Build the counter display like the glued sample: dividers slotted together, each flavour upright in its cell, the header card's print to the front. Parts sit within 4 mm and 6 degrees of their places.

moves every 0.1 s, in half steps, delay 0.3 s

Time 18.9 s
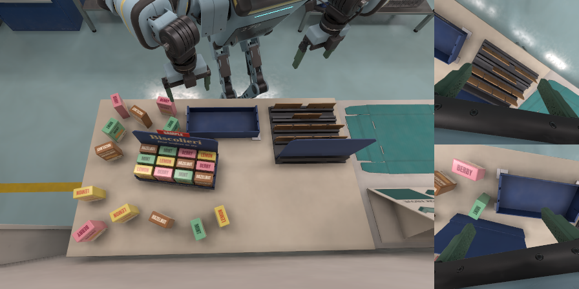C568 R479645357500600500593500537110e427600414 L579638385500600500593500536110e637598434

hold
R500496500 L500496500e501506496
R500484500e501482504 L500484500e503512487
R500468500e502464506 L501470502e500510484
R501456502e502452508 L501456502e496500485
R501446502498500501500e504446509 L500446500498500499500e491490488
R500446500e504448507 L498448501e490482492
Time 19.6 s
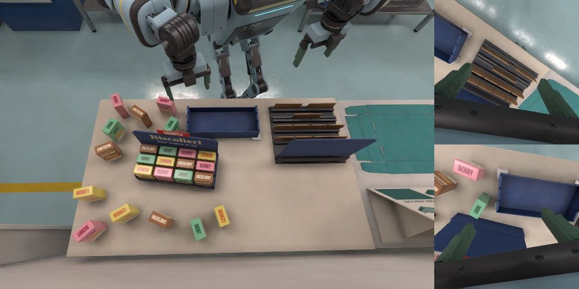C568 R479643357500600500593499537110e427599414 L579635385500600500593500536110e638599432

R500454500e502452506 L499456502e493478496
R500456500499500498500e502450506 L500456500e491474498
R500456500e502448508 L500456500e491472498
R500456500e503448505 L501456502e492472500
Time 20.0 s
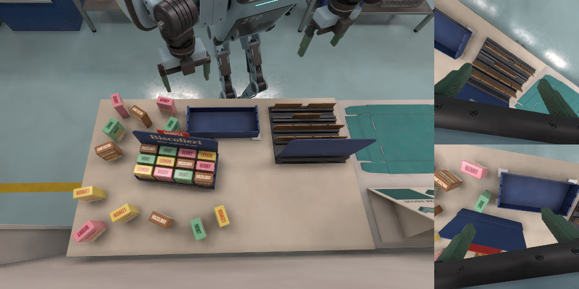C568 R478631357500600499593500537110e428588415 L579624386500600499593500536110e636597430

R500456500e503448505 L500456500e490472501
R500456500e503448505 L500456500e488472501
R500460500e505448505 L500460500e488476501
R500466500e505448503 L500466500e488478503
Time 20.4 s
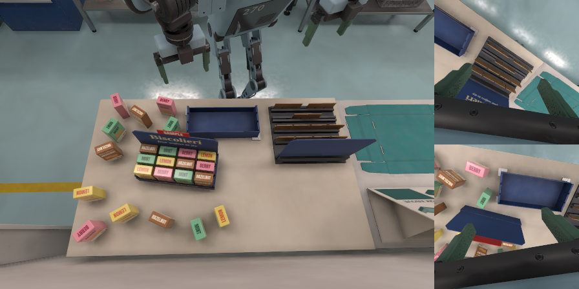C568 R478623357501600499593499537110e429577417 L579615386500600499593500536110e635591430

R500478500502500501500e504450501 L501480498502500499500e491476506
R501492498e505468497 L501494496502500501500e497486505
R501504498 L501506496
R499506498
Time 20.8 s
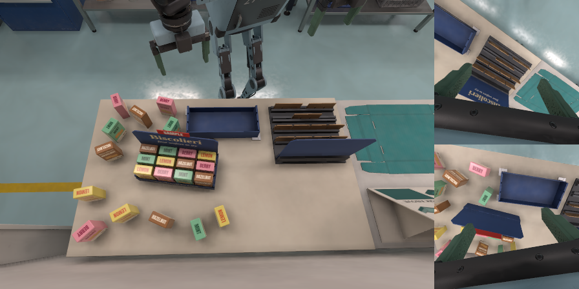C568 R478613358501600499593499537110e430565418 L579605386500600499593500536110e632586430

hold
hold
L501498502
B502498496
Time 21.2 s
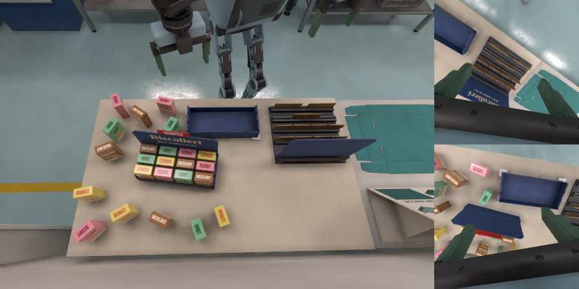C568 R479614357500600500593500537110e431562417 L579606385500600500593500536110e632584431

B507492488
B513485477
B518478466
B522472457
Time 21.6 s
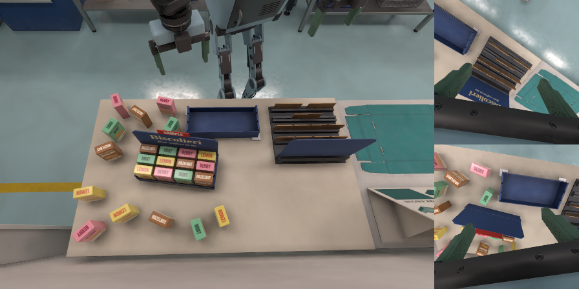C568 R477613357500600500593500536110e430562417 L578606384500600500593500536110e632584430

B525468451
B527465448
B528464447
B527466448
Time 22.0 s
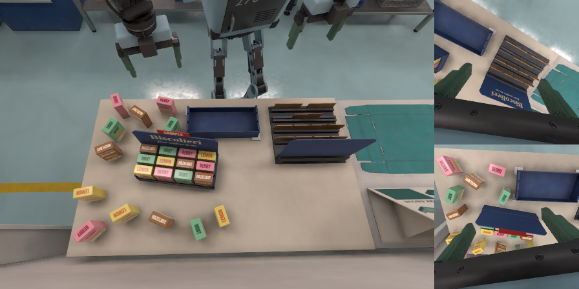C568 R456614353500600500597500526110e418562418 L559606370500600500597500525110e620584412

B525469451
B522473457
B518478466
B513484476
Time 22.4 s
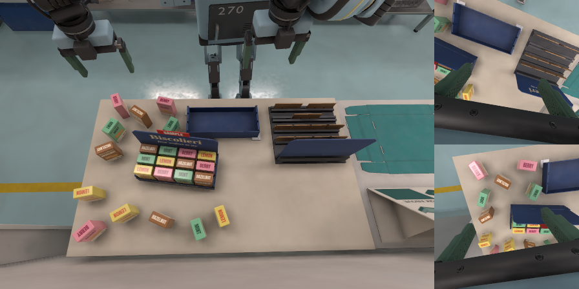C568 R425614352501600500599499511110e397562423 L529606352500600500600500510110e596584385

L504498502500500500500 B507492487
hold
hold
hold
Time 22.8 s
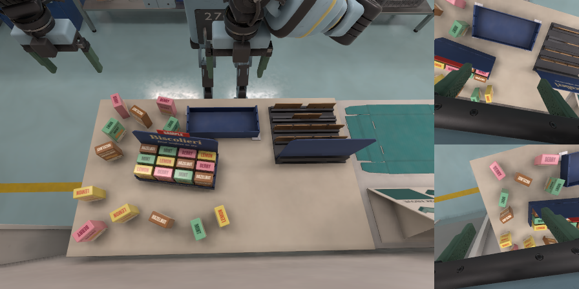C568 R406614354501600500600499501110e384562427 L510606344500600500600500501110e577584369

hold
hold
hold
hold
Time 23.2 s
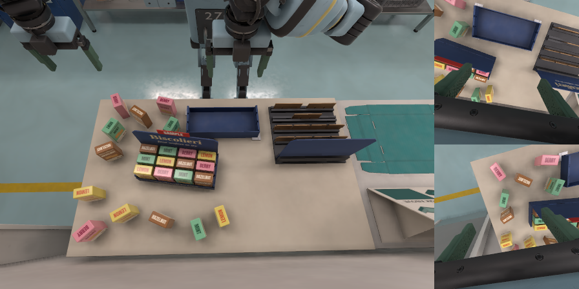C568 R407613355500600500600500501110e384562428 L511606345500600500600500500110e576584368

hold
E508502
E532509
E565519
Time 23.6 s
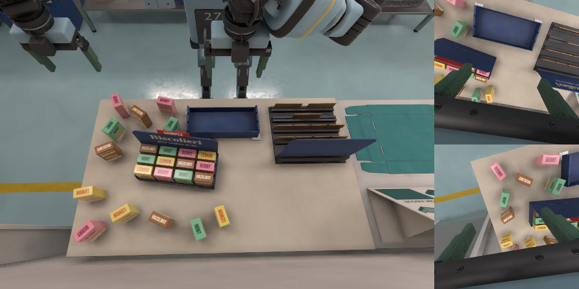C568 R407614354500600500600500501110e384562428 L510606344500600500600500500110e576584368

E595528
E611532
E608531
E585525
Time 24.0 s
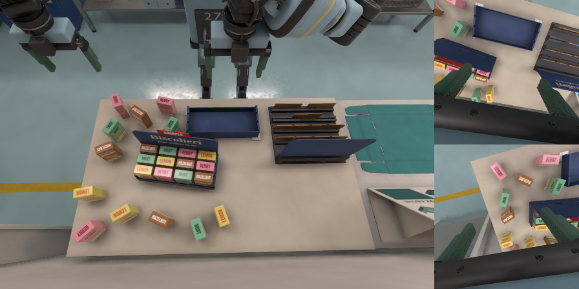C568 R407614354500600500600500501110e384562428 L510606344500600500600500500110e576584368

E551515
hold
hold
hold
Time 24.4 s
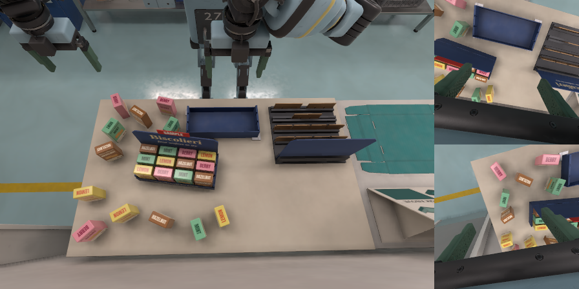C568 R407614354500600500600500501110e384562428 L510606344500600500600500500110e576584368

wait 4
R498500502
R494500504500502500500
R488502508500504500500
R482502512500506500500
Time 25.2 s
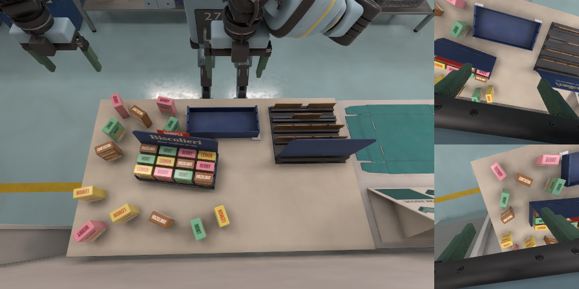C568 R407614354500600500600500501110e384562428 L510606344500600500600500500110e576584368

R478502514498508500500e492506520
R476504518498508500500e490508524
R472506522500510498500e488512526
R470510523500512498500e486516528
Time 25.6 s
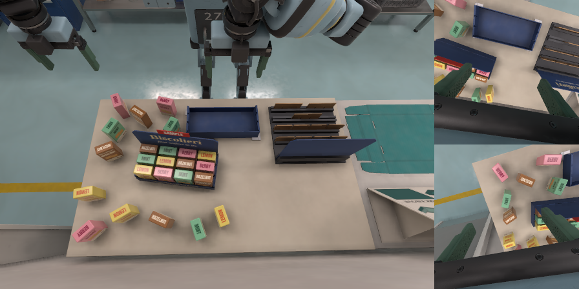C568 R405614355500600500600500499110e382563430 L510606344500600500600500500110e576584368

R468512525500512498500e483522530
R468516527500512498500e481526532
R469520529500512496500e481530532
R473522530500512496500e481534530
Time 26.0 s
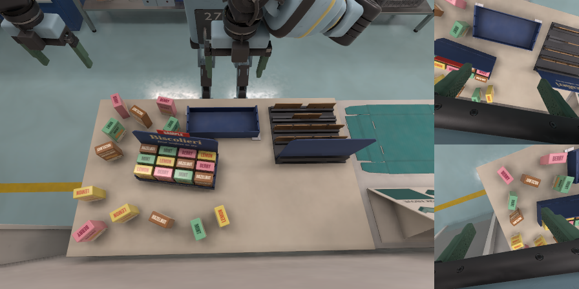C568 R398615360502600499600498491110e380566435 L510606344500600500600500500110e576584368

R480528528502512494500e482538528
R484532526502510494500e482542524
R488534524502508494500e484544520
R496536520502506492500e484550516
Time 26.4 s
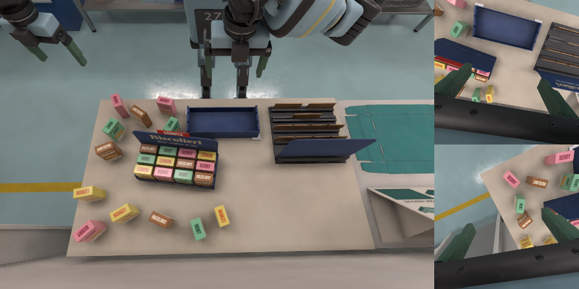C568 R393619365504600499599496483110e375572442 L510606344500600500600500500110e576584368

R504538516502506492500e486550510
R510538512502504494500e488550504
R516538506504500494500e488552496
R524536500502498494500e490552488
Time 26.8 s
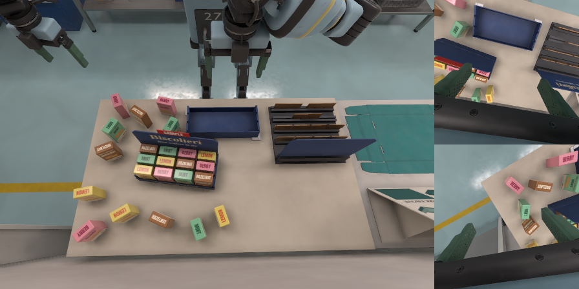C568 R390627371510600499597491476110e372582447 L510606344500600500600500500110e576584368

R528534496502496496500e492550486
R532532495502494496500e494550478
R536526491502494498500e496542476
R540522487500492500500e501532468
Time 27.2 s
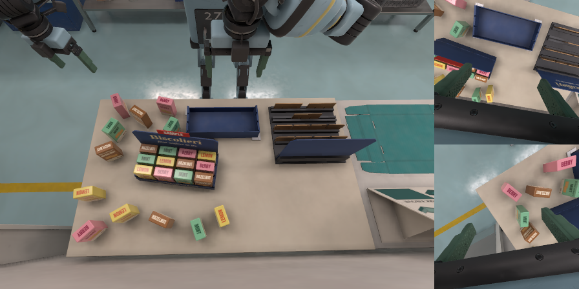C568 R393634373514599501596487475110e369593447 L510606344500600500600500500110e576584368

R542520487502490502500
R540514485500490502500
R540510485498490504500e505522462
R538506485498490506500e505508462
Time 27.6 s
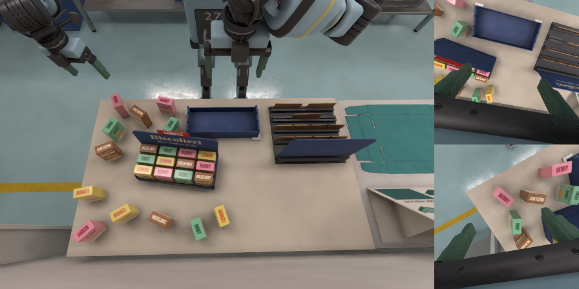C568 R401641371516599503597485480110e369602441 L510606344500600500600500500110e576584368

R536502485498490506500e507500462
R536502487498488506500e507504464
R532496487498490506500e509502464
R526496490498492508500e509500468
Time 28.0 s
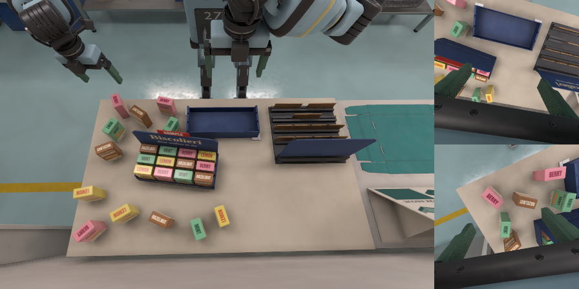C568 R410643367512599503598488487110e369607433 L510605344500600500600500500110e576584368

R522496490496492508500e506496476
R520496490498492506500e506494476
R518496492498494506500e506496478
R514496494498496506500e506496482
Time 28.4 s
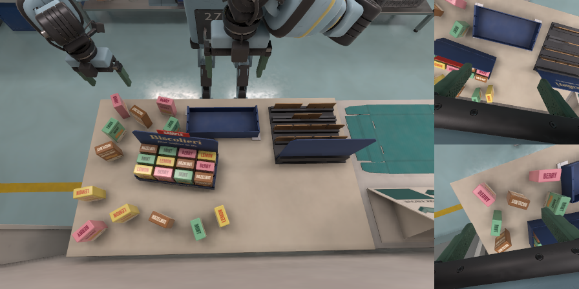C568 R416643365508600503600493494110e371607425 L510606344500600500600500500110e576584368

R510496496498496504500e504496488
R506496496e502494494
R504500498500498502500
hold
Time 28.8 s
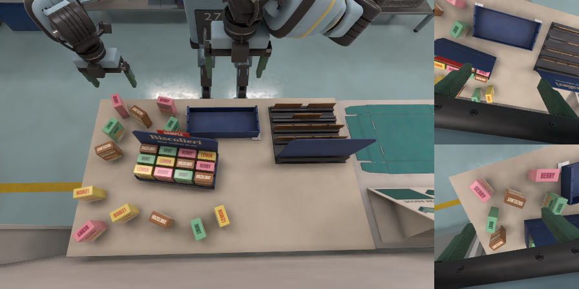C568 R420642363501600501600499499110e372607421 L510606344500600500600500500110e576584368

hold
hold
hold
R508484484500500500470 L520518500500512500460e530500501
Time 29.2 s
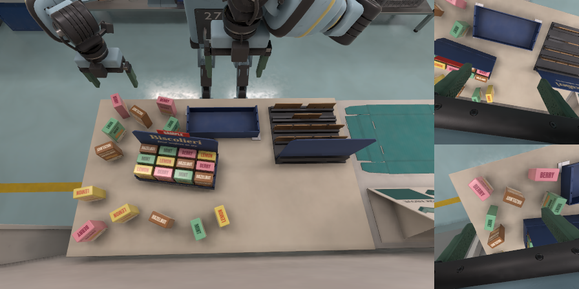C568 R422641362500600500600500501110e373606419 L510606344500600500600500500110e576584368

R517466464 L544538503500524500460e564496503
R531452441500498500500 L572558503500536500460e594494510
R539446423500496500500e543476417 L590572504500548500460e610494518
R546450409500496500500e552454415 L598580506500554500460e610514522
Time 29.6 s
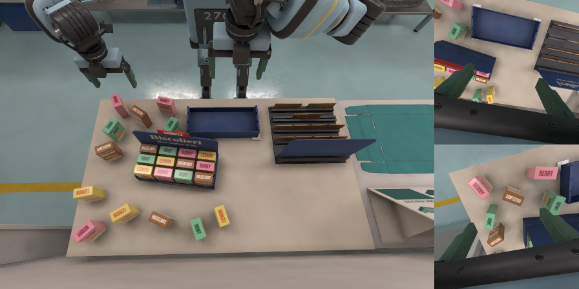C568 R422639360500600500600500501097e373606418 L513609344500600500600500494096e578584368

R550462401500496500500e559440421 L598582508502554500466
R550478395498496500500e567454421 L598582508502554500500
R550490393498496500500e575474421 L598582506500554500500
R548500397500496500500e581488423 L598586506500554500500
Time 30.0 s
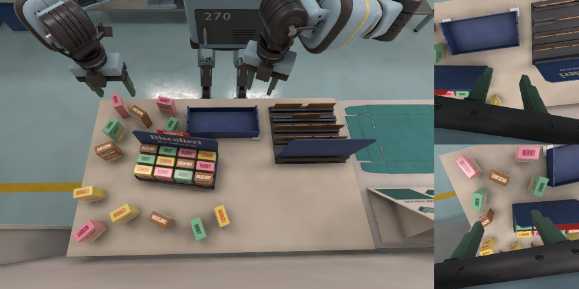C568 R431629343500600501600500504080e382601401 L532624345500600500592500460038e600584371

R546500407498496500500e579488435 L598582506500554500500
R535504431 L600584506500554498500
R523502454498498500500 L598580506500554500500
R508504476 L596582508500554500500
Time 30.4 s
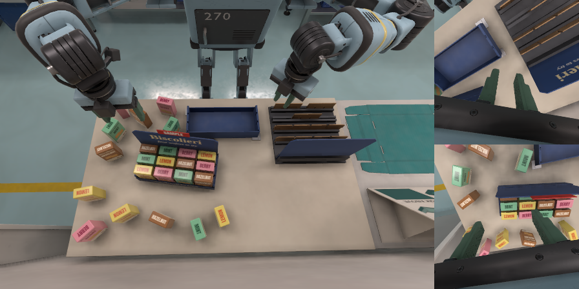C568 R440626323500600501600500506080e398593384 L550640346500600500572500431026e621596377

L596582508500554498500
L594578508500552498500
L588572506500548500500
L568556503500538500500
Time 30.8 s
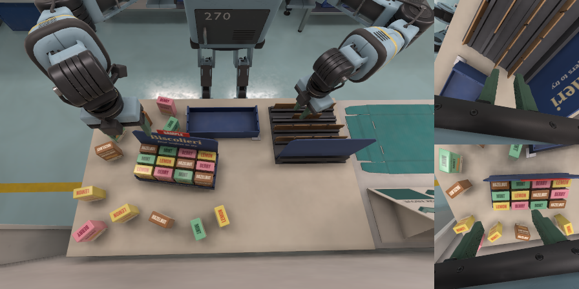C568 R445626312500600500600500508080e408592377 L574660348500600500534500406026e637607390

L544538503500526500500
L520518502
hold
L500500500
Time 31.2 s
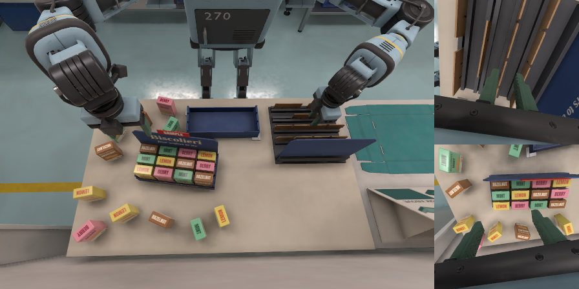C568 R446626312500600500600500508080e408592377 L591674349500600500503500400026e646613401

hold
L500502500500500500493
L502520502
L504538504
L504548502
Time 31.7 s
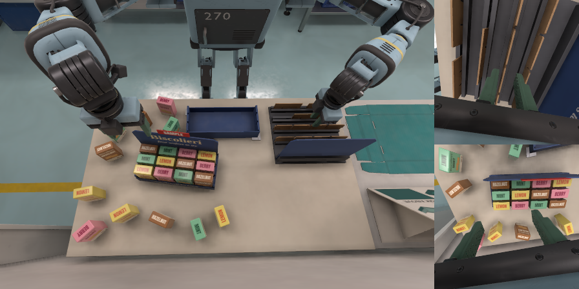C568 R445626312500600500600500508080e408592377 L592675349500600500500500400026e647613403

L502548500
L500542500
L500534500
L500520500
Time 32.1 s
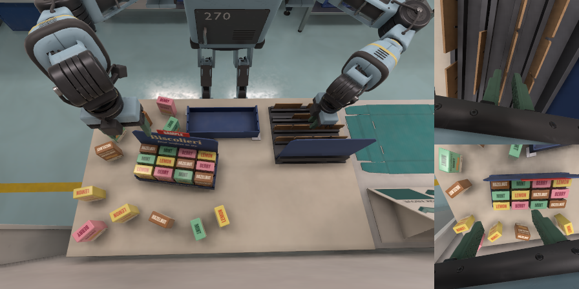C568 R445627312500600500600500508080e408592377 L593683349500600500500500400019e647616403

hold
hold
hold
L500500500500500500481
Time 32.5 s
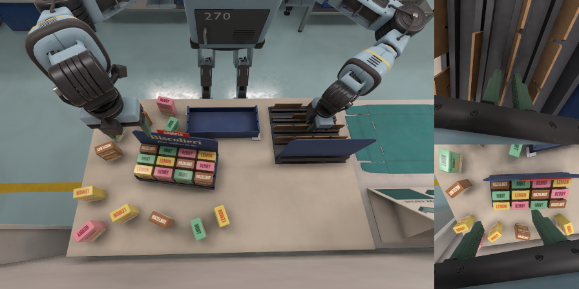C568 R445627312500600500600500508080e408592377 L593689349500600500500500400019e647619403

hold
hold
hold
L500486500
L500460500
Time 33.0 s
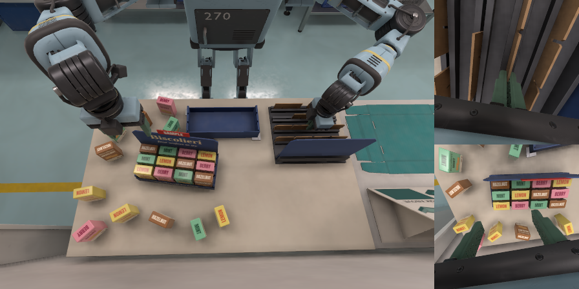C568 R445626312500600500600500508080e408592377 L593689349500600500500500400002e647619403

L496436500
L492422502
L464434505e492472482
L418468511
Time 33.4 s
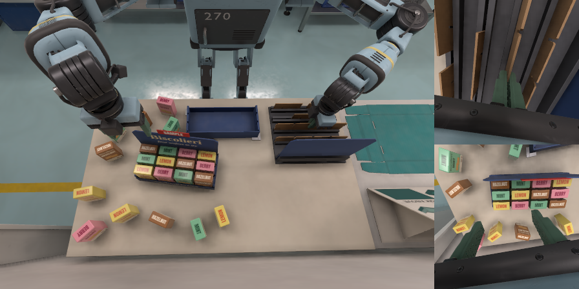C568 R445627312500600500600500508080e408592377 L593684349500600500500500400002e647617403

L384494516
L372500518
L372500520
L372500520e417508427
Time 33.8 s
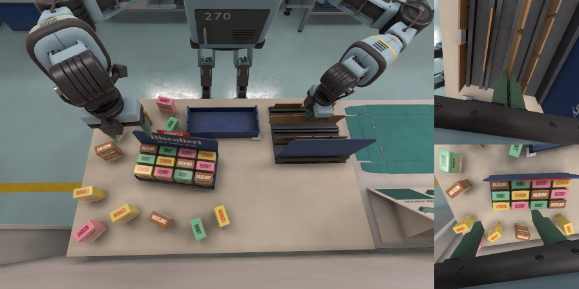C568 R445626312500600500600500508080e408593377 L581673351500600500500500400002e645613399

L374500518e407506430
L372500518e399508436
L372500518e393510442
L374502518e387508450
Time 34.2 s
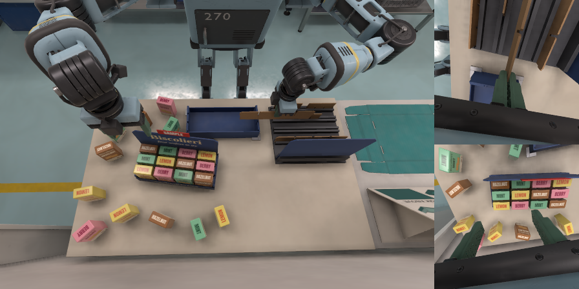C568 R445626312500600500600500508080e408593377 L553673356500600500500500400002e629616383

L376500518
L380498518498500500500
L400502516
L428500511
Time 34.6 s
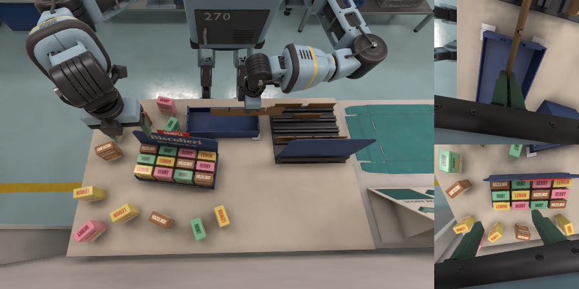C568 R445627312500600500600500508080e408593377 L530673359500600501501501400002e606618371

L458500505
hold
hold
L502500500
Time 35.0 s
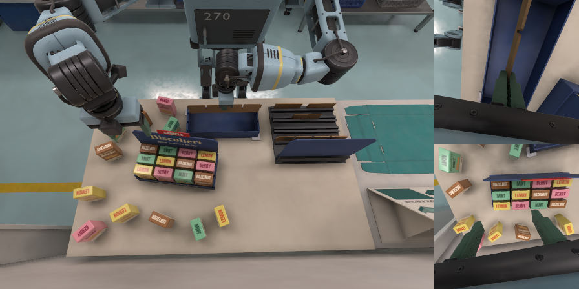C568 R445627312500600500600500508080e408592377 L508673363501600500501500400002e585619366

hold
L502508500
L504520500
L506528502500500502500
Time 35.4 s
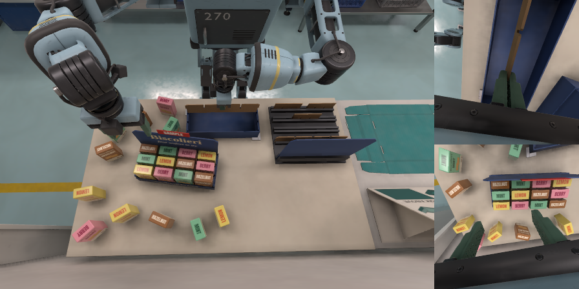C568 R445626312500600500600500508080e408592377 L506673363500600500501500400002e584619366

L504528500
L502528500
L500530500
L498532500
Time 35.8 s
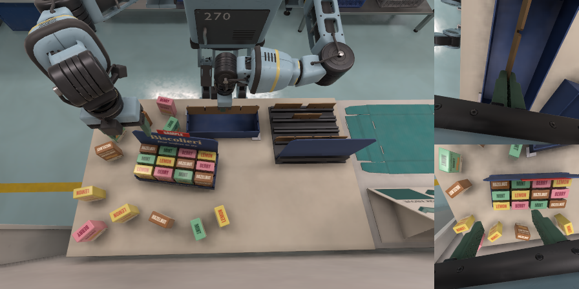C568 R445627312500600500600500508080e408592377 L507677363499600500501500400002e585621367

L500532500
L500532500e498508502
L502534500
L502534500
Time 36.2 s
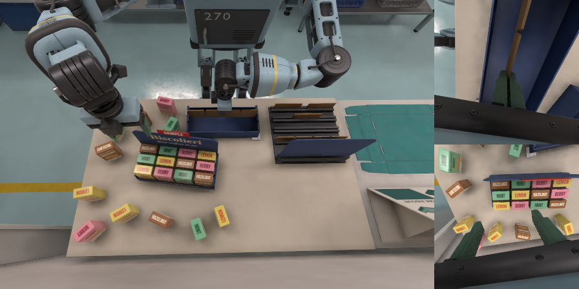C568 R445626312500600500600500508080e408592377 L507684363499600500501500400002e585625367

L502542500
L502544500
hold
hold
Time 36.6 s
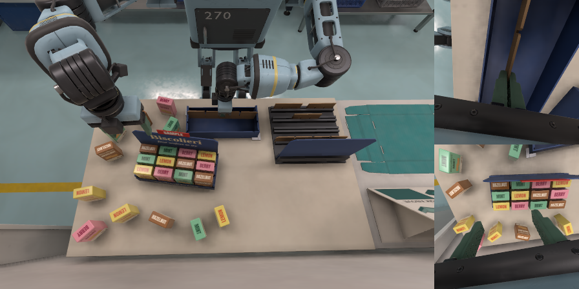C568 R446626313500600500600500508080e408592377 L507686363497600499501499400002e585626368

hold
R506508514500500500460 L500520500
R515522534 L500504500500500500514
R527546556500502500500 L500502500
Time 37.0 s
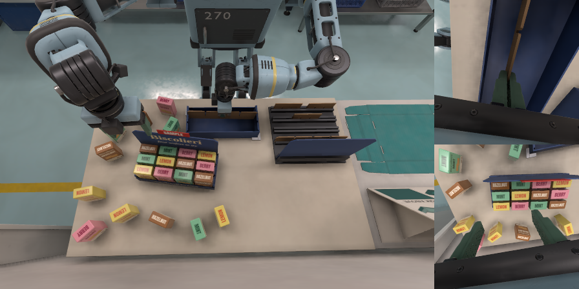C568 R446627313500600500600500508080e408593377 L507687363498600499501499400002e585626368

R537568577500504500500 L504498500
R540584591500504500500e460534527 L522498502
R542588591500504500500e466532525 L544502501
R544588591 L564506499
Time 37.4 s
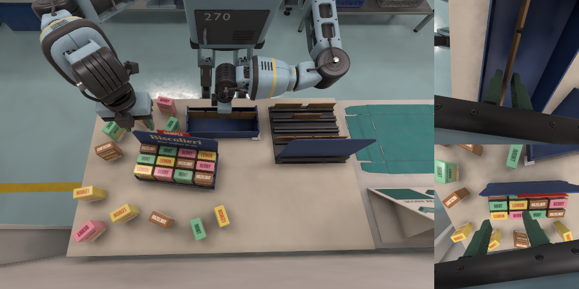C568 R450634322500600500600500507044e403596380 L507687363498600499501499400016e585626368

R544590591502504500500 L574506501
R542588591 L576506501
R540588589502504498500 L574506503
R540586587 L560506501
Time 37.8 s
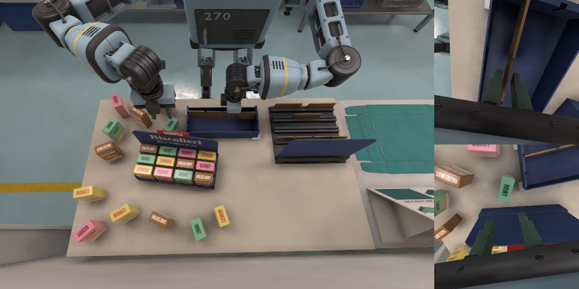C568 R459652341499600499600501504040e396604385 L517688363498600499501499400016e593626369

R537578581500502500500e508534498 L542506501500500500484
R529560563500502500500e510524494 L522504500
R519540540
R510522520
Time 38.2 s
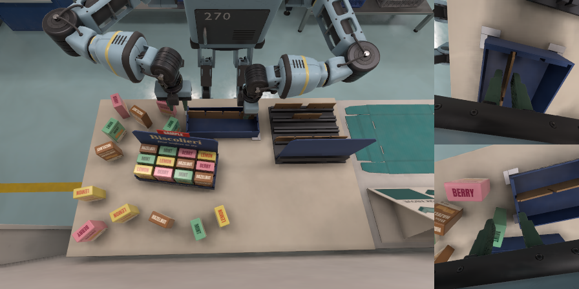C568 R467669358500600500600500502040e395613386 L530689363498600499501499400016e608626373

hold
hold
hold
hold
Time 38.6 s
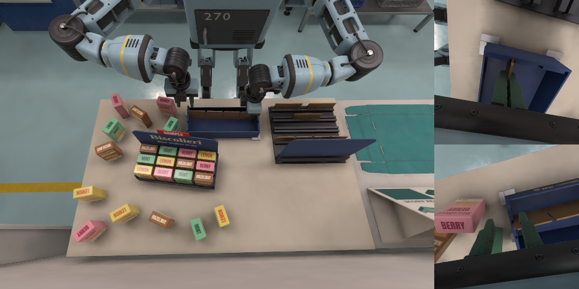C568 R472678368500600500600500501040e396617385 L533689364498600499501499400002e611626374

R504520498500502500490
R508538496500502500486
R508544496
R504542498
R500540500
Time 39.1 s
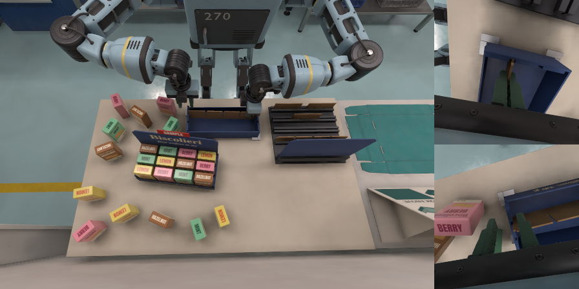C568 R472681368500600500600500500027e397618385 L533689364498600499501499400002e611626374

R500534500
R500518500
R500506500
hold
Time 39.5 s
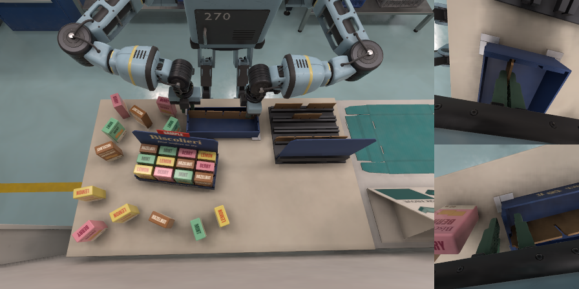C568 R473690367500600500600500500026e398623385 L533689364498600499501499400002e611626374

R500500500500500500474
hold
hold
hold
hold
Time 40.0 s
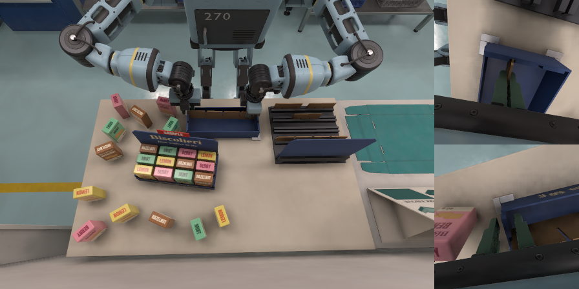C568 R473691367500600500600500500025e398624385 L533689364498600499501499400002e611626374

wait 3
L500498500
L500494500
L500490500
L500490498e500486498
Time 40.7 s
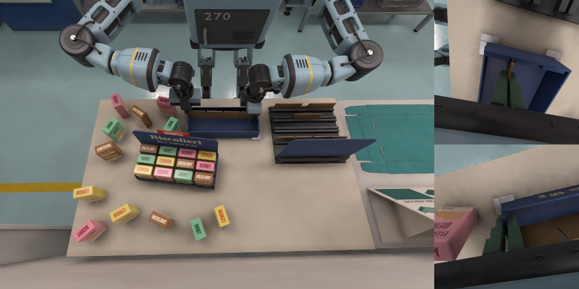C568 R473691367500600500600500501006e399624385 L533689364498600499501499400002e611626374

L500492498
hold
hold
hold
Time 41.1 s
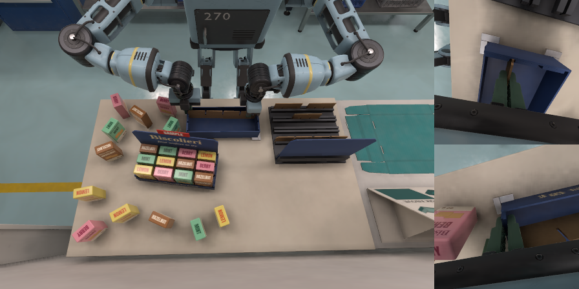C568 R473691367501600500600499501006e398624385 L533688364499600499501499400002e610624374

L500476500
L500456500
L500442498
L498442500
L498442500
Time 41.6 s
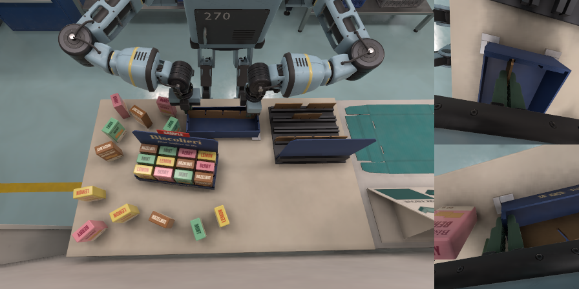C568 R473690367501600499600499501006e398624386 L533687364500600499501499400002e610623373

L500450500
L502470500
hold
L506492498
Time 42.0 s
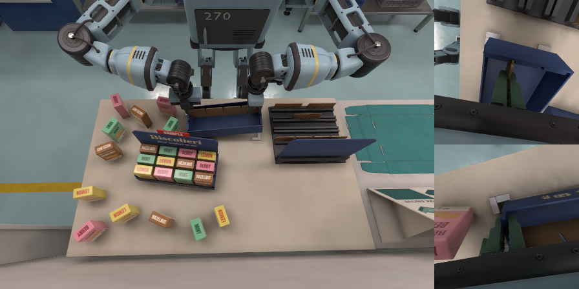C568 R475690367505600499600495501009e397624386 L533676363500600499500499400002e610618372

hold
R484512502504502512520
hold
R486508502
R496482500
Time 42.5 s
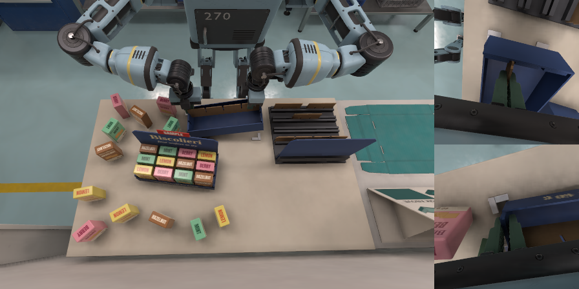C568 R475690367505600499600495501010e397624386 L532673364499600499501499400002e610617372

R496454500
R496430500
R490416500500500502540e492454498
R474402498e478444510
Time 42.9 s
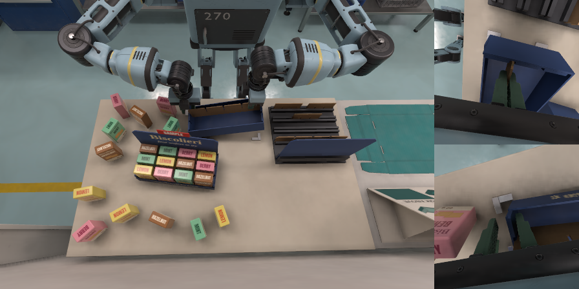C568 R473690367502600500600498501030e398623386 L533672363499600499500499400002e611616372

R460394497e468442523
R450390497
R442392495
R428408493
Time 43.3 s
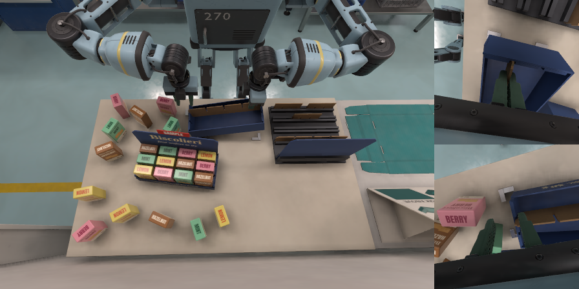C568 R470671367500600500600500500046e395614386 L533672363498600499501499400002e611616372

R412424490
R394450490
R384472488
R384490490
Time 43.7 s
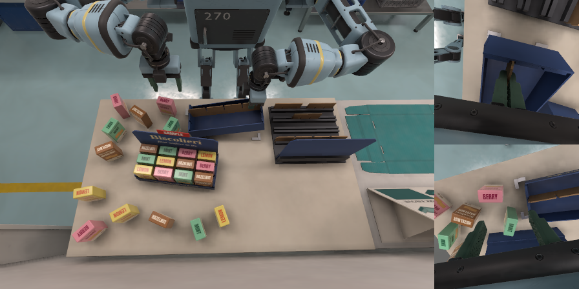C568 R458649366500600500600500500070e386603395 L533672363498600499501499400002e611616373

R392498490
R418500493
R446500495
R474500496
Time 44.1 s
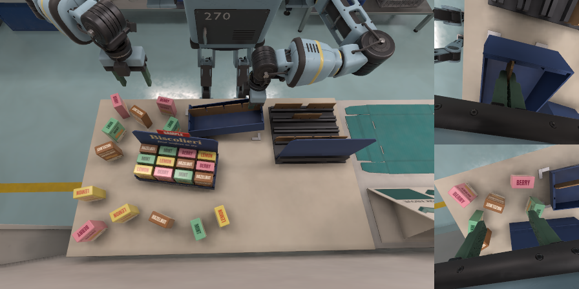C568 R434641364501600500600499500070e376603412 L533672363498600499501499400002e611616373

hold
hold
hold
L500504500500500502500
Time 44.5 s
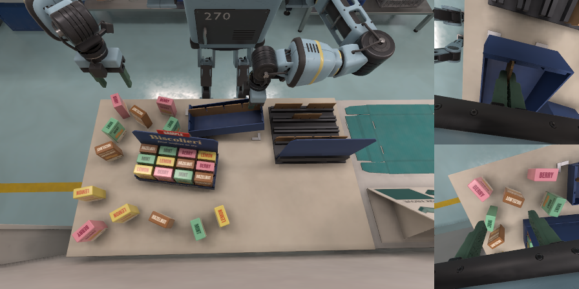C568 R421641362501600500600499500070e373604420 L533672363498600499501499400002e611616373

L500510500500500506500
L500516502500500508500
L500520502500500512500
L498528502500500514500
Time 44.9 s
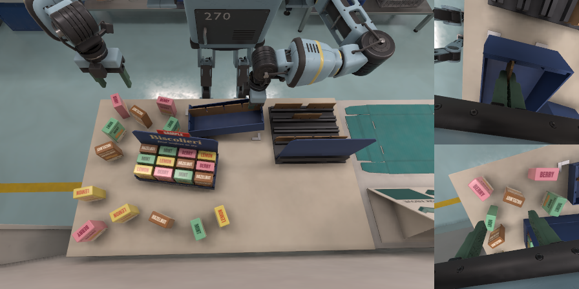C568 R421641362500600500600500500070e373604420 L533672363498600499501499400002e611616373

L498534500500500516500
L498534500498500514500
L498528500498500514500
L496524502500500510500
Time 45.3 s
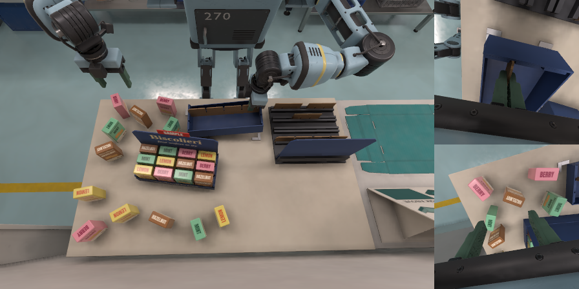C568 R421641362500600500600500500070e373604420 L533677364490599499501499400002e615620375

L496520502500500510500
L496514500500500508500
L498510500500500506500
hold
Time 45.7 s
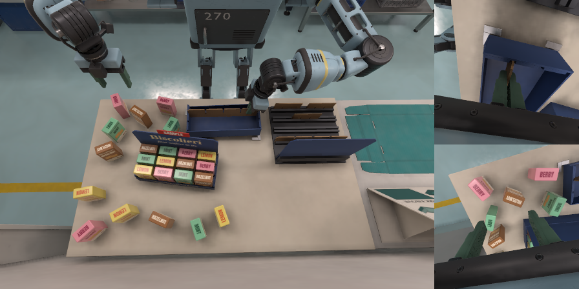C568 R421641362500600500600500500070e373604420 L532683364480598499501499400002e619626379

hold
hold
hold
L500500500498500502500
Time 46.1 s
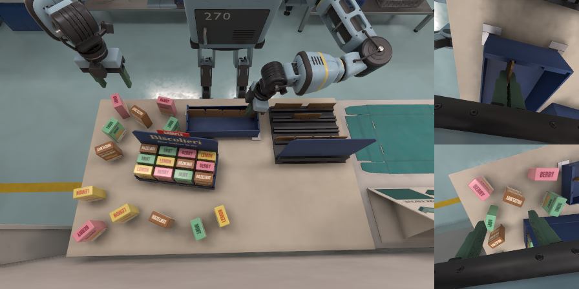C568 R421641362500600500600500500070e373604420 L532685364476597498501499400002e621628380

L500502498
L500504498
L500506500
L500508502
L500508502
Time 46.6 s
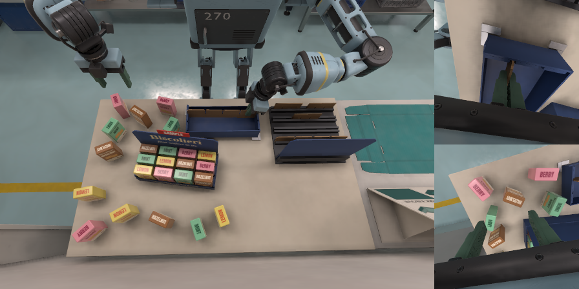C568 R421641362500600500600500500070e373604420 L532686363476597497501498400002e621628380

L502508500500500502500e504498502
L500508500
hold
L500504500
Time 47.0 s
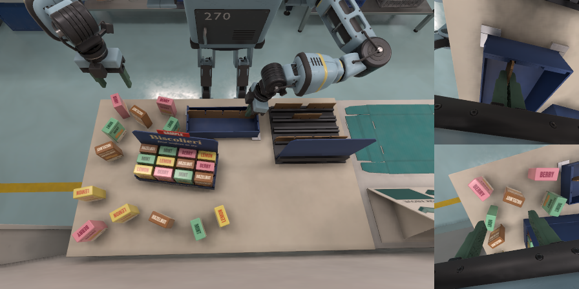C568 R421641362500600500600500500070e373604420 L532687364475597498501498400002e621629381

hold
hold
L500500500
R500500500
hold
hold
L500500500500500500514
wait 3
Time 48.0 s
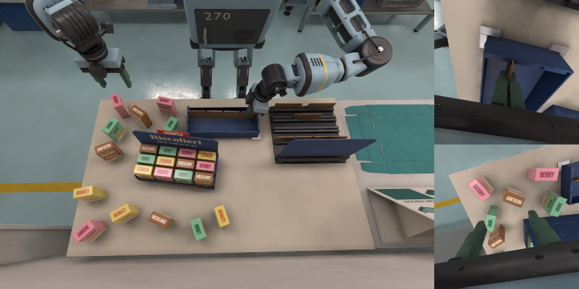C568 R421641362500600500600500500070e373604420 L532688364475597498501498400002e621628381

L490500500
L464500499500500496500
L440498499500500490500
L422496499500500488500
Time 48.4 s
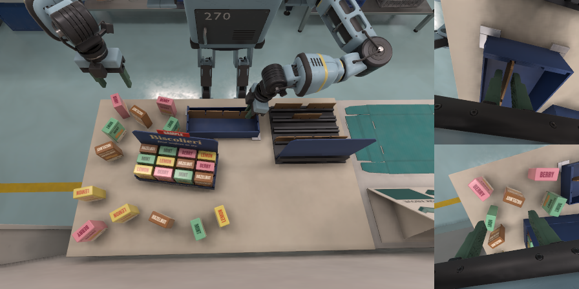C568 R421641362500600500600500500070e373604420 L532688364475597498501498400016e621628381

L412494498500500488500
L410494498500500488500
L412492498500500486500e389488470
L412492500502500486500e388484478
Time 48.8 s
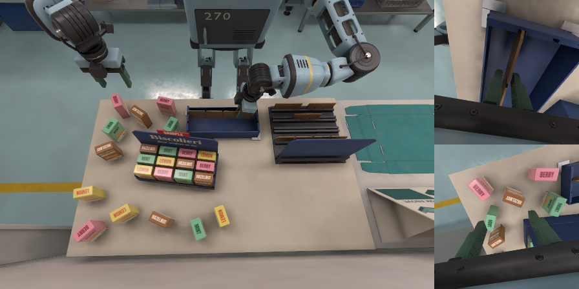C568 R421641362500600500600500500070e373604420 L520687364480598498501498400016e608629374

L410492500502500488500
L410494498500500488500
L418494499500500488500
L434494501500500490500
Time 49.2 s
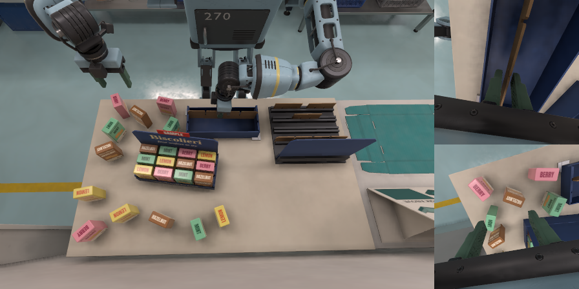C568 R421641362500600500600500500070e373604420 L501686364490600499501499400016e584627368

L454494501
L478498500
L496500498500500500500
hold
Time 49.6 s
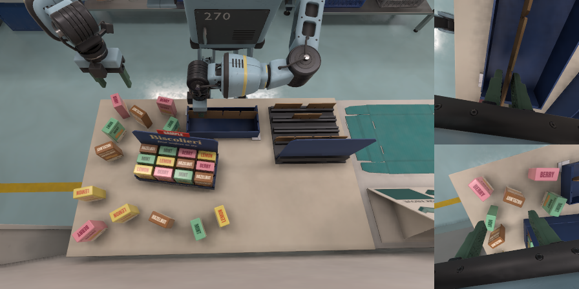C568 R421641362500600500600500500070e373604420 L485685364498600500501500400016e562626369

L500500500500500500484
hold
hold
hold
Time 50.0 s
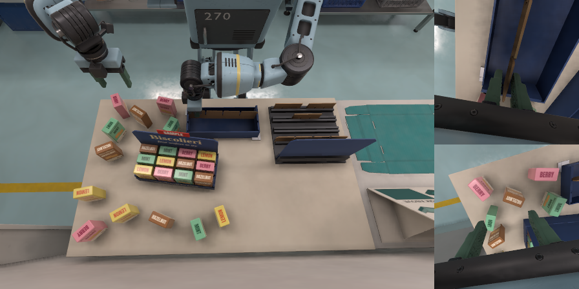C568 R421641362500600500600500500070e373604420 L481684364500600500501500400016e559625369

hold
hold
hold
L500504504
L500506504
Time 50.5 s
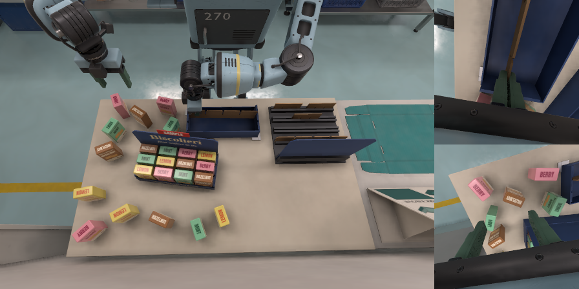C568 R421641362500600500600500500070e373604420 L481684363500600499501499400001e559625369

hold
L500508504
L500510504
L500514504
L500512500
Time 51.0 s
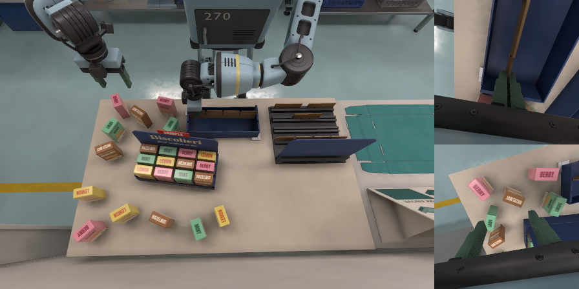C568 R421641362500600500600500500070e373604420 L481685364500600499501499400001e558625370

L500514500
L500514500
L500514500
L500512500
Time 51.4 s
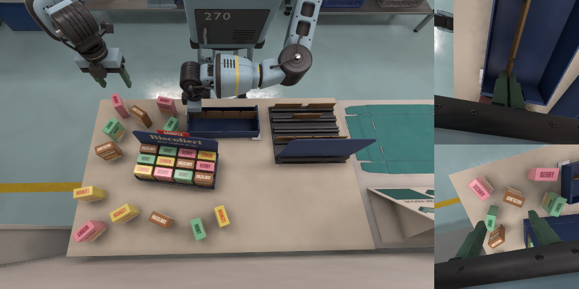C568 R421641362500600500600500500070e373604420 L481687364501600500500500400001e558626370

L500512500
L500512500
L500510500
hold
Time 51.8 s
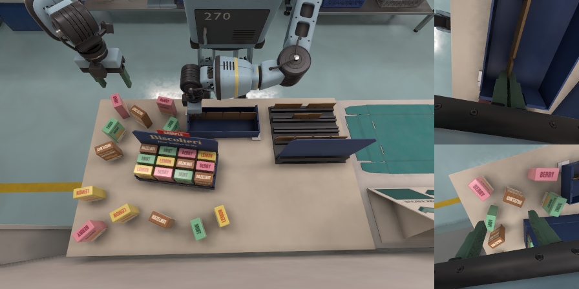C568 R421641362500600500600500500070e373604420 L481689364501600500501500400001e558628370

L500504500
hold
hold
L500500500500500500500
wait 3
L500500500500500500513
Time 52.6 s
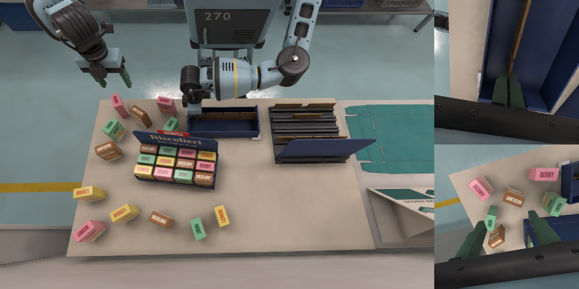C568 R421641362500600500600500500070e373604420 L481690364502600500500500400001e557628371

hold
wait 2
L500494500500500502500
L500474500500500504500
L502448500
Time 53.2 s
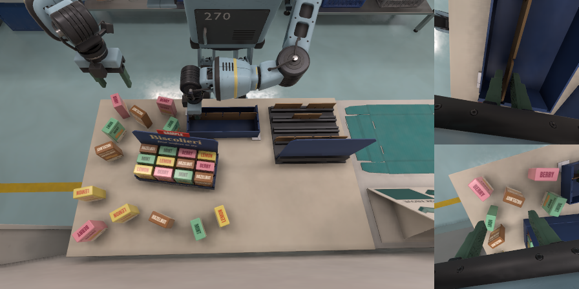C568 R421641362500600500600500500070e373604420 L481690364502600500500500400014e557628371

L502426500
L514424496500500500511
L558452485
L602484476e600488484
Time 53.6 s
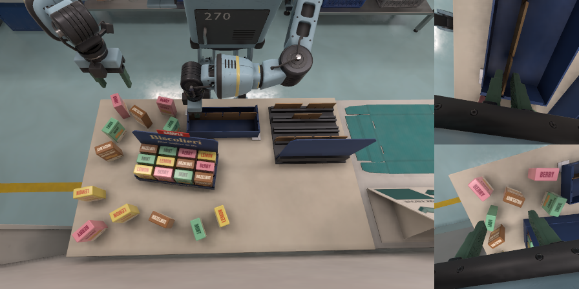C568 R421641362500600500600500500070e373604420 L481685364500600500500500400014e559626370

L625500472
L626500472
L625500472
L625500472
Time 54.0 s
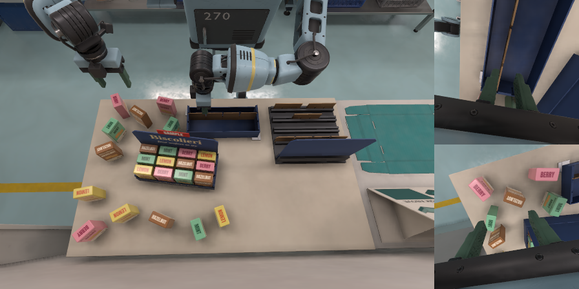C568 R421641362500600500600500500070e373604420 L493674361500600499500499400025e571621367

L627500472e614490528
L627502472e607488534
L627500470e601488542
L625500470e595492548
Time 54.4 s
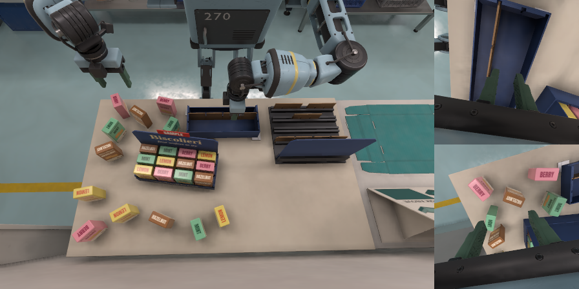C568 R421641362500600500600500500070e373604420 L520674355499600499500499400025e597621368

L625498470e589488552
L624502474e581490553
L625500472e573490555
L625500470e563490555
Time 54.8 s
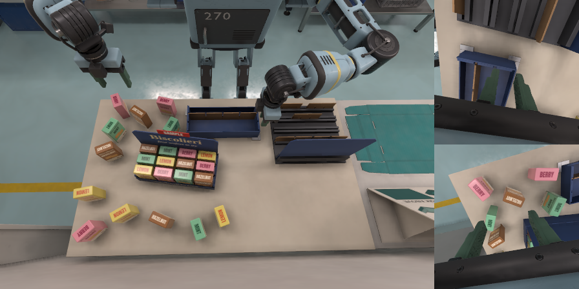C568 R421641362500600500600500500070e373603420 L547674348499600499500499400025e619618377

L621500472e553490551
L610500476e543490545
L582500481
L552498487
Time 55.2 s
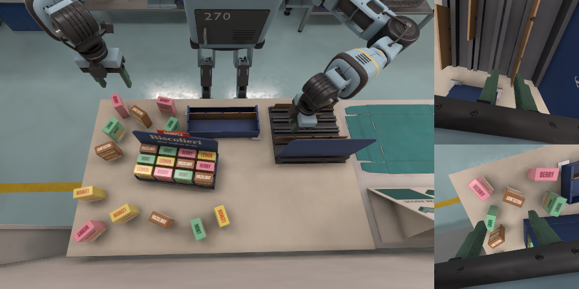C568 R421641362500600500600500500070e373604420 L574674342500600500500500400025e636616389

L524500494
hold
L500500500
hold
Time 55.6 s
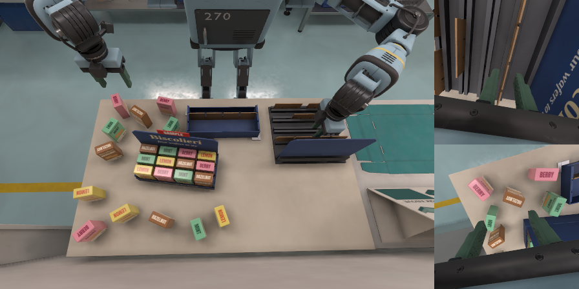C568 R421641362500600500600500500070e373604420 L592674337500600499500499400025e642615396

L500504500500500500493
L500524500
L500544498502500500500
L498554498
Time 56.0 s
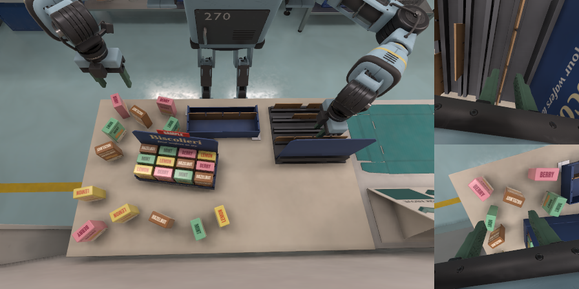C568 R421641362500600500600500500070e373604420 L593674337500600499500499400025e643615397

L500552498
L500546500
L500536500
L500520502
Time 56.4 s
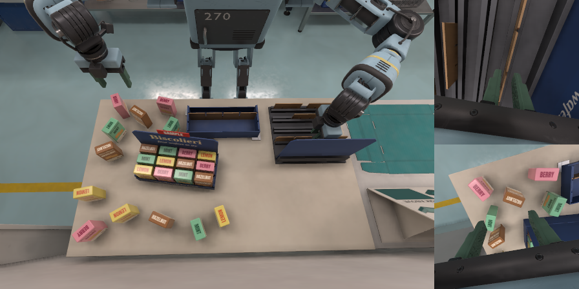C568 R421641362500600500600500500070e373604420 L593682337500600500500500400018e642618396

L500506502
L500500500
hold
L500500500500500500481
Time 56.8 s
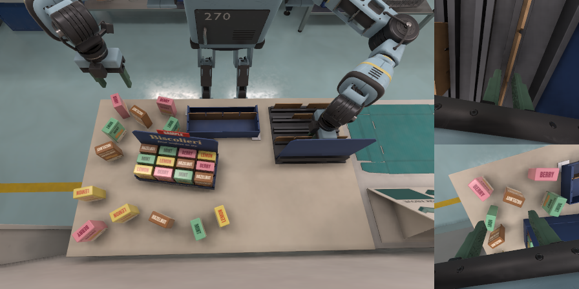C568 R421641362500600500600500500070e373604420 L593690337500600500500500400018e641621396

hold
hold
hold
L500494500
L500470500
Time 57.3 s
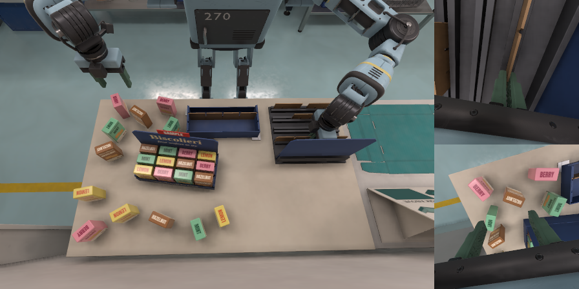C568 R421641362500600500600500500070e373604420 L593690337500600500500500400002e641621396

L498444500
L494426500e506466500
L480426504
L438450511
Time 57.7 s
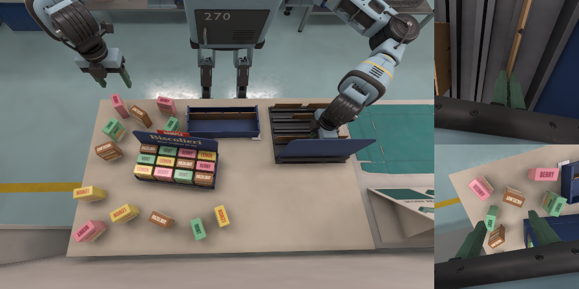C568 R421641362500600500600500500070e373604420 L593687337500600500500500400002e641620396

L396480520
L376494522
L374496524e439504443
L374498524e431502443
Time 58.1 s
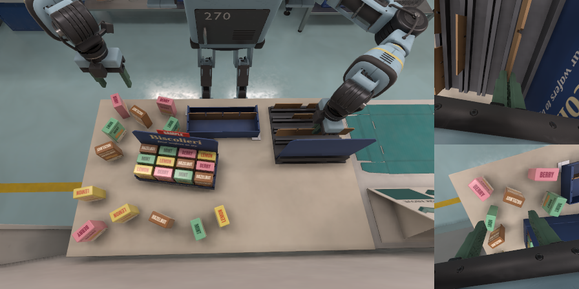C568 R421641362500600500600500500070e373604420 L587673338500600500500500400002e640615394

L374498524e423504445
L374500524e415508446
L374502524e407510450
L374500524e401508454
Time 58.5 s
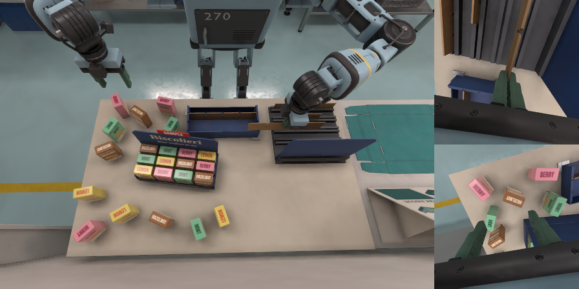C568 R421641362500600500600500500070e373604420 L560672343500600500500500400002e627616382

L376500524e397506462
L380500522e397506470
L390500520e402502478
L418500517
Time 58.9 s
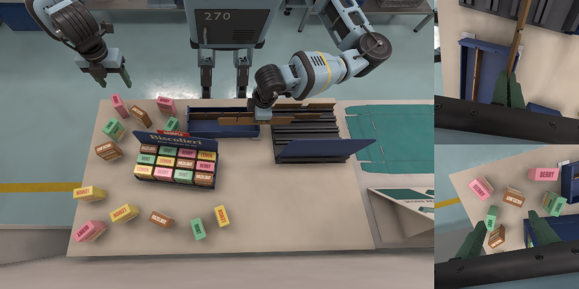C568 R421641362500600500600500500070e373604420 L533672349500600500500500400002e607618371

L446500511
L474498504
hold
L502500500
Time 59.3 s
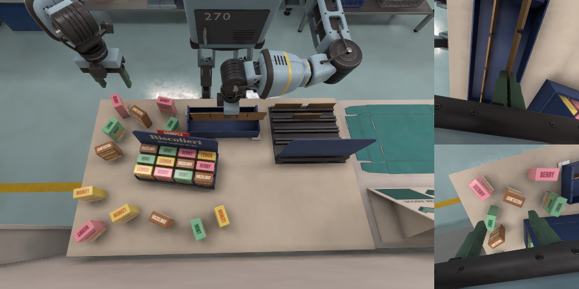C568 R421641362500600500600500500070e373604420 L510672354500600501500501400002e587618366

hold
L500504500
L500516500
L500528500
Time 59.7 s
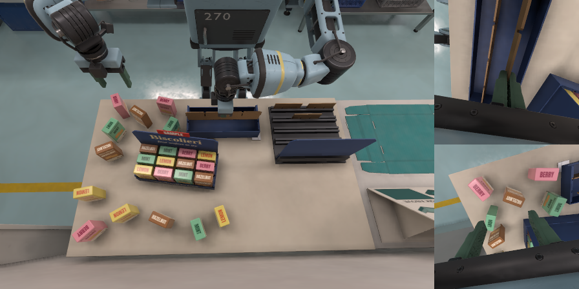C568 R421641362500600500600500500070e373604420 L507672354500600500500500400002e584619366

L502530500
L502528498498500500500
L502530500
L500530500
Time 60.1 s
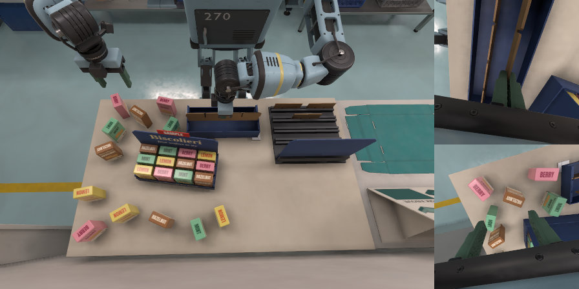C568 R421641362500600500600500500070e373604420 L507674354500600501500501400002e584620366

L500530500
L500532500
L500532500
L500530500
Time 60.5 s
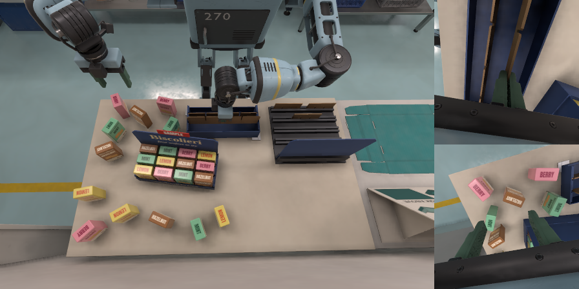C568 R421641362500600500600500500070e373604420 L507681354500600500500500400002e584624367

L502530500
L504532500
L504532500
L504532500
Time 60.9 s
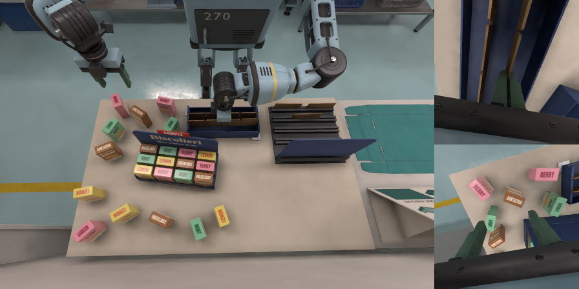C568 R421641363500600500600500500070e373604420 L507686354501600499500499400002e583626368

hold
hold
hold
hold
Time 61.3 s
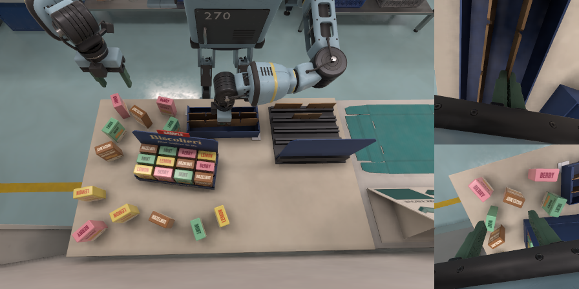C568 R421641363500600500600500500070e373604420 L507687354499600499500499400002e583627368

L502488500
L502474500
L500460498
L500452500e500470494
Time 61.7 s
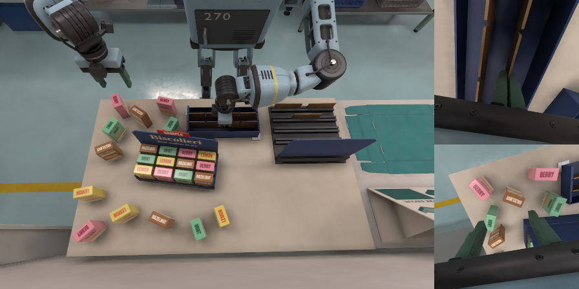C568 R421641362500600500600500500070e373604420 L507690354498600500500500400002e584629368

L500440502e502462492
L500432500
L500442500
R500500500 L500458500
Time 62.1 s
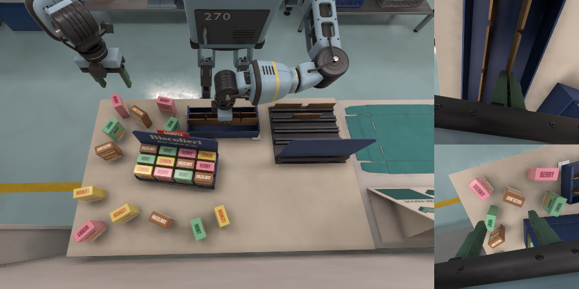C568 R421641362500600500600500500070e373604420 L507684354500600500500500400002e584625367

L500480500
L500492500
hold
hold
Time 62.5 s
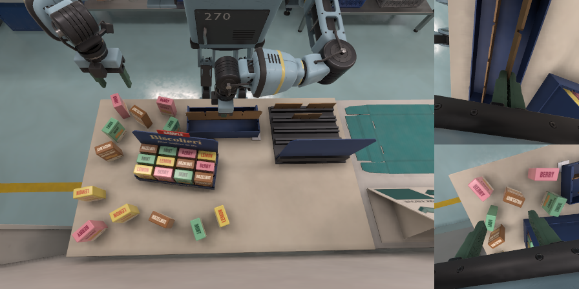C568 R421641362500600500600500500070e373604420 L507671354500600500500500400002e584618366

L500520500
L500538500500498502500
L500540500
L500532498
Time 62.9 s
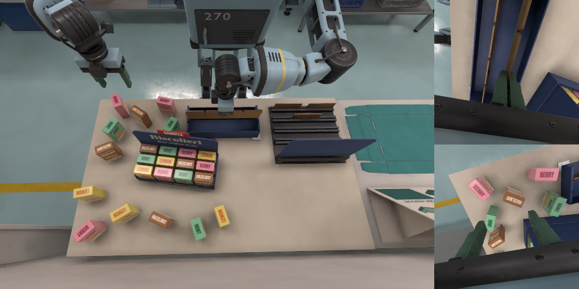C568 R421641362500600500600500500070e373604420 L507670354500600500500500400002e584618366

L500530500
L500534502
L500534500
L500534500
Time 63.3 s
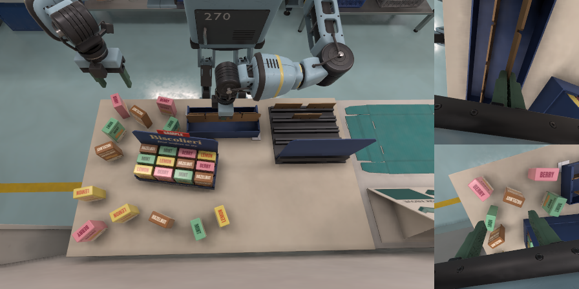C568 R421641362500600500600500500070e373604420 L507677354499600500501500400002e584622367

L500534500
L500532500
L500528500
L500522500
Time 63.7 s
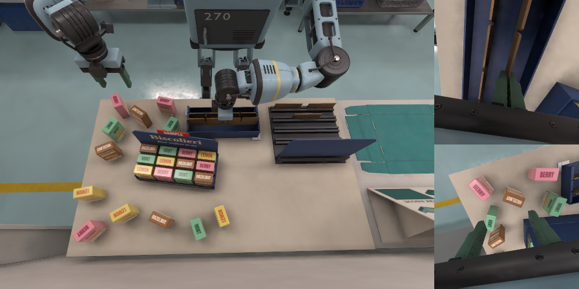C568 R421641362500600500600500500070e373604420 L507684354499600500501500400002e584626367

L500512500
hold
hold
L500502500500500498513
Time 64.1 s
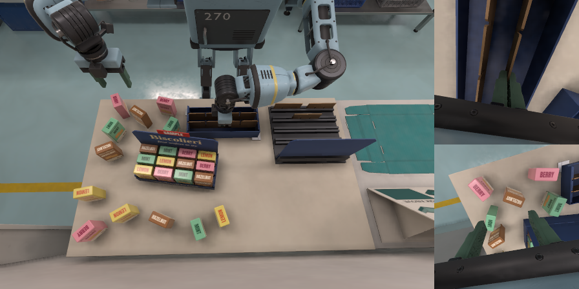C568 R421641362500600500600500500070e373604420 L507690354499600500501500400002e584629368

Le498492498
hold
hold
L500494500
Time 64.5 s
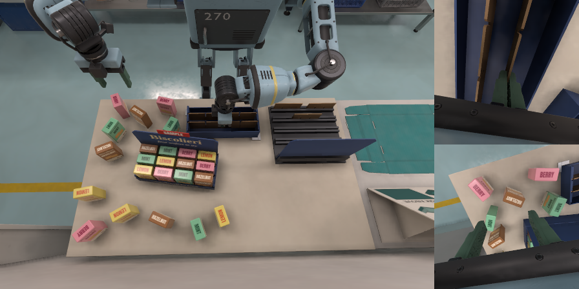C568 R421641362500600500600500500070e373604420 L507691354499600500501500400009e584629368

L500472500
L500448500
L502428500
L510424504500500500511
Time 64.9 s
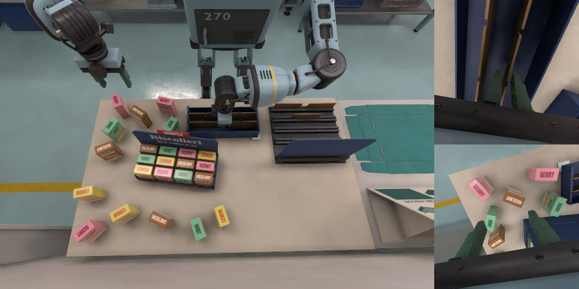C568 R421641362500600500600500500070e373604420 L507690354499600500501500400015e583628368

L550448515
L592478528e592486514
L615496534502500500500e614494526
L621500538e619496536
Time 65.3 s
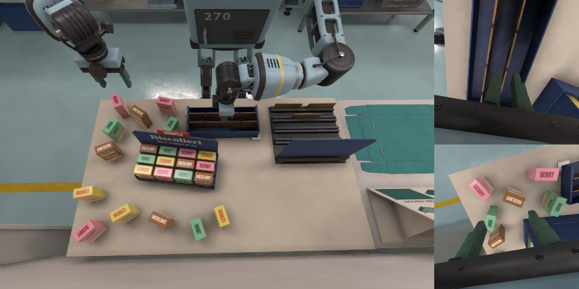C568 R421641362500600500600500500070e373604420 L509675355499600499501499400023e585622367

L621502538e619498548
L621500538e615494558
L623500538e613490570
L623504538e611490582
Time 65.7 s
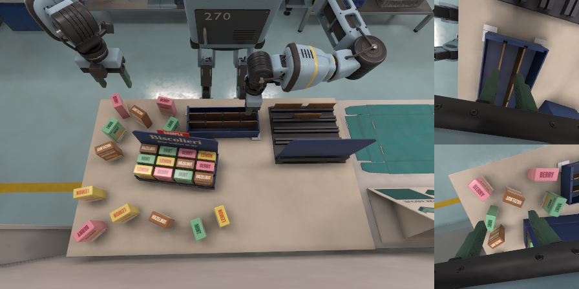C568 R421641362500600500600500500070e373604420 L533674362499600500501500400026e607620372

L617502536502502498500
L607500534
L582500527
L554500517
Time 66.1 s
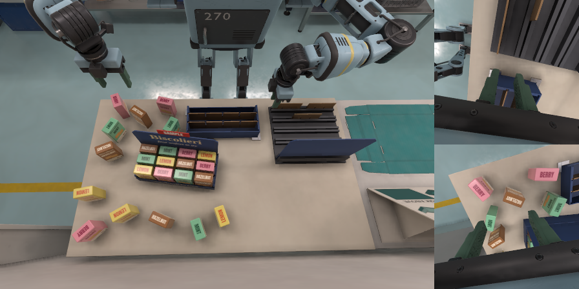C568 R421641362500600500600500500070e373604420 L559674369499600499501499400026e632618386

L526502508
hold
hold
L500500498
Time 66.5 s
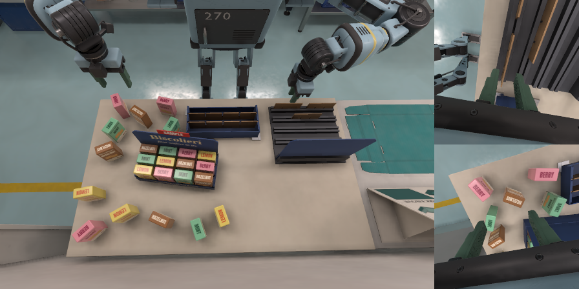C568 R421641362500600500600500500070e373604420 L575674374500600500500500400026e647616402

L500502500500500500493
L502522500
L502542500
L500552500500498500500
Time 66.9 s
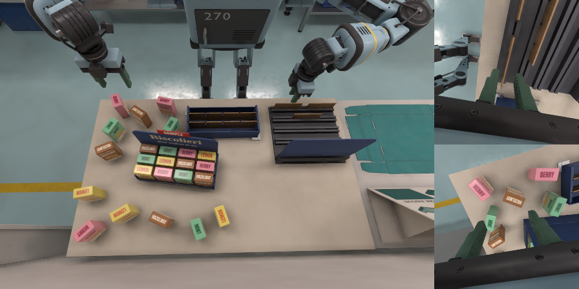C568 R421641362500600500600500500070e373604420 L575674374500600500500500400026e647616403

L500552500
L500544500
L500534500
L500520500
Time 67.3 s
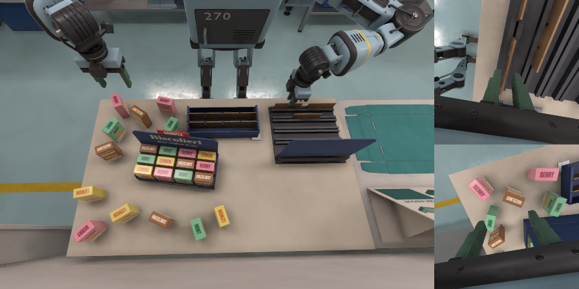C568 R421641362500600500600500500070e373604420 L575683374500600500501500400019e647619403

hold
hold
L500500500
L500500500500500500481
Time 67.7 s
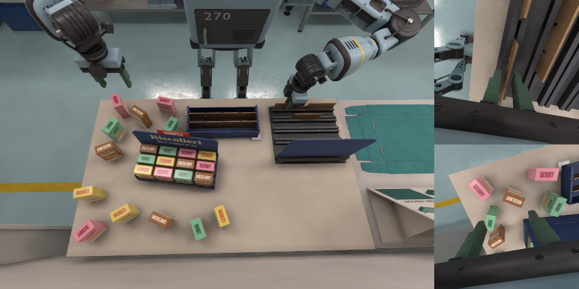C568 R421641362500600500600500500070e373604420 L575689374500600500501500400019e646622404

hold
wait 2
L500496500
L500474500e502482498
L498448500
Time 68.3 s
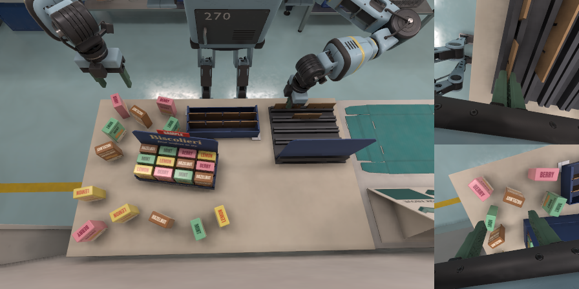C568 R421641362500600500600500500070e373604420 L575689374500600500501500400002e646622404

L496428500500498500500
L484424498500492500500
L444448489500472500500
L400478480500448500500e426506407
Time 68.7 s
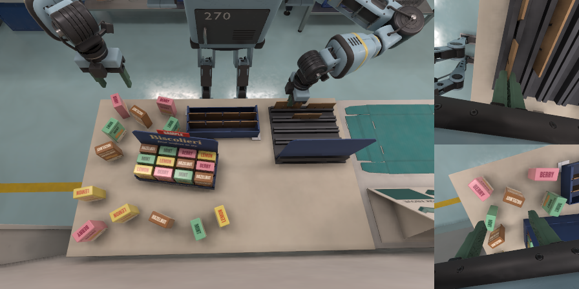C568 R421641362500600500600500500070e373603420 L575685374500600500501500400001e647619403

L376494476500436500500e400514394
L372496474500434500500e390516404
L372498476500434502500e383516420
L374500478500434502500
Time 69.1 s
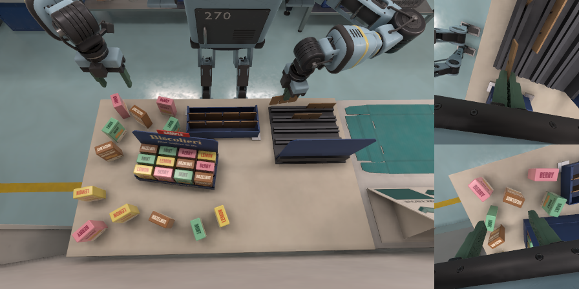C568 R422641363500600500600500500070e373604420 L564672372500600500522500402001e639617393

L374500476498432500500
L374502476498432500500
L374500476498432502500
L374500476498434502500e378504478
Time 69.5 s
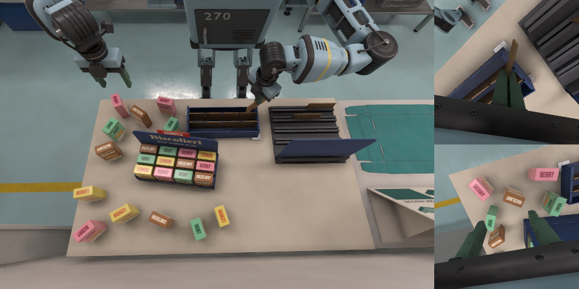C568 R421641362500600500600500500070e373603420 L537671367500600501565500424001e614620375

L380500476498436502500e380500488
L390502478498440500500e390500496
L416502483498454502500
L444502487498470502500
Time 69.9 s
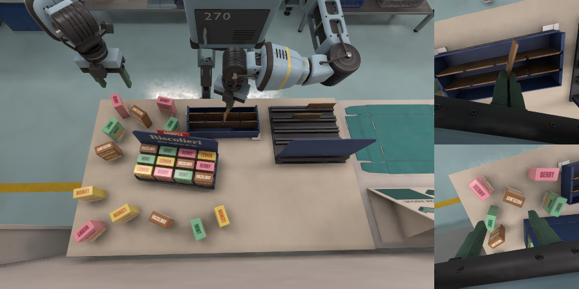C568 R421641362500600500600500500070e373604420 L509672363500600500594500465001e587623367

L474498492498484502500
hold
L500500498500500500500
hold
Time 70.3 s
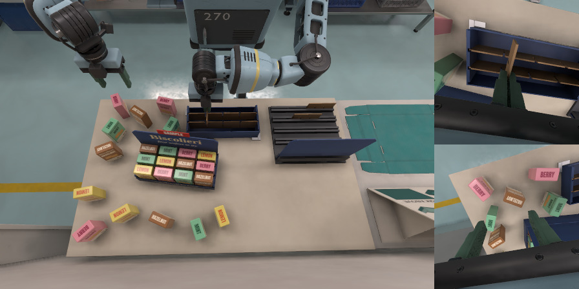C568 R421641362500600500600500500070e373604420 L491672359500600500600500499001e568623367

hold
L500516500
L500532500502500502500
L500538500
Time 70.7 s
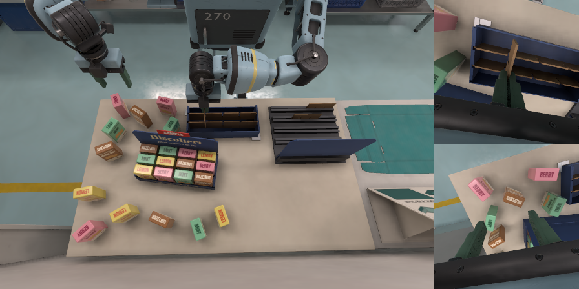C568 R421641362500600500600500500070e373604420 L490672359500600500600500501001e566623367

L502534498
L502534500
L500536500
L500538500
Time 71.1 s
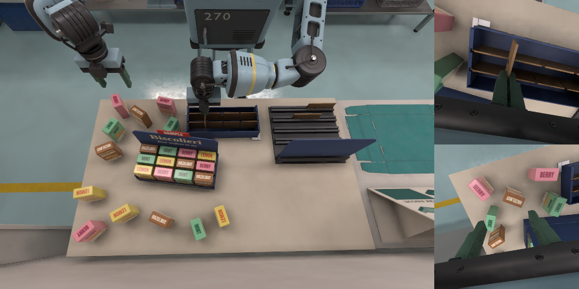C568 R421641362500600500600500500070e373604420 L490677359499600501600501501001e567626368

L500536500
L500530500
L500524500
L500514500
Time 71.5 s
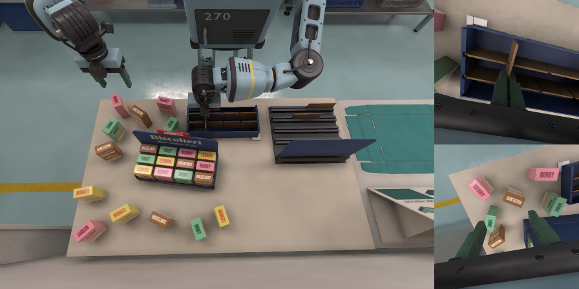C568 R421641362500600500600500500070e373604420 L490684359499600501600501501001e567630369

hold
hold
L500500500500500500513
hold
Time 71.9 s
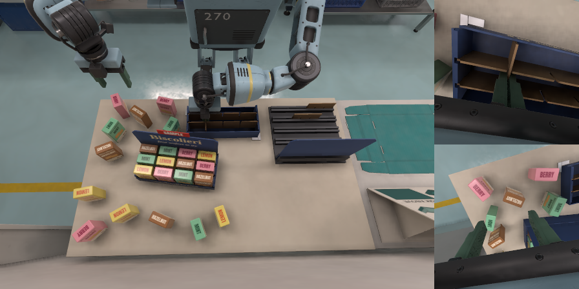C568 R421641362500600500600500500070e373604420 L490690359499600501600501501001e567632370

hold
hold
L500486500e500486496
L500460500e500472492
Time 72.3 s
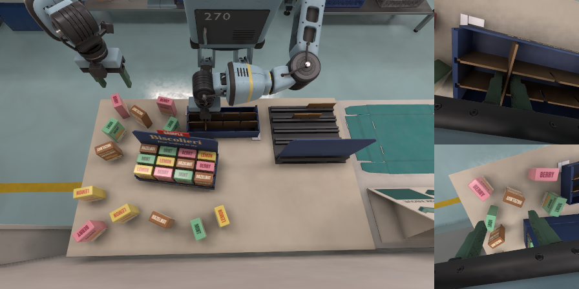C568 R421641362500600500600500500070e373604420 L490690359499600501600501501015e567632370

L502436500500502500500
L510424500500504500500
L540436503500516500511
L586468504500536500500
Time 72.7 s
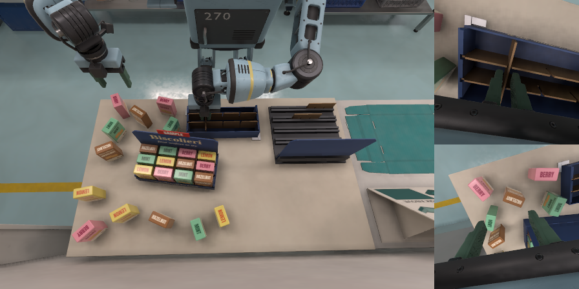C568 R421641362500600500600500500070e373603420 L490684359499600501600501501014e567630369

L620494504502552498500
L632502504502558498500e626492508
L630502506502558500500e628486518
L630502506500558500500
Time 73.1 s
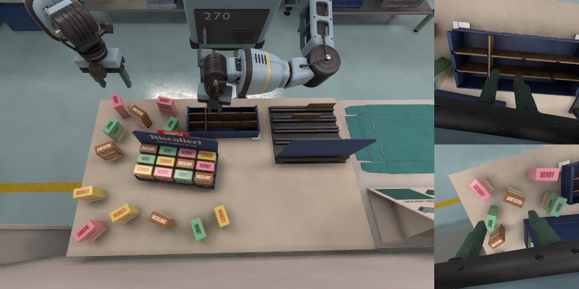C568 R421641362500600500600500500070e373603420 L499674359499600500599501487025e576624367

L630500506500558498500
L632500506502558498500
L632500504502556498500
L630502504500556500500
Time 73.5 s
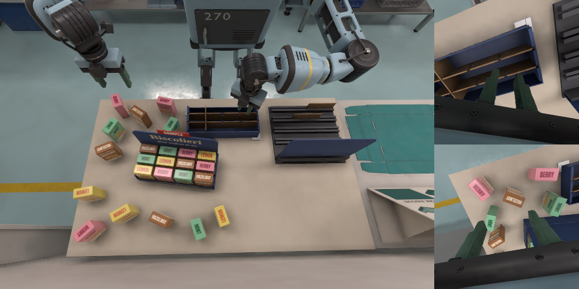C568 R421641362500600500600500500070e373604420 L527674360499600500585501447025e604622371

L630502506500558500500e603474580
L630500506500558498500
L628500504500556498500
L622502506502554500500
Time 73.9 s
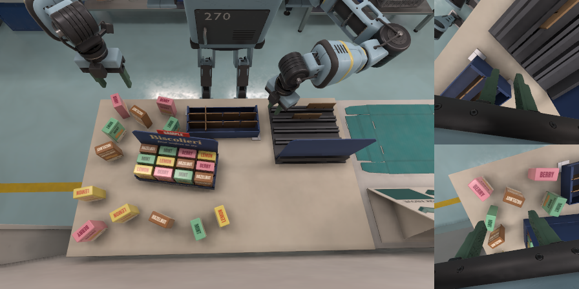C568 R421641362500600500600500500070e373604420 L558674361499600500551500414025e629620384

L604500506502546500500
L574500503500532500500
L544500501500520498500
hold
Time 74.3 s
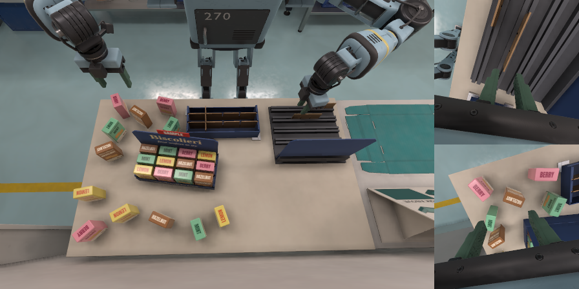C568 R421641362500600500600500500070e373604420 L585674362500600500513500401025e647615403

hold
hold
hold
L500522500500500500493
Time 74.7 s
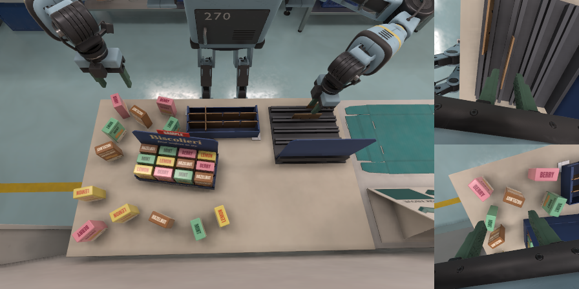C568 R421641362500600500600500500070e373604420 L593674362500600500500500400025e652613411

L500544500
L500554500500500502500
L502550500
L502544500
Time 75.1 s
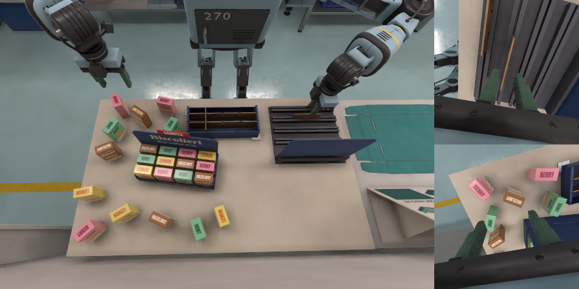C568 R421641362500600500600500500070e373604420 L593675362500600500500500400025e652614411

L500536500
L498520500
L500508500
hold
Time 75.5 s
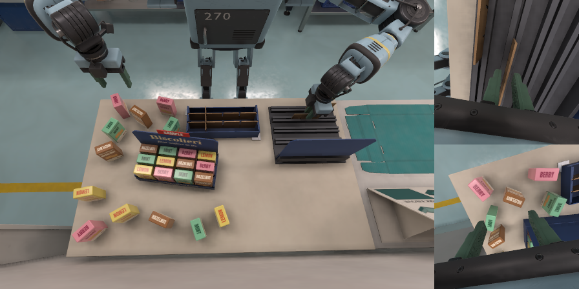C568 R421641362500600500600500500070e373604420 L593686362499600500501500400018e652618411

hold
L500500500500500500481
hold
hold
hold
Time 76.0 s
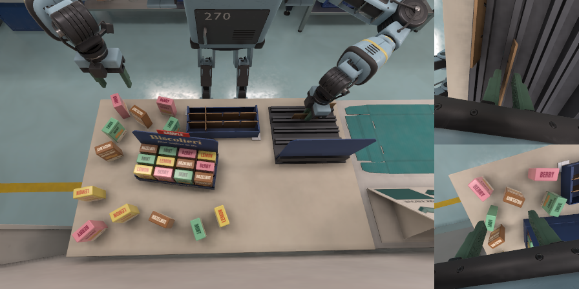C568 R421641362500600500600500500070e373604420 L593689362499600500500500400018e651619411

L500494500e500490498
L500472500
L498448500
L496430500500498500500
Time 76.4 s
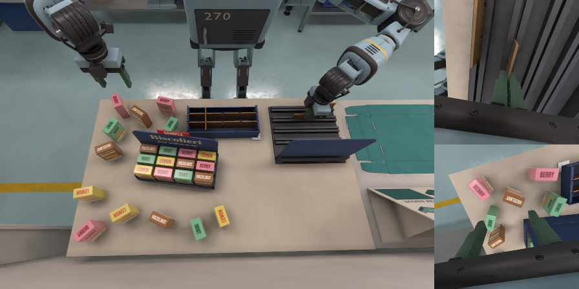C568 R421641362500600500600500500070e373604420 L593689362499600500500500400001e651619411

L484424500500492500500
L444446497500472500500
L400478496500448500500
L376494494500436500500e434512405
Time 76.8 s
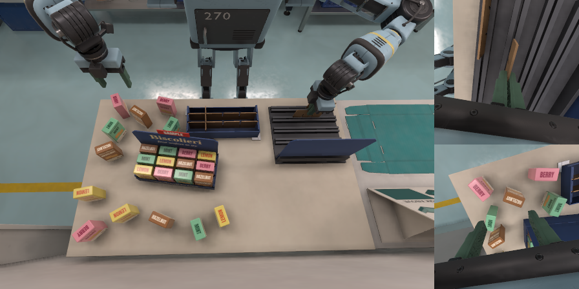C568 R421641362500600500600500500070e373603420 L593679362499600500501500400001e652615411

L372498494500434500500e422510403
L372498494500434500500
L372500494500432500500
L372498494500432500500
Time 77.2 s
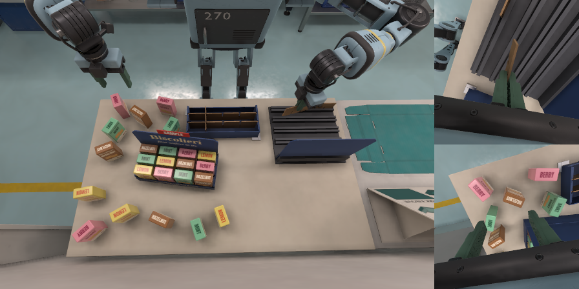C568 R421641362500600500600500500070e373603420 L575672361500600500533500406001e643615398

L374500494500432502500
L374500496498432502500e387510444
L374500496498434500500e383506452
L378500494498436500500e383508464
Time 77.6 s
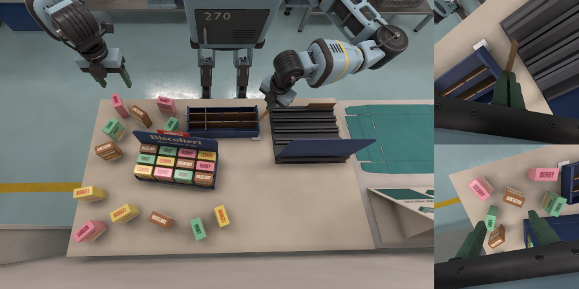C568 R421641362500600500600500500070e373603420 L547672360501600500574500433001e622619379

L388502494500440502500e392510476
L414500496500454502500
L444500499498470502500
L474500498498484502500
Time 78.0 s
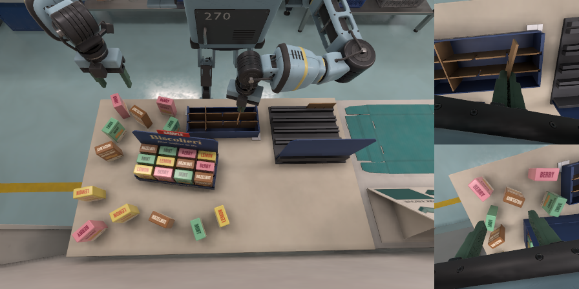C568 R421641362500600500600500500070e373603420 L520672359501600500597499476001e597621369

hold
hold
hold
L500514500
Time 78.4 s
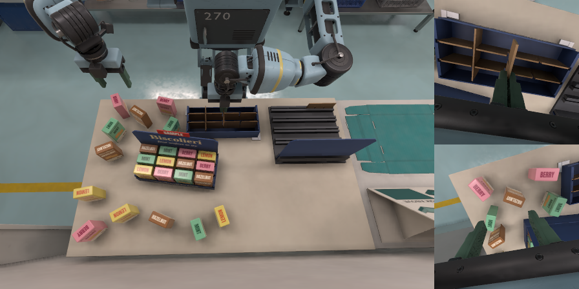C568 R421641362500600500600500500070e373603420 L507672359500600500600500500001e584622367

L502526500
L502530500502500502500
L502528500
L500528500500500500500
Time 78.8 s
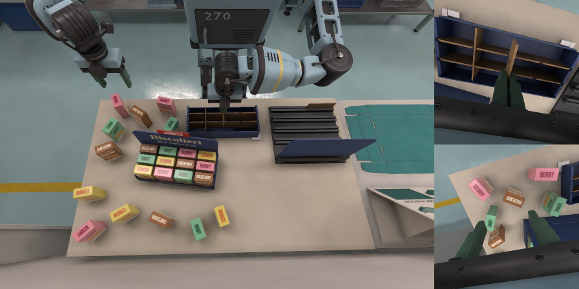C568 R421641362500600500600500500070e373603420 L507673359500600500600500501001e584623367

L500530500
L500532500
L500532498
L500530500
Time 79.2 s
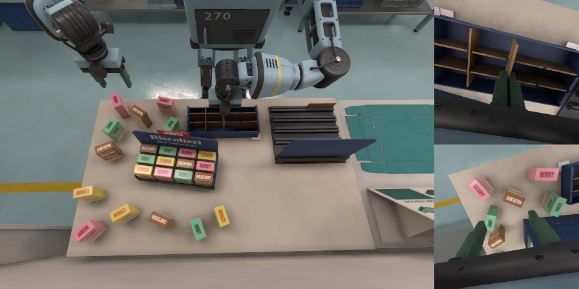C568 R421641362500600500600500500070e373603420 L507679359499600500600501501001e585626368

L500528500
L502524500
L500518500
L500512500
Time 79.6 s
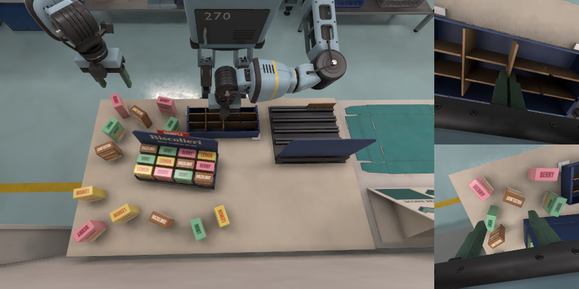C568 R421641362500600500600500500070e373603420 L507686359499600501600501501001e584630369

L500504500
hold
hold
L500500500500500500513
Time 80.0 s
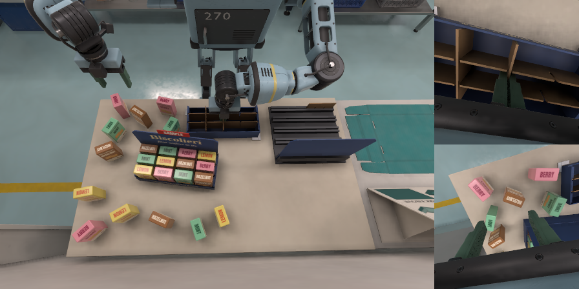C568 R421641362500600500600500500070e373603420 L507690359499600500600501501001e584632369

hold
hold
hold
L500486500
L500458500e502474492
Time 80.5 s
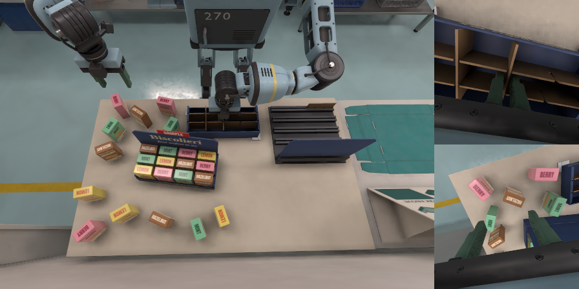C568 R421641362500600500600500500070e373603420 L507690359499600500600501501014e584632370

L502434500e504460488
L508422502500504500500
L540438507500518500511
L586470514500538500500
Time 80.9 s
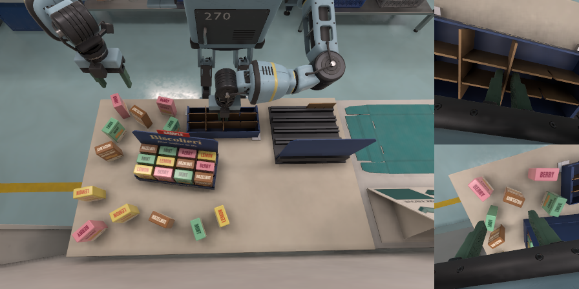C568 R421641362500600500600500500070e373604420 L507686359499600500600501501014e585630369

L620494520502552500500
L632500522502556498500
L632502522500556498500e623482548
L630502522500558498500
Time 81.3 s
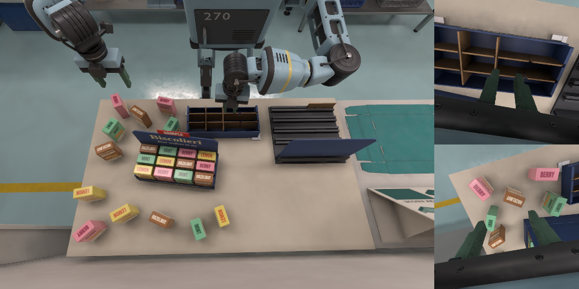C568 R421641362500600500600500500070e373604420 L516674360499600500599501487025e594623368

L630500522502558498500
L632502522502558498500
L632502520502556500500
L630500520500556500500
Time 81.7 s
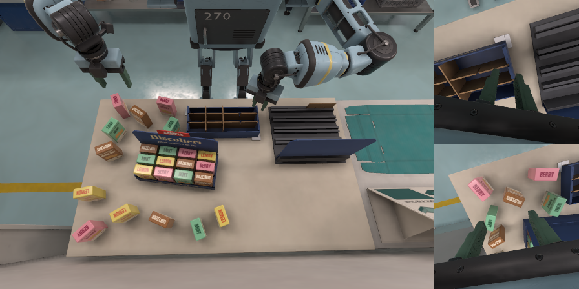C568 R421641362500600500600500500070e373603420 L544674364499600499585500447025e621620378

L630500522500558498500
L630500522500558498500
L628500520500556500500
L622500520500554500500
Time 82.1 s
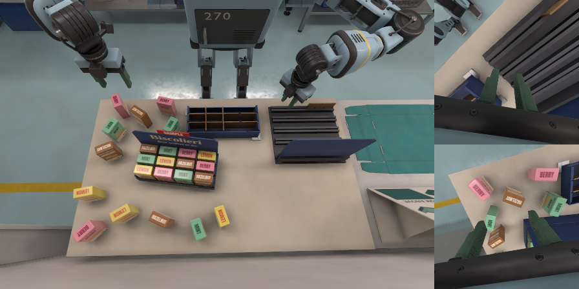C568 R421641362500600500600500500070e373603420 L572674369499600500556500417025e644617399

L602502518500546498500
L574500513500534498500
L544500507500520498500
hold
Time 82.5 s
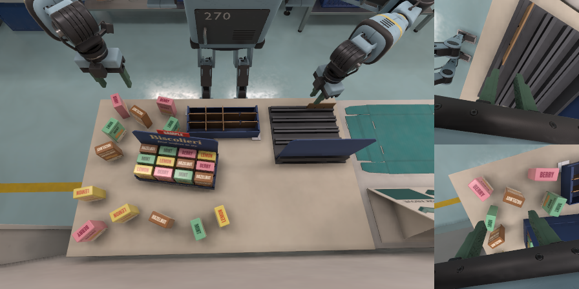C568 R421641362500600500600500500070e373603420 L599674373499600500517500402025e658612424

hold
L500500498500500500500
hold
hold
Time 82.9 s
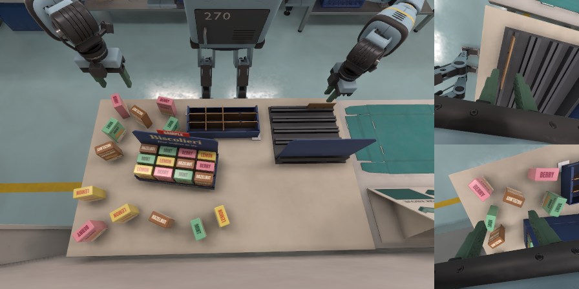C568 R421641362500600500600500500070e373603420 L610674375500600500501500400025e660609434

L500520500500500500493
L500542500
L500554500
L500552500
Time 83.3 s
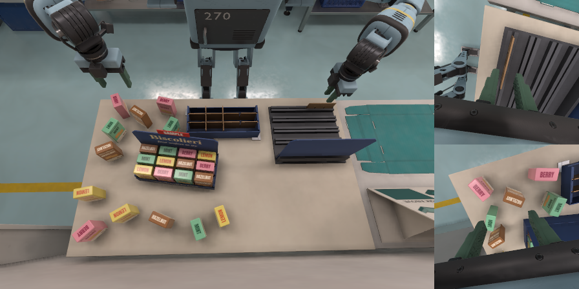C568 R421641362500600500600500500070e373603420 L610674374500600500501500400025e660609433

L500544500
L500536500
L500520500
L500506500
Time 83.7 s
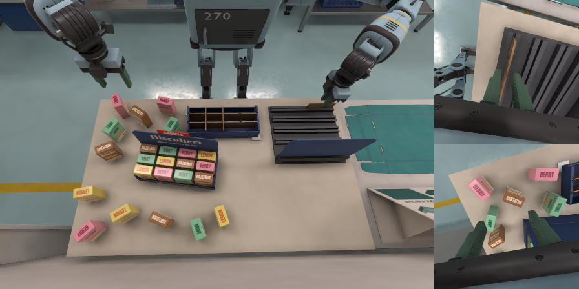C568 R421641362500600500600500500070e373603420 L610684374500600500501500400018e659612432

hold
hold
L500500500500500502481
hold
hold
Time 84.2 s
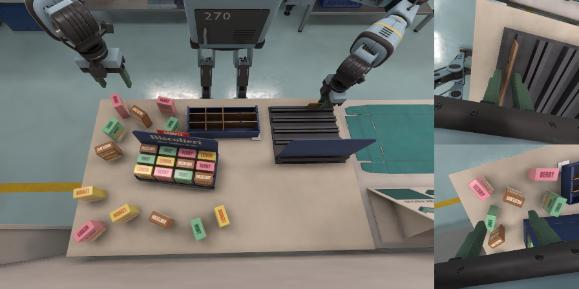C568 R421641362500600500600500500070e373603420 L610689374500600500501500400018e659613431

hold
L500486500
L500460500
L496436500
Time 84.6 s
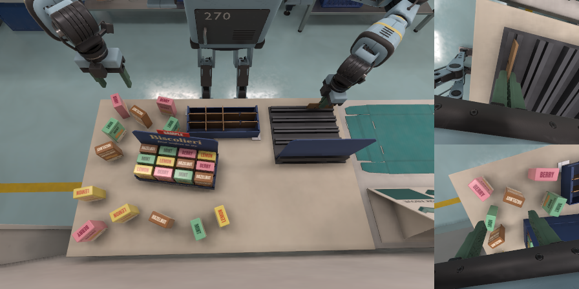C568 R421641362500600500600500500070e373603420 L610689374499600500501500400002e659613431

L492422498500498500500
L466434493502482500500e494484472
L420464485502458500500e481500426
L386488476500440498500
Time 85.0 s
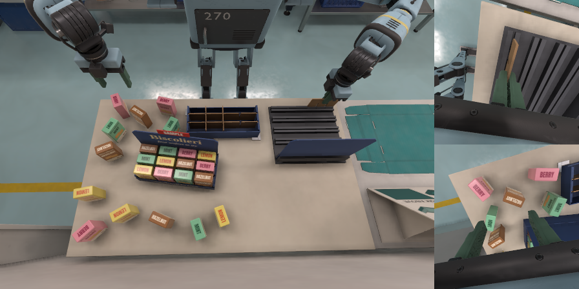C568 R421641362500600500600500500070e373603420 L610679374499600499501499400001e660611433

L372498476500434500500
L372498474500434500500
L374500476500432500500
L372500476500432500500e416518389
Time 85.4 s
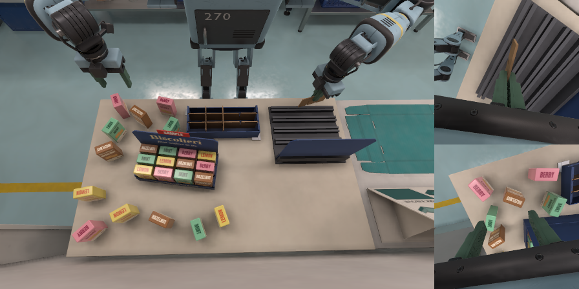C568 R421641362500600500600500500070e373604420 L592672371500600500533500406001e656611420

L372500476500432502500e408514398
L374500476498432502500
L374502478500432500500
L376498476500434500500
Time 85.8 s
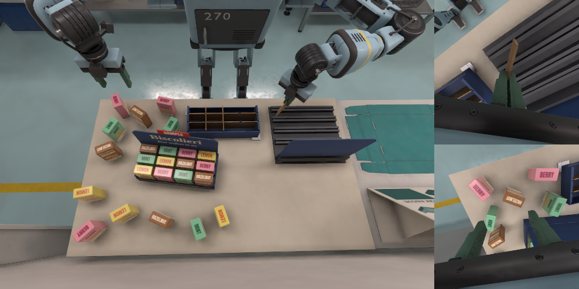C568 R421641362500600500600500500070e373604420 L564672366500600500574500433001e640616394

L380500478498438500500
L400500482498448502500e409506460
L428500487498462502500e434500475
L460500491498476502500
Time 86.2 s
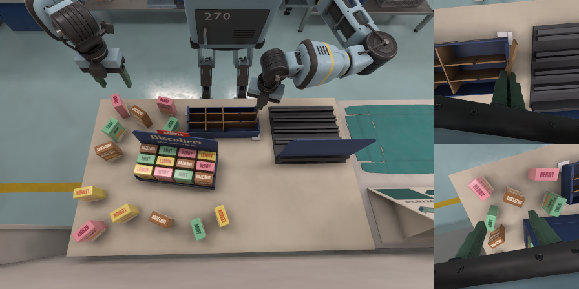C568 R421641362500600500600500500070e373604420 L541672362501600501596500471001e617620376

hold
hold
hold
L500500500
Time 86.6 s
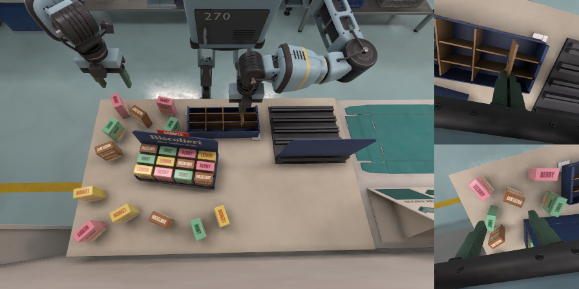C568 R421641362500600500600500500070e373604420 L524672359500600500600500500001e601621370

L500506498502500500500
L500520498504500500500
L502528498
L502528500
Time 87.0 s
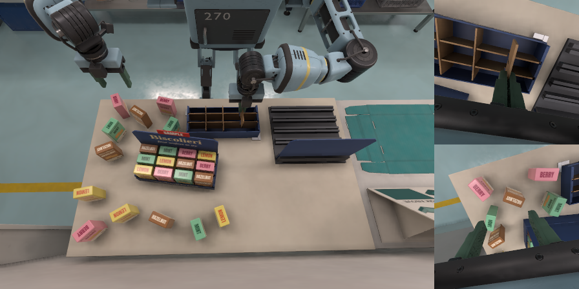C568 R421641362500600500600500500070e373604420 L524672359500600500600500501001e601621370

L500528500
L500530500
L500530500
L500532500500500502500
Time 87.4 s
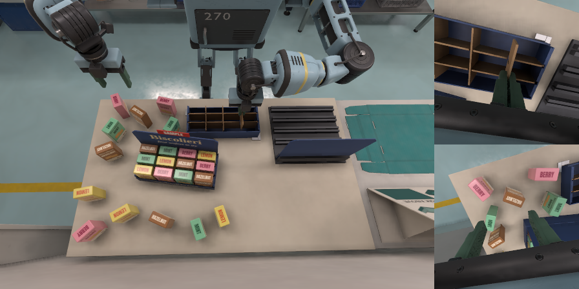C568 R421641362500600500600500500070e373604420 L524677359500600502600500501001e601624370

L500532500
L502530500
L500526500
L500522500
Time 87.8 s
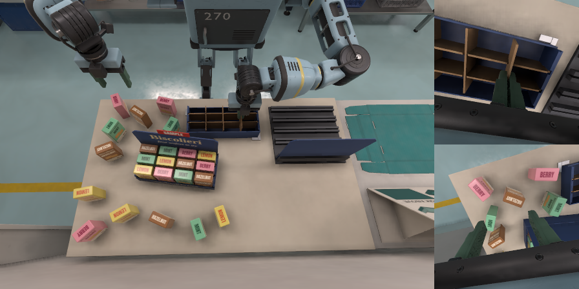C568 R421641362500600500600500500070e373604420 L524684359499600502600501501001e601627371

L500514500
L500506500
L500502500
hold
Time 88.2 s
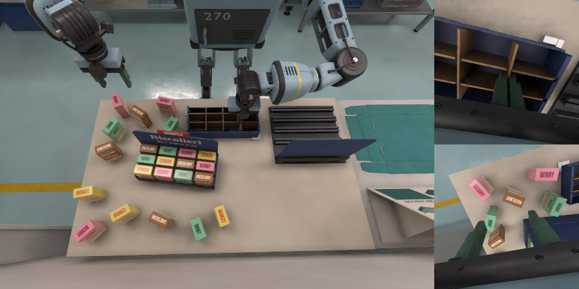C568 R421641362500600500600500500070e373604420 L524689359499600502600501501001e601630372

hold
R490514478500494500526 L500502500500500500513
R479528454500486500500
R465544429500478500500
R458554411500474500500
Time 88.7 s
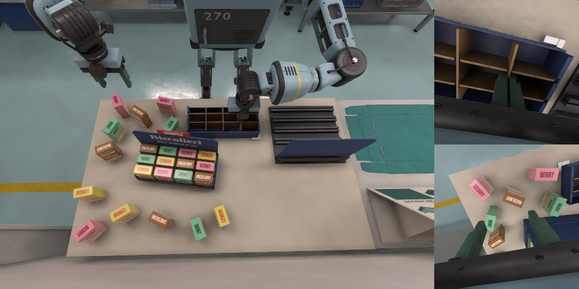C568 R421641362500600500600500501071e373604420 L524690359499600501600501501001e601631372

R452562401500472500500
R452562399498470502500 L500496500
R452560401498470502500e531514445 L500474500
R456556409498472500500e535512443 L502448500
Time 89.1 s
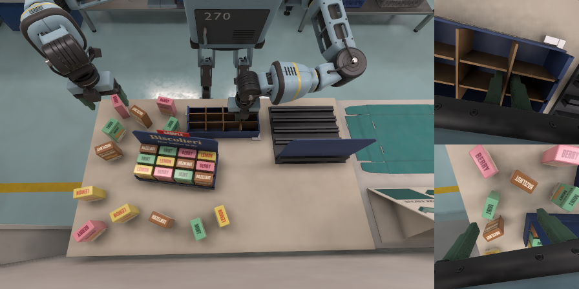C568 R415650349501600501599499515096e375606414 L524690359499600501600501501014e601631372

R465542431498480500500 L512426500
R477528454498486502500 L524414500e522450494
R490512476 L544404503e540444503
R498504492 L560398505e554444511
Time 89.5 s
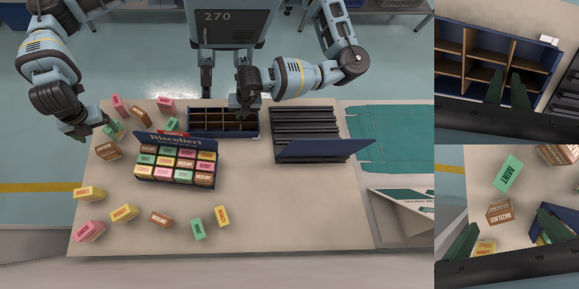C568 R404664326501600501593499537096e382610402 L525682359499600501600501501014e602628372

L568398505e558444519
L572402505
L582408503e565442533
L594422506e575438545
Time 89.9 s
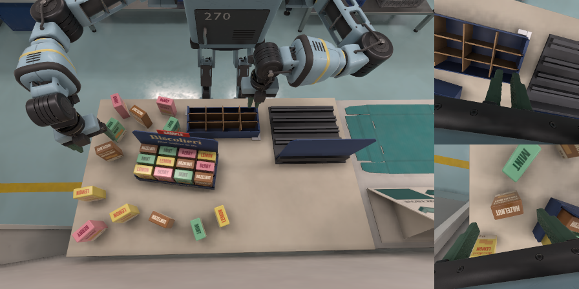C568 R402667322500600501591500541096e385611397 L535661359499600501600501501014e610617372

L606442508e583454559
L616464508e585480571
L622484508e585498581
R500500500 L624494506
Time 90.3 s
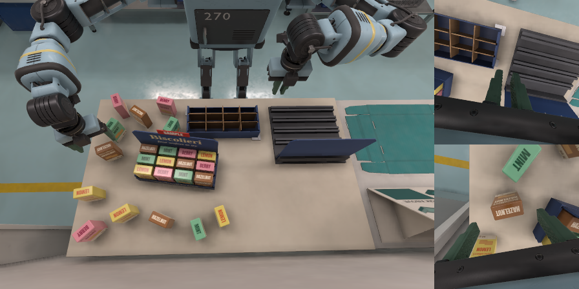C568 R402667322500600500591500541096e385611397 L554643360499600500600501501014e625605379

L624500506500500498500
L622500508
L618500508
L610500508
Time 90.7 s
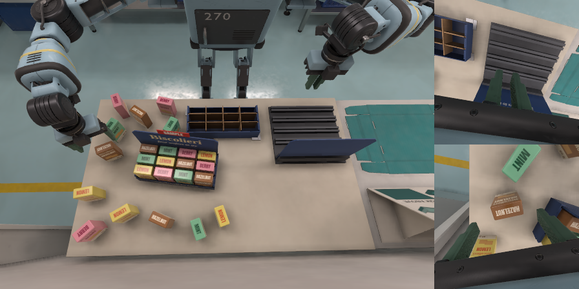C568 R402667322500600500591500541096e385611397 L580640361499600501600501501014e643603397

L584500505500500498500
L554500503
L526500500
hold
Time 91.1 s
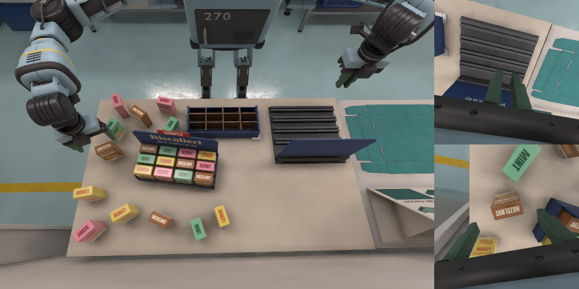C568 R402667322500600500591500541096e385611397 L602640362499600501600501501014e655604416

hold
hold
R502522502500500500486
R502544502500498500500
R500556502
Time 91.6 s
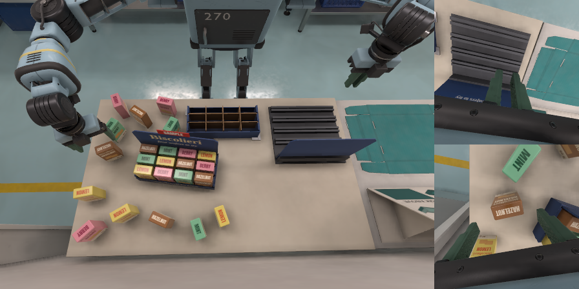C568 R402667322500600500591500541096e385611397 L609640363500600500600500500014e657605421

R500552500
R500546500
R500538502
R500522500
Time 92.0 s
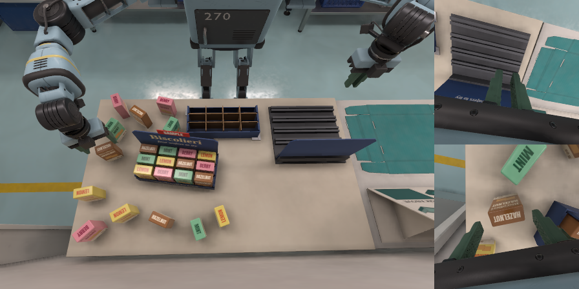C568 R402674322500600500591500542082e385614397 L609640363500600500600500501014e657605421

hold
hold
hold
R500500500500500500472
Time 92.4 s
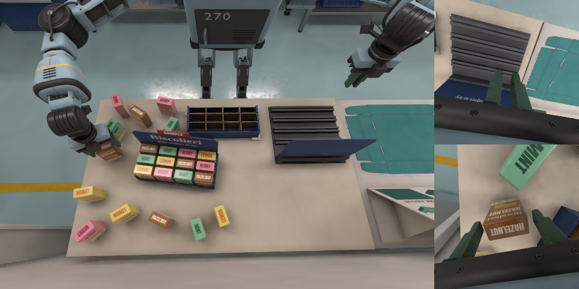C568 R402682322500600500591500542082e386617397 L609640363500600500600500501014e657605421

hold
hold
hold
hold
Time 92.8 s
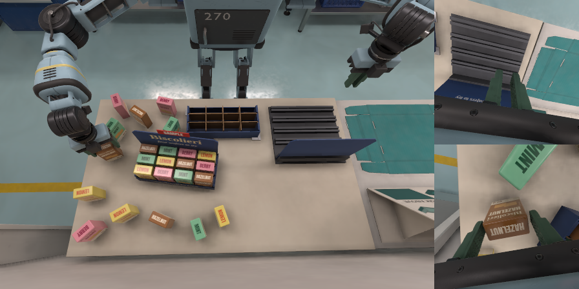C568 R402682322500600500591500542074e386617397 L609640363500600500600500501014e657604421

hold
R502486502
R506462502
R520434506e492470508 L500500500
R540412515
R558400525
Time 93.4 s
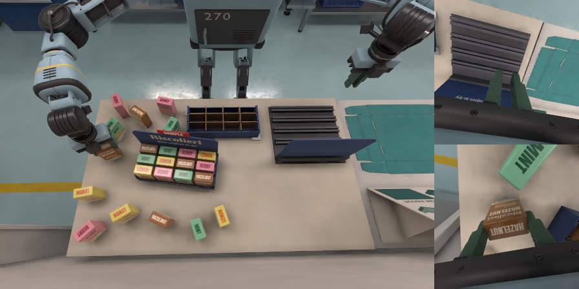C568 R402681322500600500591500542060e386617397 L609640363500600500600500501014e657605421

R567402531
R577418539500502498500
R589440550
R599462558502504500500e504484494
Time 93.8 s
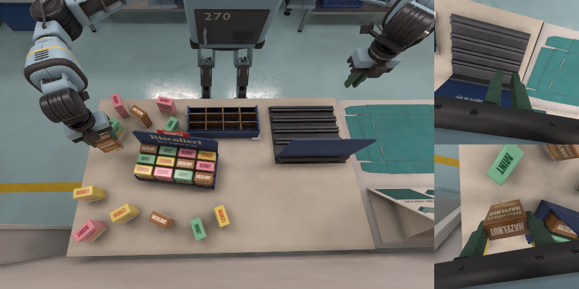C568 R408667324500600500591500542060e384611398 L609640363500600500600500501014e656604421

R605482564502504500500
R609494566502504500500
R611500564502506498500
R613502556502506498500
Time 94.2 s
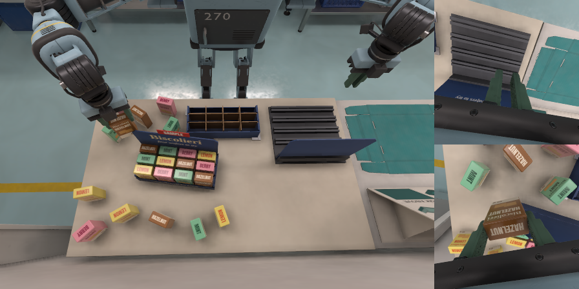C568 R428650335500600499591501540060e384606398 L609640363500600500600500501014e656604420

R617502546502508498500e549496447
R621500534500510498500e563494437
R624500522500512500500e577496431
R624500512500514500500e589498432
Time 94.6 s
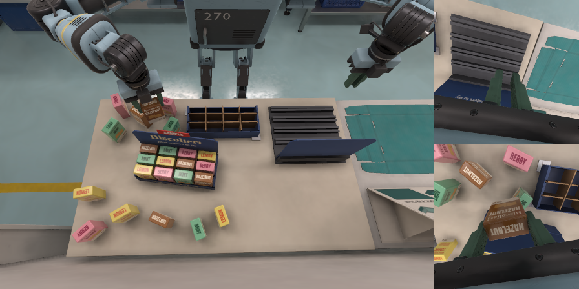C568 R451649348500600500593500537060e389607392 L609640363500600500600500501014e656604420

R624498502500516498500e601494436
R624500494500518498500e607496442
R624502486500518498500e613496450
R624500482500518498500
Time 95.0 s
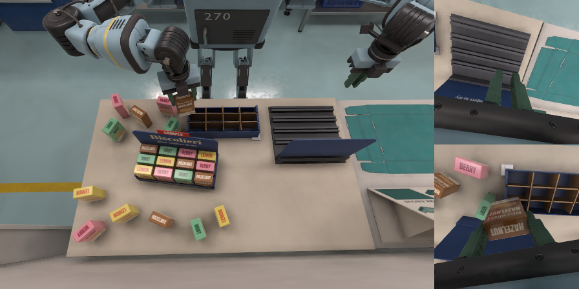C568 R478649354499600500596501528060e405605378 L609640363500600500600500501014e656604421

R624500482500518498500
R620506484500518500500
R614516488498516500500
R594520494498514498500
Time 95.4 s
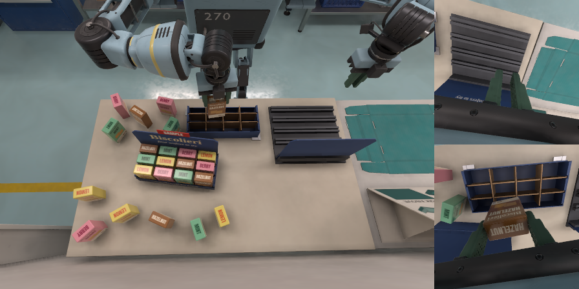C568 R504650351500600500599500515060e429604367 L609640363500600500600500501014e656604420

R566518497498510498500e560502501
R536512499
R514506500500502498500
hold
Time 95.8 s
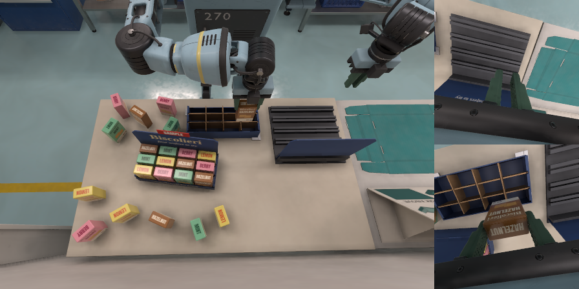C568 R528652349499600500600501503060e453606363 L609640363500600500600500501014e656604420

R498500498500500500500
hold
R502510498500498502500
R508528496502498502500
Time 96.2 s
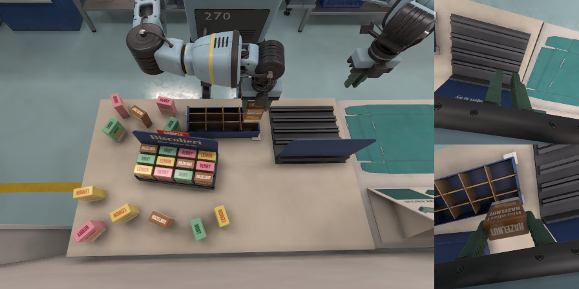C568 R533654349500600500600500500060e457606364 L609640363500600500600500501014e656604421

R508546494502498502500
R504558496500498502500
R500556500
R500544500
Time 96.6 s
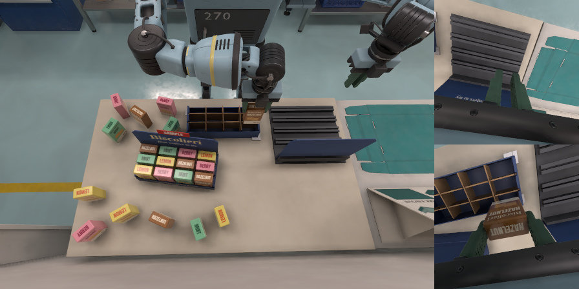C568 R534657348499600501600501501060e458607364 L609640363500600500600500501014e656604421

R500536500
R500538500
R500544500
R500548500e502518502
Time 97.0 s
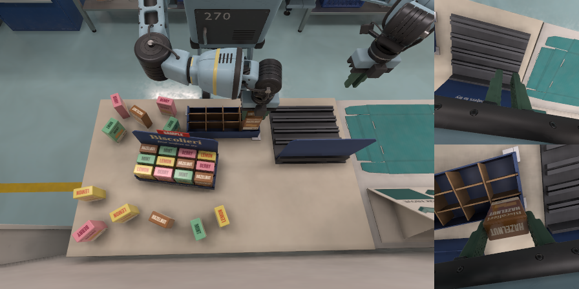C568 R534668348498600501600502502060e459613364 L609640363500600500600500501014e656604421

R500544500
R500530500
R500516500
R500508500
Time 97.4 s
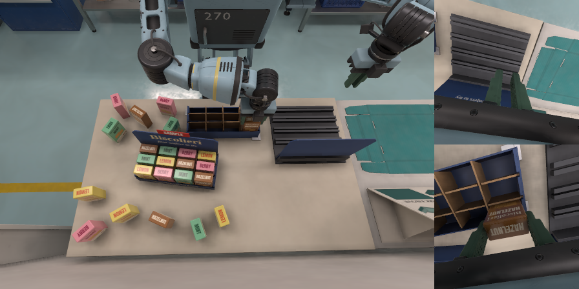C568 R534677348498600501600502502060e460618365 L609640363500600500600500501014e656604421

hold
R500506500
hold
R500500498500500500500
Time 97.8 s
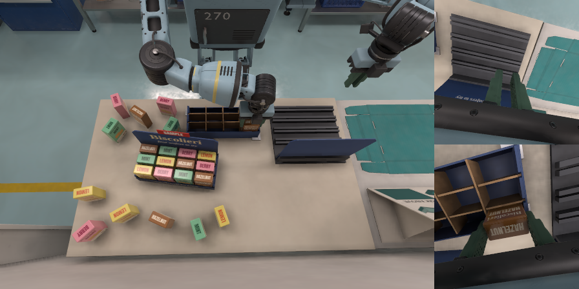C568 R534681348499600500600501502060e460620365 L609640363500600500600500501014e656604421

hold
hold
hold
R500502500500500500514
hold
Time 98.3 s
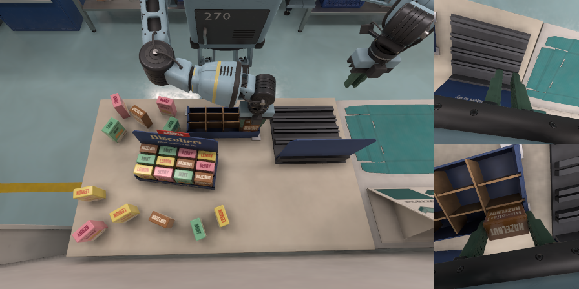C568 R534681348499600501600501502060e460620365 L609640363500600500600500501014e656604421

hold
hold
R500498500
R500482502
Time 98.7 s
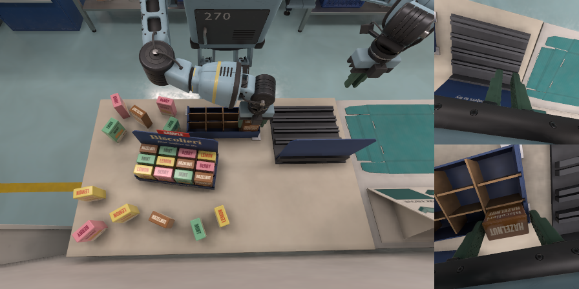C568 R534681348499600501600501502074e460620365 L609640363500600500600500501014e656604421

R500460502
R500438500
R498424500500500502492
R466438505500492502500
R424466511500480500500e420478495
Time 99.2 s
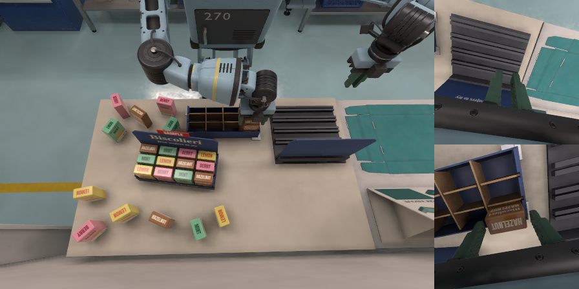C568 R534676348499600501600501502074e459618365 L609640363500600500600500501014e656604421

R390488510500474498500e388490502
R376498512500470500500e378496512
R374502516502470500500e378500522
R376506518502470500500e377502530
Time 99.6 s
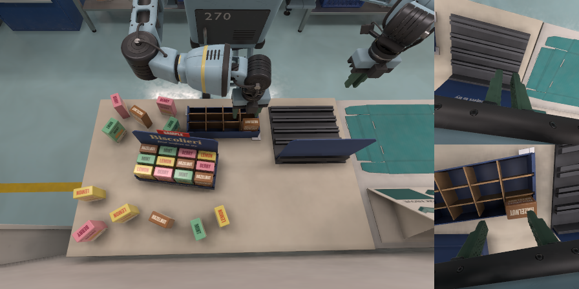C568 R524665349499600500599501511066e451611364 L609640363500600501600500501014e657605421

R376504516500468500500e379500542
R374504516500468500500e385498552
R372502516502468500500e387496562
R374504516502470502500e395498568
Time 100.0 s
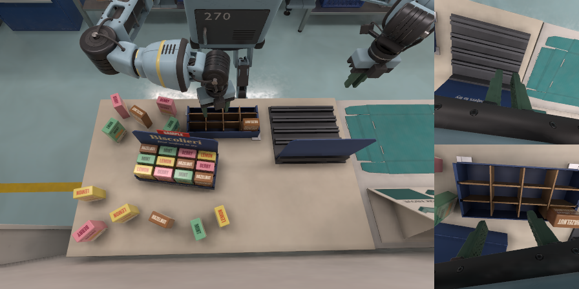C568 R497665352500600500594501533066e425611368 L609640363500600500600500501014e656604421

R376502516500470502500e401496578
R376502514500470500500e408494586
R374502516500470500500e414494595
R374502516500468502500e424494597
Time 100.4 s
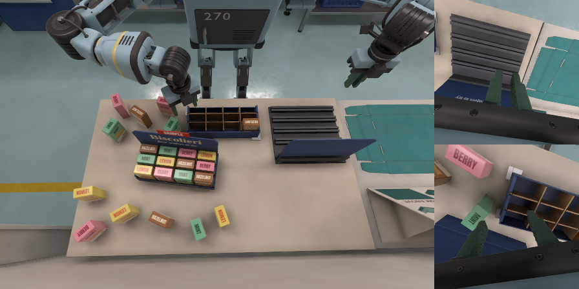C568 R470665356500600500584501554066e400611381 L609640363500600500600500501014e657605421

R380500514500470502500e438492595
R388502514502472500500e450494591
R410502510502478500500e465494571
R436502507500484500500
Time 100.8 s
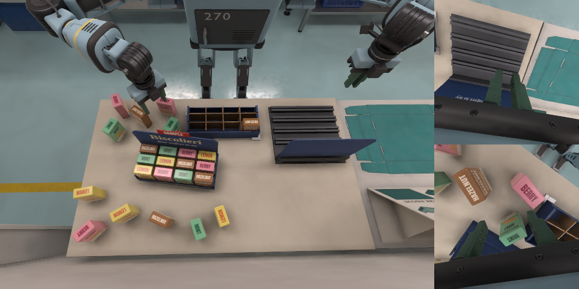C568 R443666359500600499569501572066e382609402 L609640363500600500600500501014e657605421

R466500503500490502500
R488498502
hold
hold
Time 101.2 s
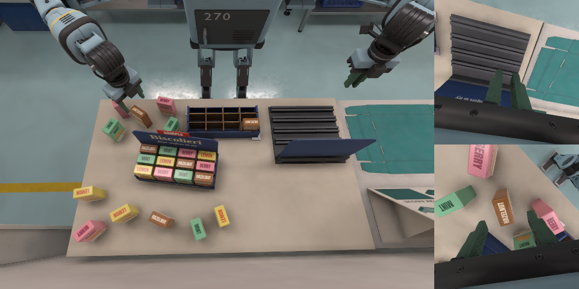C568 R426666361501600500558500581066e374608418 L609640363500600500600500501014e657605420

R504524492500498500500
R508546486500496500486
R506556488
R502552494
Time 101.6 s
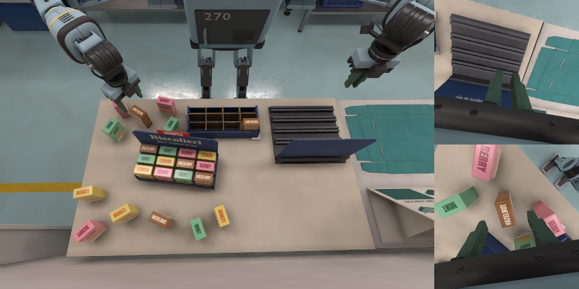C568 R425666361500600500557500582066e373608419 L609640363500600500600500501014e657605420

R502548500
R500540500
R500524500
R500508500
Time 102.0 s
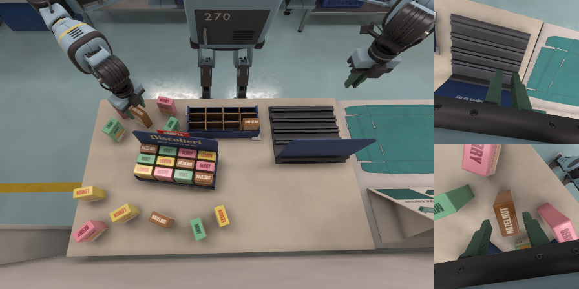C568 R427678359500600501556500583052e374611416 L609640363500600500600500501014e656605420

hold
hold
R500500500498500500472
hold
R500500500500500500500
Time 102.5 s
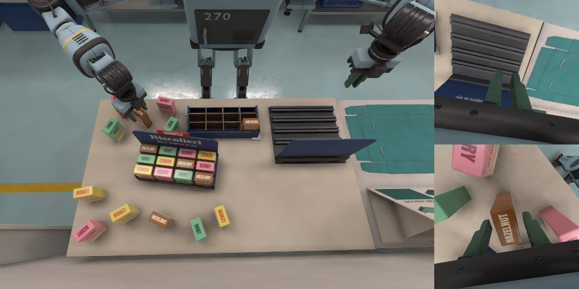C568 R427682359500600500556500583052e375613415 L609640363500600500600500501014e656605420

hold
hold
hold
R502486500
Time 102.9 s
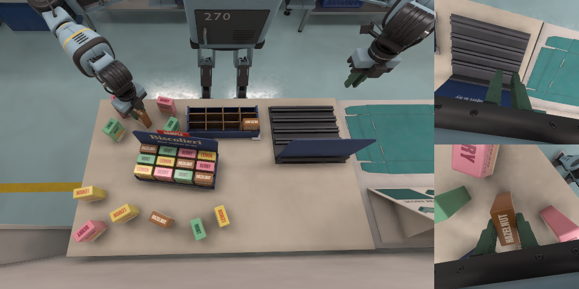C568 R427682359500600500556500583031e375613415 L609640363500600500600500501014e656605420

R506464500500498500500
R520436502500494500500
R540414507500488500500e508474480
R560404509500482500500
R570404511502478500500
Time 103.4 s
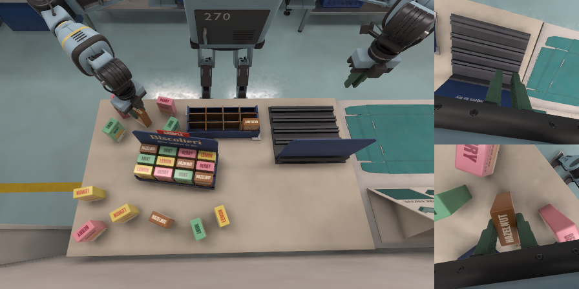C568 R427679359500600500555500583031e375612415 L609640363500600500600500501014e656605420

R582418511502474500500
R596434512500468500500
R610458514500466500500e557478417
R618480516500464500500e570482413
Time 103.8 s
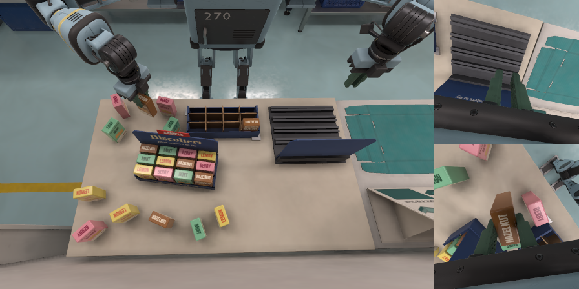C568 R438659361500600500545500589031e377607409 L609640363500600500600500501014e656604421

R618500516502464498500e575494417
R612514514500464498500e581502423
R592520512500472498500
R562518509500480500500
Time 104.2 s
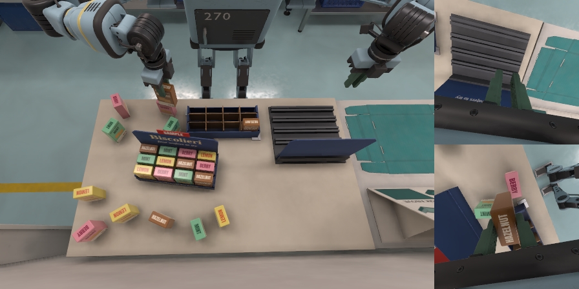C568 R461649364499600499522501598031e389602392 L609640363500600500600500501014e656604421

R534514505500488500500
R514508502
R502502500500500498500
hold
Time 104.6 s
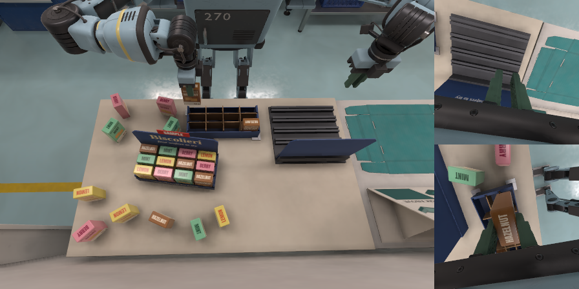C568 R481653366499600500500500600031e404603378 L609640363500600500600500501014e656605420

hold
R500520502
R500542504502500500500
R500556504
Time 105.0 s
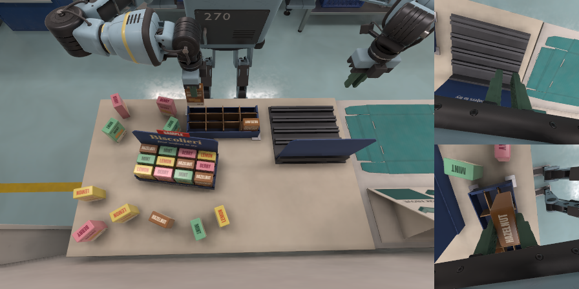C568 R482654367500600500498500600031e405604377 L609640363500600500600500501014e656605420

R500556500
R500546500
R500534500
R500536500
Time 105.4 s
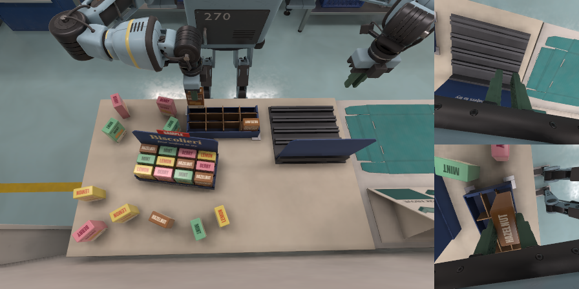C568 R482661367500600501498499600031e405608378 L609640363500600500600500501014e657605420

R500542500
R500546500e502516502
R500544500
R500534500
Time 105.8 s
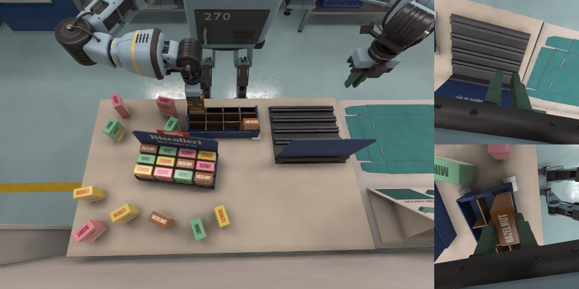C568 R482669367500600501498499600031e405614378 L609640363500600500600500501014e656605421

R500524500
R500512500
hold
hold
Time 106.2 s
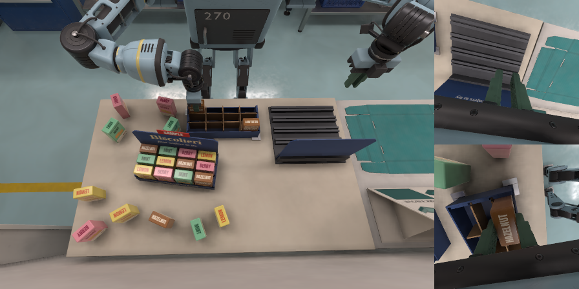C568 R482679367500600501498499600031e406617378 L609640363500600500600500501014e656604421

hold
R500498500500500500513
hold
hold
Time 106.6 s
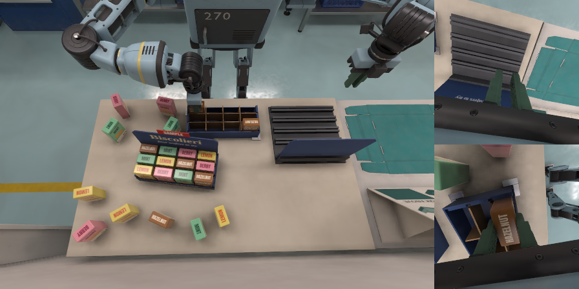C568 R482681367500600501498499600031e406618378 L609640363500600500600500501014e656604421

hold
R500486500
R500462500
R480448502500496500540
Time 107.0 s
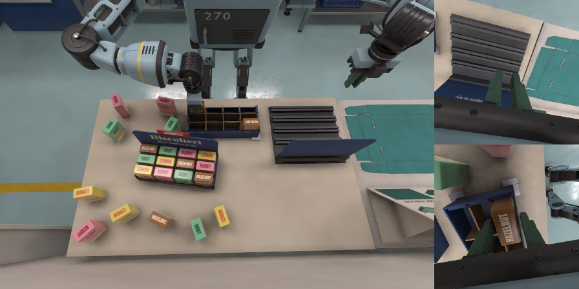C568 R482681367500600501498499600044e406618378 L609640363500600500600500501014e656604421

R448448503500492500540
R414458504500488502540
R390472506500484500537
R378482508500482500500
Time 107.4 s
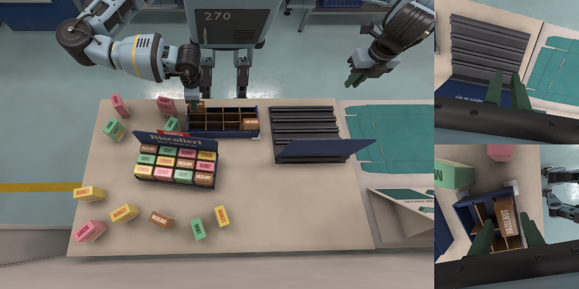C568 R479673367500600501496499600052e404615379 L609640363500600500600500501014e656604421

R374488510500482500500e414480609
R376494508500484502500e426482611
R376498508500484502500e440490613
R376498508500482502500
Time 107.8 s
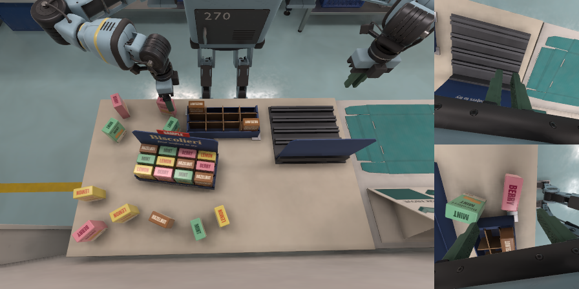C568 R459667368500600500486500599096e386610395 L609640363500600500600500501014e656604421

R374500508500482500500
R378500508500482500500
R382500506500484502500
R402500506500486502500
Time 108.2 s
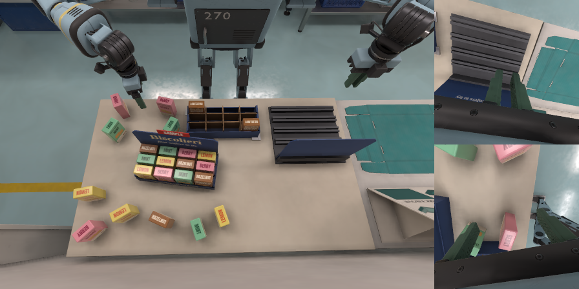C568 R429666371500600500472500596096e373607420 L609640363500600500600500501014e657604421

R430500505500490502500
R460500501498494500500
hold
R498500500
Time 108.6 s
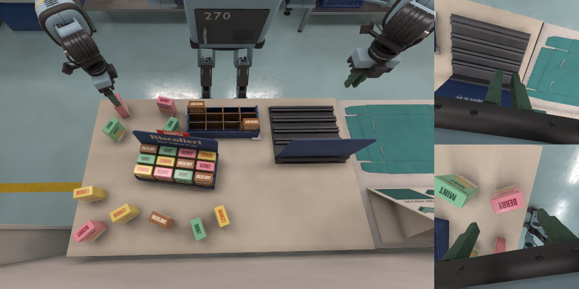C568 R406666372500600500462500592096e369606439 L609640363500600500600500501014e656604421

hold
hold
R504522498500498502486
R508544498
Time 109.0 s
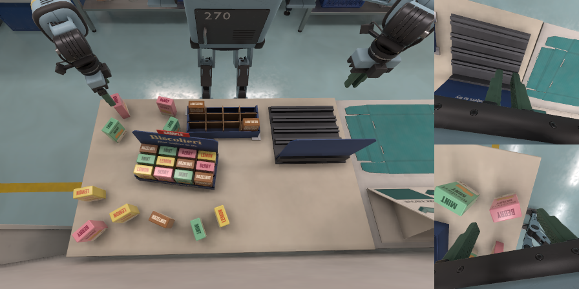C568 R402666372501600500460501592096e368606442 L609640363500600500600500501014e656604421

R508554498500498500500
R504552498
R500546500
R500538500
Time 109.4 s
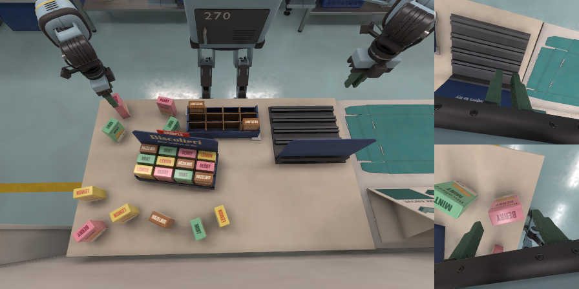C568 R404672372500600500459500591082e368606441 L609640363500600500600500501014e656604421

R500522500
R500508500
hold
hold
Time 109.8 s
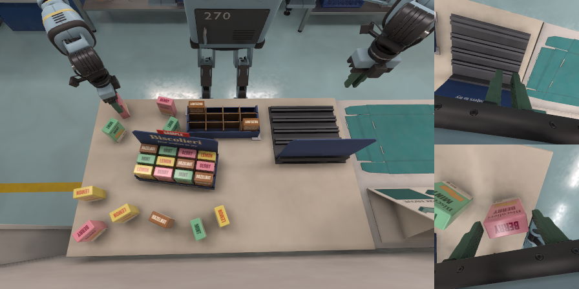C568 R404682372500600500459500591082e369608439 L609640363500600500600500501014e656604421

R500500500500500500472
hold
hold
hold
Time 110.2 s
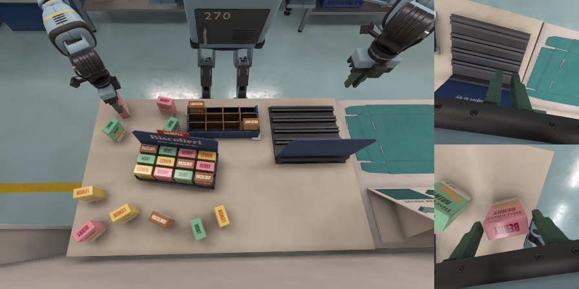C568 R404682372500600500459500591082e369608439 L609640363500600500600500501014e656604421

R500496500
R506474498500504500500
R518450492500514500500
R546430485500534500500
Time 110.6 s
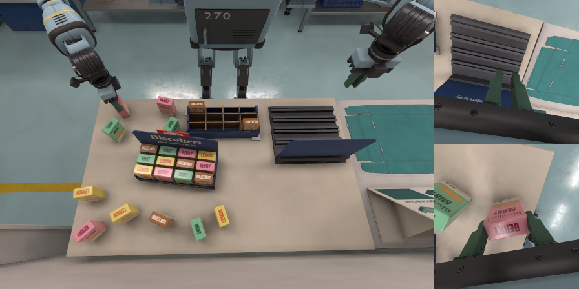C568 R404682372500600500459500591060e369608439 L609640363500600500600500501014e656604421

R572420477502552500500
R587416470502562500500e515492420
R591422464500566500500
R591438456500570500500
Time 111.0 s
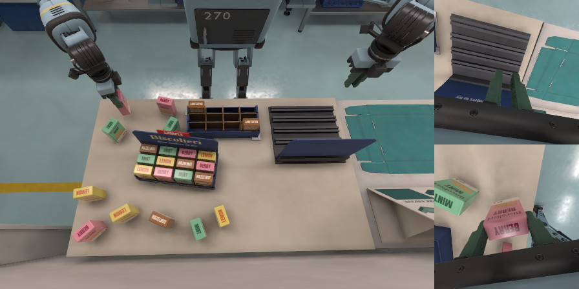C568 R411670370500600499476501597060e369607437 L609640363500600500600500501014e656604421

R593458454500570498500
R595480458500572498500
R597494468500572500500e548492413
R598500484500572500500e551490421
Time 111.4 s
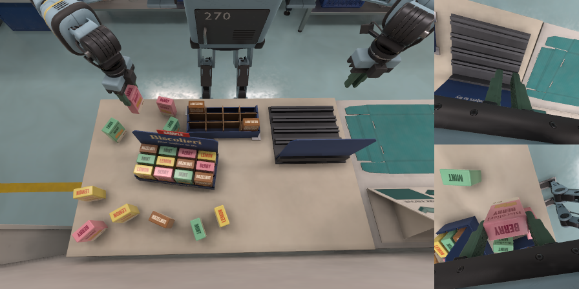C568 R427656363499600500518500598060e373605418 L609640363500600500600500501014e656604421

R600498494500572498500e555492427
R602500502500572498500
R602502504500572500500
R602500506500570500500
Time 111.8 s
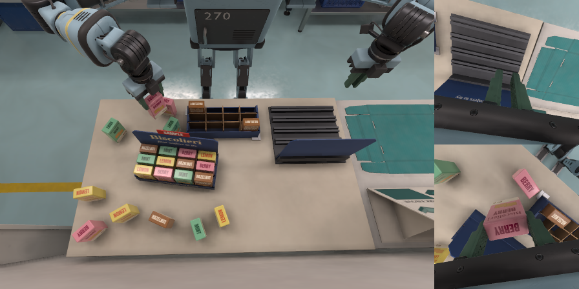C568 R451654356499600500571501571060e384604398 L609640363500600500600500501014e656604421

R598500508500568498500
R578500507500554498500e559492457
R554500507500538500500
R526498504500520500500
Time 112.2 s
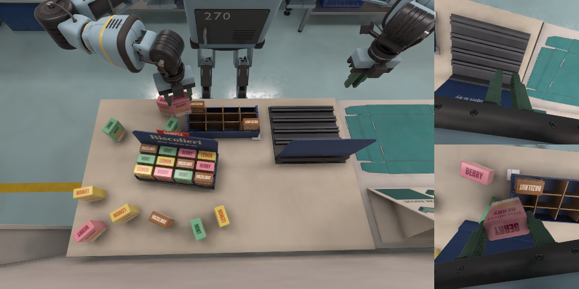C568 R473654356499600501597501526060e398603383 L609640363500600500600500501014e656604421

hold
hold
hold
R500522498
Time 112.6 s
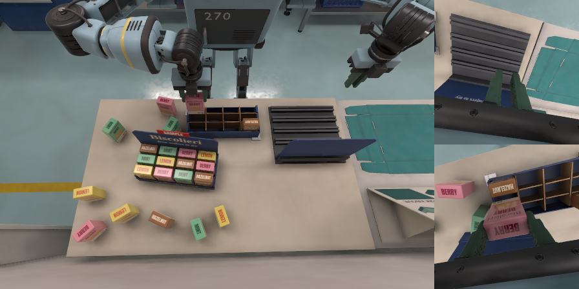C568 R483654358499600501600501502060e408602376 L609640363500600500600500501014e656604421

R500544496
R500558496
R500556498
R500546500
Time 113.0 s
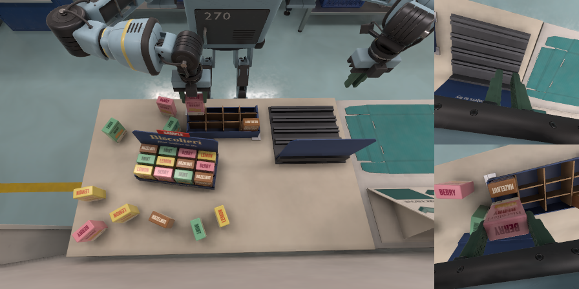C568 R482655357499600500600501503060e408603376 L609640363500600500600500501014e656604421

R500534502
R500536500500502498500
R500542500
R498548500500500500500e502518500
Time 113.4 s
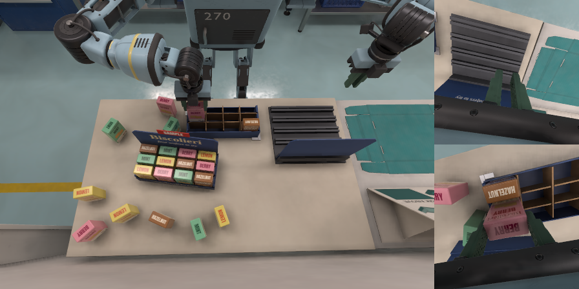C568 R482668357499600501600501503060e408609376 L609640363500600500600500501014e656604421

R500544500
R500534500
R500524500
R500512500
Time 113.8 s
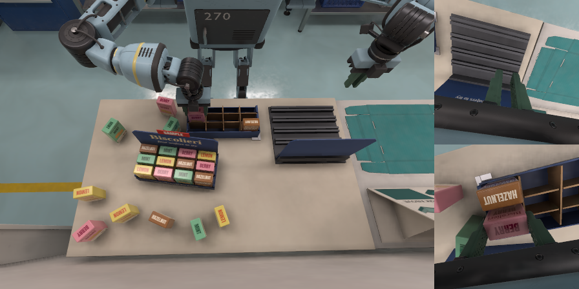C568 R482677357500600501600500502060e408613376 L609640363500600500600500501014e656604421

hold
hold
R500500500
hold
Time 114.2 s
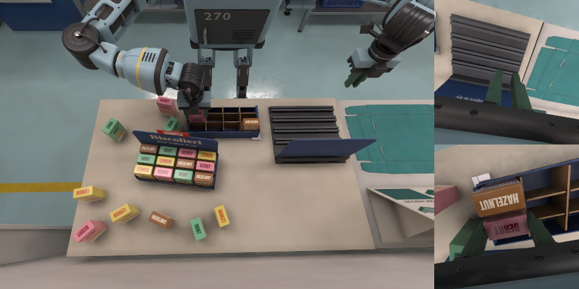C568 R482681357500600500600500502060e408616376 L609640363500600500600500501014e656604421

hold
hold
R500500500500500500514
hold
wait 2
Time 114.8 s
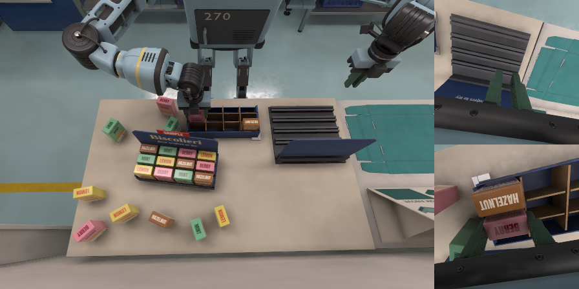C568 R482681357500600501600500502060e408616376 L609640363500600500600500501014e656605421

R500490500
R500468500
R496448502500492500522
R488442506500468500500
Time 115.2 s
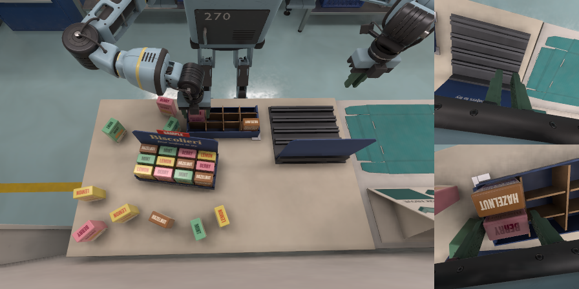C568 R482681357500600501600500502074e408616376 L609640363500600500600500501014e656605421

R480450510500446500500
R476466512500434500500
R472482514500430500500e474484518
R472492514500428500500e476486518
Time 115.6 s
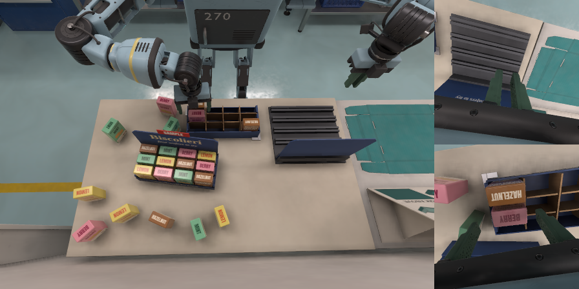C568 R481670358500600500598500518096e407611377 L609640363500600500600500501014e656604421

R472496512500426500500
R472498512500426502500
R472498512500428502500
R474500514500426500500
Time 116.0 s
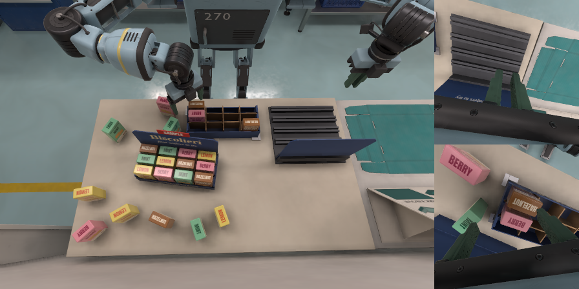C568 R476667360500600500580500559096e401608381 L609640363500600500600500501014e656605421

R472500514500426500500
R472500514500428500500e476492524
R472500512500428500500
R474500512500426500500
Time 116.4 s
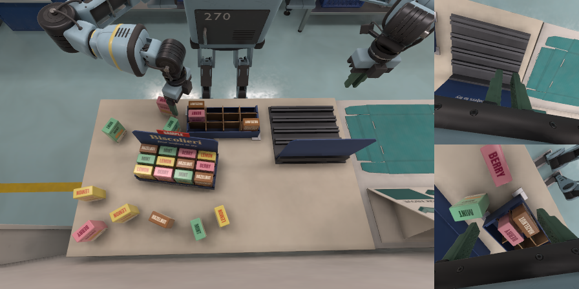C568 R469666363500600500531500595096e396608385 L609640363500600500600500501014e657605421

R474502514500426500500
R472500514500426500500
R472500514500426500500
R472500512500428500500e478492528
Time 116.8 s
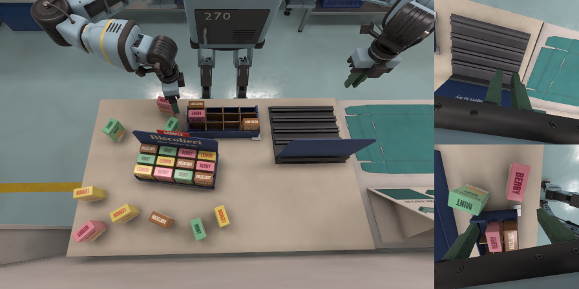C568 R463666366500600500477500597096e390607390 L609640363500600500600500501014e656604421

R472500512500428500500
R474498514500426500500
R474500514500430500500
R478500512500440500500
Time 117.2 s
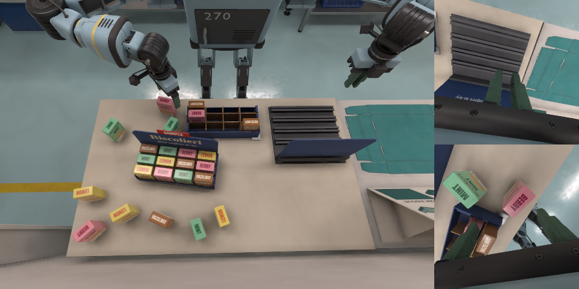C568 R457666369500600500430500571096e385607396 L609640363500600500600500501014e656604421

R484500508500456500500
R492500504500478502500
hold
R500500500500500500500
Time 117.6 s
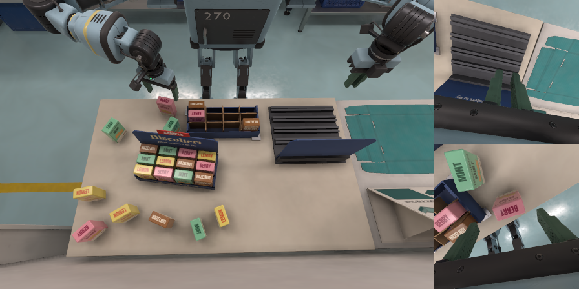C568 R452666371500600500405500531096e381607402 L609640363500600500600500501014e656604421

hold
hold
R500524500500498500486
R500546500500496500500
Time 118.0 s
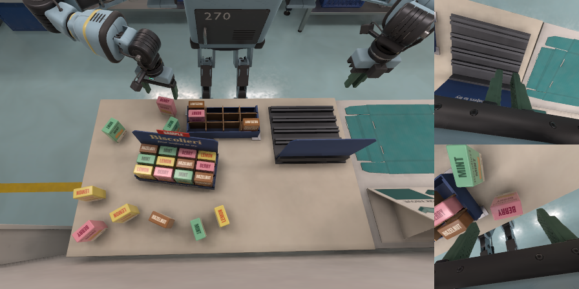C568 R451666372500600500403500525096e381607403 L609640363500600500600500501014e656604421

R500556500
R500552498e502514496
R500548500
R500538498
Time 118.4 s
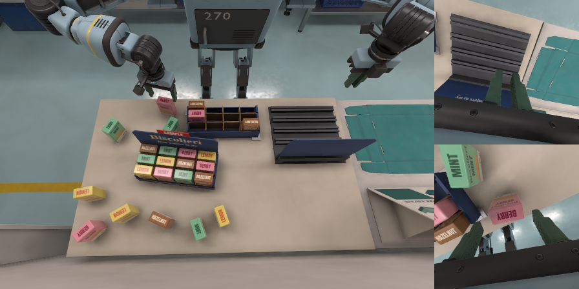C568 R451671372500600500403500524082e381609403 L609640363500600500600500501014e656604421

R500522500
hold
hold
hold
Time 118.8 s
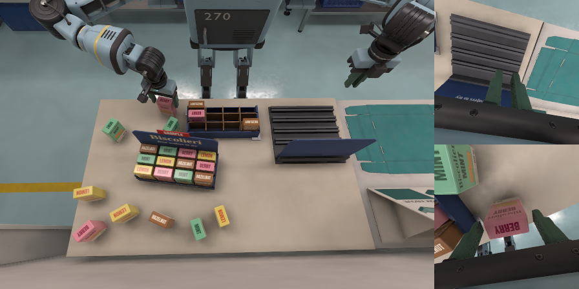C568 R451682372500600500403500523082e381612402 L609640363500600500600500501014e656605420

R500500500500500500472
hold
hold
hold
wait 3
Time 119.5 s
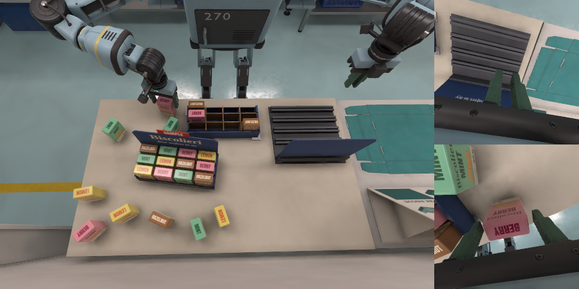C568 R451682372500600500403500523075e381613402 L609640363500600500600500501014e656605421

hold
R502486500500502500500
R508460498500508500500
R522434498500526500500
R540416499500550500500
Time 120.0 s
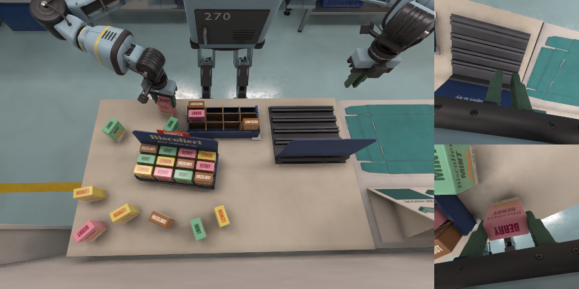C568 R451682372500600500403500523060e381613402 L609640363500600500600500501014e656605421

R552408497500566500500e533460455
R556406497502570500500e543454449
R558416497502572500500e547456449
R556430497500572500500e547462453
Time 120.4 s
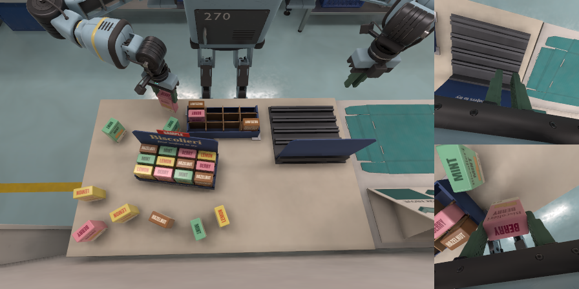C568 R456670371500600500410500543060e383609399 L609640363500600500600500501014e656605421

R556444497500570500500e547466457
R556458497500572498500e549470461
R556472497500572498500e549472465
R556482497500572498500
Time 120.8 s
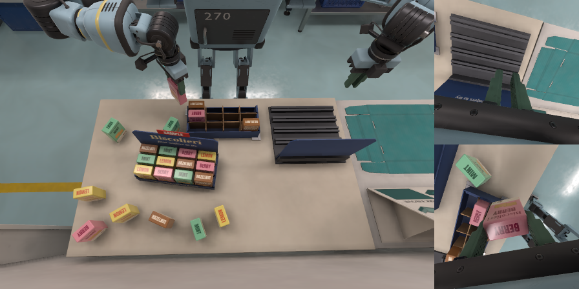C568 R468652371499600500444500583060e393599388 L609640363500600501600500501014e656604420

R558488495500572500500
R556496497502572500500
R556498497500572500500
R556500497500570498500e552480477
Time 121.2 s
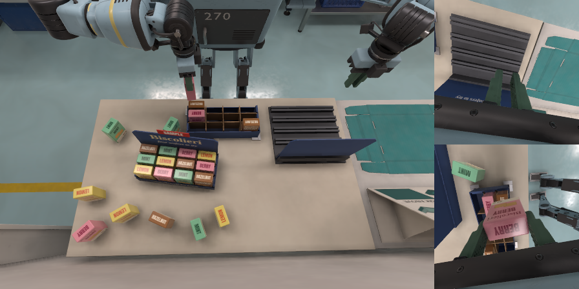C568 R480644370500600500493500600060e403593380 L609640363500600500600500501014e656604421

R556500497500570498500
R556500497500572500500
R556506497500572500500
R558512495500572498500
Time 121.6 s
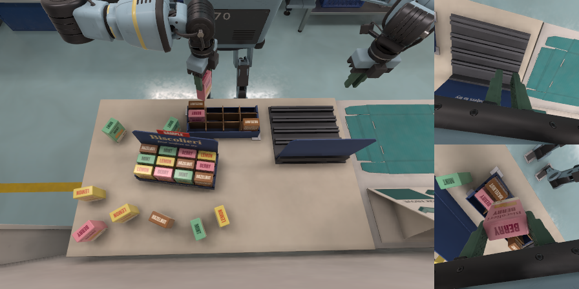C568 R491644369499600500539500592060e415590374 L609640363500600500600500501014e656604421

R556522497500572498500e552494485
R556532497500572500500
R550534497500564500500
R542534499500554500500
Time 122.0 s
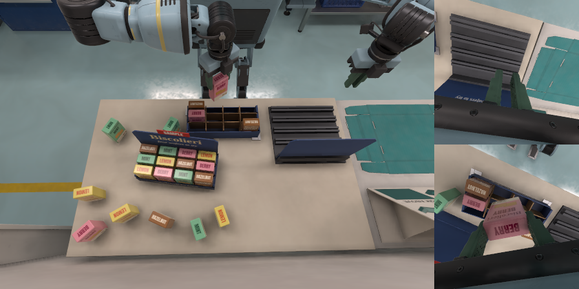C568 R504645368500600500584500554060e427588369 L609640363500600500600500501014e656604421

R528524498500536498500
R512512498500516498500
R502502500
hold
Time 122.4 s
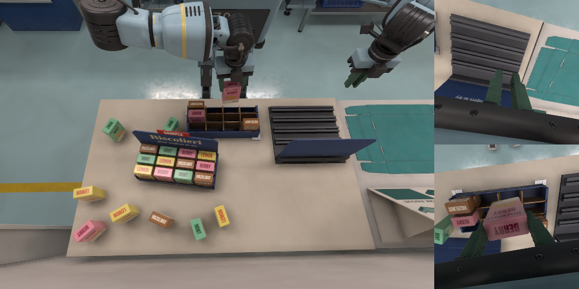C568 R515653368499600500600501509060e438589366 L609640363500600500600500501014e656604421

hold
R498520498
R498542498502500500500
R498556500
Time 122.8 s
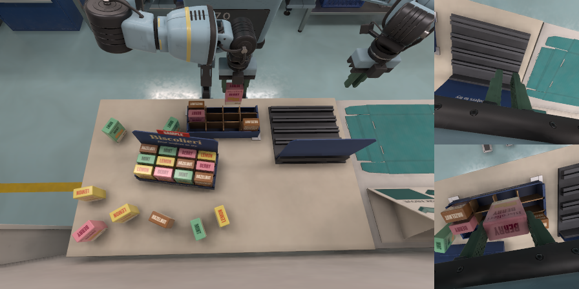C568 R517654368500600500600500502060e440590366 L609640363500600500600500501014e656604421

R500554500e506524496
R500544500
R500534500
R500536500
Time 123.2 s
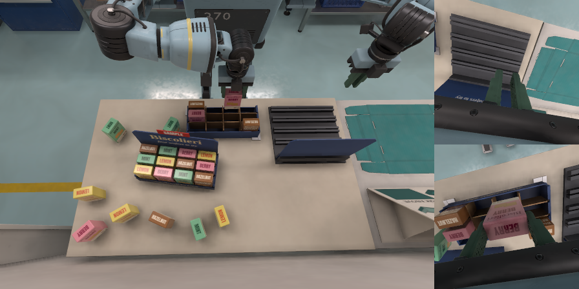C568 R516662367500600501600500502060e440594365 L609640363500600500600500501014e656604421

R500542500
R500546500
R500544500
R500536500
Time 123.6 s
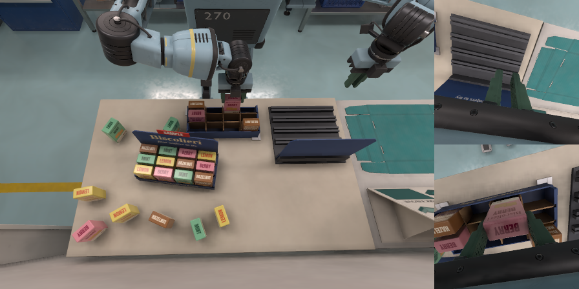C568 R516670368500600501600500502060e441598365 L609640363500600500600500501014e656604421

R500524500
R500512500
hold
hold
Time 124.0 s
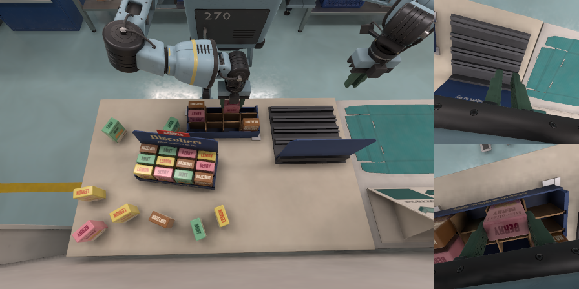C568 R516680367500600501600500502060e441604364 L609640363500600500600500501014e656604421

R500500500500500500514
hold
hold
hold
R500494500
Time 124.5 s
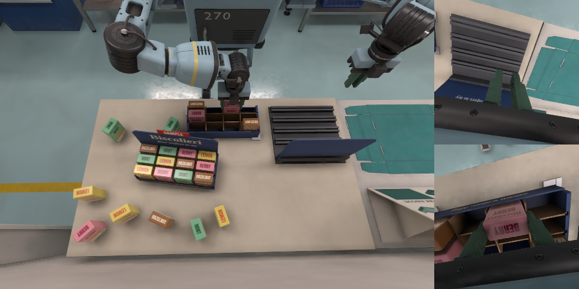C568 R516681367500600501600500502061e442605364 L609640363500600500600500501014e656604421

R500472500e500476500
R500444500
R498422500500498500500
R486418498500490500492
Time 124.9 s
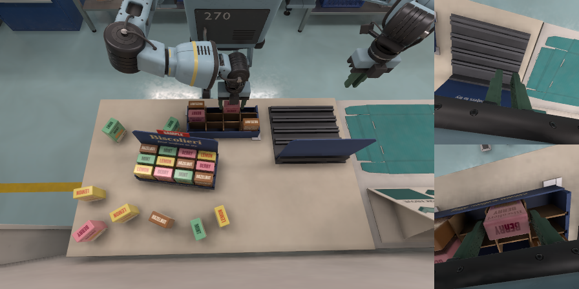C568 R516681367500600501600500502074e442605364 L609640363500600500600500501014e656604421

R448448489500466500500
R410484480500440500500
R388502476500428502500e393498530
R386504478500426502500e395498538
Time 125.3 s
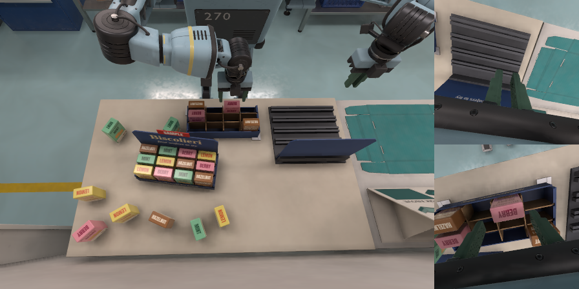C568 R515666367500600501600500505070e439596365 L609640363500600500600500501014e656604421

R388502478500426500500e401504544
R388504478500424500500e401508552
R388502476498424502500e409508556
R388502476498424502500e415504563
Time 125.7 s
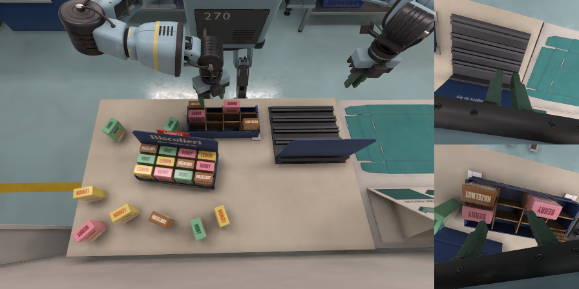C568 R494664363500600500586500551066e418595371 L609640363500600500600500501014e656604421

R386504478500424502500
R388500476500424500500
R388504476500426500500
R388504476500426502500
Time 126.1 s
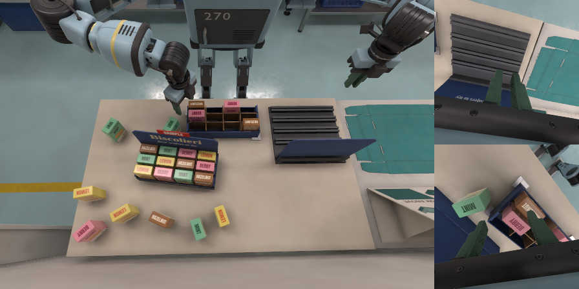C568 R473665359500600500551500586066e398597384 L609640363500600500600500501014e657604421

R388502478498424502500
R390502478498424500500e463504557
R388502478500424500500e469502553
R388502476500424502500e473506550
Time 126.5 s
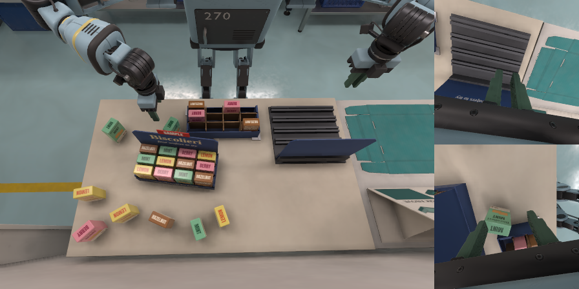C568 R446665353500600500492500600066e384600399 L609640363500600500600500501014e657604421

R390502476498426502500e479506542
R394506480500428502500
R416500483500442500500
R442500487500460500500
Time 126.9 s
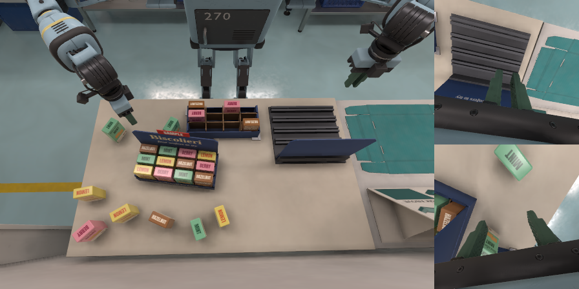C568 R421665348500600500440500580066e377601411 L609640363500600500600500501014e657604421

R470502493500478502500
hold
hold
hold
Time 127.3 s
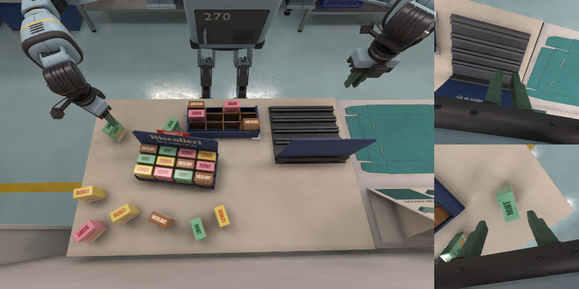C568 R403666345500600500412500548066e374603416 L609640363500600500600500501014e657605420

R504522500500500500486
R504544500500498498500
R504556500
R502552498
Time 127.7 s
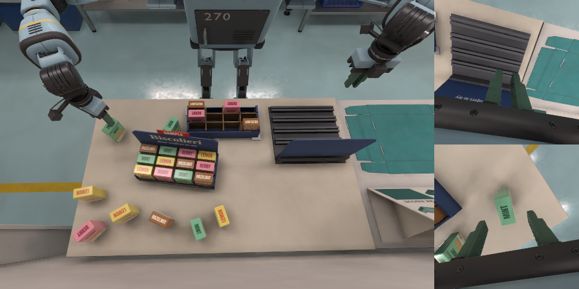C568 R402666344500600500411499545066e374603416 L609640363500600500600500501014e657605420

R500546498
R500538500
R500522502
hold
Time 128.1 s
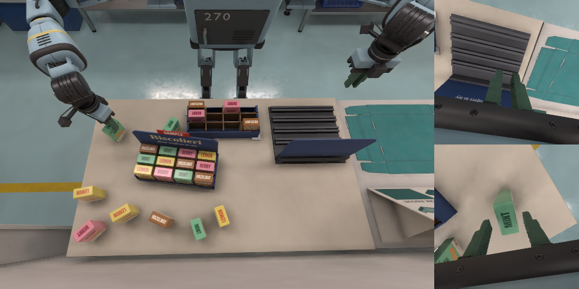C568 R403677344500600501410500544052e375605415 L609640363500600500600500501014e656605420

R500500500
hold
R500500500500500502472
hold
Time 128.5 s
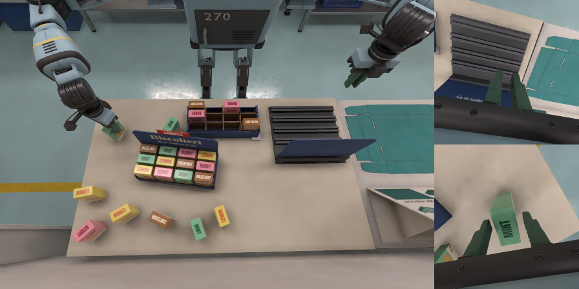C568 R403682344500600500410500544052e375607414 L609640363500600500600500501014e656605420

hold
hold
R502496500
R510474502500502498500e498486506
R522450504498508498500
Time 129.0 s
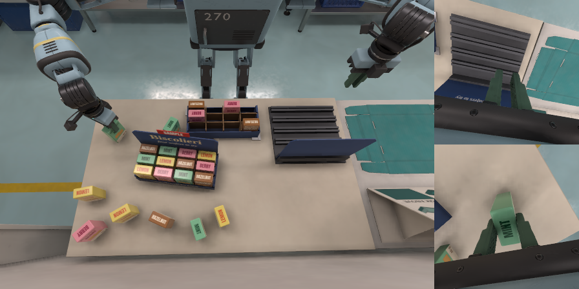C568 R403682344500600500410499544032e375607414 L609640363500600500600500501014e656605420

R552432511498518500500
R582426521502526500500
R600422524502532500500
R608426526502534500500e517468468
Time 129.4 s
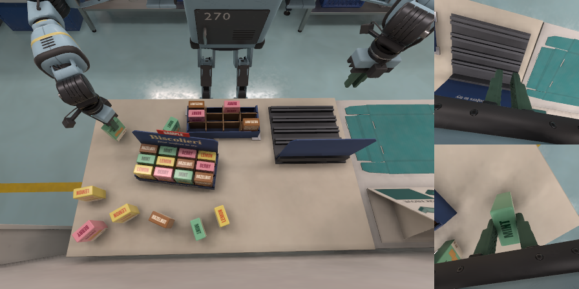C568 R404678345500600500411500545031e375605415 L609640363500600500600500501014e656604421

R614438528500536500500
R620454528500538500500
R623474530502540498500
R627486530502542498500e555476427
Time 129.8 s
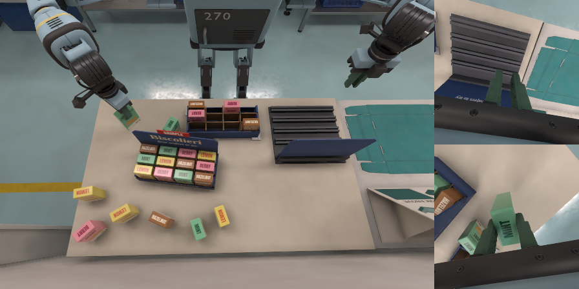C568 R422663349500600500422500562031e377600411 L609640363500600500600500501014e656604421

R629496530502542498500e565472423
R629498530500542500500
R627500530500542498500
R627500530500542498500
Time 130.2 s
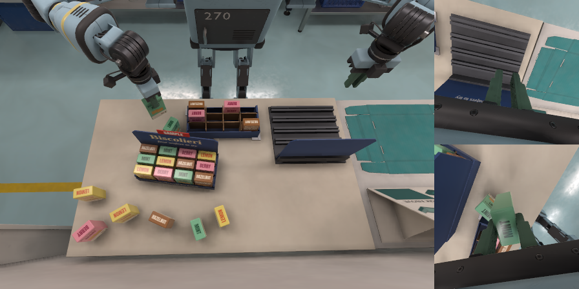C568 R451654356500600500446500584031e386595397 L609640363500600501600500501014e656604421

R623500530500542498500e603482434
R616500526500538498500e603478446
R588500522500530498500
R558500515500520500500
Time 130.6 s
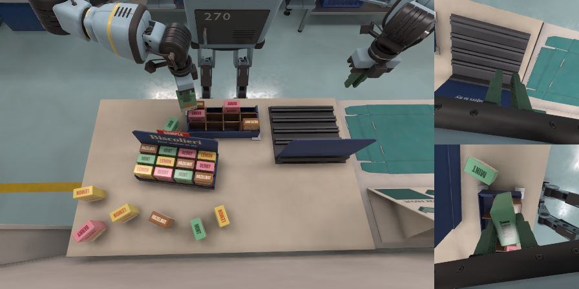C568 R475654361500600500471500596031e404590380 L609640363500600500600500501014e656605420

R528500506500510500500
hold
hold
hold
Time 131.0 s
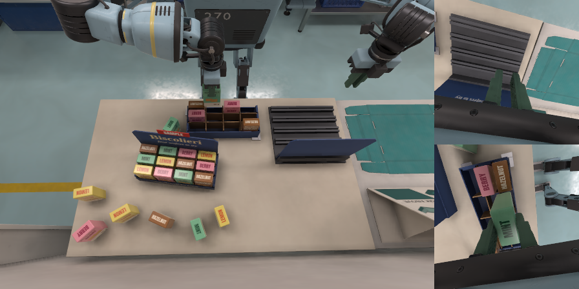C568 R498654367499600499496501600031e422587371 L609640363500600500600500501014e656604421

hold
hold
R502520500502500500500
R506542500502502500500
R504556500
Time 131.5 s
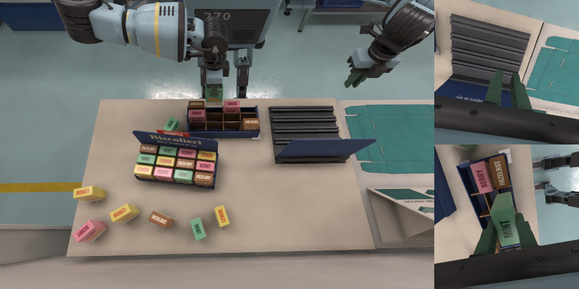C568 R499654367500600499498501600031e423587371 L609640363500600500600500501014e656604421

R502556500
R500546502
R500536500e504514496
R500536500e504514496
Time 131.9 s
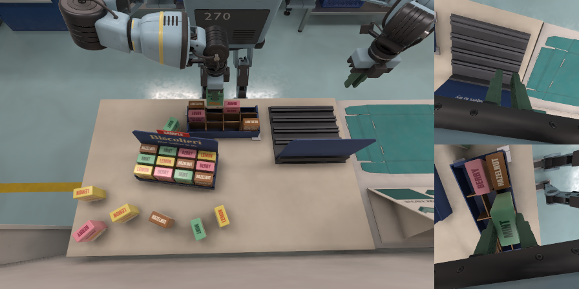C568 R500661367499600500498500600031e424592370 L609640363500600500600500501014e656604421

R500542500e504522496
R500546500e504526496
R500546500e504524496
R500538500
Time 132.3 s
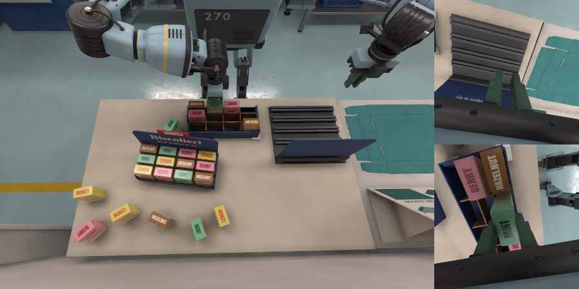C568 R500671367499600500498500600031e425596368 L609640363500600500600500501014e656605420

R500522500
R500510500
R500504500
hold
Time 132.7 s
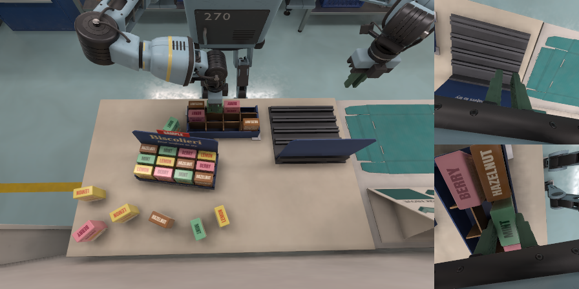C568 R500680367500600500498500600031e426602368 L609640363500600500600500501014e656605420

hold
R500500500
hold
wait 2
R500500500500500500513
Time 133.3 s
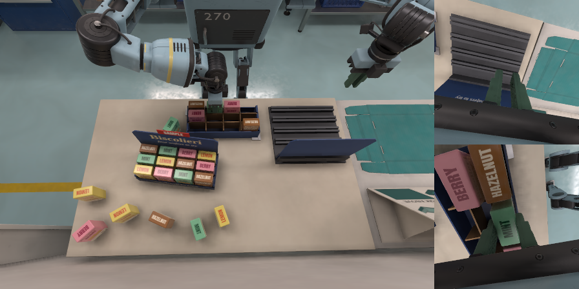C568 R500681367499600500498500600031e426602367 L609640363500600500600500501014e656605420

hold
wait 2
R500492500
R500470500
R500442496502494500522
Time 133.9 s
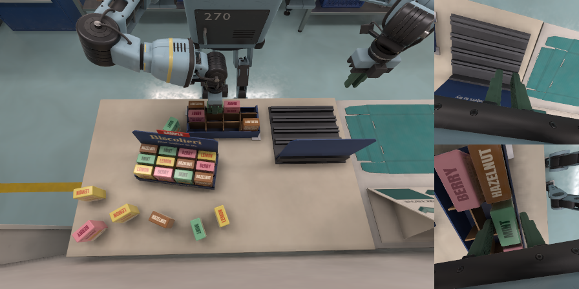C568 R500681367499600500498500600044e426602367 L609640363500600500600500501014e656605420

R498414488502482502500
R498396478500470502500
R497386470498460504500e498436512
R495386464498452506500e504438512
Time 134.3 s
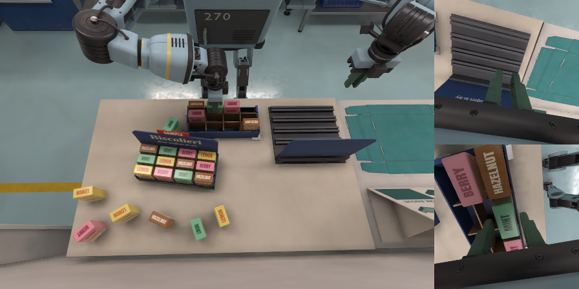C568 R500677367499600500498500600044e425599368 L609640363500600500600500501014e656605420

R497390458498446506500e506446512
R497408452498440506500
R495442442496438506500
R493478430496440506500
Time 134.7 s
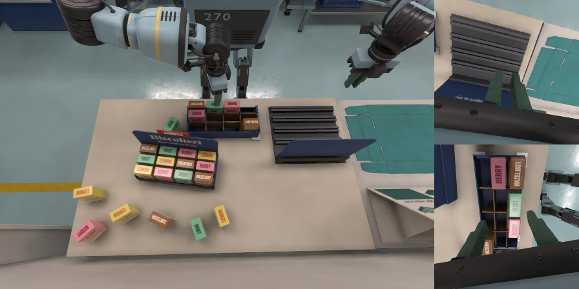C568 R499651361497600499469500595066e424586370 L609640363500600500600500501014e656605420

R494494410494450504500
R494498406496462504500e518508492
R495500426496476502500e520504492
R497500452498486500500e512500496
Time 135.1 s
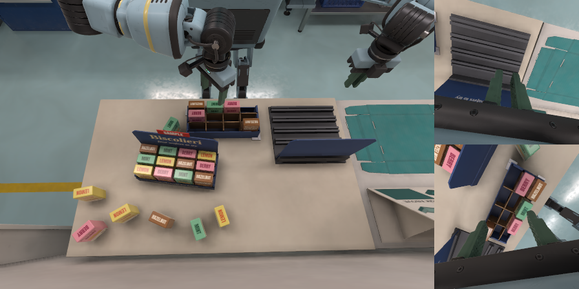C568 R498637348494600495431499573066e426582371 L609640363500600500600500501014e656604421

R498502478498494500500e502506498
hold
hold
hold
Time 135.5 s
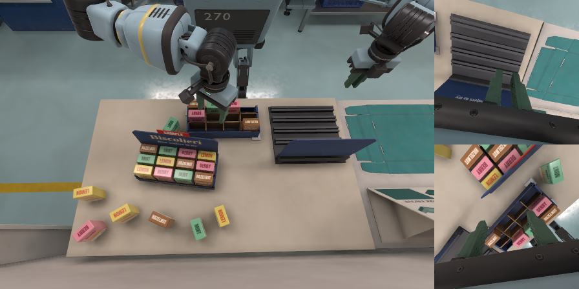C568 R497637333494600492418499557066e430584369 L609640363500600501600500501014e656605420

B502499500
B511497500
B525493500
B540488500
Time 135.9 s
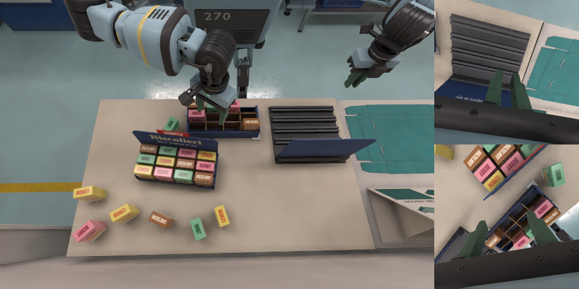C568 R497637332494599491417500556066e430584369 L609640363500600500600500501014e656604421

B550485499
B556483499
B556483500
B551485500
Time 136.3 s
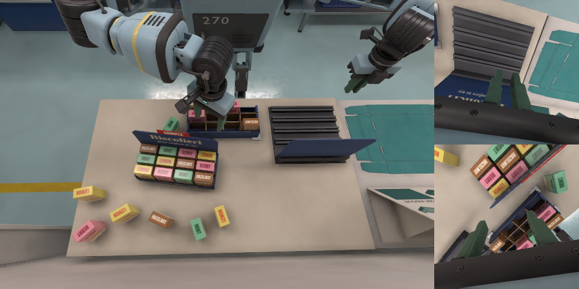C568 R495636326494599491417500556066e427584360 L607639357500600500600500501014e654604411

B542488500
B530491500
B515495500
hold
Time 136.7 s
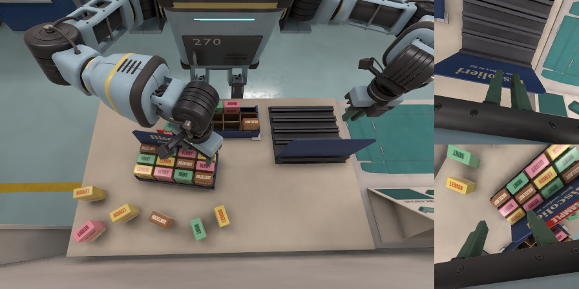C568 R488637301494599491418500557066e420584336 L600640332500600501600500500014e647604387

hold
hold
R500502498
hold
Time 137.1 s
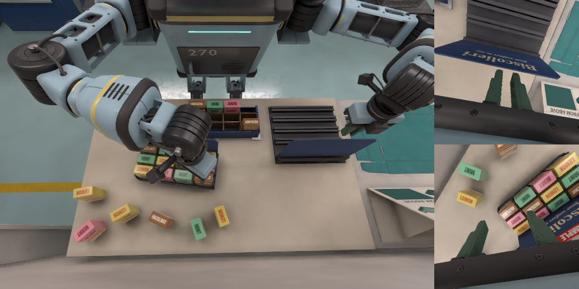C568 R484638289494599492418500557066e418584328 L596640320500600501600500500014e644604378

hold
hold
hold
hold
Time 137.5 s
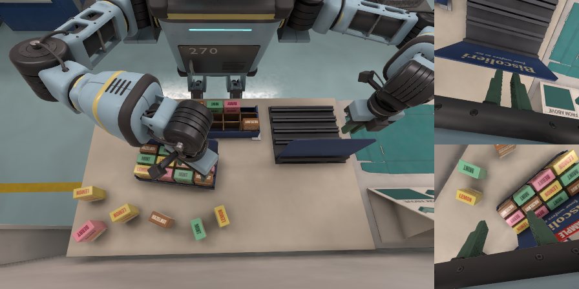C568 R485637291494599491418500557066e418584328 L597640321500600501600500500014e645604379

R500504496500498500500
R498516476498486500500
R497532454498470502500
R495552432496452502500
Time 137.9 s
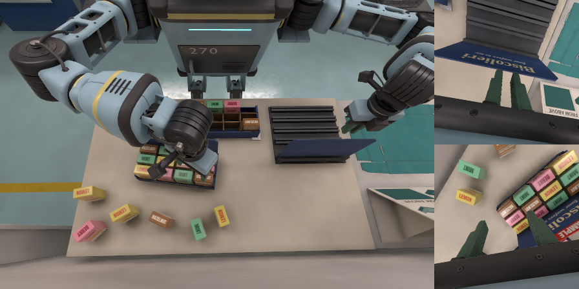C568 R485637291494599491418500557066e418584328 L597640321500600500600500500014e645604379

R497564420494440502500
R495570414492434502500e518544488
R497570414490434500500e518542490
R497568416490436498500e522546490
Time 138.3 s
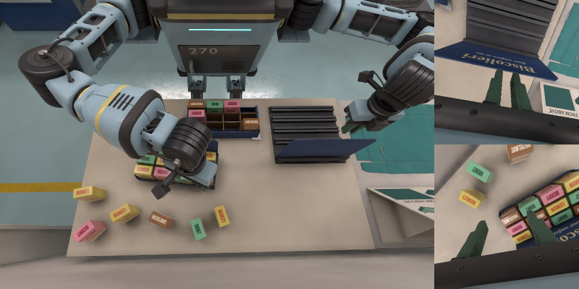C568 R484643282495599489408500538066e419589327 L597640321500600500600500500014e644604379

R497566422490440498500e526548490
R499550438492452498500
R499534460494468500500
R500514480496484500500
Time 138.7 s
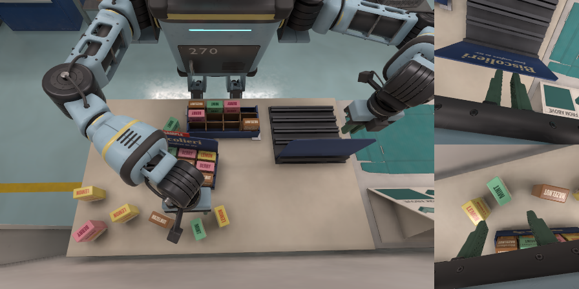C568 R483659264502599483400500491066e424599324 L597640321500600500600500500014e644605379

hold
R500500498
hold
R502504500
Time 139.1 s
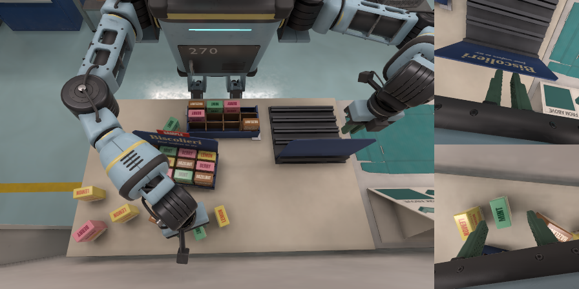C568 R483666254507598481406500466066e428605323 L597640321500600500600500500014e644604379

R512520502500498500500
R522540502500498500486
R518552502
R508554500
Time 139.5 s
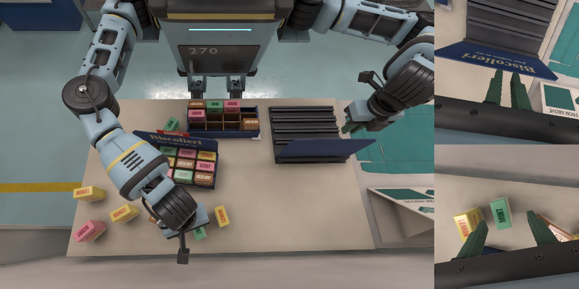C568 R483667254507598480406500466066e429606323 L597640321500600500600500500014e644604379

R500548500500500500500
R500540500
R500524500
hold
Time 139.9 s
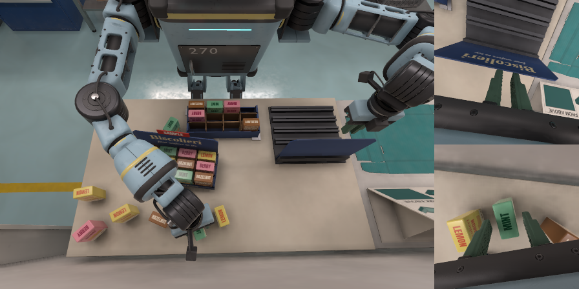C568 R486676255507598480406500465052e432611323 L597640321500600500600500500014e645604379

hold
hold
R500500500500500500473
hold
hold
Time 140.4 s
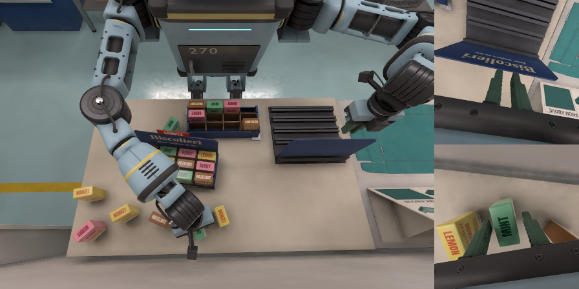C568 R486682255507598481406500465052e433615323 L597640321500600500600500500014e645604379

hold
hold
hold
R502484502
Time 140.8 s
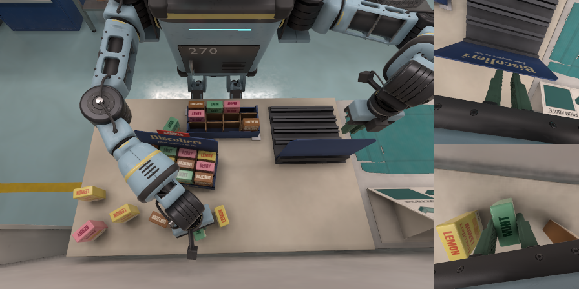C568 R486682255507598481406500465031e433615323 L597640321500600500600500500014e644604379

R504458506500504500500e492470498
R510426514500510500500e488452498
R518400530502520500500e486440500
R531390546502530500500e492434502
R545396559500540500500e508434502
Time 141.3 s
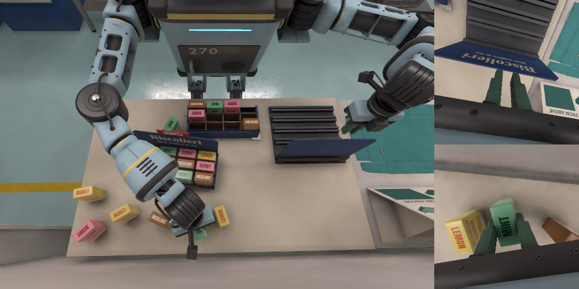C568 R487678255507598480406500466031e432612323 L597640321500600500600500500014e645604379

R563420571500550500500e528446502
R579450583502558500500e550460501
R587478591502564500500e564474501
R587492595502568500500e572480503
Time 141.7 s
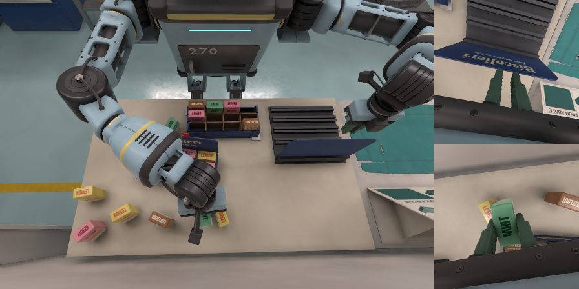C568 R493657264503598479401500486031e430599323 L597640321500600500600500500014e645605379

R574496603502570500500e566484505
R558500615502572500500e554486507
R536500623500572500500e536486507
R516498630500572500500e520484506
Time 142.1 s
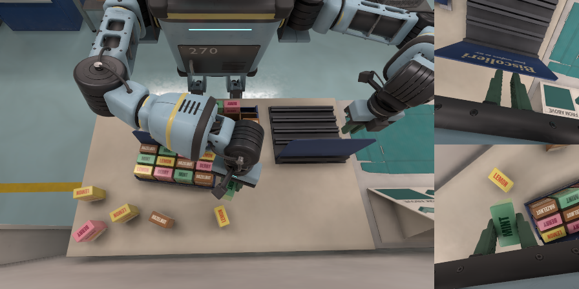C568 R511650283494598480405500532031e443592324 L597640321500600500600500500014e644604379

R498500634502572500500e510486504
R488498634502570500500e504484504
R484506630502566500500e502492502
R488512626502564500500e510496502
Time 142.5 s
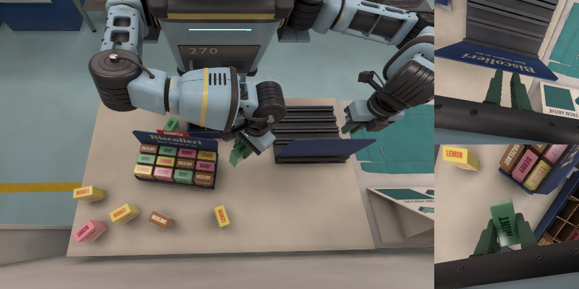C568 R519650309485598486434501576031e451589325 L597640321500600501600500500014e644604379

R494518606504556500500e516500502
R499520576504540500500
R501514542502522500500
R502508516502510500500
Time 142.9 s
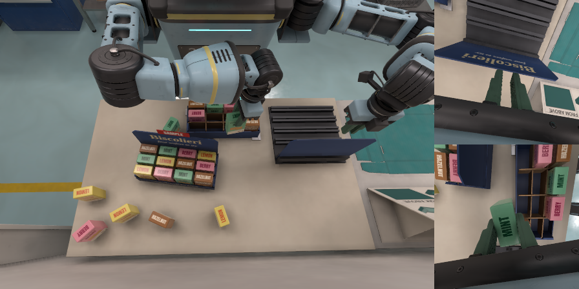C568 R517651337480598494478501598031e452586326 L597640321500600500600500500014e645605379

hold
R500500500
hold
R500512502
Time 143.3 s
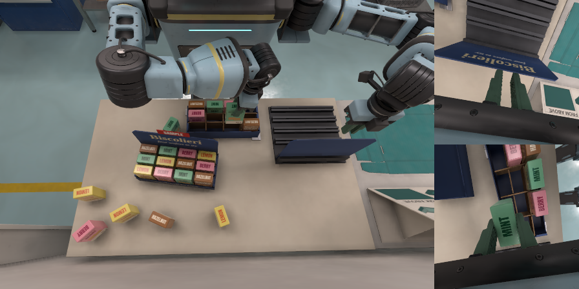C568 R517654348479598500498500600031e455587326 L597640321500600500600500500014e645605379

R500534502
R500550502500498502500
R502556500
R502552500
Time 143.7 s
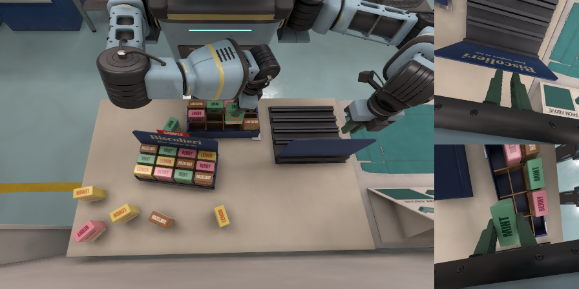C568 R517656348479598500498499600031e455587326 L597640321500600500600500500014e645605379

R500540500
R500534500
R500540500e506516500
R500546500
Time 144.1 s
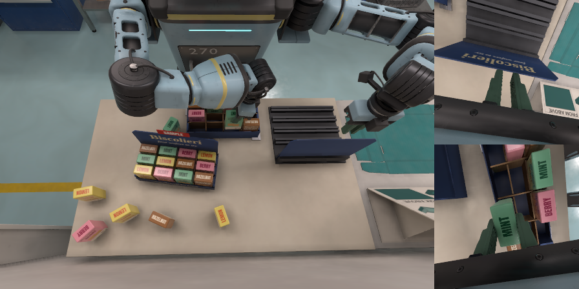C568 R517667348478598500497499600031e457594325 L597640321500600500600500500014e645605379

R500546500
R500542500
R500530500
R500518500
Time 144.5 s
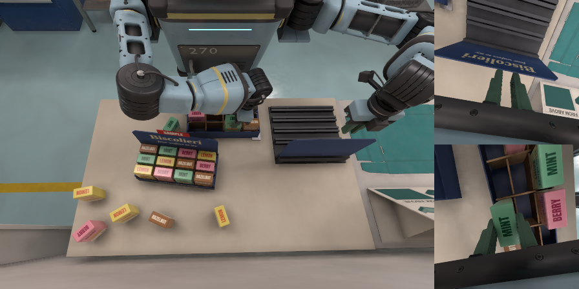C568 R517676348478598500497499600031e458598325 L597640321500600500600500500014e644604379

R500506500
hold
hold
R500500500
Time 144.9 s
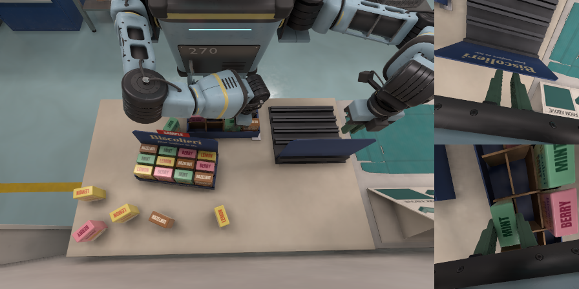C568 R517681348478598500497500600031e459602325 L597640321500600500600500500014e644604379

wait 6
R500500500
R500500500500500500513 L494502496500502500540
L474508484500510500540
L451516467500520500540
L425524449500530500540
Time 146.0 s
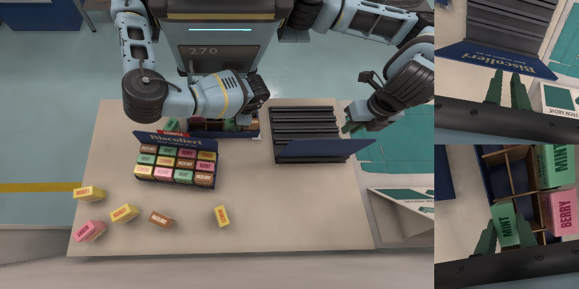C568 R517681348478598500497500600031e459602325 L597640321500600500600500500014e645604379

L405528434500538500540
L395530430500542500534
R500494500 L393532430500542500500e428510403
R500474500 L393532428498542500500e419508409
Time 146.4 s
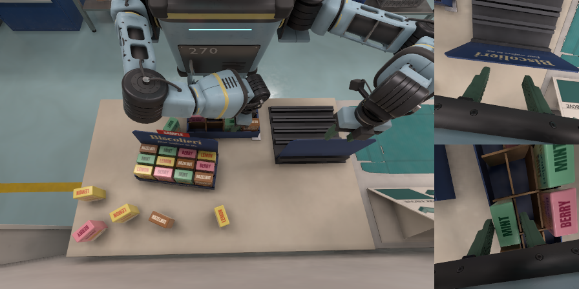C568 R517681348478598500497500600044e459602325 L587643315500600500599500487062e640606368

R498452500 L395530428498542500500e411510417
R494430498 L393530428498542500500e405510424
R488414496502500500500 L393532428498542500500
R470402494502500498500 L393534428500542500500
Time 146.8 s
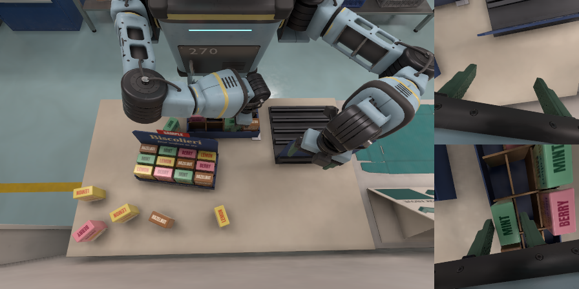C568 R517679348478598500497500600044e459601325 L564650300500600501590500457096e624608347

R452394489 L393532428500542502500
R434398485500500496500 L393532428498544502500
R422412481500500496500e402452508 L397530430498542500500
R412440479500500496500e394468512 L407528437498538500500
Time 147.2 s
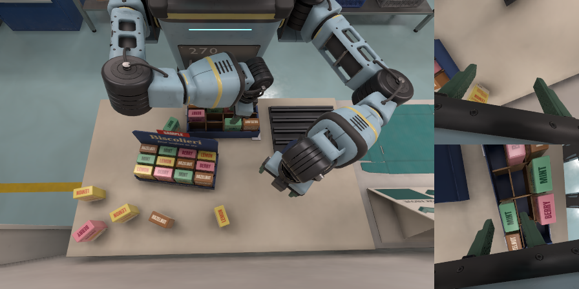C568 R514661347479598500497499600044e453591325 L541657285501600501572500431096e602611332

R406462477500500496500e388486516 L415524443498534500500
R398480474500500496500e378502522 L433520451498528500500
R388494472500500494500e365514534 L449514463498520500500
R382500470500500494500e363518548 L472508478496512500500
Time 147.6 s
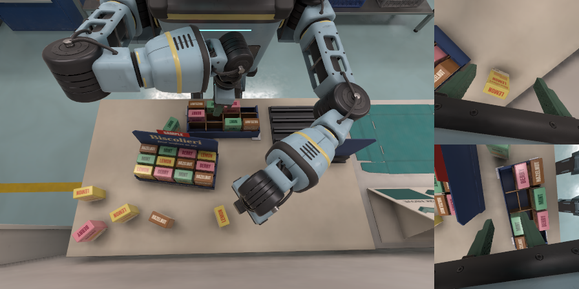C568 R498643343483598500497499600044e432581326 L519663271500600502548501412096e574612324

R380500470500502494500 L490500490
R382502472500500494500
R382502470500500494500
R380500470500500496500
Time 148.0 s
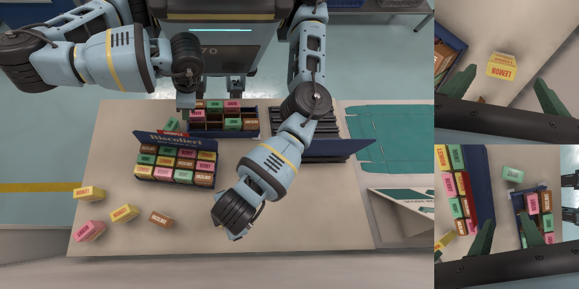C568 R478640338487599500497500600044e404583334 L507667264501600501534501406096e554612325

R380500470500500496500e410526595
R380500470498500494500e424524599
R380500470498500494500
R384500470500500494500
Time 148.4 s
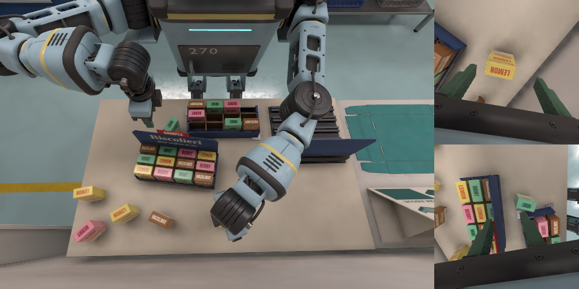C568 R452640332492600500497499600044e378591352 L507667263501600500533500406096e554612325

R390500472500500496500
R412500477500500496500
R440500485
R468500491
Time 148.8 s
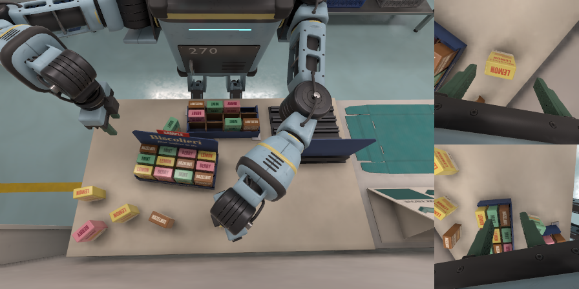C568 R423640325498600500497500600044e364597372 L507667263500600500533500406096e554612325

hold
hold
hold
hold
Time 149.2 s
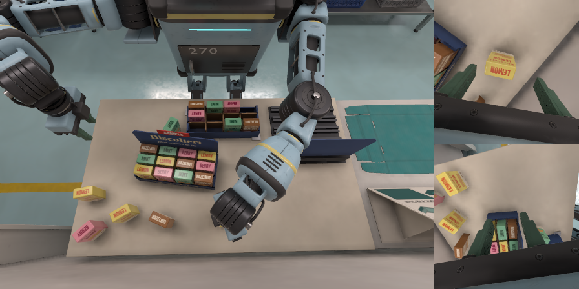C568 R409640322501600501497499600044e360600380 L507667263501600500533500406096e554612325

L486520504502502500500
L474542508502502500486
L478554508500502500500
L492554504
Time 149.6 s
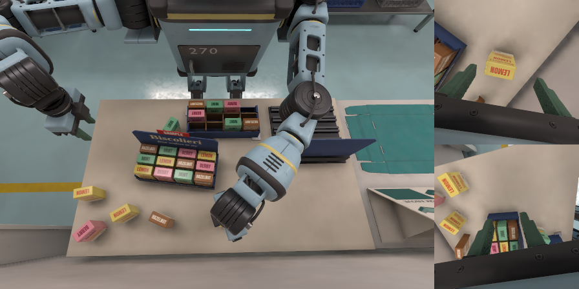C568 R409640322500600500497500600044e361600380 L507667263501600500533500406096e554612325

L500550500
L502542500
L500524500
hold
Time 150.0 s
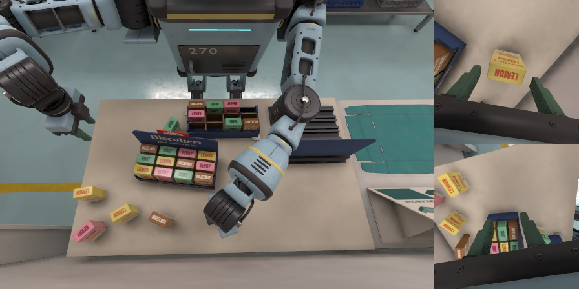C568 R409640322500600500497500600044e361600380 L503677265501600500532500405082e550617326

hold
hold
L500500500500500500473
hold
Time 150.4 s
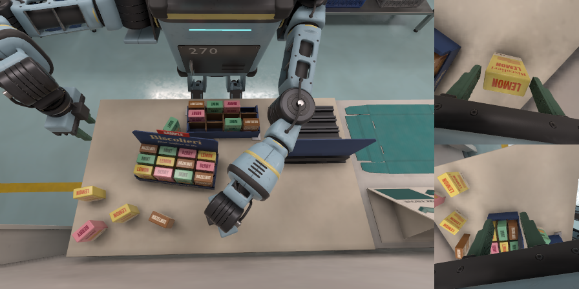C568 R409640322500600500497500600044e361600380 L503683265500600500532500405082e549620326

hold
hold
L502496502
L504474508500496500500
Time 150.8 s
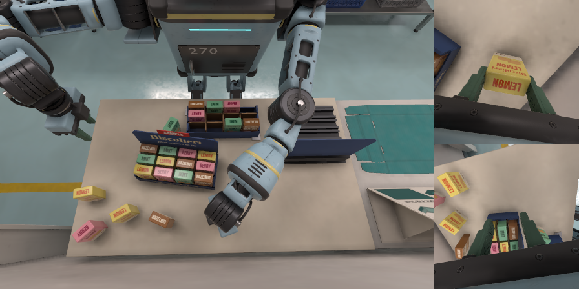C568 R409640322500600500497500600044e361600380 L503682265500600500532500405061e549620326

L508450518500492500500e548476489
L515442536500484500500e574472487
L521446554502478500500
L525446564502476500500
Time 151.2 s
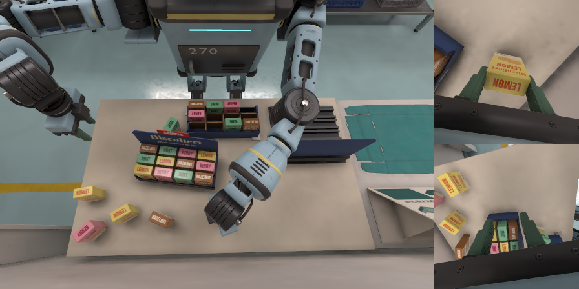C568 R409640322500600500497500600044e361600380 L504679266500600500534500406060e551619326

L531438574500470500500
L541432589502464500500
L554438597502460500500
L568452601502458500500e606488526
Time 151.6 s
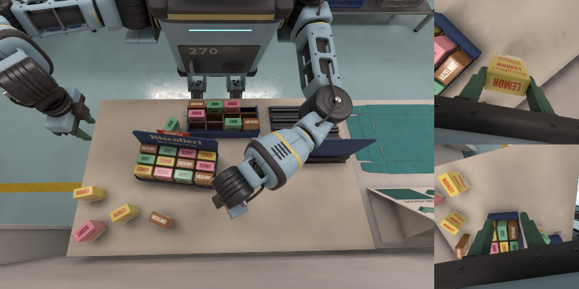C568 R409640322500600500497500600044e361600380 L508667277500600500548500412060e568614324

L568472607502454500500e600494532
L558488615502452500500e587504533
L532500625502450500500e560510525
L502502632502450500500e528510512
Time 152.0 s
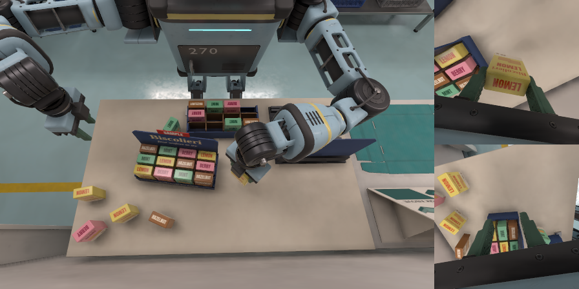C568 R409640322500600500497500600044e361600380 L519656295500600499569499427060e589611327

L478500634502450500500e496506500
L466500629502450500500e474482488
L460500625502452500500e456470479
L460500621502456500500e440480475
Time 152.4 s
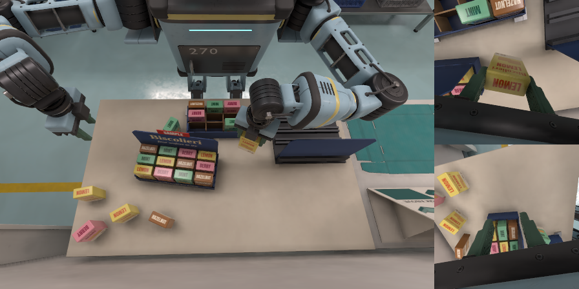C568 R409640322500600500497500600044e361600380 L526654325500600499592500461060e603612332

L466500597502464500500e440490477
L477502568502476502500
L487500536502486502500
hold
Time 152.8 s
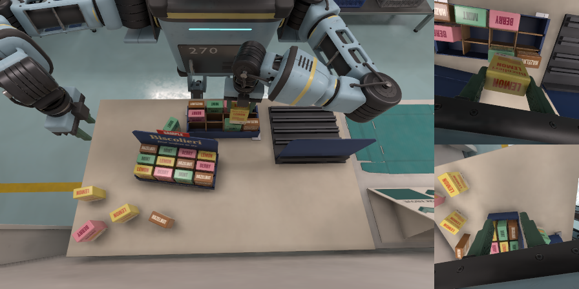C568 R409640322500600500497500600044e361600380 L519654351501600499600499493060e594608329

L498500502
hold
hold
hold
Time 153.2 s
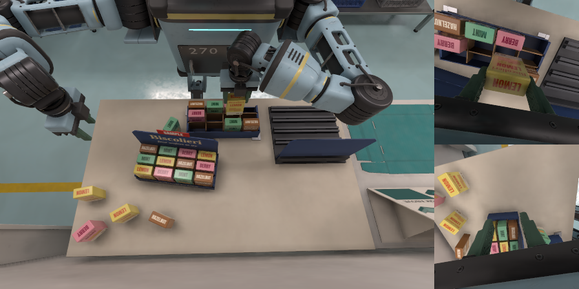C568 R409640322500600500497500600044e361600380 L517654357500600500600500502060e588608327

L498520502502502500500
L496542504502504500500
L498556502
L498556500
L500546500
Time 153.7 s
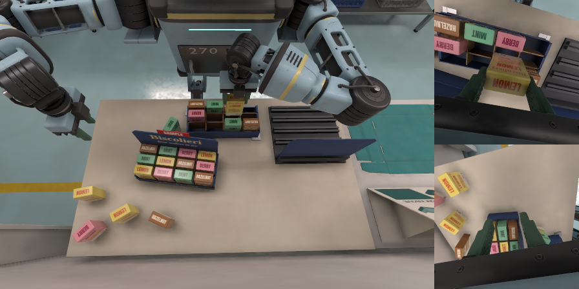C568 R409640322500600500497500600044e361600380 L517657358500600501600500501060e588609327

L500534500
L500536500
L500542500
L502546500
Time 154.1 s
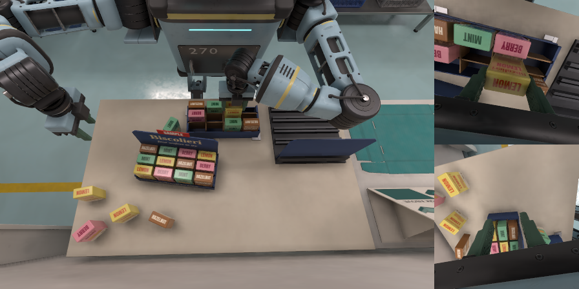C568 R409640322500600500497500600044e361600380 L516668358500600501600500500060e588617327

L502544500
L500536500
L500524500
hold
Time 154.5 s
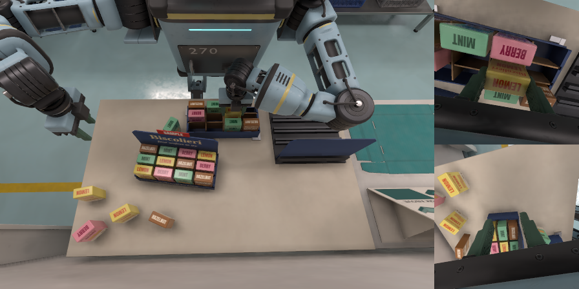C568 R409640322500600500497500600044e361600380 L516677358500600502600500501060e589623328

L500502500
hold
hold
L500500500
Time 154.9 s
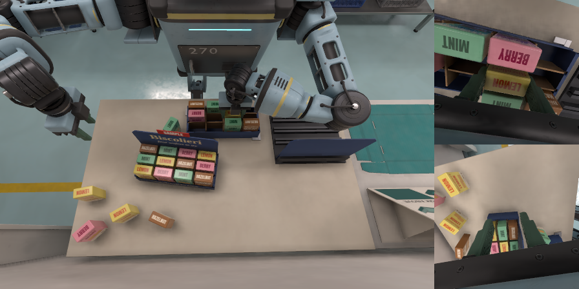C568 R409640322500600500497500600044e361600380 L516681358499600501600501500060e589626329

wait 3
R506510476498514500540 L500500500500500500513
R515522450500528500540
R525536422500540498540
R532546402500550500531
R534550395500556500500
R534552391500560500500e555504413 L500496500
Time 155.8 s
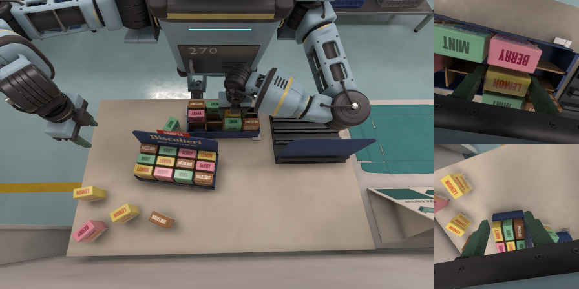C568 R410642317500600500507500600065e362600376 L516681358499600501600501501073e589626329

R534552389498560500500e561504417 L500474500
R536550391498560500500 L500448500
R534550395498558500500 L500426500
R530546402498552500500 L504414496
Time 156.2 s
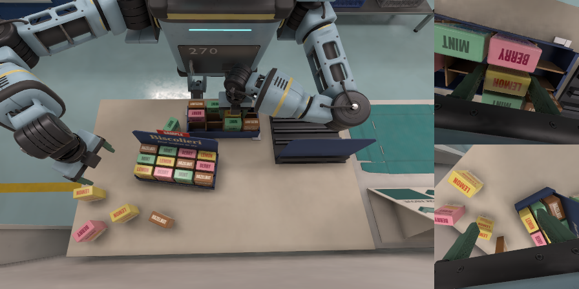C568 R417653295500600501546499589096e372601357 L516681358499600501600501501073e589626329

R523536424498540500500 L530410476
R517522450498526500500 L559412455
R508510476498514500500 L575414441
L579418433
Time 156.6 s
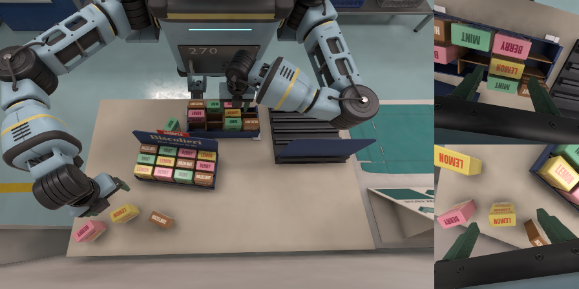C568 R424663272500600500578500563096e388605341 L517666358499600501600501500073e589617328

L575430421
L575446409
L580470405
L589488409
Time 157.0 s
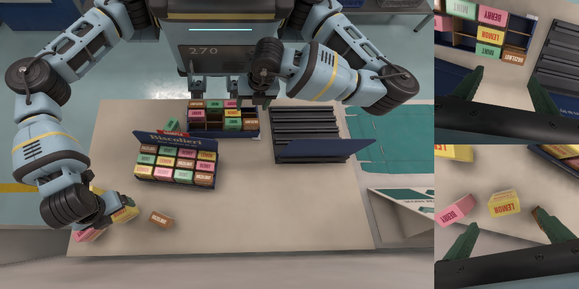C568 R426666266500600500585500552096e394606336 L531648346499600501600501500073e607606334

L607498436
L623502464e575502579
L630502484
L632500496
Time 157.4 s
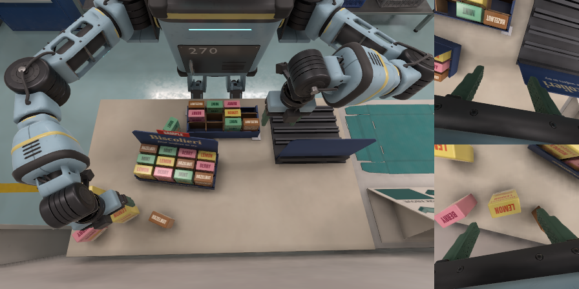C568 R426666266500600500585500552096e393606336 L545640328499600501600501500073e621604344

L628500504498500498500
L618502506
L592500505
L562500505
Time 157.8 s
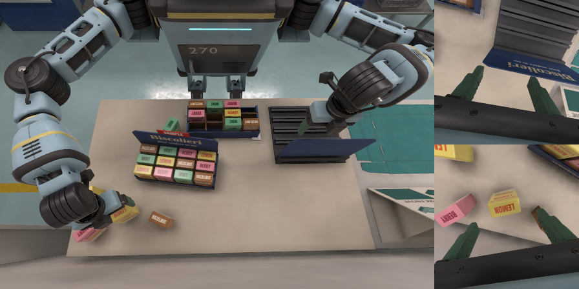C568 R426666266500600499585500552096e394606336 L572640321499600501600501500073e637605363

L528500502
L508500500
hold
hold
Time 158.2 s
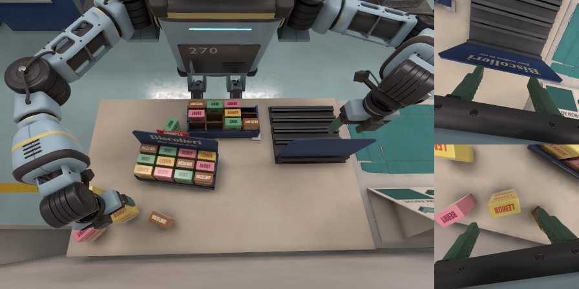C568 R426666266500600499585500552096e394606336 L595640322500600500600500500073e644605378

R496522502500500500486
R492544504
R492556504e498518500
R496552502
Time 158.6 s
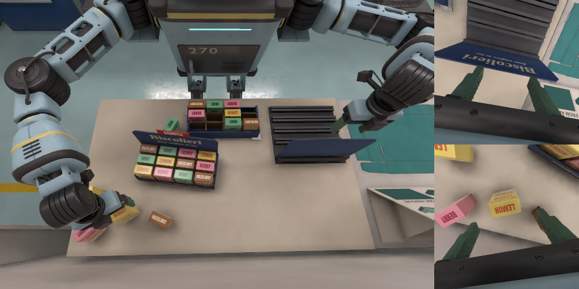C568 R426666266500600500585500552096e394606336 L596640322500600500600500500073e644605379

R500546500
R502538500
R500522500500500502500
hold
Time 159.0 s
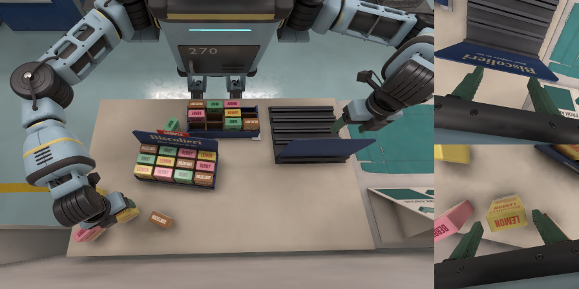C568 R425678267500600500585500552082e393610337 L596640322500600500600500500073e644605379

hold
hold
R500500500500500500472
hold
hold
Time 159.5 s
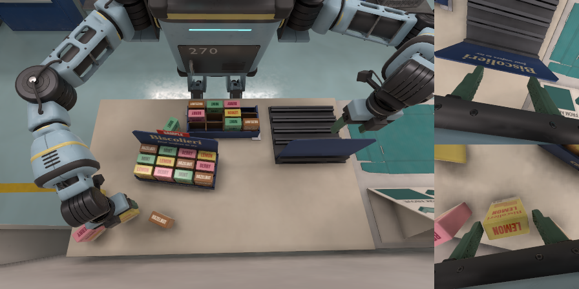C568 R425682267499600500585501553082e394613336 L596640322500600500600500500073e644605379

hold
hold
hold
R500496500
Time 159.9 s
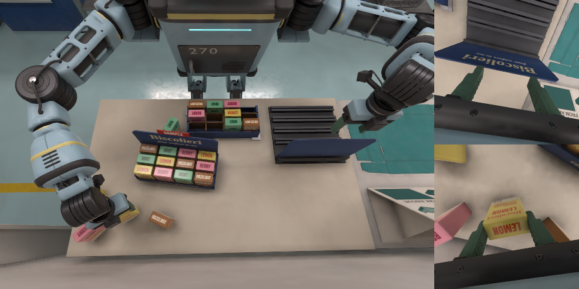C568 R425682267499600500585501553061e394613336 L596640322500600500600500500073e644605379

R504472504
R508442510500504500500
R518414526500508498500
R529396544500514498500e474448518
R533384551500516500500e478442518
R535382553502516500500e484446516
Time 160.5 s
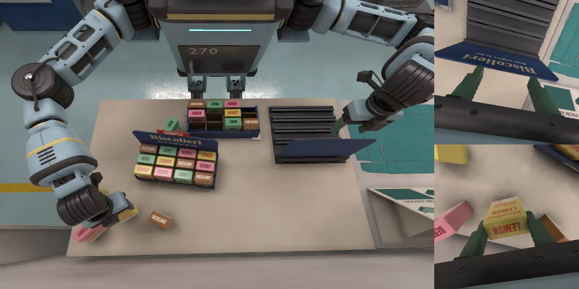C568 R426676268499600499586501552060e393610337 L596640322500600500600500500073e644605379

R535384553502516500500e490452512
R535384553502518500500e496450510
R539386557502520500500e500450510
R545394565502520500500e504446510
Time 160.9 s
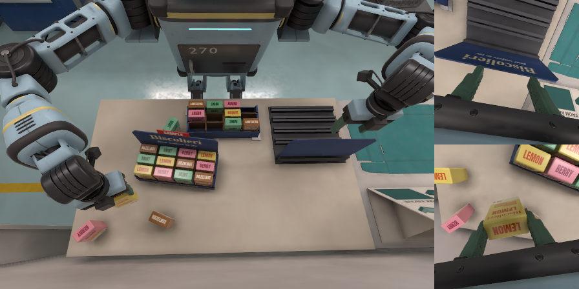C568 R431656276500600499590501543060e388599341 L596640322500600500600500500073e644605379

R557418579502524498500
R567444593502530498500
R570474603502528500500
R574490607502522500500
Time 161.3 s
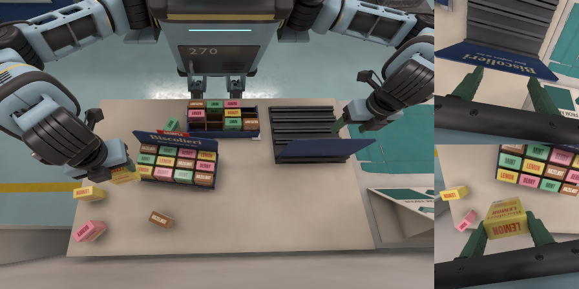C568 R441629290500600499596501529060e387588344 L596640322500600500600500500073e644606379

R576500611502518500500e516476494
R578502611502514498500e526472490
R576516607502510498500e534476483
R570536601502508500500e540484479
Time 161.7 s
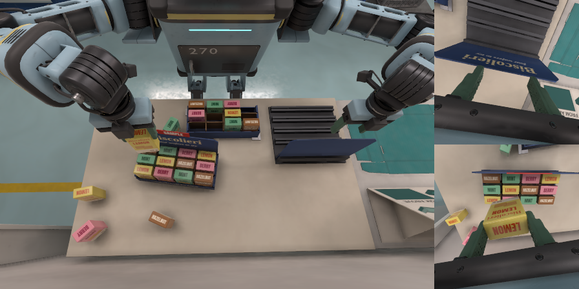C568 R453621308500600499599500511060e388583345 L596640322500600500600500500073e644606379

R561568585e542498471
R549596567502502498500
R539608553
R531608545
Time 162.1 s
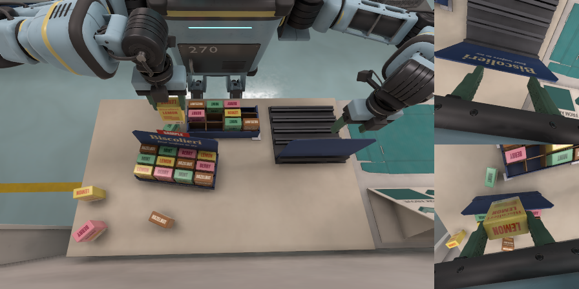C568 R471625333500600499600500501060e395577342 L596640322500600500600500500073e644605379

R523584534
R516554522
R508528512
hold
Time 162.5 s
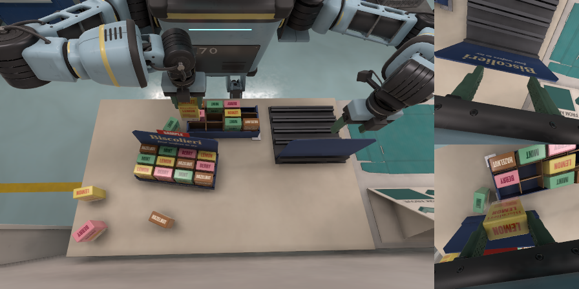C568 R480646345500600500600500500060e403584334 L596640322500600500600500500073e644605379

hold
hold
R502518494502498502500
R504538488502496502500
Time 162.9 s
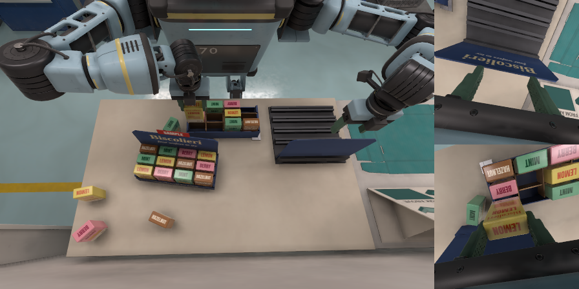C568 R482654349500600500600500500060e407588331 L596640322500600500600500500073e644605379

R504554490e510528490
R500558498e508528492
R500548500500500500500
R500536500
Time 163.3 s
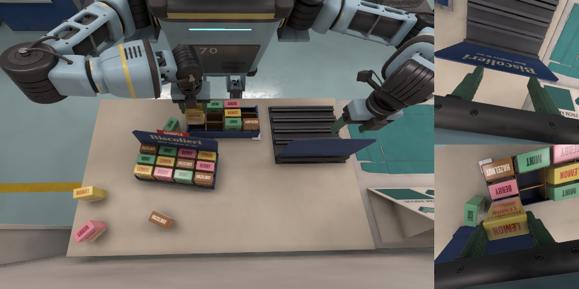C568 R482658347500600501600500502060e408591330 L596640322500600500600500500073e644605379

R500536500
R500542500
R500546500
R500546500
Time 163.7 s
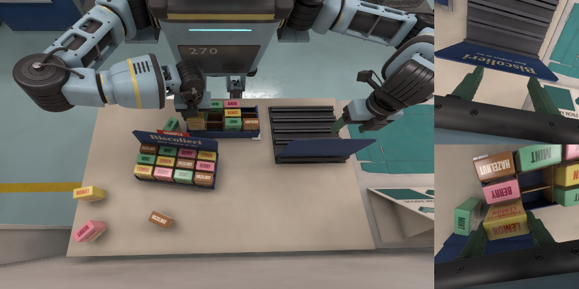C568 R482668347499600501600501502060e409597329 L596640322500600500600500500073e644605379

R500536500
R500524500
R500512500
hold
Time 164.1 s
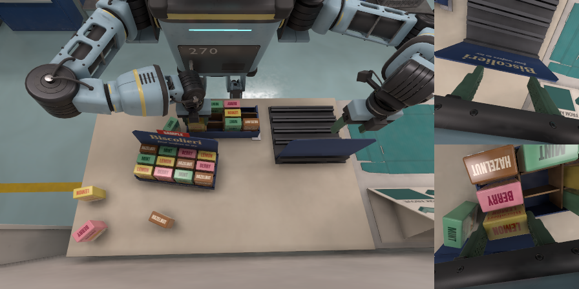C568 R482678347499600501600501502060e410603328 L596640322500600500600500500073e644605379

hold
R500502500500500500514
hold
R500500500
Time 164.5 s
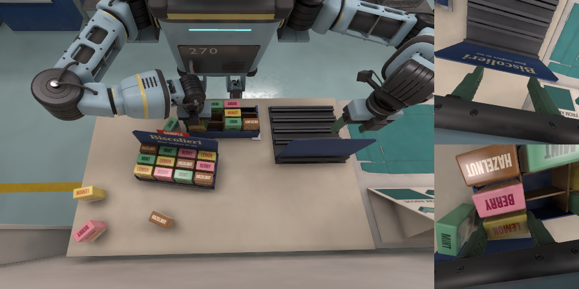C568 R482681347499600501600501503060e410606328 L596640322500600500600500500073e644605379

hold
R500494500
R500470500
R498442500e492456504
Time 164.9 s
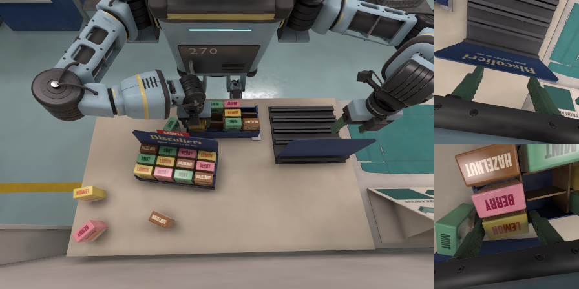C568 R482681347499600501600501503074e411606328 L596640322500600500600500500073e644606379

R490412498500496500500e480436514
R472398498502488500492e458430527
R430428491502470500500e415460549
R388476486504454502500e379498570
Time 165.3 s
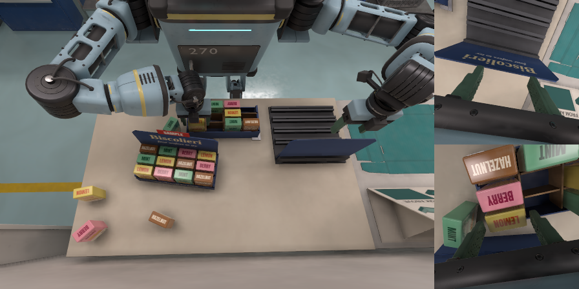C568 R482675347500600501600500502074e410601328 L596640322500600500600500500073e644606379

R366498484506446502500e369516592
R362504482506444502500e374520608
R364504482504442504500
R366504482504442504500
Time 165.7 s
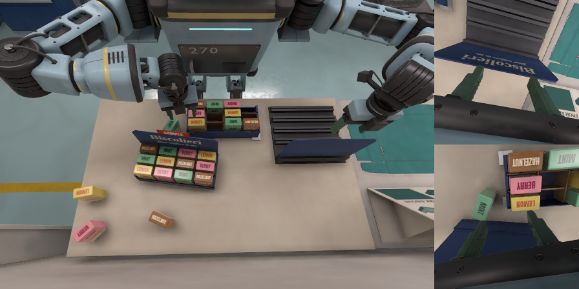C568 R469660345499600502597500522066e393593338 L597640322500600500600500500073e645605379

R364504478504442504500
R366506472502440506500
R375506456502438506500
R385506436502434508500
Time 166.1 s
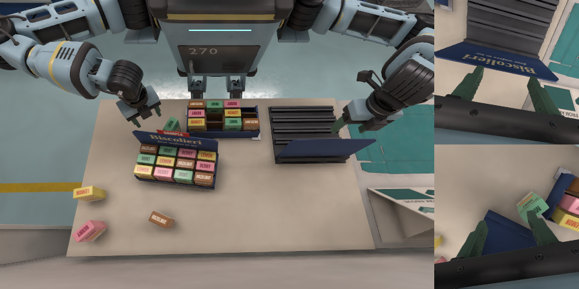C568 R440661341497600505580500561066e369598363 L596640322500600500600500500073e645606379

R403504410502432508500e498496506
R424502391502430508500e510486470
R448502375500434508500e525484438
R468504367500438508500e535486421
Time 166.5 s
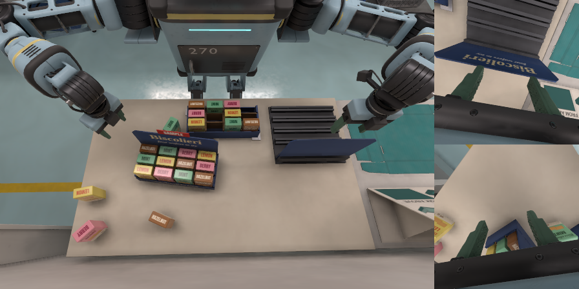C568 R416661334493600505550500587066e360603381 L596640322500600500600500500073e644606379

R484500362498442506500
R490502360498444506500
R494502358496444506500
R494504360496444506500e563496419
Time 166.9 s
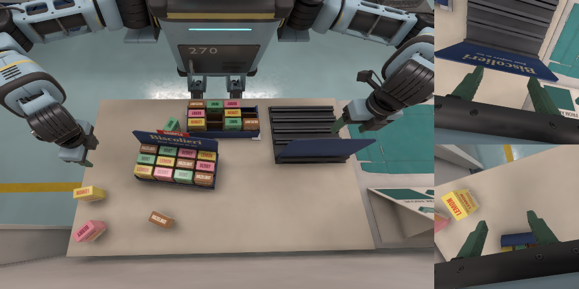C568 R401662307486599500497500600066e364599371 L596640322500600500600500500073e644605379

R490510366496444506500e569502421
R488514374496446506500e571512429
R488522404496458506500e559518447
R489524436496472504500
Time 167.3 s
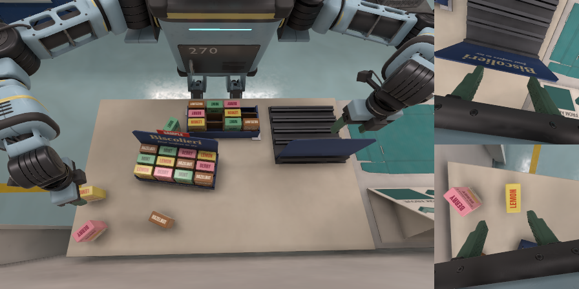C568 R400662282485599494462500593066e376599352 L596640322500600500600500500073e644605379

R491516468496484502500
R496508488
hold
hold
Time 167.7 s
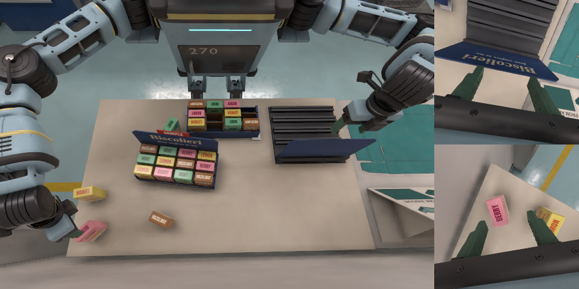C568 R397665257485598487432499573066e389602340 L596640322500600500600500500073e644605379

hold
hold
R510522492500498500500
R520544486500496500486
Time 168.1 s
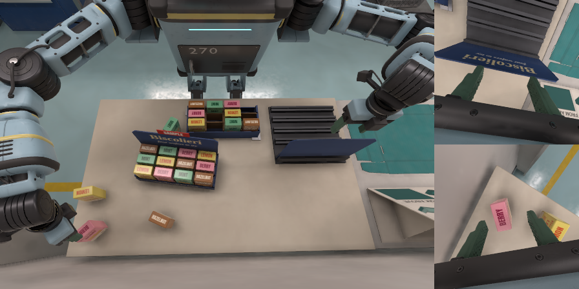C568 R396666256485598485430500571066e390602339 L596640322500600500600500500073e644605379

R516554488
R506552494
R500548500
R500540500
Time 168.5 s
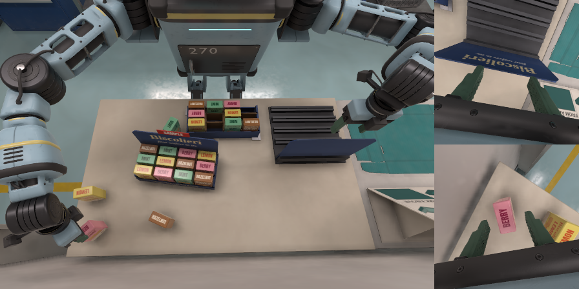C568 R399672254486598485429500570053e392605338 L596640322500600500600500500073e644605379

R500524500
hold
hold
hold
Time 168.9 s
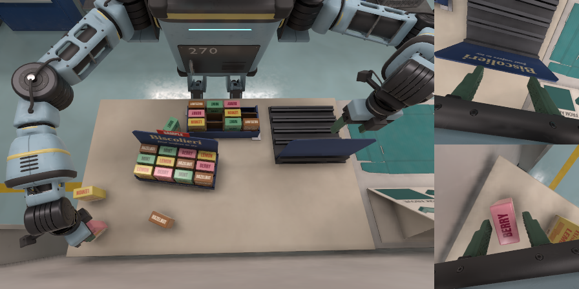C568 R399682254486598485429500570052e394610336 L596640322500600500600500500073e644605379

R500500500500500500472
hold
hold
hold
hold
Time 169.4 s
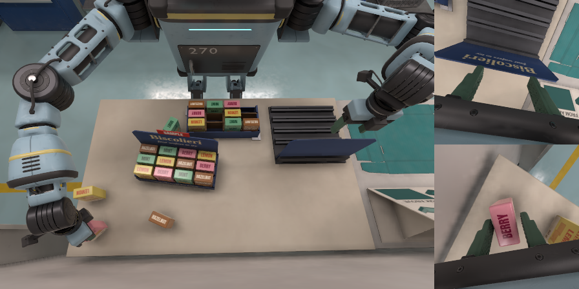C568 R399682254486598485429500570038e394611336 L596640322500600500600500500073e644605379

hold
R502484502
R508460506500502500500e490472506
R522430518500506500500e480454514
R539408539500510500500e470446522
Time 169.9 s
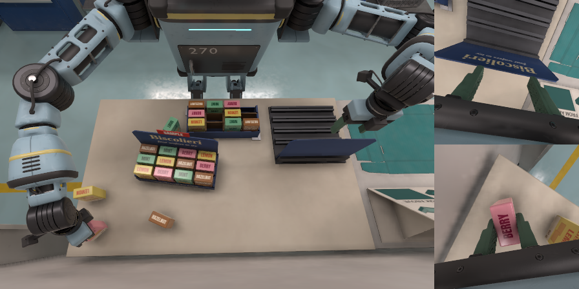C568 R399682254486598485429500570031e394611336 L596640322500600500600500500073e644605379

R551396551500512500500e470444526
R557392555502512500500e480444522
R559392555502512500500e488448518
R559394555502512500500e494452514
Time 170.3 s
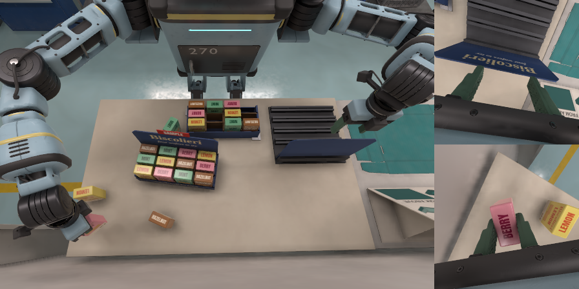C568 R404669258485598485431500573031e390603339 L596640322500600500600500500073e644606379

R559394555502514500500e500452512
R561396557502514498500e506452508
R567402563500514498500e508452508
R577420573502516500500e514456502
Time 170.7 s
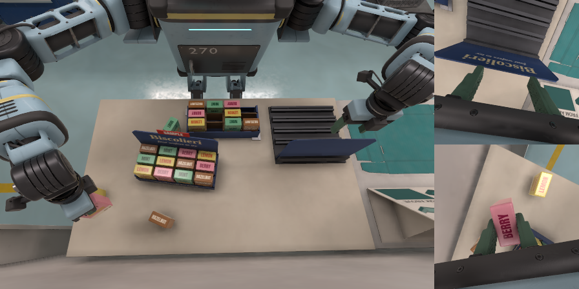C568 R416646270483598486438500579031e386591344 L596640322500600500600500500073e644605379

R587444581502520500500e520460498 Le500496500
R595468585502522500500e526468492
R597488590502522500500e528476488
R599492592500522500500e536470487
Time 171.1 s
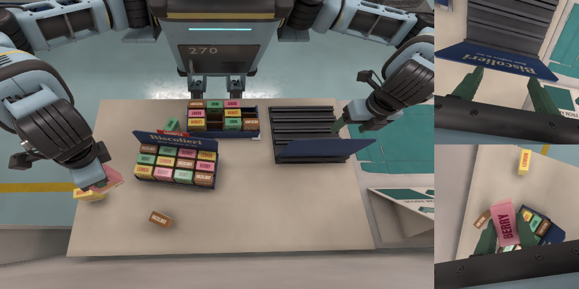C568 R430626283482598489447500585031e387581346 L596640322500600500600500500073e644605379

R601500594502522500500e548470481
R601500594502522498500e558468479
R601500592502522498500
R601500594502522498500
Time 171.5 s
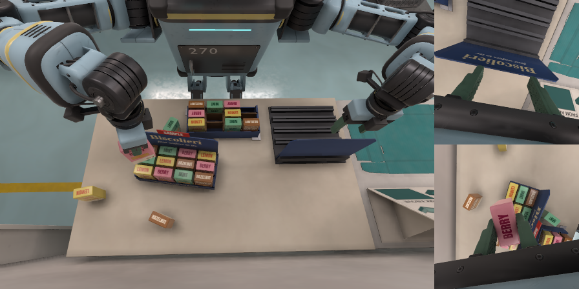C568 R453622304480598491463501593031e393575344 L596640322500600500600500500073e645605379

R599512592502520500500
R597530590502520500500e586478477
R587558579502518498500e586490477
R573586565502516498500
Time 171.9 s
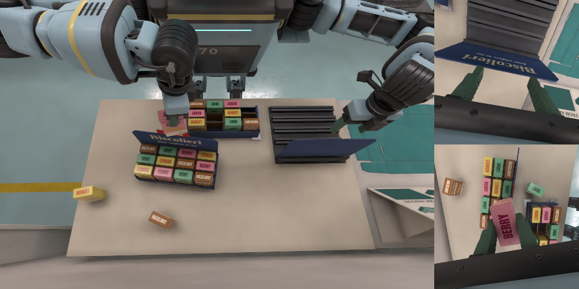C568 R474622324479598495479501598031e407568339 L596640322500600500600500500073e645605379

R559604555502514498500
R553608551502512498500
R545590541500510498500
R534566531500506500500e554524487
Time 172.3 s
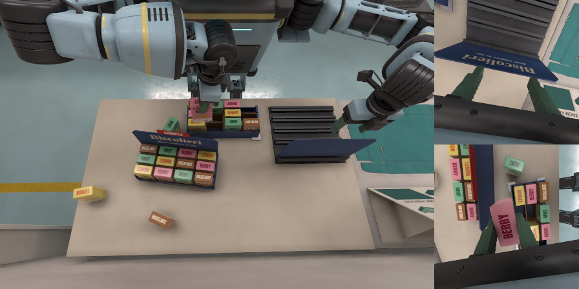C568 R491636339479598498491500600031e425566334 L596640322500600500600500500073e645605379

R520538518500504500500
R508514508
hold
hold
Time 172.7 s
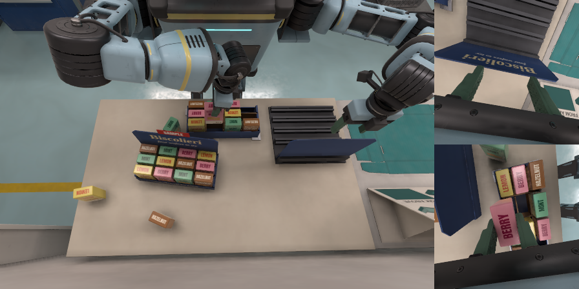C568 R499653347478598499497500600031e439574329 L597640322500600500600500500073e645605379

R500522500502500500500
R500546500504500500500
R500558498
R500556498
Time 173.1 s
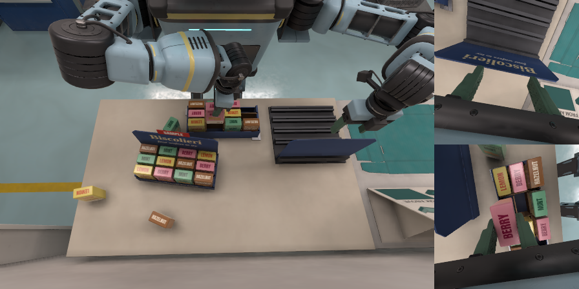C568 R500654348479598499498500600031e441574328 L596640322500600500600500500073e645605379

R500546500
R502534502
R500536500e510516496
R500542498e512518496
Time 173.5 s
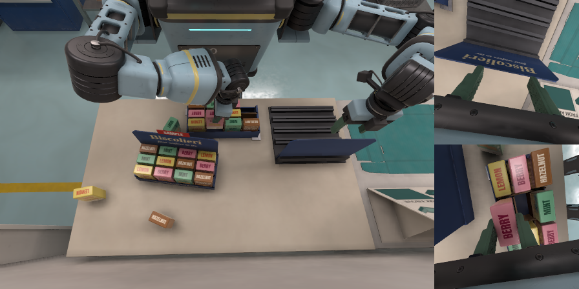C568 R500666347479598501498498600031e443582326 L596640322500600500600500500073e645605379

R500546500
R500544502
R500536502
R500524500
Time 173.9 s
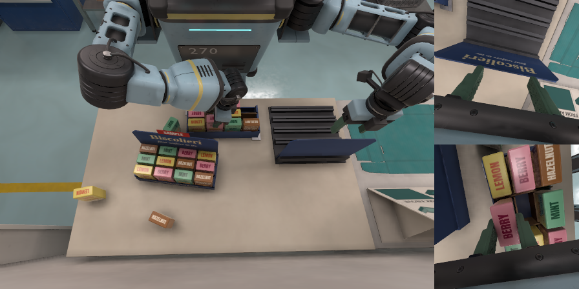C568 R500674347479598501498499600031e445586325 L596640322500600500600500500073e645605379

R500512498
R500504500
hold
hold
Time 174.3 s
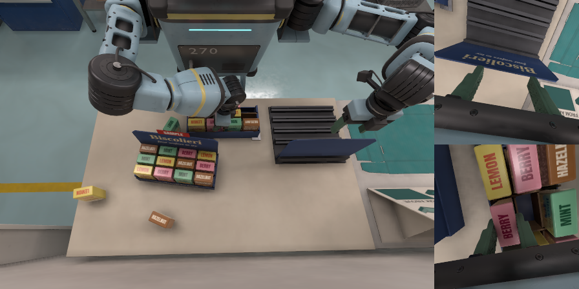C568 R500681348479598501498499600031e447591324 L596640322500600500600500500073e645605379

R500500500
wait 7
R500500500500500500513
hold
hold
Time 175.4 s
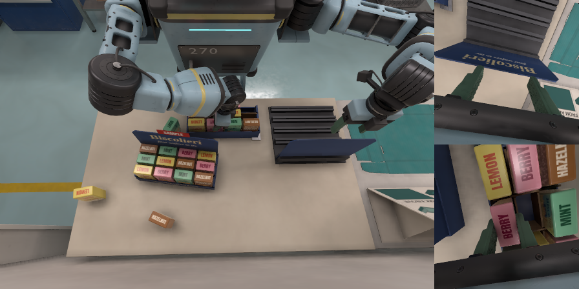C568 R500681348479598501498499600031e447591324 L596640322500600500600500500073e645605379

hold
R500494500
R500472500
R500442500
R500406498
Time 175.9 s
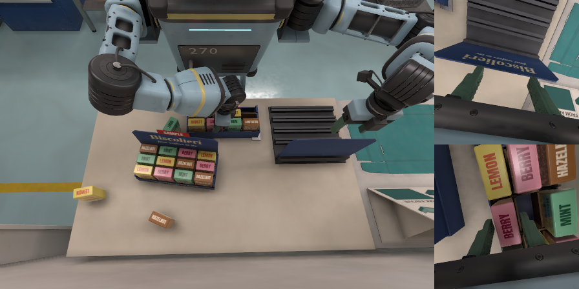C568 R500681348479598501498499600044e447591324 L596640322500600500600500500073e645605379

R500382500e470430518
R500370500e472424524
R496376494500498500540e468434525 Le500502500
R481400462500486498540
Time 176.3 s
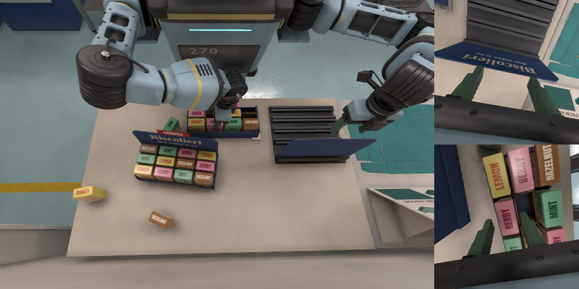C568 R500669347479598501498499600044e444584325 L596640322500600500600500500073e645605379

R465432427500474496540
R452468399502464494532
R446492383502456494500e418530501
R444504379502454494500e426530503
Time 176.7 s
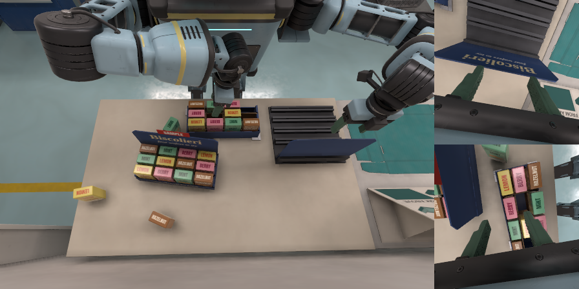C568 R498644344480598499494499600064e435571330 L597640322500600500600500500073e645605379

R444504379500454492500e436532505
R444504379502454492500e444536505 Le502496504
R444506379502454492500e458534503
R444502379502456494500
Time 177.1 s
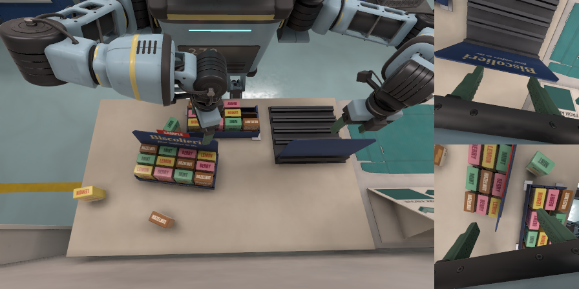C568 R487640321486599496464498593096e419576331 L596640322500600500600500500073e645605379

R442510381504456494500
R444504379504454494500
R444512381504454494500e514528488
R450536389504458494500e528532482
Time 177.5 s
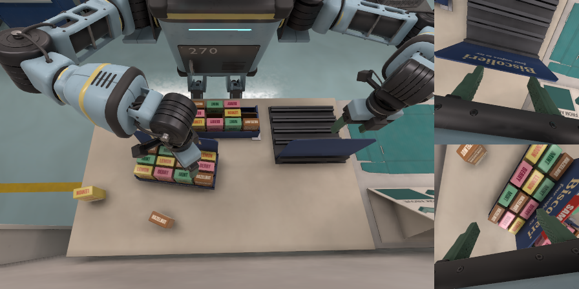C568 R475641296493600496435499576096e409583331 L596640322500600500600500500073e645605379

R457564405502464496500
R471594436502476498500
R485602462500486500500
R492588480498492500500
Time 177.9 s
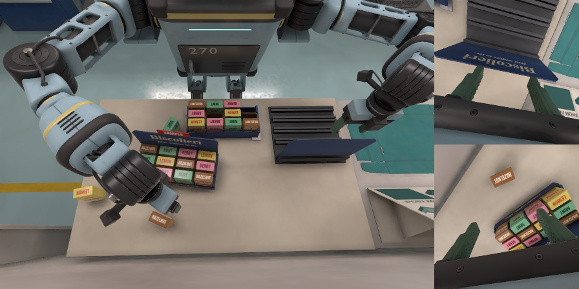C568 R463644271499600499414500551096e412590329 L596640322500600500600500500073e645605379

R496560488498496500500
R500528494
R502510500
hold
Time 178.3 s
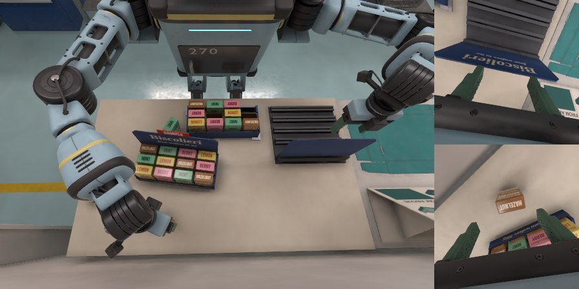C568 R458663261500600501408500539096e416602326 L596640322500600500600500500073e645605379

hold
R492514504e494498502
R486530508500500502486
R488540506
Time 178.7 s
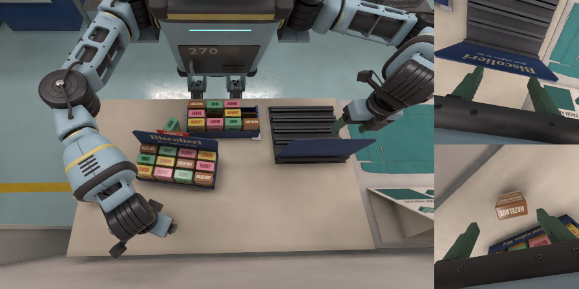C568 R458667261500600500408500539096e417604326 L596640322500600500600500500073e645605379

R494542504
R498536500
R500528500
R500516500
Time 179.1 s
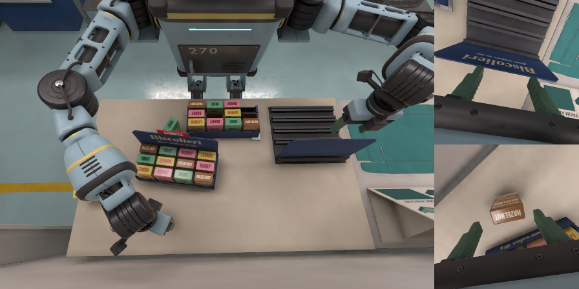C568 R456672262499600500408499538081e415606326 L596640322500600500600500500073e645605379

hold
R500500500
hold
R500500500500500500473
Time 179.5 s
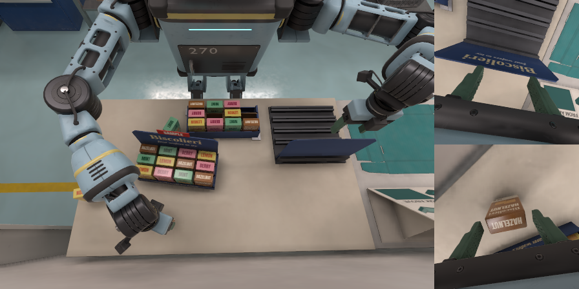C568 R456678262499600500408499539082e415609326 L596640322500600500600500500073e645605379

hold
hold
hold
R500496502
R502474504500504500500
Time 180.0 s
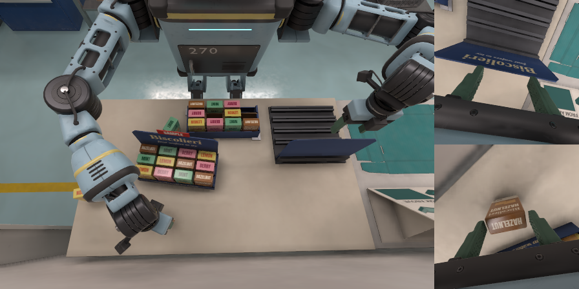C568 R456678262499600500408499539063e415609326 L596640322500600500600500500073e645605379

R506446510500510500500
R514418528500524500500e476450508
R521400548500536500500e468438513
R523390556500544500500e470436518
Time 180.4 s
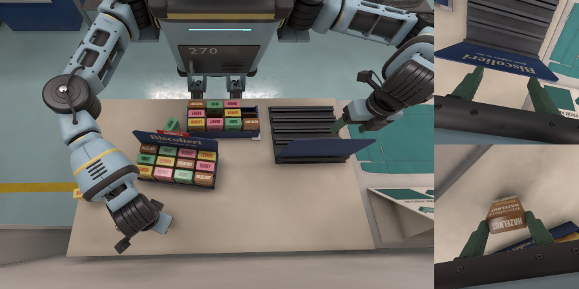C568 R456676262499600500408499540060e415608326 L596640322500600500600500500073e645605379

R525386558502546498500e478438518
R527388558502548498500e486440516
R527390558502548500500e490440518
R529392562502550500500e494438520
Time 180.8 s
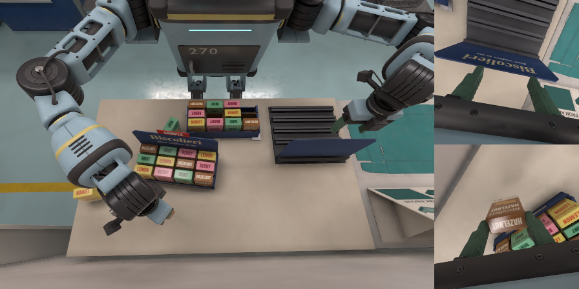C568 R460656271499600499420500560060e409596329 L596640322500600500600500500073e645605379

R531396568502556500500
R535416577502562500500
R539438583502568500500
R539462587502570500500e500456520
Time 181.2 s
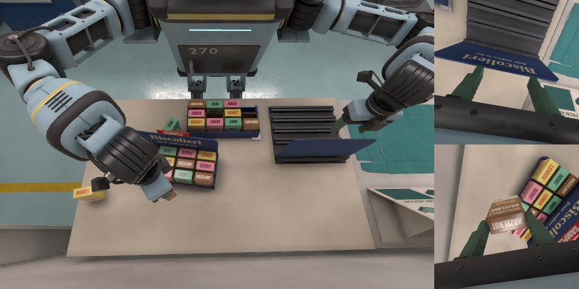C568 R465635282500600499442500582060e406583333 L596640322500600500600500500073e645605379

R539478587502572500500e502458520
R539490589502572498500e502464518
R541498589502572498500e506466516
R541498587502572500500e514460516
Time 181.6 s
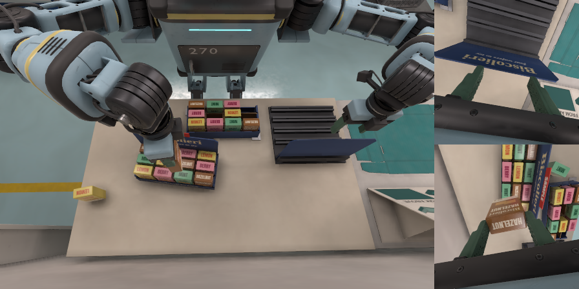C568 R473619298500600500486500599060e406573337 L596640322500600500600500500073e645605379

R541502587502572500500e522458516
R541500587502570500500e524456518
R541506587502570498500e528456520
R541520587500570498500e534460517
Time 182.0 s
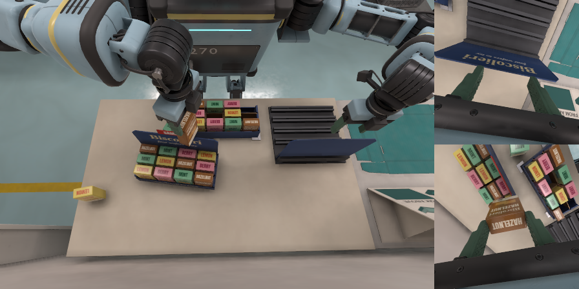C568 R482617319500600500544500590060e407565341 L596640322500600500600500500073e645605379

R539540585500570500500e540482499
R535570575502562500500
R531598564502554498500
R525604554502546498500
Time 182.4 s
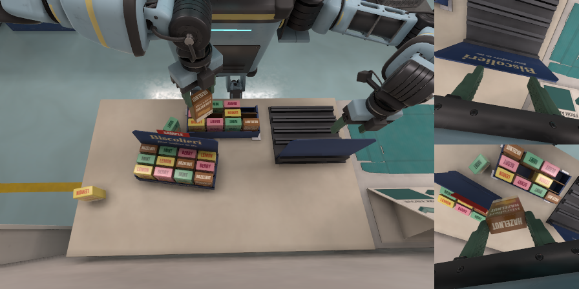C568 R489618335500600499580500561060e414555345 L596640322500600500600500500073e645605379

R521600546502538498500 L500500500
R517578534500528500500e560500489
R512550522500518500500e546498497
R506524512500510500500
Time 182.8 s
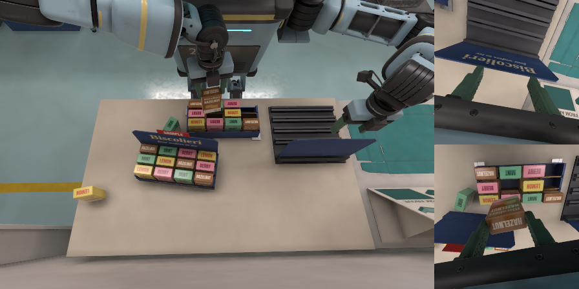C568 R496635351500600499598500521060e426555342 L596640322500600500600500500073e645605379

hold
hold
hold
R498518498502500500500
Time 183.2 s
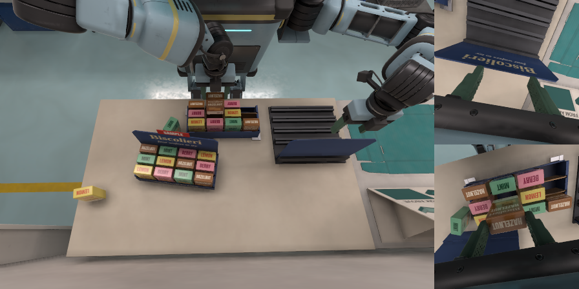C568 R500650357500600500600500502060e436555340 L597640322500600500600500500073e645605379

R496540498
R498554500502500500500
R500554500
R500544500
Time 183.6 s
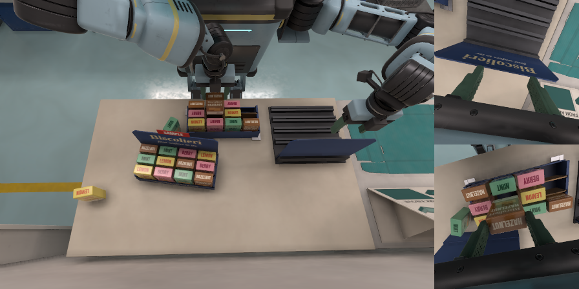C568 R499651357500600500600500502060e436556339 L596640322500600500600500500073e645605379

R500532502e522510494
R500530500e518508494
R500534500e520514492
R500540500e524520490
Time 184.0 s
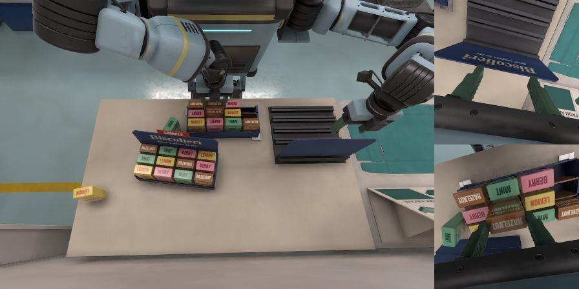C568 R499662357500600501600500502060e441561336 L596640322500600500600500500073e645605379

R500538500
R500530500
R500522500
hold
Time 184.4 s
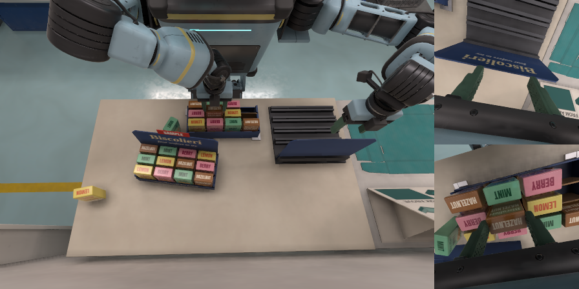C568 R499669357500600501600500502060e446564334 L596640322500600500600500500073e645605379

hold
R500500500
R500500500
R500500500500500500510
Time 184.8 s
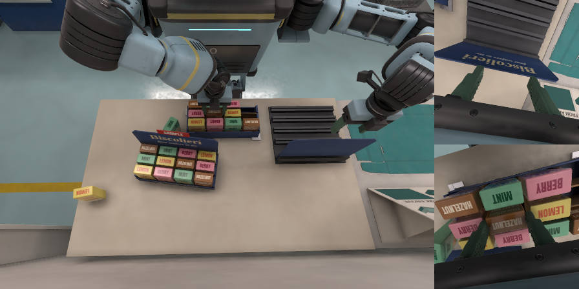C568 R499675357500600501600500502060e448567333 L596640322500600500600500500073e645605379

hold
hold
hold
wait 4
R500496500
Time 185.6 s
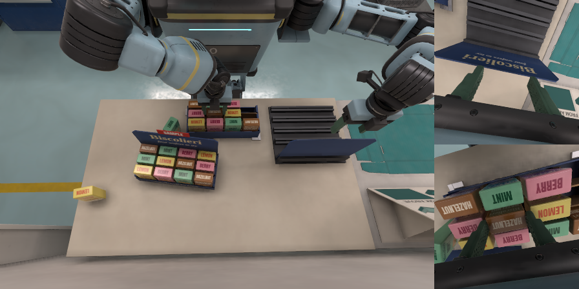C568 R499675357500600501600500502061e448567333 L596640322500600500600500500073e645605379

R496476498
R490450490500496500496
R466434469500484500500
R443426451500472500500
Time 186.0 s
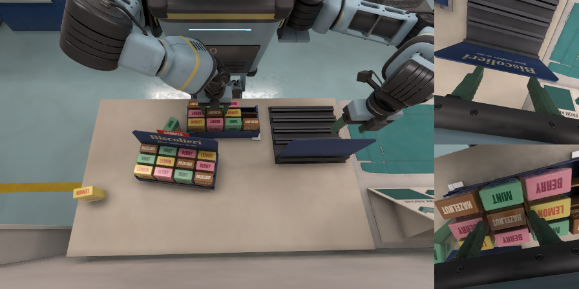C568 R499675357500600501600500502070e448567333 L596640322500600500600500500073e645605379

R429422439500466500500
R427422435500466500500e371488538
R427422435500464500500
R425422435498464502500
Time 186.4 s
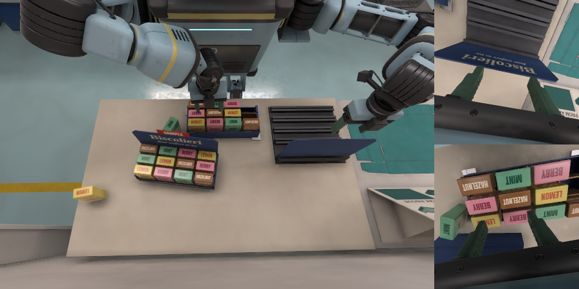C568 R494664353500600501600500509066e431561336 L597640322500600500600500500073e645605379

R421430431498462502500
R417442427500460502500
R411458421500458502500e427528535
R409474417498456502500e440532529
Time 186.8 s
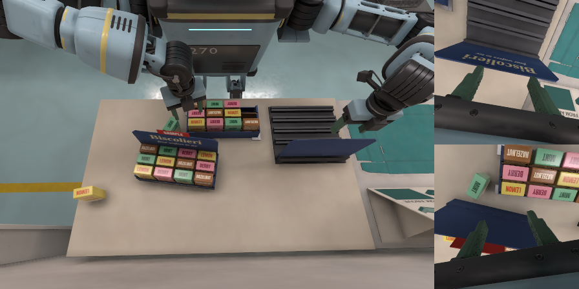C568 R476644338500600501593500538066e405561345 L596640322500600500600500500073e645605379

R405488416498456502500e448538523
R403498414500456502500e456540517
R403500414500454502500e470532512
R405502414498454502500
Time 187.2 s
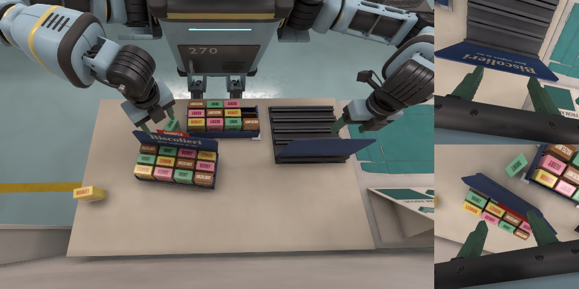C568 R458634321500600500576500565066e388567353 L596640322500600500600500500073e645605379

R405502414498454500500
R405504413498456500500
R403504412498456502500e502518488
R405510414498456502500e508516482
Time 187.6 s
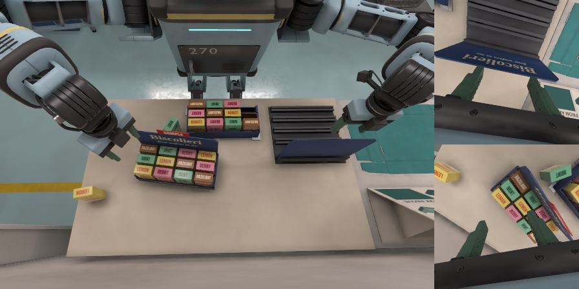C568 R438634304500600501551499586066e381575356 L596640322500600500600500500073e645605379

R411530419498456502500e512524474
R419554425498460502500e514532470
R429584435498466502500e517544466
R441598445498472502500e517550466
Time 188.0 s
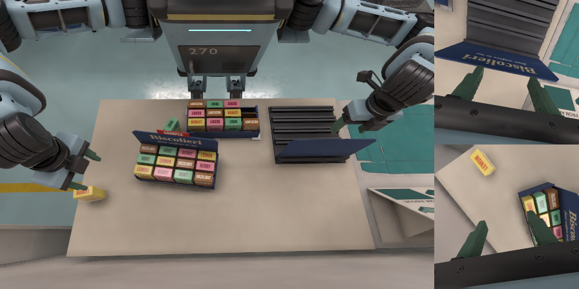C568 R417635286501600501520499598066e380580354 L596640322500600500600500500073e645605379

R449600453498476502500e519552468
R455598457498478502500e522552468
R467574465498484502500
R478550478498490502500
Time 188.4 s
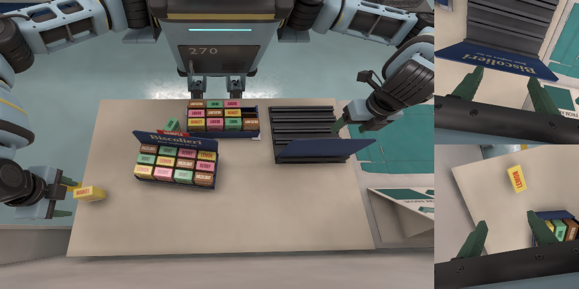C568 R402650273501600501494499600066e383588347 L596640322500600500600500500073e645605379

R490524488
R498510496498498502500
hold
hold
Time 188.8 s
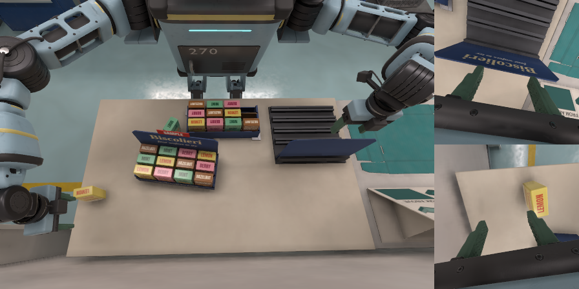C568 R394665266501600501481499598066e387597342 L596640322500600500600500500073e645605379

B499500500
B490500500
B476500500
B464500500
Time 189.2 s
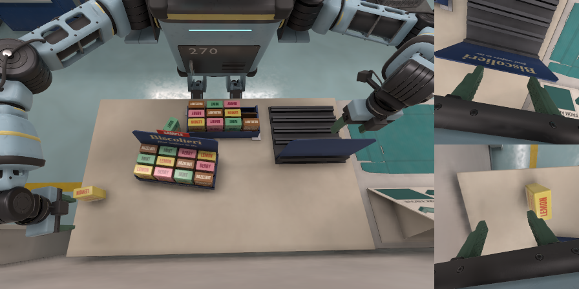C568 R394667265500600500480500598066e387598341 L596640322500600500600500500073e645605379

B461500500
B470500500
B486500500
hold
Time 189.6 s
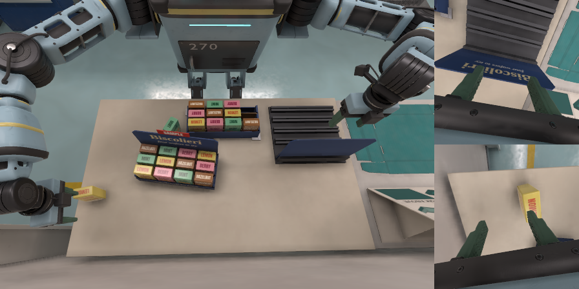C568 R394667273500600500480500598066e387598350 L596640330500600501600500500073e644605388

R500508488
hold
hold
hold
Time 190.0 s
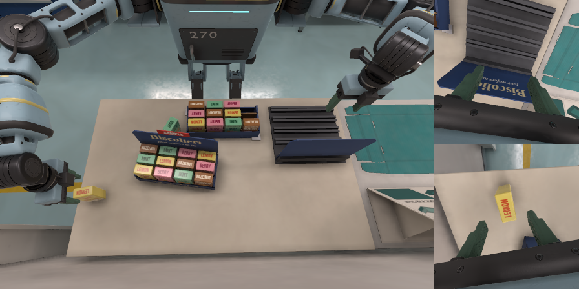C568 R394666283500600500480500598066e387598358 L596640339500600500600500500073e644605396

hold
hold
hold
hold
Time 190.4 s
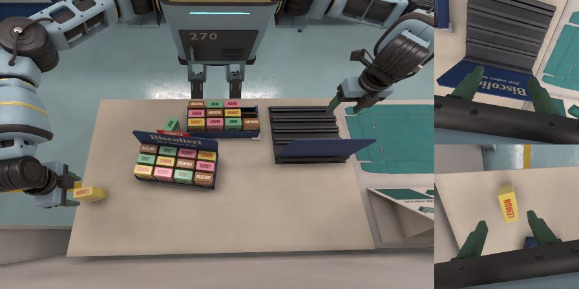C568 R394666282500600500480500598066e387598358 L596640339500600500600500500073e644605395

R496520508
R492542512500500500486
R492554510
R498550504
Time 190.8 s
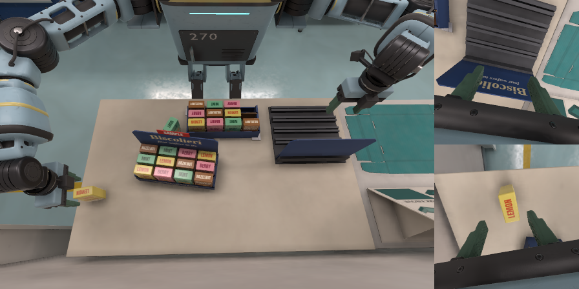C568 R394667282500600500480500598066e387598358 L596640338500600500600500500073e644605395

R500546500
R500538500
R500522500
R500508500
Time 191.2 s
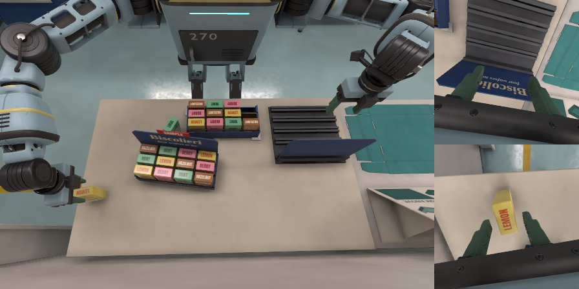C568 R392677284500600500480500598052e386603359 L596640338500600500600500500073e644605396

hold
R500500500
R500500500500500500472
hold
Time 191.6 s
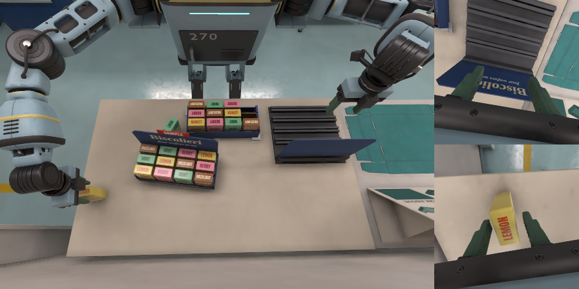C568 R392682284500600500480500598052e386606358 L596640338500600500600500500073e644605396

hold
hold
hold
hold
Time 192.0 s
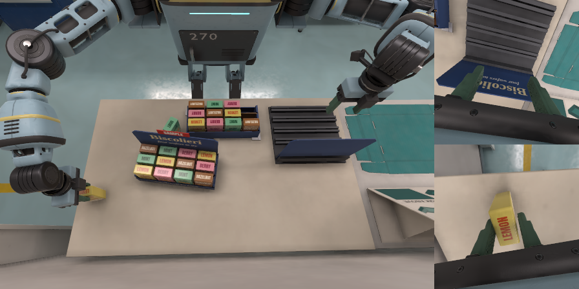C568 R392682284500600500480500598032e386606358 L596640338500600500600500500073e644605396

R500496500
R506474506
R514446514e484462516
R531420534e470446532
R549408557500502500500e459444545
R559412577502504500500e457448553
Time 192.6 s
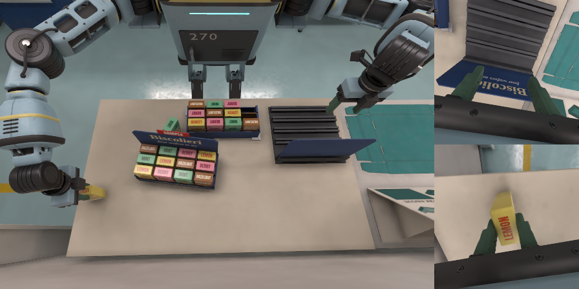C568 R393680284500600500480500598031e386605359 L596640338500600500600500500073e644605396

R563422589e459460555
R562446603502504498500e457478559
R560468613e457486561
R556486621502504500500e461496557
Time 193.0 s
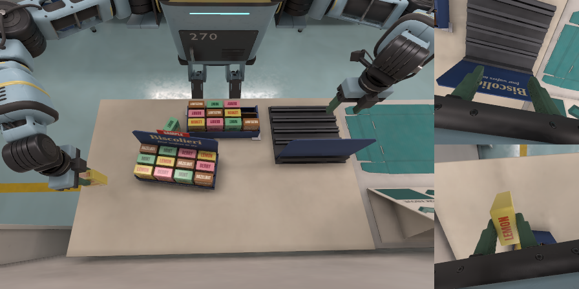C568 R402662295499600499482501598031e378593368 L596640338500600500600500500073e644605395

R554496625502504500500e467508551
R554500625e471510548
R556502625502504498500e477508542 Le500496500
R562500621502504498500e488502528
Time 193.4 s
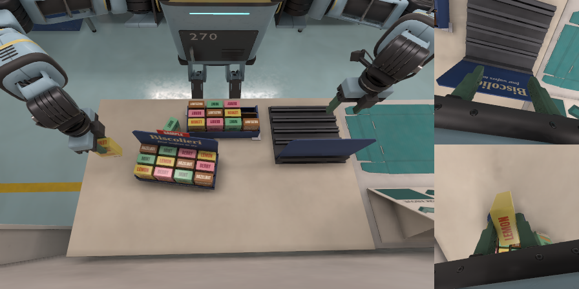C568 R415654318500600499484501599031e369590381 L596640338500600500600500500073e644605396

R568502617502504500500
R580498601502504500500
R563500563
hold
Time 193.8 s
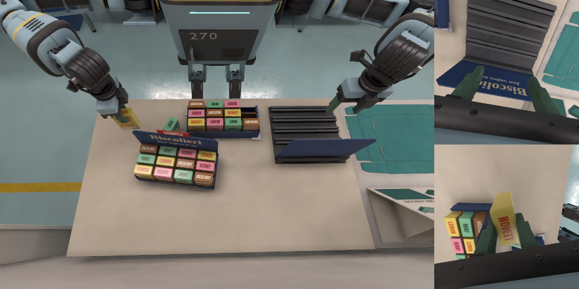C568 R427654345500600499487501599031e364591390 L596640338500600500600500500073e644604396

hold
R500500500
hold
R506500500
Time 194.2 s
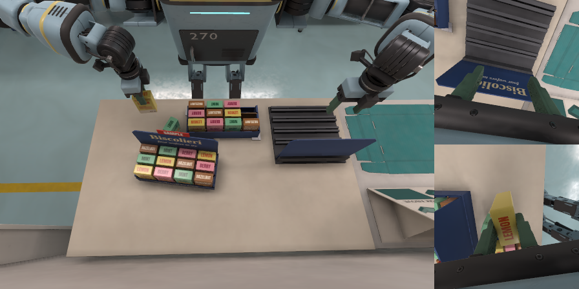C568 R439654359499600500488500599031e367589385 L597640338500600500600500500073e644604396

R528500500502502500500
R556498503e545464443
R590498509500502500500
R616500514
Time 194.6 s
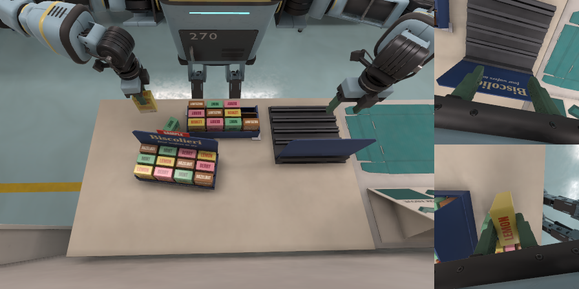C568 R439654359500600500489500599031e367588385 L596640338500600500600500500073e644604396

R628500514500504500500
R630500514500506498500e639466408
R632498514e643468426
R632498514500504498500e643480440
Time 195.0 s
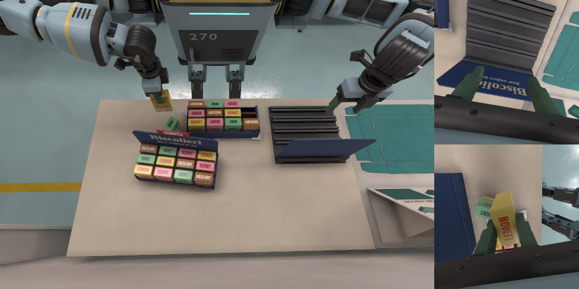C568 R457654360499600500490500600031e382580367 L596640338500600500600500500073e644605396

R632498514502504498500e641492454
R632500512500504498500e637496468
R632498512500504498500e634498482
R630500512500504498500e632508492
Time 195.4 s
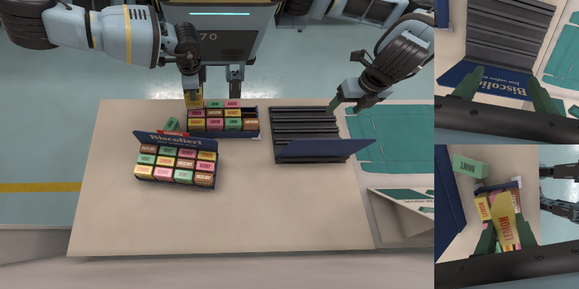C568 R485654363499600500494500600031e413573350 L596640338500600500600500500073e644605396

R628498512500504498500e622510502
R618498510e610512510
R590498507500502498500e582512511
R560498505e550508509
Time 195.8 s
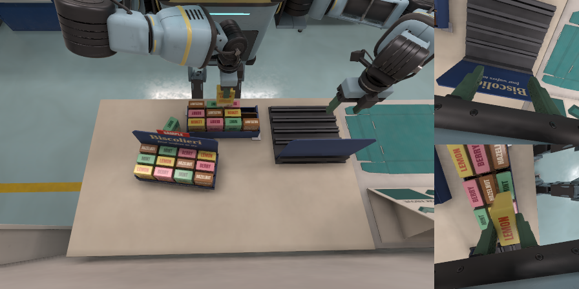C568 R513654366499600500497500600031e442573346 L596640338500600500600500500073e644604396

R530498500500502498500e528504506
hold
hold
hold
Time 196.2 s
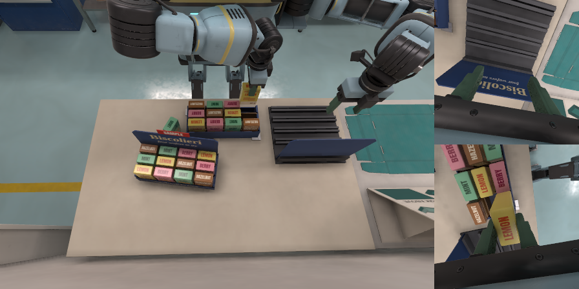C568 R532654368500600501498499600031e461576347 L596640338500600500600500500073e644605396

hold
hold
R502520498
R504542498502500502500
R502556498
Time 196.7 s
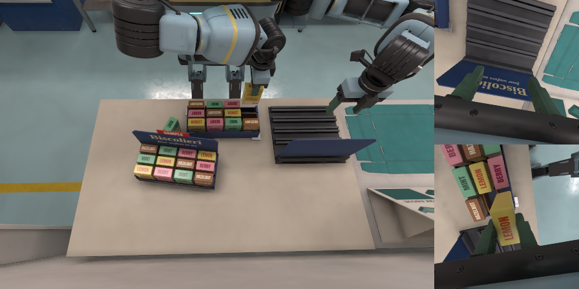C568 R534654368500600501499499600031e462576348 L596640338500600500600500500073e644604396

R500554500
R500544500
R500534502
R500536500e510512500
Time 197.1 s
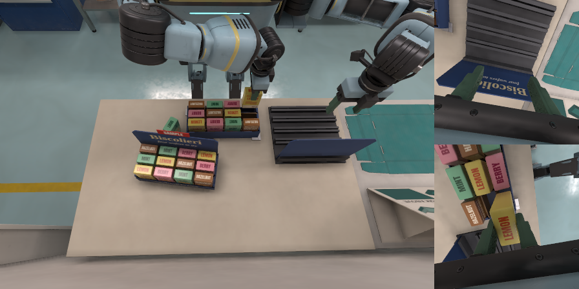C568 R534661367499600502499498600031e464580347 L596640338500600500600500500073e644604396

R500542500
R500544500
R500544500e504538492
R500536500e496538490
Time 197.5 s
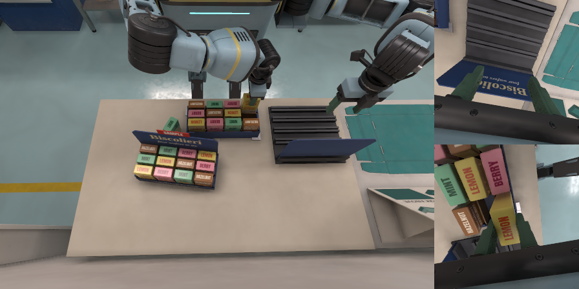C568 R534670368499600501499499600031e466585346 L596640338500600500600500500073e644604396

R500524500e496532492
R500510498
hold
hold
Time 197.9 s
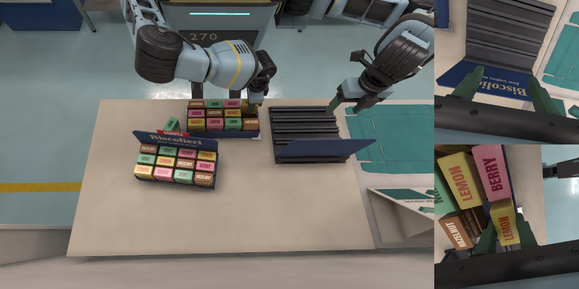C568 R534680368500600502499498600031e467592345 L596640338500600500600500500073e644605396

hold
R500500502500500500513
hold
R500500500
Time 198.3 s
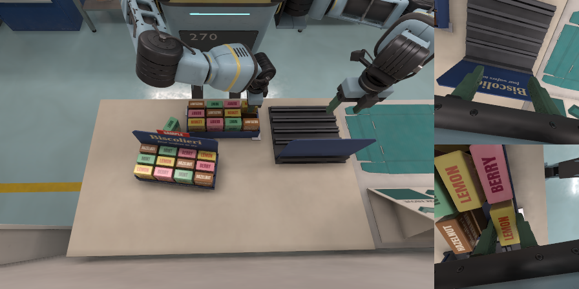C568 R534681367500600501499499600031e467594344 L596640338500600500600500500073e644605396

hold
R500496500
R500476500
R500452500
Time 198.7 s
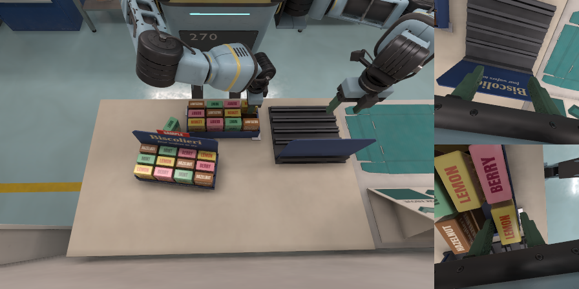C568 R534681368500600501499499600044e467594344 L596640338500600500600500500073e644605396

R498432500
R492426498500500500540
R460446489500506500540e452462495
R422472477500514500540e420468489
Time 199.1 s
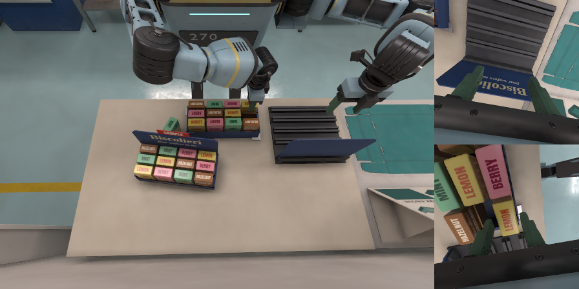C568 R534674368500600501499499600044e466591344 L596640338500600500600500500073e644605396

R396492470500520500540e396478486
R386502468500520500540e390484492
R384506468500520500540
R385504466500522500534
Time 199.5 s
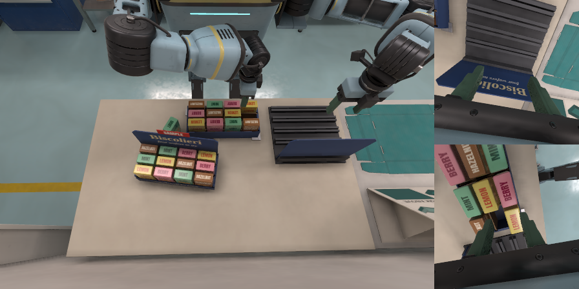C568 R523664364500600501505499600044e455583343 L596640338500600500600500500073e644605396

R385504466500522502500
R382504468500520502500e380492528
R384504468500520502500
R384504468500522502500
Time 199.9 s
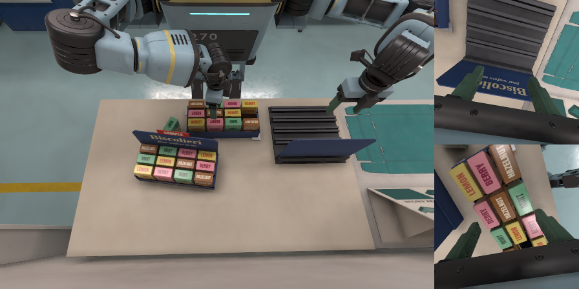C568 R498665357501600501521499598096e430581343 L596640338500600500600500500073e644605396

R388506468500520502500
R400504470498518500500e407510555
R424504479498514502500e431502545
R450502485500508502500
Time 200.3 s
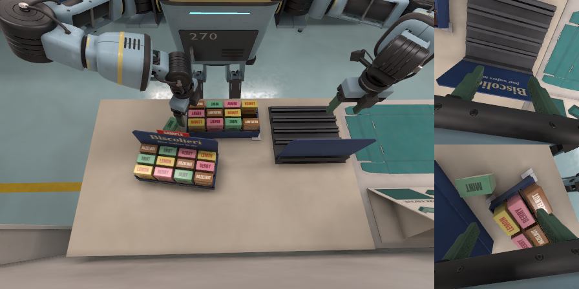C568 R476666351500600501534499594096e404582351 L596640338500600500600500500073e644604396

R476500494500504502500
hold
hold
hold
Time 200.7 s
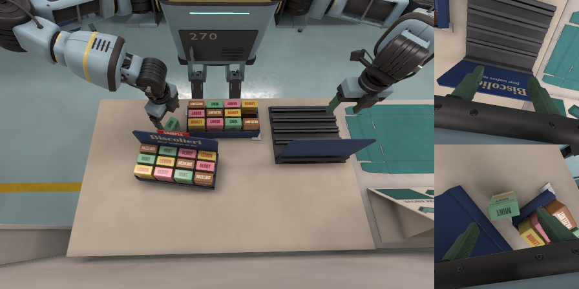C568 R458666347500600500544499590096e388584361 L596640338500600500600500500073e644604396

R502526496500498500486
R502550494
R500558494500498500500
R500546498
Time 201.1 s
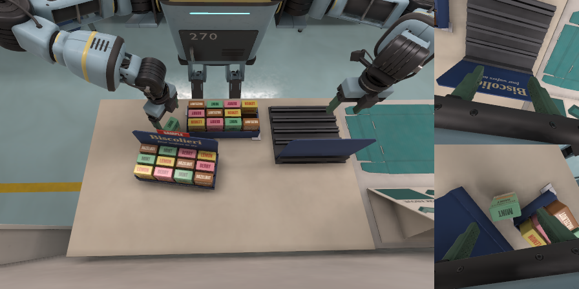C568 R458667346500600500544500590096e387584361 L596640338500600500600500500073e644604396

R500526500
R500508500
hold
hold
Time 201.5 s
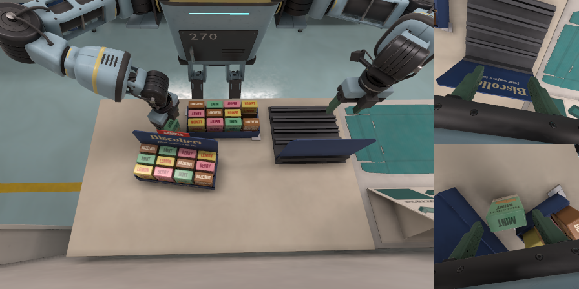C568 R458677346500600500543500590082e389590358 L596640338500600500600500500073e644604396

R500500500500500500473
hold
hold
hold
hold
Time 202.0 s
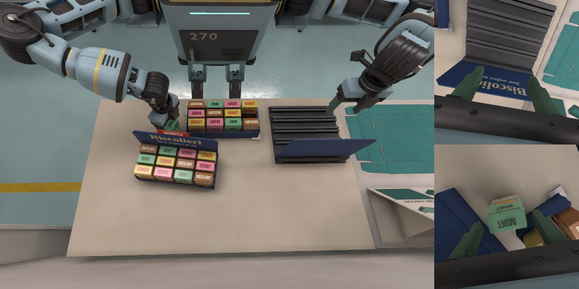C568 R458678346500600500543500590078e389590358 L596640338500600500600500500073e644604396

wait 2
Re492526502
Re482548506
Re480554508
Re484552508
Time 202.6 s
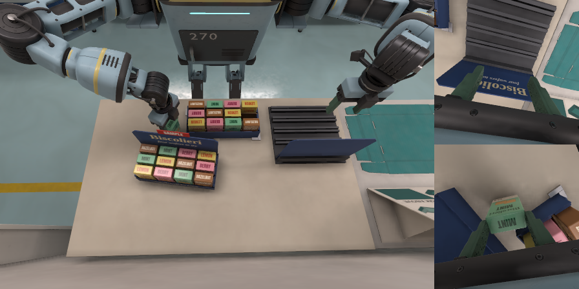C568 R458678346500600500543500590060e389590358 L596640338500600500600500500073e644604396

Re486552508
Re488550508
Re492548508
R498498500e494544508
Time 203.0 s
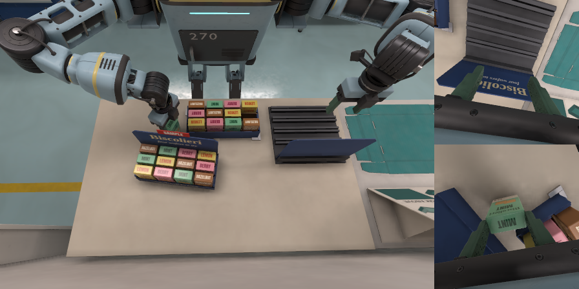C568 R458678346500600500543500590060e385601359 L596640338500600500600500500073e644604396

R498476500e494518508
R498450500
R500416500
R504396502
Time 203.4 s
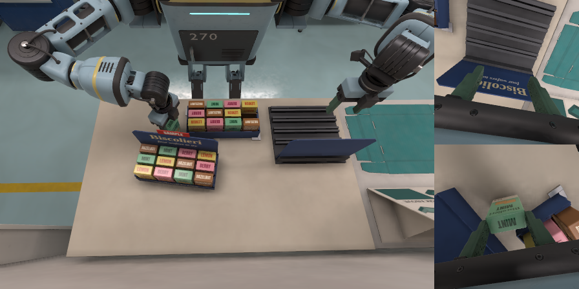C568 R458677346500600500543500590060e383611361 L596640338500600500600500500073e644605396

R520390502500508500500
R542404507500518500500e536442473
R578442511502532500500
R610480516502544502500
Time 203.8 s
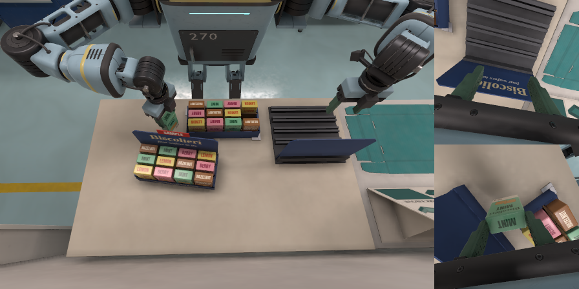C568 R458661346500600500543500590060e382605362 L596640338500600500600500500073e644604396

R624500520502552500500
R626502520500552498500e623480446
R624502520500552498500
R624504520500552500500
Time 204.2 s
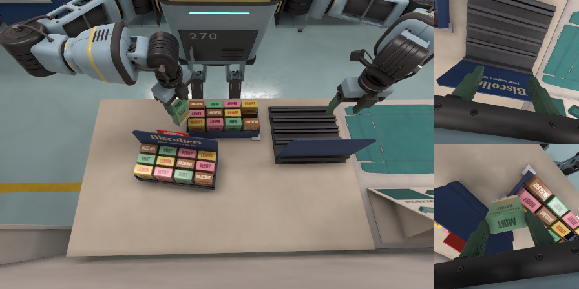C568 R474648348499600500562500578060e397596351 L596640338500600500600500500073e644604396

R626504520500554498500
R626504520500552498500
R620502518500550498500
R610502518498548498500e610490510
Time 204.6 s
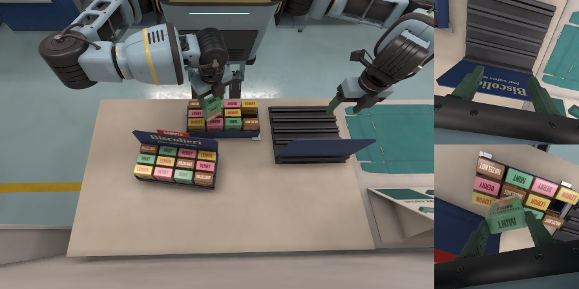C568 R497649352499600501585500553060e424593341 L596640338500600500600500500073e644604396

R586502513498538498500e586488513
R558502507500524498500
R530502502500512498500
hold
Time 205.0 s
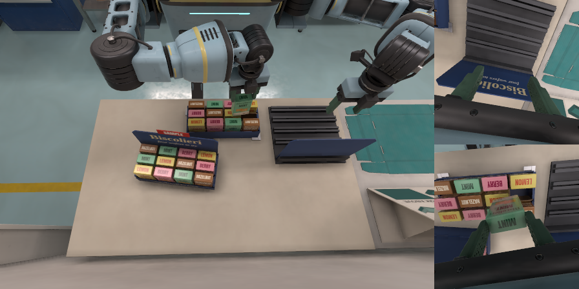C568 R526649357499600500599501513060e450591341 L596640338500600500600500500073e644604396

hold
R498500498500500500500
hold
hold
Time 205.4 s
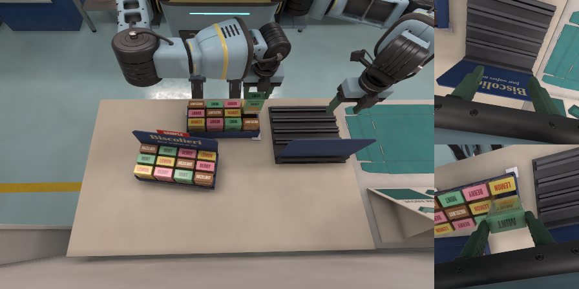C568 R534650358500600500600500502060e458591342 L596640338500600500600500500073e644605396

hold
hold
R500500498
hold
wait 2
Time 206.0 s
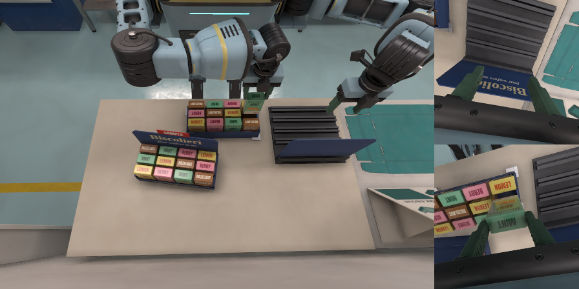C568 R534650358500600500600500502060e458591342 L596640338500600500600500500073e644605396

R500518502502500500500
R500538502
R500554502
R500554500
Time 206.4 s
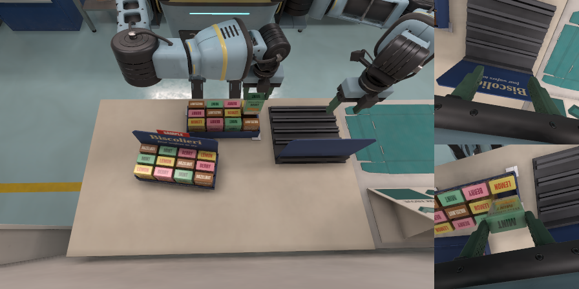C568 R534650357500600500600500502060e458591342 L596640338500600500600500500073e644605396

R500546500
R500534500
R500532502
R500534500
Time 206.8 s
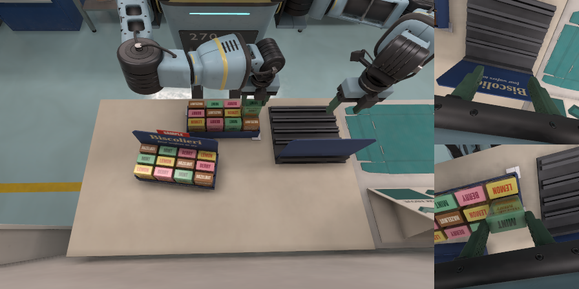C568 R534661358500600501600500502060e458597341 L596640338500600500600500500073e644605396

R500538500
R500540500
R500532500e504512500
R500522500e502504500
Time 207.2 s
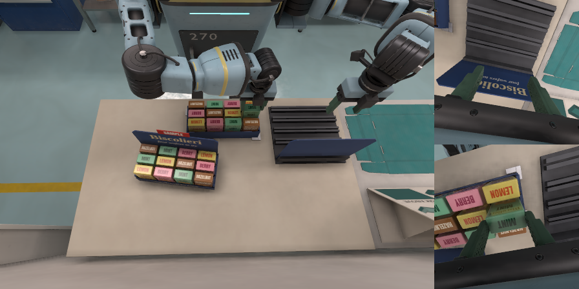C568 R534668358500600501600500502060e459601341 L596640338500600500600500500073e644604396

hold
R500502500
hold
hold
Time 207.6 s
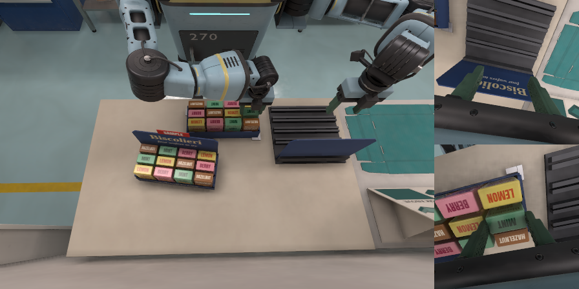C568 R534675358500600501600500502060e459604341 L596640338500600500600500500073e644605396

R500500500500500500510 L498502490500522500460
L496502482500544500460
L496504476500558500460
L494504472500562500471
L494504472500564500500
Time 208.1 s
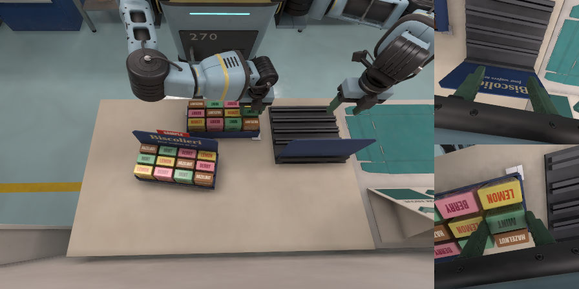C568 R534675358500600501600500502069e459604341 L596640337500600500599500490062e644605395

R500496500 L496502472500566500500
R500474500 L496502472500566500500
R494450500 L494504472500566500500
R468436495 L494504472500566500500
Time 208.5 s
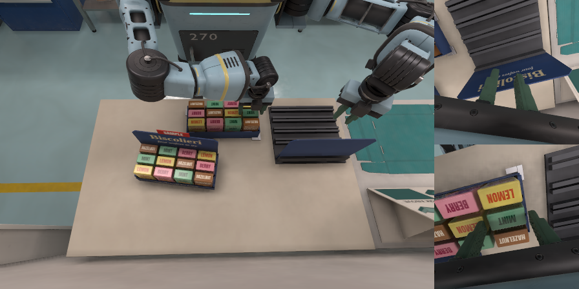C568 R534675358500600501600500502070e459604341 L595641331500600500584500446026e642606390

R438430489 L494504472500566500500
R414428487 L494502472500566498500
R402430486e400458498 L494502474500564498500
R398432484e394458506 L496502478500554500500e490496484
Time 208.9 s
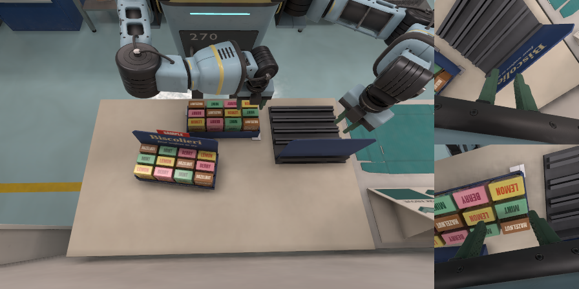C568 R529664357500600501600500502070e456599341 L594642325500600501549501413026e640607385

R396436484e392464514 L498502482498542500500e494494490
R390446482e386474522 L498500490498524500500
R384458482500500502500 L498502498
R380472482
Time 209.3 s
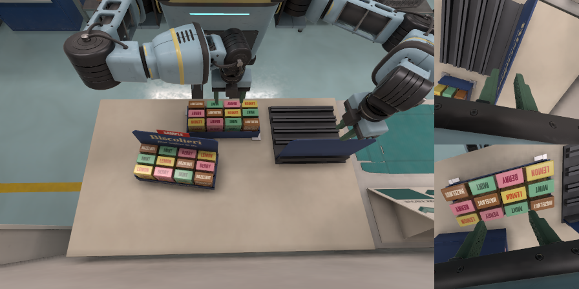C568 R509649354501600501600499502070e435591340 L593642320501600501507501400026e637607380

R378484482
R376494482
R376500480e385516568
R376502480e391516578
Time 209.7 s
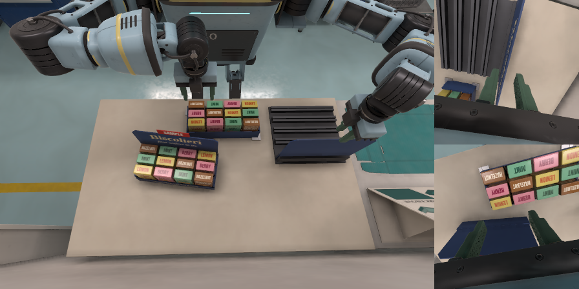C568 R484641350501600500600499502070e409587347 L593642319501600500500500400026e637607380

R376500482
R376500482
R376502480500500502500
R376500480
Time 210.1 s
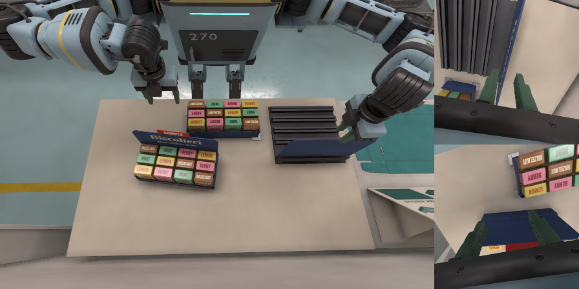C568 R461640347501600501600499502070e385591361 L593642319501600500501500400026e637607380

R378500482
R382502482
R392502484
R418500487498500502500
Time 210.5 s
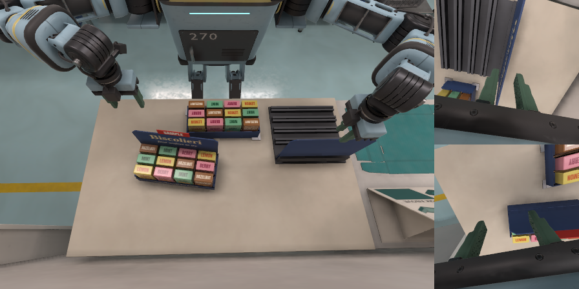C568 R434640343501600501600499502070e368597381 L593642319501600500501500400026e637607380

R446500491
R474500494
hold
hold
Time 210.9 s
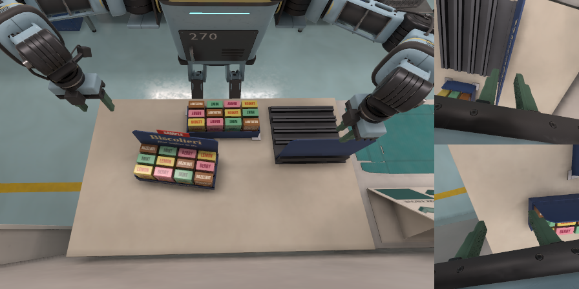C568 R412640340500600500600500502070e361601396 L593642319501600500501500400026e637607380

R500500500
L500504500500500500493
L504524500
L508544500
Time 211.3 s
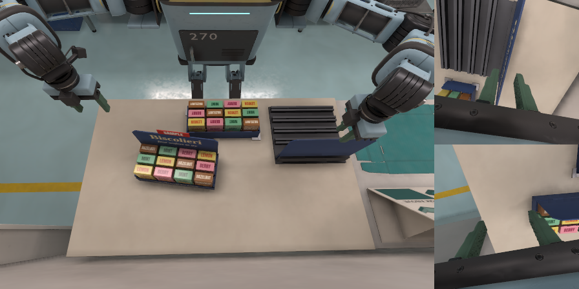C568 R409640339500600500600500502070e360601397 L593642319501600500501500400026e637607380

L508554500
L504554500
L502550500
L500540500
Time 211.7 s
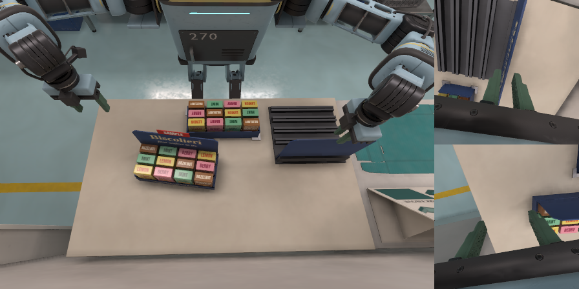C568 R409640339500600500600500502070e360601397 L594649319501600500501500400019e637608381

L500524500
hold
hold
hold
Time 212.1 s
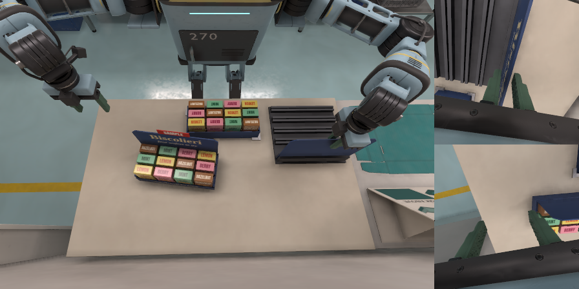C568 R409640339500600500600500502070e360601397 L594658319501600500501500400019e638612382

L500500500500500502481
hold
hold
hold
L500486500
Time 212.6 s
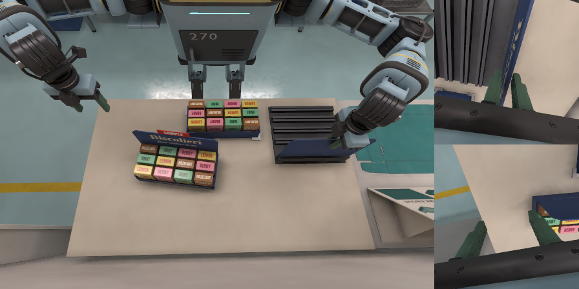C568 R409640339500600500600500502070e360601397 L594659319500600500501500400009e638612382

L500460500
L498432500
L494416502
L468422507
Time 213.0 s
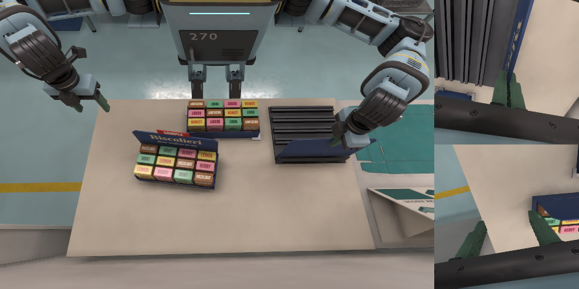C568 R409640339500600500600500502070e360601397 L594658319500600500501500400002e638612382

L424438519e477474462
Re500494502 L390454526e467466451
L378464530e461462447
L373472532e453454445
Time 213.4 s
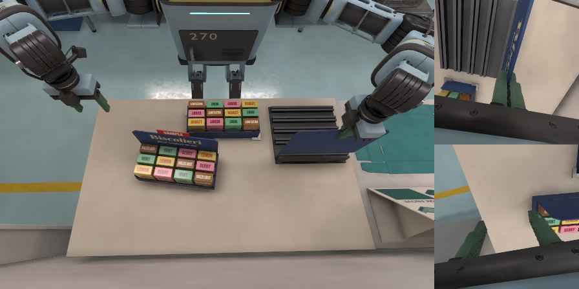C568 R409640339500600500600500502070e360601397 L591642320500600500501500400002e637608380

L373484534e443462441
L371488532e433470437
L371498532
L371500532
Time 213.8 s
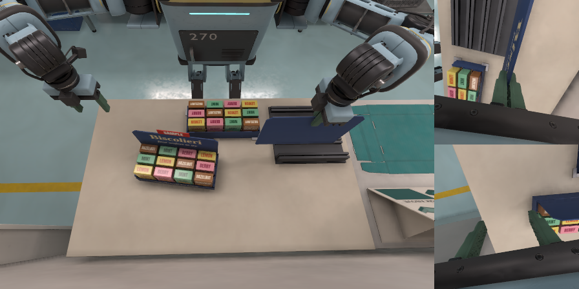C568 R409640339500600500600500502070e360601397 L566634326500600500501500400002e628600368

L369498534500498502500
L373500534e401480448
L377500532
L398500526
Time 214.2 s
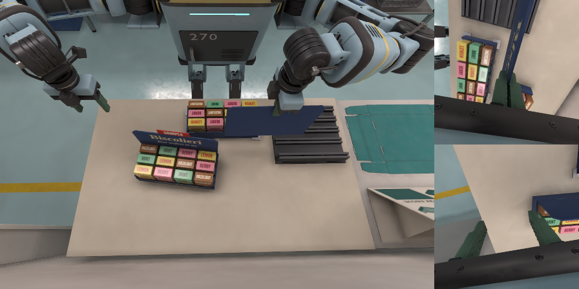C568 R409640339500600500600500502070e360601397 L543633333500600500501500400002e612595355

L426500519
L458498509
L484500504
hold
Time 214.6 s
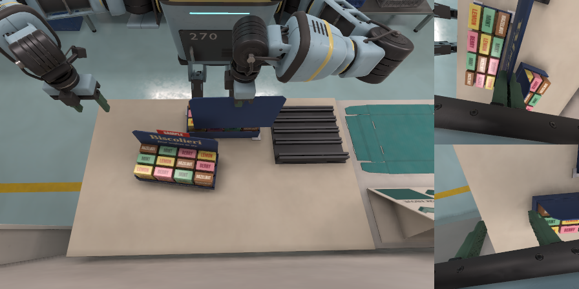C568 R408640339500600500600500502070e360600398 L514633341500600500502500400002e590591345

L500500500500500500500
hold
L500510502
L498528506502502498500
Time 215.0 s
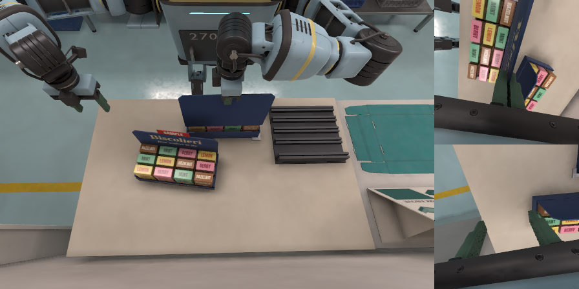C568 R409640339500600500600500502070e360600398 L508633342500600500502500400002e585591344

L498546506
L498558504500502500500
L500556500
L500542500
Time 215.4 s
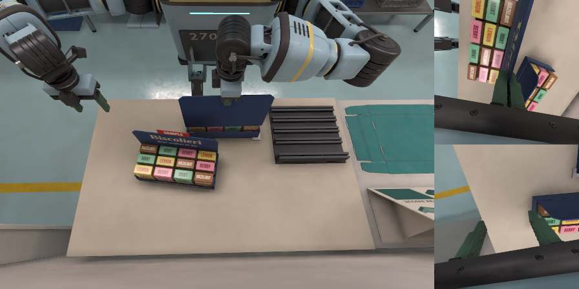C568 R409640339500600500600500502070e360600398 L508635343500600501501501400002e584592343

L500532500e502510500
L500530500
L500530500
L500534500
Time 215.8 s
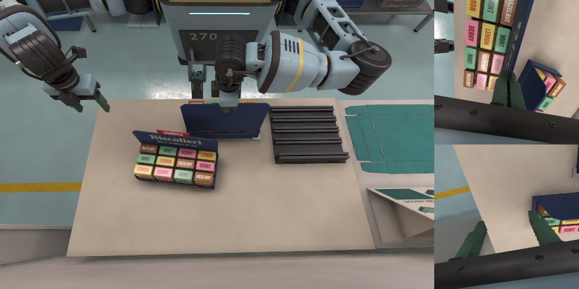C568 R409640339500600500600500502070e360601398 L508646343500600501500501400002e585599343

L500534500
L500534500
L500530500
L500524500
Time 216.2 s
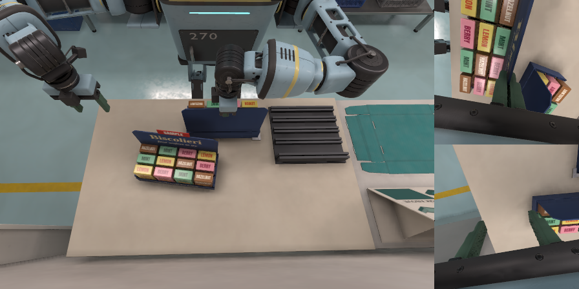C568 R409640339500600500600500502070e360600398 L508653343500600501501501400002e585601342

L500516500
hold
hold
hold
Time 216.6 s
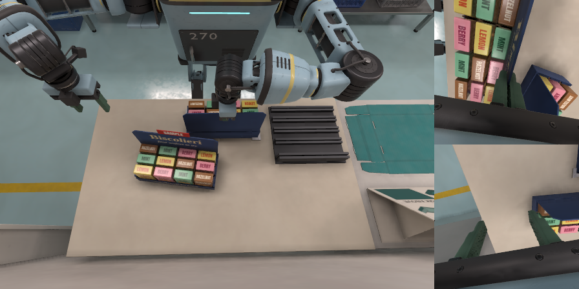C568 R409640339500600500600500502070e360600398 L508659344500600501501501400002e585605342

L498490500
L498474500
L500460500
L500452500
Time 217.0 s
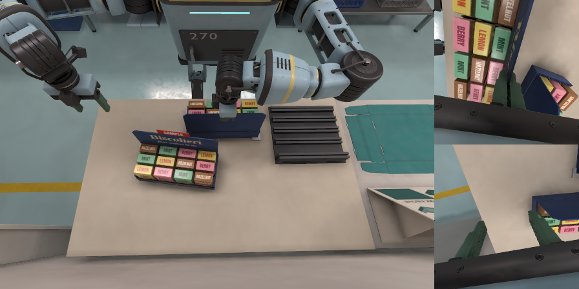C568 R409640339500600500600500502070e360600398 L508660344500600501500501400002e586606343

L500440500
L500428500e496456502
L500422502e496450504
L500424502
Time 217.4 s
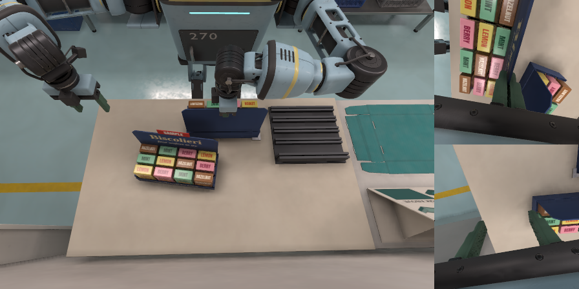C568 R409640339500600500600500502070e360600398 L508651343500600501501501400002e585602342

L500438500
L500458500
L500478498
hold
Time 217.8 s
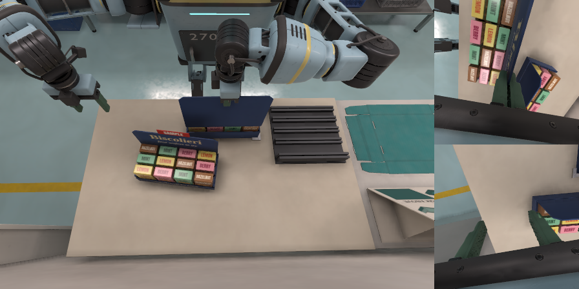C568 R409640339500600500600500502070e360601397 L508635344500600500501500400002e584592343

hold
hold
L500522500
L500546500
L500562500
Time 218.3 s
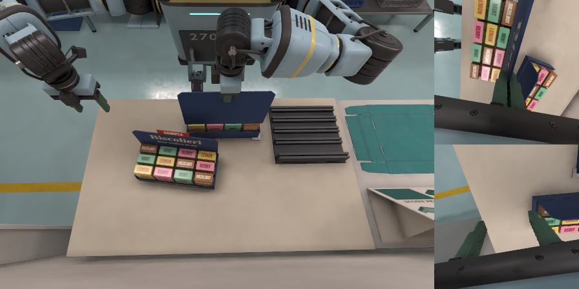C568 R409640339500600500600500502070e360601397 L508631343500600501501501400002e584589344

L500562498
L500552500
L500538500
L500532500e502510500
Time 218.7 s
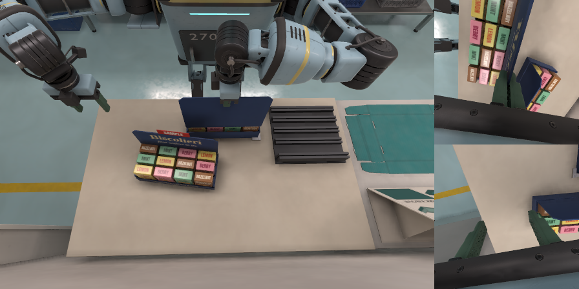C568 R409640339500600500600500502070e360601398 L508639343500600501501501400002e584594343

L500532500
L500532500
L500534500
L500536500
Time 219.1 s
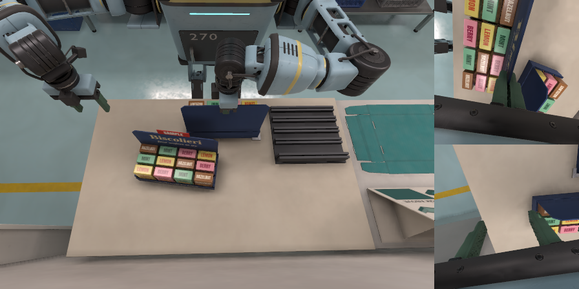C568 R409640339500600500600500502070e360601398 L508648343500600501501501400002e585599342

L500534500
L500528500
L500522500
hold
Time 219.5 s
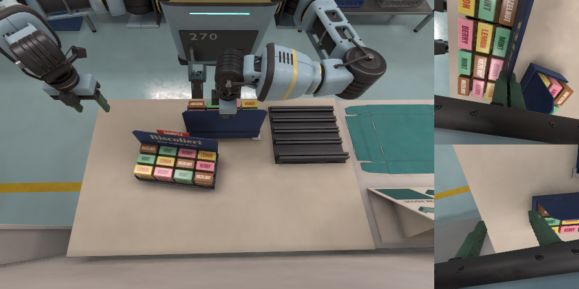C568 R409640339500600500600500502070e360601398 L508656343500600501501501400002e585603342

hold
L498504500
hold
L500500500500500500500
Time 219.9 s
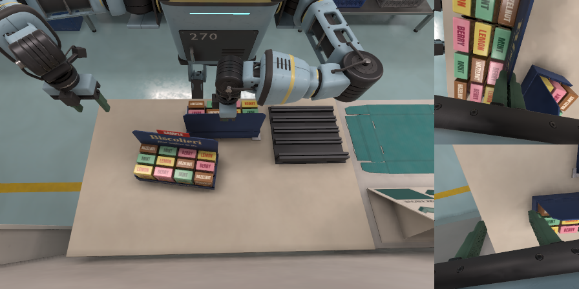C568 R409640339500600500600500502070e360601398 L508660343500600501500501400002e586606342

hold
hold
hold
L500500500500500500527
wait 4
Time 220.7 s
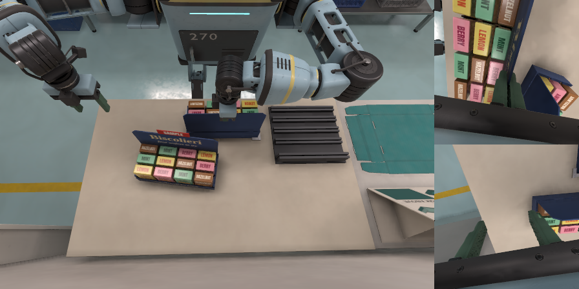C568 R409640339500600500600500502070e360601398 L508660344500600501500501400007e586606342

L498482500
L498458500500500498500
L508434502
L524420506
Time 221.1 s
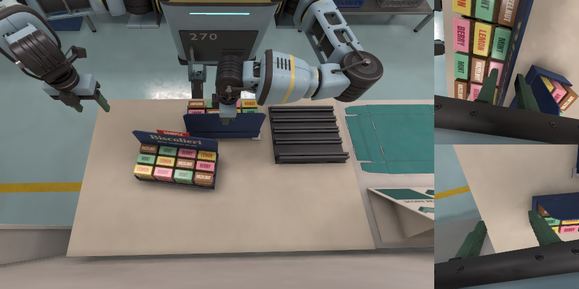C568 R409640339500600500600500502070e360601398 L508660344500600501500501400029e586606342

L550418511
L578422517
L600442526e595472542
L612464530e607486554
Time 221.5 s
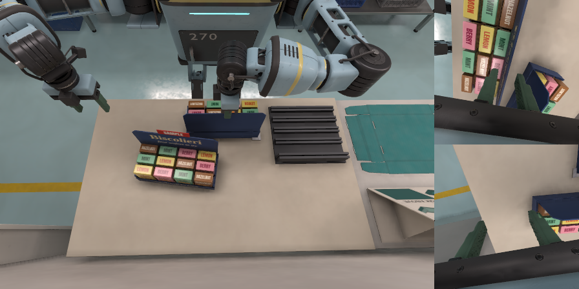C568 R408640339500600500600500502070e360601398 L509649344500600500500500400029e587599343

L614484528500500500500e607502562
L608496526e601510568
L586502521
L558500515
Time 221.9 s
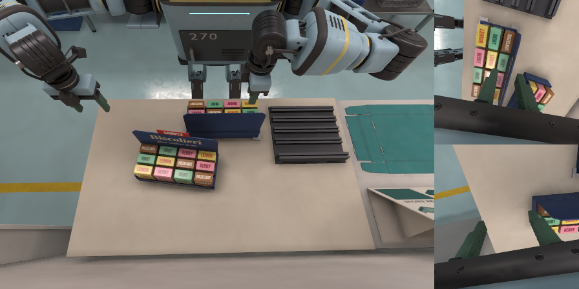C568 R409640339500600500600500502070e360600398 L530634349500600500500500400029e606593351

L530502508
hold
L502500500
hold
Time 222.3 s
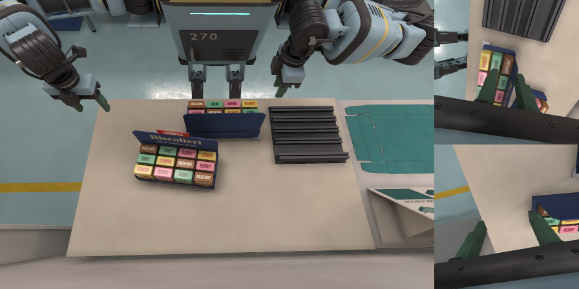C568 R409640339500600500600500502070e360601398 L548633353500600500500500400029e623595364

hold
hold
hold
hold
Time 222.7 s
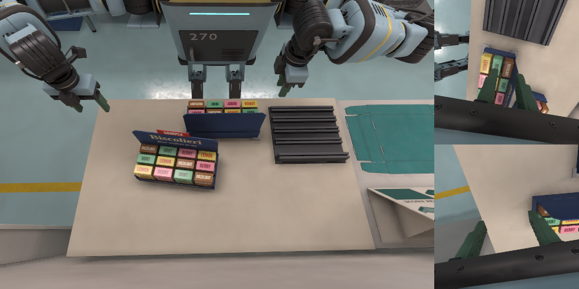C568 R409640339500600500600500502070e360601398 L549634353500600500500500400029e624596365

hold
hold
hold
hold
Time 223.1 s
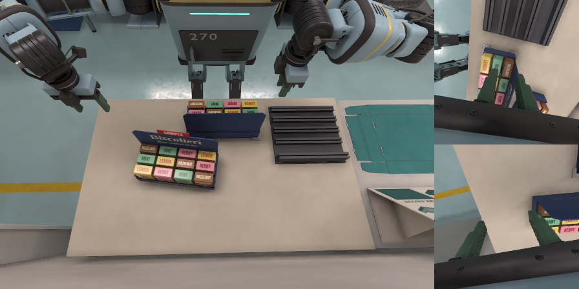C568 R409640339500600500600500502070e360601398 L549634353500600500500500400029e624596365

done
